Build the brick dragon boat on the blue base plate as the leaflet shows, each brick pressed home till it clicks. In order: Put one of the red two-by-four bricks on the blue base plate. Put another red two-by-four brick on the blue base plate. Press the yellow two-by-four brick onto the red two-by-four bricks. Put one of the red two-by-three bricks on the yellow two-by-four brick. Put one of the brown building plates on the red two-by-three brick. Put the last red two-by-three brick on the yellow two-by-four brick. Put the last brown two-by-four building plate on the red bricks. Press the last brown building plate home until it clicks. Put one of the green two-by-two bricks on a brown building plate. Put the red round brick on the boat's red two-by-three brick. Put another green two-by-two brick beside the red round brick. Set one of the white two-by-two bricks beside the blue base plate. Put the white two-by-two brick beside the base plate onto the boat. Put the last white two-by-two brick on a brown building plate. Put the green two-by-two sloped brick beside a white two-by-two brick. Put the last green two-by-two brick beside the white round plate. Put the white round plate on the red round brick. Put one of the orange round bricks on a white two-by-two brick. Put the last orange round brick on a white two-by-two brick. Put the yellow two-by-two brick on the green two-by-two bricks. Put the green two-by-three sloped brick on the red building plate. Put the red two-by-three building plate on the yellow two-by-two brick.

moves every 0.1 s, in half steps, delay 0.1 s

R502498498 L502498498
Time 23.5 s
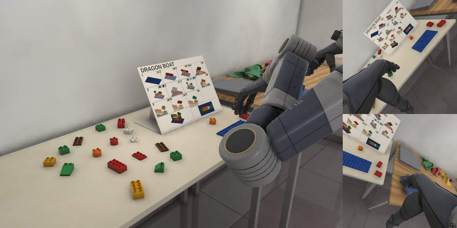C522 R649570529500600500453500588096t515488623i521606624m504606625r487607622l472604602e714570480 L565581449500600500547500412096t515512623i521394624m504394625r487393622l472396602e539568368

R502494498 L502494498
R500480498e498480502 L502480498e500482502
R500462498e498464500 L500464498e500464500
R502452498e498454502 L500452498e498454502
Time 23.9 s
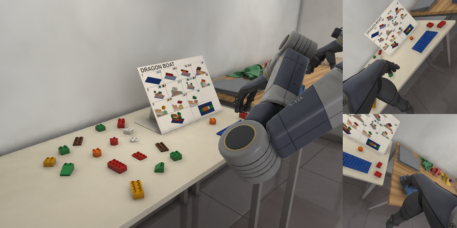C522 R648567529500600500453500588096t515488623i521606624m504606625r487607622l472604602e714568480 L565578449500600500547500412096t515512623i521394624m504394625r487393622l472396602e538566369

R502450498e499454504 L502450498e497454506
R502454498e498456502 L502454500e499458504
R502464498e500462498 L500464500e502462498
R502478498e501474494 L500478498e505472491
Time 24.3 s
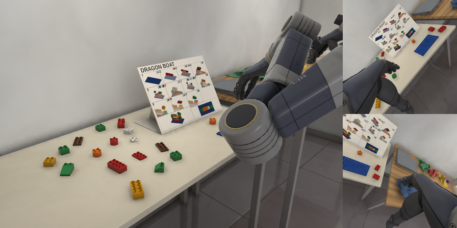C522 R649557529500600500453500588096t515488623i521606624m504606625r487607622l472604602e713558481 L565567449500600500547500412096t515512623i521394624m504394625r487393622l472396602e538556370

hold
hold
R500500500
hold
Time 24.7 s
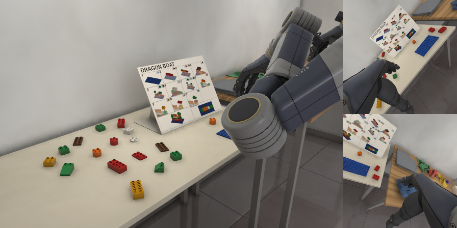C522 R649555529500600500453500588096t515488623i521606624m504606625r487607622l472604602e714555479 L565566448500600500547500412096t515512623i521394624m504394625r487393622l472396602e539553368

hold
B502501499
B508506496
B517512492
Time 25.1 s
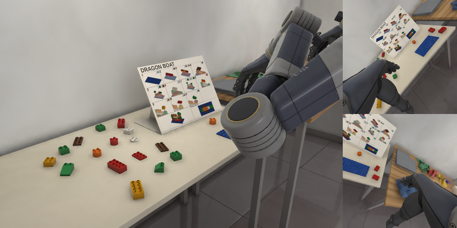C522 R649555529500600500453500588096t515488623i521606624m504606625r487607622l472604602e714555480 L565566449500600500547500412096t515512623i521394624m504394625r487393622l472396602e538553369

B526519488
B534524484
B541529480
B546532478
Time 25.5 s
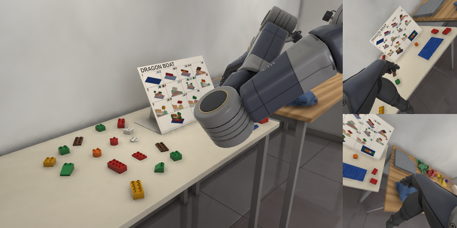C522 R641555536500600500457500590096t515488623i521606624m504606625r487607622l472604602e705555484 L554566460500600500543500410096t515512623i521394624m504394625r487393622l472396602e526553379

B550535476
B553537474
B554537474
B554537474
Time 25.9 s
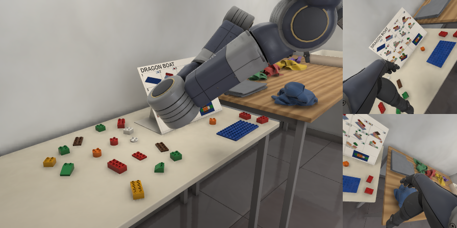C522 R630555548500600500463500593096t515488623i521606624m504606625r487607622l472604602e689555492 L538566477500600500537500407096t515512623i521394624m504394625r487393622l472396602e503553401

B552536475
B548534477
R503498496 B543530479
B537526482
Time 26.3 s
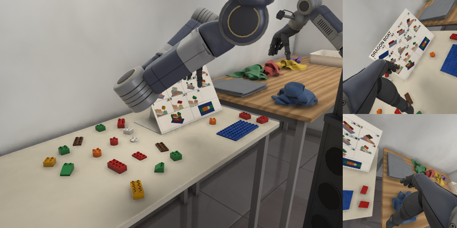C522 R617555565500600500471500596096t515488623i521606624m504606625r487607622l472604602e673555502 L519566502500600500529500404096t515512623i521394624m504394625r487393622l472396602e480553425

B530521485
B522516489
B513510494
hold
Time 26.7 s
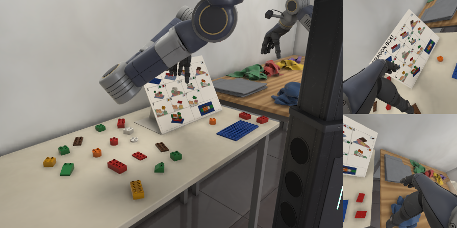C522 R611555573500600500475500597096t515488623i521606624m504606625r487607622l472604602e664555509 L511566514500600500525500403096t515512623i521394624m504394625r487393622l472396602e468553441

hold
hold
hold
hold
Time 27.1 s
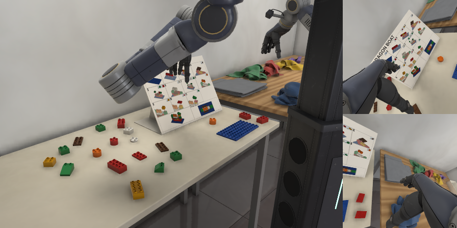C522 R612555572500600500475500597096t515488623i521606624m504606625r487607622l472604602e663555509 L512565513500600500525500403096t515512623i521394624m504394625r487393622l472396602e467553442

L498502502
hold
hold
hold
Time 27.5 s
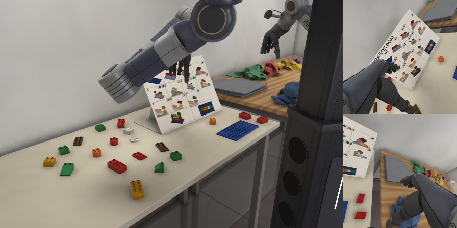C522 R611555573500600500475500597096t515488623i521606624m504606625r487607622l472604602e663555509 L511566514500600500525500403096t515512623i521394624m504394625r487393622l472396602e467553442

hold
hold
Lr500502501
Li501500500m501500500r500525500l501510505
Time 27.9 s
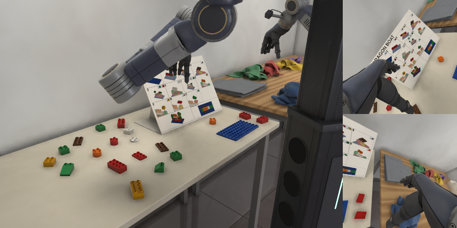C522 R611555573500600500475500597096t515488623i521606624m504606625r487607622l472604602e663555509 L511566514500600500525500403096t515512623i521394624m504394625r487393622l472396602e467553442

Li502500500m502500500r501555484l504540505
Li502500500r502559458l507562483
Lr502537446l506551456
Lr501512463l503523457
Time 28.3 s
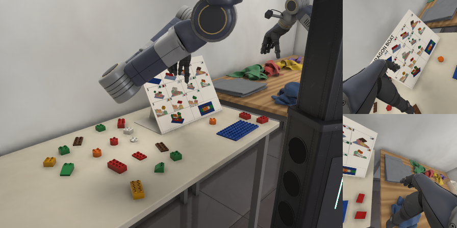C522 R611555573500600500475500597096t515488623i521606624m504606625r487607622l472604602e663555509 L511566514500600500525500403096t515512623i523395624m506394625r489456592l478451597e467553442

Ll500502477
Lr500499497l500499494
L496498497t500495501i500508501m500505500r501499499l500499496
L479492491
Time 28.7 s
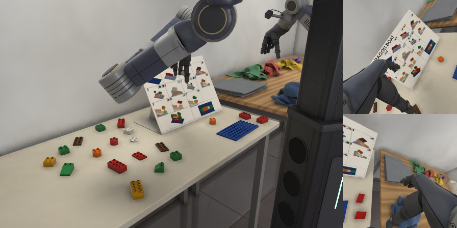C522 R611555573500600500475500597096t515488623i521606624m504606625r487607622l472604602e663555509 L511566514500600500525500403096t515512623i523395624m506394625r490460567l478461563e467553442

L457488481502502498500t500495501i501507500m500505500
L430490475501504494500t500495500m500505500
L408494472501504492500t500498500i500501500m500501500
L396500477503504492500t500488501i499505501m500505500r500500498l501500498e515506411
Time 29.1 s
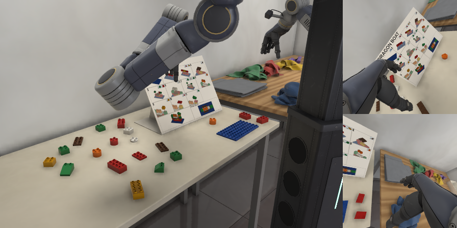C522 R611555573500600500475500597096t515488623i521606624m504606625r487607622l472604602e663555509 L500564510503600500523499403087t515505624i524404625m506401625r491459567l478461560e467554431

L394506487503504494500t500499500i500500501m500502500r499500500l501500499e515502431
L395512499501504494500i500499500e511500458
L397518513503506492500e504498483
L403528529503506492500e495496507
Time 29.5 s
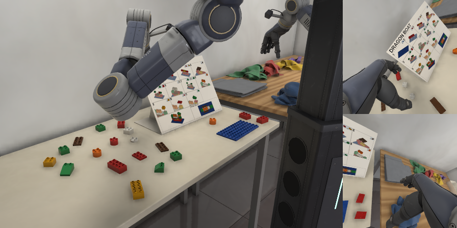C522 R611555573500600500475500597096t515488623i521606624m504606625r487607622l472604602e663555509 L476566509509600502520500402083t515502624i524404626m506403625r490460566l479461559e470555416

L411534544503506492500e487492528
L423540556501506492500
L434546565501504494500
L447552571501504494500
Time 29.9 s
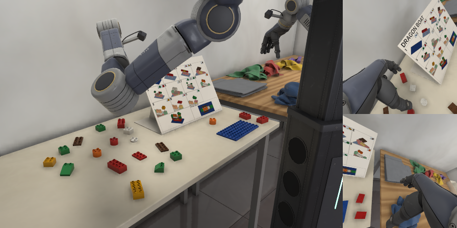C522 R611555573500600500475500597096t515488623i521606624m504606625r487607622l472604602e663555509 L458574520517599502516499401084t515503624i524404625m506403625r490459566l479461559e467553421

L457558574503504494500
L465566573501504496500
L473572570501502496500e499494571
L482580565502502498500e505498570
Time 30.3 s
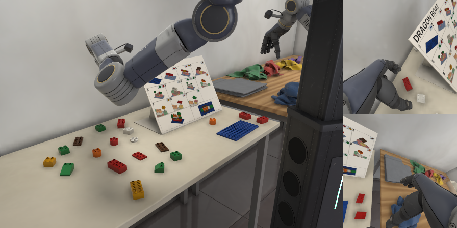C522 R611555573500600500475500597096t515488623i521606624m504606625r487607622l472604602e663555509 L448588536522597502513499401084t515503624i524404625m506403625r490459566l479461559e466552436

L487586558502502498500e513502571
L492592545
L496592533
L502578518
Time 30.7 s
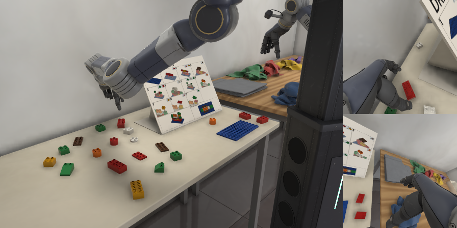C522 R611555573500600500475500597096t515488623i521606624m504606625r487607622l472604602e663555509 L444607548525597503512500401084t515503624i524404625m506403625r490459566l479461559e468552451

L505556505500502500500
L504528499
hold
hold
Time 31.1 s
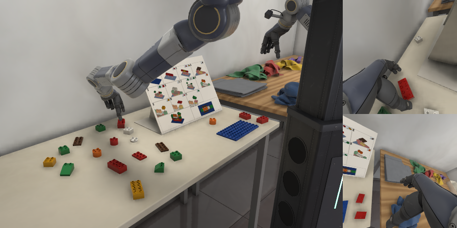C522 R611555573500600500475500597096t515488623i521606624m504606625r487607622l472604602e663555509 L445618549525597502511500401084t515503624i524404625m506403625r490459566l479461559e472554457

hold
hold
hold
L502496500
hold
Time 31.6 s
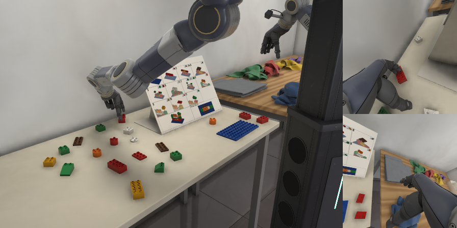C522 R611555573500600500475500597096t515488623i521606624m504606625r487607622l472604602e663555509 L445618549525597502511500401084t515503624i524404625m506403625r490459566l479461559e472554457

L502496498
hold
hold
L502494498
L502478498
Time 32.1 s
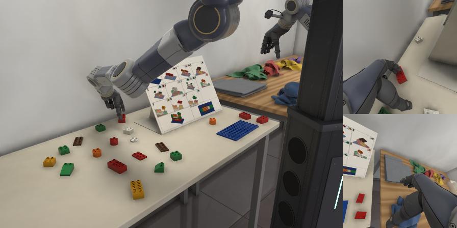C522 R611555573500600500475500597096t515488623i521606624m504606625r487607622l472604602e663555509 L445617549525597502511500401084t515503624i524404625m506403625r490459566l479461559e472554457

L502456498
L501432496500500502500e481484480
L501416494501500504500e475476477
L499408490501500504500
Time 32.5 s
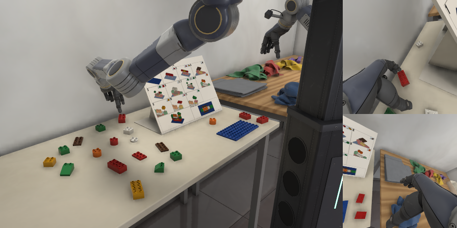C522 R611555573500600500475500597096t515488623i521606624m504606625r487607622l472604602e663555509 L445606549524597503511500401084t515503624i524404625m506403625r490459566l479461559e469552454

L496404486499500506500
L495404480499502508500
L493406475498502512500
L490412467498502516500e476466471
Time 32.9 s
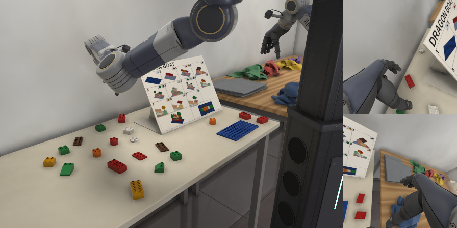C522 R611555573500600500475500597096t515488623i521606624m504606625r487607622l472604602e663555509 L443586546518598502510500401084t515503624i524404625m506403625r490459566l479461559e464547448

L489424461499502520500e477468465
L487450459497502521500
L489474465496502517500
L493488481499500510500
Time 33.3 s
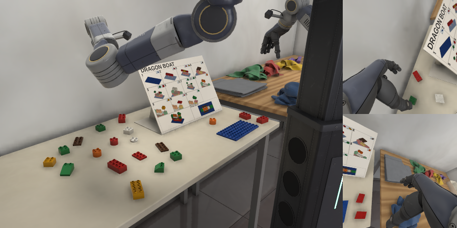C522 R611555573500600500475500597096t515488623i521606624m504606625r487607622l472604602e663555509 L440572538503600500509500400084t515503624i524404625m506403625r490459566l479461559e460541441

L499496494501500504500
hold
hold
R502500498
R502506498e498508500 L502506498e499506504
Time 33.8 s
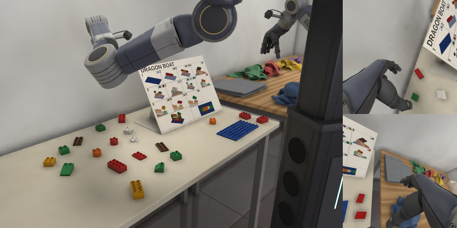C522 R611555573500600500475500597096t515488623i521606624m504606625r487607622l472604602e663555509 L439571537500600500509500400084t515503624i524404625m506403625r490459566l479461559e459541438

R502520498e498520502 L502518498e499518504
R502534498e500534502 L502534500e499534504
R502546500e500544500 L502544500e501544504
R502554500e498550496 L502552500e502550504
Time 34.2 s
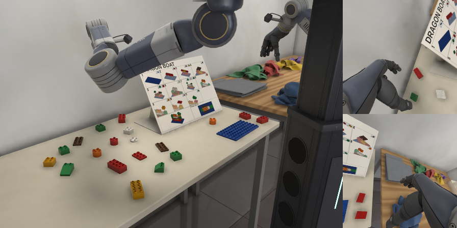C522 R611560573500600500475500597096t515488623i521606624m504606625r487607622l472604602e663559509 L439576537500600500509500400084t515503624i524404625m506403625r490459566l479461559e459545438

R502550498e498548496 L502550498e502548502
R501542496e500542500 L502542498e500542502
R502540498e500540502 L502538498e500540502
R502540498e498542502 L502540498e501542504
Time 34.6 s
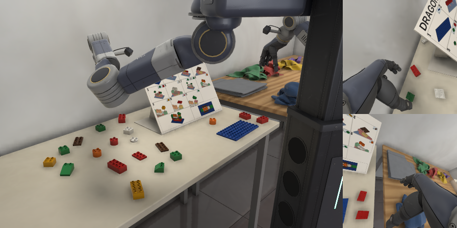C522 R611571573500600500475500597096t515488623i521606624m504606625r487607622l472604602e663570508 L439587537500600500509500400084t515503624i524404625m506403625r490459566l479461559e460555438

R502540500e498540502 L502540498e501542504
R500538498e498540502 L502538498e501540504
R502538498e498540502 L502538498e501538504
R502534498e501536504 L502532498e499536504
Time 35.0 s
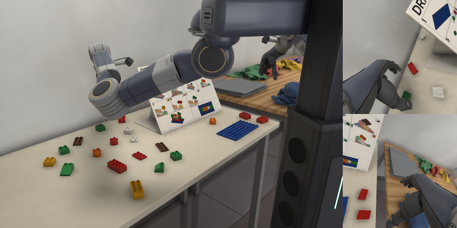C522 R611580573500600500475500597096t515488623i521606624m504606625r487607622l472604602e663579509 L439596537500600500509500400084t515503624i524404625m506403625r490459566l479461559e460565438

R502522498e501526508 L502520498e497526504
L502506500
hold
hold
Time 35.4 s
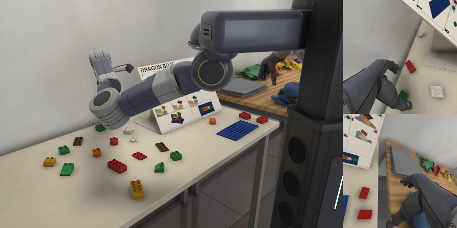C522 R611585573500600500475500597096t515488623i521606624m504606625r487607622l472604602e663585509 L439601537500600500509500400084t515503624i524404625m506403625r490459566l479461559e459570438

hold
R502500500
L502496502
L502488516499500496500
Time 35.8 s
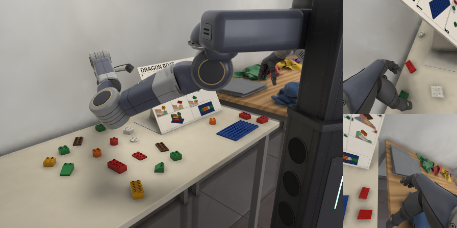C522 R611585573500600500475500597096t515488623i521606624m504606625r487607622l472604602e663585509 L439601537500600500509500400084t515503624i524404625m506403625r490459566l479461559e459570438

L505482536501498490500
L508490560502496484500
L508506576503496479500
L508528582503496479500
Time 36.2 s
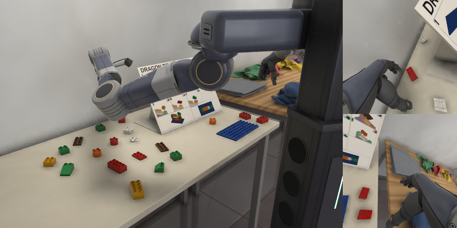C522 R611585573500600500475500597096t515488623i521606624m504606625r487607622l472604602e663585509 L440599547510600501511500401084t515503624i524404625m506403625r490459566l479461559e459567447

L508544576504496481500
L507560558502496486500
L505568540503498490500
L505560520
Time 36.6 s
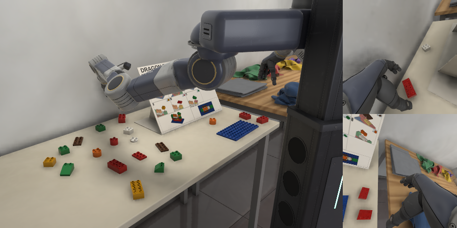C522 R611585573500600500475500597096t515488623i521606624m504606625r487607622l472604602e663585509 L442610562523597502513499401084t515503624i524404625m506403625r490459566l479461559e465566464

L503542506
L500520500
L500504498500498500500
hold
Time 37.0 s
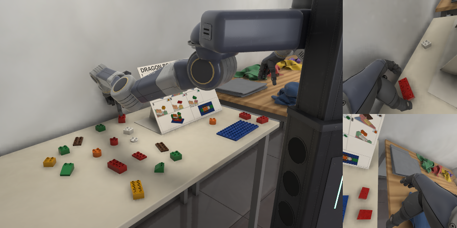C522 R611585573500600500475500597096t515488623i521606624m504606625r487607622l472604602e663585509 L442618564524597503513500401084t515503624i524404625m506403625r490459566l479461559e468569468

hold
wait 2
L501500496
hold
hold
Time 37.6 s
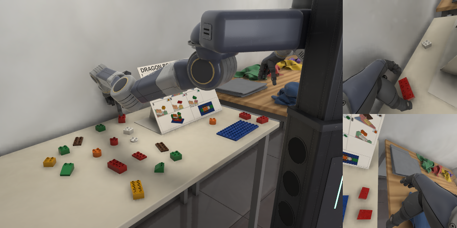C522 R611585573500600500475500597096t515488623i521606624m504606625r487607622l472604602e663585509 L442618564524597503514500401084t515503624i524404625m506403625r490459566l479461559e468569468

hold
L502520498502502500500t500494500i500505500m500505500
L502540498
L502540498500502500500t500495500i500505500m500505500
L502528500t500495500i500505500m500505500
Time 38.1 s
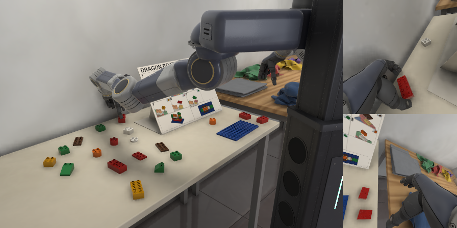C522 R611585573500600500475500597096t515488623i521606624m504606625r487607622l472604602e663585509 L442623564525597503513500401076t515498624i523408625m506407625r490459566l479461559e470570469

L504514498t500495500i500505500m501505500
Lt500495500i500505500m501505500
Lt500495500i500505500m500505500
Lt500495500i500505500m500505500
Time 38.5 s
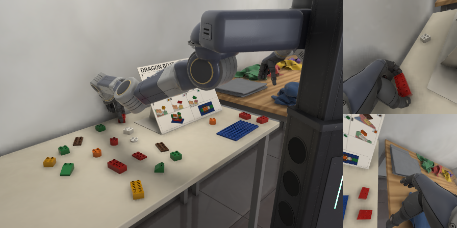C522 R611585573500600500475500597096t515488623i521606624m504606625r487607622l472604602e663585509 L442627564525597503513500401064t515493624i523414625m507413625r490459566l479461559e471571470

Lt499500500i501500500m500505500
Lt500493500i500503500m500503500r500500499
Lt501476497i499511499m500510498r500500497l500500498
Lt503460492i498519498m499517496
L499496496t503458489i498521497m499520495r500500497l501500497
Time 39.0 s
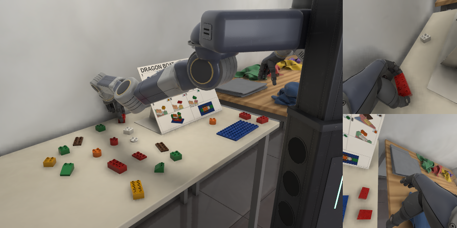C522 R611585573500600500475500597096t515488623i521606624m504606625r487607622l472604602e663585509 L442627564525597503513500401059t515491624i524416625m507416625r490460565l479461559e471571470

L494482485500506500500t504457488i498523496m499522494r500500497e491488493
L488466467500512500500l501499498e482486482
L485450445500518500500r500500497l500500498e475490465
L491440427500522500500t503458488l500500498e469494448
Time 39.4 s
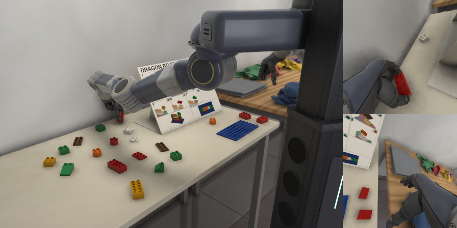C522 R611585573500600500475500597096t515488623i521606624m504606625r487607622l472604602e663585509 L441623561525597502508500400057t515489624i523417625m506417625r490460562l479460556e469570468

L503442413500524498500r500499497l500500498
L520452407500524498500
L538464406500520498500r500499497l500499498
L551472407500518498500
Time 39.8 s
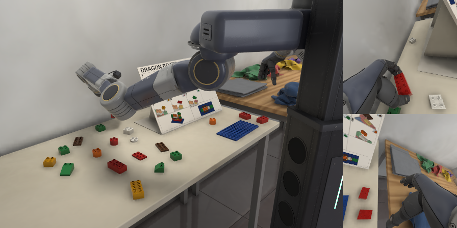C522 R611585573500600500475500597096t515488623i521606624m504606625r487607622l472604602e663585509 L441612543525597498491500400057t515489625i523417625m506417625r490459559l479460553e463571452

L559480410500518498500e506532423
L568484415498518498500r500499499l500499499e511530428
L577488422498516498500e518532437
L582492429500516498500e525536444
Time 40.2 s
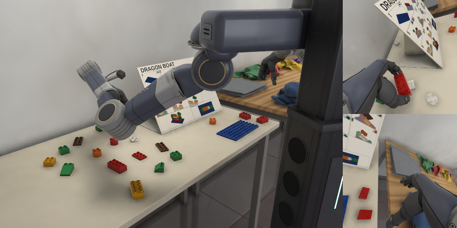C522 R611585573500600500475500597096t515488623i521606624m504606625r487607622l472604602e663585509 L453607523524597495478500402057t515489625i523417625m506417625r490459557l478459551e464579434

L589496440500518498500e528534454
L598498449498518498500e528532466
L604500464498518498500e527532478
L608504478500518498500e527530490
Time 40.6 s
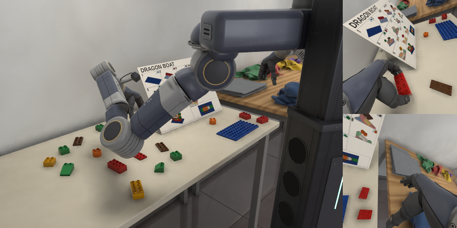C522 R611585573500600500475500597096t515488623i521606624m504606625r487607622l472604602e663585509 L471606509523597492466500406057t515489625i523417625m506417625r490458556l478458551e470587423

L610508490500516498500e524526501
L609510500498514498500
L606510511500514498500
L605512517500514498500
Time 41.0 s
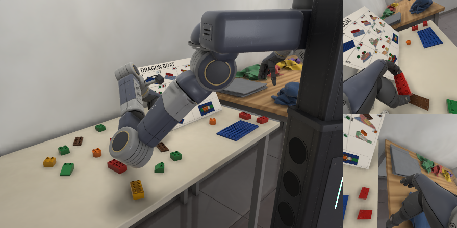C522 R611585573500600500475500597096t515488623i521606624m504606625r487607622l472604602e663585510 L495607507522597488455499411057t515489625i523417625m506417625r490458556l478458551e475593422

L604514523500512498500e509512537
L604516525500512500500e506508544
L603518529500512500500e509510551
L601520531500510500500e511508557
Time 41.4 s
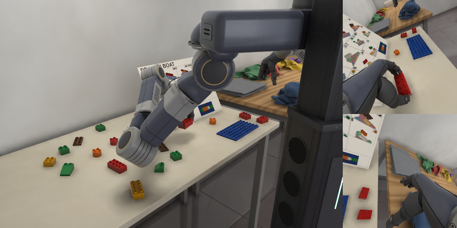C522 R611585573500600500475500597096t515488623i521606624m504606625r487607622l472604602e663585510 L518611511521597485446499416057t515489625i523417625m506417625r490458556l478458551e478596430

L599520534502508500500e512504561
L599520534502508498500t502458488i499523496r500499499e514504565
L597520536502510498500e517500570
L597522536502510500500
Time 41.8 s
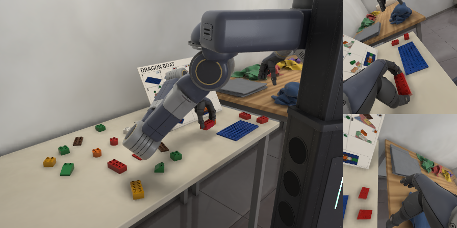C522 R611585573500600500475500597096t515488623i521606624m504606625r487607622l472604602e663585509 L540615518521596483440499420057t515489625i523417625m506417625r490458556l478458551e480597444

L595522536502508500500
L591520535502508500500
L574516529502506500500
L553512519500504500500
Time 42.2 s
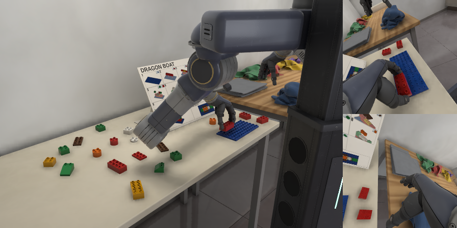C522 R611585573500600500475500597096t515488623i521606624m504606625r487607622l472604602e663585510 L561620526519596482434499425057t514489624i524417625m506417625r490457556l478458551e486596460

L526506511
L506502503502500498500
hold
hold
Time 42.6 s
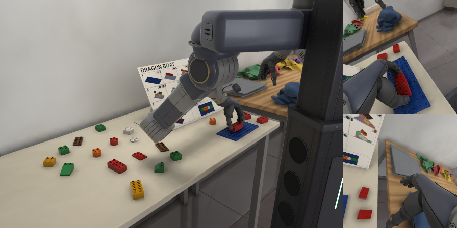C522 R611585573500600500475500597096t515488623i521606624m504606625r487607622l472604602e663585509 L569622529519596482432499427057t514489624i524417625m506417625r490457556l478458551e490596466

hold
hold
hold
L498500498
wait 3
L498504496t505458488e496496501
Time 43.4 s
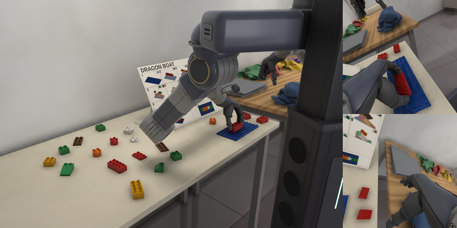C522 R611585573500600500475500597096t515488623i521606624m504606625r487607622l472604602e663585509 L569622529519596482432500426057t514489624i524417625m506417625r490457556l478458551e490596465

L497508494500498500500
L498508496
L498508498
L496506501500498500500
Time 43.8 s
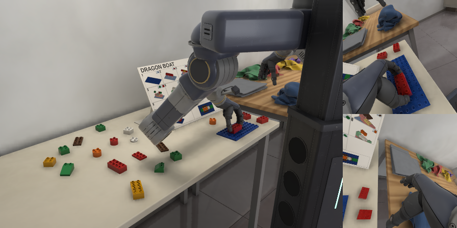C522 R611585573500600500475500597096t515488623i521606624m504606625r487607622l472604602e663585509 L568624529520596482433500426057t515489624i524417625m506417625r490457556l478458551e489596464

L496502501500496500500
L496502497500500500500
L497502494500506500500
L503502494500502500500
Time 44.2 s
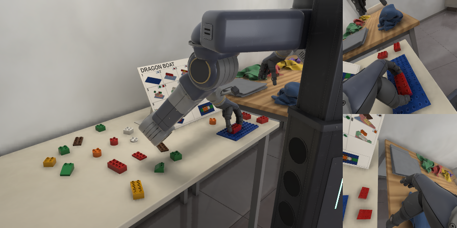C522 R611585573500600500475500597096t515488623i521606624m504606625r487607622l472604602e663585509 L568624529520596482433500426057t516489624i524417625m506417625r490457556l478458551e489597464

L505502495500496500500
L504502499500500500500
L502502502500506500500
L500502500
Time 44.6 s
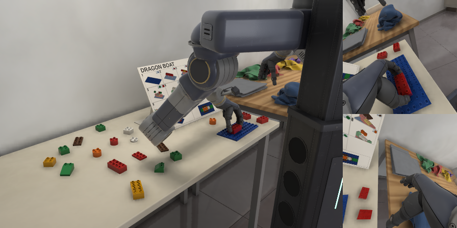C522 R611585573500600500475500597096t515488623i521606624m504606625r487607622l472604602e663585509 L568625529520596482433500426057t516489624i524417625m506417625r490457556l478458551e490597464

L498506498500498502500
L499522494t501457488
L501538494
L501540494t503457488i498522497
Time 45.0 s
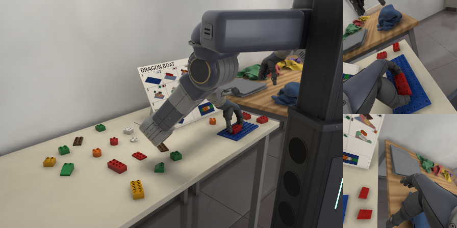C522 R611585572500600500475500597096t515488623i521606624m504606625r487607622l472604602e663585509 L568626529520596483433501426057t516490624i524418625m506418624r490457556l478458551e490597463

L499532494
L498518496
L496506497
L498504496
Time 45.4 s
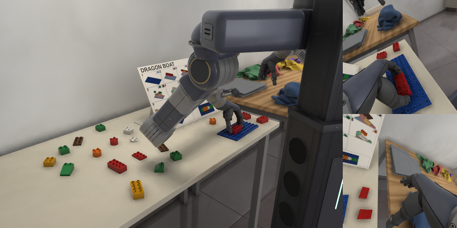C522 R611585573500600500475500597096t515488623i521606624m504606625r487607622l472604602e663585509 L568626529520597483433501426057t516490624i524418625m507418624r490457556l478458551e490597463

L498504496
hold
hold
L498500496t502466493i499517498m500515497
L498498496t500488500i500506500m500505500
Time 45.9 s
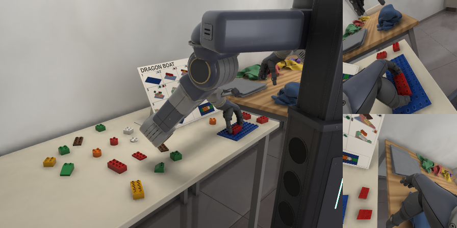C522 R611585573500600500475500597096t515488623i521606624m504606625r487607622l472604602e663585510 L568626529520597483433501426057t516490624i524418625m506418624r490457556l478458551e490598463

L498496498t500501500i500499500m500499500
L500492498t501502500i500498500m500498500
L500476498t501502499i500496500m500497500e492486513
L500458498t501503499i500496500m500496500e488480520
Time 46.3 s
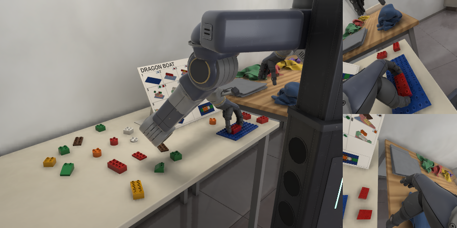C522 R611585573500600500475500597096t515488623i521606624m504606625r487607622l472604602e663585509 L568625529519597482433500426061t515493624i524416625m507416624r490457556l478458551e490597464

L498438498502498502500t500511499i500489500m500488500r500502504l500501504e487474526
L498428498505494505500t499511500i500489500m500488501r500501503l500501503e488470532
L496432499507490509500t499507501i500493500m500493501r500502506l501502506e490470532
L494446501509486511500t499501501l501500503e491474527
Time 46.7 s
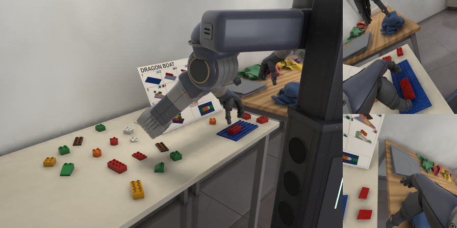C522 R611585573500600500475500597096t515488623i521606624m504606625r487607622l472604602e663585509 L568613529518597484434500424082t516502624i524405625m507405625r490459558l478459554e487592469

L494462501510486513500l500500503
L494476499510486515500r500500502l500500502
L494490499510484515500r500500502
L494500501510486515500r500500502
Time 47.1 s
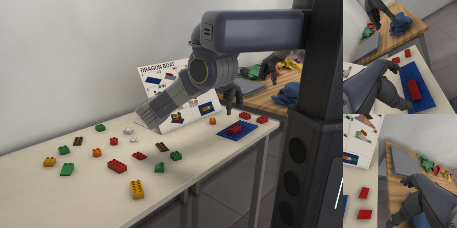C522 R611585573500600500475500597096t515488623i521606624m504606625r487607622l472604602e663585509 L566604530509599493443500418085t515503625i524403625m507404625r490460563l478460558e486587474

L496510501508490513500r500500502l501500501
L496516499505492509500r500500502
L498512498
Ll500501501
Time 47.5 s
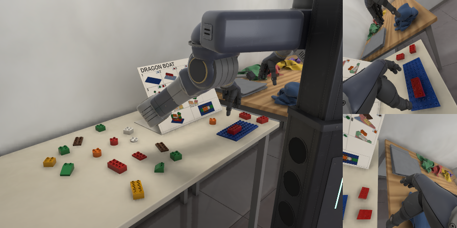C522 R611585573500600500475500597096t515488623i521606624m504606625r487607622l472604602e663585510 L565606530500600499451500413084t515503625i524403625m507404625r490460565l479460559e487586476

hold
hold
R500496498 L500496498
R500486498e498486500 L500486498e498486500
R500470498e498470500 L500470498e498470498
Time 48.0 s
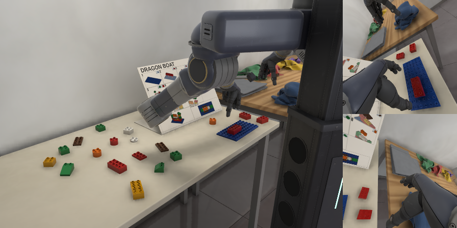C522 R611585573500600500475500597096t515488623i521606624m504606625r487607622l472604602e663585510 L565606530500600500451500413084t515503625i524403625m507404625r490460566l479461560e487586476

R499456496e498458500 L500458498e500458500
R499448496e499452504 L499450496e500454502
R500446498e499450506 L500448498e501454504
R500452498e499454504 L500450498e501454504
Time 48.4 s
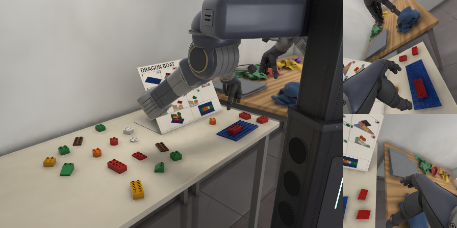C522 R611576573500600500475500597096t515488623i521606624m504606625r487607622l472604602e663576510 L565597530500600500451500413084t515503625i524403625m507404625r490460566l479461560e487578476

R498458498e500458502 L500456498e500458500
R498460498e500460500 L500460498e500460498
R500458498e500460500 L500460498e500460498
R499458496e498458500 L498458498e500458500
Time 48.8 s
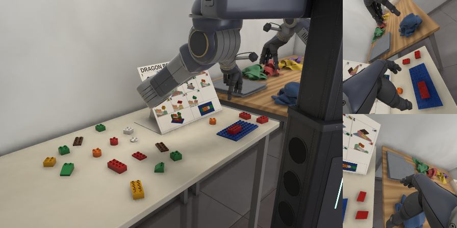C522 R611566573500600500475500597096t515488623i521606624m504606625r487607622l472604602e663566510 L565587530500600500451500413084t515503625i524403625m507404625r490460566l479461560e487568476

R499456496e498458500 L500458498e500458500
R500460498e500460500 L500460498e500460498
R500470498e499466496 L500470498e499464494
R500484498e499480494 L500484498e499478494
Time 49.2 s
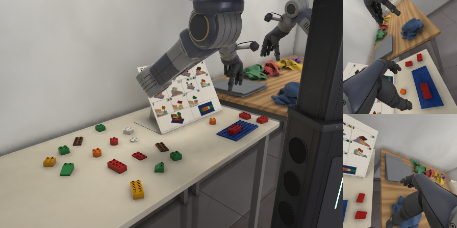C522 R611557573500600500475500597096t515488623i521606624m504606625r487607622l472604602e663557510 L565578531500600500451500413084t515503625i524403625m507404625r490460566l479461560e487559476

hold
R500498498
hold
hold
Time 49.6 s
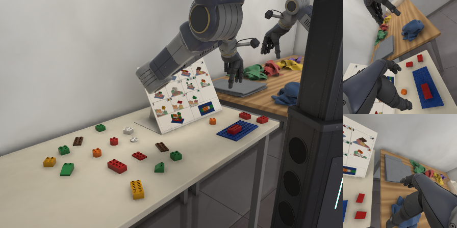C522 R611555573500600500475500597096t515488623i521606624m504606625r487607622l472604602e663555509 L565576530500600500451500413084t515503625i524403625m507404625r490460566l479461560e487556475

L497496494502498500500i500501500m500501500
L494496483502488500500t500492500i500509500m500509500
L490496471500476500500t500489500i500512500m500512500
L485500462500468500500t500490500i500512500m500512500
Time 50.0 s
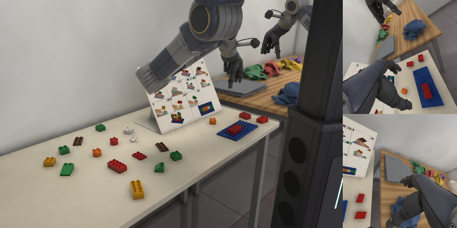C522 R611555573500600500475500597096t515488623i521606624m504606625r487607622l472604602e663555509 L564576529500600500454500411080t515501625i524406625m507406625r490460566l479461560e487557475

L480504456500464500500t500491500i500505500m500505500
L478510454500464500500t500497500i500505500m500504500
L474516453500464500500t500498500e504522471
L468522454500462500500t500498500e501524464
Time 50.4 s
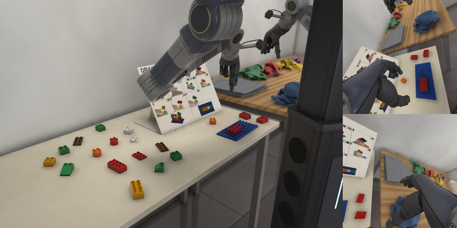C522 R611555573500600500475500597096t515488623i521606624m504606625r487607622l472604602e663555509 L560577521501600500479501402057t515489625i524418625m507417625r490460566l479461560e489562470

L464526452498462502500i499502500m500502500e501526458
L459530451498462502500t501485498i499508499m500508498r500500498l500499498e500526450
L455530451500464500500t500497500i500502500m500503500r499500500l500500499e492522440
L448530454500464500500t500502500i500497500m500498500e486516437
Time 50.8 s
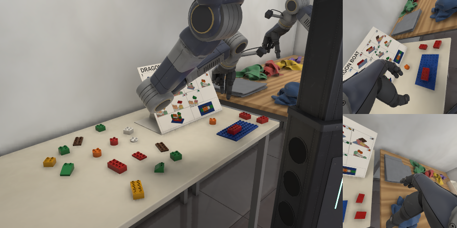C522 R611555573500600500475500597096t515488623i521606624m504606625r487607622l472604602e663555509 L552583511500600500508500400048t515485625i523423625m507422625r490460566l479461560e489568460

L442528455500462500500r500500501l500500501e480506436
L438528454500462500500i500497500e472494437
L434528454498464500500
L430526457498464502500
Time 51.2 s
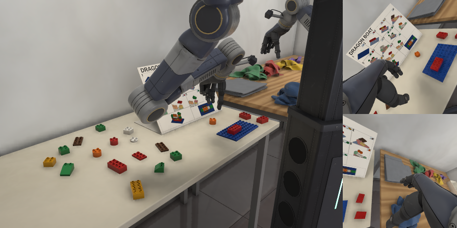C522 R611555573500600500475500597096t515488623i521606624m504606625r487607622l472604602e663555509 L540589501501600501536501407051t515486625i523420625m507420625r490460566l478461560e483570445

L428526459498464502500
L426524459498462500500
L424522459500462500500
L423522464500464500500
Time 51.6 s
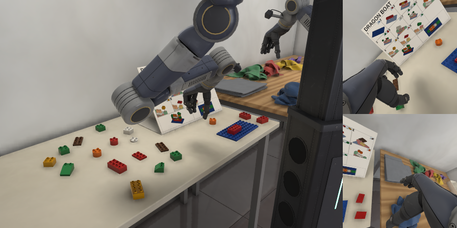C522 R611555573500600500475500597096t515488623i521606624m504606625r487607622l472604602e663555510 L524595492501600501561500420052t515487625i524420625m507420625r490460566l478461560e475563431

L423522466498464500500
L427520467498462500500
L429520469500462500500e488466457
L434520470500464502500e482462470
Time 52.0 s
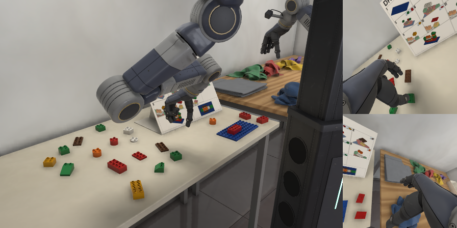C522 R611555573500600500475500597096t515488623i521606624m504606625r487607622l472604602e663555510 L507600485501600501581500441052t515487625i524420625m507420625r490460566l478461560e471556416

L436520474500464502500e483466480
L441520477500462500500e488476487
L443518477500462500500e489478491
L447518479500462500500e491484495
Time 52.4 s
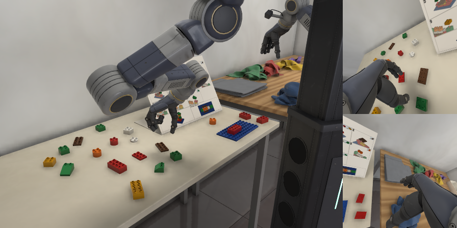C522 R611555573500600500475500597096t515488623i521606624m504606625r487607622l472604602e663555509 L493605479500600501594500466052t515487625i524420625m507420625r490460566l478461560e467548410

L449518482498462500500e503500492
L454518484498464500500e507506493
L458518483500464500500e498498502
L460518483500462502500e500504502
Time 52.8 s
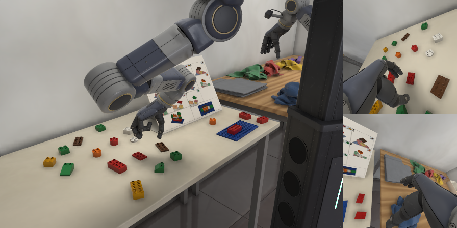C522 R611555573500600500475500597096t515488623i521606624m504606625r487607622l472604602e663555509 L481609476500600500600500494052t515487625i524420625m507420625r490460566l478461560e467547408

L460516485500462502500e510516499
L464516484500462500500e510516499
L466518484500464500500e499504508
L467516482500464500500e499504508
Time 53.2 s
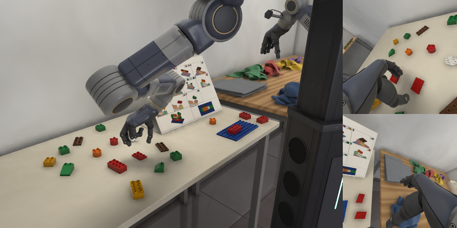C522 R611555573500600500475500597096t515488623i521606624m504606625r487607622l472604602e663555509 L472613472500600501597500523052t515487625i524420625m507420625r490460566l478461560e468549408

L467514480500462500500e508512499
L469512476500462500500
L468510472500464500500e505504495
L470508468500464500500e496492497
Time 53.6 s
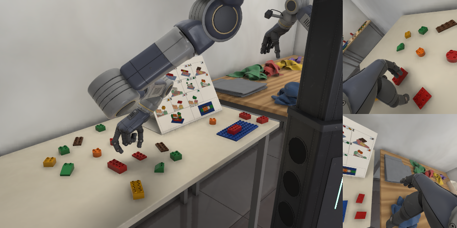C522 R611555573500600500475500597096t515488623i521606624m504606625r487607622l472604602e663555509 L465617468500600501587500550052t515487625i524420625m507420625r490460566l478461560e470551408

L467506464500464500500e497492492
L471502463500466500500e496488488
L475500465500472500500e493482491
L487498479500484500500e494486497
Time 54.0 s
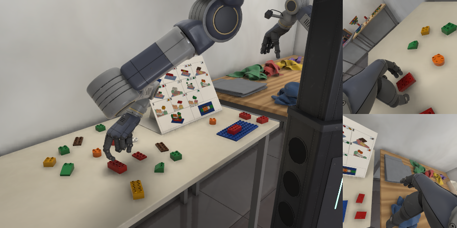C522 R611555573500600500475500597096t515488623i521606624m504606625r487607622l472604602e663555510 L458618461500600501570499571052t515487625i524420625m507420625r490460566l478461560e469549406

L497498492
hold
hold
hold
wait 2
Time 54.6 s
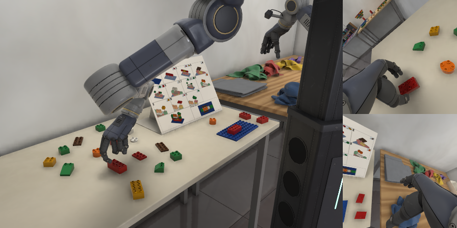C522 R611555573500600500475500597096t515488623i521606624m504606625r487607622l472604602e663555509 L456618458500600501565499576052t515487625i524420625m507420625r490460566l478461560e468547405

L504498499
hold
L502500500
hold
L500502498t500495500i500504500m500504500
L498518498t500494500i500505500m500505500
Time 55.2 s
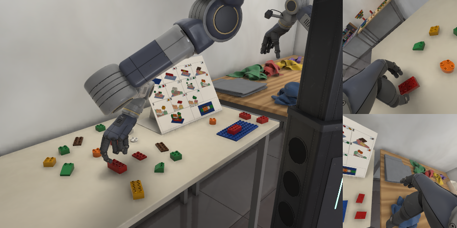C522 R611555573500600500475500597096t515488623i521606624m504606625r487607622l472604602e663555509 L456618459500600501565499576052t515487625i524420625m507420625r490460566l478461560e468547405

L496536499500498500500i500505500
L498536498t500495500i500505500m500505500
L500528500t500496500i500505500m500505500
L500514498t500496500i500505500m500505500
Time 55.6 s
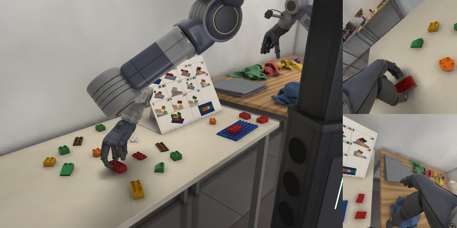C522 R611555573500600500475500597096t515488623i521606624m504606625r487607622l472604602e663555509 L456624459501600500564499576040t515481625i524426625m507425625r490460566l478461560e469549406

Lt500496500i500505500m500505500
Lt500495500i500505500m500504500
Lt500495500i500505500m500505500
Lt500498500i500501500m499500500
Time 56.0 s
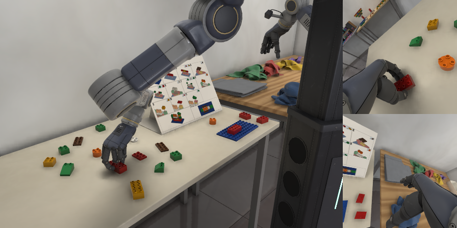C522 R611555573500600500475500597096t515488623i521606624m504606625r487607622l472604602e663555509 L455626459500600501564499576030t515476625i524432625m507431625r490460566l478461560e470550406

Lt501484496i499507498m499506498r500500499l501500499
L502500500t503469488i498514495m499513494r500500497l501500497
Lt505460482i498520493m500519492
L502496500r500500497l501500497
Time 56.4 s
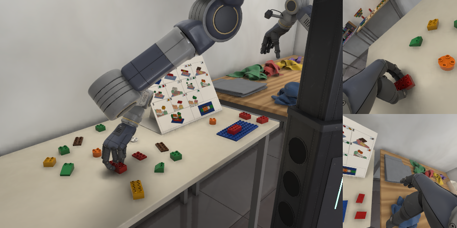C522 R611555573500600500475500597096t515488623i521606624m504606625r487607622l472604602e663555509 L455626459500600500564499576026t515473624i523432625m506432625r490460564l479461558e470550406

L502476500t504462483i497521492m499520491r500500497l501500498
L505456505500502500500i496521493r500500497l500500498e488484504
L518452534500510500500r500500497l500500498e481488527
L535456566500520502500e479500555
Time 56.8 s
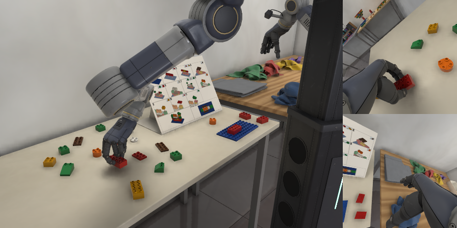C522 R611555573500600500475500597096t515488623i521606624m504606625r487607622l472604602e663555509 L456620460500600500566500575025t515473624i523432625m506432625r490460561l479461555e469548406

L547466585500526500500r500499497l500499498e479508575
L552476590500530500500e485510585
L556482590500530500500e491512590
L560484587500530500500i498522492r499499499l500499498e498510591
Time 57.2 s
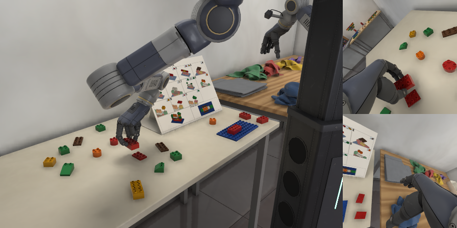C522 R611555573500600500475500597096t515488623i521606624m504606625r487607622l472604602e663555510 L467614479500600500580500560025t515473624i523432625m506432625r490459558l479460553e465549421

L565486584500532500500e504508592
L567488582502532500500e510506592
L571492580502532500500r500499499l500499500e515506589
L574492577502532500500e523504588
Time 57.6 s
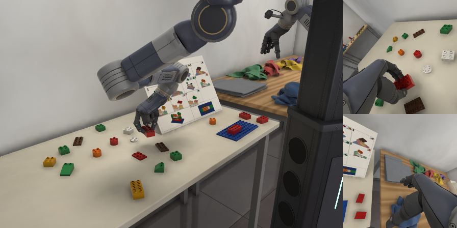C522 R611555573500600500475500597096t515488623i521606624m504606625r487607622l472604602e663555509 L481611498500600500592500540025t515473624i523433625m506432625r490459557l478459551e465551441

L578494573502532500500e529500587
L581494568500534500500e533498584
L583496566500534500500e539496582
L587496561502534500500e542494577
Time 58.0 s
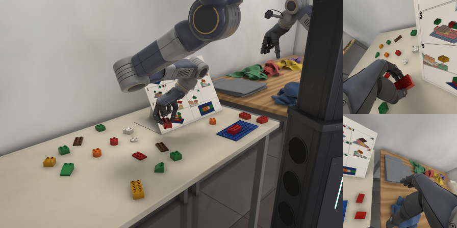C522 R611555573500600500475500597096t515488623i521606624m504606625r487607622l472604602e663555509 L499610514500600499599500516025t515473624i523433625m506432625r490458556l478458551e472551461

L590498557502534500500e548494573
L593498553502532500500e551494568
L595498548502532498500e557494563
L596500544500534498500e560494559
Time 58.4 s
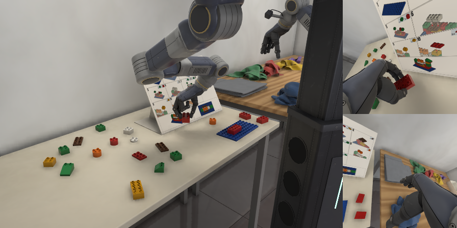C522 R611555573500600500475500597096t515488623i521606624m504606625r487607622l472604602e663555509 L519610526500600500600500491025t515473624i523433625m506432625r490458556l478458551e483550477

L598502538500534500500e563492554
L601504533502532500500e567490550
L603504529502530498500e570492543
L602506525500532498500e571492537
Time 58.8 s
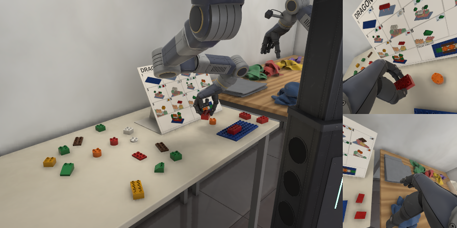C522 R611555573500600500475500597096t515488623i521606624m504606625r487607622l472604602e663555509 L541610535500600500594500466025t515473624i523433625m506432625r490458556l478458551e497548489

L604508521500532500500e575492533
L603510517502530500500e578494526
L602514513502528498500e577496520
L596516510502528498500e574496515
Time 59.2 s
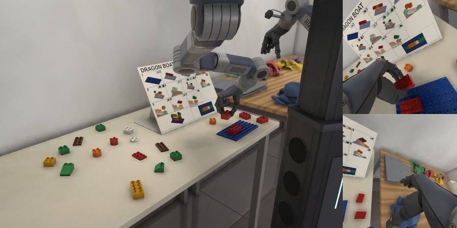C522 R611555573500600500475500597096t515488623i521606624m504606625r487607622l472604602e663555509 L564613540500600499584500445025t515473624i523433625m506432625r490458556l478458551e514547496

L573520505502522500500
L549522502502514500500
L524514499500506498500t503463483r500499499
hold
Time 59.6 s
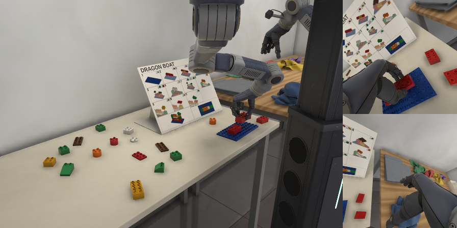C522 R612555573500600500475500597096t515488623i521606624m504606625r487607622l472604602e663555509 L579617541499600500575500434025t515473624i523433625m506433625r490458556l478458551e528547498

hold
hold
L498500498
hold
hold
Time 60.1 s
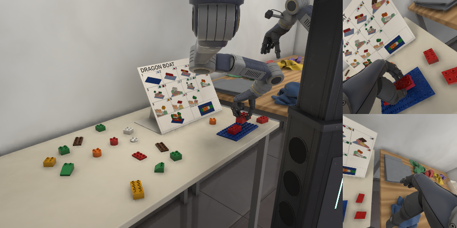C522 R611555573500600500475500597096t515488623i521606624m504606625r487607622l472604602e663555509 L579618541500600500575500434025t514473624i523433625m506432625r490457556l478458551e528547498

Ri501500500r500492501l500499501
Ri502500500m501500500r500462496l502480507
Rm502500500r502437471l505448498
Ri502500500m502500500r502448450l507438471
Rr502475452l505460452
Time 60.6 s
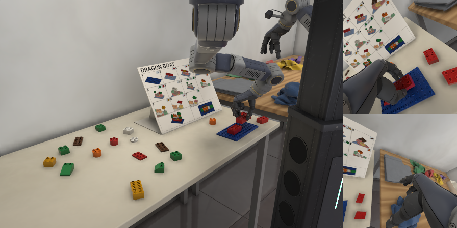C522 R611555573500600500475500597096t515488623i523605624m505606625r488565615l474579609e663555509 L579618541500600500575500434025t514473624i523433625m506432625r490457556l478458551e528547498

Rr501496474l502487464
Rl500501483
hold
Rr500500498l500501497 L500502498
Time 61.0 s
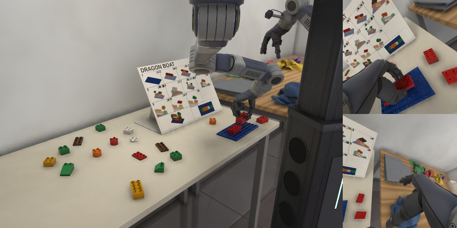C522 R611555573500600500475500597096t515488623i524605624m506606625r490540568l478538563e663555509 L579618541500600500575500434025t514473624i523433625m506432625r490457556l478458551e528547498

L500510498502502500500
L499518496
L499526496
L500526498
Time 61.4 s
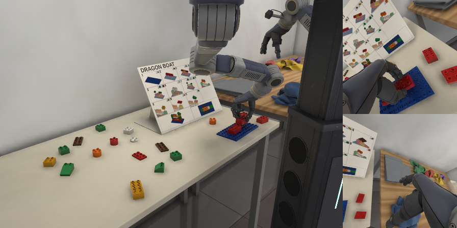C522 R611555573500600500475500597096t515488623i524605624m506606625r490540566l478539560e663555509 L579620541500600500575500433025t514473624i523433625m506432625r490457556l478458551e528548497

L498518498
L496508497502498500500
L494502499502496500500
L494502497500498500500
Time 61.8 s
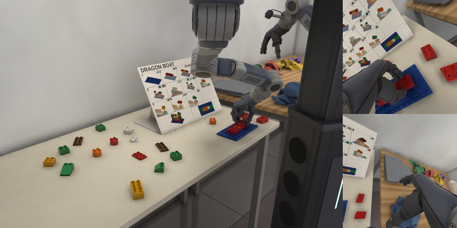C522 R611555573500600500475500597096t515488623i524605624m506606625r490540566l478539560e663555509 L579624541500600501575500434025t514473624i523433625m506433625r490457556l478458551e530550496

L497502494498504500500
L499502494
L503500496500498500500
hold
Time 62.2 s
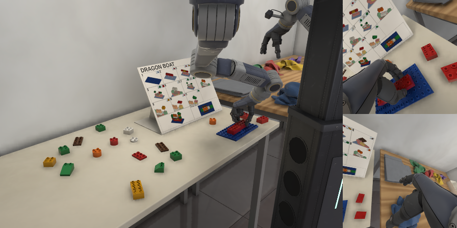C522 R611555573500600500475500597096t515488623i524605624m506606625r490540566l478539560e663555509 L579624541500600501574500433025t514473624i523433625m506433625r490457556l478458551e529550496

L502500500500504500500
hold
L496502499500500500500
L496514499e504500499
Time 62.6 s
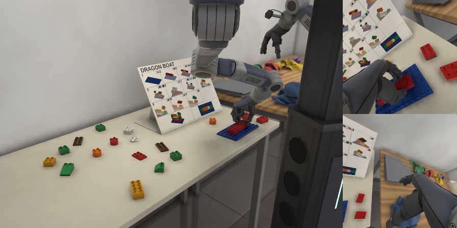C522 R611555573500600500475500597096t515488623i524605624m506606625r490540566l478539560e663555509 L580624541500600501574500433025t514473624i523433625m506433625r490457556l478458551e530550496

L496532499500498500500e512506496
L496540497e511512493
Lt506460482i498519493m500518493
L497522494
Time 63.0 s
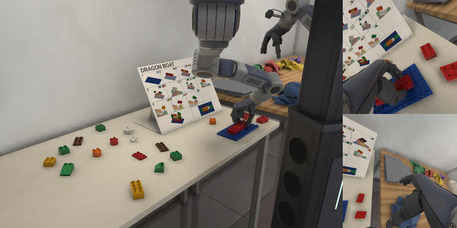C522 R611555572500600500475500597096t515488623i524605624m506606625r490540566l478539560e663555509 L580626541500600502575501434025t513474624i523435624m506434623r490457556l478458551e531550496

L498506496
L498500496
L498500496
hold
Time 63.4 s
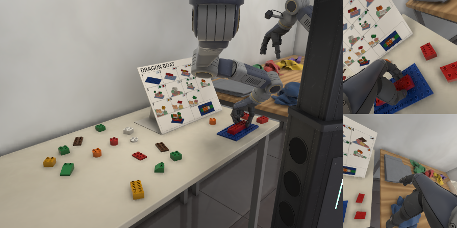C522 R611555573500600500475500597096t515488623i524605624m506606625r490540566l478539560e663555510 L579626541500600500575500434025t514474624i522434624m507434624r490457556l478458551e530550496

hold
hold
L498498496t502478494i499510498m499509497
Lt500501500i500501500m500501500
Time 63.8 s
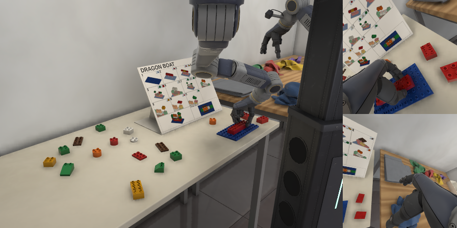C522 R611555573500600500475500597096t515488623i524605624m506606625r490540566l478539560e663555510 L579625541500600501575500434025t514474624i523434625m507434624r490457556l478458551e530550496

L499496496t500501500i500499500m500499500
L499490496t500502500i500497500m500497500
L498474498t500502500i500496500m500496500
L496454501t501508499i500492500m500492500r500501502l500501501
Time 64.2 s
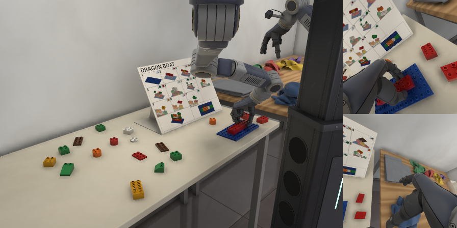C522 R611555573500600500475500597096t515488623i524605624m506606625r490540566l478539560e663555510 L579624540500600500575500434031t514477624i523432625m507431624r490457556l478458551e530550496

L488432502500498500500t501511500i500489501m500489501r500503503l501502505e478472515
L476418503500496500500t501508500i501492500m500492501r500502506l500501503e466464518
L454418506500494500500t500503500i501495500r500501504l501502503e451466514
L437424508500492500500l501502503
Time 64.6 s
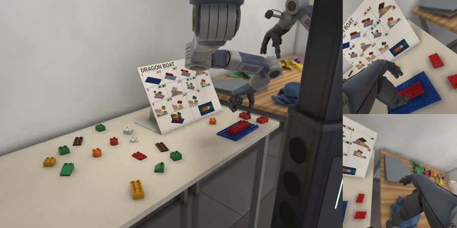C522 R611555573500600500475500597096t515488623i524605624m506606625r490540566l478539560e663555509 L577611541500600501576500435050t515487624i523422626m507421625r490460559l478460555e525545499

L423434510500490500500r500500502
L414446507500488500500r500500502l500500502
L410454504500488500500m500499500r500500502l500500502e428480487
L407462498500488500500r500500502e429480483
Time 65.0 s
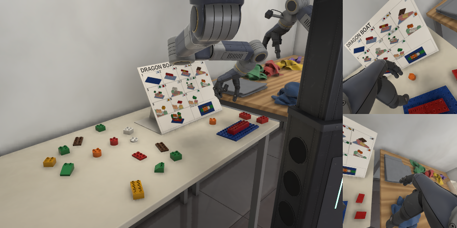C522 R611555573500600500475500597096t515488623i524605624m506606625r490540566l478539560e663555509 L558595544500600501581500441052t515487624i524420625m507420625r490460563l479461558e510540499

L404468492500486500500r500500502l500500501e428486475
L402474488498486500500r500500502l500499501e429490469
L403478482498486500500e431492463
L402480478500486502500e432492458
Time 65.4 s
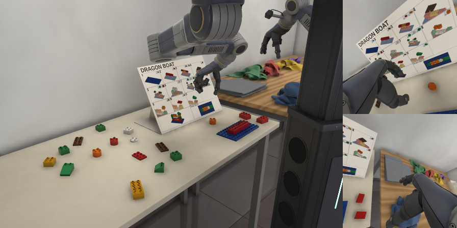C522 R611555573500600500475500597096t515488623i524605624m506606625r490540566l478539560e663555509 L537589543501600500586500450052t515487624i524420625m507420625r490460566l478461559e493536494

L404484472500486502500e433494452
L405488466500486500500e439498445
L406494460500486500500e440498439
L410498455500486500500e443498435
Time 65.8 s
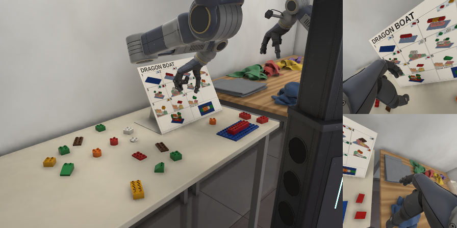C522 R611555573500600500475500597096t515488623i524605624m506606625r490540566l478539560e663555509 L516586536500600501591500459052t515487624i524420625m507420625r490460566l478461560e478535483

L413500453500486500500e451500432
L421504452498486502500e457500433
L440508459498490500500e471500447
L460512471500494500500
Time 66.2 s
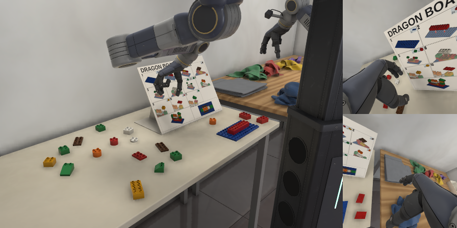C522 R611555573500600500475500597096t515488623i524605624m506606625r490540566l478539560e663555509 L498586527500600500595500469052t515487624i524420625m507420625r490460566l478461560e466535467

L480508484
hold
hold
hold
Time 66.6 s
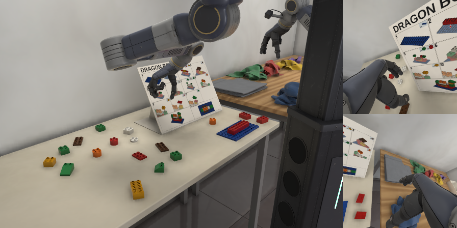C522 R611555573500600500475500597096t515488623i524605624m506606625r490540566l478539560e663555509 L494588524500600500596500471052t515487624i524420625m507420625r490460566l478461560e463536461

R486504482500496500500t500504501i500493501m500496500
R465510464500490500500t500512501i500485501m500488500
R447518446500484500500i500486500m500488500
R435522436500482500500t500513500i500489500m500488500
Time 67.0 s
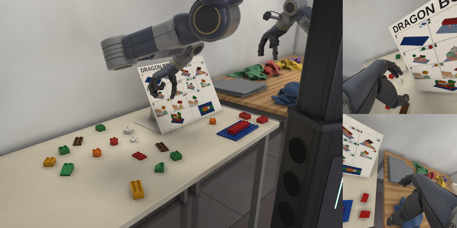C522 R606557568500600500470500595085t515496624i524594626m506598625r490540566l478539560e662556509 L494588524500600500596500471052t515487624i524420625m507420625r490460566l478461560e464536462

R428526429500480500500t500512500i500489500m500488500
R426526427500478500500t500512500i500494500m500488500e479520491
R426526427500478500500t500506500i500495500m500495500e477516495
R426526429500480500500t500504500m500495500e473518495
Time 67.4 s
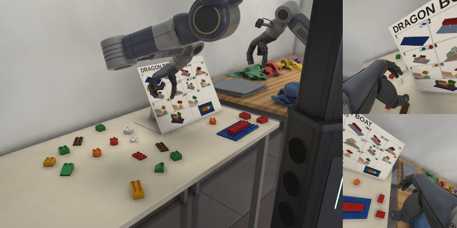C522 R590562553500600500455500589058t515510624i524582625m506583625r490540566l478539560e657562506 L494588524500600500596500471052t515487624i524420625m507420625r490460566l478461560e464536462

R426528429500480500500t500509500i499494500m500496500l501500499e469518496
R428528427498478500500t500502500i500499500m500498500l501500500
R428528427498478500500t500511499i500495500m500494499r500501499l500500499
R428530429500478502500t500497500i500502500m500501500r500500501l500500501
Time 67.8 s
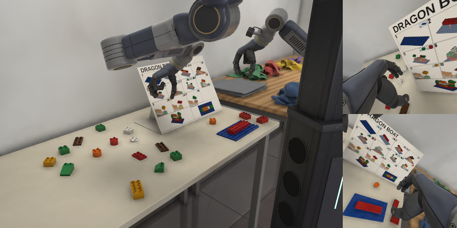C522 R574569537500600500441501581048t515516624i524579625m506580625r490540566l479539559e650565505 L494588524500600500596500471052t515487624i524420625m507420625r490460566l478461560e464536462

R428530429500478502500i500502500m500501500r500500501
R430530428500478500500e464506503
R430532428500478500500e463504507
R430532428500478500500e460504503
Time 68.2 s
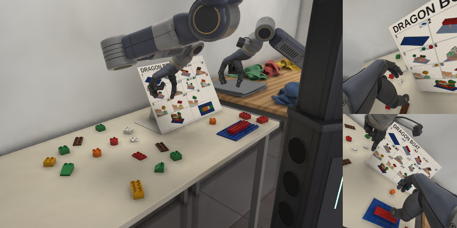C522 R557576522500600500429500570051t515514624i524580625m506580625r490540566l479539560e642568505 L494588524500600500596500471052t515487624i524420625m507420625r490460566l478461560e464536462

R428532429500476502500e456502502
R428532429500476502500
R429532431500478500500
R429530431500478500500
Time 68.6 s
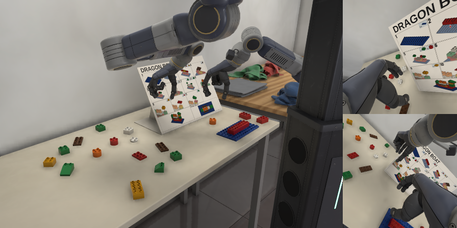C522 R541583507501600500417500556051t515514624i524580625m506580625r490540566l479539560e632569506 L494588524500600500596500471052t515487624i524420625m507420625r490460566l478461560e464536462

R427530431500476502500
R427530433498476502500e444488503
R429530432498476502500e442484503
R429530431500476502500
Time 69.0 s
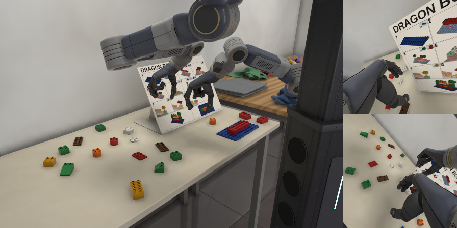C522 R524590492501600500409501541051t515514624i524580625m506580625r490540566l479539560e619567507 L494588524500600500596500471052t515487624i524420625m507420625r490460566l478461560e464536462

R429530431500476502500
R430530428500476502500
R432530428500476502500
R434530426498476502500e435480480
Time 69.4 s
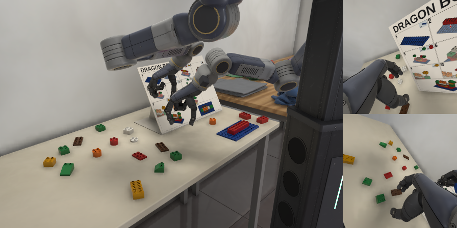C522 R508597476501600500403501523051t515514624i524580625m506580625r490540566l479539560e604564505 L493588524500600500596500471052t515487624i524420625m507420625r490460566l478461560e464536462

R438530423498476502500e437478478
R441532421500476502500
R445534418500476502500
R447534416500476502500
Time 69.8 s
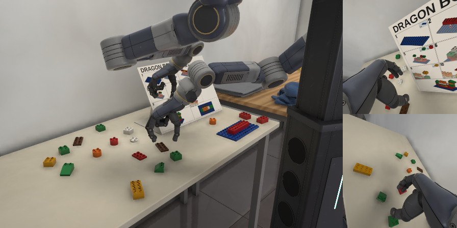C522 R494605459501600500400501505051t515514624i524580625m506580625r490540566l479539560e590560499 L494588524500600500596500471052t515487624i524420625m507420625r490460566l478461560e464536462

R451534416498476502500
R453534415498476502500
R455534415500476502500
R457530419500478502500
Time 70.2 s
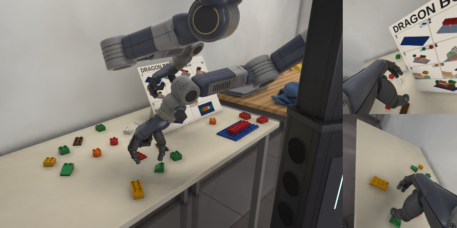C522 R483613440501600500401501486051t515514624i524580625m506580625r490540566l479539560e577556487 L494588524500600500596500471052t515487624i524420625m507420625r490460566l478461560e464536462

R465524434498484502500
R476518451498488502500
R489508475
hold
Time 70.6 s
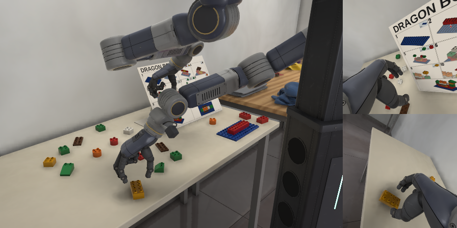C522 R476619427500600500403500474051t515514624i524580625m506580625r490540566l479539560e568552472 L493588524500600500596500471052t515487624i524420625m507420625r490460566l478461560e464536462

hold
R502498500500500500500
hold
hold
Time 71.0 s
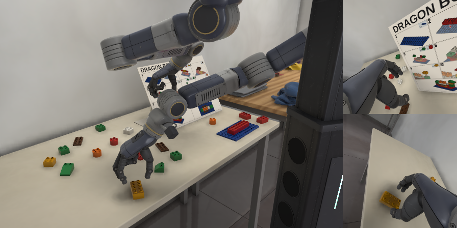C522 R476618427500600500403500474051t515514624i524580625m506580625r490540566l479539560e568551471 L494588524500600500596500471052t515487624i524420625m507420625r490460566l478461560e464536462

hold
hold
R504498499
hold
hold
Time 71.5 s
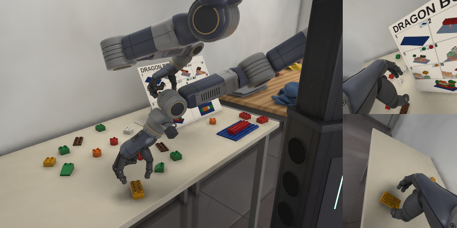C522 R476618427500600500403500474051t515514624i524580625m506580625r490540566l479539560e568551471 L494588524500600500596500471052t515487624i524420625m507420625r490460566l478461560e464536462

hold
R504520498500498500500t500506500i500495500m500495500
R503540496
R503540496i500495500m500495500
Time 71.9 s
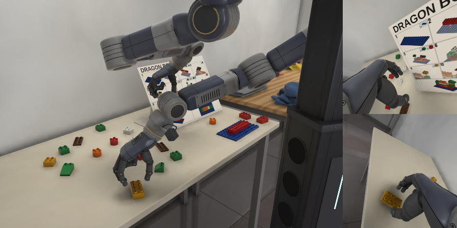C522 R476622427500600500404500474046t515516624i524578625m506577625r490540566l479539560e568552471 L494588524500600500596500471052t515487624i524420625m507420625r490460566l478461560e464536462

R504528498t500504500i500495500m500495500
R504516499t500504500i500495500m500495500
Rt500504500i500495500m500495500
Rt500504500i500495500m500495500
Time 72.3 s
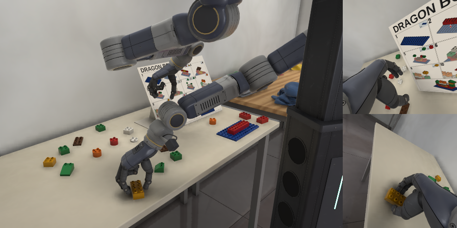C522 R476627426500600500404500474035t515521624i524571625m506571625r490540566l479539560e568553467 L494588524500600500596500471052t515487624i524420625m507420625r490460566l478461560e464536462

Rt500504500i500495500m500495500
Rt500504500i500495500m500495500
Rt500506499i500497499m500497499r500500499l500500499
Rt502522494i499490497m500491496r500500497l500500497
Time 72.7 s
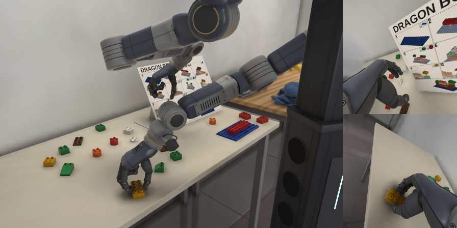C522 R476627426500600500404500474029t515523625i524567626m506567626r490540566l479539560e568553467 L494588524500600500596500471052t515487624i524420625m507420625r490460566l478461560e464536462

Rt504536486i498484494m500485493l501500497
Rt504540483i497481493m499482492r500500497
Rt504540483i497479493m499481492r500500497l501501497 Lt500502501i499496501m499505498
Rt504539483r500500497 Lt501510502i497488502m498518489
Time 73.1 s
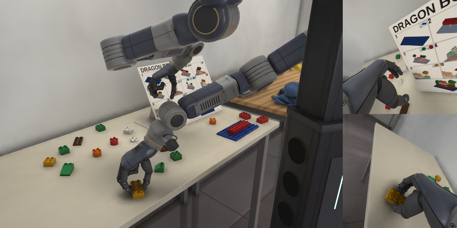C522 R476627426500600500404500474025t515526624i523566625m506566625r490540563l479539557e568553467 L494588524500600500596500471052t515487624i524420625m507420625r490460566l478461560e464536462

Rr500500497l500500498 Lt500519500i494482500m499531471
Rm499480491r500500497l500500498 Lt500521498i494481497m500530458
Li494487497m502515465
Rr500501498l500501498 Lt500508498i497493498m501505480
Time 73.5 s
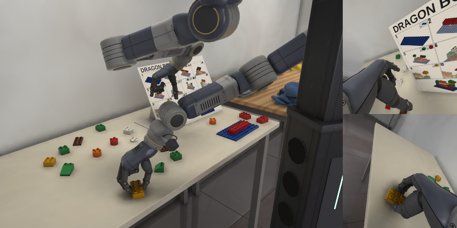C522 R476627426500600500404500474025t515526624i524566625m507566625r490540560l479540554e568553467 L494588524500600500596500471063t515505625i518401626m505452595r490460566l478461560e464536462

Lm500501492
hold
R502494500r500501498l500501498 L500498498t501490501i500504501
R504476501 L483492494500496500500t501484501i500512502
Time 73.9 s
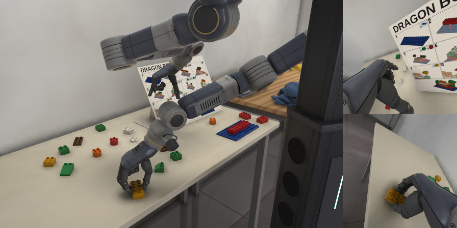C522 R476627426500600500404500474025t515526624i524566625m507566625r490541558l478541552e568553467 L493588524500600500596500471071t515512623i515394624m506457575r490460566l478461560e464536462

R507458509e501492536 L461486491500494500500t500484497i500511501
R523458539500508500500t505539482r499502499 L436486486500490500500t500487490i500514495
R539468572500516500500 L415492481500486500500t500487484i499512490e475484443
R552480588500520500500 L404498478500486500500t501489486i501513483e476482437
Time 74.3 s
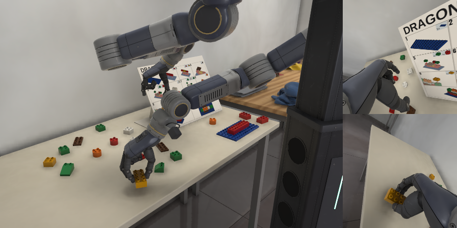C522 R479619432500600500403500478025t515526624i524566626m507567625r490542556l478542551e570553475 L482586522500600500597500476042t516491617i515412623m506457575r490460566l478461560e461534456

R556484592500522498500 L400500478500486502500t500490492i501510487e482486440
R558488591500522498500 L400504478500486502500t500497497i501510493e489494445
R560492591502520500500 L400508476500484500500t500495499i500503498e492494453
R562494591502520498500 L402514476500484500500t500499499i500502499e495496458
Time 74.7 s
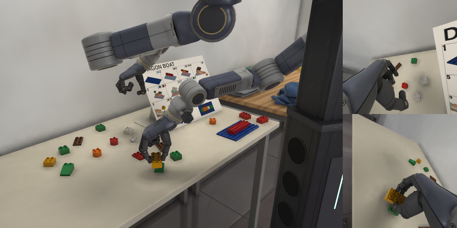C522 R491616453500600500400500494025t515526624i524566626m507567625r490543556l478542551e584560492 L460587518500600500599500487024t516481606i516426608m506457575r490460566l478461560e457531443

R564494591500522498500 L402518478500486502500t501491498i501508497m500500498r500500498l501500498e498500466
R566496588500522498500 L403522480500486502500t501500500i500501500m500500499r499500500l501500500e499502474
R567496586500522498500 L405526480500486502500t501493499i501508498m500500498r500500499l500500499e500504482
R569496584502522498500 L407532480500486502500t500502501i499497502m500500501r500500501l500500501e503508490
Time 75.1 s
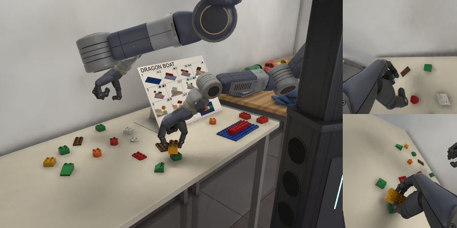C522 R505615472500600499400500510025t515526624i524566626m507567625r490543556l478542551e601566500 L438592513500600500600500499018t517476605i517430606m506457573r490460565l479461559e456531435

R571498584502520498500 L411540479502486500500e504512498
R573500581500520500500 L415550481502486500500e505516507
R575500579500522500500 L423560482500488502500i500499500
R577498579502522498500t506539483 L438572486500490502500
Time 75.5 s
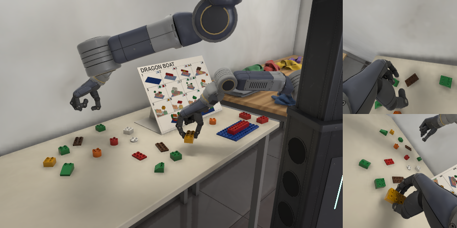C522 R520614490500600499403500526025t515526624i524566626m507567625r490543556l478542551e620572501 L417602509501600500600499509019t517477606i517428608m506457574r490460566l479461560e456533435

R578500577500522498500e572512483 L454578490500494502500
R580500574500522498500e570508481 L475568493500496502500
R582500572500520498500e567508473 L492552497
R584502570500520498500e563506470 L500528500
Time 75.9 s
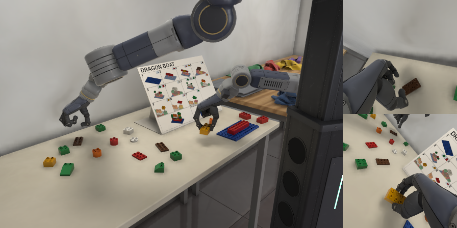C522 R537614507500600499409500542025t517526624i524566626m507566625r490543556l478542551e637575496 L408617507500600500599500513019t517477606i517429608m506457574r490460566l479461560e459540439

R586502570500522498500e561502472
R587502567502522498500e557498475 L504498499
R587504565500520498500
R587506563500520500500
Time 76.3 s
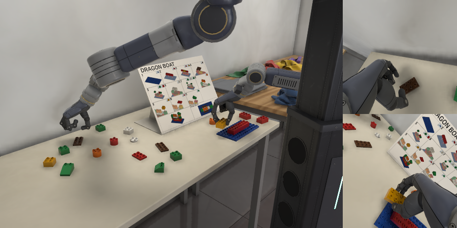C522 R556615522501600500417501556025t517526624i524566626m507566625r490543556l478542551e651576489 L408620508500600500599500513019t517477606i517429608m506457574r490460566l479461560e460542441

R584506560500520500500
R568510546500516498500
R548512530500510498500
R526508515500506500500
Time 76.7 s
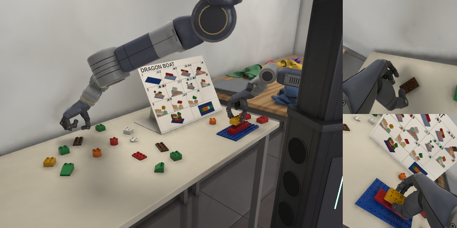C522 R572617534501600499425501566025t517526624i524566626m507566625r490543556l478542551e661574483 L408620508500600500599500513019t517477606i517429608m506457574r490460566l479461560e460542441

hold
L502498498
R502498498
hold
R502504498
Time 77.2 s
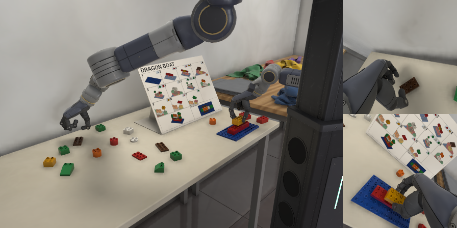C522 R573617535501600499426501567025t517526624i524566626m507566625r490543556l478542551e662574482 L408620508500600500599500513019t517477606i517429608m506457574r490460566l479461560e460542441

R501510496500500502500
R501510496
R501508496
R500506500500498502500
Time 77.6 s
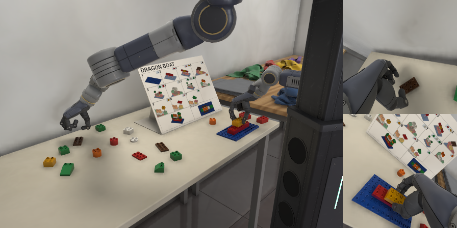C522 R573619534500600499426501567025t517526624i524566626m507566625r490543556l478542551e662574481 L408620508500600500599500513019t517477606i517429608m506457574r490460566l479461560e460542441

R500502502500496502500
R502500498500502500500
R501500494500506500500
R505500493500500500500
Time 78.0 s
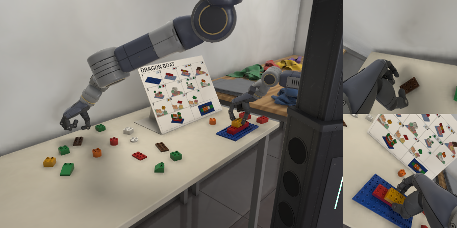C522 R573620535499600499426500567025t517526624i524566626m507566625r490543556l478542551e662574481 L408620508500600500599500513019t517477606i517429608m506457574r490460566l479461560e460542441

R508500497500494500500
R506500503500500500500
R504500503500506500500t503539483i497479492
R500502500
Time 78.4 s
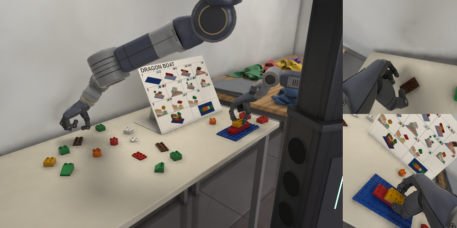C522 R574620534499600499426500567025t517526624i524566626m507566625r490543556l478542551e663574481 L408620507500600500599500513019t517477606i517429608m506457574r490460566l479461560e460542441

R500506498500498500500
R500520498
R500536498
R502536498
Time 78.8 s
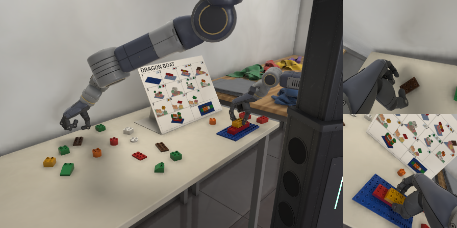C522 R573620535499600499426500567025t517526624i525566625m507565625r490543556l478542551e662574480 L408620507500600500599500513019t517477606i517429608m506457574r490460566l479461560e460542441

R501526496
R503514496m498483493
R503502496
R503502496
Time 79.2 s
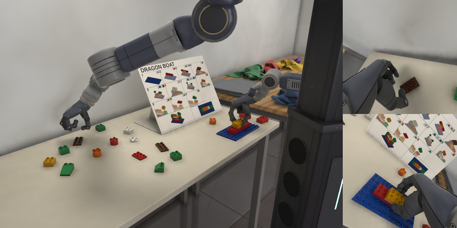C522 R573621535499600500426499567025t517525624i525565625m507564624r490543556l478542551e662575480 L408620507500600500599500513019t517477606i517429608m506457574r490460566l479461560e460542441

R503502496
hold
hold
hold
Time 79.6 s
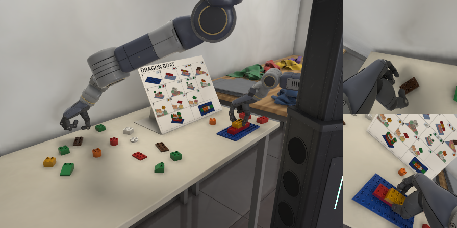C522 R573621534499600499426500567025t516525624i524565625m506564624r490543556l478542551e662575480 L408620508500600500599500513019t517477606i517429608m506457574r490460566l479461560e460542441

R502500498t502533488i497484495m500486495e501496508
R502496498t500513497i499494498m500494498
R502494498t500499500i500501500m500501500
R502490500t500498500i501502500m500502500
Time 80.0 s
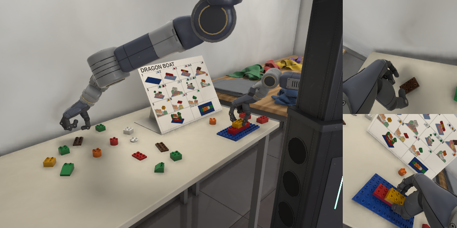C522 R573621534499600499426500567026t516524625i524565625m506565624r490543556l478542551e663574481 L408620508500600500599500513019t517477606i517429608m506457574r490460566l479461560e460542441

R502472500t500498500i500503500m500503500
R502458498t500497500i500504500m500504500
R504458503500508500500t500491499i500511500m500511500r500499502l500499501
R507466509500516500500t499491500i500511501m500511501r500498506l501498505
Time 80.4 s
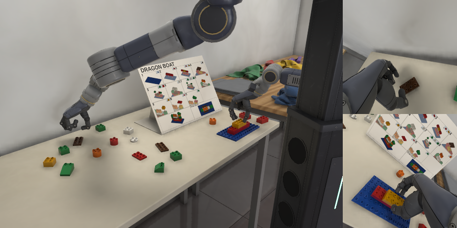C522 R573616534499600499426500567033t516521625i524569625m506568624r490543556l478542551e663573482 L408620508500600500599500513019t517477606i517429608m506457574r490460566l479461560e460542441

R510478517500526500500t499494500i499508500m500508501r500499505l500499504
R513486521500532500500t499498500m500504501r500499503l501499506
R513492523500536500500r500498504
R513496525502536500500l501499504
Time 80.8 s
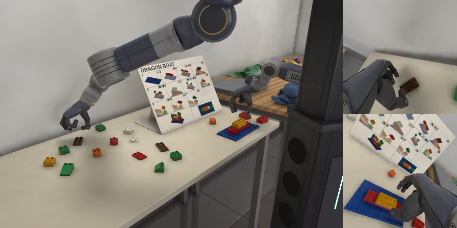C522 R575611537499600499437500577051t515513624i524579625m506579625r490541561l478540555e659576481 L408620508500600500599500513019t517477606i517429608m506457574r490460566l479461560e460542441

R513498525502536500500l500500502
R513496523500536500500r500500502l500500501
R513498523500536500500
R515498524502536500500t500501500r500501501e480502515
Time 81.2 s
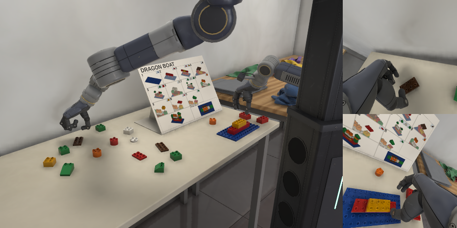C522 R578609543499600499463500593052t515513624i524580625m506580626r490539565l478539559e653579479 L408620508500600500599500513019t517477606i517429608m506457574r490460566l479461560e460542441

R515498524502536500500r500501501e482498520
R513498525500536500500
R513500523500536500500
R513500523502536500500
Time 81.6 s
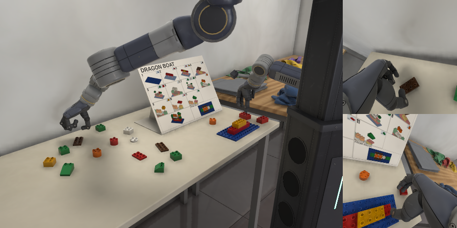C522 R580609549499600499491500600052t515513624i524580625m506580626r490540566l478539559e649579482 L408620508500600500599500513019t517477606i517429608m506457574r490460566l479461560e460542441

R513502525502536498500
R515502524500536498500
R515502522500534500500
R513502523500534500500
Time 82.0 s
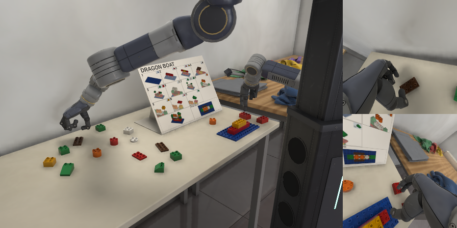C522 R583610554500600500518500598051t515513624i523580625m506580626r490540566l478539559e644578488 L408620508500600500599500513019t517477606i517429608m506457574r490460566l479461560e460542441

R513504525500536500500
R513504525500536500500e480484535
R515504522500536500500e480484535
R515506522500536500500
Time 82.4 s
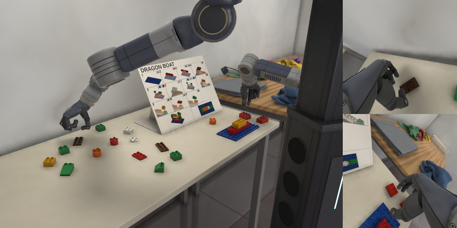C522 R586611560500600500544500590051t515513624i524580625m506580626r490540566l478539559e640576495 L408620508500600500599500513019t517477606i517429608m506457574r490460566l479461560e460542441

R513508525502536500500
R513508525502536500500
R513512523500536500500
R515516522500534500500
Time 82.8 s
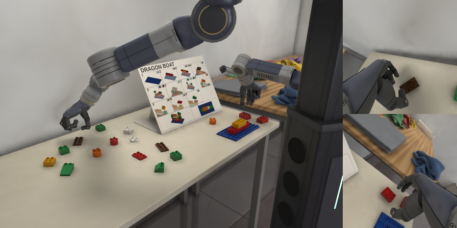C522 R588613566500600501567500574051t515513624i524580625m506580626r490540566l478539559e635573501 L408620508500600500599500513019t517477606i517429608m506457574r490460566l479461560e460542440

R512522519500528500500
R510526513500520500500
R505516507500510500500
hold
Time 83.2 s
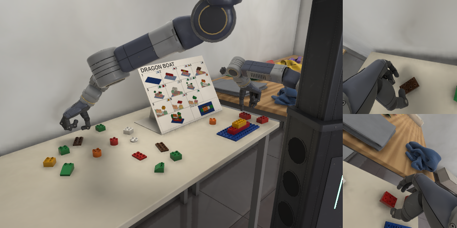C522 R591618570500600500581500558051t515513624i523580625m506580626r490540566l478539559e630570504 L408620508500600500599500513019t517477606i517429608m506457574r490460566l479461560e460542440

hold
hold
R502522498500500500500t500505500i500495500m500495500
R501542496500502500500
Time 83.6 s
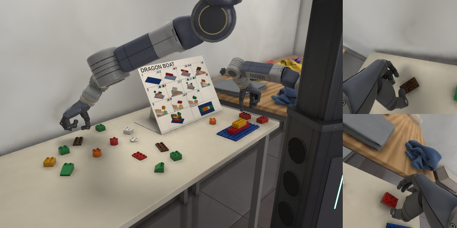C522 R591618570500600500582500557051t515513624i524580625m506580626r490540566l478539559e629570504 L408620508500600500599500513019t517477606i517429608m506457574r490460566l479461560e460542440

R501540496t500505500i500495500m500495500
R502528498t500504500i500495500m500495500
R502514500t500504500m500495500
Rt500504500i500496500m500494500
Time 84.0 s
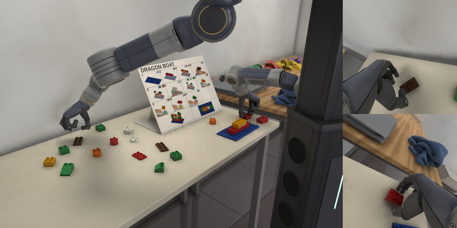C522 R590626570500600500583500556040t515519624i523574625m506574626r490540566l478539559e628571503 L408620508500600500599500513019t517477606i517429608m506457574r490460566l479461560e460542440

Rt500504500i500496500m500494500
Rt500504500i500496500m500494500
Rt500504500i500496500m500494500
Rt499499500i500496500m500500499
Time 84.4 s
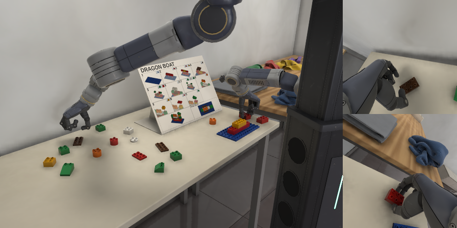C522 R590627570500600500583500556029t516523625i524568625m506567626r490540566l478539559e628571503 L408620508500600500599500513019t517477606i517429608m506457574r490460566l479461560e460542440

Rt499501500i501500500m500498499
Rt500512498i500497499m500494498r500500499l500500499
R502496498t502522495i499493498m500489497r500500497l501500497
R502478498t503528491i498488496m500487494e507494507
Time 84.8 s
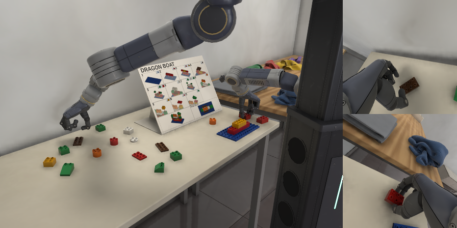C522 R590627570500600500583500556028t515524625i524567625m506566626r490540566l478539559e628571503 L408620508500600500599500513019t517477606i517429608m506457574r490460566l479461560e460542440

R501458496500496500500m499486494r500500497l501501497e511494509
R496452486500486500500i498487496m499485494r500500497l501500498e516500498
R491458477500476500500l500500498
R486466470500468500500r500500497l500500498
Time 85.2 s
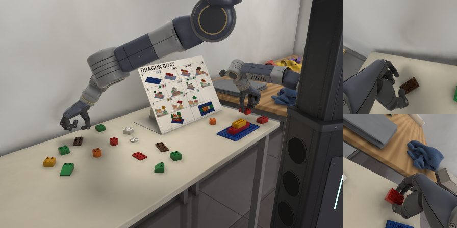C522 R589618568500600500578500562026t516525624i523566625m506565626r490540561l479540555e630571503 L408620508500600500599500513019t517477606i517429608m506457574r490460566l479461560e460542440

R484476466500464500500
R484482466500462500500r500501497l500501498
R484486468500462500500
R484488466500462500500
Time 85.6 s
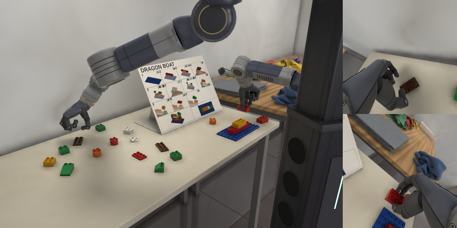C522 R586613561500600500558499581026t516525624i523566625m506565626r490540558l479540553e635574498 L408620508500600500599500513019t517477606i517429608m506457574r490460566l479461560e460542441

R484490466500464500500r500501498l500501498e522510479
R484492468500464500500e522508481
R484494466498462500500
R484494466500462500500t501526492r499502499
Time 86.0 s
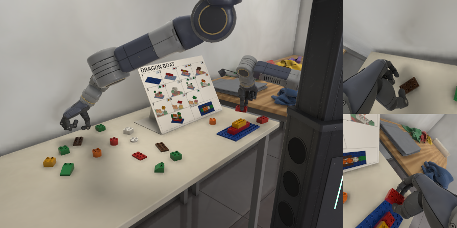C522 R581611554501600500533499594026t516525624i523566625m506565626r490541556l478542551e640577493 L408620508500600500599500513019t517477606i517429608m506457574r490460566l479461560e460542441

R484494466500464500500
R484494466500464500500
R484496466500462500500
R484498466500462500500e517504478
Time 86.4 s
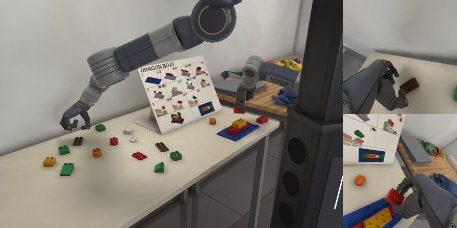C522 R577610547501600500505499600026t515525624i523566625m506565626r490543556l478542551e643579486 L408620508500600500599500513019t517477606i517429608m506457574r490460566l479461560e460542441

R484498468498464502500e518502482
R484498468498464502500e516502482
R484498466500462500500e516502484
R484500466500462500500e519498490
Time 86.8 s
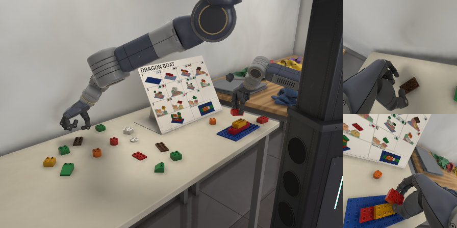C522 R573610540500600500477500597026t515525624i523566625m506565626r490543556l478542551e647580481 L408620508500600500599500513019t517477606i517429608m506457574r490460566l479461560e460542441

R484502466500462500500e520496495
R484502466500464500500e522492501
R486502466500464500500e523490509
R486504468500462500500
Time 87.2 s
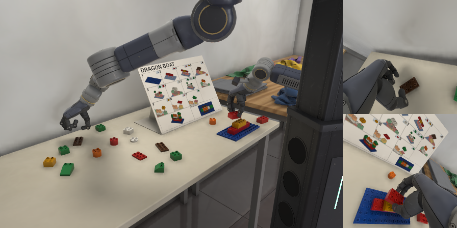C522 R568610532501600501450500587026t515525624i523566625m506565626r490543556l478542551e651579479 L408620508500600500599500513019t517477606i517429608m506457574r490460566l479461560e460542441

R484506468500464500500
R486510472498468502500
R491512477498474502500
R496508486500486500500
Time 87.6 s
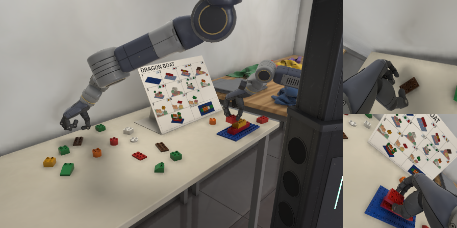C522 R565612526500600501430500571026t515525624i523566625m506565626r490543556l478542551e656577482 L408620508500600500599500513019t517477606i517429608m506457574r490460566l479461560e460542441

hold
hold
hold
R504506498
R503514496502498500500
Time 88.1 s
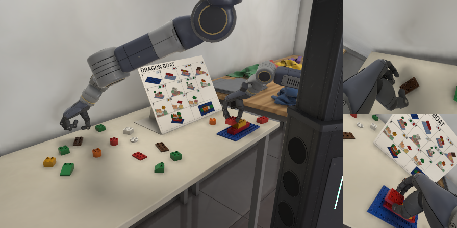C522 R564613525500600501427500568026t515525624i523566625m506565626r490543556l478542551e657576483 L408620508500600500599500513019t517477606i517429608m506457574r490460566l479461560e460542441

R503524496
R504528499
R502522500
R502512500
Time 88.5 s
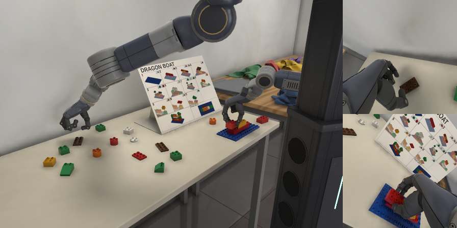C522 R564618525501600502426499567026t515525624i523566625m506565626r490543556l478542551e658576482 L408620508500600500599500513019t517477606i517429608m506457574r490460566l479461560e460542441

R502506502500498500500
hold
R504502501500502500500
R506502501500506500500
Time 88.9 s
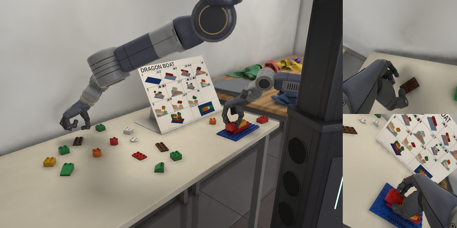C522 R564619525501600502425499567026t515525624i523566625m506565625r490543556l478542551e658576482 L408620507500600500599500513019t517477606i517429608m506457574r490460566l479461560e460542441

R506502499500502500500
R505502495500494500500
R503502494500498500500
R499502496500506500500
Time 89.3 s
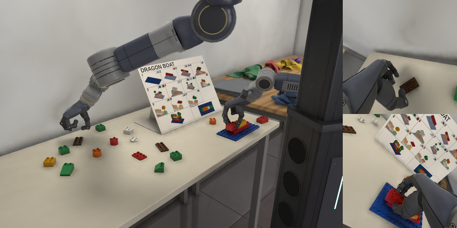C522 R565619525501600502426499567026t515525624i523566625m506565626r490543556l478542551e659576482 L408620508500600500599500513019t517477606i517429608m506457574r490460566l479461560e460542441

R500502498500504500500
R502504500500498500500
R502516500
R502526500t503527491i499489497
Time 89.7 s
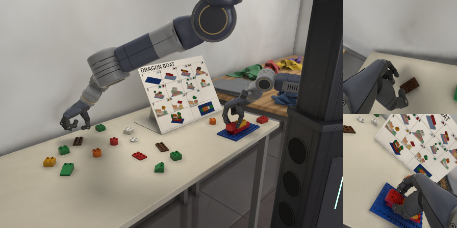C522 R565620525500600502427499568026t515525624i523566625m506565626r490543556l478542551e658576481 L408620507500600500599500513019t517477606i517429608m506457574r490460566l479461560e460542441

R502522500
hold
R502512500
R504506499
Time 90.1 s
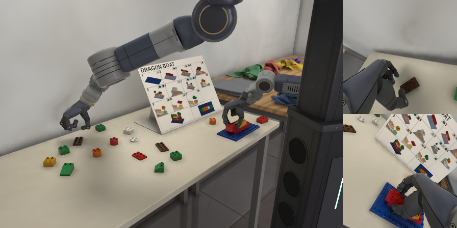C522 R565621525500600502426498568026t515524624i523565625m506564625r490543556l478542551e658576481 L408620507500600500599500513019t517477606i517429608m506457574r490460566l479461560e460542441

R504504498
hold
hold
R502502498t502521495i499491498m500490497 L502528498500498500500t500496500i500504500
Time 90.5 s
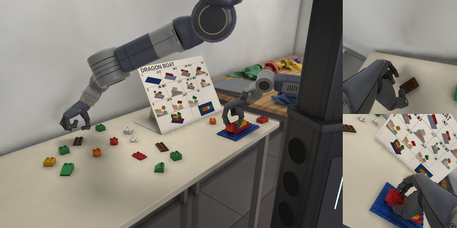C522 R565621525500600502426499568026t515524624i524565625m506565625r490543556l478542551e658576481 L408620508500600500599500513019t517477606i517429608m506457574r490460566l479461560e460542441

R502498500t500507499i500497499m500496499 L500556498500496500500t501495500i501505500
R502496500t500499500i500501500m500501500 L500550500i501505500
R502492498t500498500i500502500m500502500 L502526500i500504500
R504476498t500498500i500503500m500503500 L504514498t500499500e503502510
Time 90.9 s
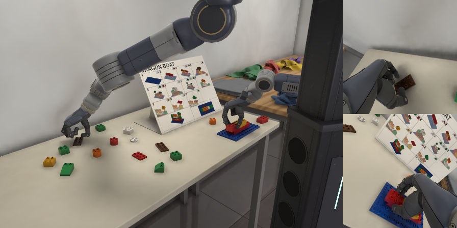C522 R565620525501600502426499568028t515522625i524566625m506565626r490543556l478542551e658576481 L408629508500600500599500515013t517473606i518433608m506457574r490460566l479461560e463546444

R508462501500500500500t500497500i500504500m500504500 L502510498t500499500e503500510
R529464520500502500500t500490499i500512500m500513499r500498504l500499504 L502504498t500500499i501503499e501500508
R554474542500506500500t500492500m500512500r500499504l500499503 Lt500494498i501508497m500500498r500500498l500500498
R567484554498510500500t500495500r500498507l501498505 L502498500t500498499i500502499m500499500r500500499l501500500
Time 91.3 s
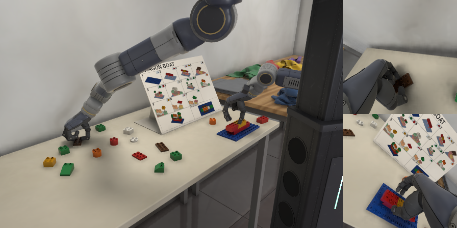C522 R567614527501600502427499568039t515518624i524572625m506572625r490542557l478541552e660575483 L408632507500600500599500515010t518472606i518436607m506457574r490460566l479461560e463546446

R574490559498510500500r500500504l500500503 Lt501493498i501505498m500500498r500500498l500500498
R576496559500510500500i500501500r500501503l500501503 Lt500500501i499498501m500500501r500500501l500500501
R574502557500510500500r500500502l500500502 Li500498501
R574506559498510500500r500500502 Li500497501
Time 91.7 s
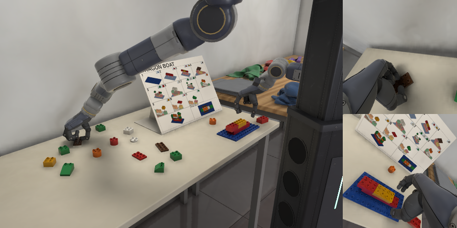C522 R583612540501600501432500573052t515513624i524580625m506580626r490542563l478540557e669570483 L408631508500600500599500515008t518470606i518437607m506457573r490460564l478461558e463546446

R572508559498510502500e533474504 Li500499500m500500501r500500501
R570512556500510502500r500499501l501500501
R565518550500508500500r500499501l501500501
R549522536500506500500
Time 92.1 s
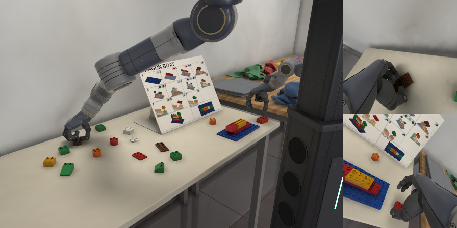C522 R598614552500600500438500578052t515513624i524580625m506580626r490541565l478540558e676565483 L408631508500600500599500515009t517470607i518436608m506457574r490460566l478461559e463546446

R531524522500504500500l500499501
R515516510r500500501
R504504501502502500500
hold
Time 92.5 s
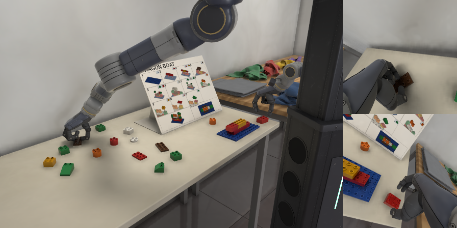C522 R606618558500600499440500580052t515513624i524580625m506580626r490540566l478539559e677563482 L408631508500600500599500515009t517470607i518436608m506457574r490460566l478461560e463546446

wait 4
R500500498
hold
hold
hold
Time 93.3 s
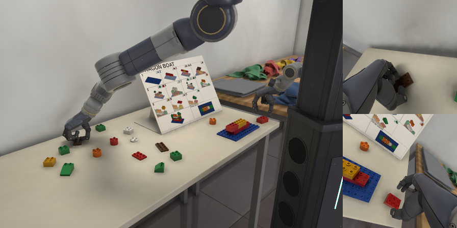C522 R606618558500600500441500581052t515513624i524580625m506580626r490540566l478539560e677564482 L408631508500600500599500515009t517470607i518436607m506457574r490460566l478461560e463546446

Lt500495500i500505501
Li500505500
Lt500500499i501505500
Lt500499498i500502498
Lt501496497i501504497m500500498r500500498l501500499
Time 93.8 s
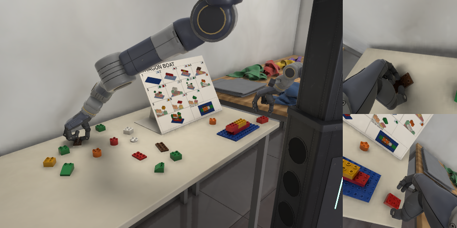C522 R606618558500600500441500581052t515513624i524580625m506580626r490540566l478539560e677564482 L408631508500600500599500515007t517469607i518438609m506457574r490460566l478461560e463546446

Lt501492497i501505497m500500497r500500497l501500497
Lm500500497r500500497
Lm500500497r500500497l501500497
Li501507497m500500497r500500497
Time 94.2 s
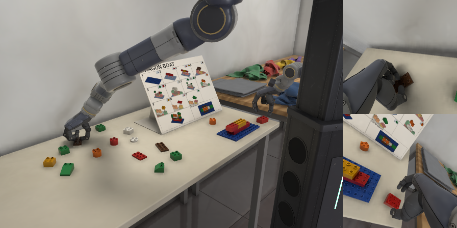C522 R606618558500600500441500581052t515513624i524580625m506580626r490540566l478539560e677564482 L408631508500600500599500515007t518469607i518438608m506457571r490460563l479461557e463546446

Lm500500497r500500497l500500498
hold
R500510498t500505500i500495500m500495500 Lm500500497r500500497l500500498
R500530498500502500500
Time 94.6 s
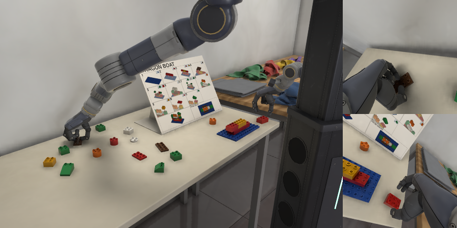C522 R606619558500600500441500581052t515513624i524580625m506580626r490540566l478539560e677564482 L408631508500600500599500515007t518469607i518438608m506457568r490460560l479461554e463546446

R500540498t500505500i500495500m500495500 Lm500500497r500499498l500499498
R500536498t500504500i500496500m500494500
R500522498t500504500i500496500m500495500 Lm500499498r500499499l500499499
R502508498t500504500i500496500m500494500
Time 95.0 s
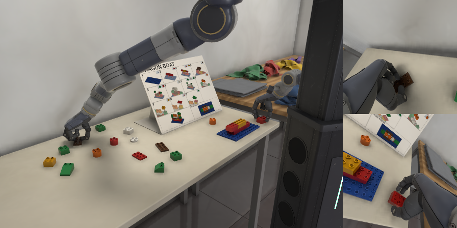C522 R605626558500600500441500581039t515519625i524573625m506572626r490540566l478539560e675566481 L408631508500600500599500515007t518469607i518438608m506456565r490459558l478460552e463546446

Rt500504500i500496500m500494500 Lt500493497m500499498r499499499l500499499
Rt500505500i500496500m500494500
Rt500505500i500496501m500494500
Rt500500499i500496500m500499499 Lr500499499
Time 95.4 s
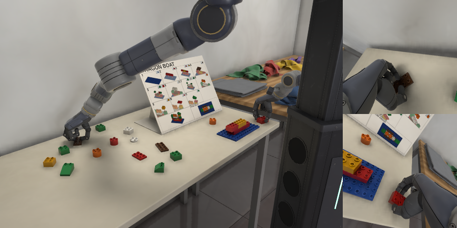C522 R605627558500600500441500581030t515523625i524569625m506567626r490540566l478539560e674567480 L408631508500600500599500515008t518469607i518438608m506455563r490459557l478459551e463546446

Ri500495500m500500499
Rt500508498i499497499m500495498
Rt501519496i499494498m500490497r500500497l501501498
R500490498t502528493i498490497m499487496
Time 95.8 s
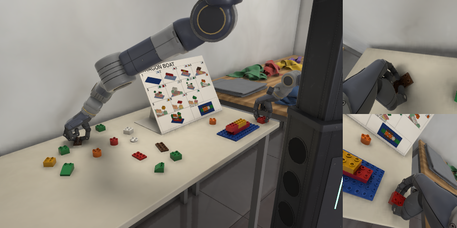C522 R605627558500600500441500581028t515523624i524566626m506565625r490540566l478539559e674567480 L408631508500600500599500515008t518469607i518438608m506455562r490458556l478459551e463546446

R500472498t503528492i499488497m499486495r500500497l501501497
R493452495i499488496m499486494r500500497e512486513
R480436484500496500500t502526492r500500497l501500498
R460438471500490500500r500500497l500500498
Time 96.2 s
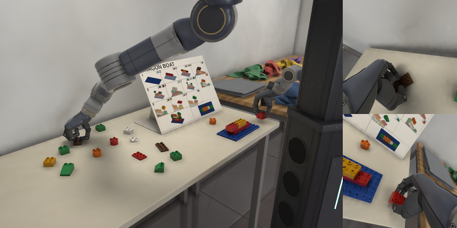C522 R604619557500600500441500581026t515525624i524566625m506565626r490540562l479540556e676565481 L408631508500600500599500515008t518469607i518438608m506455562r490458556l478459551e463546446

R440452459500484500500r500500497l500500498
R429472453500482500500
R427490451498482500500t502527491r500501497l500501498
R438504458498484500500
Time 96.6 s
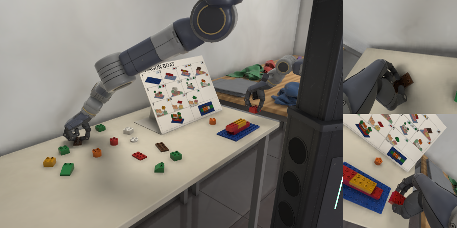C522 R591611549500600500432500573026t515524624i524565625m506565625r490540559l479540554e674565485 L408631508500600500599500515008t518469607i518438608m506455562r490458556l478459551e463546446

R458514471500488500500
R478516483500492502500r500501498l500501498
R493508493
hold
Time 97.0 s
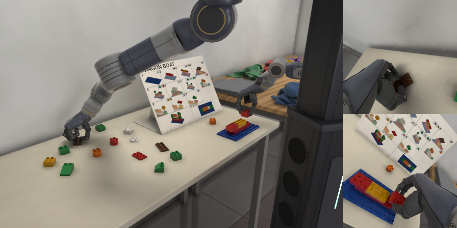C522 R582613543500600500426500568026t515525624i524566625m506565626r490542556l478542551e670567488 L408631508500600500599500515008t518469607i518438608m506455562r490458556l478459551e463546446

hold
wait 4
R504506498502500500500
R504514498502498500500e502496502
R502524498
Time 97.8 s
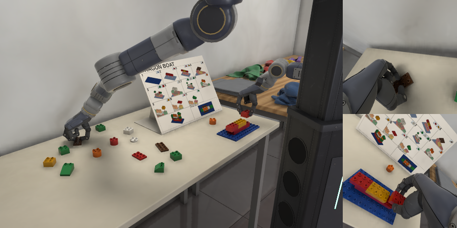C522 R582614543500600500426500568026t515525624i524566625m506565626r490542556l478542551e670567487 L408631508500600500599500515008t518469607i518438608m506455562r490458556l478459551e463546446

R502528498
R500522498
R500512498
R498504498500496500500
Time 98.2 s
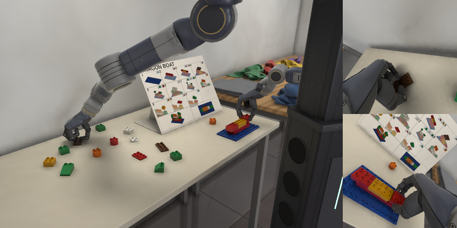C522 R582619543500600500426500567026t515525624i524566625m506565626r490542556l478542551e670568486 L408631507500600500599500515008t518469607i518438608m506455562r490458556l478459551e463546446

R498502500
R500502498500502500500
R501500496500506500500
R505500493500502500500
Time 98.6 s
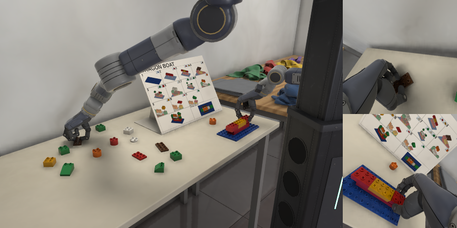C522 R582620543500600500425500567026t515525624i524566625m506565625r490542556l478542551e669568486 L408631507500600500599500515008t518469607i518438608m506455562r490458556l478459551e463546446

R507500495500496500500
R506500501500498500500
R503500506502504500500m499485494r499501500
R498502502
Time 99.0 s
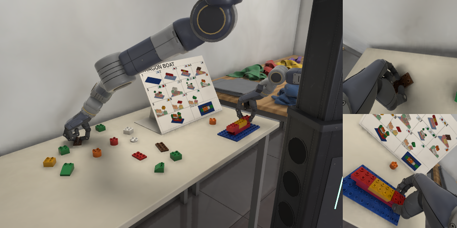C522 R583620543500600500425500567026t515525624i524566625m506565625r490542556l478542551e670568486 L408631507500600500599500515008t518469607i518438608m506455562r490458556l478459551e463546446

R498504496500498500500
R499514496
R499526496
R501524496
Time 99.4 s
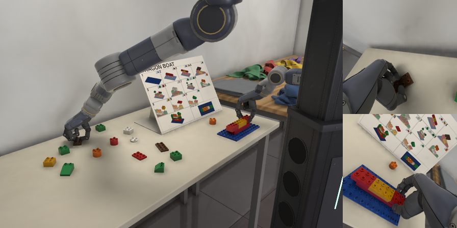C522 R582621543500600501426499567026t515524624i524565625m506565625r489543556l478542551e669568486 L408631507500600500599500515008t518469607i518438608m506455562r490458556l478459551e463546446

R501518496i498489497m500487495r500501500
R501510496
R501504496
hold
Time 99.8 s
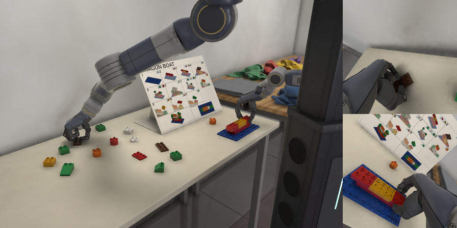C522 R582621543500600502426499567026t515524624i524565625m506564625r490543556l478542551e669568485 L408631507500600500599500515008t518469607i518438608m506455562r490458556l478459551e463546446

hold
R501504496
Lt500494497i501506497r500499500
Rt502521495i499491498m500490497 L502496498
R501502496t501507499i500497499m500496499 L504476498
R501498496t500499500i500501500m500501500 L508456499500502500500
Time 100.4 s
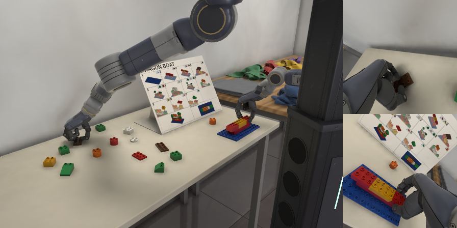C522 R582621543500600501426499567026t515524624i524565625m506564625r490543556l478542551e669568485 L408631507500600500599500515008t517469607i518438608m506455562r490457556l478459551e463546446

R501496496t500498500i500502500m500502500 L532454496500514500500
R502492498t500497500i500503500m500503500 L558460493500526500500
R502472498t500497500i500504500m500504500 L578468492500532500500e492488437
R505452495t500490500i500512500m500513500r500498503l501498504 L586476493500536500500t500493497i501507497e495488442
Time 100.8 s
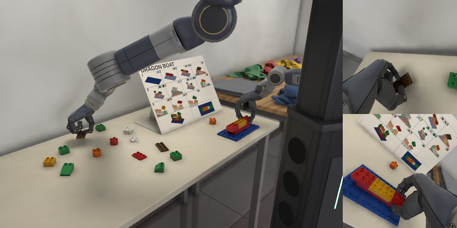C522 R582620543500600501426500567031t515521625i524567625m506567625r490543556l478542551e669568486 L414623507500600500600500505008t517469607i518438608m506455562r490457556l478459551e461544436

R528440484t500493500m500512500r500499503l500499503 L588482495500538500500e499492448
R553436471500498500500i500508500r500498506l501498506 L586486497500538498500e500492456
R573448458498496500500r500499503l500499503 L588488497500538498500e501492464
R586468449498494500500l500500503 L588488497500538500500e500490472
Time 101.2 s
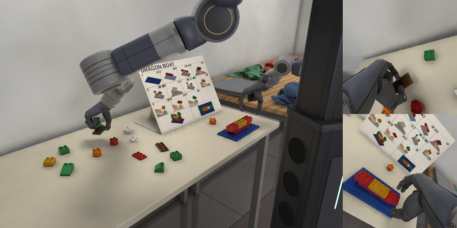C522 R588608540500600501425499566051t515513625i524579625m506579625r490542560l478540555e676564484 L433618506500600500597500477008t517469607i518438608m506455562r490457556l478459551e460541424

R592486446r500500502l500500502 L587490499500538500500e501492476
R586498447498496500500 L585492501500538498500e500492482
R567510459498496500500r500500502e549446439 L585494503500538498500e498492488
R547518472r500500502l501500501e534450469 L585494503500538500500e497492494
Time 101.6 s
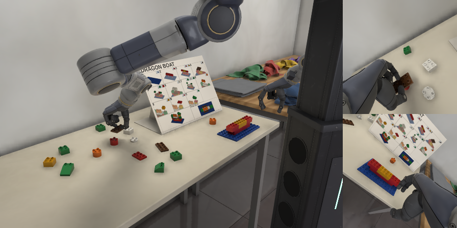C522 R606604528500600501423499564052t515513625i524580625m506580625r490541563l478539558e691554467 L452616505500600500587500450008t517469607i518438608m506455562r490457556l478459551e460540418

R524514485r500500502l501500501e519468490 L583494505500536500500e498492498
L583494505500536500500e497494504
Rr500499501 L583496505500538498500e495494509
L583496505500538498500t500495498i501505498e494494515
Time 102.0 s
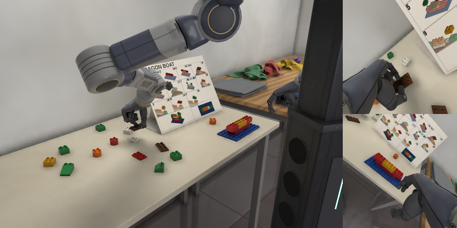C522 R613606525500600500423500563052t515513625i524580625m506580625r490541565l479539559e695547462 L471615506499600500569501428008t517469607i518438608m506455562r490457556l478459551e460538418

L584496507500538500500t500497498i501503498m500500501e495496523
L584496509500538500500m500500503r500501502l501500501e496498529
L584496511500538500500l501501502e494500535
L584498511500538498500t500497499m500501503r500501502e495500541
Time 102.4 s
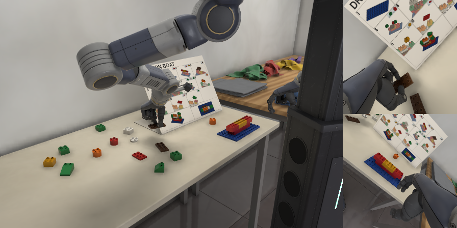C522 R612606525500600500423500563052t515513625i524580625m506580625r490540566l479539559e695547462 L489614508499600500545500411008t517469607i518438608m506455564r490457557l478459551e459537423

L582498514500536498500e496500545
L582498514502538500500e498500551
L583498516502538500500
L583498516500536500500
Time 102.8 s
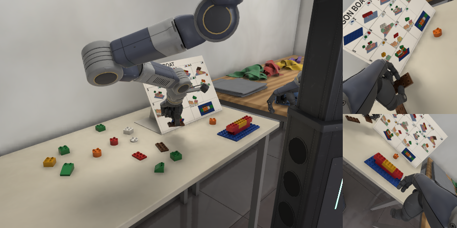C522 R612606525500600500423500563052t515513625i524580625m506580625r490540566l479539559e695547462 L507614511500600500518500402007t517469607i518438608m506456566r490458559l479460553e458538433

L583498518500538500500
L581500520500538500500
L579500520500538498500e516492579
L581500520500538498500e518488580
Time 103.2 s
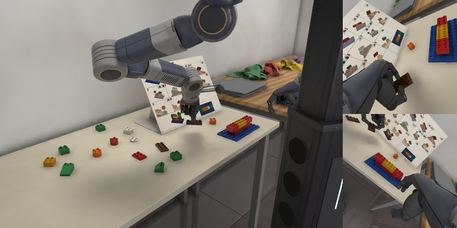C522 R613606525500600500423500563052t515513625i524580625m506580625r490540566l479539559e695547462 L526614515499600500489500401007t517469607i518438608m506456566r490458559l479460553e460538447

L581500522500536500500i500504499r500500501l500500501e525488584
L582500524502536500500e533490583
L580500526502538500500e537482582
L580502526500538500500t501496498i501504498r500500499l500500499e543474585
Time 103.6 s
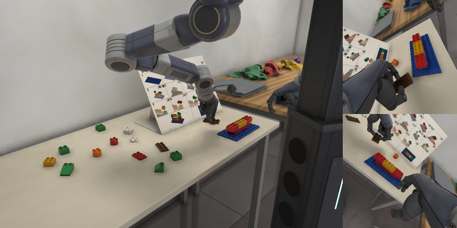C522 R613606525500600500423500563052t515513625i524580625m506580625r490540566l479539559e695547462 L544614520499600500461500408007t517469607i518438608m506456566r490458559l478460554e466536466

L580504526500538498500t501495498i501505498m500499499e553474584
L578506526500536498500m500499498r500499498l500499498e557468579
L565508522500530500500t501494497i501506497m500499498e557472567
L548510516502522500500t501493497m500500498r499499498e549478550
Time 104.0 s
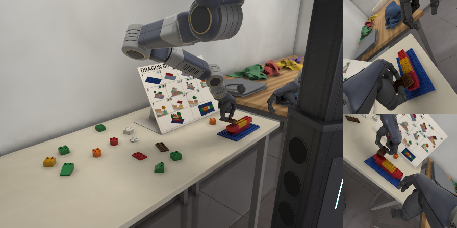C522 R613606525500600500423500563052t515513625i524580625m506580625r490540566l479539559e695547462 L559615526500600500439499421008t517470607i518438608m506456566r490458559l478460553e477530484

L525506509502512498500m500500498l500499499e528486527
Le507494507
L498498498i501507497
L498500496500500500500
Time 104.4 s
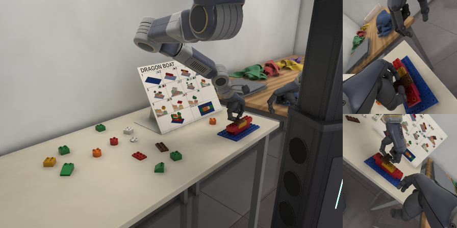C522 R613606525500600500423500563052t515513625i524580625m506580625r490540566l479539559e695547462 L568617529500600500428500430008t518469607i518438608m506455563r489457557l478458551e484526491

hold
hold
hold
hold
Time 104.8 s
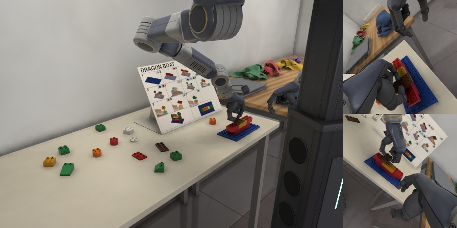C522 R613606525500600500423500563052t515513625i524580625m506580625r490540566l479539559e695547462 L568617529500600500428500430008t518470607i518438608m506455563r489457556l478458551e484526491

R498498498
R496498499 L498498496
hold
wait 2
L499504496
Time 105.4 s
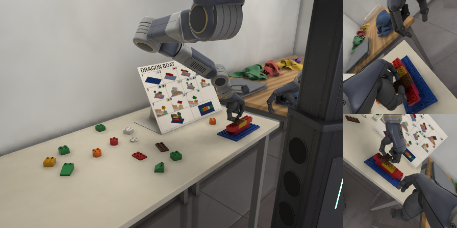C522 R612606525500600500423500563052t515513625i524580625m506580625r490540566l479539559e695547462 L568617529500600500428500430008t518470607i518438608m506455563r489457556l478458551e484526491

L501510494
L501512494
L500508498
L498504500500496500500
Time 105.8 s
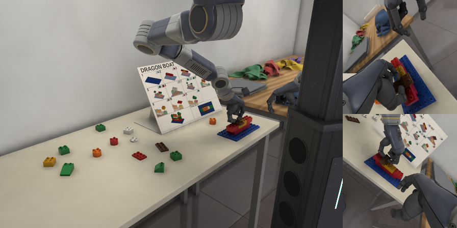C522 R612606525500600500423500563052t515513625i524580625m506580625r490540566l479539559e695547462 L568619528500600500428500430008t518470607i518438608m506455563r489457556l478458551e484528491

L496502499
L496502497500502500500
L497502494500506500500
L501502494500502502500
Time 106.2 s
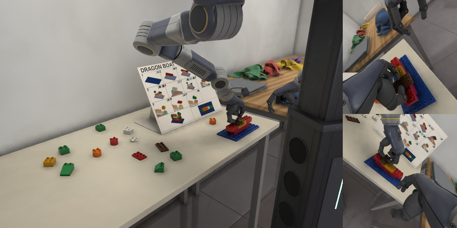C522 R612606525500600500423500563052t515513625i524580625m506580625r490540566l479539559e695547463 L568619528500600500428500430008t518470607i518438608m506455563r489457556l478458551e484529490

L505502495500496500500
L504502498500498500500
L500500502500506500500
R500500498 L498502500500504500500
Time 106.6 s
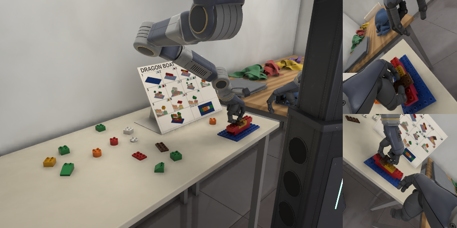C522 R612606525500600500423500563052t515513625i524580625m506580625r490540566l479539559e695547463 L569619528500600500429500430008t518470607i518438608m506455563r489457556l478458551e484529490

L498504498502498500500
L498516496
L498526496
L498524496
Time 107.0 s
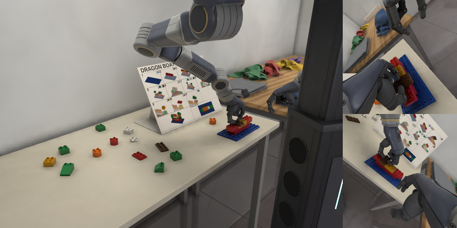C522 R612606525500600500423500563052t515513625i524580625m506580625r490540566l479539559e695547462 L568620528500600501428501430008t518470606i518438607m506455563r489457556l478458551e484530490

L498520496
L498510496
L498502496
L498500496
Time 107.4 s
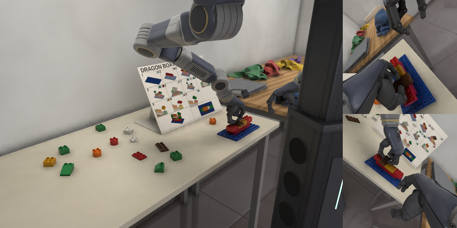C522 R612607525500600500423500563052t515513625i524580625m506580625r490540566l479539559e695547463 L568620528500600501428501430008t518469606i518438607m506455563r489457556l478458551e484531490

hold
hold
hold
hold
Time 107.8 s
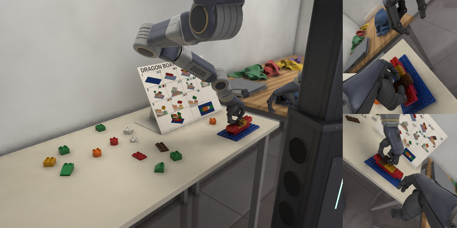C522 R612606525500600500423500563052t515513625i524580625m506580625r490540566l479539559e695547462 L568620528500600501428500430008t518469607i518438608m506455563r489457556l478458551e484530490

L499500496t500494498i501505498
L500498498t500498499i500502499
Lt500501500i500499500
L498492498t500502500i500498500
L496476497t500504500i500496500
L488460498t500505500i500495500
L453464498500506500500t499506500i499493500m500501505r500501504l500501501
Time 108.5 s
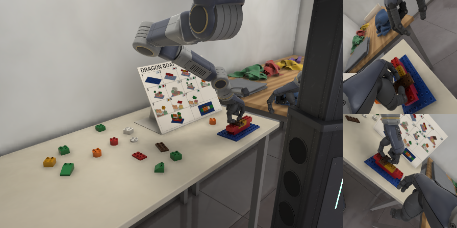C522 R612606525500600500423500563052t515513625i524580625m506580625r490540566l479539559e695547462 L568618528500600500428500430011t518472607i518436608m506455563r489457556l478458551e483529490

L417478497498510500500m500500506l501503503
L396488491498512500500m500500506l501503504
L398492487500512500500m500500506r501502504l501501505
L418494486500510500500m500501505
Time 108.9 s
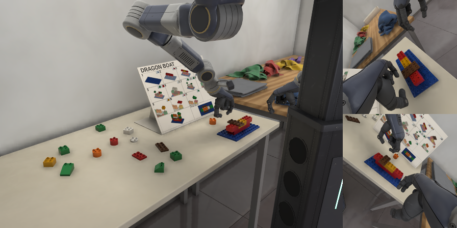C522 R612606525500600500423500563052t515513625i524580625m506580625r490540566l479539559e695547462 L553612528499600500424500435020t517477607i517429608m506456569r490458560l478461554e477512487

L442498485500508500500r500501505l501500503
L454500488500506500500m500500502r500500502l500500502e508462501
L454500488500506500500r500500502e495478491
L443500479500508500500l500500501e474490471
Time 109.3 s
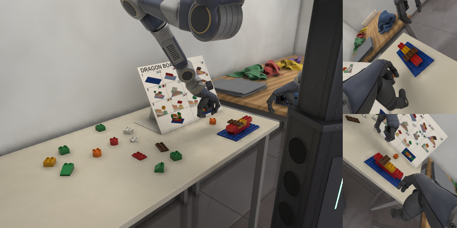C522 R612606525500600500423500563052t515513625i524580625m506580625r490540566l479539559e695547462 L538612525500600501420500440020t517478607i517429608m506457574r490460565l479461558e477498486

L425502469500510500500e458498453
L414502461498512500500e452502442
L409504451498514500500e449504430
L410508445500514500500e452508425
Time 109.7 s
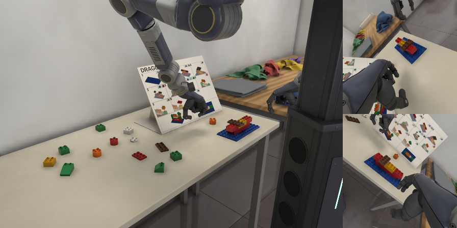C522 R612606525500600500423500563052t515513625i524580625m506580625r490540566l479539559e695547462 L522612520500600500416500446020t517478607i517429608m506456574r490460566l478461559e469497477

L414510440500514500500e458510425
L419512436500514500500e464510424
L425516431500512502500e470516427
L436522438500510502500e478522438
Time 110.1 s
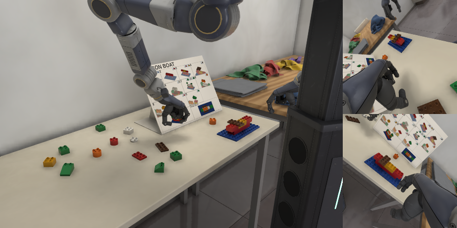C522 R612606525500600500423500563052t515513625i524580625m506580625r490540566l479539559e695547462 L503614507500600500411501455020t517478607i517429608m506456574r490460566l478461559e459500459

L454526454498508500500e486524457
L474524471498506500500e493524477
L490512487
hold
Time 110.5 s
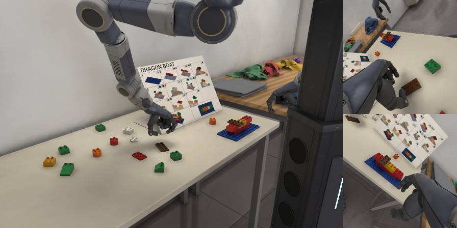C522 R612606525500600500422500563052t515513625i524580625m506580625r490540566l479539559e695548463 L492620496500600500408500461020t517478607i517429608m506456574r490460566l478461559e455505448

hold
hold
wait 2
L502498500
hold
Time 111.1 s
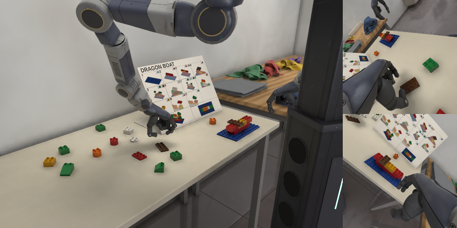C522 R612606525500600500423500563052t515513625i524580625m506580625r490540566l479539559e695548463 L492620496500600500408500461020t517478607i517429608m506456574r490460566l478461559e455505448

hold
hold
L500532498500498500500t501495500i501505500
Re500500502 L499558496e497562494
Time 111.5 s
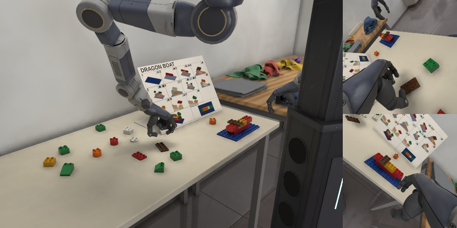C522 R612606525500600500423500563052t515513625i524580625m506580625r490540566l479539559e695548463 L492620496500600500408500461020t517477607i517429608m506456574r490460566l478461559e455505448

L499550496i500505500
L498528498i500503500
L500516498t500498500e499520490
L502512498
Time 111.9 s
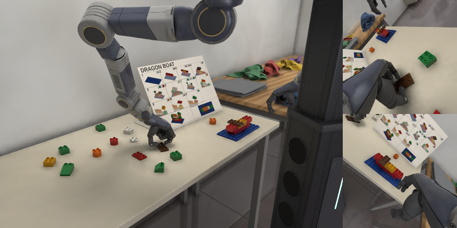C522 R612606525500600500423500563052t515513625i524580625m506580625r490540566l479539559e695548463 L492630496500600500408500460012t518472607i517435608m506456574r490460566l478461559e455515448

Lt499500499i500503499
Lt500498498i501505498m500500498r500499498l501500498
Lt500495497i501506497m500500497r500500497l501500497
Lt500499501i500498501m500500501r500500501l500500501
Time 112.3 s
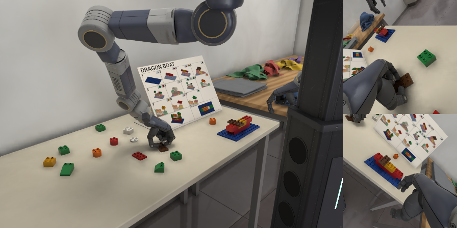C522 R612606525500600500423500563052t515513625i524580625m506580625r490540566l479539559e696548463 L492631496500600500408500460008t517471606i518438607m506456573r490460565l479461558e454517447

Lt500500501i500500501m500500502
Lt500498500i500503500m500500501r500500501l500500501
Lt501495498i501506498m500500497r500500497l501500497
Lt501494497i501506497l501500497
Lt501493497i501507497m500500497r500500497l501500497
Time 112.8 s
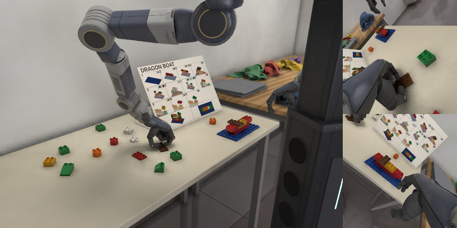C522 R612606525500600500423500563052t515513625i524580625m506580625r490540566l479539559e695548463 L492631496500600500408500460008t517470607i518438608m506456572r490460564l479461557e454517447

Lm500500497r500500497l500500498
Lm500500497l500500498
Lm500500497r500500497l500500498
hold
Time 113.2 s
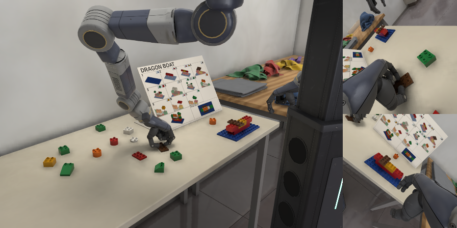C522 R612606525500600500423500563052t515513625i524580625m506580625r490540566l479539559e695548463 L492631496500600500408500460007t518470607i518438608m506456568r491460561l479461555e454517447

L502496498m500500497r500499497l500499498
L502478498
L506456501502498500500t500494497m500500497r499499498l500499498e496468488
L526438511502496500500e499454496
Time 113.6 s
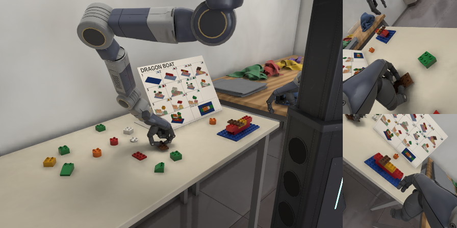C522 R612606525500600500423500563052t515513625i524580625m506580625r490540566l479539559e695548463 L492628496500600500408500460007t518469607i518438608m506456565r491459558l479460552e454516446

L549430522500494500500
L571440533500492500500m500499499r500498499l500499499
L584454540500490500500
L592466543500488500500
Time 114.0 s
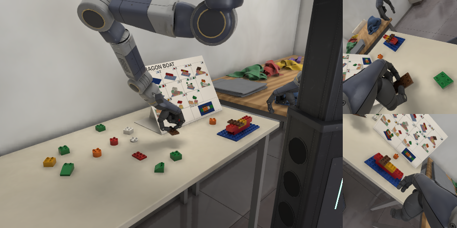C522 R612606525500600500423500563052t515513625i524580625m506580625r490540566l479539559e695548463 L504615502500600500411500455007t518469607i518438608m506456563r490458556l478459551e455504450

L594474542500488500500
L594482542500488500500
L594486542500488500500
L596490542502488500500
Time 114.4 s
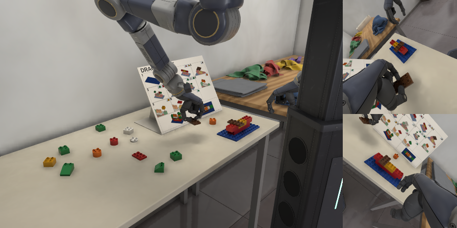C522 R612606525500600500423500563052t515513625i524580625m506580625r490540566l479539559e695548463 L525610511499600499415499447008t518469607i518438608m506455563r490457556l478459551e463498467

L594492544502488500500
L594496544500488498500
L594498544502488500500
L596502544502488500500
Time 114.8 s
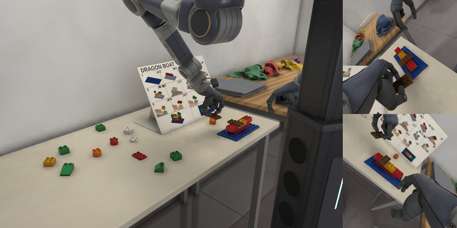C522 R612606525500600500423500563052t515513625i524580625m506580625r490540566l479539559e695548463 L546609521500600499420499439008t518469607i518438608m506455563r490457556l478459551e478497486

L596508544502488500500
L592514543500488500500
L583520538500488500500e596512544
L562526528502492500500e575524531
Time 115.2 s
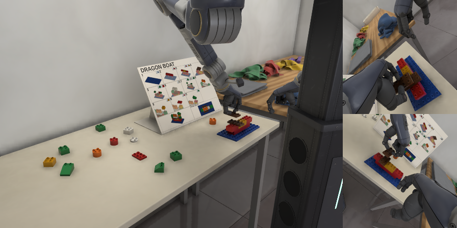C522 R612606525500600500423500563052t515513625i524580625m506580625r490540566l479539559e695548463 L567611531499600499426499432008t518469607i518438608m506455563r490457556l478459551e499497500

L540528517502496498500e545530518
L517518506e517520508
L502504500e502508502
Le500500500
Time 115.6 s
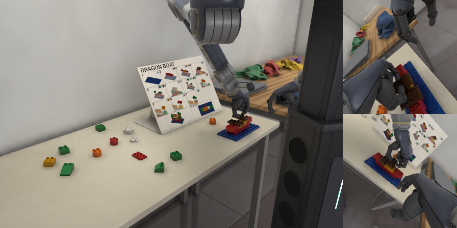C522 R612607525500600500423500563052t515513625i524580625m506580625r490540566l479539559e696548463 L574616535500600499428500430008t518469607i518438608m506455563r490457556l478459551e511502505

hold
hold
hold
hold
hold
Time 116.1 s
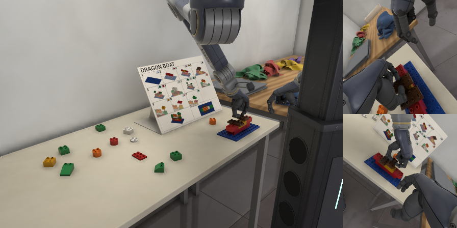C522 R612606525500600500423500563052t515513625i524580625m506580625r490540566l479539559e696548463 L574616535500600500428500430008t518469607i518438608m506455563r490457556l478459551e511502505

L496498497
hold
hold
hold
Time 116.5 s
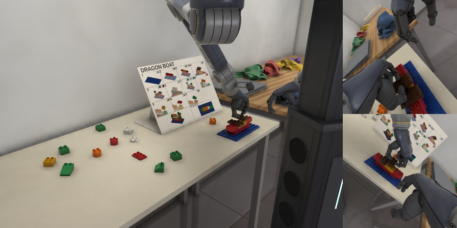C522 R612606525500600500423500563052t515513625i524580625m506580625r490540566l479539559e696548463 L574616535500600500428500430008t518469607i518438608m506455563r490457556l478459551e511502505

L500508498500500502500
L499518496
L499516496
L498508498
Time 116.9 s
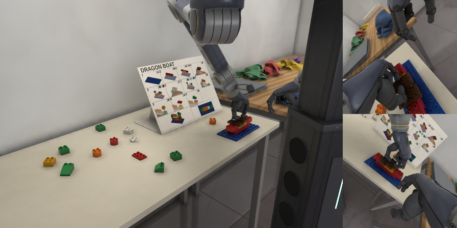C522 R612606525500600500423500563052t515513625i524580625m506580625r490540566l479539559e696548463 L574619534499600500428499430008t518469607i518438608m506455563r490457556l478459551e512503505

L496504499500498500500
L494502499500496500500
L496502497500500500500
L497502494500506500500
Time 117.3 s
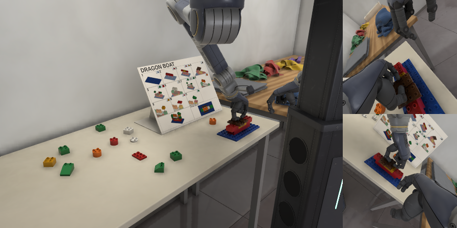C522 R612606525500600500423500563052t515513625i524580625m506580625r490540566l479539559e696548463 L574619534499600500429499429008t518469607i518438608m506455563r490457556l478459551e511504505

L501502494500502500500
L503502494500496500500
L504502498500500500500
L500500502500506500500
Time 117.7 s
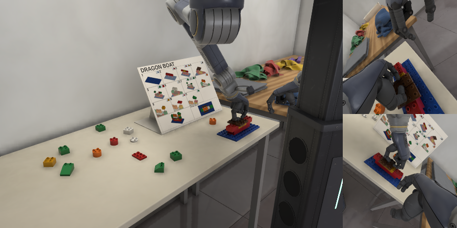C522 R612607525500600500423500563052t515513625i524580625m506580625r490540566l479539559e696548463 L574619534499600500429499430008t518469607i518438608m506455563r490457556l478459551e511505505

L498502500500502500500
L496504497
L496516497500498500500
L496526497
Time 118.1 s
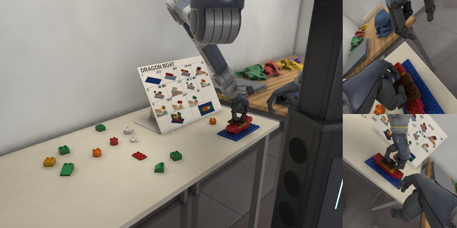C522 R612606525500600500423500563052t515513625i524580625m506580625r490540566l479539559e696548463 L574620534499600500428499431008t518469607i518438608m506455563r490457556l478459551e511505505

L496524497
L498522496
L498512496
L498504496
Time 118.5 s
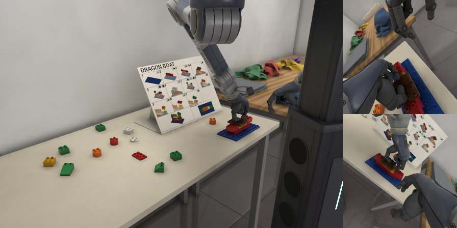C522 R612606524500600500422500563052t515513625i524580625m506580625r490540566l479539559e695548463 L574620534499600500428499430007t518469606i518437608m506455563r490457556l478459551e512506505

L498502496
hold
hold
hold
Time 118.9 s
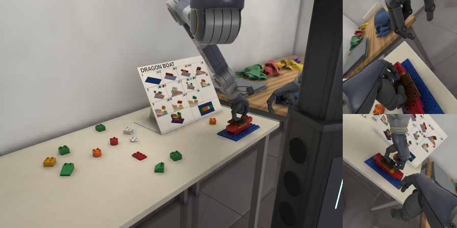C522 R612606525500600500423500563052t515513625i524580625m506580625r490540566l479539559e696548463 L574620534499600499428499430007t518469606i518437608m506455563r490457556l478459551e511505505

L498500496t500496499i501506498
L498496496t500499499i500502499
L498494496t500501500i500499500
L498490498t500502500i500497499
L500472498i500498500
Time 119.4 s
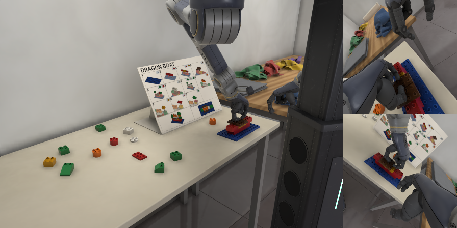C522 R612607525500600500423500563052t515513625i524580625m506580625r490540566l479539559e696548463 L574620534499600499428499430008t518469606i518437608m506455563r490457556l478459551e511505505

L500456498i500498500m500501502r500501502l500501501
L500448498m500501506r500501504l500501503
L500450498m500502507l501502506
L500470498m500500506r500501506
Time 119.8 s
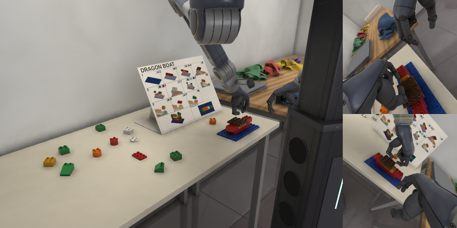C522 R612606525500600500423500563052t515513625i524580625m506580625r490540566l479539559e696548463 L574611534499600500428499430010t518471606i518435608m506456565r490458558l478459552e511497504

L498490498m500500505
L498498498m500499504r500501505l500500502
Lr500500502l500500502
hold
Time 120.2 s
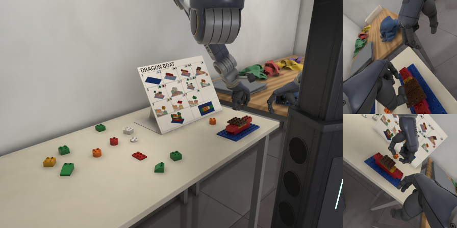C522 R612606525500600500423500563052t515513625i524580625m506580625r490540566l479539559e696548463 L574608534499600500428499430010t518471606i518435608m506457573r490460564l479461557e512493503

Lt513494502i499492503m499500506r500500502
Lt535477500i499467510m498490532r499501516l501502505
Lt545459489i503442502m497447551r496475548l497494528
Lt534447475i507441490m498403528r491424547l487460545
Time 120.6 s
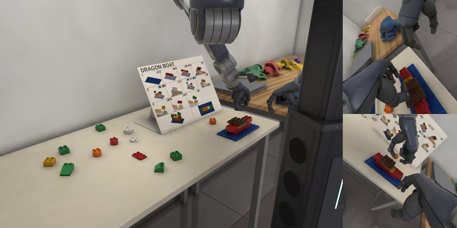C522 R612606525500600500423500563052t515513625i524580625m506580625r490540566l479539559e696548463 L574608534499600500428499430010t533464609i516423614m506457585r490461570l479462560e512493503

Lt507447467i508460483m500404493r493403517l477425525
Lt489463476i507480485r496422482l484425497
Lt493483485i503496496m501489492r501473486l495461486
Lt495498500i498510509m500508506r501495495l500493494
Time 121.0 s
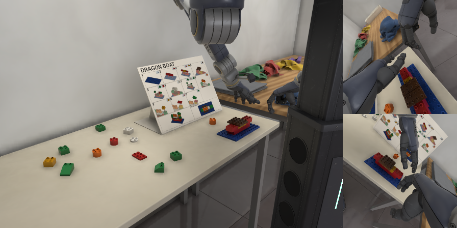C522 R612606525500600500423500563052t515513625i524580625m506580625r490540566l479539559e696548463 L574608534499600499428499430031t564402577i525361602m504352607r482367608l459392598e512493503

Lt497515510i491540525m499544520r501520512l500505503
Lt488529515i491569525m500586501r504569512l507539512
Lt477541509i496574513m502589464r506593478l516571493
Lt469542496i500553500m503555451r506571453l516565468
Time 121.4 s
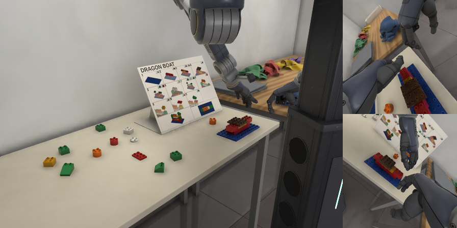C522 R612606525500600500423500563052t515513625i524580625m506580625r490540566l479539559e696548463 L574608534499600500428499430000t554412585i517399625m503401625r484390618l460396599e512493503

Lt477527494i501527495m502517468r503528454l519531460
Lt488516496i501510497l507506474
Lt495505498i500502500m500501495r500500492l501501490
L500502498i499497501l501500496
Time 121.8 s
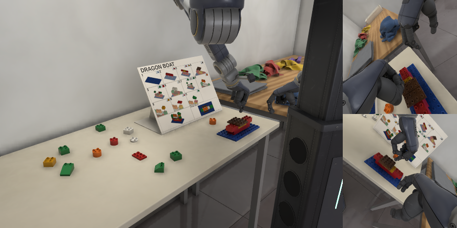C522 R612606525500600500423500563052t515513625i524580625m506580625r490540566l479539559e696548463 L574608534499600500428499430000t525452583i517451625m506456578r490460569l478461564e512493503

L502518500t498502499i500499500l500500499
L504534499t498502499i500502499l500500499
L502534498i500501500
L500526498t499500499
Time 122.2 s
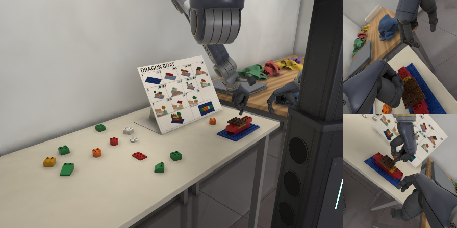C522 R612606525500600500423500563052t515513625i524580625m506580625r490540566l479539559e696548463 L574612534499600499428499430000t523456581i517453624m506457574r490460566l478461560e512497504

L498528498
L498530498i500499500
L498524496
L495520493i500498501
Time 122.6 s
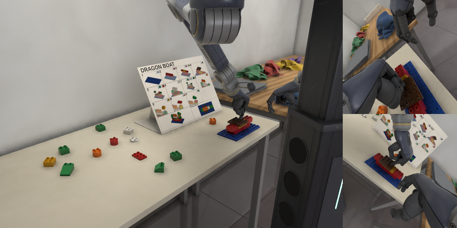C522 R612606525500600500423500563052t515513625i524580625m506580625r490540566l479539559e696548463 L575616535500600500428500430000t522456580i518457623m506457574r490460566l478461559e511503505

L495506493i499496502
L495486493
L497460494i499495502
L499440494i499497501
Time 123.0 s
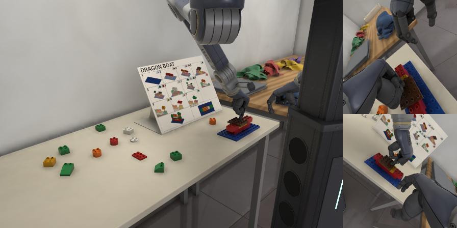C522 R612607525500600500422500563052t515513625i524580625m506580625r490540566l479539559e695549463 L575615535499600499428499430000t522456580i518455624m506457574r490460566l478461559e511501505

L499456494
hold
hold
hold
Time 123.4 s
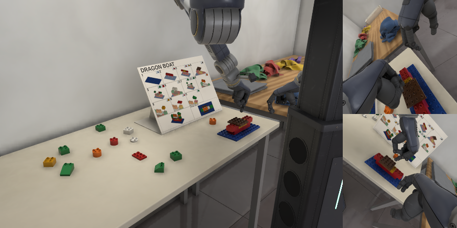C522 R612606525500600500423500563052t515513625i524580625m506580625r490540566l479539559e696548463 L575607534499600500428499430000t522456580i517452625m506457574r490460566l478461559e512493503

hold
hold
Lt499500508i499492502m500500504
Lt497508529i500474504m499495522
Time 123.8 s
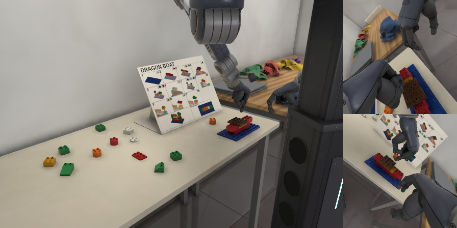C522 R612606525500600500423500563052t515513625i524580625m506580625r490540566l479539559e696548463 L575607534499600499428499430000t522456580i517452625m506457574r490460566l478461559e512493503

Lt495532542i502456502m499472543
Lt495551533i504455498m500448543l501500500
Lt497545514i506468495m501445526
Lt499527500i505484497m501467507
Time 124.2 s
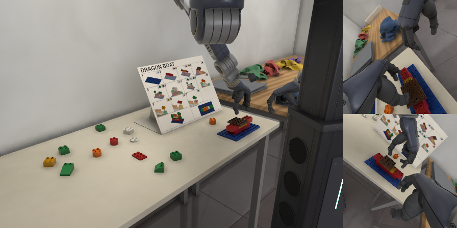C522 R612606525500600500423500563052t515513625i524580625m506580625r490540566l479539559e696548463 L575607534499600500428499430068t516495626i519404627m505419623r490460566l478461559e512493503

Lt499511497m501484500
hold
hold
Lt500501500
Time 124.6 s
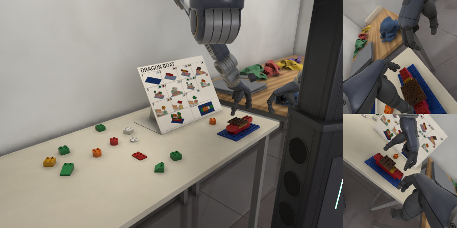C522 R612606525500600500423500563052t515513625i524580625m506580625r490540566l479539559e696548463 L575607534499600500428499430096t515512623i523395625m506394625r490460566l479461559e512493503

hold
hold
hold
hold
Le488508500
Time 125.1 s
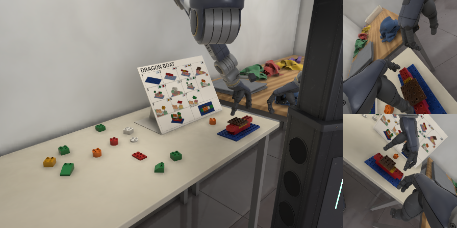C522 R612606525500600500423500563052t515513625i524580625m506580625r490540566l479539559e696548463 L575607534499600500428499430096t515513623i523395625m506394625r490460566l479461559e512493503

Le478516499
Le471520498
Le473522497
Le469526496
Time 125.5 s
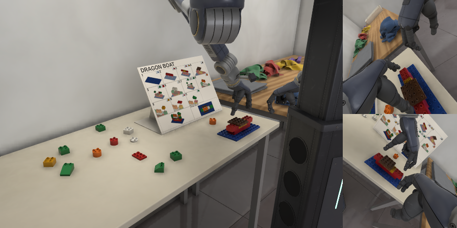C522 R612606525500600500423500563052t515513625i524580625m506580625r490540566l479539559e696548463 L575607534499600499428499430096t515513623i523395625m506394625r490460566l479461559e508495503

Le471528496
Le469530494
Le463538491
Le458546487
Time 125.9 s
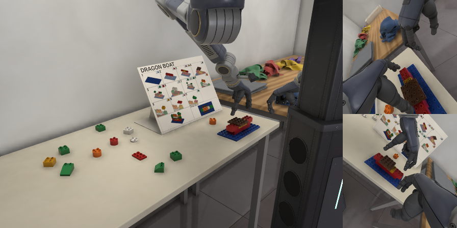C522 R612607525500600500423500563052t515513625i524580625m506580625r490540566l479539559e696548463 L575607534499600499428499430096t515513623i523395625m506394625r490460566l479461559e502501502

Le462552487
Le461558483
Le461570477
Le466576474
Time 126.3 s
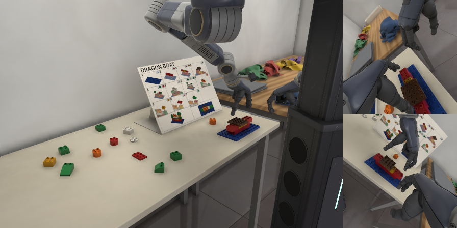C522 R612606525500600500422500563052t515513625i524580625m506580625r490540566l479539559e695548463 L575607534499600499428499430096t515513623i523395625m506394625r490460566l479461559e493512499

Le470576470
Le475582465
Le483586462
Le493586461
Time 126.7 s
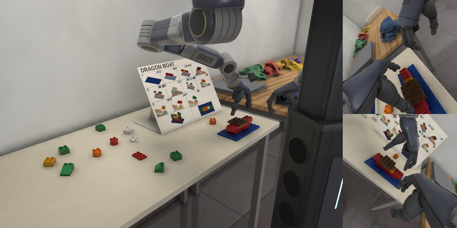C522 R612606525500600500423500563052t515513625i524580625m506580625r490540566l479539559e696548463 L575607534499600499428499430096t515513623i523395625m506394625r490460566l479461559e486530492

Le501586458
Le508584455
Le518582453
Le526580454
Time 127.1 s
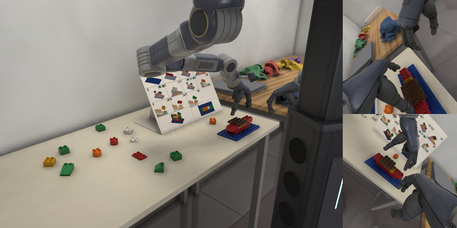C522 R612606525500600500423500563052t515513625i524580625m506580625r490540566l479539559e696548463 L575607534499600499428499430096t515513623i523395625m506394625r490460566l479461559e485549483

Le534576453
L500498498e541570454
Le547564456
R493498495500498500500 L496496497t500494502i500506501m500506500e543552460
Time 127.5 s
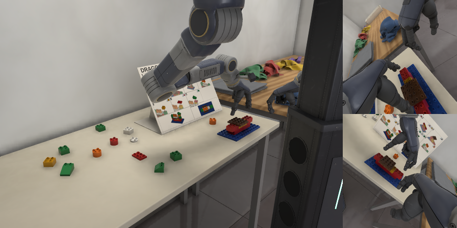C522 R612606525500600500423500563052t515513625i524580625m506580625r490540566l479539559e696548463 L574607534500600499428499430096t515513623i523395625m506394625r490460566l479461559e492565472

R478492489500492500500 L481484492t500488502i500512501m500512500e517526472
R459486479500486500500 L458474489m500512500e487506475
R433486468500480500500 L429474483500498500500t500489500i501506499m500512500e469504460
R416490460500474500500 L408480475t500491499i501507499m500512500e462506442
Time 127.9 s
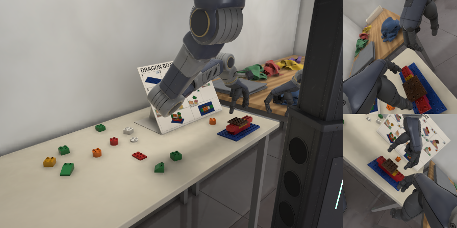C522 R609606523500600500420500560052t515513625i524580625m506580625r490540566l479539559e695549466 L572605533499600500428499430085t515504625i523406627m506403625r490460566l479461559e496572465

R410494455500472500500 L400484473500498500500t500492499i500509499m500512500e463506434
R408494455502470500500 L398486473t500491500i500510500m500505500e469504433
R408496455502470500500 L398492473t500495500i500505500m500504500e474502435
R408500455500470500500 L398494473t500496500i500503500e476498439
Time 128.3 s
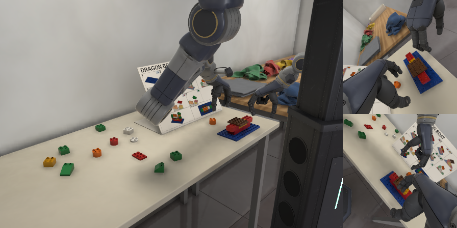C522 R588604514500600500408500540052t515513625i524580625m506580625r490540566l479539559e686557479 L549600528499600500429500429059t515491624i524417625m506418625r490460566l479461559e489574450

R408500455500470500500 L396496473500498500500e478496442
R408500455500472500500 L396498473t500501500
R408502455500472502500 L396500473t500499500
R408504455500470502500 L398502473498498500500
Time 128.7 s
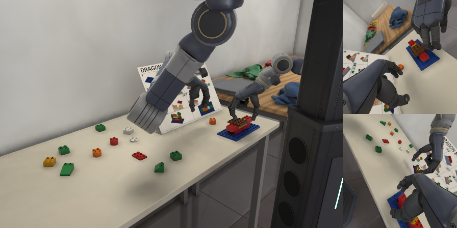C522 R568604505501600500402501519052t515513625i524580625m506580625r490540566l479539559e670566493 L526600523500600501430500428053t515488624i524420625m506420625r490460566l479461559e484574436

R410506455500470502500 L398502475
R409506453500470502500 L398504475
R407506453500470502500e403494545 L398506475e482482470
R408508455500470502500 L398508473500498500500e479480475
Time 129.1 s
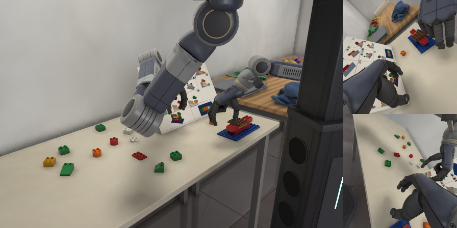C522 R548605495501600500400501496052t515513625i524580625m506580625r490540566l479539559e649570503 L503601518500600500431500428052t515487624i524420625m506420625r490460566l479461559e482572428

R410510457500470502500 L398508473e481480480
R410514457500470502500 L400510475e482482488
R410516457500472502500 L400514475500498502500e486486498
R412520459500472502500 L402518474
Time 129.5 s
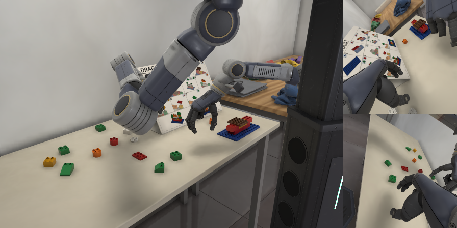C522 R527608486501600500404501474052t515513625i524580625m506580625r490540566l479539559e626566511 L480603512500600500431500427052t515487624i524420625m506420625r490460566l479461559e478568423

R416526460501472504500 L402522474
R427532467501476504500 L404528476500498500500
R451536478500484502500 L410536477
R472532489500492502500 L425542479
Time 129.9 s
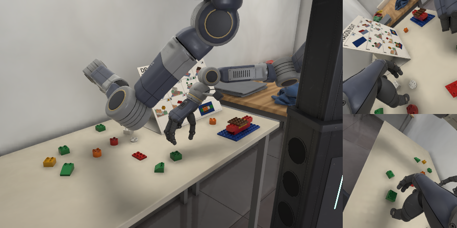C522 R509614477501600500411501455052t515513625i524580625m506580625r490540566l479539559e605561510 L457608507501600500433501426052t515487624i524420625m506420625r490460566l479461559e474564424

R492516497501496504500 L452544486
R500504500 L477538493
L492518497
L500504498
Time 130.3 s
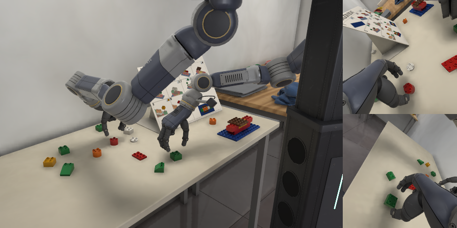C522 R505619476500600500413500451052t515513625i524580625m506580625r490540566l479539559e602562508 L445618504501600500433501426052t515487624i524420625m506420625r490460566l479461559e472562428

L502498498
hold
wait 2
R504498499 L506498499
R506498499
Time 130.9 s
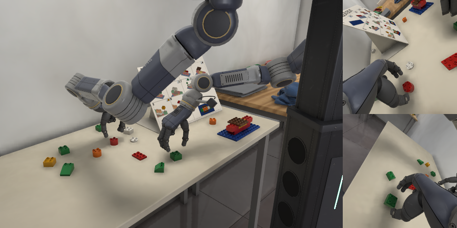C522 R505619476500600500413500451052t515513625i524580625m506580625r490540566l479539559e602562508 L445618504500600500433500426052t515487624i524420625m506420625r490460566l479461559e472562428

L504496499
hold
hold
R500518498t500502500i500499500m500498500 L501520496t500498500i500502500m500502500e498498502
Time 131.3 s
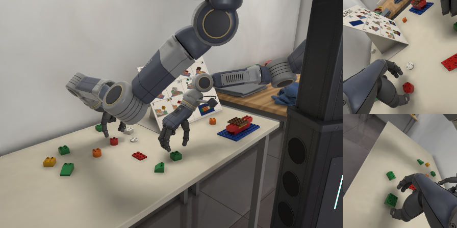C522 R505619476500600500413500451052t515513625i524580625m506580625r490540566l479539559e602562508 L445618504500600500433500426052t515487624i524420625m506420625r490460566l479461559e472563428

R500538498t500505500i500495500m500495500 L499540494t500495500i500505500m500505500
R499540496t500505500m500495500 L499540496i500505500m500505500
R502530498t500505500i500495500m500495500 L502528498t500496500i500505500m500505500
R504514499t500504500i500495500m500495500e496498501 L504514499t500496500i500505500m500505500
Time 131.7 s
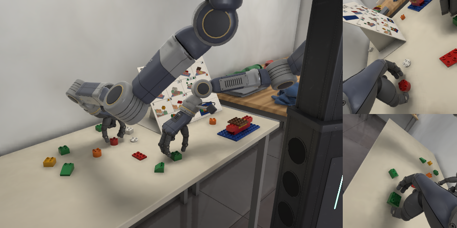C522 R505625476500600500413500451045t515516625i524576625m506576625r490540566l479539559e602563506 L445625504500600500433500426044t515483624i524424625m506424625r490460566l479461559e473563429

Rt500504500i500495500m500495500e495494505 Lt500496500i500505500m500505500
Rt500504500i500496500m500495500 Lt500496500i500505500m500505500
R502498498t500505500i500496500m500495500 Lt500496500i500505500m500505500
Rt500505500i500496500m500495500 Lt500496500i500505500m500505500
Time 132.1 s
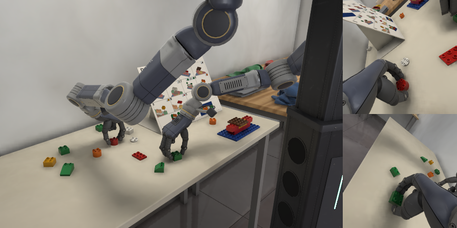C522 R505627476500600500413500451034t515521625i524570625m506570625r490540566l479539559e601563506 L445627504500600500433500426034t515479624i524430625m506430625r490460566l479461559e473564430

Rt500505500i500496500m500495500 Lt500496500i500505500m500505500
Rt500500499i500495500m500500499 Lt499500500i500505500m500501500
Rt501510498i499497499m500495498r500500499 Li500503500
R502496500t502521494i499493497m499491496r500500497l500500497 Lt500489498i499504499m500505498r500500499l500500499
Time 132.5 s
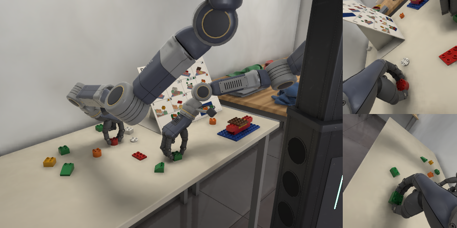C522 R505627476500600500413500451029t515523625i524567626m506567626r490540566l479539559e601563506 L445627504500600500433500426027t515477625i524435626m506434626r490460566l479461559e473564429

R502478500t503529491i498490496m499488495 Lt502479495i499507498m500509497r500500497l501500497
R504458501500502500500t502526492i499489497r500500497l501500497
R520450514500510500500i499488497m500487495r500500497l501501498 Lt502480495i499509497m499510497r500500497l501499497
R538450525500520500500l501501498 Lt502481495r500500497l501499497
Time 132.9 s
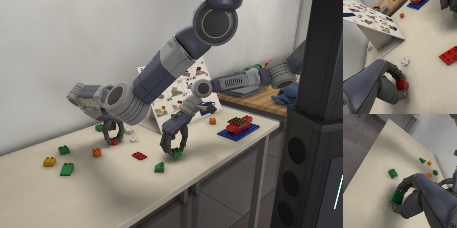C522 R505622476500600500413500451026t516526624i523567625m506566625r490540563l479539556e602562508 L445627504500600500433500426024t515475624i524436626m507434625r490460563l479461557e473564429

R549458536500530500500r500500497l500501498
R556468541500534500500 Lm500510496r500500497l500500498
R558476543500534498500r500501497l500500498 Lt502480494i498509497l500500498
R558482545500536498500e564516498 Lt502479494r500499497l500500498
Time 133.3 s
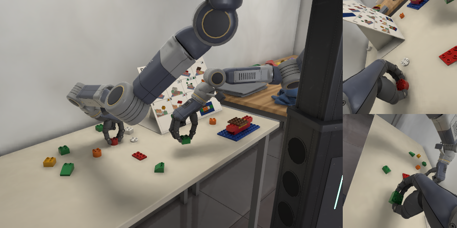C522 R515613483499600500405499470026t515525624i524566625m507566625r490540559l479541554e615565511 L445627504500600500433500426024t515475624i524436625m506435626r490460560l479460554e473564429

R558486545500536500500r500501498l500501498 Li498510497m500511496l500499498
R558490543502534500500 Lt502478494
R558492543502534498500 Lr500499499l500499499
R558492545500536498500r500501499 Lt502477493l500499499
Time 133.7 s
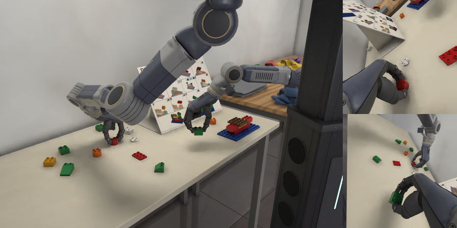C522 R526610492499600500400499494026t515525624i524566625m507566625r490541557l478541552e630569508 L445627504500600500433500426024t515475624i524436625m506435625r490459557l479460552e473564429

R558494545500536500500 Li498511497m499512495r500499499
R558496545500534500500e550516467 Lr499499499
R558498543500534498500m499488496r499502499e546512468 Lt503476492r499499499
R558498543500536500500e542512462 Li499512496r500499499
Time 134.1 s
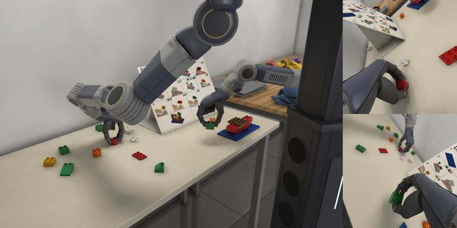C522 R540609503499600500403499524026t515525624i524566625m507566625r490542556l478542551e642574500 L445627504500600500433500426024t515474624i523436626m505435625r490458556l478459551e473564430

R558500543500536500500
R558502545502534498500 Lt502475492i498513496m500513495r500499500
R558504545502534498500
R556506543500534500500 Lt502474491
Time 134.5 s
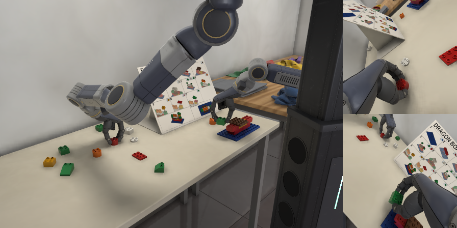C522 R552609513499600500413500549026t515525624i524567625m506566625r490543556l478542551e651577491 L445627504500600500433500426023t516474624i524436626m505435625r490457556l478459551e473564430

R549510536500530500500
R538514527500522500500
R522510513500512500500
hold
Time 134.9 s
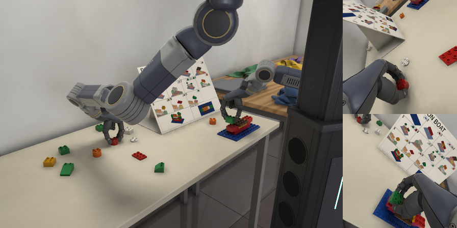C522 R562611522499600500426499567026t515525624i524567625m506566625r489543556l478542551e656578483 L445627504500600500433500426023t516474624i523436626m505435626r490457556l478459551e473564430

hold
Lt501475492i498514495
R502500500
R500508500
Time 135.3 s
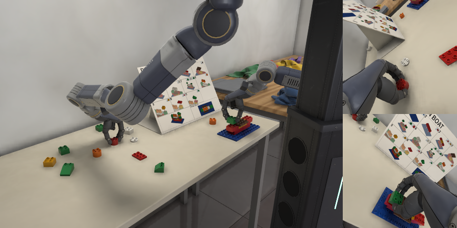C522 R563612522499600500427500568026t515525624i524567625m506566625r489543556l478542551e657578483 L445627504500600500433500426023t516474624i523436626m505435626r490457556l478459551e473563430

R500516500500502498500
R502516500
R504510501502500500500
R502504502502498502500
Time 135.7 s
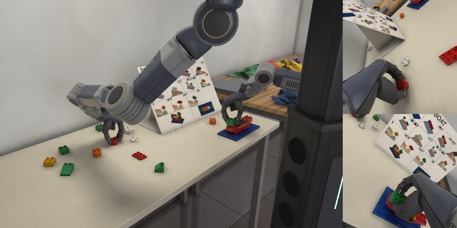C522 R563614522500600500428500569026t515525624i524567625m506566625r489543556l478542551e656579482 L445627504500600500433500426023t515474624i523436625m505435626r490457556l478459551e473564430

R500500502500496502500
R502500500500502500500
R506500499500506500500
R505500495500500500500
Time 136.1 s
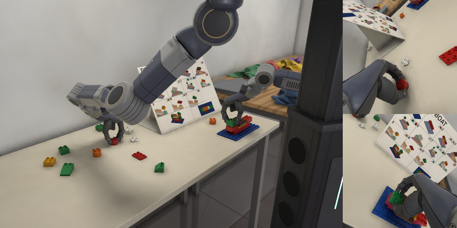C522 R563615523500600500427500569026t515525624i524567625m506566625r489543556l478542551e656579482 L445627504500600500433500426023t515474624i523436625m505435626r490457556l478459551e473564430

R505500493500494500500
R501500496500500500500
R498500498500506500500
hold
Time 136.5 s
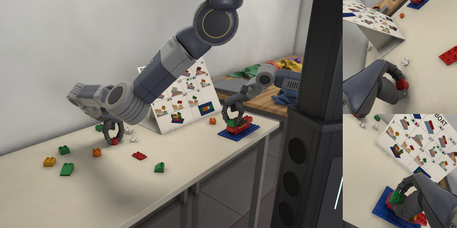C522 R563615522500600500427500569026t515525624i524566625m506566625r489543556l478542551e657578482 L445627504500600500433500426023t515474624i523436625m505435626r490457556l478459551e473564430

R502504502500498500500
R504514501
R504524501
R504522499
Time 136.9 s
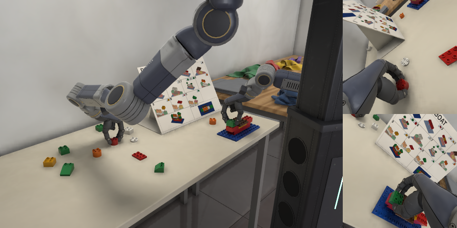C522 R563616522500600500428500569026t515525624i524566625m506566625r489543556l478542551e657579482 L445627504500600500433500426023t515474624i523436625m505435626r490457556l478459551e473563430

hold
R504510501
R504504499 Lt500474491m501514494
R504504499
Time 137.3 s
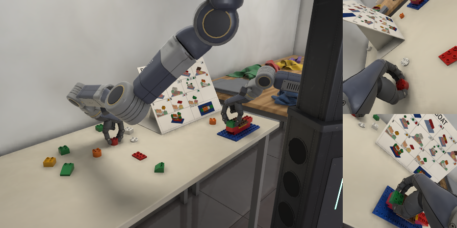C522 R563616522499600500428499569026t515525624i524566625m506566625r489543556l478542551e657579481 L445627504500600500433500426023t515474624i523436625m505435625r490457556l478459551e473563430

hold
hold
R504500499t501513497i499494499m500494498
R504498499t500499500i500499500m500499500 Lt503474492i498512496
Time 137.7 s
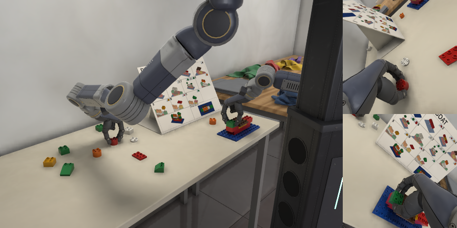C522 R563616522500600500428500569026t515525624i524566625m506566625r489543556l478542551e657579481 L445627504500600500433500426024t514475624i523437625m507435625r490457556l478459551e473564430

R504496499t500498500i500501500m500501500
R502490500t500498500i500503500m500503500
R502476500t500498500i500504500m500504500
R502458500t500493500i500508500m500509500r500499502l500499502
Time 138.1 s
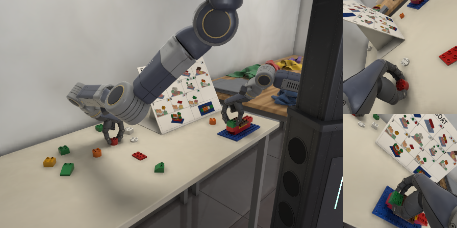C522 R563615523500600500428500569031t515522624i524568625m507568625r489543556l478542551e656579482 L445627504500600500433500426024t514475624i523437625m507435625r490457556l478459551e473564430

R504436501t500491500i500510500m500511500r501496503l500500503e491492527 Lt504473491
R505418507i500508500r500499505l501498505e489488542
R508410519r500499503l500500503e489480554
R514410528500498500500t500499500r500501505l501498503e492472564
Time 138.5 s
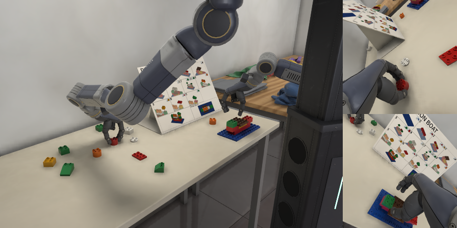C522 R564602524500600500428500569049t515514625i524578625m507579625r490540559l478541554e655577487 L445627504500600500433500426024t515475624i523437625m507435625r490457556l478459551e473564430

R519414540i499501500l501499503e498462567
R523422552500498500500r500501503l501499503
R526432563500496500500i500501500r500500502
R529442571
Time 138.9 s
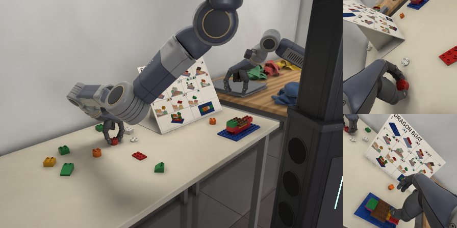C522 R567583533500600500427500568052t515513624i523580625m507580625r490541564l479539559e654570501 L445627504500600500433500426024t515475624i523437625m507435625r490457556l478459551e473563430

R532452577500496500500r500499501
R534460580r500499501
R537470586500496500500
R537478586e515466524
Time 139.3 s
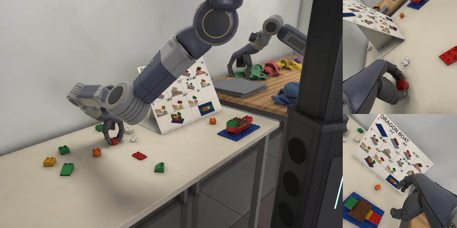C522 R574572549500600500425500566052t515513624i524580625m507580625r490540566l479539559e657561509 L445627504500600500433500426024t515475624i523437625m507435625r490457556l478459551e473563430

R537488586500496500500e513468521
R534496580e506476515 Lt504473491m498514494
R526506563e501488510
R517514540502498500500e501496504
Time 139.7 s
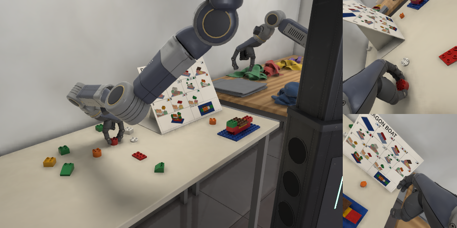C522 R581569568500600499423501564052t515513624i524580625m507580625r490540566l479539559e659554514 L445627504500600500433500426024t515475624i523437625m507435625r490457556l478459551e473563429

R510508519
hold
hold
R502500498
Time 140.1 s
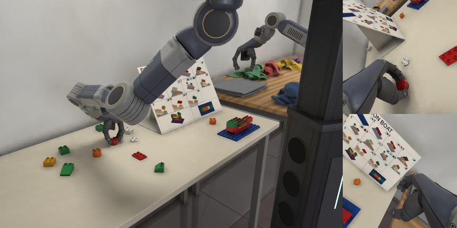C522 R584571574501600500422500563052t515513624i524580625m507580625r490540566l479539559e659553515 L445627504500600500433500426023t516475624i523437625m505436625r490457556l478459551e473564429

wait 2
R502500498
hold
R501500496 Lt501473491i499512496
hold
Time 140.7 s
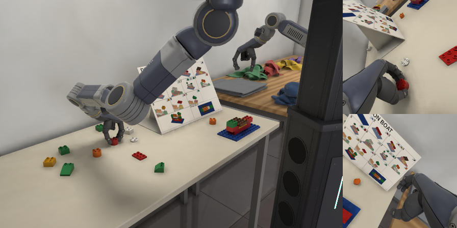C522 R584571574501600500422500563052t515513624i524580625m507580625r490540566l479539559e659553515 L445627504500600500433500426023t516475624i523436625m505436625r490457556l478459551e473564429

hold
hold
L502476498
L502450498
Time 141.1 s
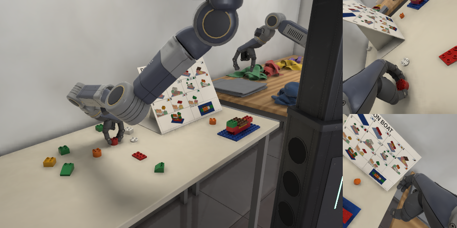C522 R584572574501600500422500563052t515513624i524580625m507580625r490540566l479539559e659554515 L445626504500600500433500426023t516475624i524437625m505436625r490457556l478459551e473564429

R502498500 L506426501500498500500
L519414504500494500500e491486479
L546420510500486500500e504500471
L575438517500476500500e524522471
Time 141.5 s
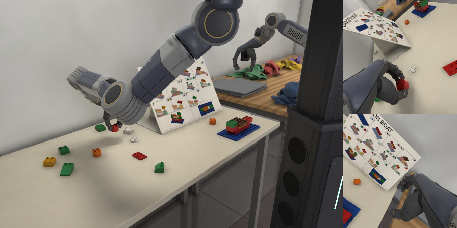C522 R584571574501600500422500563052t515513624i524580625m507580625r490540566l479539559e659553515 L448610505500600500435500424023t516475624i524437625m505436625r490457556l478459551e472562425

R502500498 L592456523500470500500e537534475
L598466526500468500500
L602474527500468498500
L602480527500468498500
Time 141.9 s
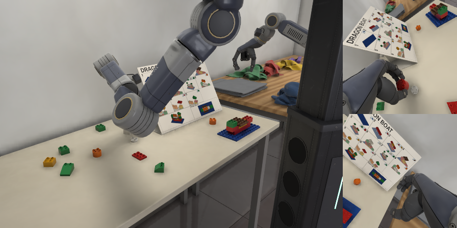C522 R584572574501600500422500563052t515513624i524580625m507580625r490540566l479539559e659553515 L468601510499600500454500411023t516475624i524437625m505436625r490457556l478459551e479568419

L602484527500468500500
L602486527500468500500e546532510
L602490527502466498500e546530516
L602492527502466498500
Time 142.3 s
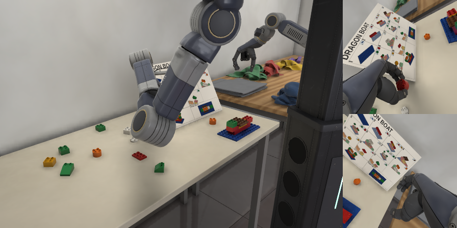C522 R584572574501600500422500563052t515513624i524580625m507580625r490540566l479539559e659553515 L487598515500600500474500404023t516475624i524437625m505436625r490457556l478459551e490576420

L602492525500468500500
L602494525500466500500
L602498527500466500500
L600500525500466500500
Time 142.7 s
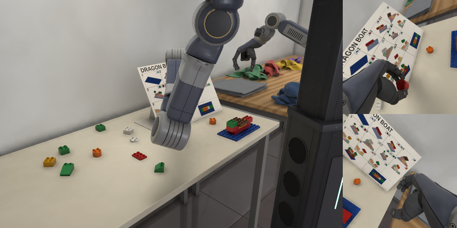C522 R584572574501600500422500563052t515513624i524580625m507580625r490540566l479539559e659553515 L513597522501600500502500400023t516475624i524437625m505436625r490457556l478459551e501582427

L596502524500468500500e498498563
L592504525500470500500e484490577
L592506525502470502500e492486592
L596506526502468500500e509482602
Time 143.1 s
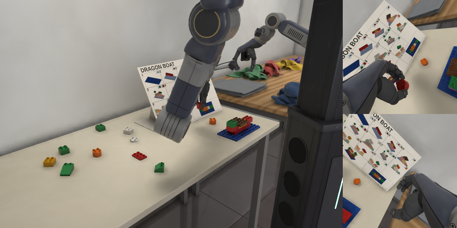C522 R584572574501600500422500563052t515513624i524580625m507580625r490540566l479539559e659553515 L531597527500600500523500403023t516475624i524437625m505436625r490457556l478459551e503583441

L600508525502468500500e526476608
L604512525502468500500e544472607
L604516525502468498500e561470601
L602518525500468498500
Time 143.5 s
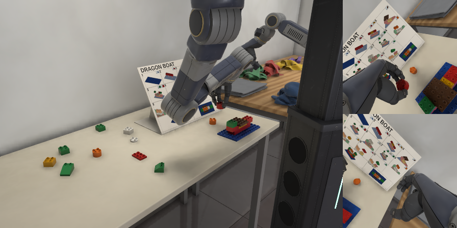C522 R584572574501600500422500563052t515513624i524580625m507580625r490540566l479539559e659553515 L555600534499600501549501413023t516475624i524437625m505436625r490457556l478459551e508578463

L600524524500470498500
L594532522502472500500
L570540515502478500500
L543540507502486498500
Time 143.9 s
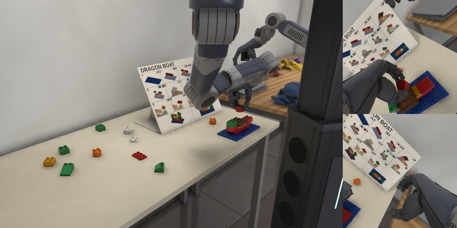C522 R584572574500600500422500563052t515513624i524580625m507580625r490540566l479539559e659553515 L576607539499600501567501426023t516475624i524437625m505436625r490457556l478459551e526571479

L518528502500494498500
L504512499
hold
Lt501474492m501513495
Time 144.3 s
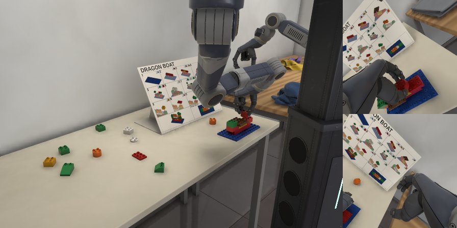C522 R584572574500600500422500563052t515513624i524580625m507580625r490540566l479539559e659553515 L580612540499600500571501429023t516475624i524437625m505436625r490457556l478459551e532570481

L499498496502500500500
hold
L500500498
L502510500
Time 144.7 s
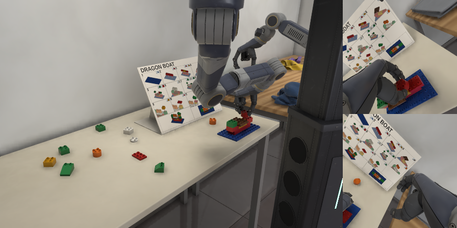C522 R584572574500600500422500563052t515513624i524580625m507580625r490540566l479539559e659553515 L580612540499600501571501429024t515475624i524437625m507435626r490457556l478459551e532570480

L502516500500498500500
L500512498
L498508496
L496504499500498500500
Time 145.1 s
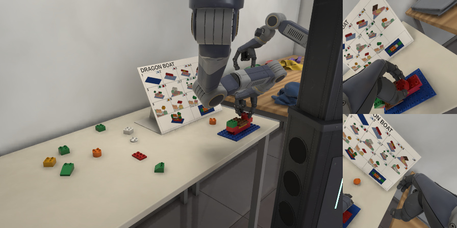C522 R584572574500600500422500563052t515513624i524580625m507580625r490540566l479539559e659554515 L581615540499600501571501430024t515475624i524437625m507435626r490457556l478459551e533570480

hold
L498502496500502500500
L499502494500506500500
L501500494500500500500t503473491i497512496
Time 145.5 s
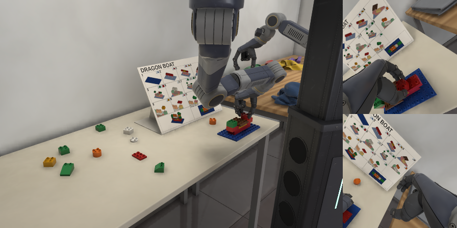C522 R584572574500600500422500563052t515513624i524580625m507580625r490540566l479539559e659553515 L580615540499600501571501430024t515475624i524437625m507435625r490457556l478459551e533570480

L501502494500494500500
L502502500500500498500
L500500502500506498500
L498500498500504500500
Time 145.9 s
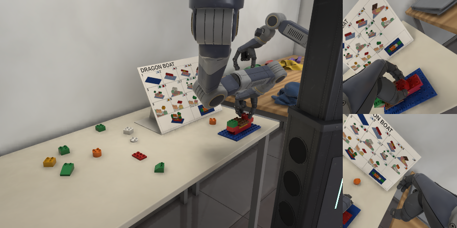C522 R584572574500600500422500563052t515513624i524580625m507580625r490540566l479539559e659554515 L581615540500600501571501430024t516475624i523437625m507435625r490457556l478459551e533570480

L496506497500498500500
L496518497e498498502
L498526496
hold
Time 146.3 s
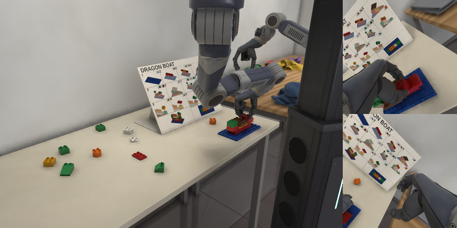C522 R584571574500600500422500563052t515513624i524580625m507580625r490540566l479539559e659553515 L581616540500600501571501430024t516475624i523437625m507436625r490457556l478459551e533570480

hold
L498510496
L498504496
hold
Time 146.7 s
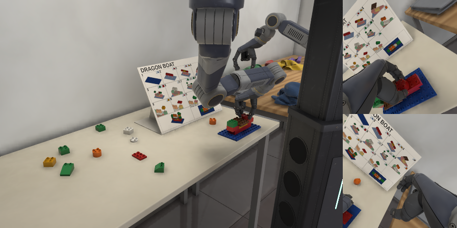C522 R584572574500600500422500563052t515513624i524580625m507580625r490540566l479539559e659553515 L581616540500600501571501430024t516475624i523437625m507436625r490457556l478459551e533570480

hold
L498500496t502475493i499510497m499511496
L498498496t501489498i499505499m499505499
L498494496t500501500i499500500m500500499
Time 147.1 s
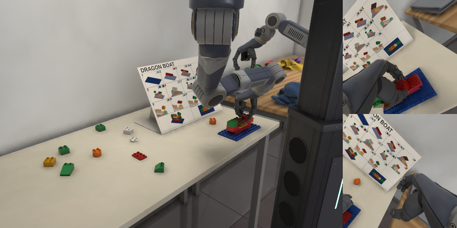C522 R584572574500600500422500563052t515513624i524580625m507580625r490540566l479539559e659553515 L581616540500600501571501430024t516475624i524437625m507436625r490457556l478459551e533570480

L498490496t500502500i499498500m500499500
L498472498t500502500i500497500m501497500
L496452497t500503500i500496500m500496500
L476440483t500507500i500490500m500490500r500501502l500501501
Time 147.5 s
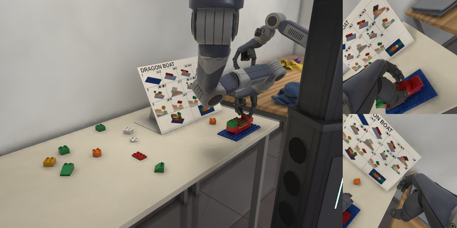C522 R584572574500600500422500563052t515513624i524580625m507580625r490540566l479539559e659553515 L580612540500600501571501430029t516478625i523434625m507433625r490457556l478459551e532570481

L452438470t500509500i500487500m500487500r500500504l501502505
L428452459m500490500r500501504l500501504
L411468453i501494500m499495500r500502506l501502504e436526460
L405478452t500501500l500501504e435528448
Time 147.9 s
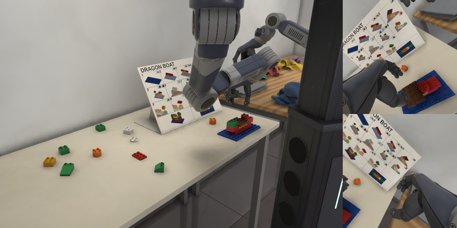C522 R584572574500600500422500563052t515513624i524580625m507580625r490540566l479539559e659553515 L569600533500600501571500430051t515487625i523421625m507420625r490458560l478460555e525572478

L403482454r500500503l501500504e442528437
L402486458r500500502e448528426
L400490462r500500502e457526419
L399492465l500500501e469524413
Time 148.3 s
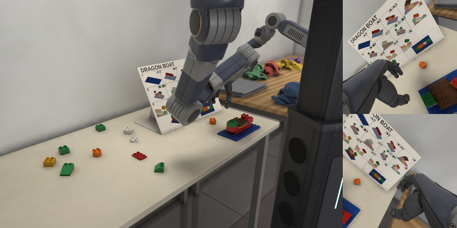C522 R584572574500600500422500563052t515513624i524580625m507580625r490540566l479539559e659553515 L547596524500600501571500430053t515487625i524420625m506420625r490459565l479461559e512579464

L397492469e483522411
L396494473e499520411
L394496477500500502500e514516418
L393496481
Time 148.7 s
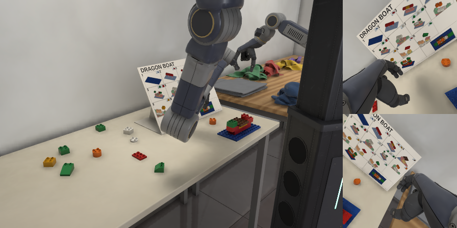C522 R584572574500600500422500563052t515513624i524580625m507580625r490540566l479539559e659553515 L524595518500600501571500429053t515487625i524420625m506420625r490459566l479461560e508584444

L393498485
L394500489500500500500
L392500494e488498483
L391502500e463492493
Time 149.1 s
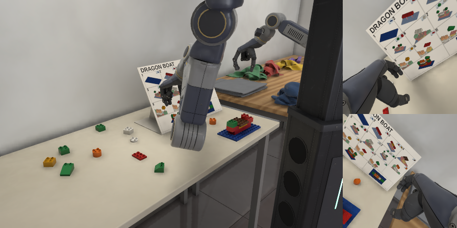C522 R584572574500600500422500563052t515513624i524580625m507580625r490540566l479539559e659553515 L501595516501600501571500429053t515487625i524420625m506420625r490459566l479461560e513586431

L392504504
L394504508500500502500
L395504511
L397506517500500500500
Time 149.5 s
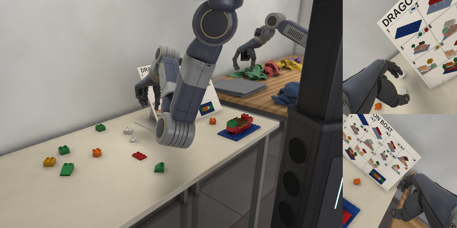C522 R584572574501600500422500563052t515513624i524580625m507580625r490540566l479539559e659553515 L477596518500600500570500429053t515487625i524420625m506420625r490459566l479461560e504584431

L398508521e435470510
L398510525e437466512
L399512529e442466518
L403516533
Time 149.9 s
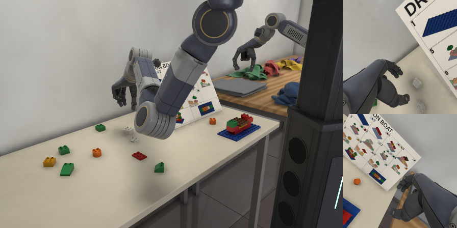C522 R584572574501600500422500563052t515513624i524580625m507580625r490540566l479539559e659553515 L455598524501600500570500429053t515487625i524420625m506420625r490459566l479461560e490577433

L406518536500502502500
L408522538
L412532539
L428550535
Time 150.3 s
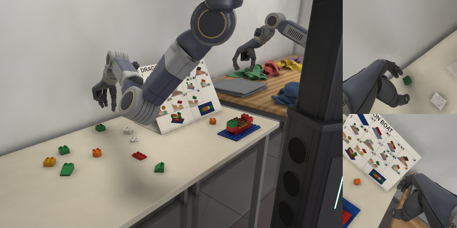C522 R584572574501600500422500563052t515513624i524580625m507580625r490540566l479539559e659553515 L433603532500600499570499428053t515487625i524420625m506420625r490459566l479461560e479569440

L447562527
L473564513
L494554503e503500510
L504532499
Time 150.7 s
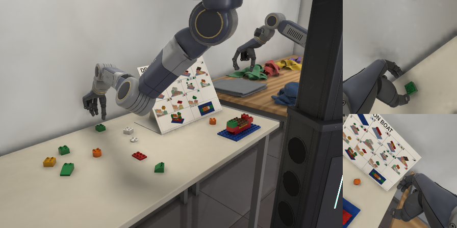C522 R584572574501600500422500563052t515513624i524580625m507580625r490540566l479539559e659553515 L423616537500600500570499428053t515487625i524420625m506420625r490459566l479461560e476565448

L504508498
hold
hold
L504520499t500496500i500504500m500504500
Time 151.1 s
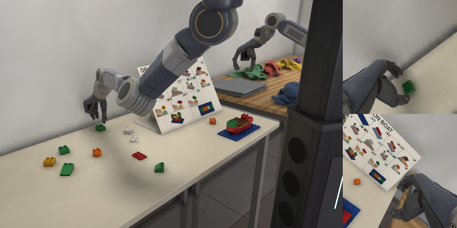C522 R584572574501600500422500563052t515513624i524580625m507580625r490540566l479539559e659553515 L423618537500600500570500428053t515487625i524420625m506420625r490459566l479461560e477565447

L506540499500498500500t500495500i500505500m500505500
L506540497t500495500i500505500m500505500
L502528498t499496500i500505500m500505500
L500514498t499496500i500505500m500505500
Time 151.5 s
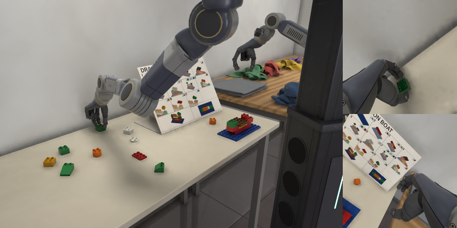C522 R584572574501600500422500563052t515513624i524580625m507580625r490540566l479539559e659553515 L424626537500600500570500429043t516483625i524425625m506425625r490459566l479461560e478566449

Lt500495500i500505500m500505500
L502498498t500495500i500505500m500505500
Lt500495500i500505500m500505500
Lt500495500i500505500m500505500
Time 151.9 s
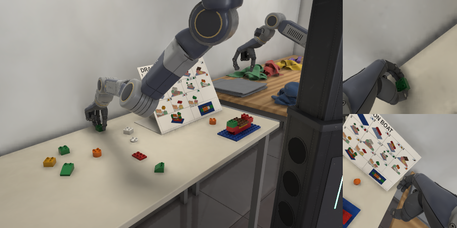C522 R584572574501600500422500563052t515513624i524580625m507580625r490540566l479539559e659553515 L424627537500600500570500429031t515477625i524431626m506431625r490459566l479461560e479566449

Lt500499500i500506500m500501500
Lt501490497i499504498m500504498r500500499l500500499
Lt502479494i498508497m500508496r500500497l500500497
L502494498t503471491i498511496m500512495l501500497
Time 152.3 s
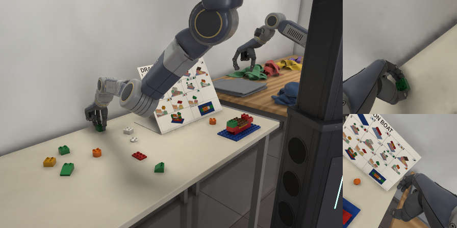C522 R584572574501600500422500563052t515513624i524580625m507580625r490540566l479539559e659553515 L424627537500600500570500429027t515476625i524434625m506433625r490459565l478461559e479567449

L502474498t502474492r500500497
L502450498i499513497r500500497l501499498
L506424499500502500500l501499498
L510404499500504500500r500500497l500500498e481484490
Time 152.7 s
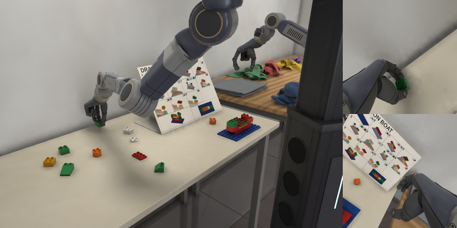C522 R584572574501600500422500563052t515513624i524580625m507580625r490540566l479539559e659553515 L424620537500600500570500429026t515474624i524434625m507433625r490459561l479460556e478566448

L516394496500506500500i498512496l500500498e476480489
L524394495500508500500r500499497l500500498e479480493
L534396496500512498500e481480496
L542398495500516498500r500499498l500499498e482478498
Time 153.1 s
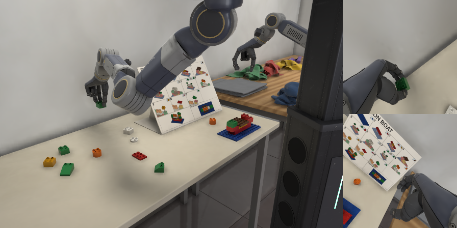C522 R584571574501600500422500563052t515513624i524580625m507580625r490540566l479539559e659553515 L428597537499600500566501425026t515475624i524434625m507433625r490459558l479460553e474563445

L549402492500518500500e482480498
L557406491500522500500e482480498
L567414491500526498500t503474492r499499499l500499499e482478502
L573418491500528498500
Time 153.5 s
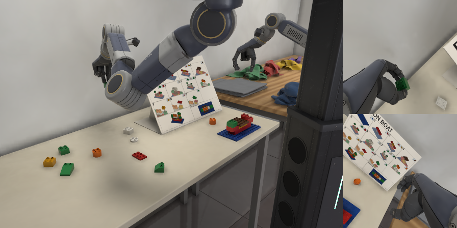C522 R584572574501600500422500563052t515513624i524580625m507580625r490540566l479539559e659554515 L439576535499600500554501416026t515475624i524434625m507433625r490458557l478459552e470559444

L579426490500530500500
L585432489500532500500
L592438490500534498500
L595442490498536498500e488478516
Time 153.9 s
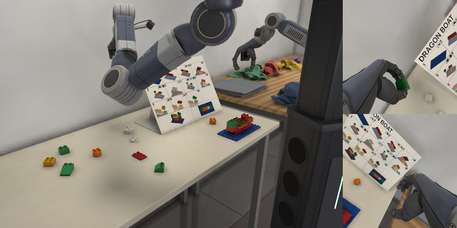C522 R584572574501600500422500563052t515513624i524580625m507580625r490540566l479539559e659553515 L454562533499600501537501407026t515475624i524434625m507433625r490458556l478458551e468556444

L597450490498538498500e488478516
L599456489500538498500
L601462489500538498500
L601468487500538498500
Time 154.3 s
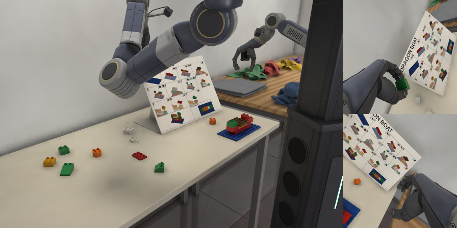C522 R584572574501600500422500563052t515513624i524580625m507580625r490540566l479539559e659553515 L478550530499600500506500400026t515475624i524434625m507433625r490458556l478458551e466552448

L599474487500538498500
L599478487500538500500
L599482487500538500500e505488536
L599488487500538498500e507488535
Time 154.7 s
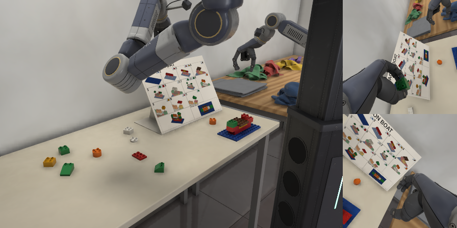C522 R584572574501600500422500563052t515513624i524580625m507580625r490540566l479539559e659553515 L500545527499600500477500403026t515475624i524434625m507433625r490458556l478458551e467550455

L599492487500538498500
L599496487500538500500
L597506488500538500500
L593514488500536498500
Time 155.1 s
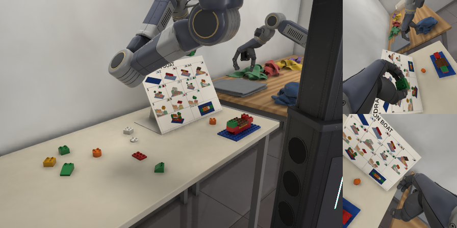C522 R584572574501600500422500563052t515513624i524580625m507580625r490540566l479539559e659553515 L521544525499600500450500413026t515475624i524434625m507433625r490458556l478458551e469548464

L573520489500528498500
L547524492500518500500
L522516495
L506506497502502498500
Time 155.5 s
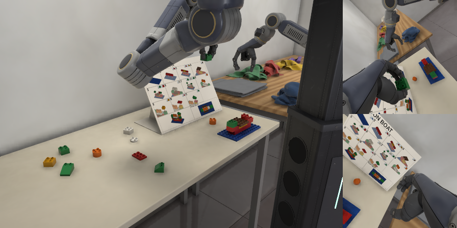C522 R584572574501600500422500563052t515513624i524580625m507580625r490540566l479539559e659553515 L535549523499600500435499424026t515475624i524434625m507433625r490458556l478458551e474550469

L500500498
Lt504474491r500499500
hold
hold
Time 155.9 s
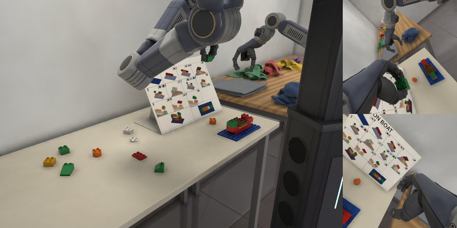C522 R584572574501600500422500563052t515513624i524580625m507580625r490540566l479539559e659554515 L536549523500600500435500424026t516474624i524434625m507433625r490457556l478458551e475551469

hold
L498500496
hold
hold
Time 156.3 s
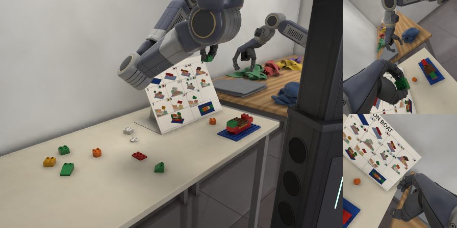C522 R584572574501600500422500563052t515513624i524580625m507580625r490540566l479539559e659554515 L535549523500600500435500424026t516474624i524433625m507433625r490457556l478458551e475551469

hold
B502503498
B507512490
B515523479
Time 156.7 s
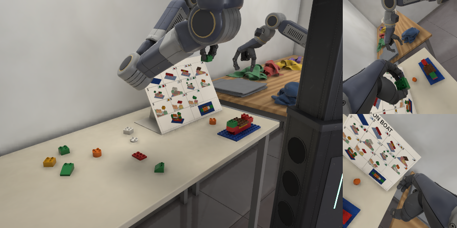C522 R584572574500600500422500563052t515513624i524580625m507580625r490540566l479539559e659554515 L535549523500600500435500424026t516474624i524433625m507433625r490457556l478458551e474551469

R492500499500500500500 L492502501 B523534470
B529543463
Lt502475492i498513496m499512496 B532548459
B532549457
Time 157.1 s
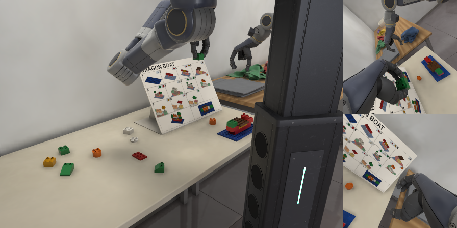C522 R580572580500600500429500571052t515513624i524580625m507580625r490540566l479539559e650554514 L526549535500600500427500431026t516474624i524433625m507433625r490457556l478458551e463551483

B531546459
B527541464
B521532472
R506498497 B514522480
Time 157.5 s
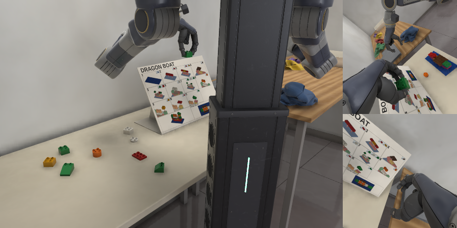C522 R576572588500600500438500578052t515513624i524580625m507580625r490540566l479539559e638554513 L517549549501600500420501440026t516474624i524433625m507433625r490457556l478458551e448551507

B507510491
L507496493500500502500
hold
hold
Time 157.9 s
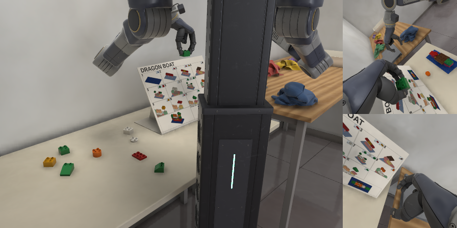C522 R576571589500600500440500580052t515513624i524580625m507580625r490540566l479539559e634554513 L516549552500600500418500442026t516474624i524433625m507433625r490457556l478458551e444551514

hold
hold
Lt501475492
hold
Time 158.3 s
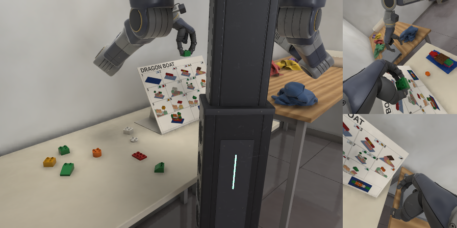C522 R576572590500600500440500580052t515513624i524580625m507580625r490540566l479539559e634554513 L516549552500600500418500442026t516474624i524433625m507433625r490457556l478458551e444551514

hold
hold
hold
R500506498e498506502 L500506498e500506500
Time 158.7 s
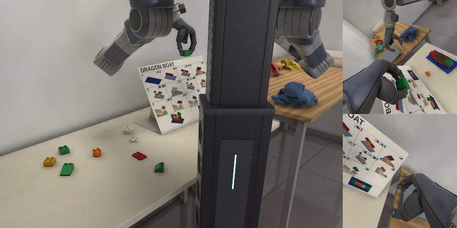C522 R576571589500600500440500580052t515513624i524580625m507580625r490540566l479539559e634554513 L516549552500600500418500442026t515474624i524433625m507433625r490457556l478458551e444551514

R500518498e498518502 L500518498e500518500
R500532498e498532502 L500532498e500534500
R500542498e498542500 L500544498e502544498
R500550498e498546498 L500550498e501550496
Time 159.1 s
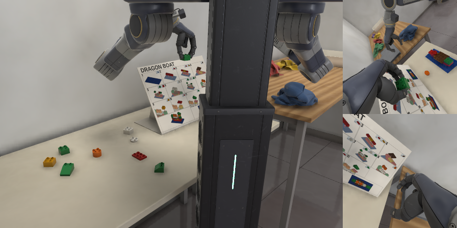C522 R576577589500600500440500580052t515513624i524580625m507580625r490540566l479539559e634558513 L516554552500600500418500442026t515474624i524433625m507433625r490457556l478458551e444555514

R500546498e498544500 L500546498e502546498
R500542498e498542500 L500542498e500544500
R500538498e498540502 L500538498e500540502
R500538498e498540502 L500538498e500540502
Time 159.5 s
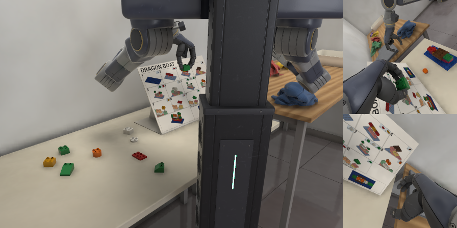C522 R576588589500600500440500580052t515513624i524580625m507580625r490540566l479539559e634568513 L516565552500600500418500442026t515474624i524433625m507433625r490457556l478458551e444566513

R500540498e500540502 L500540498e500540500
R500540498e500540502 L500540498e500542500
R500536498e500538502 L500536498e501538504
R500526498e501534506 L502526498e501530508
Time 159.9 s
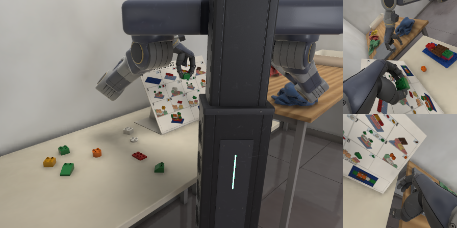C522 R576597589500600500440500580052t515513624i524580625m507580625r490540566l479539559e634577513 L516574552500600500418500442026t515474624i524433625m507433625r490457556l478458551e444575513

R500512498e501518506 L502512498e501516508
hold
hold
hold
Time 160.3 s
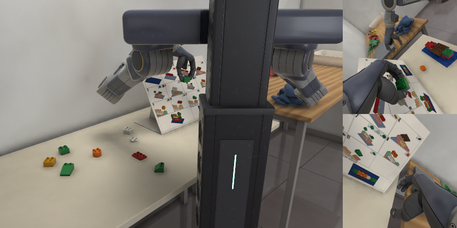C522 R576599590500600500440500580052t515513624i524580625m507580625r490540566l479539559e634581514 L516576552500600500418500442026t515474624i524433625m507433625r490457556l478458551e444579514

hold
R506484497
R514468498
R534458500500498500500
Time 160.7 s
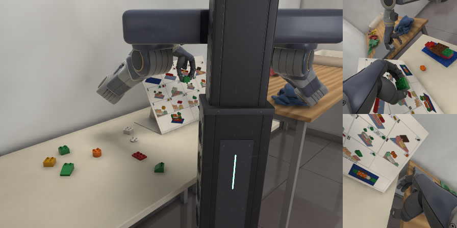C522 R577597589500600500440500580052t515513624i524580625m507580625r490540566l479539559e634581514 L516577552500600500418500442026t515474624i524433625m507433625r490457556l478458551e444579514

R556458499
R574468499500498500500 L500500498
R585480501500496500500
R585492501
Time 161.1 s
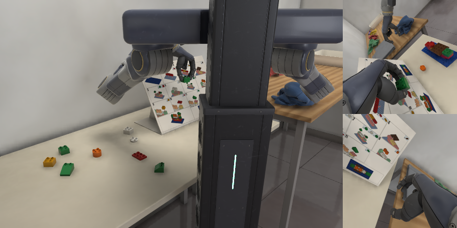C522 R590589590500600500438500579052t515513624i524580625m507580625r490540566l479539559e639577512 L516577552500600500418500442026t515474624i524433625m507433625r490457556l478458551e444579514

R577502500500496500500e524492479
R556512499
R536516499
R518510498
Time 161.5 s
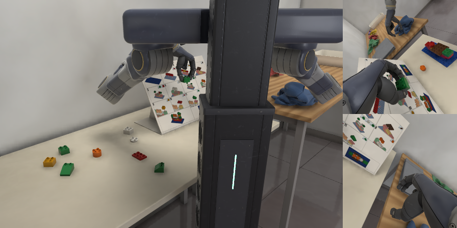C522 R605591590500600500437500577052t515513624i524580625m507580625r490540566l479539559e644576507 L516577552500600500418500442026t515474624i524433625m507433625r490457556l478458551e444579514

hold
R498500498
R498500498
hold
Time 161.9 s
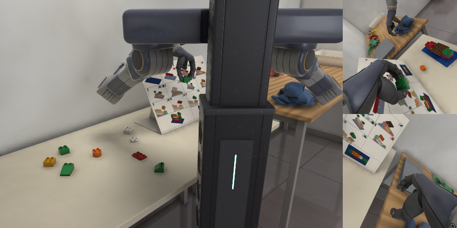C522 R606592590500600500437500577052t515513624i524580625m507580625r490540566l479539559e644577506 L516577552500600500418500442026t515474624i524433625m507433625r490457556l478458551e444579514

hold
hold
R498498498
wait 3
Lm499513495e488488500
Le465464494
Le450444490
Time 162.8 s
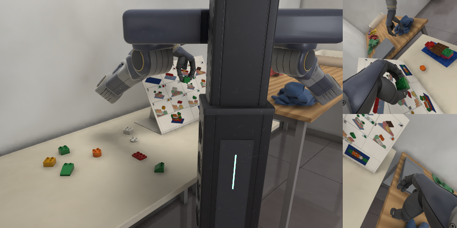C522 R606592590500600500437500577052t515513624i524580625m507580625r490540566l479539559e644577507 L516577552500600500418500442026t515474624i524433625m506433625r490457556l478458551e443578514

Le450436488
Le454434488
Le456430486
R500498498 Le462426485
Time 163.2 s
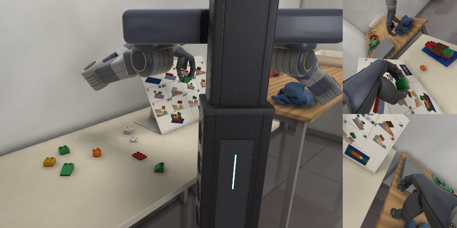C522 R606592590500600500437500577052t515513624i524580625m507580625r490540566l479539559e644577507 L516577552500600500418500442026t515474624i524433625m506433625r490457556l478458551e433564512

Le468424484
Le480448488
hold
hold
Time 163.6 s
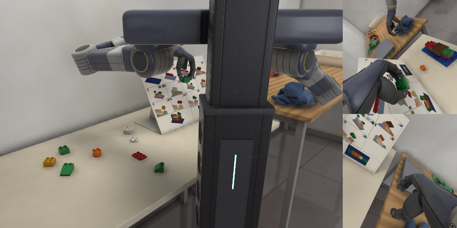C522 R606591590500600500437500577052t515513624i524580625m507580625r490540566l479539559e644577507 L516577552500600500418500442026t515474624i524433625m506433625r490457556l478458551e426549509

hold
L504476498500502500500
L510450497500506500500
L528432494500516500500
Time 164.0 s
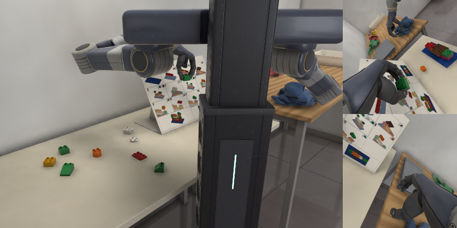C522 R606592590500600500437500577052t515513624i524580625m507580625r490540566l479539559e644577507 L517573552500600500418500443026t515474624i524433625m506433625r490457556l478458551e426548509

L547426492500526500500e537454550
L560436492500532500500
L565454492500536500500
L565470492500538500500
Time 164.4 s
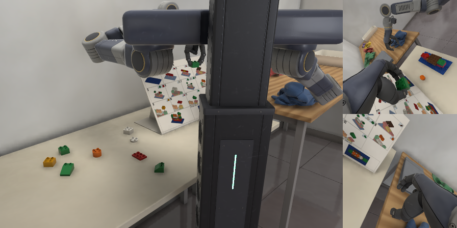C522 R606592590500600500437500577052t515513624i524580625m507580625r490540566l479539559e644577507 L527559550500600500408500461026t515474624i524433625m506433625r490457556l478458551e434540519

L565480492500538500500
L565488492500536500500e560492543
L567496491502536498500e561498539
L565502492502538498500t501476492e565504536
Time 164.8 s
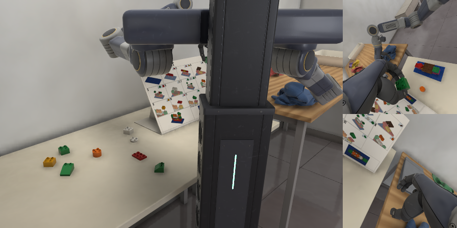C522 R606591590500600500437500577052t515513624i524580625m507580625r490540566l479539559e644577507 L542555549499600500401499489026t515474624i524433625m506433625r490457556l478458551e447537529

L565510492500538500500e569508534
L565516492500536500500e570508529
L565520492500536500500
L565528492500538498500
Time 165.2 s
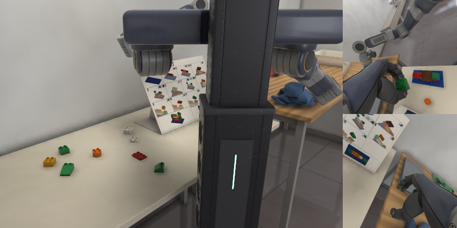C522 R606592590500600500437500577052t515513624i524580625m507580625r490540566l479539559e644577507 L557558548500600500402500518026t515474624i524433625m506433625r490457556l478458551e462538537

L565536490500538498500
L563546492502536500500
L563556492502536500500e573522507
L561572492500536500500e571528501
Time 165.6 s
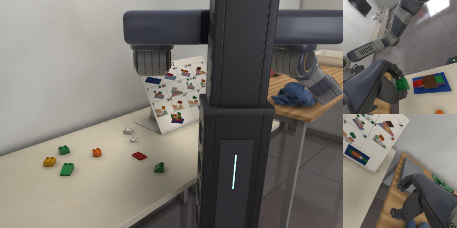C522 R606592590500600500437500577052t515513624i524580625m507580625r490540566l479539559e644577507 L572567546500600500411500545026t515474624i524433625m506433625r490457556l478458551e480543540

L556584493500534498500e568534497
L547592492502528498500
L537596493502522500500
L526600495502514500500
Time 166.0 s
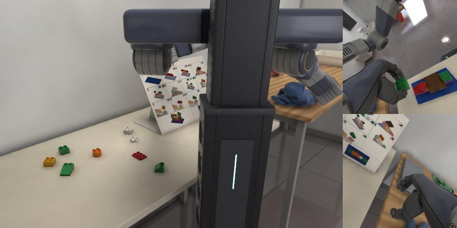C522 R606592590500600500437500577052t515513624i524580625m507580625r490540566l479539559e644577507 L584586544500600500424500565026t515474624i524433625m506433625r490457556l478458551e494550540

L516598496502510498500e523542489
L508580499
L502558498500502500500
L500530498
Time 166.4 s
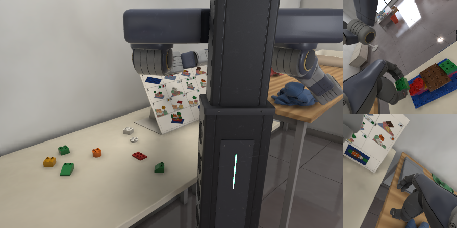C522 R606592590500600500437500577052t515513624i524580625m507580625r490540566l479539559e644577507 L588606544500600500428500570026t515474624i524433625m506433625r490457556l478458551e500559537

L498508498
hold
hold
hold
hold
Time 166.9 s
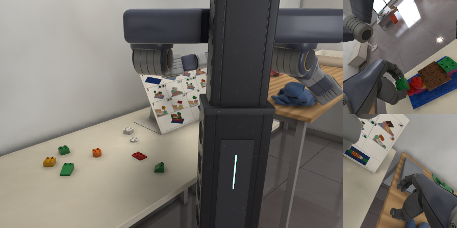C522 R606592590500600500437500577052t515513624i524580625m507580625r490540566l479539559e644577507 L588609544500600500428500570026t515474624i524433625m506433625r490457556l478458551e501561537

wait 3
L492504499500500498500
L486512500
L490522499
L496528497
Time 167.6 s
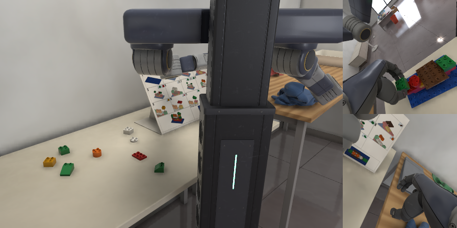C522 R606592590500600500437500577052t515513624i524580625m507580625r490540566l479539559e644577507 L586610545501600500428500570026t515474624i524433625m506433625r490457556l478458551e499562536

L498522496
L498512496500498500500
L496504499500496500500t503476492m499513494
L494500499
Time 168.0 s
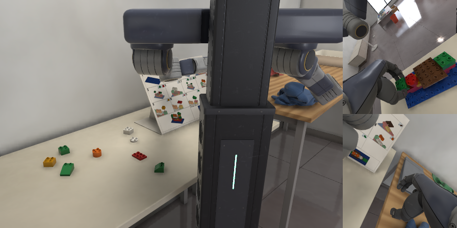C522 R606592590500600500437500577052t515513624i524580625m507580625r490540566l479539559e644577507 L586615544501600500428501569026t515474624i524433625m506433625r490457556l478458551e499565536

L496500497500502500500
L499500494500506500500
L501498494500502500500
L503498496500494500500
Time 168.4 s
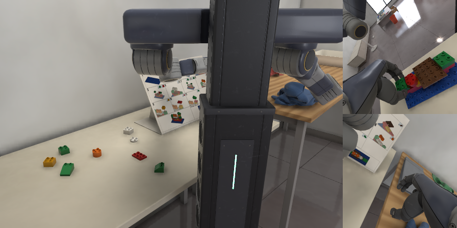C522 R606592590500600500437500577052t515513624i524580625m507580625r490540566l479539559e644577507 L586615544500600500429501570026t515475624i524434625m505434625r490457556l478458551e499565536

L502498500502498500500
L498498502502506498500
L496500502500504498500e504492503
L496504499500498500500e498496502
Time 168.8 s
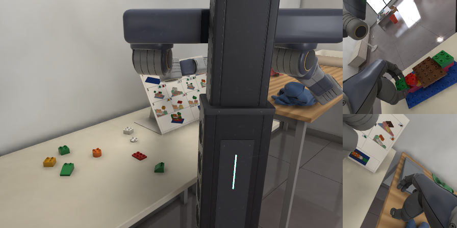C522 R606592590500600500437500577052t515513624i524580625m507580625r490540566l479539559e644577507 L586615544501600500429501570026t515475624i524434625m505434625r490457556l478458551e499565535

L496514497t501475492m500511496
L498524496
L498522496
L496516497
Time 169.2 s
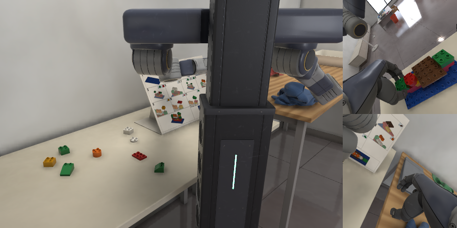C522 R606591590500600500437500577052t515513624i524580625m507580625r490540566l479539559e644577507 L586616544502600500428501569026t515475624i524434625m505434624r490457556l478458551e499565536

L496510497
L496504497
L496502497
hold
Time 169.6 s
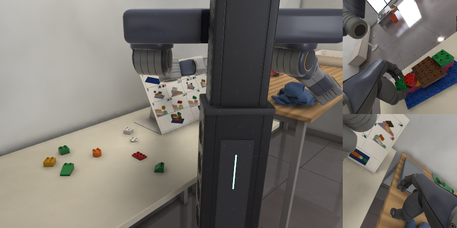C522 R606592590500600500437500578052t515513624i524580625m507580625r490540566l479539559e644577507 L586616544501600500428501569026t515475624i524434625m505434624r490457556l478458551e498565536

hold
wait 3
L498500498t501487497i500506498m500506498
L498496498t499500500i500501500m500501500
L498494498t500502500i500499500m500499500
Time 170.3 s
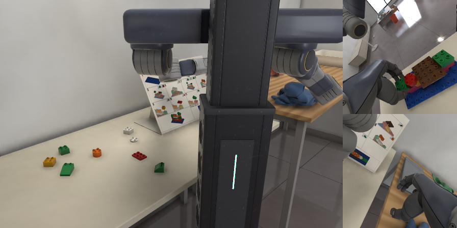C522 R606592590500600500437500577052t515513624i524580625m507580625r490540566l479539559e644577507 L586616544501600500428501569026t515475624i524434625m505434625r490457556l478458551e498565536

L498488498t500502500i500497500m500497500
L498472498t500502500i500496500m500496500
L498452498t500507500i500492500m500492500r500501502l500501501
L490430503500496500500t500509500i500490500m500490500r500500504l501503503e492466513
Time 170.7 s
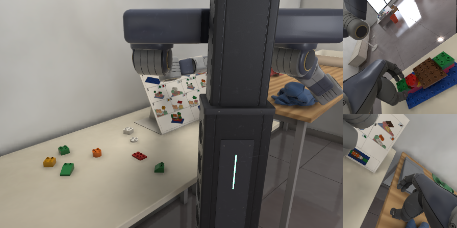C522 R606592590500600500437500577052t515513624i524580625m507580625r490540566l479539559e644577507 L586613544501600500428500569032t514478624i524431625m505431625r490457556l478458551e498564536

L481414512500494500500i500492500m501492500r500501504l500501504e482456514
L465412525500492500500i500495500m501495500r500501503l500501503e473456513
L452418538500492498500t501501500r500503504l500499504
L446426547502492498500r500502504
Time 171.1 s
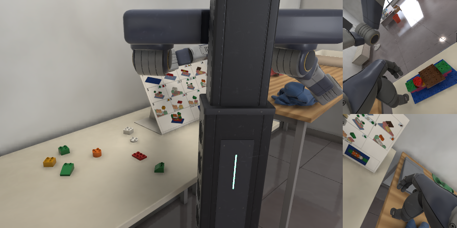C522 R606591590500600500437500577052t515513624i524580625m507580625r490540566l479539559e644577507 L582596548501600500425500567051t514487624i524421625m506421625r490458560l478460555e494556539

L442430552502492500500r500501504
L440436554500492500500l500500501
L441440558502492500500
L441440562502492500500e480458501
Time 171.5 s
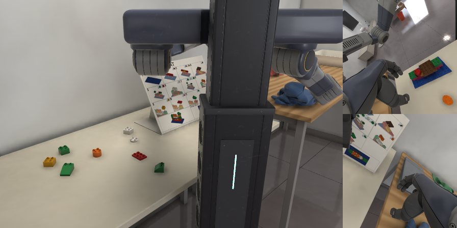C522 R606592590500600500437500577052t515513624i524580625m507580625r490540566l479539559e644577507 L570581559502600501421501562052t515487624i524420625m506420625r490460565l478460558e487549540

L441442562504490498500l501501501e482456502
L442446564504488498500r500500501
L440448566506486497500
L438450566506484497500l500500501
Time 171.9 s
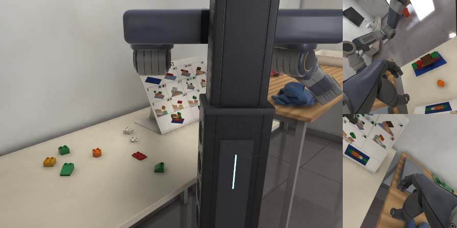C522 R606592590500600500437500577052t515513624i524580625m507580625r490540566l479539559e644577507 L559570572503600503418501557052t515487624i524420625m506420625r490460566l478460559e482540541

L438452564508484497500
L433458561510482497500
L429462558512480496500
L426468550513478494500e459480491
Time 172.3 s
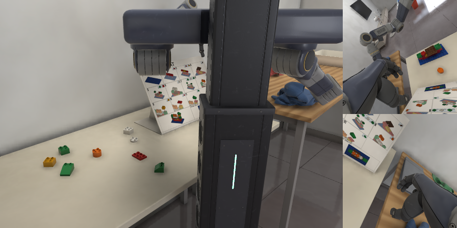C522 R606592590500600500437500577052t515513624i524580625m507580625r490540566l479539559e644577507 L544558589506599509410501545052t515487624i524420625m506420625r490460566l478460560e480533540

L428474539515478494500e446488489
L427482530516480496500e442496487
L428488521516480496500
L425492514516480496500
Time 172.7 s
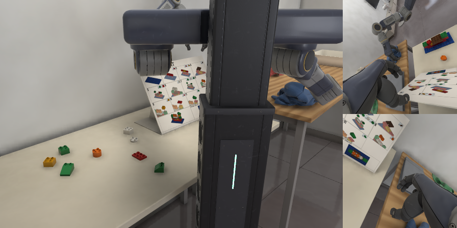C522 R606592590500600500437500577052t515513624i524580625m507580625r490540566l479539559e644577507 L530552599507598519405501531052t515487624i524420625m506420625r490460566l478460560e468530538

L422496506516480498500
L419500498518480498500
L414504491518482498500e420524458
L407508484518484498500e416528444
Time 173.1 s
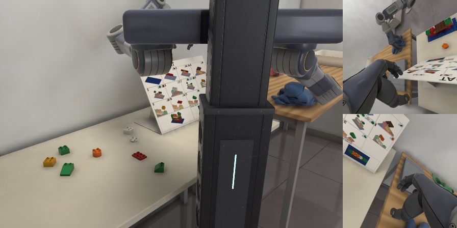C522 R606592590500600500437500577052t515513624i524580625m507580625r490540566l479539559e644577507 L511551602505594534401500514052t515487624i524420625m506420625r490460566l478460560e451535531

L404514476518484498500e420534440
Re499498504 L406524472518484500500e427544433
L409536467516486500500e437552429
L417550466516490500500e446556428
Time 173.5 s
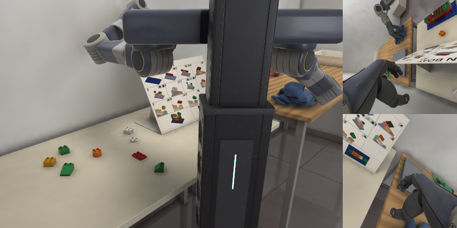C522 R606592590500600500437500577052t515513624i524580625m507580625r490540566l479539559e644577507 L491554599501588547400500502052t515487624i524420625m506420625r490460566l478460560e433542518

L425562467514492500500
L436574470512492502500
L446584475510494501500
L459592479508496501500e495570442
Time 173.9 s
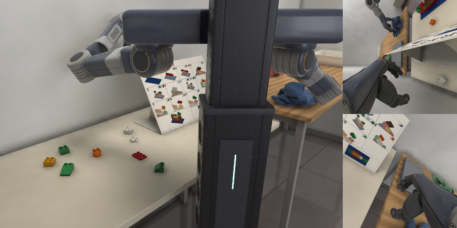C522 R606591590500600500437500577052t515513624i524580625m507580625r490540566l479539559e644577507 L473568593497582557400500494052t515487624i524420625m506420625r490460566l478460560e423557501

L470596486506496501500e502564449
L483598492504496501500e511560462
L494600499502496500500e519556475
L509598511498496500500e524546495
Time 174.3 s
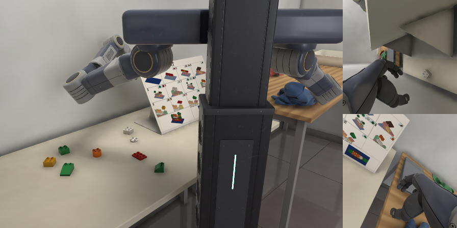C522 R606591590500600500437500577052t515513624i524580625m507580625r490540566l479539559e644577507 L466589590495579561400500491052t515487624i524420625m506420625r490460566l478460560e423572490

L523594523494496501500e526534517
L537582536490496499500e527518541
L548568542486496498500e529504557
L548546540486498498500
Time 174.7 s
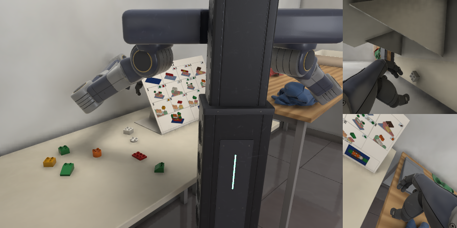C522 R606592590500600500437500577052t515513624i524580625m507580625r490540566l479539559e644577507 L471610595493582557401500488052t515487624i524420625m506420625r490460566l478460560e429579493

L538526531490498499500
L520508518
L506500503
hold
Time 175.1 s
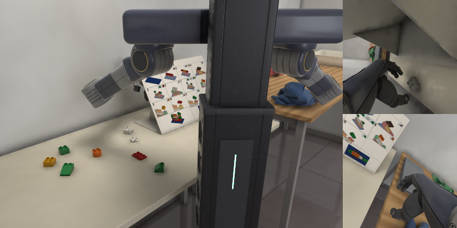C522 R606592590500600500437500577052t515513624i524580625m507580625r490540566l479539559e644577507 L479617602493586550401500487052t515487624i524420625m506420625r490460566l478460560e434578503

hold
hold
hold
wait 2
L502500498
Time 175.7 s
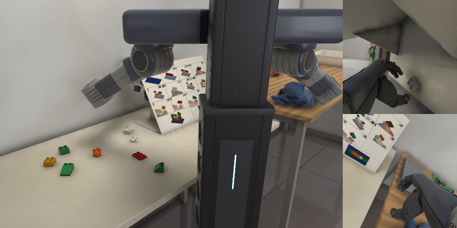C522 R606592590500600500437500577052t515513624i524580625m507580625r490540566l479539559e644577507 L479617602493586551401500487052t515487624i524420625m506420625r490460566l478460560e434579502

hold
hold
hold
L500526500500498500500t500495500i500505500m500505500
L500550502498496500500
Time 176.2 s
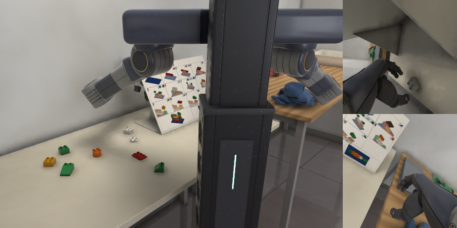C522 R606592590500600500437500577052t515513624i524580625m507580625r490540566l479539559e644577507 L479618602493586551401500486052t515487624i524420625m506420625r490460566l478460560e434579502

L500548500t500495500i500505500
L498530500500498500500t500496500i500504500m500504500
L500514498t500496500i500504500m500504500
Lt500496500i500504500m500504500
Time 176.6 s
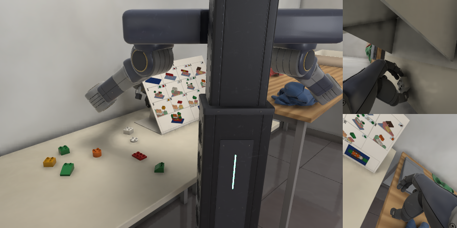C522 R606592590500600500437500577052t515513624i524580625m507580625r490540566l479539559e644577507 L479627602492587549401500484039t515481624i524427625m506426625r490460566l478460560e437583502

L500500498t500496500i500504500m500504500
L500500498t500496500i500504500m500504500
Lt500496500i500504500m500504500
Lt500495500i500504500m500504500
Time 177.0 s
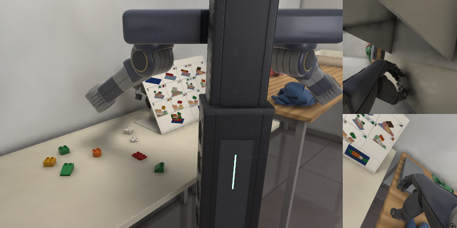C522 R606592590500600500437500577052t515513624i524580625m507580625r490540566l479539559e644577507 L479627602492586550401500484030t516476625i524431625m506431625r490460566l478460560e437583502

Lt499500500i500502500m500499500
Lt500494498m500502499r500500499l501500499
L500498498t501489497i499504499m500504498r500500497l501500498
L497492492t501485496i499506498m500507498l501500497
L490484481t501489497m500506498r500500497e486494486
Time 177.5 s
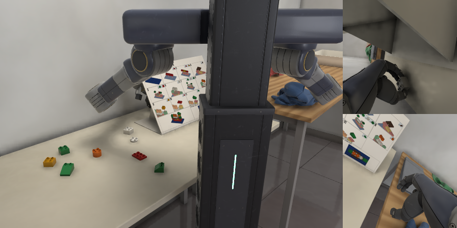C522 R606592590500600500437500577052t515513624i524580625m507580625r490540566l479539559e644577507 L479627602492587550401500484028t515475624i524432625m506431625r490460565l479460559e437583502

L469472462502498500500t501491498i500504499m500505499r500500497l500500498e473494463
L448460442502496500500r500500497l500500498
L437450435500494500500r500500497l500500498
L438442437498494500500t501489498i499505499m499506498r500500497l501499498
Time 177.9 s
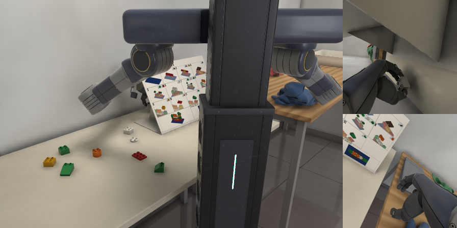C522 R606592590500600500437500577052t515513624i524580625m507580625r490540566l479539559e644577507 L472622595491586550402500483027t516474624i524432625m507432625r490460562l479460556e431582493

L440436441498496500500t501488498i499506499r500499497l501499498
L443432445500496500500t501487497m499507498l500499498e470478451
L445428447r500499498l500500498e470472455
L449422448500498500500l500499498e475468463
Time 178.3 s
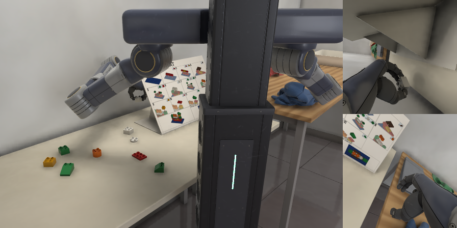C522 R606592590500600500437500577052t515513624i524580625m507580625r490540566l479539559e644577507 L459608582489586550402500479027t516474624i524432625m506432625r490460558l479459553e425580481

L456416453i499507498r500499499e478464473
L464412458e477460481
L476406467498502498500e477454495
L489400473498506498500r499499499e479448507
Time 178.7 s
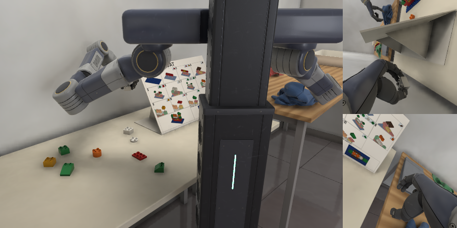C522 R606591590500600500437500577052t515513624i524580625m507580625r490540566l479539559e644577507 L449590572489586550402500478027t516474624i523432625m506432625r490459557l479458551e419572473

L506398481500508500500e482444518
L522400485500510500500e485442524
L539406487500512500500t500489498i500505499m500505498r500499499e488440530
L551412485500514500500t500491498i500504499
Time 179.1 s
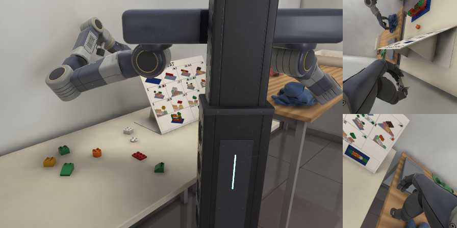C522 R606591590500600500437500577052t515513624i524580625m507580625r490540566l479539559e644577507 L449571568491586550402500483027t516474624i523432625m506432625r490458556l478458551e415560476

L564424478500516500500t500489497i500505499
L575436468500516500500t500491498i500504499m500504499r500499500
L581454459500516500500e501470520
L584470451500516500500e499480510
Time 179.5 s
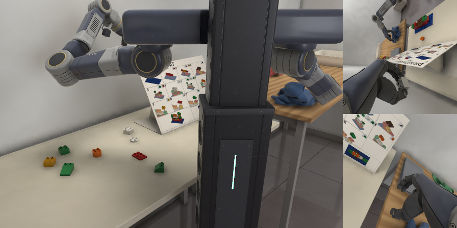C522 R606592590500600500437500577052t515513624i524580625m507580625r490540566l479539559e644577507 L461553564497586550400500494027t515474624i524432625m506432625r490457556l478458551e414550482

L586488449500516500500t500490498i499505499m500505498e502490512
L588504450500516498500e504500516
L589522456500516498500t500491498i499504499e507510519
L588536463500516500500e510516527
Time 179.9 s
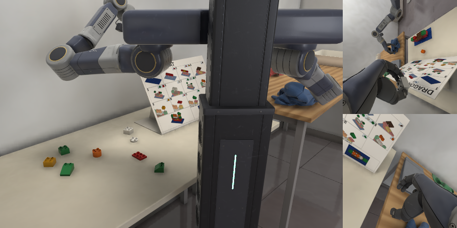C522 R606592590500600500437500577052t515513624i524580625m507580625r490540566l479539559e644577507 L482548552503586550400500507027t515475624i524432625m506432625r490457556l478458551e415547484

L585550471500516500500t501491498e510524529
L580560478500516498500e514526530
L577566486500516498500t501489497i500505499e516532534
L573570491500514500500t501488497m500506498e521530540
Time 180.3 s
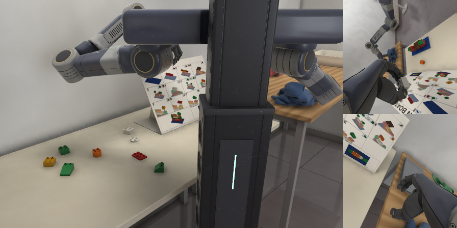C522 R606592590500600500437500577052t515513624i524580625m507580625r490540566l479539559e644577507 L501559545509586549402500519027t515475624i523432625m506432625r490457556l478458551e417551490

L574572493500514500500t501487497i499506499e523530539
L574572495502514498500e529534541
L572572497502512498500e529530541
L572570497500512500500e534530546
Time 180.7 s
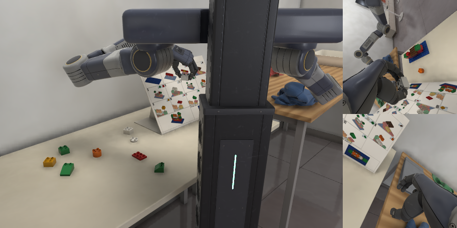C522 R606591590500600500437500577052t515513624i524580625m507580625r490540566l479539559e644577507 L518575544515586548404500530027t515474624i523432625m506432625r490457556l478458551e422558499

L570568499500512500500e538530546
L566568500502510500500
L554556499502508500500
L538540499500506500500
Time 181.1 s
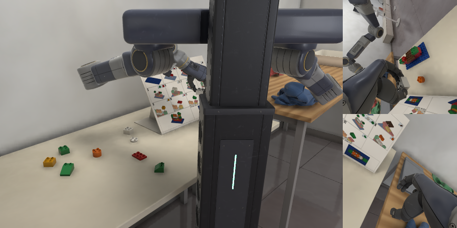C522 R606592590500600500437500577052t515513624i524580625m507580625r490540566l479539559e644577507 L534591544519586547407500538027t515474624i523432625m506432625r490457556l478458551e431564509

L518520500500504500500
Lt500492499i500504499m500504499
hold
Lt500491498
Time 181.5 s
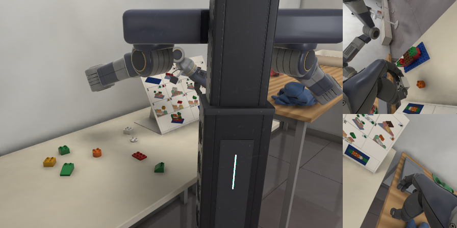C522 R606592590500600500437500577052t515513624i524580625m507580625r490540566l479539559e644577507 L539596544520586546409500541027t515475624i523432625m506432625r490457556l478458551e434567512

hold
hold
B497498503
B489491513
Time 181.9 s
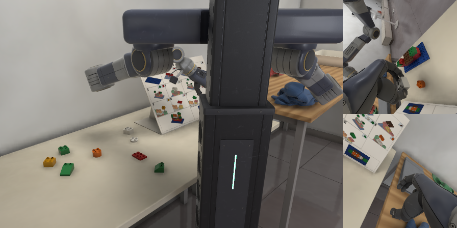C522 R606592590500600500437500577052t515513624i524580625m507580625r490540566l479539559e644577507 L539596544520586546409500541027t515475624i524432625m507432625r490457556l478458551e434567512

L501498496 B478482526
B467474537
B459468545
B455464550
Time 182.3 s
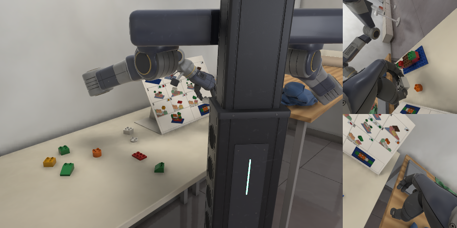C522 R602592586500600500431500573052t515513624i524580625m507580625r490540566l479539559e647577505 L539596535517586547406500534027t515475624i524432625m507432625r490457556l478458551e437567496

B455463551
B459466548
B465471541
B474478531
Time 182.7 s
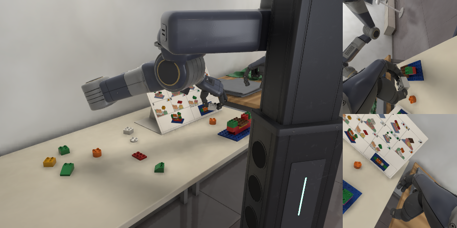C522 R598591574500600500421500562052t515513624i524580625m507580625r490540566l479539559e653577502 L543596515509586550402500519027t515475624i524432625m507432625r490457556l478458551e447567461

B485488518
hold
hold
hold
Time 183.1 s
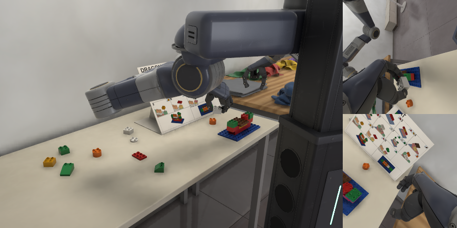C522 R596591570500600500418500557052t515513624i524580625m507580625r490540566l479539559e655577502 L545596507506586550401499513027t515475624i524432625m507432625r490457556l478458551e453567447

Lt502491498
R505496493500500500500
hold
R500498498
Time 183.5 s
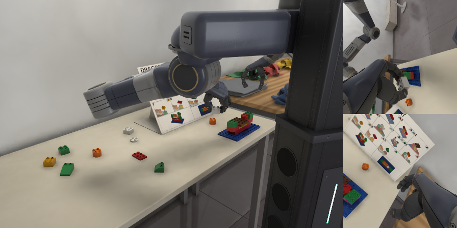C522 R595592571500600500418500557052t515513624i524580625m507580625r490540566l479539559e655577502 L544596508507586550401500513027t516475624i524432625m507432625r490457556l478458551e452567448

hold
hold
hold
R500486498 L503502496500510500500
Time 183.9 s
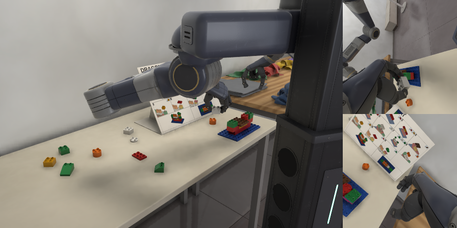C522 R595592571500600500418500557052t515513624i524580625m507580625r490540566l479539559e655577502 L544596508507586550401500513027t516474624i524432625m507432625r490457556l478458551e453567448

R500470498 L507508493500520500500
R500458498 L511518491500528500500
R500452498 L513532490500532500500t500492498m499505498
R500456498 L513554490500534500500
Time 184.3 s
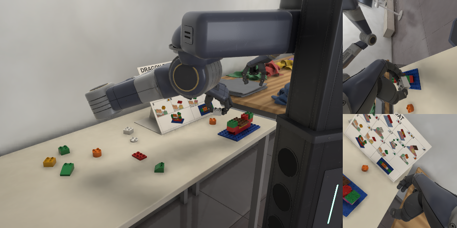C522 R595586571500600500418500557052t515513624i524580625m507580625r490540566l479539559e655574503 L546598507513586549404500526027t516474624i524432625m507432625r490457556l478458551e454569448

R500466498 L511574491500532500500e516534498
R499482496 L507586491500524500500e517536494
L505586493500514500500e517538488
R500498498 L503572496500508500500e515532488
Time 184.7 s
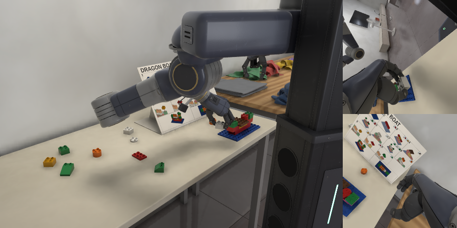C522 R595579571500600500418500557052t515513624i524580625m507580625r490540566l479539559e655570506 L549613505524586544412500547027t516475624i524432625m506432625r490457556l478458551e457576448

L500552498t499490498i500505499e511522491
R500498498 L500534498t499491498i500504499m500504499e507516493
L500522498e503510496
hold
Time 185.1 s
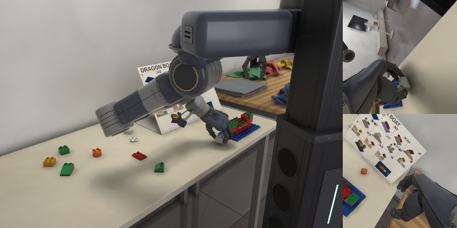C522 R595579571500600500418500557052t515513624i524580625m507580625r490540566l479539559e655570506 L549626505525586543414500550027t515475624i524432625m506432625r490457556l478458551e460581446

Lt501491498
hold
hold
R490492483 Lt500496499i500502499m500502499
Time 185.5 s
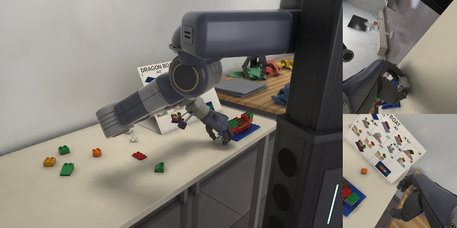C522 R595579571500600500418500557052t515513624i524580625m507580625r490540566l479539559e655570506 L549627505525586543414500550027t515475624i524432625m506432625r490457556l478458551e460582446

R477486465 L500496498t499500500i500501500m500501500
R460488443500498500500 L500494498t500501500i500499500m500498500
R448494426500496500500e497512494 L500490498t500502500i500497500m500497500
R441500417e495514495 L500476498t500503500i500496500m500496500
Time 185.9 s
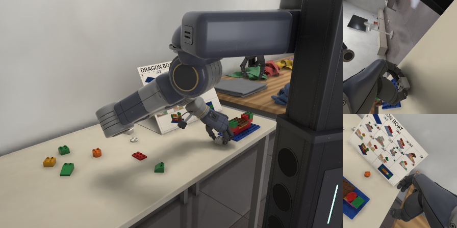C522 R590577564500600500417500556052t515513624i524580625m507580625r490540566l479539559e655571505 L549627505525587543414500550030t515476624i524432625m506431625r490457556l478458551e460582446

R441506415500498500500e490518497 L495462493500498500500t500508500i500492500m500492500r500501502l500501501
R441512415498496500500e486522498 L477464475498490500500t500509500i500491500m500491500r500500504l501503503
R441516415e482518500 L456474459496482502500i500493500r500501504l501502505
R441520415500498500500 L441480449494478503500r500502506l500501503
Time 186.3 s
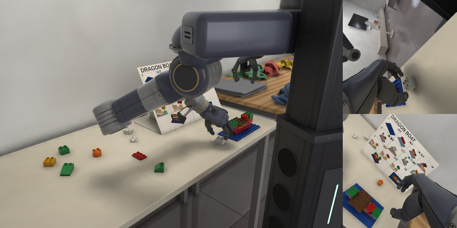C522 R577579546500600500416500554052t515513624i524580625m507580625r490540566l479539559e653575504 L547621503523587544412500547045t515483624i524424625m506423625r490458558l478460552e457579444

R443524417500496500500 L434486444492474503500r500502505l500500502
R445532418 L435490446492472503500r500501504l500500502e476484406
R446540422500498502500 L437492452492474503500e480478410
R448548426500496502500 L438492458490474501500r500500502l500500502
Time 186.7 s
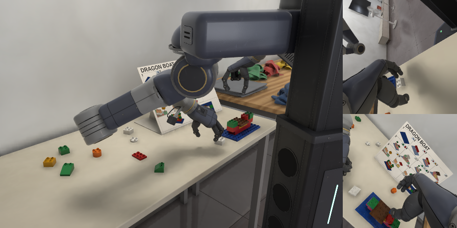C522 R564584528501600500415500552052t515513624i524580625m507580625r490540566l479539559e648580504 L533617491513589543405500530051t515486624i524420625m506420625r490460564l479461556e451576424

R453556431 L439494463490472501500l500500502
R458566437 L440496469490472503500
R463574444500498500500 L440496473490474501500l501500502
R472582457e496542456 L441496479492474501500
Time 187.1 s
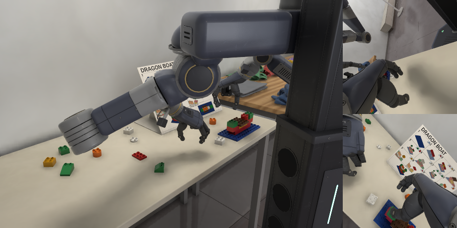C522 R553597513500600500414500551052t515513624i524580625m507580625r490540566l479539559e641589500 L518616483504592539400500509051t515487624i524420625m506420625r490460566l478461559e450573405

R482586470e508540451 L443494483492474501500
R492574483 L446496489492474499500
R497552492 L445496495492472499500
R500528498 L445498499490472499500e503482477
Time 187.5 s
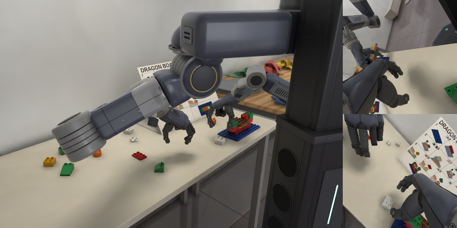C522 R549615506500600500413500550052t515513624i524580625m507580625r490540566l479539559e642597490 L505615480497594533401501489051t515487624i524420625m506420625r490460566l479461560e452570392

L446498505490472499500e498482486
L449498511492474499500e497488492
L449498515494474497500
L450498519494472497500
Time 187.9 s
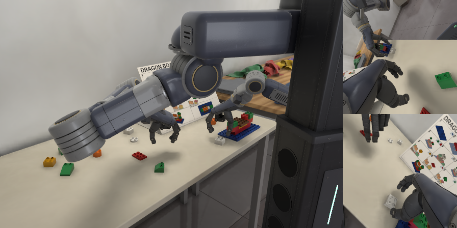C522 R548619506500600500413500550052t515513624i524580625m507580625r490540566l479539559e643599488 L493615480492597525405500469051t515487624i524420625m506420625r490460566l479461560e452566389

R502498498 L452498522492472497500
L453498530492474497500
L454498534494474497500
L454498538494472497500e485490528
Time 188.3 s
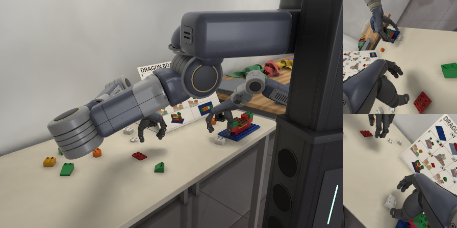C522 R548618506500600500413500550052t515513624i524580625m507580625r490540566l479539559e643599488 L482615486491598517414500449051t515487624i524420625m506420625r490460566l479461560e451566391

L457500542494472497500e484490534
L458500550495474495500e485496540
L458500554495474495500e484494546
L459500558495472495500e485492552
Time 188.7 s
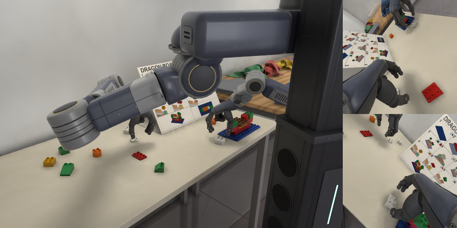C522 R548618506500600500413500550052t515513624i524580625m507580625r490540566l479539559e643599488 L472615495492599510426500433051t515487624i524420625m506420625r490460566l479461560e448564398

L462500563495472495500
L463502569495474495500
L463502573495474495500
L465504575497472494500e495492569
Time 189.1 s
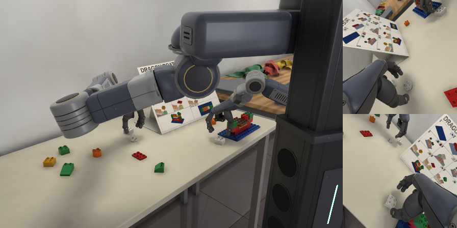C522 R548618506500600500413500550052t515513624i524580625m507580625r490540566l479539559e643599488 L463616509495600504441500419051t515487624i524420625m506420625r490460566l479461560e445563411

L467506577497474494500e497488573
L474508564498480496500
L482508547500486498500
L491504523502492500500
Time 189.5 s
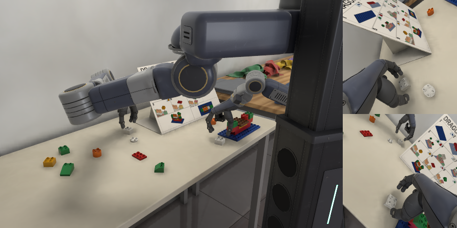C522 R548618506500600500413500550052t515513624i524580625m507580625r490540566l479539559e643599488 L456618525500600500457499410051t515487624i524420625m506420625r490460566l479461560e445562426

hold
hold
L504498498500500500500
hold
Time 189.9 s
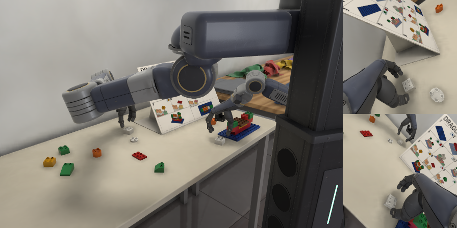C522 R548618506500600500413500550052t515513624i524580625m507580625r490540566l479539559e643599488 L454618529500600500461500408051t515487624i524420625m506420625r490460566l479461560e445562428

hold
R502500502
R504500501
hold
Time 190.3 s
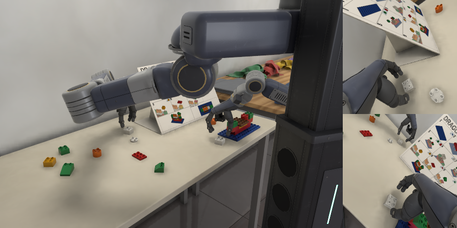C522 R548618506500600500413500550052t515513624i524580625m507580625r490540566l479539559e643599488 L455618529500600500461500408051t515487624i524420625m506420625r490460566l479461560e445562429

hold
L502498500
hold
R502510498t500505500i500495500m500495500 L504508499t500495500i500505500m500505500
R503528496500504500500 L508528501
R505536493t500505500i500495500m500495500 L510538503t500495500i500505500m500505500
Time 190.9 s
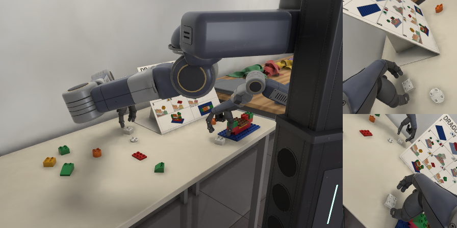C522 R549619506500600500413500550050t515514625i524579625m507579625r490540566l479539559e643599487 L455619529500600500461500408049t515486624i524421625m506421625r490460566l479461560e445563429

R503534496t500504500i500495500m500495500 L506534501t500496500i500505500m500505500
R502522498t500504500i500495500m500495500 L504520499t500496500i500504500m500504500
R502508498t500504500i500495500m500495500 Lt500496500i500504500m500504500
Rt500505500i500495500m500495500 Lt500496500i500504500m500504500
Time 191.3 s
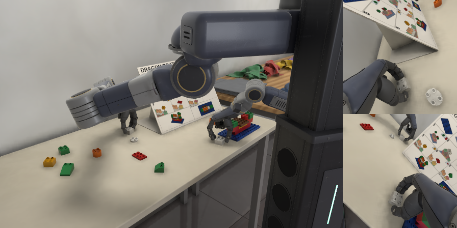C522 R549626505500600500414500552037t515520625i524572625m507572625r490540566l479539559e645601482 L456626529500600500461500408037t515480624i524428625m506428625r490460566l479461560e447567429

Rt500505500i500495500m500495500 L502498498t500496500i500504500m500504500
R502500498t500505500i500495500m500495500 Lt500496500i500504500m500504500
Rt500502500i499500500m500499500 Lt500501500i500504500m500505500
Rt501511497i499496499m499496498r500500499l500500499 Lt500494499i499502500m500502500l500500499
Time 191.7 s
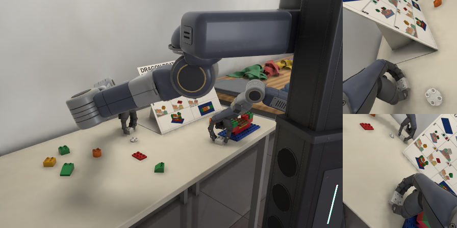C522 R549626505500600500414500552029t515523625i524567626m507567626r490540566l479539559e645601482 L456626529500600500461500408029t515476625i524432625m506432625r490460566l479461560e447567429

Rt502521494i499491497m499491496r500500497l500500497 Lt501484496i499506499m500505498r500500497l500500498
Rt502526491i499488496m499488495l501500497 Lt503473492i498509497m500509496l500500497
R502486500t502525492r500500497 Lt503474492i498511496m500511495r500500497
R502464500t502525492i498487496m500487495r500500497l501501498 Lt503474492i498513496m500513495r500500497l501499497
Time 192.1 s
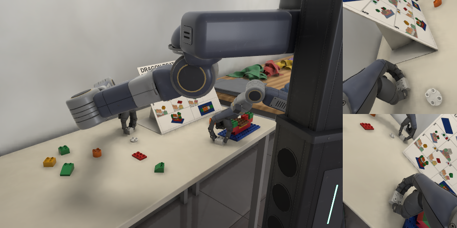C522 R549627505500600500414500552026t515526624i524567625m506567625r490540563l479539557e645601482 L456626529500600500461500408026t515475624i524433626m506433625r490460564l479461558e447567429

R507440505500502500500l500500498 Lt502475492r500500497
R516422518500506500500r500500497l500500498e492474545 Lr500500497l501499498
R533422536500510500500l500500498e506468544 Lr500500497l500500498
R554440556500514500500r500501497l500501498e523472523
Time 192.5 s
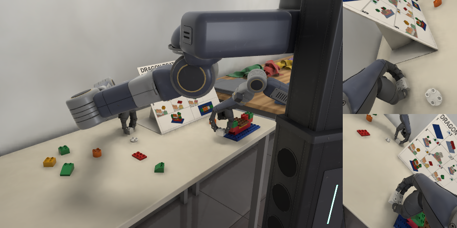C522 R551615507500600500415500553026t515526624i524567625m507567625r490540560l479539554e643598488 L456626529500600500461500408026t515474624i523433625m507433625r490460561l479460555e447567429

R565462570500516500500 L502498500r500499497l500500498
R568482576500518500500
R561500567500516500500r499501498l500501499
R544514547500512500500 Lr499499499l500499499
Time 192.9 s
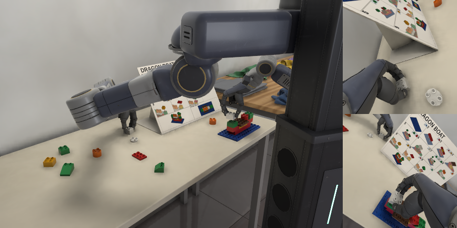C522 R563606522500600500422500563026t515526624i524567625m507567625r490541558l479540552e649594490 L456626529500600500461500408026t515474624i523433625m507433625r491459557l479460552e447567429

R526516527
R511508511500502500500r500502499l500501499
Lr500499499l500499499
hold
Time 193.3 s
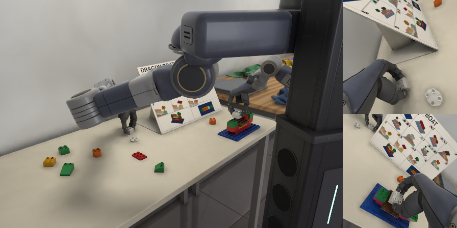C522 R570608529500600499426500567026t515526624i524567625m507567625r490542556l478542551e652595486 L456626529500600500461500408026t515474624i523433625m507433625r490458557l478459552e447567429

hold
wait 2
R499500496
hold
hold
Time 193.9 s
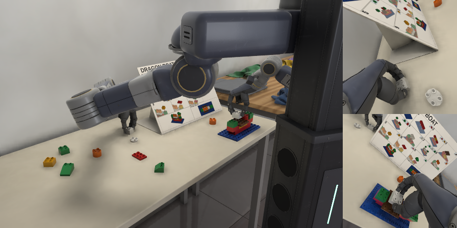C522 R570608529500600500426500567026t515526624i524567625m507567625r490543556l478542551e652595486 L456626529500600500461500408026t515474624i523433625m507433625r490458556l478458551e447567429

hold
R502504498
R502512498
R502518498
R500518498
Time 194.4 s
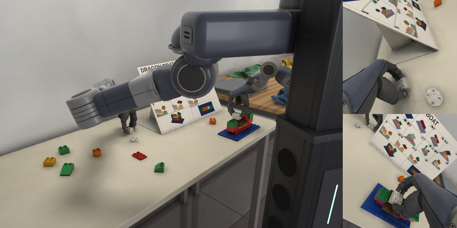C522 R570610528500600500426500567026t515526624i524567625m507567625r490543556l478542551e652596485 L456626529500600500461500408026t515474624i523433625m507433625r490458556l478458551e447567429

R500514498e503502494
R500510498
R500504500500498500500
R498502500
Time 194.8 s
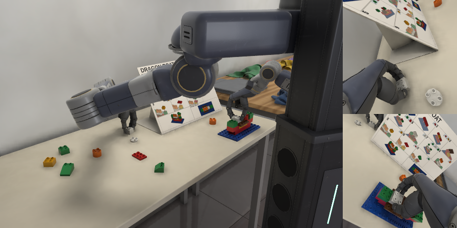C522 R569613528500600500426500567026t515526624i524567625m507567625r490543556l478542551e652597482 L456626529500600500461500408026t515474624i523433625m507433625r490458556l478458551e447567429

R500500498500502500500
R501500494500506500500
R503500494500502502500
R505500495500494500500
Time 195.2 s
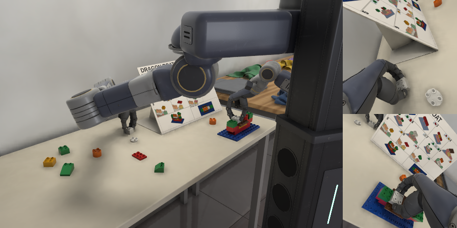C522 R569613528500600500427500568026t515526624i523567625m507567625r490543556l478542551e652597482 L456626529500600500461500408026t515474624i523433625m507433625r490458556l478458551e447567429

R506500501500498500500
R502500504500506500500t501525492i499487497
R500502502
R498504498500498500500
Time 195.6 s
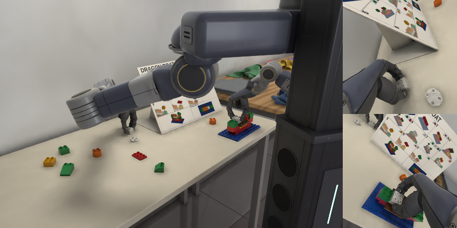C522 R570613528500600500426500568026t515526624i524567625m507567625r490543556l478542551e652597482 L456626529500600500461500408026t515474624i523433625m507433625r490458556l478458551e447567429

R499516496
R499526496
R500524498
R502518498
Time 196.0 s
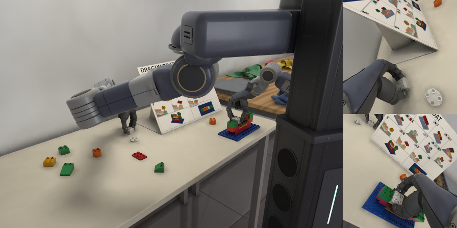C522 R569614528499600500427499568026t515525624i524566625m507566624r490543556l478542551e652598480 L456626529500600500461500408026t515474624i523433625m507433625r490458556l478458551e447567430

R502510498
R502502498
R502500498
hold
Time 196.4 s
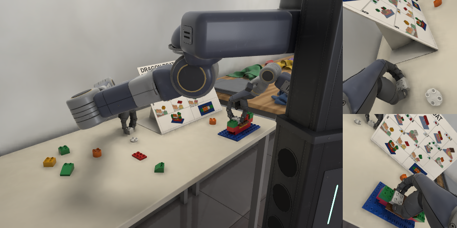C522 R569614528500600500427500568026t514525624i524566625m507566624r490543556l478542551e652598481 L456627529500600500461500408026t515474624i523433625m507433625r490458556l478458551e447567430

hold
R502500498t501514497i499494498m499494498
R502498498t500499500i500499500m500499500 Li500512497m498513495r500499500
R502496498t500498500i500501500m500501500
R500490498t500498500i500503500m500503500
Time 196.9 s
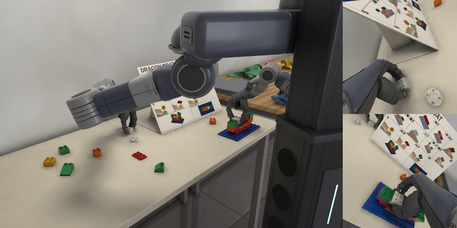C522 R569614528500600499426500568029t514523625i524567625m506567625r490543556l478542551e652598481 L456626529500600500461500408026t515474624i524433625m506433625r490457556l478458551e447567429

R500472498t500498500i500504500m500504500
R502450500t500494500i500508500m500508500r500499502l500499501
R504426503t501491500i500511500m500511500r500497503l501498505e503458556
R505408509500498500500r500499505l500499503e501442570
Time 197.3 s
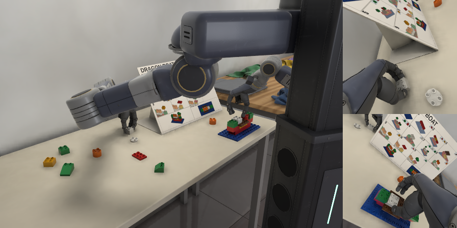C522 R569606528500600499426500568040t514519625i524573625m507573625r490542557l478542551e652595485 L456626529500600500461500408026t515474624i525433625m505433625r490457556l478458551e447567429

R507400521500494500500r500499503l501498505e497434573
R510402533500492500500r500501504l501499504e496432565
R516408548500490500500r500501504l501499504e499432555
R520416562500488500500l500500502
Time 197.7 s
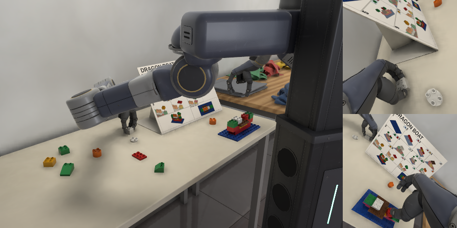C522 R571587533500600500424500565052t515513625i524580625m506580625r490541561l479539557e652582500 L456626529500600500461500408026t515474624i525434625m505433625r490457556l478458551e447567429

R524430576500486500500r500500502l500500502
R527446585500482500500
R530466591500482500500r500499501
R530482589502482502500r500499501
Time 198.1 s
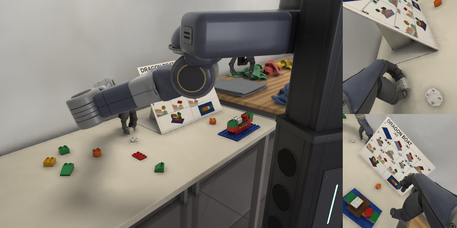C522 R576571552500600499416501554052t515513625i524580625m506580625r490542565l478539560e651569509 L456626529500600500461500408026t515474624i525433625m505433625r490457556l478458551e447567429

R523500572502486502500
R516512548502490500500r500499501
R509510523
R505504505
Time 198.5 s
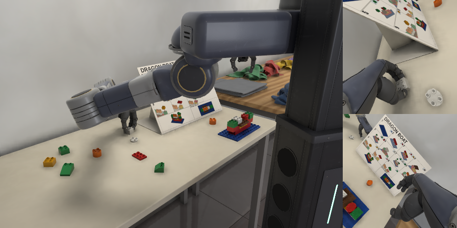C522 R581571566500600500411500546052t515513625i524580625m506580625r490540566l478539560e649565512 L456626529500600500461500408026t515474624i525433625m505433625r490457556l478458551e447567429

hold
R502500498
L500494498
L500476498e494482503
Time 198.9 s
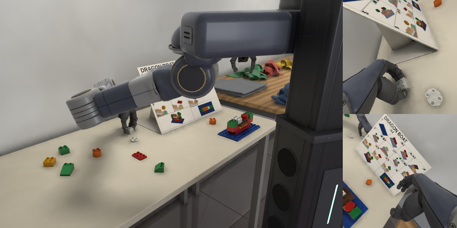C522 R581571566500600500411500546052t515513625i524580625m506580625r490540566l479539560e649565512 L456626529500600500461500408026t515474624i525433625m505433625r490457556l478458551e447567429

L502452498e490470499
L505424495e488462498
L513408488500498500500e485450490
L530412468500492500500e484450470
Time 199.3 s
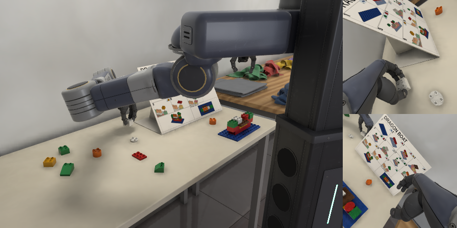C522 R581572566500600500411500546052t515513625i524580625m506580625r490540566l479539560e649565512 L456614529500600500461500408026t515474624i525433625m505433625r490457556l478458551e445561428

L550428447500486500500
L562442436500482500500
L572454432500480500500i497513496m501512495
L578462434498480498500e499462458
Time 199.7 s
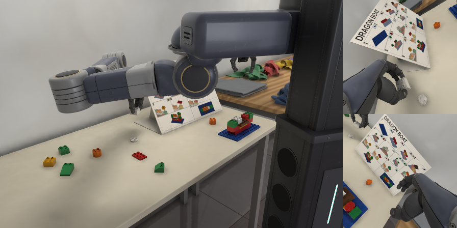C522 R581571566500600500411500546052t515513625i524580625m506580625r490540566l479539560e649565512 L467599517499600501471500404026t515474624i525434625m505433625r490457556l478458551e442551418

L582468435498478498500e500460470
L587472440500476500500e500466484
L592476444500474498500e498468502
Re502494504 L595478452500474498500e496472531
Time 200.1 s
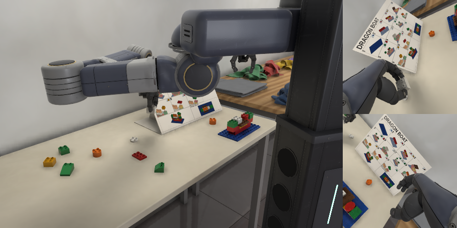C522 R581572566500600500411500546052t515513625i524580625m506580625r490540566l479539560e649564511 L485592504499600501488500401026t515474624i524433625m507433625r490457556l478458551e442543410

L600482459498472498500
L605484470498470498500
L606488480500470500500
L604490493500468500500e542470682
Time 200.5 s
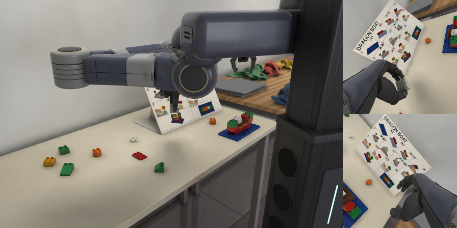C522 R581571566500600500411500546052t515513625i524580625m506580625r490540566l479539560e650564512 L507589495499600500510500400026t515474624i524433625m507433625r490457556l478458551e441538424

L603492503500468498500e577472690
L605494515500468500500e602482683
L604498525500470500500e625476655
L601502535500470500500e630448618
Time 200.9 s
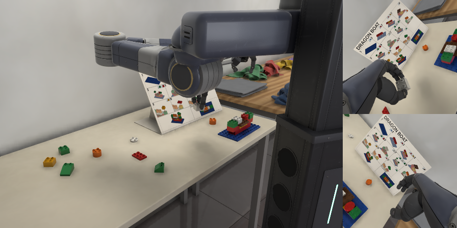C522 R581572566500600500411500546052t515513625i524580625m506580625r490540566l479539560e650564512 L530587497499600500533500406026t515474624i524433625m507433625r490457556l478458551e457533464

L597502546500472500500e628448586
L592504555500474498500e619482565
L586508560500474498500e609492549
L581512566500476500500e608492537
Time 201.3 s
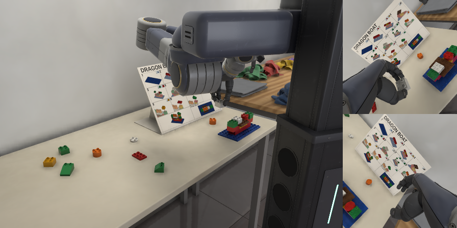C522 R581571566500600500411500546052t515513625i524580625m506580625r490540566l479539560e650564512 L551588508499600499552500415026t515474624i524433625m507433625r490457556l478458551e485525485

L576512573502478500500e598504528
L572518575502478498500e594520522
L566524574502478498500
L553540568502482500500
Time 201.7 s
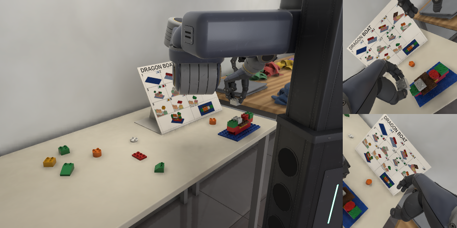C522 R581572566500600500411500546052t515513625i524580625m506580625r490540566l479539560e650564512 L568592525500600500567500425026t515474624i524433625m507433625r490457556l478458551e508525491

L539556555502488500500
L522560531502494500500
L505554509e518532502
L498532498e506516501
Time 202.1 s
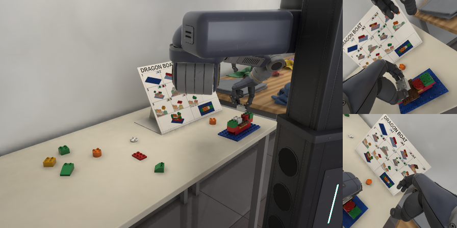C522 R581572566500600500411500546052t515513625i524580625m506580625r490540566l479539560e650564512 L576604535499600500573501431026t515474624i524433625m507433625r490457556l478458551e523535493

L496510497500500498500e498502500
Le496504501
hold
hold
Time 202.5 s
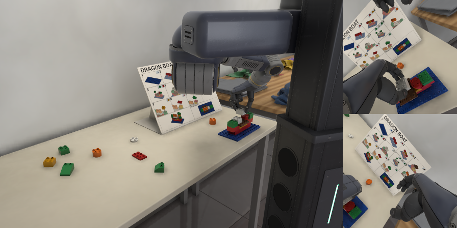C522 R581572566500600500411500546052t515513625i524580625m506580625r490540566l479539560e650564512 L575607534500600500573500431026t515474624i524433625m507433625r490457556l478458551e523536493

hold
L500498498
L502502498498500502500
L504508498495498505500
L504512498493498507500
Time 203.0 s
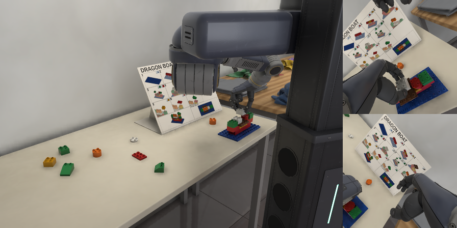C522 R581572566500600500411500546052t515513625i524580625m506580625r490540566l479539560e650564512 L575607535499600499573500431026t515474624i524433625m507433625r490457556l478458551e523537493

L502514498495500507500
L500510498495500505500
L496504497497500504500
L495502495495500507500
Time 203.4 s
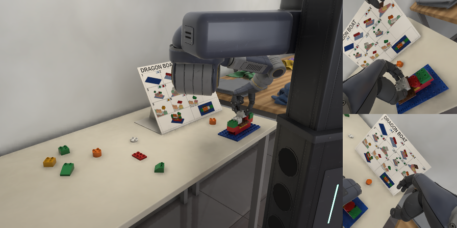C522 R581572566500600500411500546052t515513625i524580625m506580625r490540566l479539560e650564512 L576610534495600494573500432026t515474624i524433625m507433625r490457556l478458551e527539492

L500504498487500512500
L502504500
L498504498503500496500
L493506493514500486500e465494507
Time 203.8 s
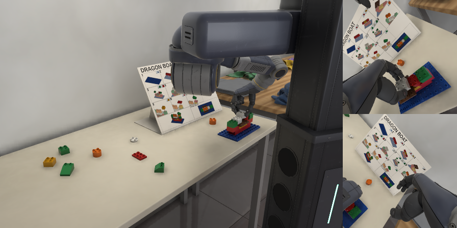C522 R581572566500600500411500546052t515513625i524580625m506580625r490540566l479539560e650564512 L576611534488599488573500432026t515474624i524433625m507433625r490457556l478458551e532541492

L493506493520500483500e458494505
L495506495516500486500e470498504
L496508497509500491500
L498504498
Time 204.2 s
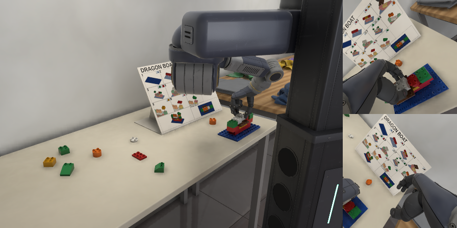C522 R581572566500600500411500546052t515513625i524580625m506580625r490540566l479539560e650564512 L575612534499600499573500432026t515474624i524434625m507433625r490457556l478458551e524540493

L501502496500500500500
L503502494
L501502496
L500508498
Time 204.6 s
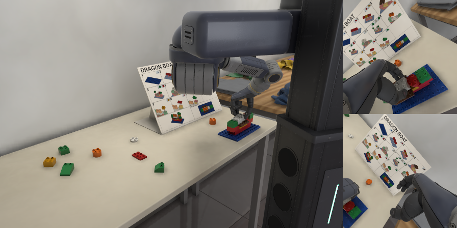C522 R581572566500600500411500546052t515513625i524580625m506580625r490540566l479539560e650564512 L575613534500600501573500432026t515474624i524434625m507433625r490457556l478458551e523540493

L498520500
L500526498
L500522498
L500516498
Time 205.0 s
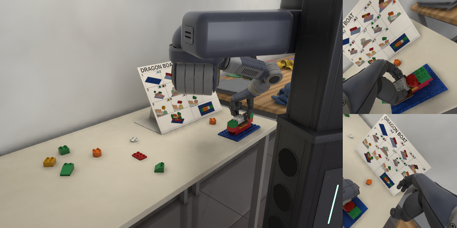C522 R581571566500600500411500546052t515513625i524580625m506580625r490540566l479539560e650564512 L575614534500600501573501432026t514475624i523434625m507434624r490457556l478458551e524541493

L500506498
L500502498
L500502498
hold
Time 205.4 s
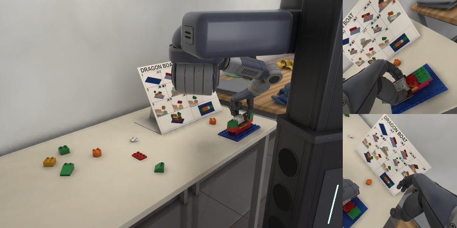C522 R581572566500600500411500546052t515513625i524580625m506580625r490540566l479539560e649564512 L575614534500600501573500432026t514475624i523434625m507434624r490457556l478458551e524541493

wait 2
L500500498t502485496i499507498m499507498
L500496498t500499500i500501500m500501500
L500494498t500501500i500499500m500499500
L498490496t500502500i500497500m500497500
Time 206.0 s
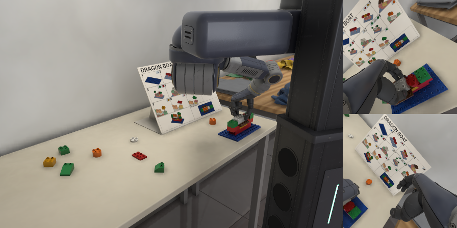C522 R581572566500600500411500546052t515513625i524580625m506580625r490540566l479539560e650564512 L575614534500600500573500432027t514476624i523434625m506433625r490457556l478458551e524541493

L496472497t500503500i500496500m500496500e498482500
L487456496500498500500t500506500i500493500m500493500r500501502l500501501e486470500
L456458486500490500500t500509500i500489500m500490500r500503503l500502504e462472501
L420466476500482500500t501507500r500504505l501503504e434480500
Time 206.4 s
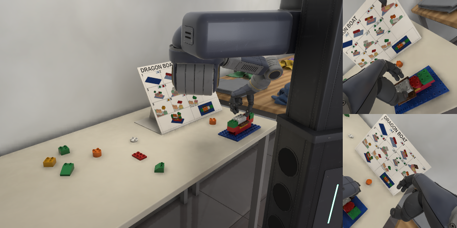C522 R581572566500600500411500546052t515513625i524580625m506580625r490540566l479539560e650564512 L574609534500600500574500432036t514480624i524429625m506429625r490457556l478458551e522537493

L399476471500478500500m500495500r500501506l501501505e419484496
L395484469500476500500r500500505e418482490
L395490467498476500500l500500503e415490485
L395490469498476500500r500500502e415490479
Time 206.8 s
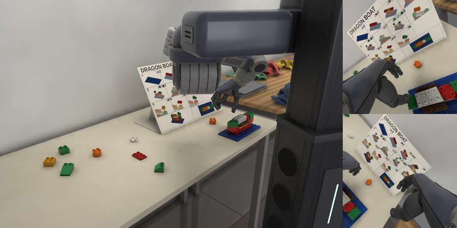C522 R581572566500600500411500546052t515513625i524580625m506580625r490540566l479539560e650564512 L555603528500600501583500445051t515487624i524420625m506420625r490460563l479460557e505533492

L397492469500474500500r500500502l500500502e418492474
L395494467500474500500e421486468
L395496469500476500500l501500501e431466463
L395496469498476502500e434462458
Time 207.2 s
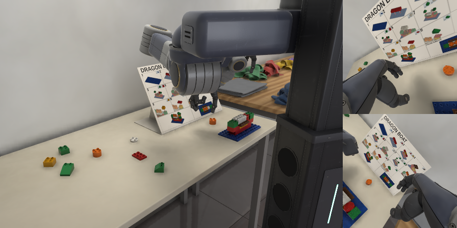C522 R581572566500600500411500546052t515513625i524580625m506580625r490540566l479539560e650564512 L535602523500600501591500459052t515487624i524420625m506420625r490460565l478461559e486530486

L395496469498476502500e429478453
L395498469500476500500e431488448
L395500469500476500500e434490444
L395500469500476500500e440492441
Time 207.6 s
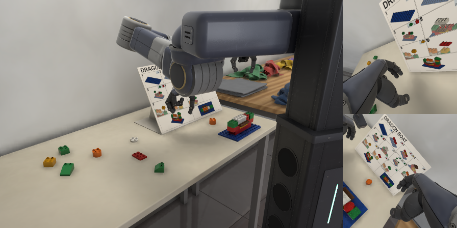C522 R581572566500600500411500546052t515513625i524580625m506580625r490540566l479539560e650564512 L508601516500600500598500479052t515487624i524420625m506420625r490460566l479461559e471524476

L395500469500476500500e443490437
L395502469500476502500e450494438
L397504469500476502500e456494437
L397504469500476500500e460500437
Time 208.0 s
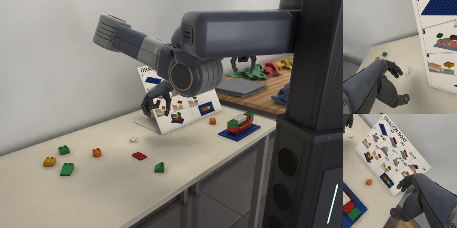C522 R581571566500600500411500546052t515513625i524580625m506580625r490540566l479539560e650564512 L485602509500600501600500497052t515487624i524420625m506420625r490460566l479461559e458522462

L397504469500476500500e459514435
L397504469500476500500e464524436
L397506469500476500500e472518441
L397508469500476500500e477518446
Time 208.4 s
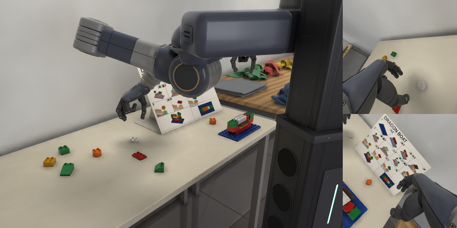C522 R581572566500600500411500546052t515513625i524580625m506580625r490540566l479539560e650564512 L462603503500600500599500516052t515487624i524420625m506420625r490460566l479461559e449524447

L397508469500476502500e482520454
L397510471500476502500e487516463
L397512471500476502500e490514469
L397514469500476500500e490524473
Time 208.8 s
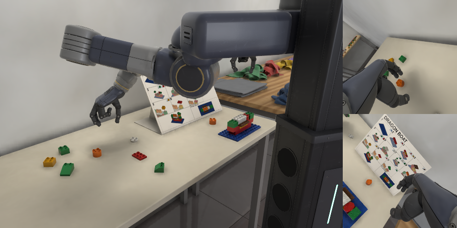C522 R581572566500600500411500546052t515513625i524580625m506580625r490540566l479539560e650564512 L439605497500600500594500534052t515487624i524420625m506420625r490460566l479461559e444527435

L399518469500476500500
L401522470500476502500
L404528472500478502500
L412534473500480502500e499528508
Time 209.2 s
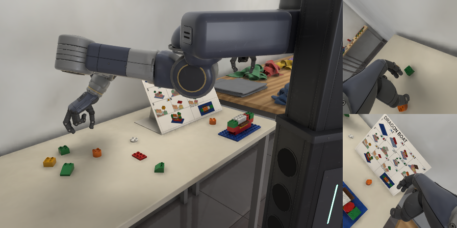C522 R581571566500600500411500546052t515513625i524580625m506580625r490540566l479539560e650564512 L416609491500600500586500550052t515487624i524420625m506420625r490460566l479461559e442533430

L437538480500484502500
L464536488500492502500
L487522496
L500504498
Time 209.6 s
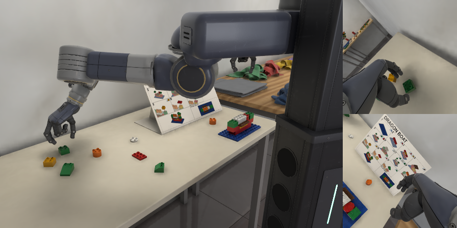C522 R581572566500600500411500546052t515513625i524580625m506580625r490540566l479539560e650564512 L401618487500600500580500560052t515487624i524420625m506420625r490460566l479461559e442539431

hold
L502496498500498500500
hold
hold
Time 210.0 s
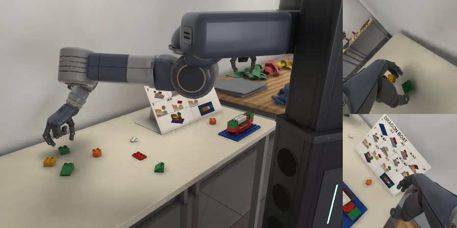C522 R581571566500600500411500546052t515513625i524580625m506580625r490540566l479539560e650564512 L401618486500600500580500560052t515487624i524420625m506420625r490460566l479461559e442540432

R488494481500492500500
R473488463500482500500
R459488445500472500500
R449492432500464500500
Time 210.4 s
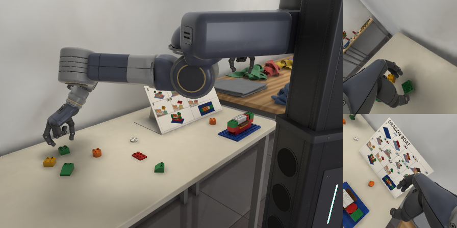C522 R578570563500600500408500540052t515513625i524580625m506580625r490540566l479539560e648564512 L401618486500600500580500561052t515487624i524420625m506420625r490460566l479461559e442540432

R444496426500462500500
R444498426500462500500e473502510
R444500426498462500500e471502510
R444502426498462500500e467504510
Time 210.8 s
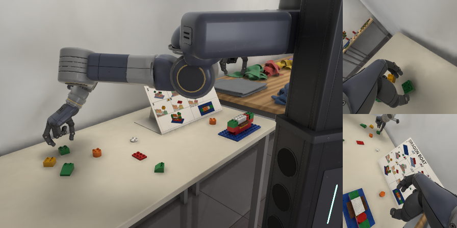C522 R565569548500600501401500513052t515513625i524580625m506580625r490540566l479539560e643565514 L401618486500600500580500561052t515487624i524420625m506420625r490460566l479461559e442540432

R444506426500462500500
R444506428500464500500
R444506426498464502500
R444506426498462502500
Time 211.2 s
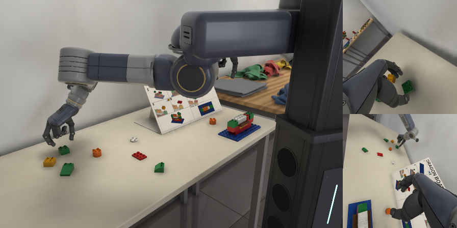C522 R553571532501600500401501485052t515513625i524580625m506580625r490540566l479539560e634565517 L401618486500600500580500561052t515487624i524420625m506420625r490460566l479461559e442540432

R444510428500462500500
R446512428500462500500e449494509
R446512426500462500500
R444514428500464500500 L502498500
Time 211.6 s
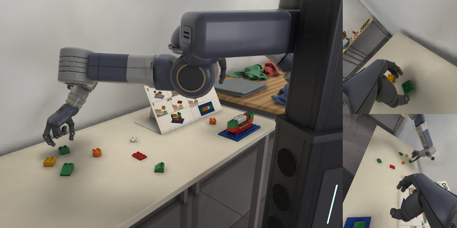C522 R540573516500600500410500457052t515513625i524580625m506580625r490540566l479539560e623566519 L401618486500600500580500561052t515487624i524420625m506420625r490460566l479461559e442540432

R444516426498464502500
R446518426498462502500
R446520428500462500500
R446522428500462500500
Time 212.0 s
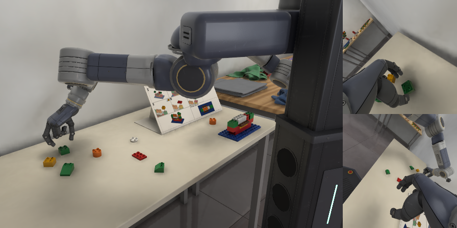C522 R527576500500600500426500433052t515513625i524580625m506580625r490540566l479539560e609566519 L401618487500600500580500561052t515487624i524420625m506420625r490460566l479461559e442540432

R444526426500464502500e430494485
R444530426500464502500
R446532428500462502500
R446538428500462500500
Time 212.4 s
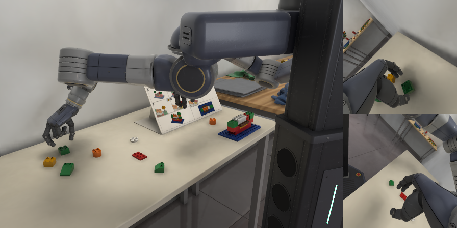C522 R514582484500600500448500415052t515513625i524580625m506580625r490540566l479539560e592565515 L401619487500600500580500561052t515487624i524420625m506420625r490460566l479461559e442540432

R446546428500464500500
R446554428500464502500
R449562432500466502500
R454570439500468502500e439502447
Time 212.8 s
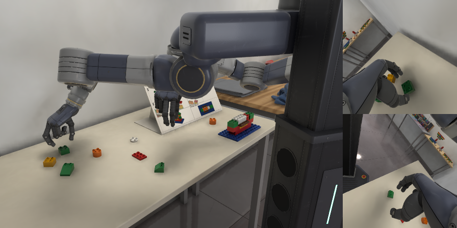C522 R501593469501600500474500403052t515513625i524580625m506580625r490540566l479539560e576565506 L401619487500600500580500561052t515487624i524420625m506420625r490460566l479461559e442540432

R463582450500474502500e453510450
R473586463498482500500e466516454
R487576477500490500500
R495556491500496502500
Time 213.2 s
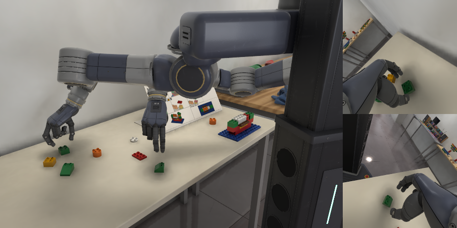C522 R492611458501600500494500400052t515513625i524580625m506580625r490540566l479539560e564567495 L401618486500600500580500561052t515487624i524420625m506420625r490460566l479461559e442540432

R501530496500498502500
R502508500
hold
hold
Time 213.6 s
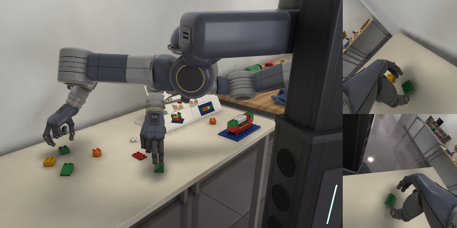C522 R491619457500600500496500400052t515513625i524580625m506580625r490540566l479539560e564570493 L401618487500600500580500561052t515487624i524420625m506420625r490460566l479461559e442540432

hold
hold
hold
R504496499
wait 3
R505524495t500505500i499495500m500496500
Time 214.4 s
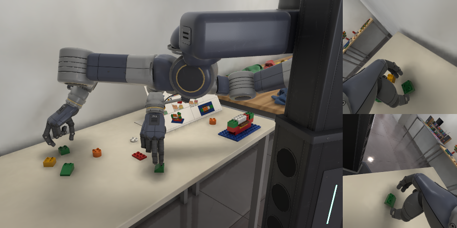C522 R491618457500600500496500400052t515513625i524580625m506580625r490540566l479539560e564570493 L401618487500600500580500561052t515487624i524420625m506420625r490460566l479461559e442540432

R507546495500502500500
R508544497t500505500i500495500m500496500
R504528498t500504500i500495500m500496501
R502514498t500504500i500495500m500496501
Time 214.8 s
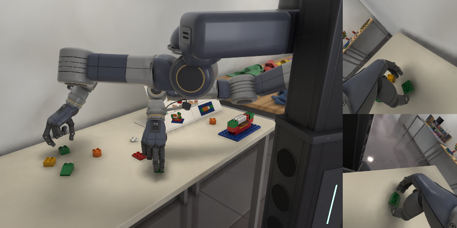C522 R492625456500600500495500400043t515517625i524575625m506576625r490540566l479539560e565573492 L401619487500600500580500561052t515487624i524420625m506420625r490460566l479461559e442540432

Rt500504500i500495500m500495500
Rt500504500i500495500m500494500
Rt500505500i500495500m500494500
Rt500505500i500495500m500495500
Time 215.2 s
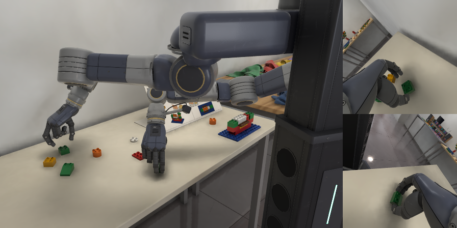C522 R492627456500600500495500400033t515522625i524569625m506570625r490540566l479539560e565574491 L401619487500600500580500561052t515487624i524420625m506420625r490460566l479461559e442540432

Rt499500500i500499500m500494500
Rt500507498i500497499m500497498r500500499l500500499
Rt501518495i499492497m499493496r500500497l500500497
R504496499t503529491i498488496m499489495l501500497
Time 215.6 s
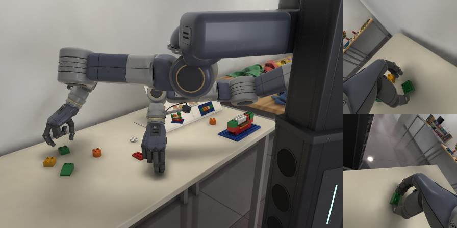C522 R492627456500600500495500400028t515523624i524566625m506566625r490540566l478539559e565574491 L401618487500600500580500561052t515487624i524420625m506420625r490460566l479461559e442540432

R504478499t503529490i498486496m499487495r500500497
R504458501500502500500r500500497l501501498
R515446510500512500500r500500497l501500498e518486530
R527446523500522500500t502527491r500500497l500500498
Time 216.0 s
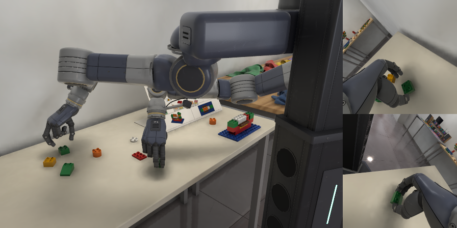C522 R492621457500600500494500400026t515526624i524566625m506567625r490540562l479540556e565573492 L401619487500600500580500561052t515487624i524420625m506420625r490460566l479461559e442540432

R536456530500530500500i498485495r500500497l500500498
R541468533500534500500
R541476535500536500500r500501498l500501498
R541480535500536500500
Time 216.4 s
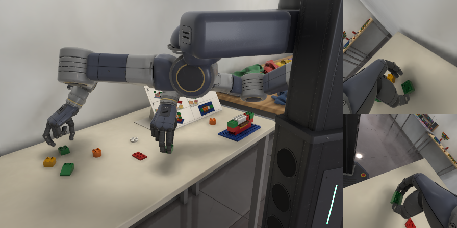C522 R500613464500600500471500404026t515526624i523566625m506567625r490540559l479540554e576574502 L401618487500600500580500561052t515487624i524420625m506420625r490460566l479461559e442540432

R541482535500536500500
R541486535500536500500r499501498l500501498e564514524
R541488535500538500500
R543488533500536500500
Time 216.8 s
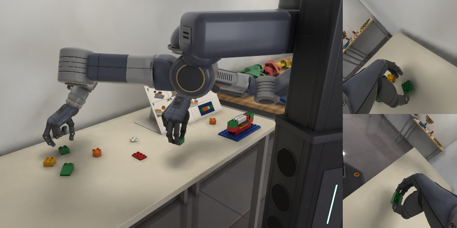C522 R509609472500600500445500416026t515526624i523566625m506567625r490541557l478541551e591578508 L401619487500600500579500561052t515487624i524420625m506420625r490460566l479461559e442540432

R543488533500536498500r500502499
R541490535500536498500
R539492535500536500500
R541492535500536500500
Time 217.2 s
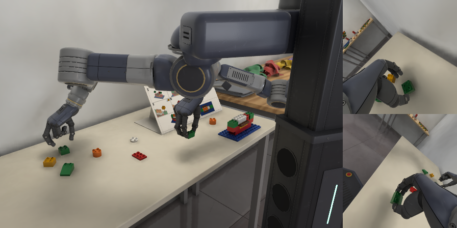C522 R517607479500600500424500435026t515526624i523566625m506567625r490543556l478542551e605582509 L401618487500600500580500561052t515487624i524420625m506420625r490460566l479461559e442540432

R541492535502536500500e556510499
R541494535502536500500
R541496535500536500500
R541496535500536498500
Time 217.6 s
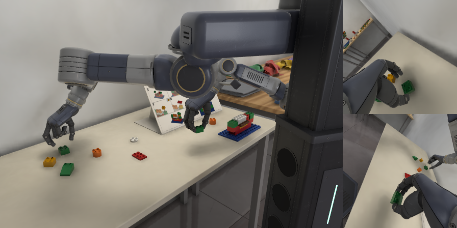C522 R526606487500600500409500459026t515526624i523566625m506567625r490543556l478542551e617586508 L401618487500600500580500561052t515487624i524420625m506420625r490460566l479461559e442540432

R541494535500536498500
R541496535500536500500
R543498535500536500500
R543498533500536500500
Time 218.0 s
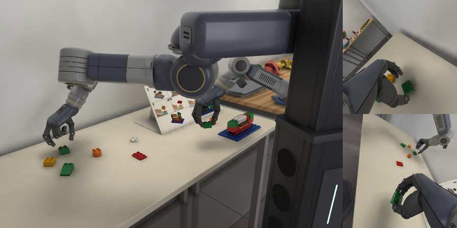C522 R535605495500600499401500486026t515526624i523566625m506567625r490543556l478542551e627590504 L401619487500600500580500561052t515487624i524420625m506420625r490460566l479461559e442540432

R541496535502536500500e536508483
R541496535502536500500
R541498535500536500500
R541500535500534500500
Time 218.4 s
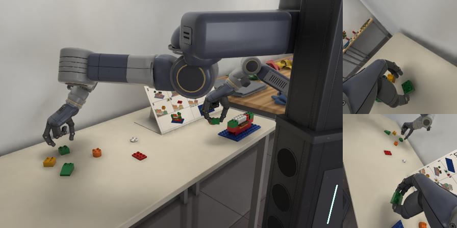C522 R544604503500600500401500514026t515526624i523566625m506567625r490543556l478542551e636592499 L401619487500600500580500561052t515487624i524420625m506420625r490460566l479461559e442540432

R541500535500536498500
R541500533500536498500
R541502535500536500500
R541502535502536500500
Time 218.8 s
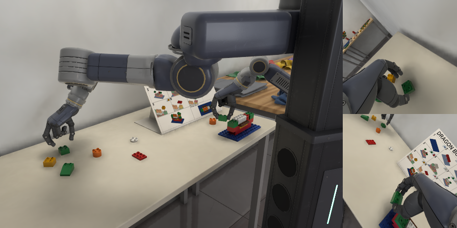C522 R552605511500600499408500540026t515526624i523566625m506567625r490543556l478542551e641595494 L401618487500600500580500561052t515487624i524420625m506420625r490460566l479461559e442540432

R541504535502536500500e518508480
R541506533500536500500e516506480
R536508530500530500500
R527510523500524500500
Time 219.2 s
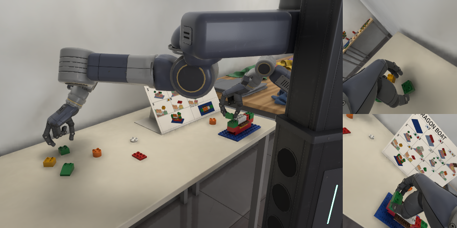C522 R561606519499600499423500563026t515526624i523566625m506567625r490543556l478542551e644598488 L401618487500600500580500561052t515487624i524420625m506420625r490460566l479461559e442540432

R516508512
R506502503502504498500
hold
R500498498500500500500
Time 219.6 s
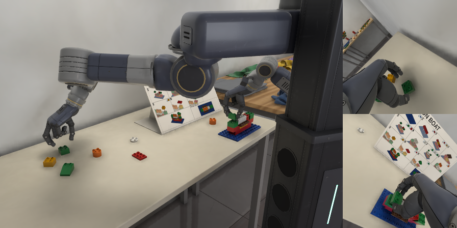C522 R564607522500600500428500570026t515526624i523566625m506567625r490543556l478542551e645599485 L401618487500600500580500561052t515487624i524420625m506420625r490460566l479461559e442540432

R502502498
R502510498
R499516496498500502500
R500514498
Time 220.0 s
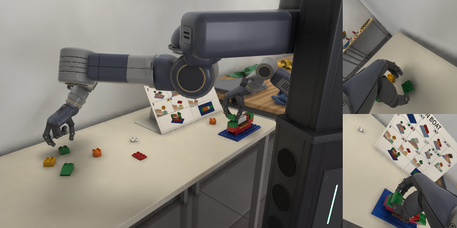C522 R563609521500600499428500570026t515526624i523566625m506567625r490543556l478542551e645600485 L401618487500600500580500561052t515487624i524420625m506420625r490460566l479461559e442540432

R502510500
R502504502
R500502502500498500500
R502502502500502500500
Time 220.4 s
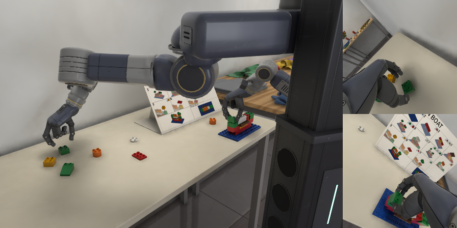C522 R563611521499600499428500569026t515526624i523566625m506566625r490543556l478542551e645601482 L401618487500600500580500561052t515487624i524420625m506420625r490460566l479461559e442540432

R506500499500506500500
R508500497500500500500
R505500493500494500500
R499500494500500500500
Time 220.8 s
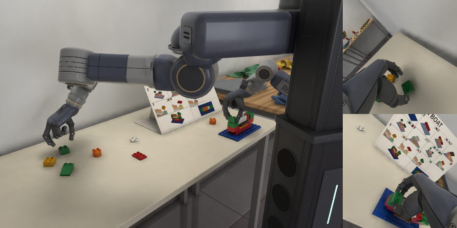C522 R564611521499600499428500570026t515526624i523566625m506566625r490543556l478542551e645601482 L401619487500600500580500561052t515487624i524420625m506420625r490460566l479461559e442540432

R498500496500506500500
R498500500
R502504502500498502500
R504512501
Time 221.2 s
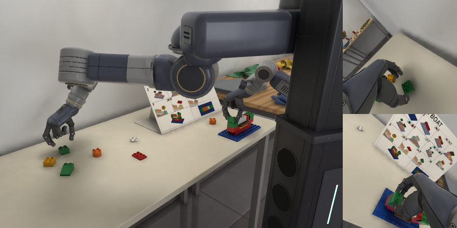C522 R563611521499600499429500571026t515526624i523566625m506566625r490543556l478542551e645601482 L401618487500600500580500561052t515487624i524420625m506420625r490460566l479461559e442540432

R504520499500498500500
R504520499
hold
R502508500
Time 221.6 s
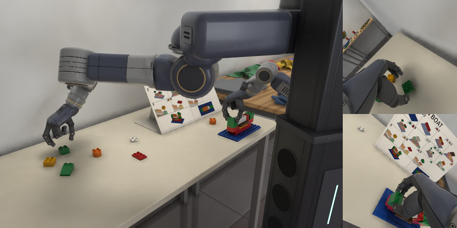C522 R563612521498600499428499570025t515526624i523566625m506566625r490543556l478542551e645602480 L401618486500600500579500561052t515487624i524420625m506420625r490460566l479461559e442540432

R504502499
R504502499
hold
hold
R504500499t500514496i499492498m500494498 L504518498t500495500i500505500m500504500
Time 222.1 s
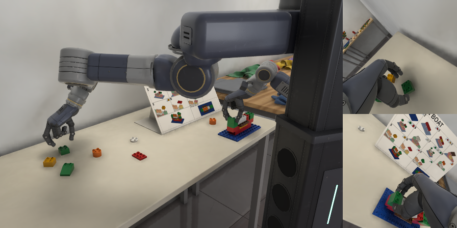C522 R563612521499600499428500570026t515525624i523566625m506566625r490543556l478542551e645602481 L401619487500600500580500561052t515487624i524420625m506420625r490460566l479461559e442540432

R504498499t500499500i500499500m500499500 L504538498502498500500
R502496500t500499500i500501500m500501500 L504540499t500495500i500505500m500504500
R502490500t500498500i500503500m500503500 L502528500t500496500i500505500m500504500
R502478498t500498500i500504500m500504500 L502514500t500496500m500504500
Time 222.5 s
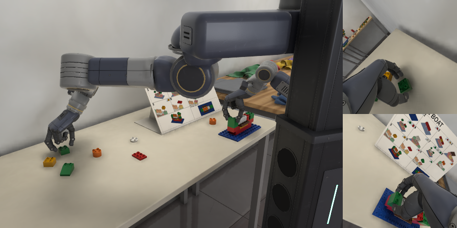C522 R563611521499600499428500570029t515523624i523567625m506567625r490543556l478542551e645602481 L401625486500600500579499561043t515483625i524425625m506424625r490460566l479461559e443544433

R500464498t500493500i500508500m500508500r500499502l500499501e499478536 Lt500496500i500505500m500504500
R494446499t500491500i500511500m500511500r500497503l501498505e493466557 Lt500496500i500504500m500504500
R484436498r500498506l500499504 Lt500495500i500504500m500504500
R461446493r500499504l500499503 L502498498t500495500i500504500m500504500
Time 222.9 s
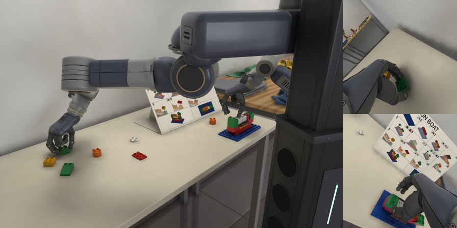C522 R563604521499600499428500570044t515517624i523575625m506576625r490542557l478540552e644597489 L401627487500600501579499561033t515478625i524431625m506429625r490460566l479461559e443545433

R444466491l501499504 Lt500495500i500505500m500504500
R453494492r500500502l501499504 L502498498t500498499i500501500m500499500
R471516496r500500502 Lt501488497i499504499m500503499r500500499l500500499
R488516498r500500502 Lt502478494i499508497m500508497r500500497l500500497
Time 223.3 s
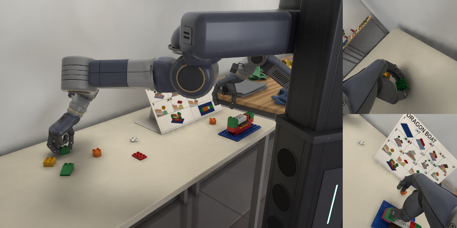C522 R553596520499600499428500570052t515513624i523580625m506580625r490540562l479539558e635591501 L401627486500600501579499561029t515476625i524433626m506432625r490460566l479461559e443545433

Rr500500502l500500501 Lt502474492i498513496m499512496
Rr500500502 Lr500500497l501500497
Rr500500502 Lt502475492i498514496m499512496r500500497
Li499514496l500500498
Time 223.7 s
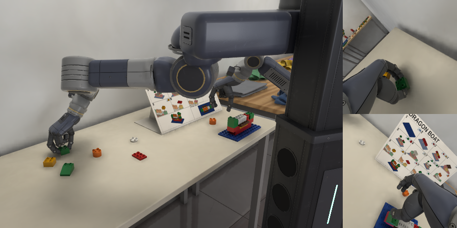C522 R551598520499600499428500570052t515513624i523580625m506580625r490540565l478539559e635592500 L401627486500600501579499561026t515473624i523433625m506432625r490460563l479461556e443545433

Rt500498501i499504501m500495498 Lr500500497l500500498
Rt500490501i497513501m499482489
Rt500482500i494520500m499469471 Lr500499497l500499498
Rt500479498i494520497m500470458
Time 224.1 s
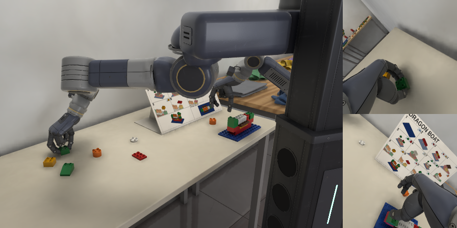C522 R551598520499600499428500570056t515507625i521589627m505567618r490540566l478539559e635592500 L401627486500600501579499561026t515474624i524433625m506432625r491460559l479460554e443545433

Rt500485498i495512497m501485466
Rt500492498m500495481 Lr499499499l500499499
Rm501498493
Rm500499496
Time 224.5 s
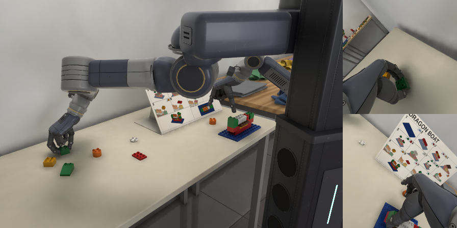C522 R551598520499600499428500570070t515489623i515604624m505544577r490540566l478539559e635592500 L401627486500600501579499561026t515474624i524433625m506432625r490459557l478459552e443545433

Lr500499499l500499499
hold
R496496499t500512502i499493501
R479490497500498500500t501516500i500488501
R457486493500492500500t500516496i500488500
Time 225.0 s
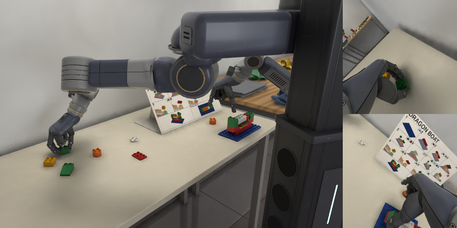C522 R550598520499600499428500570067t515490623i515602625m506543574r490540566l478539559e634592500 L401627486500600501579499561026t515474624i524433625m506432625r490458556l478458551e443545433

R432488491502488500500t500512490e448470537
R414492489502486500500t501512484i500491488e436466536
R406496488500486500500t501511487i501488482e427470530
R403500486500486502500t501510492i501490484e426474522
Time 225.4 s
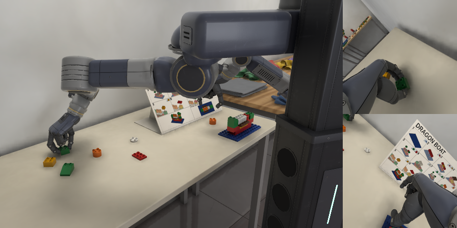C522 R536596519500600499423501564039t516511614i515587623m506543574r490540566l478539559e623586508 L401627486500600501579499561026t515474624i524433625m506432625r490458556l478458551e443545433

R403502486500484502500t500503498i501491493e427474515
R404504488500484502500t500504499i500497499e426474507
R404508488502484502500t500500499e428476501
R406512488502486502500t500505499i500496499m500500499r500500499l500500499e429476497
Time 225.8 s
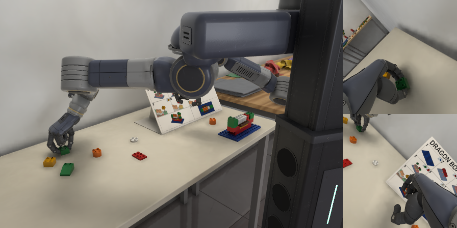C522 R514597516500600499416501554024t516519607i516574608m506543574r490540566l478539559e606580512 L401627486500600501579499561026t515474624i524433625m506432625r490458556l478458551e443545433

R406514488500486502500t500502500i500497500m501500500r500500501l501500500
R406516490500484502500t500503500i501495499m500500499r500500499l501500499
R406522490502484502500t500498500i500500501m500500501r500500501l500500501
R408528490502486502500t500499500i500501500
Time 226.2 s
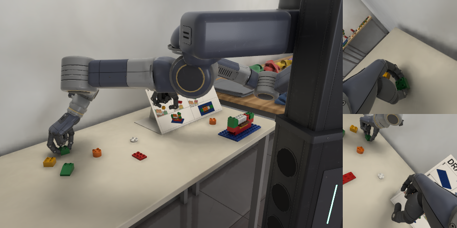C522 R493600514500600499410501544019t516523606i517571607m506543574r490540566l479539559e590574510 L401627486500600500579499561026t515474624i524433625m506432625r490458556l478458551e443545433

R412534489500486502500
R418544490500486502500
R428556491502488502500
R445560493502492502500
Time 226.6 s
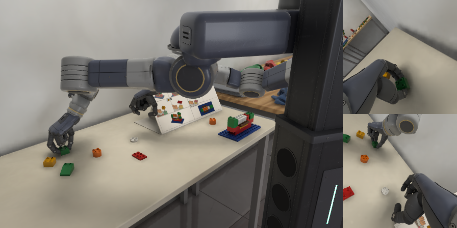C522 R472607512501600499406501534020t516522606i517571607m506543575r490540566l478539560e574570503 L401627486500600501579499561026t515474624i524433625m506432625r490458556l478458551e443545433

R469554498500496502500
R488542502500498502500
R500522502
hold
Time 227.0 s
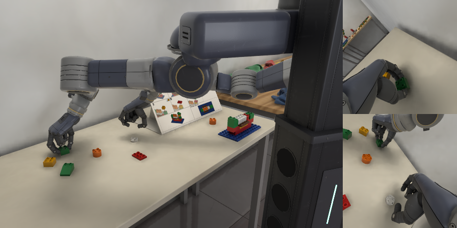C522 R464619511501600499405501530020t516522606i517571607m506543575r490540566l478539560e567570496 L401627486500600501579499561026t515474624i524433625m506432625r490458556l478458551e443545433

hold
hold
R502530500t501505500i501495500e497502494
R502558500502502500500
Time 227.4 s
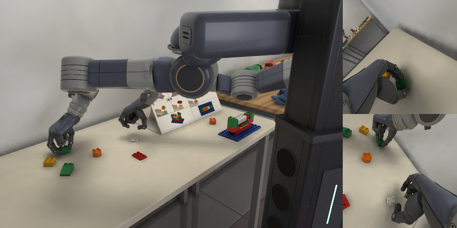C522 R464620511500600500405500530020t516522606i517571607m506543575r490540566l478539560e567570496 L401627486500600501579499561026t515474624i524433625m506432625r490458556l478458551e443545433

R502550498i501495500
R502526498500502502500i500496500
R504516499t500501500
R504512499t500502500
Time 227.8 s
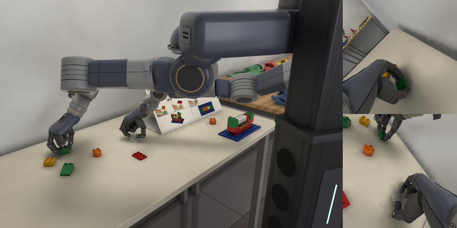C522 R463629511500600500405500531013t517527606i518566607m506543575r490540566l478539560e566573494 L401627486500600500579499561026t515474624i524433625m506432625r490458556l478458551e443545433

R502504498t500499500m500500499
Rt500504499i501494498m500500498r500500498l501501498
Rt500501500i500498500m500500499r500500499l501500500
Rt501506498i501495498m500500498r500500498l500500498
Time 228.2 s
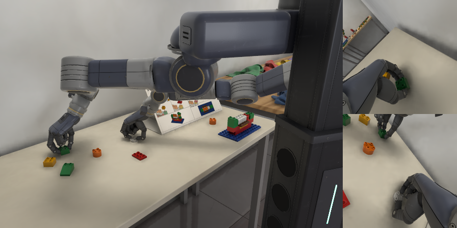C522 R463632511500600500405500532010t517528606i518563607m506543574r490540566l479539560e566573493 L401627486500600501579499561026t515474624i524433625m506432625r490458556l478458551e443545433

Rt500499500i500500501m500500501r500500501l500500501
Rt500502499i500498499r499500500l500501500
Rt500504498i500496498m500500498r500501498l500501498
Rt501506498i501495497r500500497l501500497
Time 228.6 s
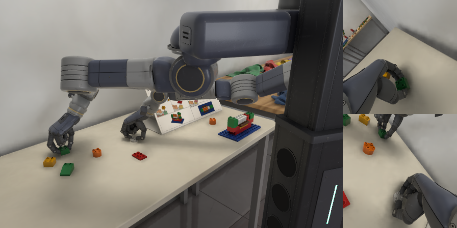C522 R463632511500600500405500532008t517529606i518562607m506543573r490540565l479539559e566573493 L401627486500600501579499561026t515474624i524433625m506432625r490458556l478458551e443545433

Ri501494497m500500497r500500497l501500497
Rt500505498i501493497m500500497r500500497l501501498
Rm500500497r500500497l500500498
Rm500500497r500500497l500500498
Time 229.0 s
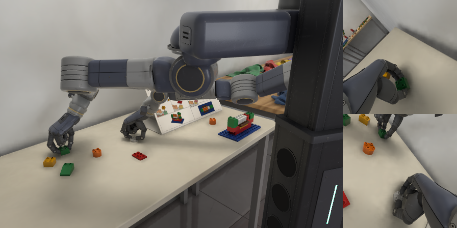C522 R463631511500600500405500532007t518531606i518562607m506543570r490541562l479540556e566573493 L401627486500600501579499561026t515474624i524433625m506432625r490458556l478458551e443545433

hold
Rm500500497r500501497l500501498
R504480499
R504454499
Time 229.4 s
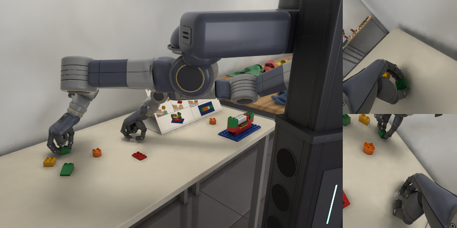C522 R463631511500600500405500532007t518531606i518562608m506543566r490541558l478541553e566573493 L401627486500600501579499561026t515474624i524433625m506432625r490458556l478458551e443545433

R508426501m500501498r500501499l500501498
R520412501500502500500
R550422510500504500500e540490545
R579444518500508500500m500501499r499501499
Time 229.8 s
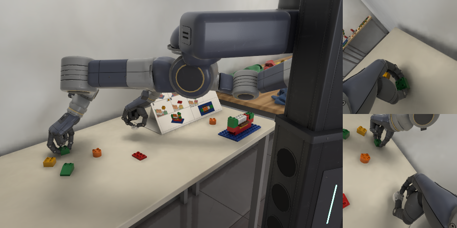C522 R465617512500600500405500532007t518531607i518562608m506544564r490542557l478542551e569570498 L401627486500600501579499561026t515474624i524433625m506432625r490458556l478458551e443545433

R598462522500510498500
R604472523500510498500
R606480523498510498500 Lt503475492i498514496m500512495r500499499
R606486525498510498500e583526522
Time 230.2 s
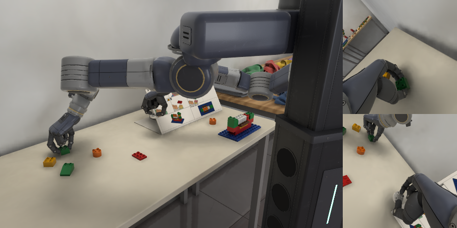C522 R487607517499600501408499539008t518531607i518562608m506545563r490543556l478542551e586575508 L401627487500600501579499561026t515474624i524433625m506432625r490458556l478458551e443545433

R604488525500510500500e585522515
R606490525500508498500
R606494525500508498500
R606496523500510498500
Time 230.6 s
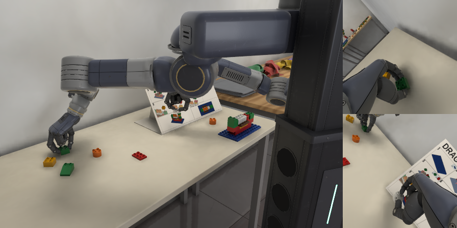C522 R510604523499600501411499546008t518531607i518562608m506545563r490543556l478542551e605581511 L401627486500600501579499561026t515474624i524433625m507433625r490457555l478458551e443545433

R606498523498510498500e581524488
R606498525498510500500e583522483
R606500525500510500500e579524474
R606502525500510498500e574522466
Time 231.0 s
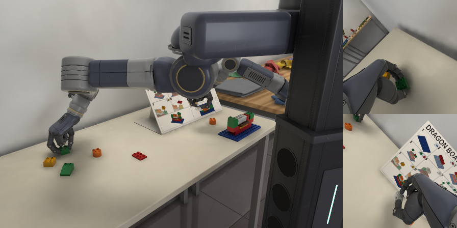C522 R533603528499600500415499553008t518531607i518562608m506545563r490543556l478542551e623587507 L401627486500600501579499561026t515474624i524433625m507433625r490457555l478458551e443545433

R604504525500510498500
R604504525500510498500
R604506525500510498500
R604510525500510500500e558518448
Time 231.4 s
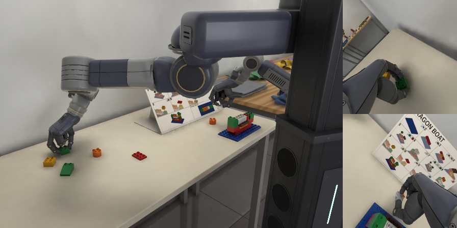C522 R556604533500600501420499560008t518531607i518562608m506545563r490543556l478542551e639592498 L401627486500600501579499561026t515474624i524433625m507433625r490457555l478458551e443545433

R602514523498510500500
R596518522498508500500
R575524517500506500500
R550528512500504498500
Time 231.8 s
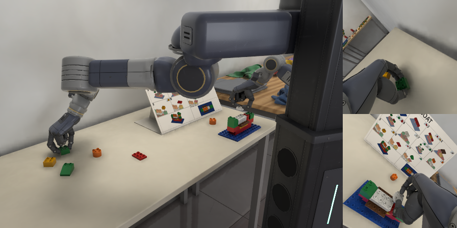C522 R577608539499600500424499565008t518531607i518562608m506545563r490543556l478542551e650597485 L401627486500600501579499561026t515474624i524433625m507433625r490457555l478458551e443545433

R525518505500502498500
R508506501
hold
hold
R502508500
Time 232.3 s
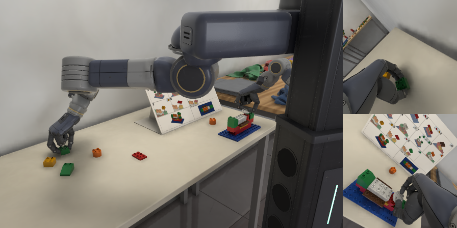C522 R581611540500600500425500566008t518531607i518562608m506545563r490543556l478542551e652599479 L401627486500600501579499561026t515474624i524433625m507433625r490457555l478458551e443545433

R502516500
R502516498
R502510498500498500500
R500504500500496500500
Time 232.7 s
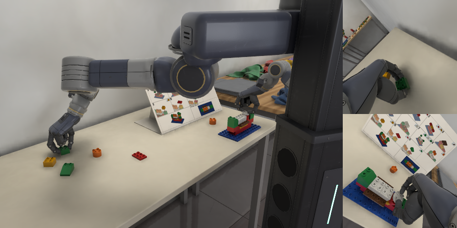C522 R581614540500600500425500566008t518531607i518562608m506545563r490543556l478542551e651601477 L401627486500600501579499561026t515474624i524433625m507433625r490457555l478458551e443545433

R498502500
R500502498500502500500t498505498i501492497
R501502496500506500500
R505502493500502500500
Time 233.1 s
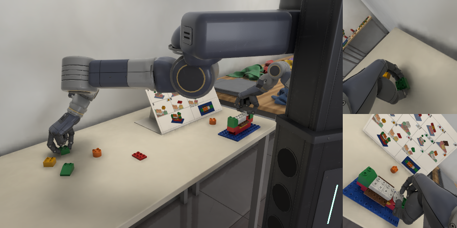C522 R581614540500600500424500565008t518531606i518562608m506545563r490543556l478542551e651601477 L401627486500600501579499561026t515474624i524433625m507433625r490457555l478458551e443545433

R507502495500494500500
R506502499500498500500e506494501
R502502504500506500500
R500502502500504500500
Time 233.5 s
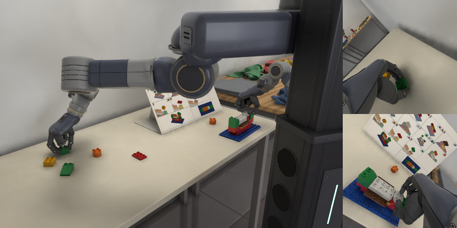C522 R581614539500600500424500565008t517531607i518562608m506545563r490543556l478542551e651601477 L401627486500600501579499561026t515474624i524433625m507433625r490457555l478458551e443545433

R500506498500498500500
R500518498
R500528498
R500524498
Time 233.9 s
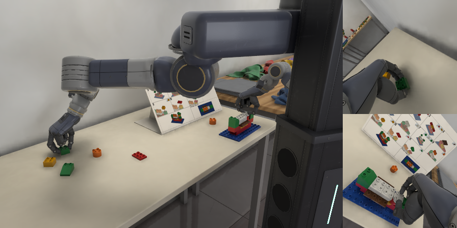C522 R581615540500600501425499566008t517531607i518562608m506545563r490543556l478542551e651601476 L401627486500600501579499561026t515474624i524433625m507433625r490457555l478458551e443545433

R500520498t501506498i501493498
R500510498
R500502498
R499500496
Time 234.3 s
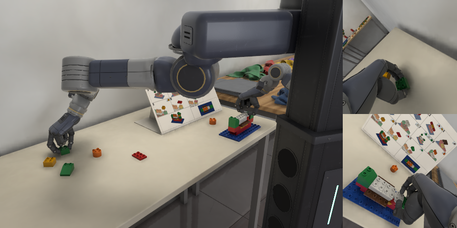C522 R581616540499600501425499566008t517530606i518562607m506545563r490543556l478542551e651601476 L401627486500600501579499561026t515474624i524433625m507433625r490457555l478458551e443545433

hold
hold
hold
hold
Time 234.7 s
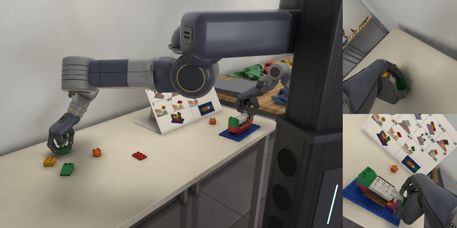C522 R581615540500600500425500566008t517530607i518562608m506545563r490543556l478542551e651601476 L401627486500600501579499561026t515474624i524433625m507433625r490457555l478458551e443545433

R502500498t501505498i501495498
Rt500502499i500498499
R502498500t500499500i500501500
R502492500t500498500i500502500
R502476498t500496501i500504500
R506462499t499495500i499506500m500500501r500500501l500500501
R533456502500496500500t500493501i499508500m500499505r500500503l500498504
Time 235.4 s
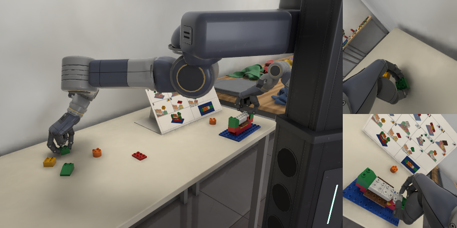C522 R581613540500600500425500566011t517528607i518564608m506545563r490543556l478542551e651600478 L401627486500600501579499561026t515474624i524433625m507433625r490457555l478458551e443545433

R563458504500492500500t500496500m500500506r500499503l500499503
R585470505498490500500t500498499m500500506r500498506l501498505e540480485
R594482506498488500500m500500506r500499504l501500503e541484477
R598488506500488500500m500499505r500500504l500500503e535488473
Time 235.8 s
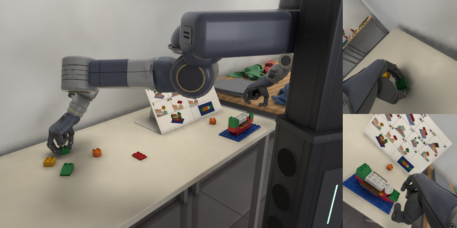C522 R593605540500600500421500562021t517522607i517572608m506545569r490541560l478540554e657596478 L401627486500600501579499561026t515474624i524433625m507433625r490457555l478458551e443545433

R598492506500488500500r500500502l500500502e529488474
R596496506500488500500r500500502e527488476
R596500508500488500500m500500501r500500502l501500501e526486481
R594506506500488500500l501500501
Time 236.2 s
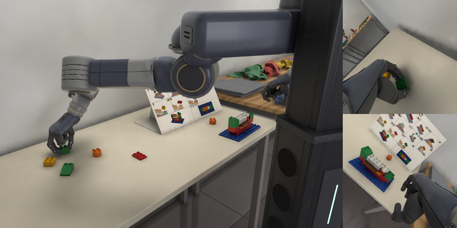C522 R614603542500600500416500554020t517522606i517572608m506544574r490541564l478540558e664594472 L401627486500600501579499561026t515474624i524433625m507433625r490457555l478458551e443545433

R587510505500488498500r500499501
R567514504500490498500
R545514502l500499501
R522510501500498500500
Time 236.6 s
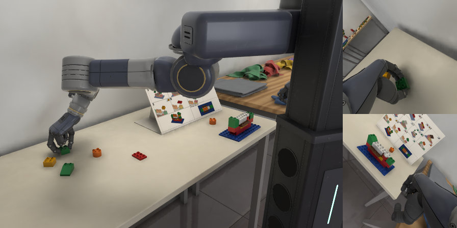C522 R632605543500600500412500547020t517522606i517572608m506544574r490540566l479540559e668591468 L401627487500600501579499561026t515474624i524433625m507433625r490457555l478458551e443545433

hold
hold
hold
hold
hold
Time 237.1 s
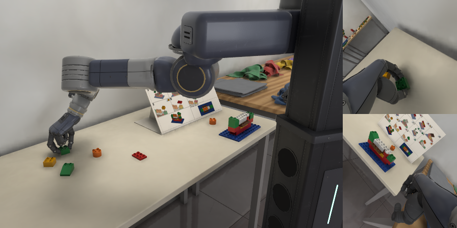C522 R635606543500600500411500546020t517522606i517572608m506544574r490540566l478539560e668591468 L401627487500600501579499561026t515474624i524433625m507433625r490457555l478458551e443545433

R500500498
hold
R500500498
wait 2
L502478500
L506454501e498468500
L529440506500506500500
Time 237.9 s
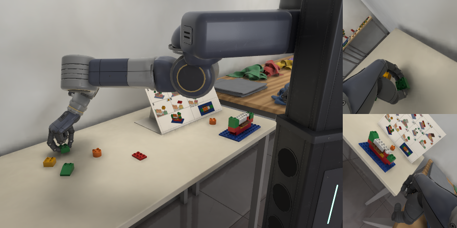C522 R635607543500600500411500546020t517522606i517572608m506544574r490540566l478539560e668591468 L401624487500600501579499561026t515474624i524433625m507433625r490457555l478458551e443544433

L556436515500512500500
L577446522500516500500
L588458527500518500500e503472508
L595468530500520500500e507472519
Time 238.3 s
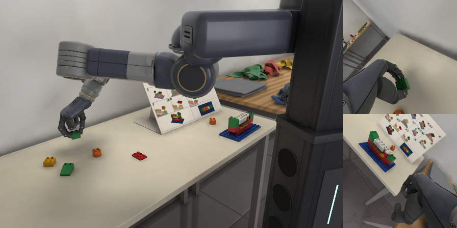C522 R635607543500600500411500546020t517522606i517572608m506544574r490540566l478539560e668591468 L415612491500600501585500553026t515474624i524433625m507433625r490457555l478458551e442536431

L597474532500520500500e507478525
L599478530500520498500e508486531
L599480530500520498500
L599484532500522500500
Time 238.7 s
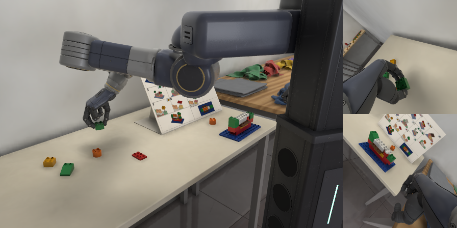C522 R635607543500600500411500546020t517522606i517572608m506544574r490540566l478539560e668591468 L436606497500600500592500540026t515474624i524433625m507433625r490457555l478458551e444530435

L597486532500522500500e517496550
L597486532500520498500e519494552
L599486530500520498500e521498554
L599490530500522500500e526502559
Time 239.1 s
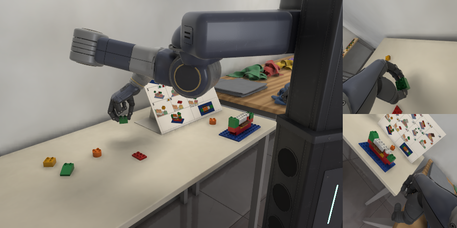C522 R635607543500600500411500546020t517522606i517572608m506544574r490540566l478539560e668592468 L458603505500600500597500525026t515474624i524433625m507433625r490457555l478458551e447529445

L599492530500522500500e532504564
L599492532500520498500e541490567
L599492532500520498500e549478568
L599494532500522500500e553488568
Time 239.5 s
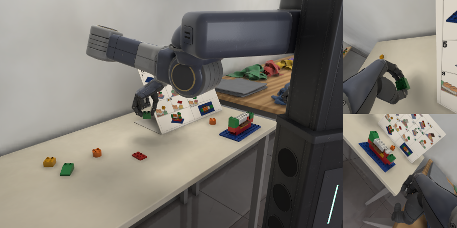C522 R635607543500600500411500546020t517522606i517572608m506544574r490540566l478539560e668592468 L480601512500600500600500509026t515474624i524433625m507433625r490457555l478458551e454529459

L599494530500522500500e555502564
L597496530500520498500e558500559
L597496530500520498500e570482558
L599496530502522500500e571486553
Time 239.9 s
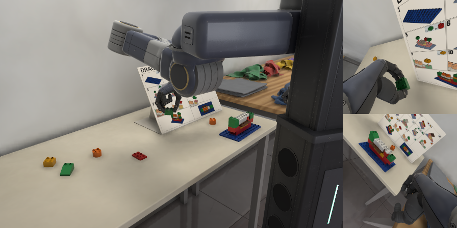C522 R635607543500600500411500546020t517522606i517572608m506544574r490540566l478539560e668592468 L502600519500600500600500492026t515474624i524433625m507433625r490457555l478458551e467527473

L599496530502522500500e573498549
L597498530500522500500e572510545
L597498530500522500500e572512539
L597500530500520498500e575512535
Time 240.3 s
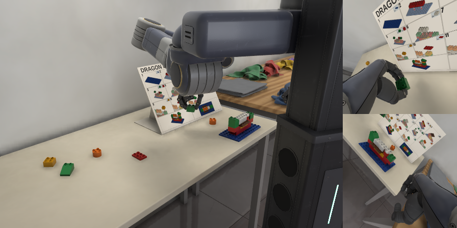C522 R635607544500600500411500546020t517522606i517572608m506544574r490540566l478539560e668591468 L524600525499600500597500476026t515474624i524433625m507433625r490457555l478458551e483525484

L597500532502520498500e578512530
L597502530502522500500e582514526
L599502530500522500500e581516520
L599504530500522498500e585516515
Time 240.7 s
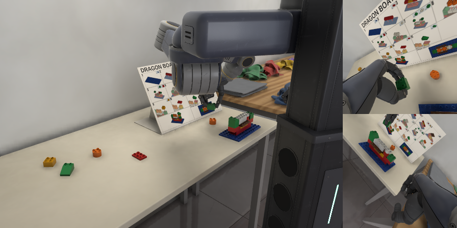C522 R635607543500600500411500546020t517522606i517572608m506544574r490540566l478539560e668591468 L546600532499600500592500461026t515474624i524433625m507433625r490457555l478458551e501528491

L597504530502522498500e582516510
L595506530502522500500e587520505
L597508530502520500500e593520498
L594512528502520500500e594522492
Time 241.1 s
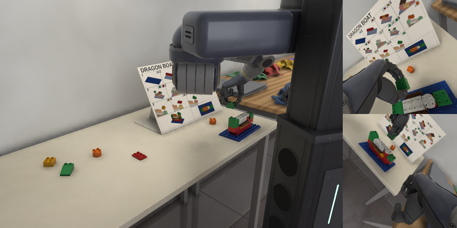C522 R635607544500600500411500546020t517522606i517572608m506544574r490540566l478539560e668591468 L568602540500600499584500446026t515474624i524433625m507433625r490457555l478458551e520532493

L588514527502520498500e587532489
L567520522502516498500
L542522513502510500500
L519514506
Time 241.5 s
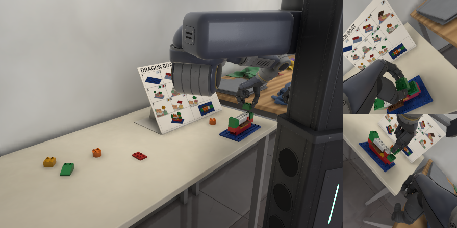C522 R635607543500600500411500546020t517522606i517572608m506544574r490540566l478539560e668592468 L585606545500600499577500436026t515474624i524433625m507433625r490457555l478458551e538538490

hold
hold
hold
hold
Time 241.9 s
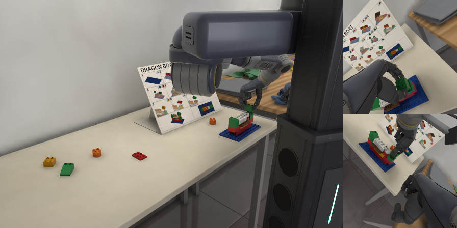C522 R635607543500600500411500546020t517522606i517572608m506544574r490540566l478539560e668592468 L587607546500600500576500435026t515474624i524433625m507433625r490457555l478458551e541540489

hold
L498498496
hold
hold
L498498496
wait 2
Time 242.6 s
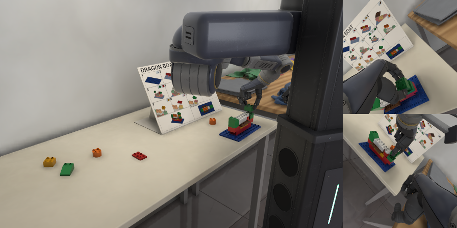C522 R635607544500600500411500546020t517522606i517572608m506544574r490540566l478539560e668592468 L587607545500600500576500435026t515474624i524433625m507433625r490457555l478458551e540540489

L500506498
L502514498
L499514496
L498510496
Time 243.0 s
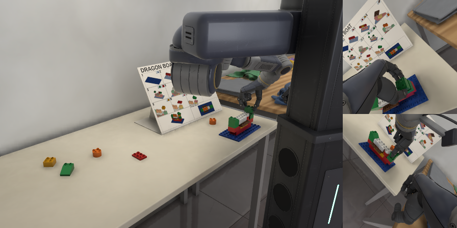C522 R635607544500600500411500546020t517522606i517572608m506544574r490540566l478539560e668592468 L587609545500600500576500435026t515474624i524433625m507433625r490457555l478458551e541541489

L496506497500498498500
L494502499
L496500497500502500500
L499500492500506500500
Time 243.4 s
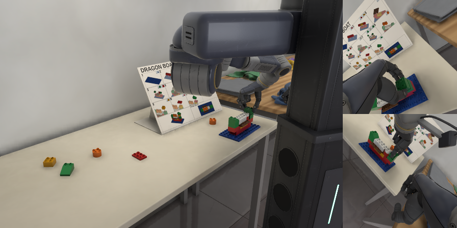C522 R635607543500600500411500546020t517522606i517572608m506544574r490540566l478539560e668592468 L586610546501600500576499436026t515474624i524433625m507433625r490457555l478458551e540541489

L503498494500502500500
L503498496500494500500
L502500500500498500500
L500500502500506500500
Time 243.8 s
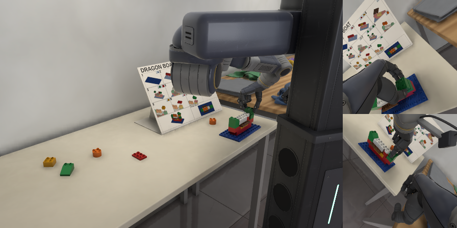C522 R635607544500600500411500546020t517522606i517572608m506544574r490540566l478539560e668592468 L587610545500600500577500436026t515474624i524433625m507433625r490457555l478458551e541542489

L496500501
L496502497502498500500
L496514497
L498524496
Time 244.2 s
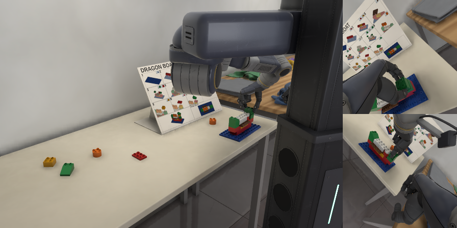C522 R635607543500600500411500546020t517522606i517572608m506544574r490540566l478539560e668592468 L587610545500600501576500435026t516474624i524433625m507433624r490457555l478458551e540542489

L498522496m499510497
hold
R498500500 L498510496
L498504496
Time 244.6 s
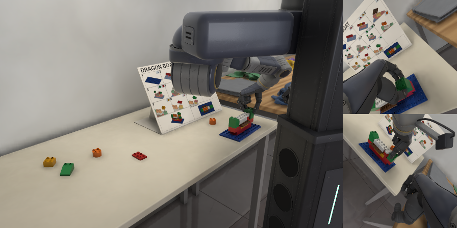C522 R635607543500600500411500546020t517522606i517572608m506544574r490540566l478539560e668592468 L587611545501600501576500435026t515474624i523434625m506433624r490457555l478458551e540543489

L498504496
hold
hold
L498500496t501487497i499507499m500505499
L498496496t499500500i500501500m500501500
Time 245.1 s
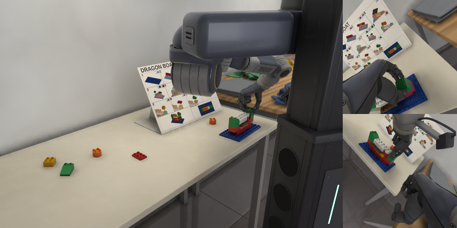C522 R635607543500600500411500546020t517522606i517572608m506544574r490540566l478539560e668592468 L587611545500600501576500435026t516474624i523434625m506433624r490457555l478458551e540542489

L498494496t500502500i500499500m500499500
L498490496t500502500i500497500m500497500
L500472498t500502500i500496500m500496500e502482500
L498456498t500507500i500492500m500492500r500501502l500501501e500472500
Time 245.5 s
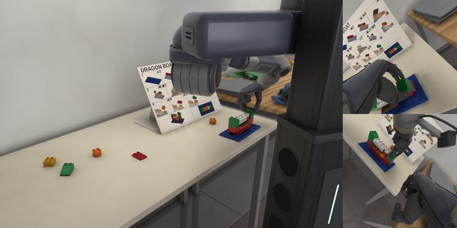C522 R635607544500600500411500546020t517522606i517572608m506544574r490540566l478539560e668592468 L587610545500600500576500435031t515477625i524431626m506431625r490457555l478458551e540542489

L486454500500506500500t500510500i500490500m500490500r500502506l501502505
L470462504500516500500r500501504l500501503
L453474508500526500500t500504500r500503504l501502505
L439488510500532500500i500498500r500501505l500500503
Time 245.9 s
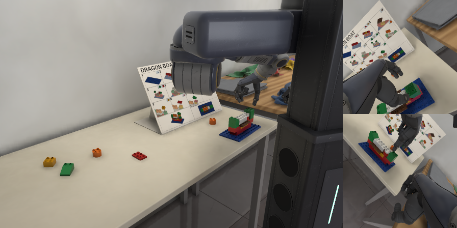C522 R635607543500600500411500546020t517522606i517572608m506544574r490540566l478539560e668591468 L583601546500600500570500429051t515487625i524421626m506420625r490459560l478459554e534535491

L433496513500534500500e408478506
L435504510500536500500r500499503l500500502
L435508510500536500500r500500502
L435514510500536500500
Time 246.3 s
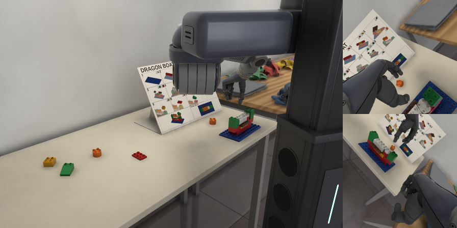C522 R635607543500600500411500546020t517522606i517572608m506544574r490540566l478539560e668592468 L568601549500600500549500413052t515487625i524420626m506420625r490460565l478460558e514531493

L433520513500536500500
L433528513500536500500l501501501e425506483
L437544510500534500500e433516482
L445556509500530500500e443528483
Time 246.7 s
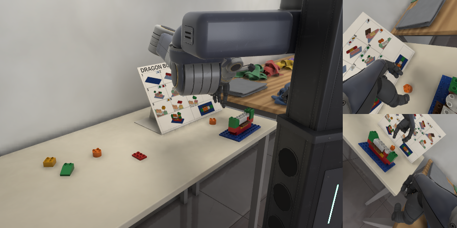C522 R635607543500600500411500546020t517522606i517572608m506544574r490540566l478539560e668592468 L554606553500600500523500403052t515487625i524420626m506420625r490460566l479461559e496531490

L462558505500520500500e471530492
L482548502500508500500
L494526499500502500500
hold
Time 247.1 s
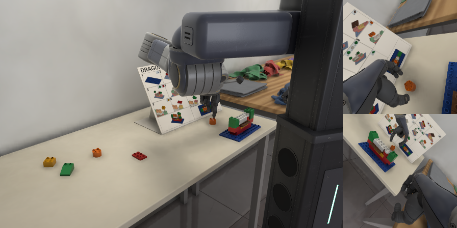C522 R635607543500600500411500546020t517522606i517572608m506544574r490540566l478539560e668592468 L547618554500600500510500401052t515487625i524420626m506420625r490460566l479461560e488537488

hold
hold
L504520499t500496500i500504500m500504501
L510540501t500495500i500505500
L508542499t500495500i500505500m500505500
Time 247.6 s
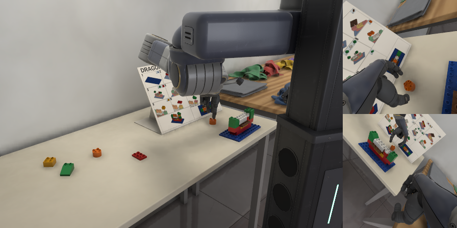C522 R635607543500600500411500546020t517522606i517572608m506544574r490540566l478539560e668592468 L547619554500600500511500401052t515487625i524420626m506420625r490460566l479461560e488539488

L502528500t500495500i500505500m500506500e513514504
L498514498t500495500i500506500m500506500
Lt500495500i500506500m500506500
Lt500495500i500506500m500506500
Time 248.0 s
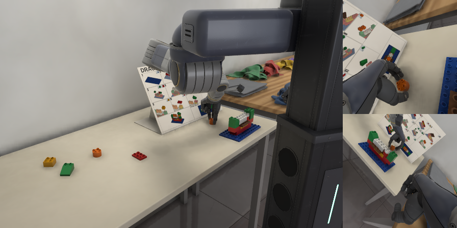C522 R635607544500600500411500546020t517522606i517572608m506544574r490540566l478539560e668591467 L549627554500600500511500401037t515480625i524428626m506428626r490460566l479461560e491543489

Lt500494500i500506500m500506500
Lt500494500i500506500m500506500
L500498498t500498499i500502499m500502499
Lt500489497i499505498m500505497r500499499l500500499
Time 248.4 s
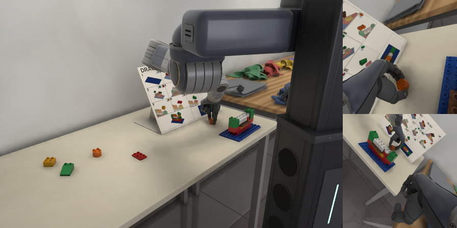C522 R635607543500600500411500546020t517522606i517572608m506544574r490540566l478539560e668591467 L549627554500600500511500401027t515476625i524434626m506434626r490460566l479461560e491543489

Lt501478494i499509497m500509496r500500497l500500498
L500494498t502472491i498512496m500512495l501500497
L500476498r500500497
L499452496502498500500t503474491i498513496m499513495r500500497l501500497
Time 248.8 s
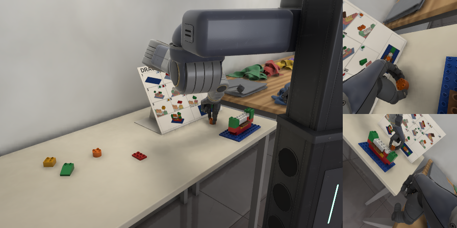C522 R635607543500600500411500546020t517522606i517572608m506544574r490540566l478539560e668591467 L549627554500600500511500401024t515474624i524435625m506434625r490460564l479461558e491543489

L508432485500490500500r500500497e502458500
L520420471500480500500r500500497l500500498
L531430460500472500500r500500497l500500498
L537448455500466500500
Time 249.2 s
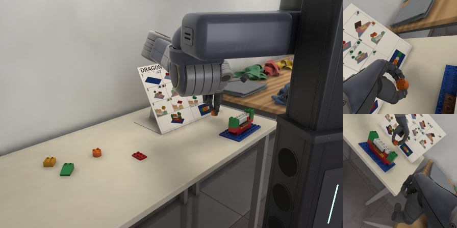C522 R635607543500600500411500546020t517522606i517572608m506544574r490540566l478539560e668592468 L551613551500600500518500402024t515473624i524435625m506434625r491460560l479461555e491535488

L538466451500462500500r499499498l500499498
L538476451500462500500e554488513
L538484453498462500500e558494513
L538490451498462500500r500499499l500499499e558500511
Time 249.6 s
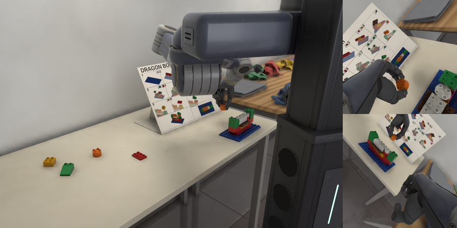C522 R635607543500600500411500546020t517522606i517572608m506544574r490540566l478539560e668592468 L559605541500600501544501410024t515473624i524435625m506434625r490460558l479460552e500531491

L538496451500464500500
L536500453500466500500
L529510460500470500500r500499499l500499499
L522516469500476500500
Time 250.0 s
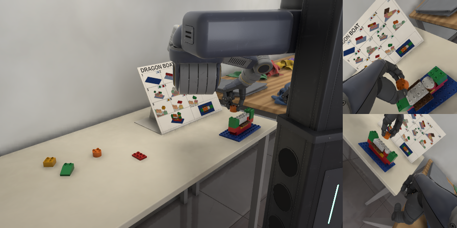C522 R635607543500600500411500546020t517522606i517572608m506544574r490540566l478539560e668591468 L568604531500600500567500426024t515473624i524435625m506434625r490459557l478459551e512532493

L512512482500486500500
Lr499498499
hold
hold
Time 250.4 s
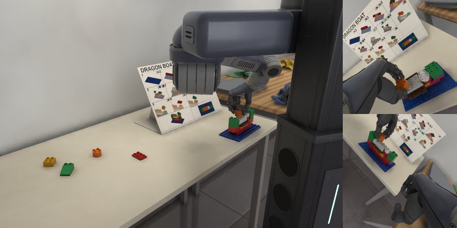C522 R635607543500600500411500546020t517522606i517572608m506544574r490540566l478539560e668591468 L571606527500600500575500434024t515473624i524435625m506434625r490457556l478458551e518535493

hold
L499504496
L499510496
L499510496
L498508496
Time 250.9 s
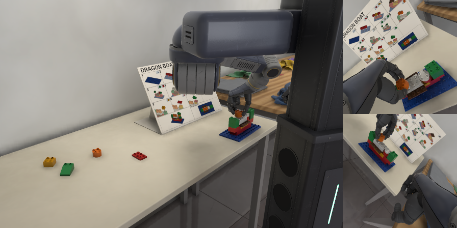C522 R635607543500600500411500546020t517522606i517572608m506544574r490540566l478539560e668591468 L571607527500600500575500434024t515473624i524435625m506434625r489457556l478458551e518536493

L498506498500498500500e504496499
L496502501500496500500e504496499
L498498496500502500500
L499498492500506500500
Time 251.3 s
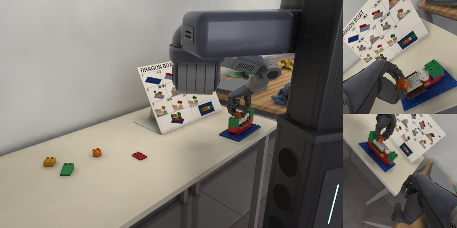C522 R635607543500600500411500546020t517522606i517572608m506544574r490540566l478539560e668591468 L570609527500600500576500435024t515473624i524435625m506434625r489457556l478458551e518536493

L501498494500500500500
L504498498500494500500
L504500501500500500500
L501500504500506500500
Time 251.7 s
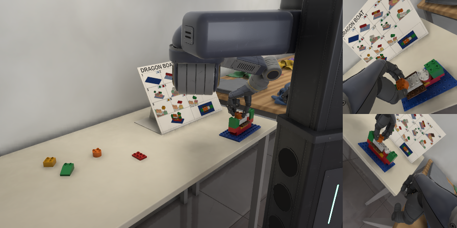C522 R635607543500600500411500546020t517522606i517572608m506544574r490540566l478539560e668592468 L571609526500600500576500435024t516473624i524435625m506434625r489457556l478458551e519536493

L496500501
L496502497500498500500
L498514496
L498524496
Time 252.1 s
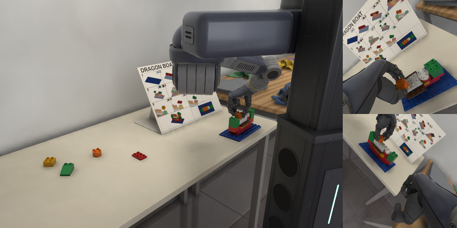C522 R635607543500600500411500546020t517522606i517572608m506544574r490540566l478539560e668592468 L571609527500600500575500434024t516473624i524435625m506435625r489457556l478458551e518536493

L498522496
hold
L498510496
L498504496
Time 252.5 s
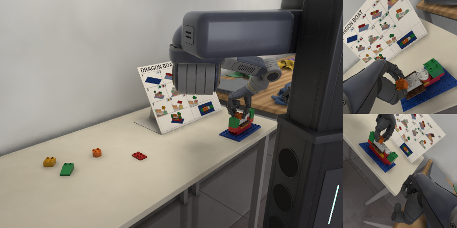C522 R635607543500600500411500546020t517522606i517572608m506544574r490540566l478539560e668591468 L571610527500600501575501434023t515473624i524435625m506435625r489457556l478458551e519537493

L497502494
hold
hold
L499500496t501480494i498510497m500510496
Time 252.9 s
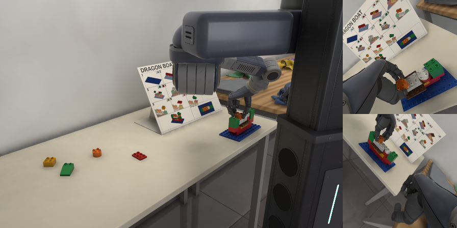C522 R635607543500600500411500546020t517522606i517572608m506544574r490540566l478539560e668592468 L571610527500600500575500434023t516473624i524435625m506435625r489457556l478458551e518537493

L499496496t500493499i499503499m500503499
L499494496t500501500i500499500m500499500
L498490498t500502500i500498500m500498500
L498472498t500503500i500497500m500497500e496480499
L492452497500502500500t500503500i500496500m500496500e488468498
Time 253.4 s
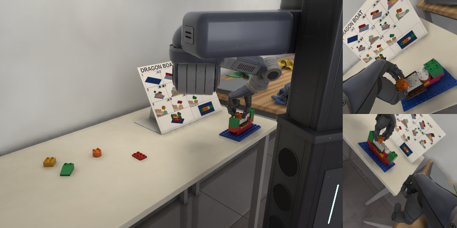C522 R635607544500600500411500546020t517522606i517572608m506544574r490540566l478539560e668592468 L571609527499600500575500434028t516476624i524433625m506433625r489457556l478458551e518537493

L463444495500512500500t500510500i500489500m500489500r500502504l500501504e449460494
L433446493500522500500t500510500i500489500m500489500l500501503e416458489
L410456489500530498500t500507500r500502507l501502505e388454476
L399468487500534498500r500500504l501501502e378460463
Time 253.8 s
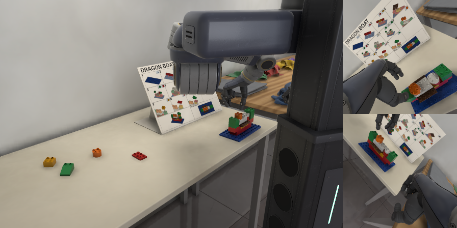C522 R635607543500600500411500546020t517522606i517572608m506544574r490540566l478539560e668592468 L563598526499600500569500428046t515484625i524423625m506423625r490458559l478459553e508528492

L395476483500536500500r500500504l500500502e375468450
L395482481500536500500m501500500l500500502e375472433
L395488479500536500500r500500502e379478419
L394490477500536500500r500500502e383482402
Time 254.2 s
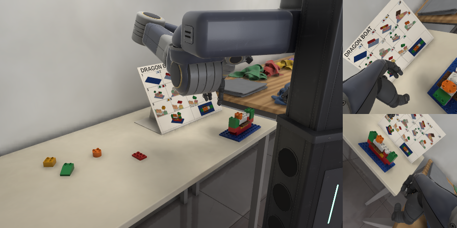C522 R635607543500600500411500546020t517522606i517572608m506544574r490540566l478539560e668591468 L541592524500600500548500412052t515487624i524420625m506420625r490459564l478460556e480520481

L394492475500536500500l501500502e389494387
L393496471500536500500r500501501e391530375
L393498469500538500500e400560362
L391500470500538500500e423552355
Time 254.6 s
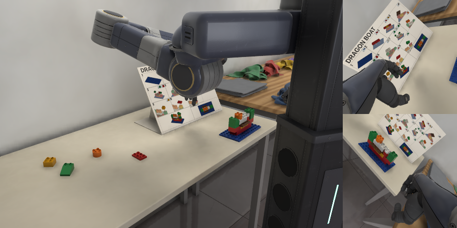C522 R635607543500600500411500546020t517522606i517572608m506544574r490540566l478539560e668592468 L518591519500600500521500402052t515487624i524420625m507420625r490459566l479461559e455520457

L393502467500536500500e452528359
L396504463500536500500e473514366
L398506461500538502500e486516377
L398510459500538502500e496528392
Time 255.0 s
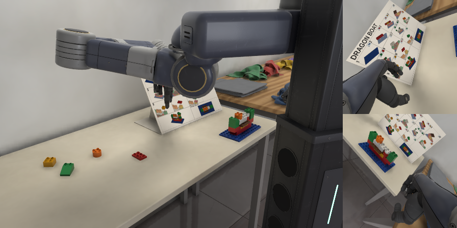C522 R635607543500600500411500546020t517522606i517572608m506544574r490540566l478539560e668591468 L495591512501600500493500400052t515487624i524420625m507420625r490460566l479460559e442528426

L400512458500538500500e500546405
Re498496498 L402514456500538500500e506560425
L403518452500540502500e509562444
L407522449500540502500e511558456
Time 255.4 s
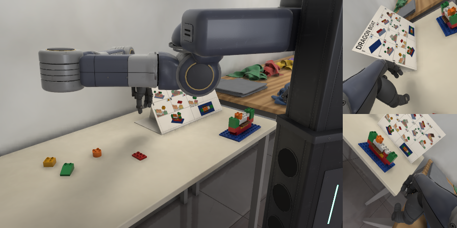C522 R635606543500600500411500546020t517522606i517572608m506544574r490540566l478539560e668591467 L473594503501600500466500406052t515487624i524420625m507420625r490460566l479460559e442537404

L409522451500538500500e509548475
L411528451500536500500e507538489
L413536449500536502500e504532499
L417544448500534502500e501526508
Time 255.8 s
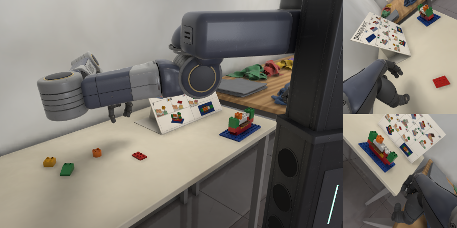C522 R635607543500600500411500546020t517522606i517572608m506544574r490540566l478539560e668591468 L452599493501600500441501419052t515487624i524420625m507420625r490460566l479460559e444549397

L427556453498532502500
L438564460498526502500
L460560473500518502500
L480550484500510502500
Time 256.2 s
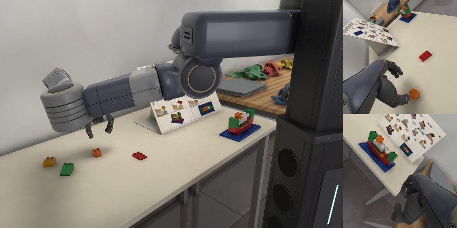C522 R635607543500600500411500546020t517522606i517572608m506544574r490540566l478539560e668592468 L435611483501600500424501435052t515487624i524420625m507420625r490460566l479460559e445555400

L495528493
L499508496
hold
hold
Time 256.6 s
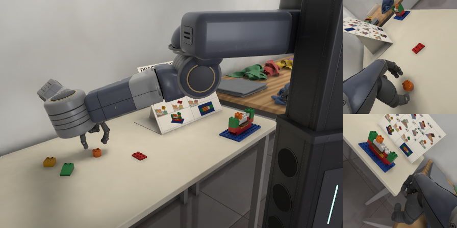C522 R635607543500600500411500546020t517522606i517572608m506544574r490540566l478539560e668592468 L433619481500600500421500438052t515487624i524420625m507420625r490460566l479460559e445559401

hold
hold
L502498500
L502498502
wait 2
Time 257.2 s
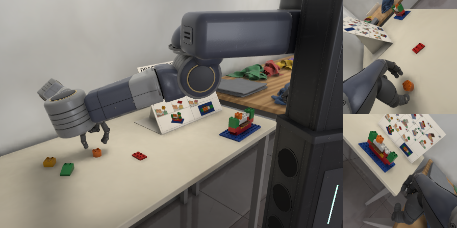C522 R635607543500600500411500546020t517522606i517572608m506544574r490540566l478539560e668592468 L433618481500600500421500438052t515487624i524420625m507420625r490460566l479460559e445559401

hold
L504520498500498500500t500495500i500505500m500505500e500504502
L508540499e504514501
L506540499500498500500t500495500i500505500m500505500e504518503
L502528498t500496500i500505500m500505500
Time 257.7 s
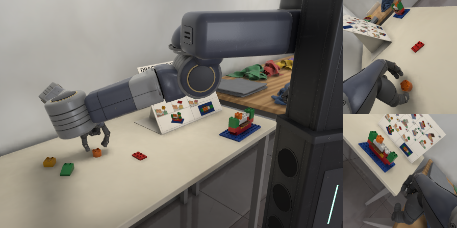C522 R635607543500600500411500546020t517522606i517572608m506544574r490540566l478539560e668591468 L434623481500600500422500437045t515484625i524424625m507424625r490460566l479460559e446560401

L502514498t499496500i500505500m500505500
Lt499496500i500505500m500505500
Lt500495500i500505500m500505500
Lt500495500i500505500m500505500
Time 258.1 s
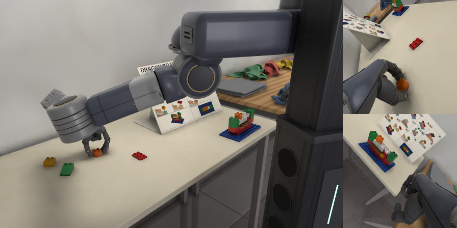C522 R635607543500600500411500546020t517522606i517572608m506544574r490540566l478539560e668592468 L434627481500600500422500437034t515479625i524430625m507430625r490460566l479460559e446562402

Lt500495500i500505500m500505500
Lt500499500i500505500m500501500
Lt500495499i499502500m500502499
L500500498t501485496i499505498m499507497r500500498l500500499
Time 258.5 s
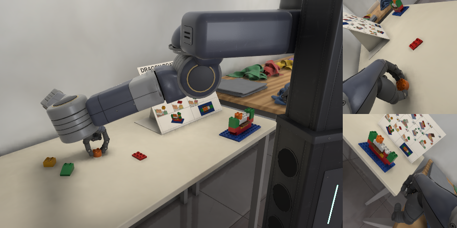C522 R635607543500600500411500546020t517522606i517572608m506544574r490540566l478539560e668591468 L434627481500600500422500437027t515476625i524435626m507433626r490460566l479460559e446562402

L500496498t502479494i498507497m499509496r500500497l500500497
L502476500t502481495l501500497
L506452501500498500500i499509498m500510497r500500497
L523432507500492500500r500500497l501499498e496468482
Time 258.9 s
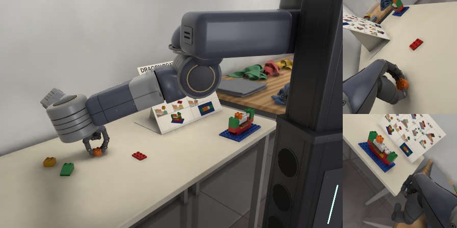C522 R635607543500600500411500546020t517522606i517572608m506544574r490540566l478539560e668592468 L434625481500600500422500437024t515474624i523435625m506434625r490460563l479460557e446562401

L548424516500484500500t501482495l500500498e499466474
L572432525500476500500r500500497l500500498e502468469
L585444531500470500500t501481494l500500498e503472473
L593456532500468500500t501479494i498509497r500499497l500499498e500474486
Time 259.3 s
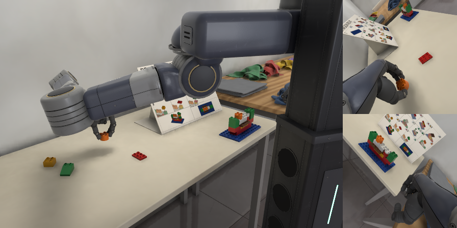C522 R635607543500600500411500546020t517522606i517572608m506544574r490540566l478539560e668591468 L443610485500600500430500429024t515474624i524435625m506434625r490460560l479460554e446555396

L597466536502466498500i498510497m499511496l500499498e497468494
L599472536502464498500t502479494r500499498
L599474536500464500500t502476493i498511497m500512495r500499499l500499499
L601478535500464500500t502475492i498512496m500513495l500499499
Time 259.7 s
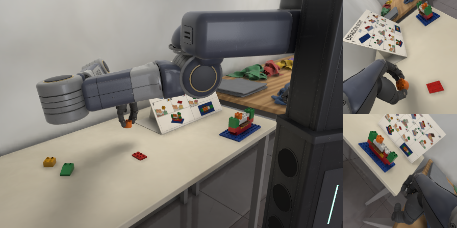C522 R635607543500600500411500546020t517522606i517572608m506544574r490540566l478539560e668591468 L464602493500600500450500413024t515474624i524435625m506434625r490459557l478459552e445547395

L602480537502464498500r500499499
L601484535500464498500r500499499e484484581
L601486535500464498500r500499499e487508601
L600488538502462500500e494510624
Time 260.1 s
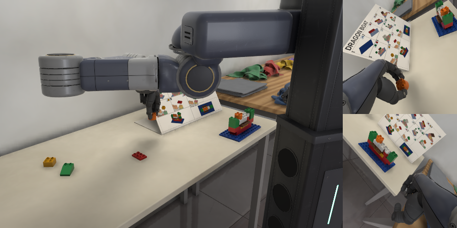C522 R635607543500600500411500546020t517522606i517572608m506544574r490540566l478539560e668592468 L487598501500600499474499403024t515474624i523435625m506434625r490458556l478458551e442539408

L600490538502462500500e506500642
L602490537502462498500e526500658
L602490539502462498500e547504665
L602494539502462500500e569504665
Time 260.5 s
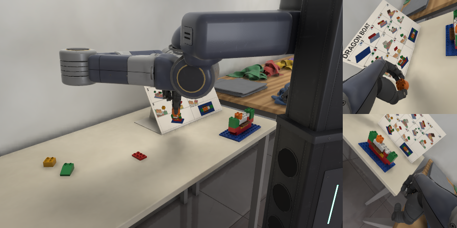C522 R635607543500600500411500546020t517522606i517572608m506544574r490540566l478539560e668592468 L509596509500600500502500400024t515474624i523435625m506434625r490458556l478458551e444540438

L602498537500464500500e593504655
L603498535500464500500e606500638
L603498535500464500500e620490620
L603500535500464500500e626496599
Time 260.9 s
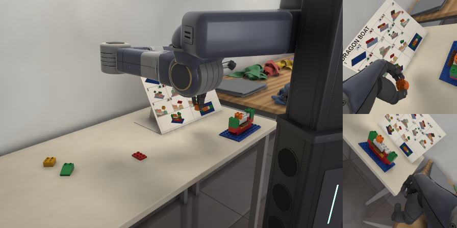C522 R635607544500600500411500546020t517522606i517572608m506544574r490540566l478539560e668592468 L531595518500600500530500404024t515474624i523435625m506434625r490458556l478458551e463540471

L601504535502464500500e631506580
L601506535502464500500e633510564
L601508535500466498500e633512545
L599512534500466498500e635518531
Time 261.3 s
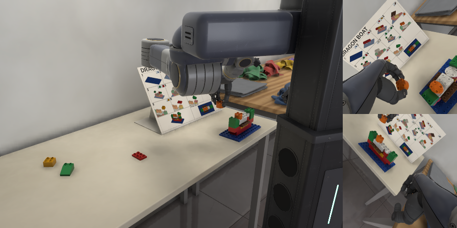C522 R635607543500600500411500546020t517522606i517572608m506544574r490540566l478539560e668592468 L554596526500600500555500416024t515474624i523435625m506434625r490458556l478458551e492540489

L593516530502468500500e625520516
L572522523502476500500e599514505
L544524516502484500500
L519514508502492500500
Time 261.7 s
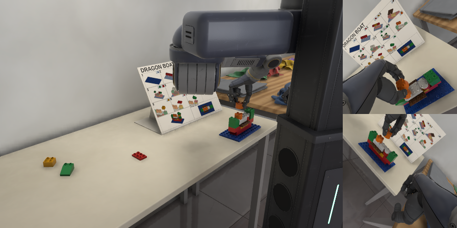C522 R635607543500600500411500546020t517522606i517572608m506544574r490540566l478539560e668592468 L574600533500600500573500431024t515474624i523435625m506434625r490458556l478458551e518544493

hold
hold
hold
hold
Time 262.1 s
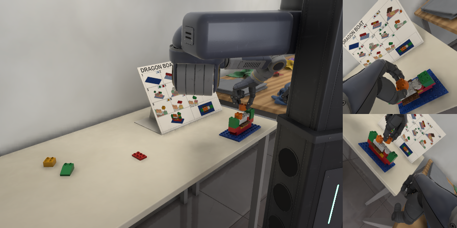C522 R635607543500600500411500546020t517522606i517572608m506544574r490540566l478539560e668592468 L576602534500600500575501434024t515474624i523435625m506434625r490458556l478458551e522545493

hold
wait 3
L499506496
L501514494
L501524494
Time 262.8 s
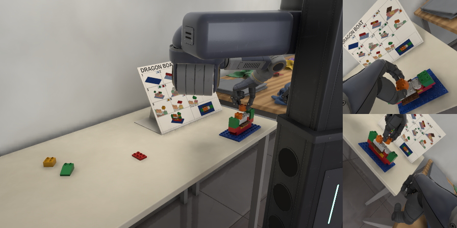C522 R635607543500600500411500546020t517522606i517572608m506544574r490540566l478539560e668592468 L576603534500600500575500434024t515474624i523435625m506434625r490458556l478458551e522545493

L499528496
L498520496
L498512496
L496504499500498500500
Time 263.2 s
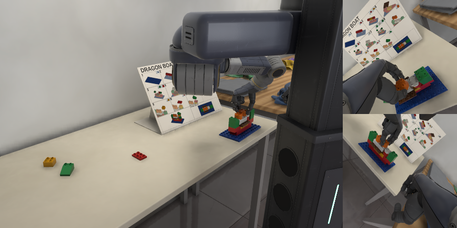C522 R635607543500600500411500546020t517522606i517572608m506544574r490540566l478539560e668592468 L576608533500600501575500434024t515474624i523435625m506434625r490458556l478458551e523548492

L494502499500496500500
L496500497500500500500
L499500494500506500500
L501500494500502500500
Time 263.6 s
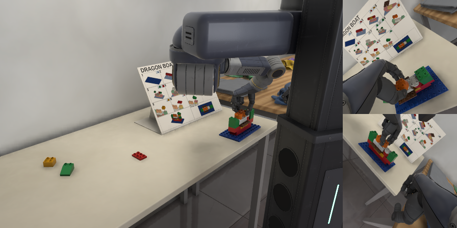C522 R635607543500600500411500546020t517522606i517572608m506544574r490540566l478539560e668592468 L576609533500600500575500434024t514474624i523435625m506434625r490458556l478458551e522549492

L503500496500496500500
L504500499500498500500
L500500502500506500500
L498500500502504500500
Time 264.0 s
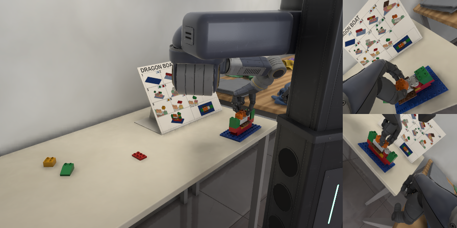C522 R635607543500600500411500546020t517522606i517572608m506544574r490540566l478539560e668592468 L577609533500600500575501434024t514474624i523436625m506434625r490458556l478458551e523549492

L496504499502498500500
L496514497
L496526499
L496524499
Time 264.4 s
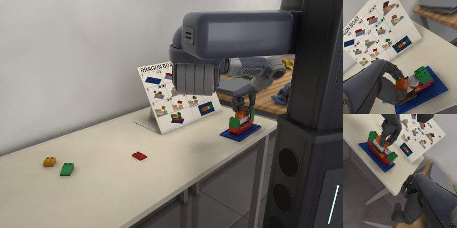C522 R635607543500600500411500546020t517522606i517572608m506544574r490540566l478539560e668592468 L577610533500600501575501434024t514474624i523436625m506435625r490458556l478458551e523549492

hold
L498510496t503474492
L498504496e500492500
L498502496e500494500
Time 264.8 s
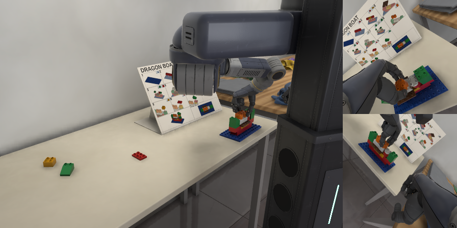C522 R635607543500600500411500546020t517522606i517572608m506544574r490540566l478539560e668592468 L577610533500600501575501434024t514474624i523436625m506435625r490458556l478458551e523550492

hold
hold
hold
L496500497t502480494i499508497m500509496
L496496497t501493498i500503499m500503499
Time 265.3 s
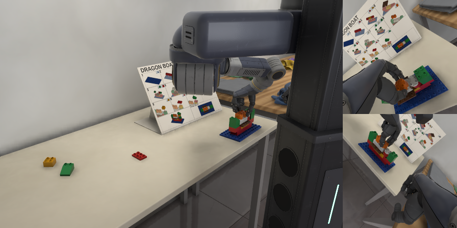C522 R635607543500600500411500546020t517522606i517572608m506544574r490540566l478539560e668592468 L577610533500600501575501434024t515474624i523436625m506435625r490458556l478458551e523549492

L498494496t500501500i500499500m500499500
L500490498t500502500i500498500m500498500
L500470498t500503500i499497500m500497500
L496450497t500504500i500496500m500496500
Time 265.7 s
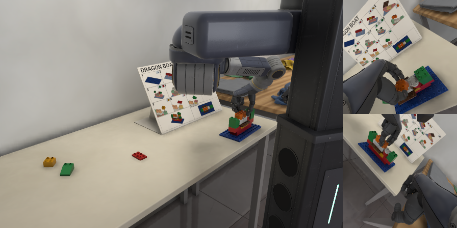C522 R635607544500600500411500546020t517522606i517572608m506544574r490540566l478539560e668592468 L576608533500600501575501434029t515477624i524434625m506433625r490458556l478458551e522549492

L481438494500502500500t500510500i500488501m500489500r500500503l501502504
L463436493500504500500i500488500m500489500r500501504l500501503e460466503
L432456487500508500500i500491500r500502507l501502506e428466501
L405480482500512500500r500500504l500501503e396462491
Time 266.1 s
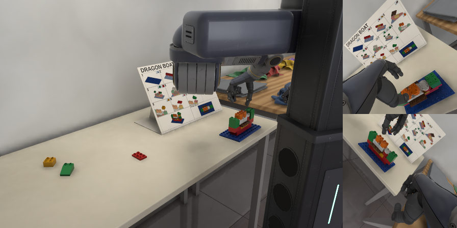C522 R635607543500600500411500546020t517522606i517572608m506544574r490540566l478539560e668591468 L571595532500600501573501432049t515486624i523422625m506422625r490458559l478459554e517543493

L392494478498512500500r500500504l500500503e385466481
L394496475498512500500l500500502e390480472
L396498473498514500500r500500502e390492462
L396496473500514500500r500500502e389490450
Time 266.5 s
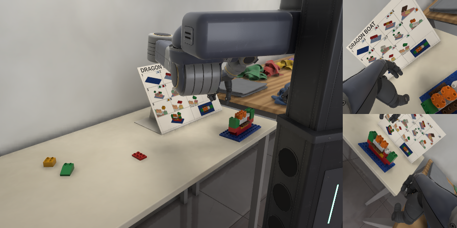C522 R635607543500600500411500546020t517522606i517572608m506544574r490540566l478539560e668592468 L548594528500600501566501425052t515487624i523420625m506420625r490459564l478460558e493536489

L396498473500514500500r500501501l501500501e393488439
L395500471500512500500r500501501e398490428
L395500469500512500500e401494416
L395500467500514500500e405508403
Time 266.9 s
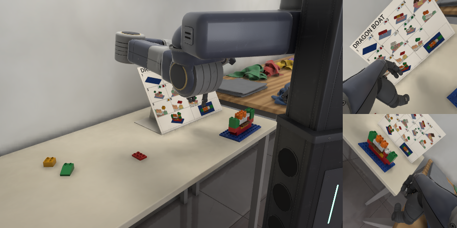C522 R635607543500600500411500546020t517522606i517572608m506544574r490540566l478539560e668592468 L525594522500600501558501419052t515487624i523420625m506420625r490460566l479461559e469534476

L395500467500514500500
L397502467500512500500
L399504465500512500500e440500379
L398504463500514500500e453494371
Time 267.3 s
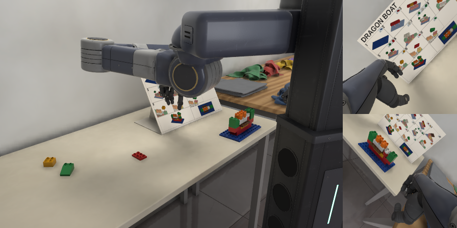C522 R635607543500600500411500546020t517522606i517572608m506544574r490540566l478539560e668591468 L505594516500600501550500414052t515487624i523420625m506420625r490460566l479460559e450535453

L396504461500514500500e467496367
L398504461500512500500
L400506458500512500500
L400508458500514500500e503498383
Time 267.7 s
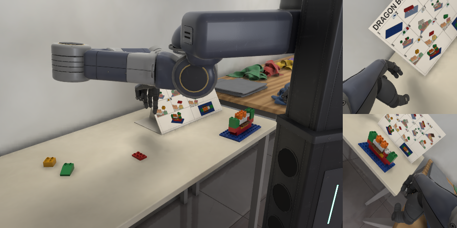C522 R635607543500600500411500546020t517522606i517572608m506544574r490540566l478539560e668592468 L482595509500600501541500409052t515487624i523420625m506420625r490460566l479460559e441535424

L400508458500514502500
L400508456500514502500
L401510454498514500500
L403508454500514500500
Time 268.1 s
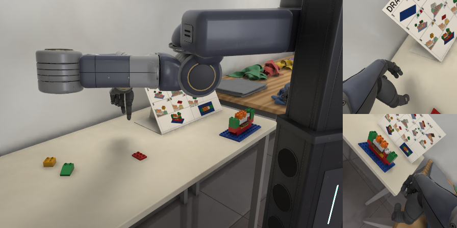C522 R635607543500600500411500546020t517522606i517572608m506544574r490540566l478539560e668591467 L457598499500600500530500405052t515487624i523420625m506420625r490460566l479460559e443535400

L405510452500514500500e521510445
L405512452500514502500e520518451
Re504496501 L405514450500514502500e516532464
L407514449500514500500e513544474
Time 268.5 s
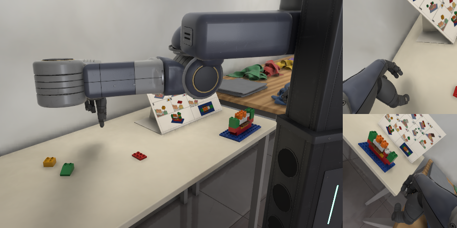C522 R635607543500600500411500546020t517522606i517572608m506544574r490540566l478539560e668592468 L436600489500600500521500402052t515487624i523420625m506420625r490460566l479460559e448537387

L409518447500514500500e510546485
L411522447500514502500e505542495
L413526447498514502500e502540504
L415530448498514502500e498534512
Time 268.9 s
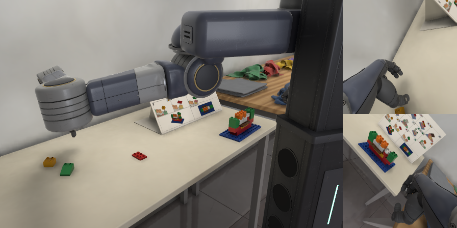C522 R635607543500600500411500546020t517522606i517572608m506544574r490540566l478539560e669591467 L415605477501600500511500401052t515487624i523420625m506420625r490460566l479460559e450547382

L419538450500514502500e495534521
L425544453500512502500e493536527
L447546466e493528525
L473544479498504500500
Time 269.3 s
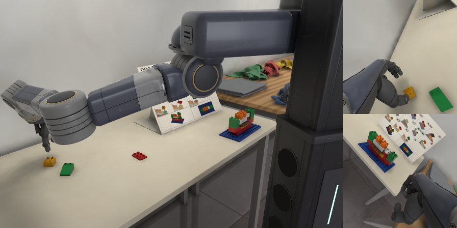C522 R635606543500600500411500546020t517522606i517572608m506544574r490540566l478539560e669591468 L400612468500600501502501400052t515487624i523420625m506420625r490460566l479460559e450555386

L491526489
hold
hold
hold
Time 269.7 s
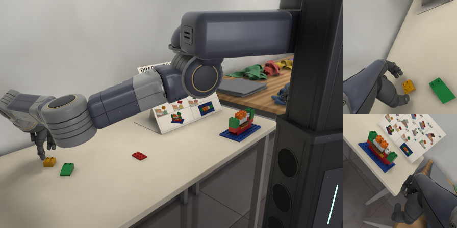C522 R635607543500600500411500546020t517522606i517572608m506544574r490540566l478539560e669591468 L396619466501600500500500400052t515487624i523420625m506420625r490460566l479460559e449558389

L502518498500498502500t500496500i500504500m500504500
L504538498t500495500i500505500m500505500
L504540498t500495500i500505500m500505500
L502528498t500496500i500505500m500505500
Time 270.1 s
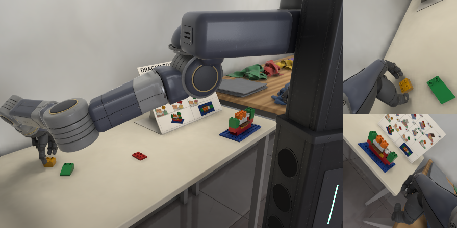C522 R635607543500600500411500546020t517522606i517572608m506544574r490540566l478539560e669591468 L396624465500600500501500400045t515484624i523424625m506424625r490460566l479460559e450561389

L502514500t500496500i500504500m500505500
Lt500496500i500504500m500505500
Lt500496500i500504500m500505500
L502498498t500496500i500504500m500505500
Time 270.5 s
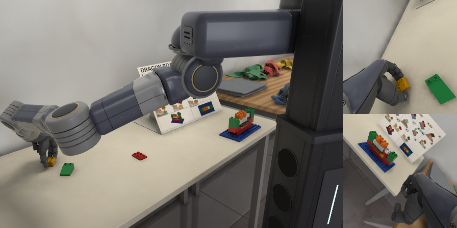C522 R635607543500600500411500546020t517522606i517572608m506544574r490540566l478539560e669591468 L396627466500600500501500400034t515479624i523429625m506430625r490460566l479460559e450563390

Lt500495500i500504500m500505500
Lt500495500i500504500m500502500
Lt500500499i500502500m500499500
Lt501490498i500504499m500505498r500500499
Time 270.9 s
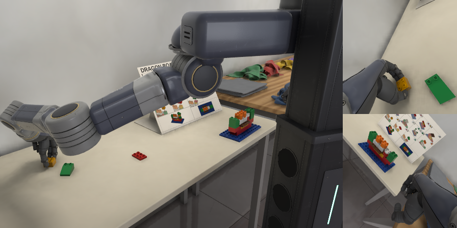C522 R635607543500600500411500546020t517522606i517572608m506544574r490540566l478539560e669591468 L396627465500600500501500400029t515477625i524433626m506433626r490460566l479460559e450563390

Lt502480494i499508497m500510496r500500497l500500497
Lt502473492i499512497m500513495
Li498512497r500500497
L502498500m499513495r500500497l501499498
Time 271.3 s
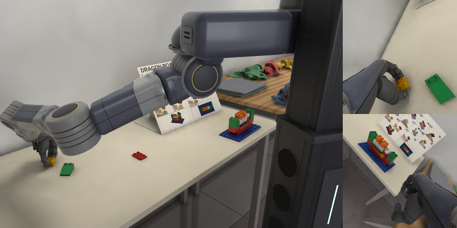C522 R635607543500600500411500546020t517522606i517572608m506544574r490540566l478539560e669591468 L396627465500600500501500400026t515475624i524433625m507434625r490460563l479460557e450563390

Li498512496l501499498
Lr500500497l500499498
hold
Lt503475492r500500497l500500498
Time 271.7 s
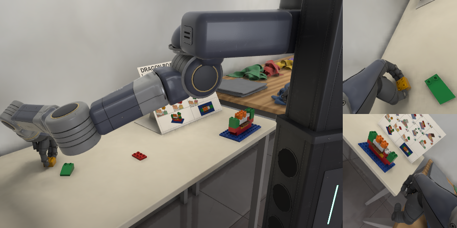C522 R635607543500600500411500546020t517522606i517572608m506544574r490540566l478539560e669591468 L396627466500600500501500400026t515475624i523434625m506434625r491460560l479459554e450563390

L502486500
L502466500r499499498l500499498e497478492
L515446506500498500500e496466484
L535432520500494500500e501462476
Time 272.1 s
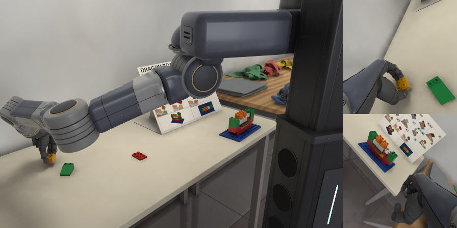C522 R635607543500600500411500546020t517522606i517572608m506544574r490540566l478539560e669591468 L397622466500600500501500400026t515475624i523434625m506434625r490459557l478459552e450561389

L557434535500492500500t502475492r500499499l500500499e503462475
L573446547500490500500e503462479
L583458552502490500500e502462484
L587466551502490498500r500498499e497462494
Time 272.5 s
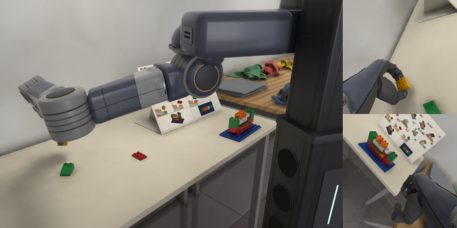C522 R635606543500600500411500546020t517522606i517572608m506544574r490540566l478539560e669591468 L410609474499600500508500400026t515475624i523434625m506434625r490458556l478458551e450553384

L589472551500488498500e493460505
L589476553500488500500e490458513
L591480551502488500500e485456524
L591480551502488498500e484454532
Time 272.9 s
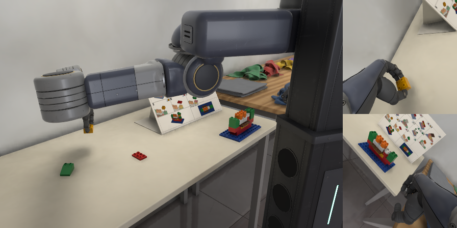C522 R635606543500600500411500546020t517522606i517572608m506544574r490540566l478539560e668591467 L430604486499600500516500401026t515475624i523434625m506434625r490457555l478458551e449543384

L591482549500488498500
L593484549500488500500
L593486549502488500500
L593488547502488498500
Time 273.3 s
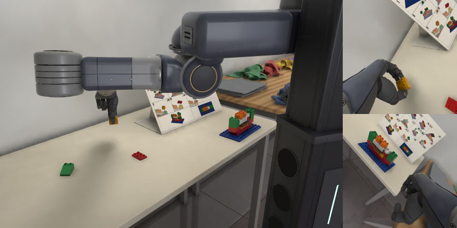C522 R635607543500600500411500546020t517522606i517572608m506544574r490540566l478539560e669591468 L447601495499600500523500403026t515475624i523434625m506434625r490457555l478458551e445535393

L595488546500486498500e480494583
L594490544500486500500e484494595
L594490544500488500500e491500606
L596492542500488500500e498506613
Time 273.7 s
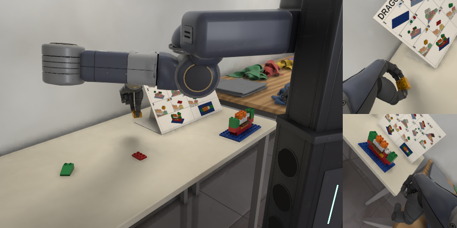C522 R635607543500600500411500546020t517522606i517572608m506544574r490540566l478539560e669591467 L471598507500600500533500406026t515475624i523434625m506434625r490457555l478458551e442533411

L598494540500488500500e507506618
L598494540502488498500e522502622
L598494540502488498500
L598494538500488500500
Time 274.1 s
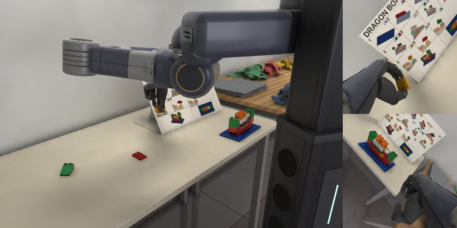C522 R635607543500600500411500546020t517522606i517572608m506544574r490540566l478539560e669591467 L492597516500600500542500409026t515475624i523434625m506434625r490457555l478458551e444534436

L598496538500488500500e558502622
L599496536500488500500
L599498534500488500500
L599500534500488500500e585508596
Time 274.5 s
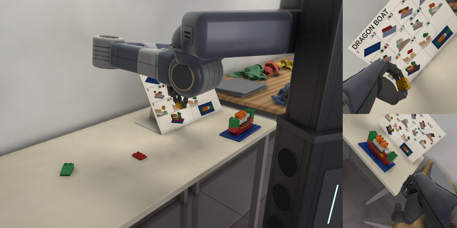C522 R635607543500600500411500546020t517522606i517572608m506544574r490540566l478539560e669591467 L514596525500600500550500413026t515475624i523434625m506434625r490457555l478458551e456535462

L599500532500488500500e594504587
L601498531500490500500e598506576
L601500529502490500500e599508564
L600502527502488500500e604512555
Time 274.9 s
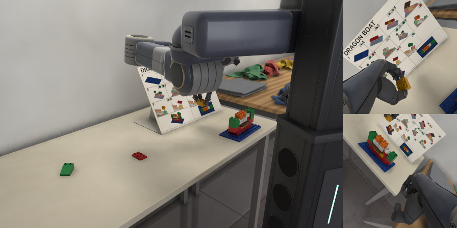C522 R635607543500600500411500546020t517522606i517572608m506544574r490540566l478539560e669591467 L536596532500600500558500418026t515475624i523434625m506434625r490457555l478458551e476537481

L600502527500488500500e607512545
L600504527502490498500e607506535
L600506525502490498500
L600504525502488500500
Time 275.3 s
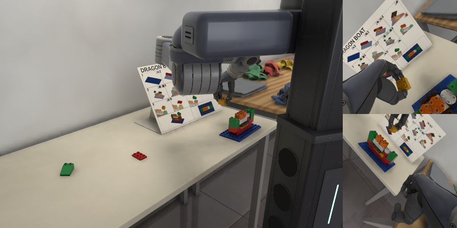C522 R635607543500600500411500546020t517522606i517572608m506544574r490540566l478539560e669591467 L559597538500600500565500424026t515475624i523434625m506434625r490457555l478458551e499539491

L598510522500488500500
L597514520500490500500e618510495
L583516518502492500500
L558518513502494500500
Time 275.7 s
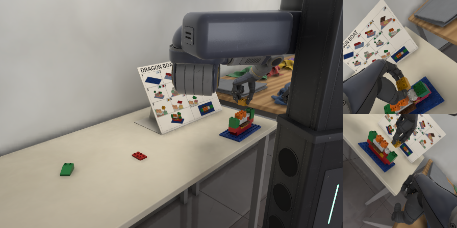C522 R635607543500600500411500546020t517522606i517572608m506544574r490540566l478539560e669591468 L581600543500600499571500429026t515475624i523434625m506434625r490457555l478458551e525542493

L531516506502496498500
L510508501
hold
L498498498
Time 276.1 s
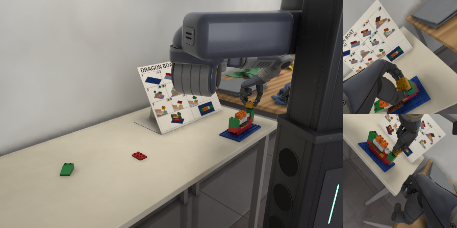C522 R635607543500600500411500546020t517522606i517572608m506544574r490540566l478539560e669591468 L587603545500600500573500431026t515475624i523434625m506434625r490457555l478458551e537544490

hold
L499500496
L498506496
L496510497500498500500
L496510497
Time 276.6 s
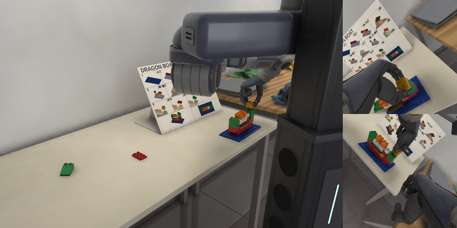C522 R635607543500600500411500546020t517522606i517572608m506544574r490540566l478539560e669591468 L587604545500600500573500431026t515475624i523434625m506434625r490457555l478458551e537544490

L498506496
L496502499502496500500
L496500499500498500500
L497500494500506500500
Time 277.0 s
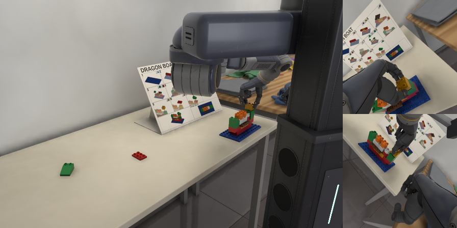C522 R635607543500600500411500546020t517522606i517572608m506544574r490540566l478539560e669591468 L586605545500600501574500433026t515475624i523434625m506434625r490457555l478458551e537545490

L499500492
L503500496500496500500
hold
L504500501500504500500
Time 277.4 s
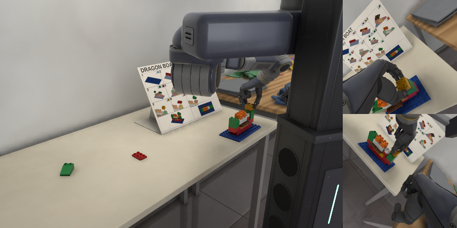C522 R635607543500600500411500546020t517522606i517572608m506544574r490540566l478539560e669591468 L586605544500600500573500432026t515475624i523434625m506434625r490457555l478458551e537546490

L498500502
L496500499500500500500
L496508497
L498520496
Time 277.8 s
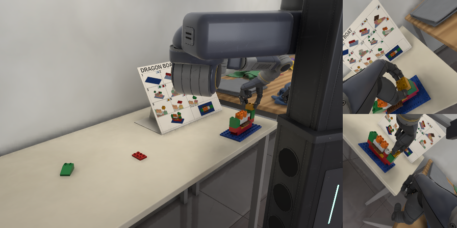C522 R635607543500600500411500546020t517522606i517572608m506544574r490540566l478539560e669591468 L587605545500600500573500431026t515475624i523434625m506434625r490457555l478458551e537546490

L498524496
L498520496
L498514496
L498508496e504496499
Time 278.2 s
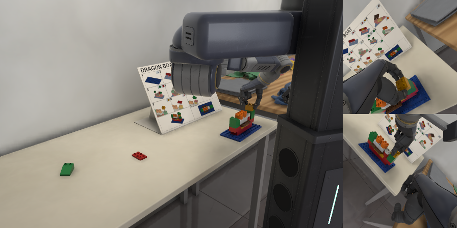C522 R635607543500600500411500546020t517522606i517572608m506544574r490540566l478539560e669591468 L587607545500600501573501431026t515475624i523434625m506435624r490457555l478458551e537547490

L498504496
hold
hold
hold
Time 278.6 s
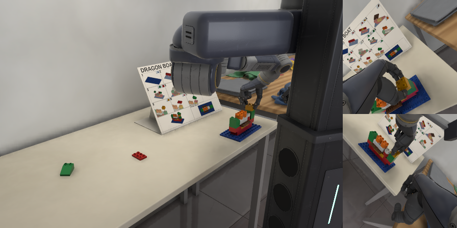C522 R635607543500600500411500546020t517522606i517572608m506544574r490540566l478539560e669591468 L587607545500600500573500431026t515475624i523434625m506435625r490457555l478458551e537545490

L498500496t501487497i500505499m500506498
L498496496t500501500i500501500m500501500
L498494496t500502500i500499500m500499500
L498490496t500502500i500497500m500497500
L498476496t500502500i500496500m500496500
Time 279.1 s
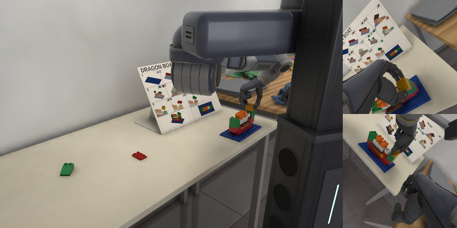C522 R635607544500600500411500546020t517522606i517572608m506544574r490540566l478539560e669591468 L587606545500600500573500431030t515478624i523433625m506433625r490457555l478458551e537545490

L491462493502502500500t500506500i500492500m500491500r500501502l500501501
L465468482500512500500t500509500i500490500m500489500r500504503l501503503
L439480467500524500500t500507500i500492500m500491500r500501505l501502505
L420490456500532500500i500495500r500501504e372484510
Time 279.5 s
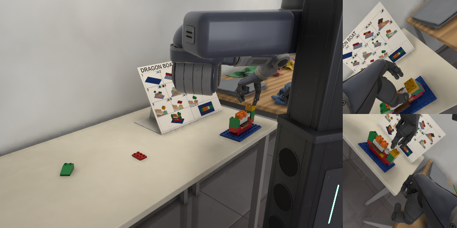C522 R635607543500600500411500546020t517522606i517572608m506544574r490540566l478539560e669591467 L582600542500600500568500427047t515485624i524423625m506423625r490459558l478461553e531542492

L409494451500536500500t500501500r500500506l500500502e367486499
L409494447498536500500r500501505l500500502e367490485
L411496447498536500500e371490472
L411498447498536500500r500500502l500500502e376484459
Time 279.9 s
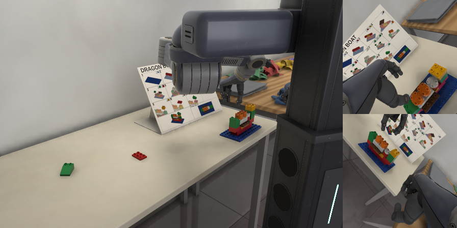C522 R635607543500600500411500546020t517522606i517572608m506544574r490540566l478539560e668591467 L562598532500600501547501412052t515487624i524420625m506420625r490460565l478461557e502540492

L409500447498536500500e374490446
L409498449500538500500l501500502e378490431
L409498449500538500500e384488416
L409500447498536500500e388492399
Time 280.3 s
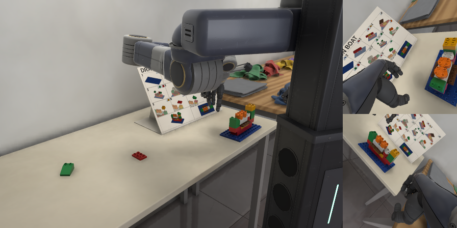C522 R635607543500600500411500546020t517522606i517572608m506544574r490540566l478539560e668591467 L542598522500600501520501402052t515487624i524420625m506420625r490460566l479461559e474537480

L409500449500536500500e396490382
L407500449500536500500e406486365
L407502449498536500500e423484355
L407502449500536500500e444478348
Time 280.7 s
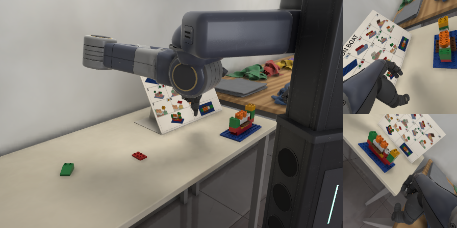C522 R635607543500600500411500546020t517522606i517572608m506544574r490540566l478539560e669591467 L522599511500600500492500400052t515487624i524420625m506420625r490460566l479461559e451534455

L409504451500536500500e465468353
L415504452498534500500
L420502458500532500500e500458391
L422502460500530500500e506474404
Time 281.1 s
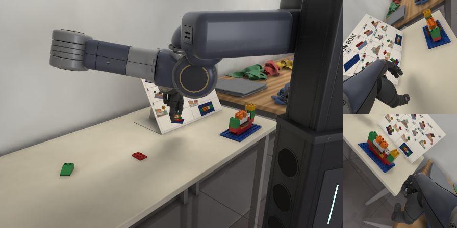C522 R635607543500600500411500546020t517522606i517572608m506544574r490540566l478539560e669591468 L503600500500600499466500406052t515487624i524420625m506420625r490460566l479461559e442528424

L422504460500530500500e507506412
L422506458500532500500e505544415
L417506454500536500500e508564422
L413506451500538500500
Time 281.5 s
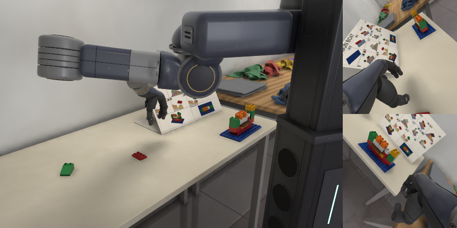C522 R635607543500600500411500546020t517522606i517572608m506544574r490540566l478539560e669591468 L485600492500600500446500416052t515487624i524420625m506420625r490460566l479461559e443529403

L411506449500540500500
L411506449500540502500e509538475
L411508451500538502500e505520489
L411512451498538502500e500520502
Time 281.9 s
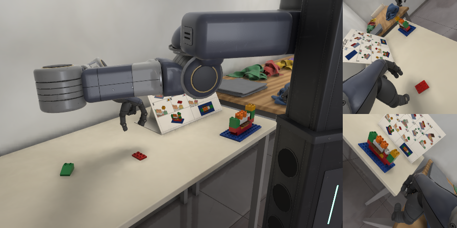C522 R635606543500600500411500546020t517522606i517572608m506544574r490540566l478539560e669591468 L465602481500600501424501435052t515487624i524420625m506420625r490460566l479461559e446541391

L411514451498538500500e497516508
L409514451498538500500e494508517
L409514451498538502500e491504525
L411516451498538502500e488502534
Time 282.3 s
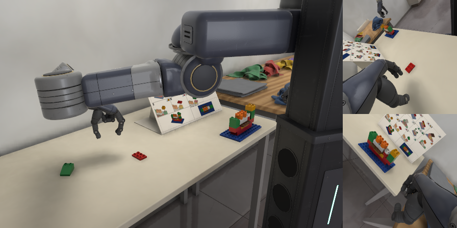C522 R635606543500600500411500546020t517522606i517572608m506544574r490540566l478539560e668591467 L445605471501600501409501458052t515487624i524420625m506420625r490460566l479461559e446545392

L411522451498538502500e486504544
L411524453498538502500e485502552
L414532455498536502500e487504556
L424538459498532502500e489512558
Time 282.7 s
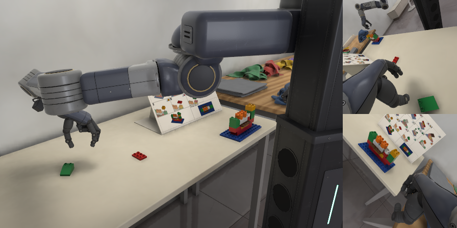C522 R635607543500600500411500546020t517522606i517572608m506544574r490540566l478539560e669591467 L426610460501600501401501484052t515487624i524420625m506420625r490460566l479461559e443546400

L448540472499524504500e494514545
L472536483499514504500
L489520493
hold
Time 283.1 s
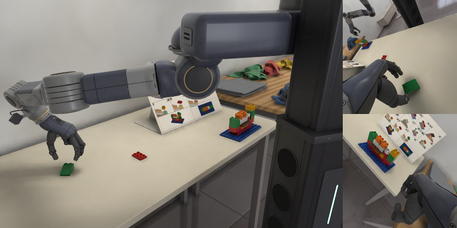C522 R635607543500600500411500546020t517522606i517572608m506544574r490540566l478539560e669591468 L416618455501600501400501499052t515487624i524420625m506420625r490460566l479461559e442549409

hold
R481494490500496500500 L502520498t500498500i500501500m500501500
R457490481500490500500 L501542496500498500500t500495500i500505500m500505500
R432490470500484500500 L502542498t500495500
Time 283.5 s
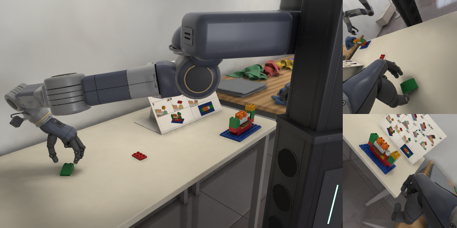C522 R632606542500600500410500544020t517522606i517572608m506544574r490540566l478539560e668592468 L416622455500600500400500499050t515486624i524421625m506421625r490460566l479461559e442550410

R412490461500480500500e485506510 L500530498t500495500i500505500m500505500
R404494458500478500500e484506514 L500516498t500496500i500504500m500505500
R404496458500478500500e480508521 L502504498t500496500i500504500
R402498456500478502500e477506527 Lt500496500i500504500m500504500
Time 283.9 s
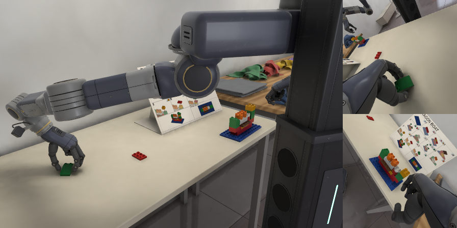C522 R612604534501600500405501530020t517522606i517572608m506544574r490540566l478539560e665593470 L415627455500600500400500498038t515480624i524427625m506428625r490460566l479461559e443554411

R402498456498476502500 Lt500496500i500504500m500504500
R402498456498476500500 Lt500496500i500504500m500504500
R402498456500478500500 Lt500495500i500504500m500504500
R402500458500478502500 Lt499500500i500504500m500502500
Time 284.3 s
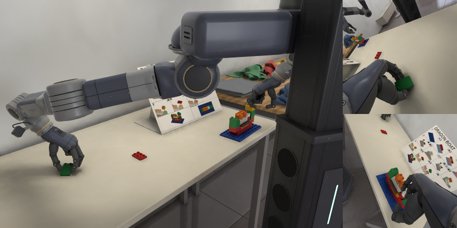C522 R590604525501600500401501513020t517522606i517572608m506544574r490540566l478539560e660594477 L416627455500600500400500498030t515476625i524432625m506432625r490460566l479461559e443554411

R404500458500478502500e466494547 Lt500493498i500502499m500503499
R404502456500478502500e462490551 Lt502479494i499508498m500509497r500500497l500500498
R402502458500478502500 Lt504467488i498513496m499514494
R402502458500478502500 Lt504466487i498516495m499516493r500500497l501500497
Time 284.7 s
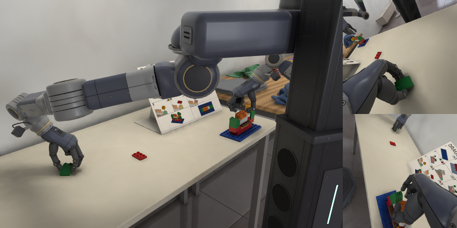C522 R568604516501600500400501496020t517522606i517572608m506544574r490540566l478539560e652593488 L416627455500600500400500498026t515474624i524433625m507433625r490460565l479461558e443554411

R404502458500476502500 Lt503467487i498518495m499517493r500500497
R404504458500476502500 Li498518494r500500497l501500498
R402504456500478502500e427480548 Lr500500497l500500498
R404504456500478502500e423476544 Lm499517493r500500497l500500498
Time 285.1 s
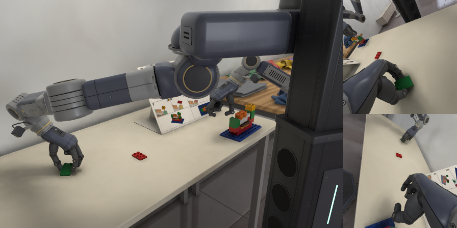C522 R545605507501600500403500478020t517522606i517572608m506544574r490540566l478539560e638590500 L415627455500600500400500498025t515473624i524433625m506433625r491460561l480461555e443554411

R404504458500478502500
R404506458500478502500 Lr500499497l500499498
R402508458500478502500
R402508458500478502500
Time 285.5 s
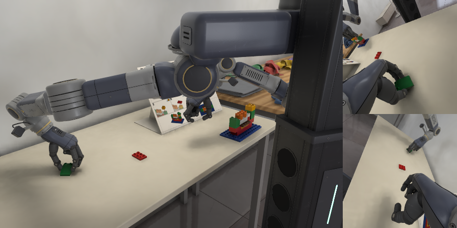C522 R523607498501600500408500461020t517522606i517572608m506544574r490540566l478539560e620585509 L415627455500600500400500498025t515474624i524433625m506433625r491460558l479460553e443554411

R404508458500478502500e404470506 Lr499499499l500499499
R404510458500478502500e403468498
R404514460500478502500e401470486
R404516460500478502500e400470476 Lr500499499l500499499
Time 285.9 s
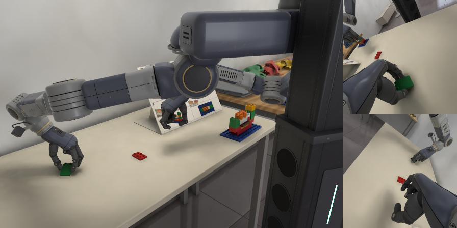C522 R501609489501600500416501446020t517522606i517572608m506544574r490540566l478539560e598579510 L415627455500600500400500498025t515474624i524433625m506433625r490459557l479459552e443554411

R404520460500478502500
R406524462500478502500
R415530465500480502500
R438534474500486502500
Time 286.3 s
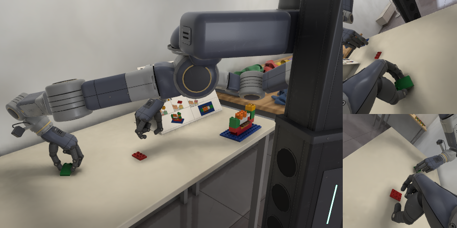C522 R482613481501600500425501434020t517522606i517572608m506544574r490540566l478539560e576572503 L415627455500600500400500498025t515474624i524433625m506433625r490458556l478458551e443554411

R464534486500492502500
R487522496500496502500
hold
hold
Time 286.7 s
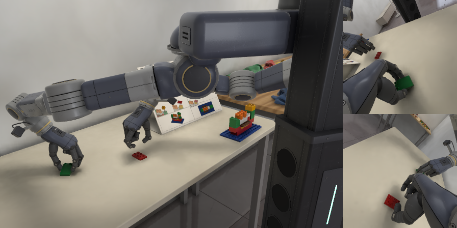C522 R472620477501600500430500428020t517522606i517572608m506544574r490540566l478539560e565570494 L415627455500600500400500498025t515474624i524433625m506433625r490458556l478458551e443554411

hold
hold
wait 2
R502498502
hold
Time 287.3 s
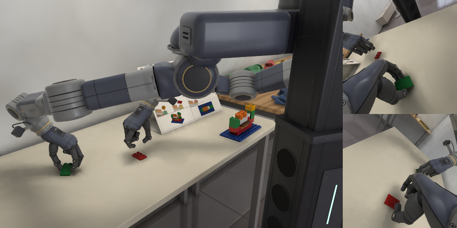C522 R473620477500600500430500428020t517522606i517572608m506544574r490540566l478539560e565570494 L415627455500600500400500498025t515474624i524433625m506433625r490458556l478458551e443554411

hold
R504498498
hold
R504516499t501505500i501495500
R504544499500502502500
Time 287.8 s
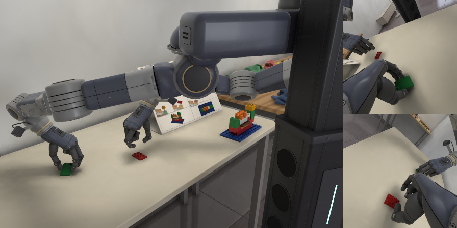C522 R473620477500600500430500428020t517522606i517572608m506544574r490540566l478539560e565570494 L415627455500600500400500498025t515474624i524433625m506433625r490458556l478458551e443554411

R506552497i500495500
R504536499i500496500
R502520500t500501500
R502514498t500502500
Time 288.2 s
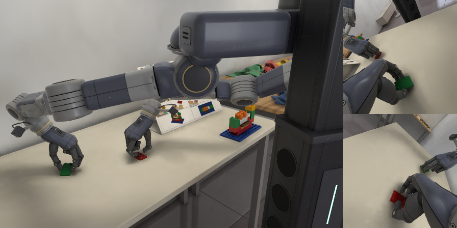C522 R473630478500600500430500429012t517527606i517565608m506544574r490540566l478539560e566574492 L415627455500600500400500498025t515474624i524433625m506433625r490458556l478458551e443554411

R504508498t500500499i501498499
R504502499t500506498i501493497m500500498r500500498l501501498
Rt500501499i500498499m500499500r501500500l501500500
Rt500505498i500495498m500500498r500500498l501500499
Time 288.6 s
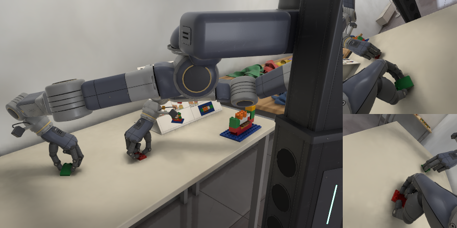C522 R473632477500600500430500429008t517530606i518562607m506544573r490540565l479539559e566575492 L415627455500600500400500498025t515474624i524433625m506433625r490458556l478458551e443554411

Rt500500501i499502501m500500501r500500501l500500501
Rt500501500i500499500
Rt501503499i501496499m500500499r500500499l500500499
Rt501506498i501493498m500500497r500500497l501500497
Rt501505498i501495498m500500497
Rt500503499i500497499m500500497r500500497l501501497
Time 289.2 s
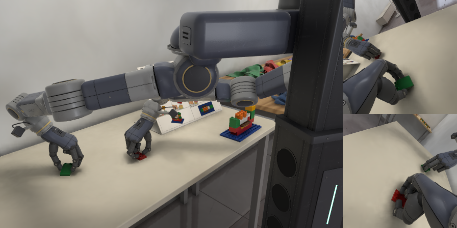C522 R473631478500600500430500429007t518530606i518562608m506543572r490540564l479539558e566575492 L415627455500600500400500498025t515474624i524433625m506433625r490458556l478458551e443554411

Rt500502499m500500497r500500497
Rm500500497l500501498
Rr500501498
hold
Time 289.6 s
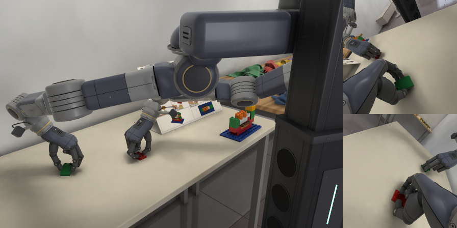C522 R473631477500600500430500429007t518531606i518562608m506543568r490540560l479540554e566575492 L415627455500600500400500498025t515474624i524433625m506433625r490458556l478458551e443554411

R504490498
R504468498e500484512
R513444506500504500500
R530428516500510500500
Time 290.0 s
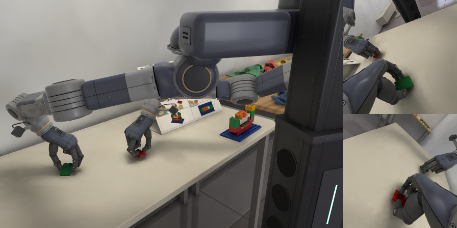C522 R473627478500600500429500429007t518531607i518562608m506543567r490541560l479540554e566573493 L415627455500600500400500498025t515474624i524433625m506433625r490458556l478458551e443554411

R552428528500518500500
R570440539500526500500m500501499
R581452546500530500500t500503498i501496498r500501499l500500499
R583460548500530500500m500501498l500501499e586512543
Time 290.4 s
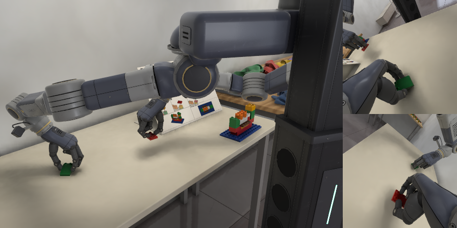C522 R485613485499600500419500441008t518531606i518562608m506544567r490541559l479540554e579574504 L415627455500600500400500498025t515474624i524433625m506433625r490458556l478458551e443554411

R585468548500530498500t500504498i501495498m500500498r499501498l500501498e585510535
R587474549500532498500i501494497m500500497e586516523
R589478549500532500500t500505498r500501498e586518513
R589480551500532500500l500500499e586516507
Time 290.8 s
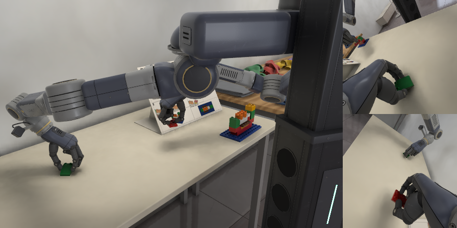C522 R504606496499600501407500463008t518531606i518562608m506544564r490542557l478541552e599578511 L415627455500600500400500498025t515474624i524433625m506433625r490458556l478458551e443554411

R589482551500532498500t500506497i501493497
R589484551500532498500
R589486551500532500500
R589488551500532500500
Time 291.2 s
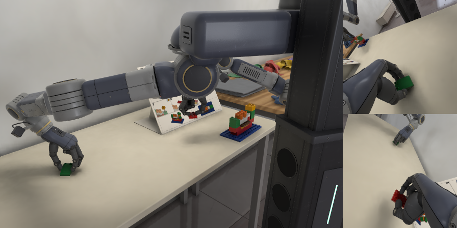C522 R524603507499600500401499487008t518531607i518562608m506544563r490543557l478541551e618582511 L415627455500600500400500498025t515474624i524433625m506433625r490458556l478458551e443554411

R589490551500532498500e572510481
R589492553500532498500e570508479
R589494553500532498500e565512472
R589494553500532498500e558512468
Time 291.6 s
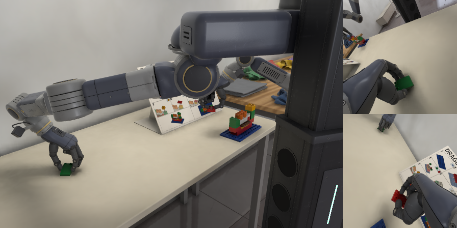C522 R543601519499600500401499512008t518531607i518562608m506544563r490543556l478541551e635586505 L416627455500600500400500498025t515474624i524433625m506433625r490458556l478458551e443554411

R589494553500532500500e554510465
R589498551500532500500t500504498i501494498m500501499r499501499e550512463
R589500551500532500500t500503499i501496499m500500501r499500500e544510464
R589500553500534498500i501496498m500500502r500499501l501500501e540508465
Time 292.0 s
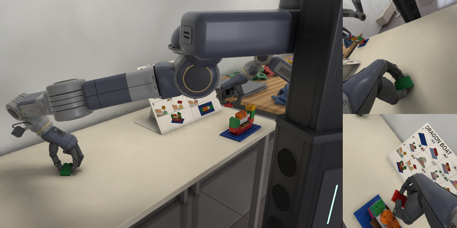C522 R563600531499600500407499536008t518531607i518562608m506545563r490543556l478541551e647589497 L416627455500600500400500498025t515474624i524433625m506433625r490458556l478458551e443554411

R589502551500532498500m500499503r500499502l501499502e534506465
R587504549500532500500r500499502e530506468
R574506543502528500500
R557510533502520500500
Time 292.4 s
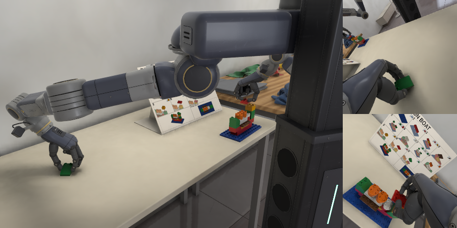C522 R582601542499600500419500558007t518531607i518562608m506544566r490542558l479540553e655591489 L416627455500600500400500498025t515474624i524433625m506433625r490458556l478458551e443554411

R535510520500512498500
R515504508
hold
hold
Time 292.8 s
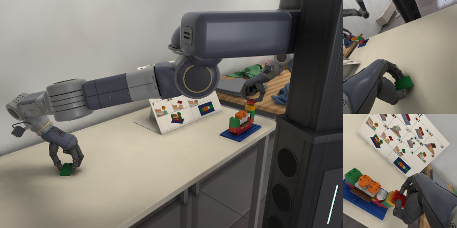C522 R588603546500600500423500564007t518531607i518562608m506544566r490541559l479540553e657592486 L416627455500600500400500498025t515474624i524433625m506433625r490458556l478458551e443554411

hold
R502500498
hold
R502500498
hold
R502500498
hold
R502500498
hold
R500504498500502502500
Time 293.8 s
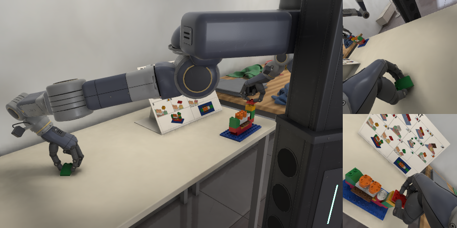C522 R588603545500600500423500564007t518531607i518562608m506544566r490541559l479540553e657592485 L416627455500600500400500498025t515474624i524433625m506433625r490458556l478458551e443554411

R498510496
R500510498502502500500
R502508500
R500506500500498500500
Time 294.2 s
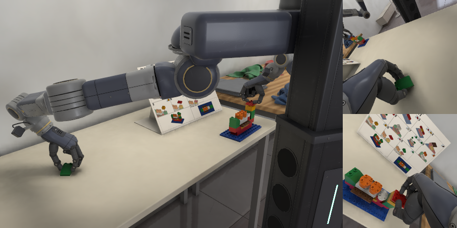C522 R587605545500600501424500565007t518531607i518562608m506544566r490541559l479540553e656593484 L416627455500600500400500498025t515474624i524433625m506433625r490458556l478458551e443554411

R498504500500496500500
R498502498500502500500m500500501
R499502494500506502500t500504498i501495498m500501500
R503502494500500502500t500505498i501494498m500501499r500501499l500501499 L502498500
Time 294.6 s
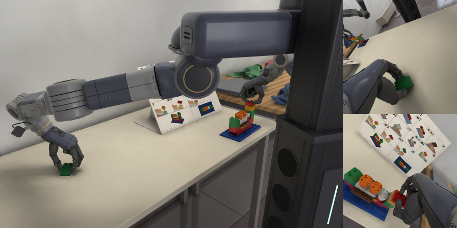C522 R587605545500600501424499565007t517531607i518562608m506544566r490541559l479540553e656594484 L416627455500600500400500498025t515474624i524433625m506433625r490458556l478458551e443554411

R508502497500494500500t500506497i501494497m500501497r500501498
R508502503500500498500i501493497l500501498
R507502505500506500500r500501498
R502504502m500500499
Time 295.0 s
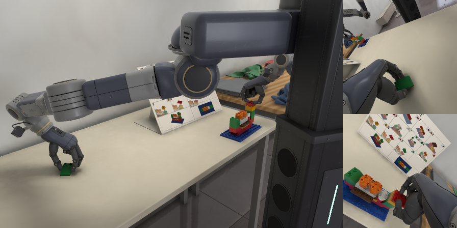C522 R587605545500600501424499565008t517531607i518562608m506545564r490542557l478541552e656594483 L416627455500600500400500498025t515474624i524433625m506433625r490458556l478458551e443554411

R500506500500498500500
R500518498
R500528498
R502524498
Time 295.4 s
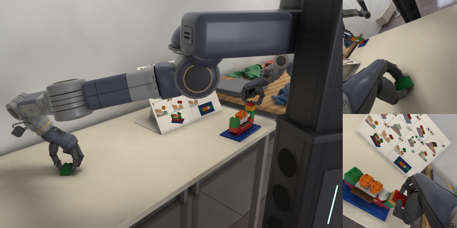C522 R587606545499600502424498565008t517531606i518562607m506545563r490543556l478542551e656595483 L416627455500600500400500498025t515474624i524433625m506433625r490458556l478458551e443554411

R502520498
R500510498
R500502498
R500500498
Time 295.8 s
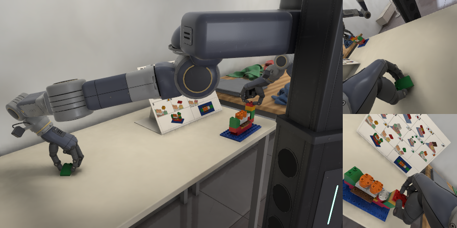C522 R587606545499600501424499565008t517531606i518563607m506545563r490543556l478542551e656595482 L416627455500600500400500498025t515474624i524433625m506433625r490458556l478458551e443555411

hold
hold
R502500498t501503499i501496499
Rt500500499i500500499e506492503
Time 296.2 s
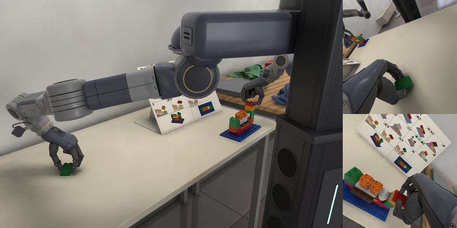C522 R587606545500600501424499565008t517531607i518562608m506545563r490543556l478542551e655595483 L416627455500600500400500498025t515474624i524433625m506433625r490458556l478458551e443554411

R502498498t500498500i500502500
R504492499t500497501i500503500
R506476499t499496500i499505500m500500501
R512462498500498500500t500493501i499508500m500499505r500500503l500499501
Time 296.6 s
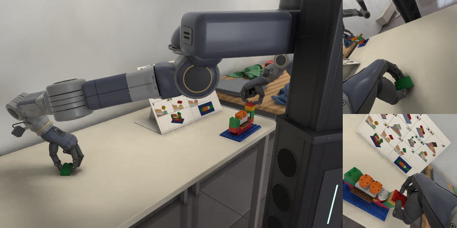C522 R587605545500600501424499565012t517528607i518564608m506545563r490543556l478542551e657594483 L416627455500600500400500498025t515474624i524433625m506433625r490458556l478458551e443554411

R544464496500494500500i499506500m500498507r500499504l501498505
R582474496498490500500t500497499m500498508r500498507l500499504
R602486497498486500500t500499499m500500506r500499504l500499503
R606496496500484500500r500500503l501498503
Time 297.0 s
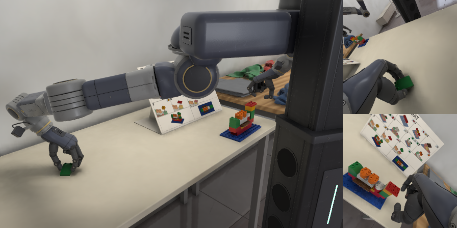C522 R599598545500600500421500561020t517522607i517571608m506543571r490541562l478540555e661591483 L415627455500600500400500498025t515474624i524433625m506433625r490458556l478458551e443554411

R606506496500486500500r500500502l501499503e531494458
R604512495498486500500m500500501r500500502 Lt504467488i498518494r500499500
R600518495498486500500
R592526496500488498500r500499501l500500501
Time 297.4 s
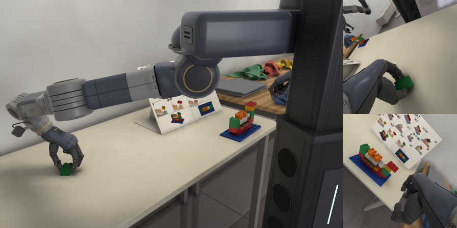C522 R622599544499600500414499551020t517522606i517571608m506544574r490541564l479539558e667590473 L416627455500600500400500498025t515474624i524433625m506433625r490457556l478458551e443554411

R566534498500490498500r500499501l500500501
R538534497l500500501
R518522498500498500500r500499501
hold
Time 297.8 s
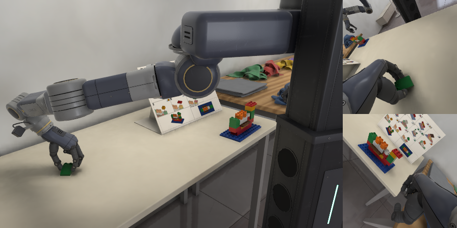C522 R635606543500600500411500546020t517522606i517571608m506544574r490541565l478539559e668591468 L416627455500600500400500498025t515474624i524433625m506433625r490457556l478458551e443554411

hold
hold
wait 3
Le502514500
Le504522499
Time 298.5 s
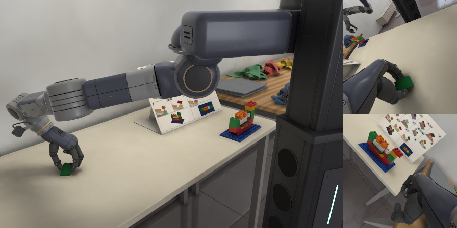C522 R635607543500600500411500546020t517522606i517571608m506544574r490540566l478539559e668591468 L416627455500600500400500498025t515474624i524433625m506433625r490457556l478458551e443554411

L502486500
L502462500
L515440504498494500500
L534424516500486500500
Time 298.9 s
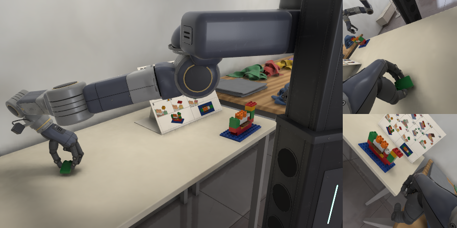C522 R635607543500600500411500546020t517522606i517571608m506544574r490540566l478539559e668591468 L416623455500600500400500498025t515474624i524434625m506433625r490457556l478458551e443555410

L556424529500478500500
L573436537500470500500e510484448
L584448544500466500500e510490454
L588458545502464498500e513498458
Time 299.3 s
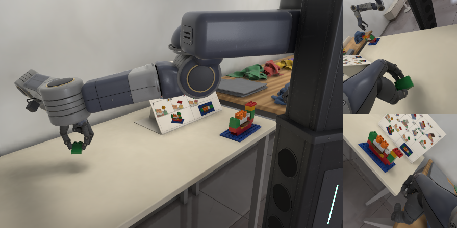C522 R635607543500600500411500546020t517522606i517571608m506544574r490540566l478539559e668592468 L427608461499600500402499482025t515474624i524434625m506433625r490457556l478458551e444551400

L591466547502464498500e514512466
L593470549502464500500
L593474549502462500500
L593478549502462498500
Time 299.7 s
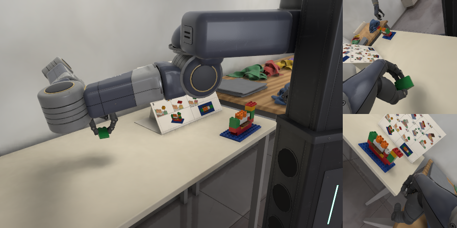C522 R635607543500600500411500546020t517522606i517571608m506544574r490540566l478539559e668591468 L446600471499600500410499457025t515474624i524434625m506433625r490457556l478458551e447552392

L593480551500462498500e500496498
L593482551500462498500e495484505
L593484549502462500500e492478513
L593486549502462500500e487474524
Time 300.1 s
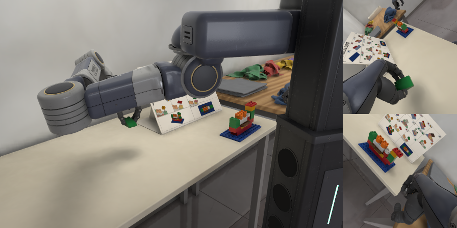C522 R635607543500600500411500546020t517522606i517571608m506544574r490540566l478539559e668591468 L467596482500600499426499433025t515474624i524434625m506433625r490457556l478458551e447551391

L593488549502462500500e483468540
L593490549502462500500e479456559
L593490549500462500500
L593492549500462500500
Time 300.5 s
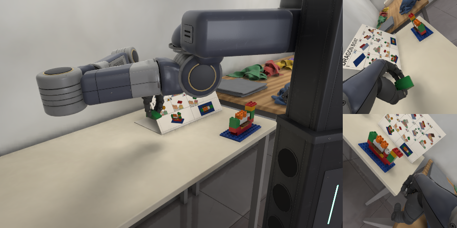C522 R635607543500600500411500546020t517522606i517571608m506544574r490540566l478539559e668591468 L487593493499600500448500415025t515474624i524434625m506433625r490457556l478458551e443543400

L593492549502462500500
L593492549502460498500
L593492549502460498500
L593494551502460500500e539490662
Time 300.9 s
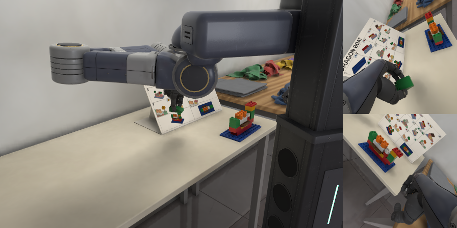C522 R635607543500600500411500546020t517522606i517571608m506544574r490540566l478539559e668591468 L508592503499600499473499404025t515474624i524434625m506433625r490457556l478458551e442535427

L593494551502460500500e565486663
L593496549502462500500e582490651
L593498547502462500500e598498637
R500498498 L593498547500462500500e610500621
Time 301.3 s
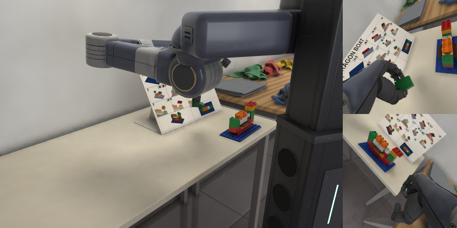C522 R635607543500600500411500546020t517522606i517571608m506544574r490540566l478539559e668592468 L528591515499600500502500400025t515474624i524434625m506433625r490457556l478458551e455532461

L595498546500462500500e618502604
L595500546502464500500e624498585
L595502546502464500500e625490567
L593504547500464500500e628502552
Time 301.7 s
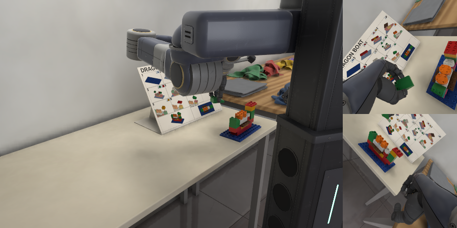C522 R635607543500600500411500546020t517522606i517571608m506544574r490540566l478539559e668591468 L549591526499600500531500405025t515474624i524434625m506433625r490457556l478458551e481532484

L593504547500464500500e632512540
L591506547502462500500e632516525
L589508547502464500500e633518511
L584512544502466500500e631520497
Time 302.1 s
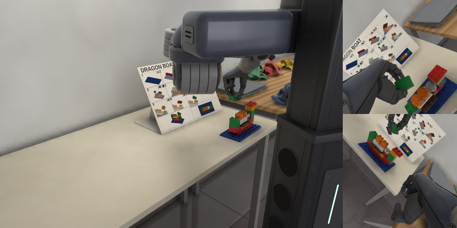C522 R635607543500600500411500546020t517522606i517571608m506544574r490540566l478539559e668591468 L570592536499600499556500417025t515474624i524434625m506433625r490457556l478458551e510534493

L571516537502470500500
L552520528502478500500
L532518516502488500500
L513508506
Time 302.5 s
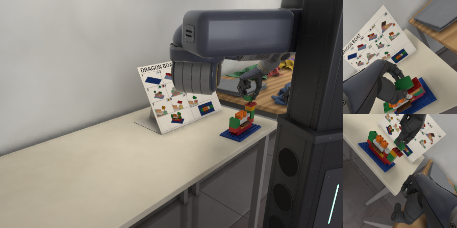C522 R635607543500600500411500546020t517522606i517571608m506544574r490540566l478539559e668591467 L585595544498600499572501431025t515474624i524434625m506433625r490457556l478458551e536538490

L500502500502498498500
Lt504467487i497519493
hold
hold
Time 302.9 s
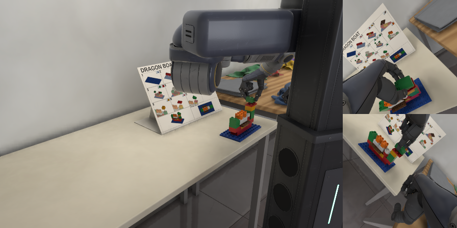C522 R635607543500600500411500546020t517522606i517571608m506544574r490540566l478539559e668591468 L587597546499600500575501434025t515474624i524434625m506434625r490457556l478458551e540540489

hold
L498498496
hold
hold
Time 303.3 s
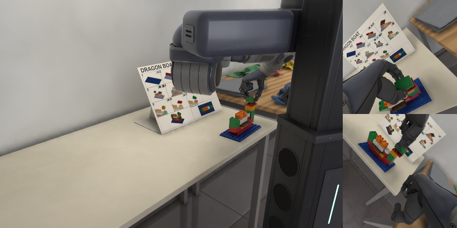C522 R635607543500600500411500546020t517522606i517571608m506544574r490540566l478539559e668591467 L587597546499600500575501434025t516474624i523434625m506434625r490457556l478458551e539540489

hold
L498504498500502500500
L499508496
L499510496
L498508498
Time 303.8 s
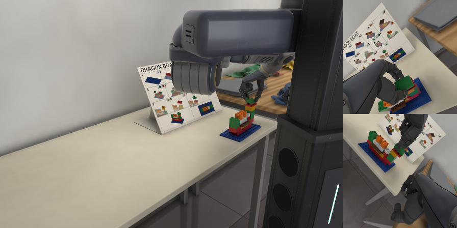C522 R635607543500600500411500546020t517522606i517571608m506544574r490540566l478539559e668591467 L587599545499600500575500433025t516474624i523434625m506434625r490457556l478458551e539540490

L496504499500498500500
L496500499
L498500496500502500500
L497500492500506500500
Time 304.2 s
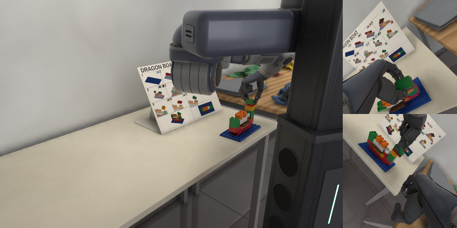C522 R635607543500600500411500546020t517522606i517571608m506544574r490540566l478539559e668591467 L587599546499600500575500434025t516474624i523434625m506434625r490457556l478458551e539541489

L501500492500500500500
L503500496500494500500
L504500499500500500500
L501500504500506500500
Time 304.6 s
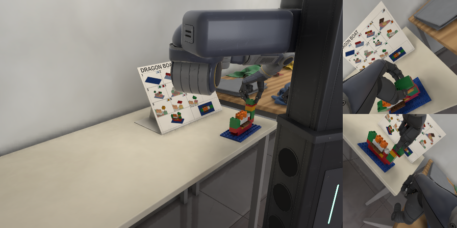C522 R635607543500600500411500546020t517522606i517571608m506544574r490540566l478539559e668591468 L588599545499600500575500434025t516474624i523434625m506434625r490457556l478458551e539541489

L496502502
L496504497500498500500t502467487i498518494
L495516495
L496526497
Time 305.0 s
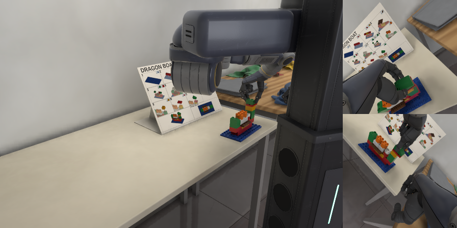C522 R635607543500600500411500546020t517522606i517571608m506544574r490540566l478539559e668591468 L588600546499600500574501433025t516474624i523434625m506434625r490457556l478458551e539541490

L496526497
L496520497t503465486i499516495
L496512497
L495504495
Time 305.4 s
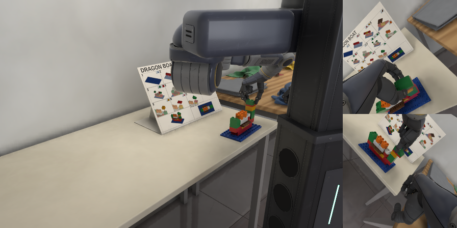C522 R635607543500600500411500546020t517522606i517571608m506544574r490540566l478539559e668591468 L588601546499600500574501433025t516474624i523434625m506434624r490457556l478458551e539542489

L498502496
hold
hold
hold
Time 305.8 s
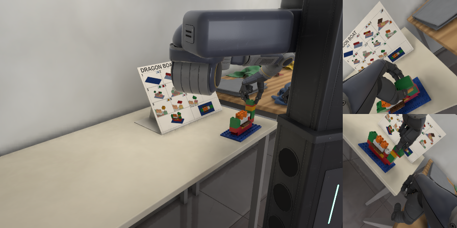C522 R635607543500600500411500546020t517522606i517571608m506544574r490540566l478539559e668591468 L588600546499600500574500433025t516474624i523434625m506434625r490457556l478458551e539542489

L496500497t502473491i499512496m500512495
L496496497t501491498i500504499m500504499
L498494496t500501500i500499500m500499500
L498490496t500502500i500498500m500498500
Re500502502 L499476496t500503500i500497500m500497500e504482499
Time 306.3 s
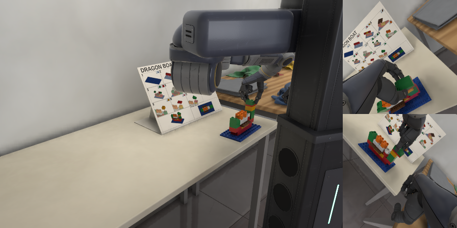C522 R635607543500600500411500546020t517522606i517571608m506544574r490540566l478539559e668591468 L587600546499600499574500433028t516476624i524433625m506433625r490457556l478458551e539542490

L498460498t500503500i500496500m500496500
L500440498t499511500i500488500m500489500r500502504l500502504
L498426496t499509500i500491500m500490500r500501504l500501503
L498420496i500494500r500502507l501502506
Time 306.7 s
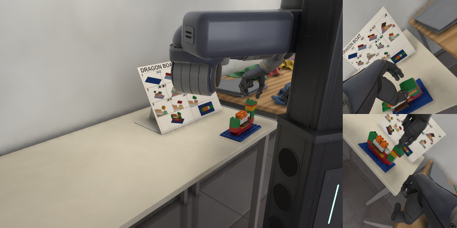C522 R635607543500600500411500546020t517522606i517571608m506544574r490540566l478539559e668592468 L587594545499600499574500433035t516479624i524429625m506429625r490457556l478458551e539537490

L498424498i500498500l500500503
L500456498m500499500r500501505l500500503
L499492496502500498500r500500502l500500502
L498506496r500500502e498500502
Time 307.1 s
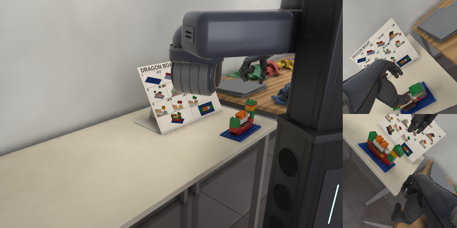C522 R635607543500600500411500546020t517522606i517571608m506544574r490540566l478539559e668592468 L587577546499600499574500433052t515487624i524420625m506420625r490460564l478460557e539530489

Le502494500
Ll500500501
Lt500499500
hold
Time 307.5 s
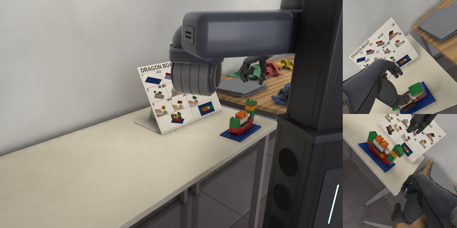C522 R635607543500600500411500546020t517522606i517571608m506544574r490540566l478539559e668592468 L587578545500600500574500433052t515487624i524420625m506420625r490460566l478460559e538530489

Ll501501501
hold
hold
hold
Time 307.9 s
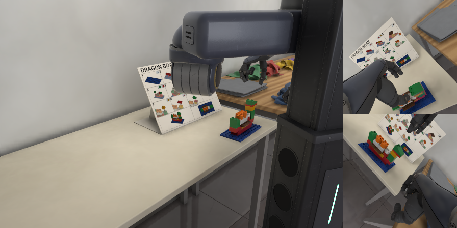C522 R635607543500600500411500546020t517522606i517571608m506544574r490540566l478539559e668592468 L587578545500600500574500433052t515487624i524420625m506420625r490460566l479461560e538529489

hold
hold
hold
hold
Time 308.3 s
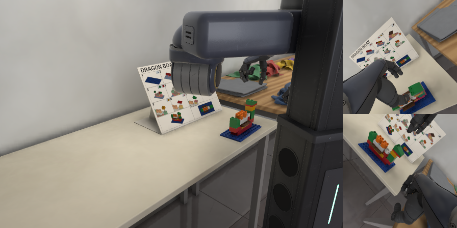C522 R635607543500600500411500546020t517522606i517571608m506544574r490540566l478539559e668592468 L587578545500600500574500433052t515487624i524420625m506420625r490460566l479461560e538529489

done
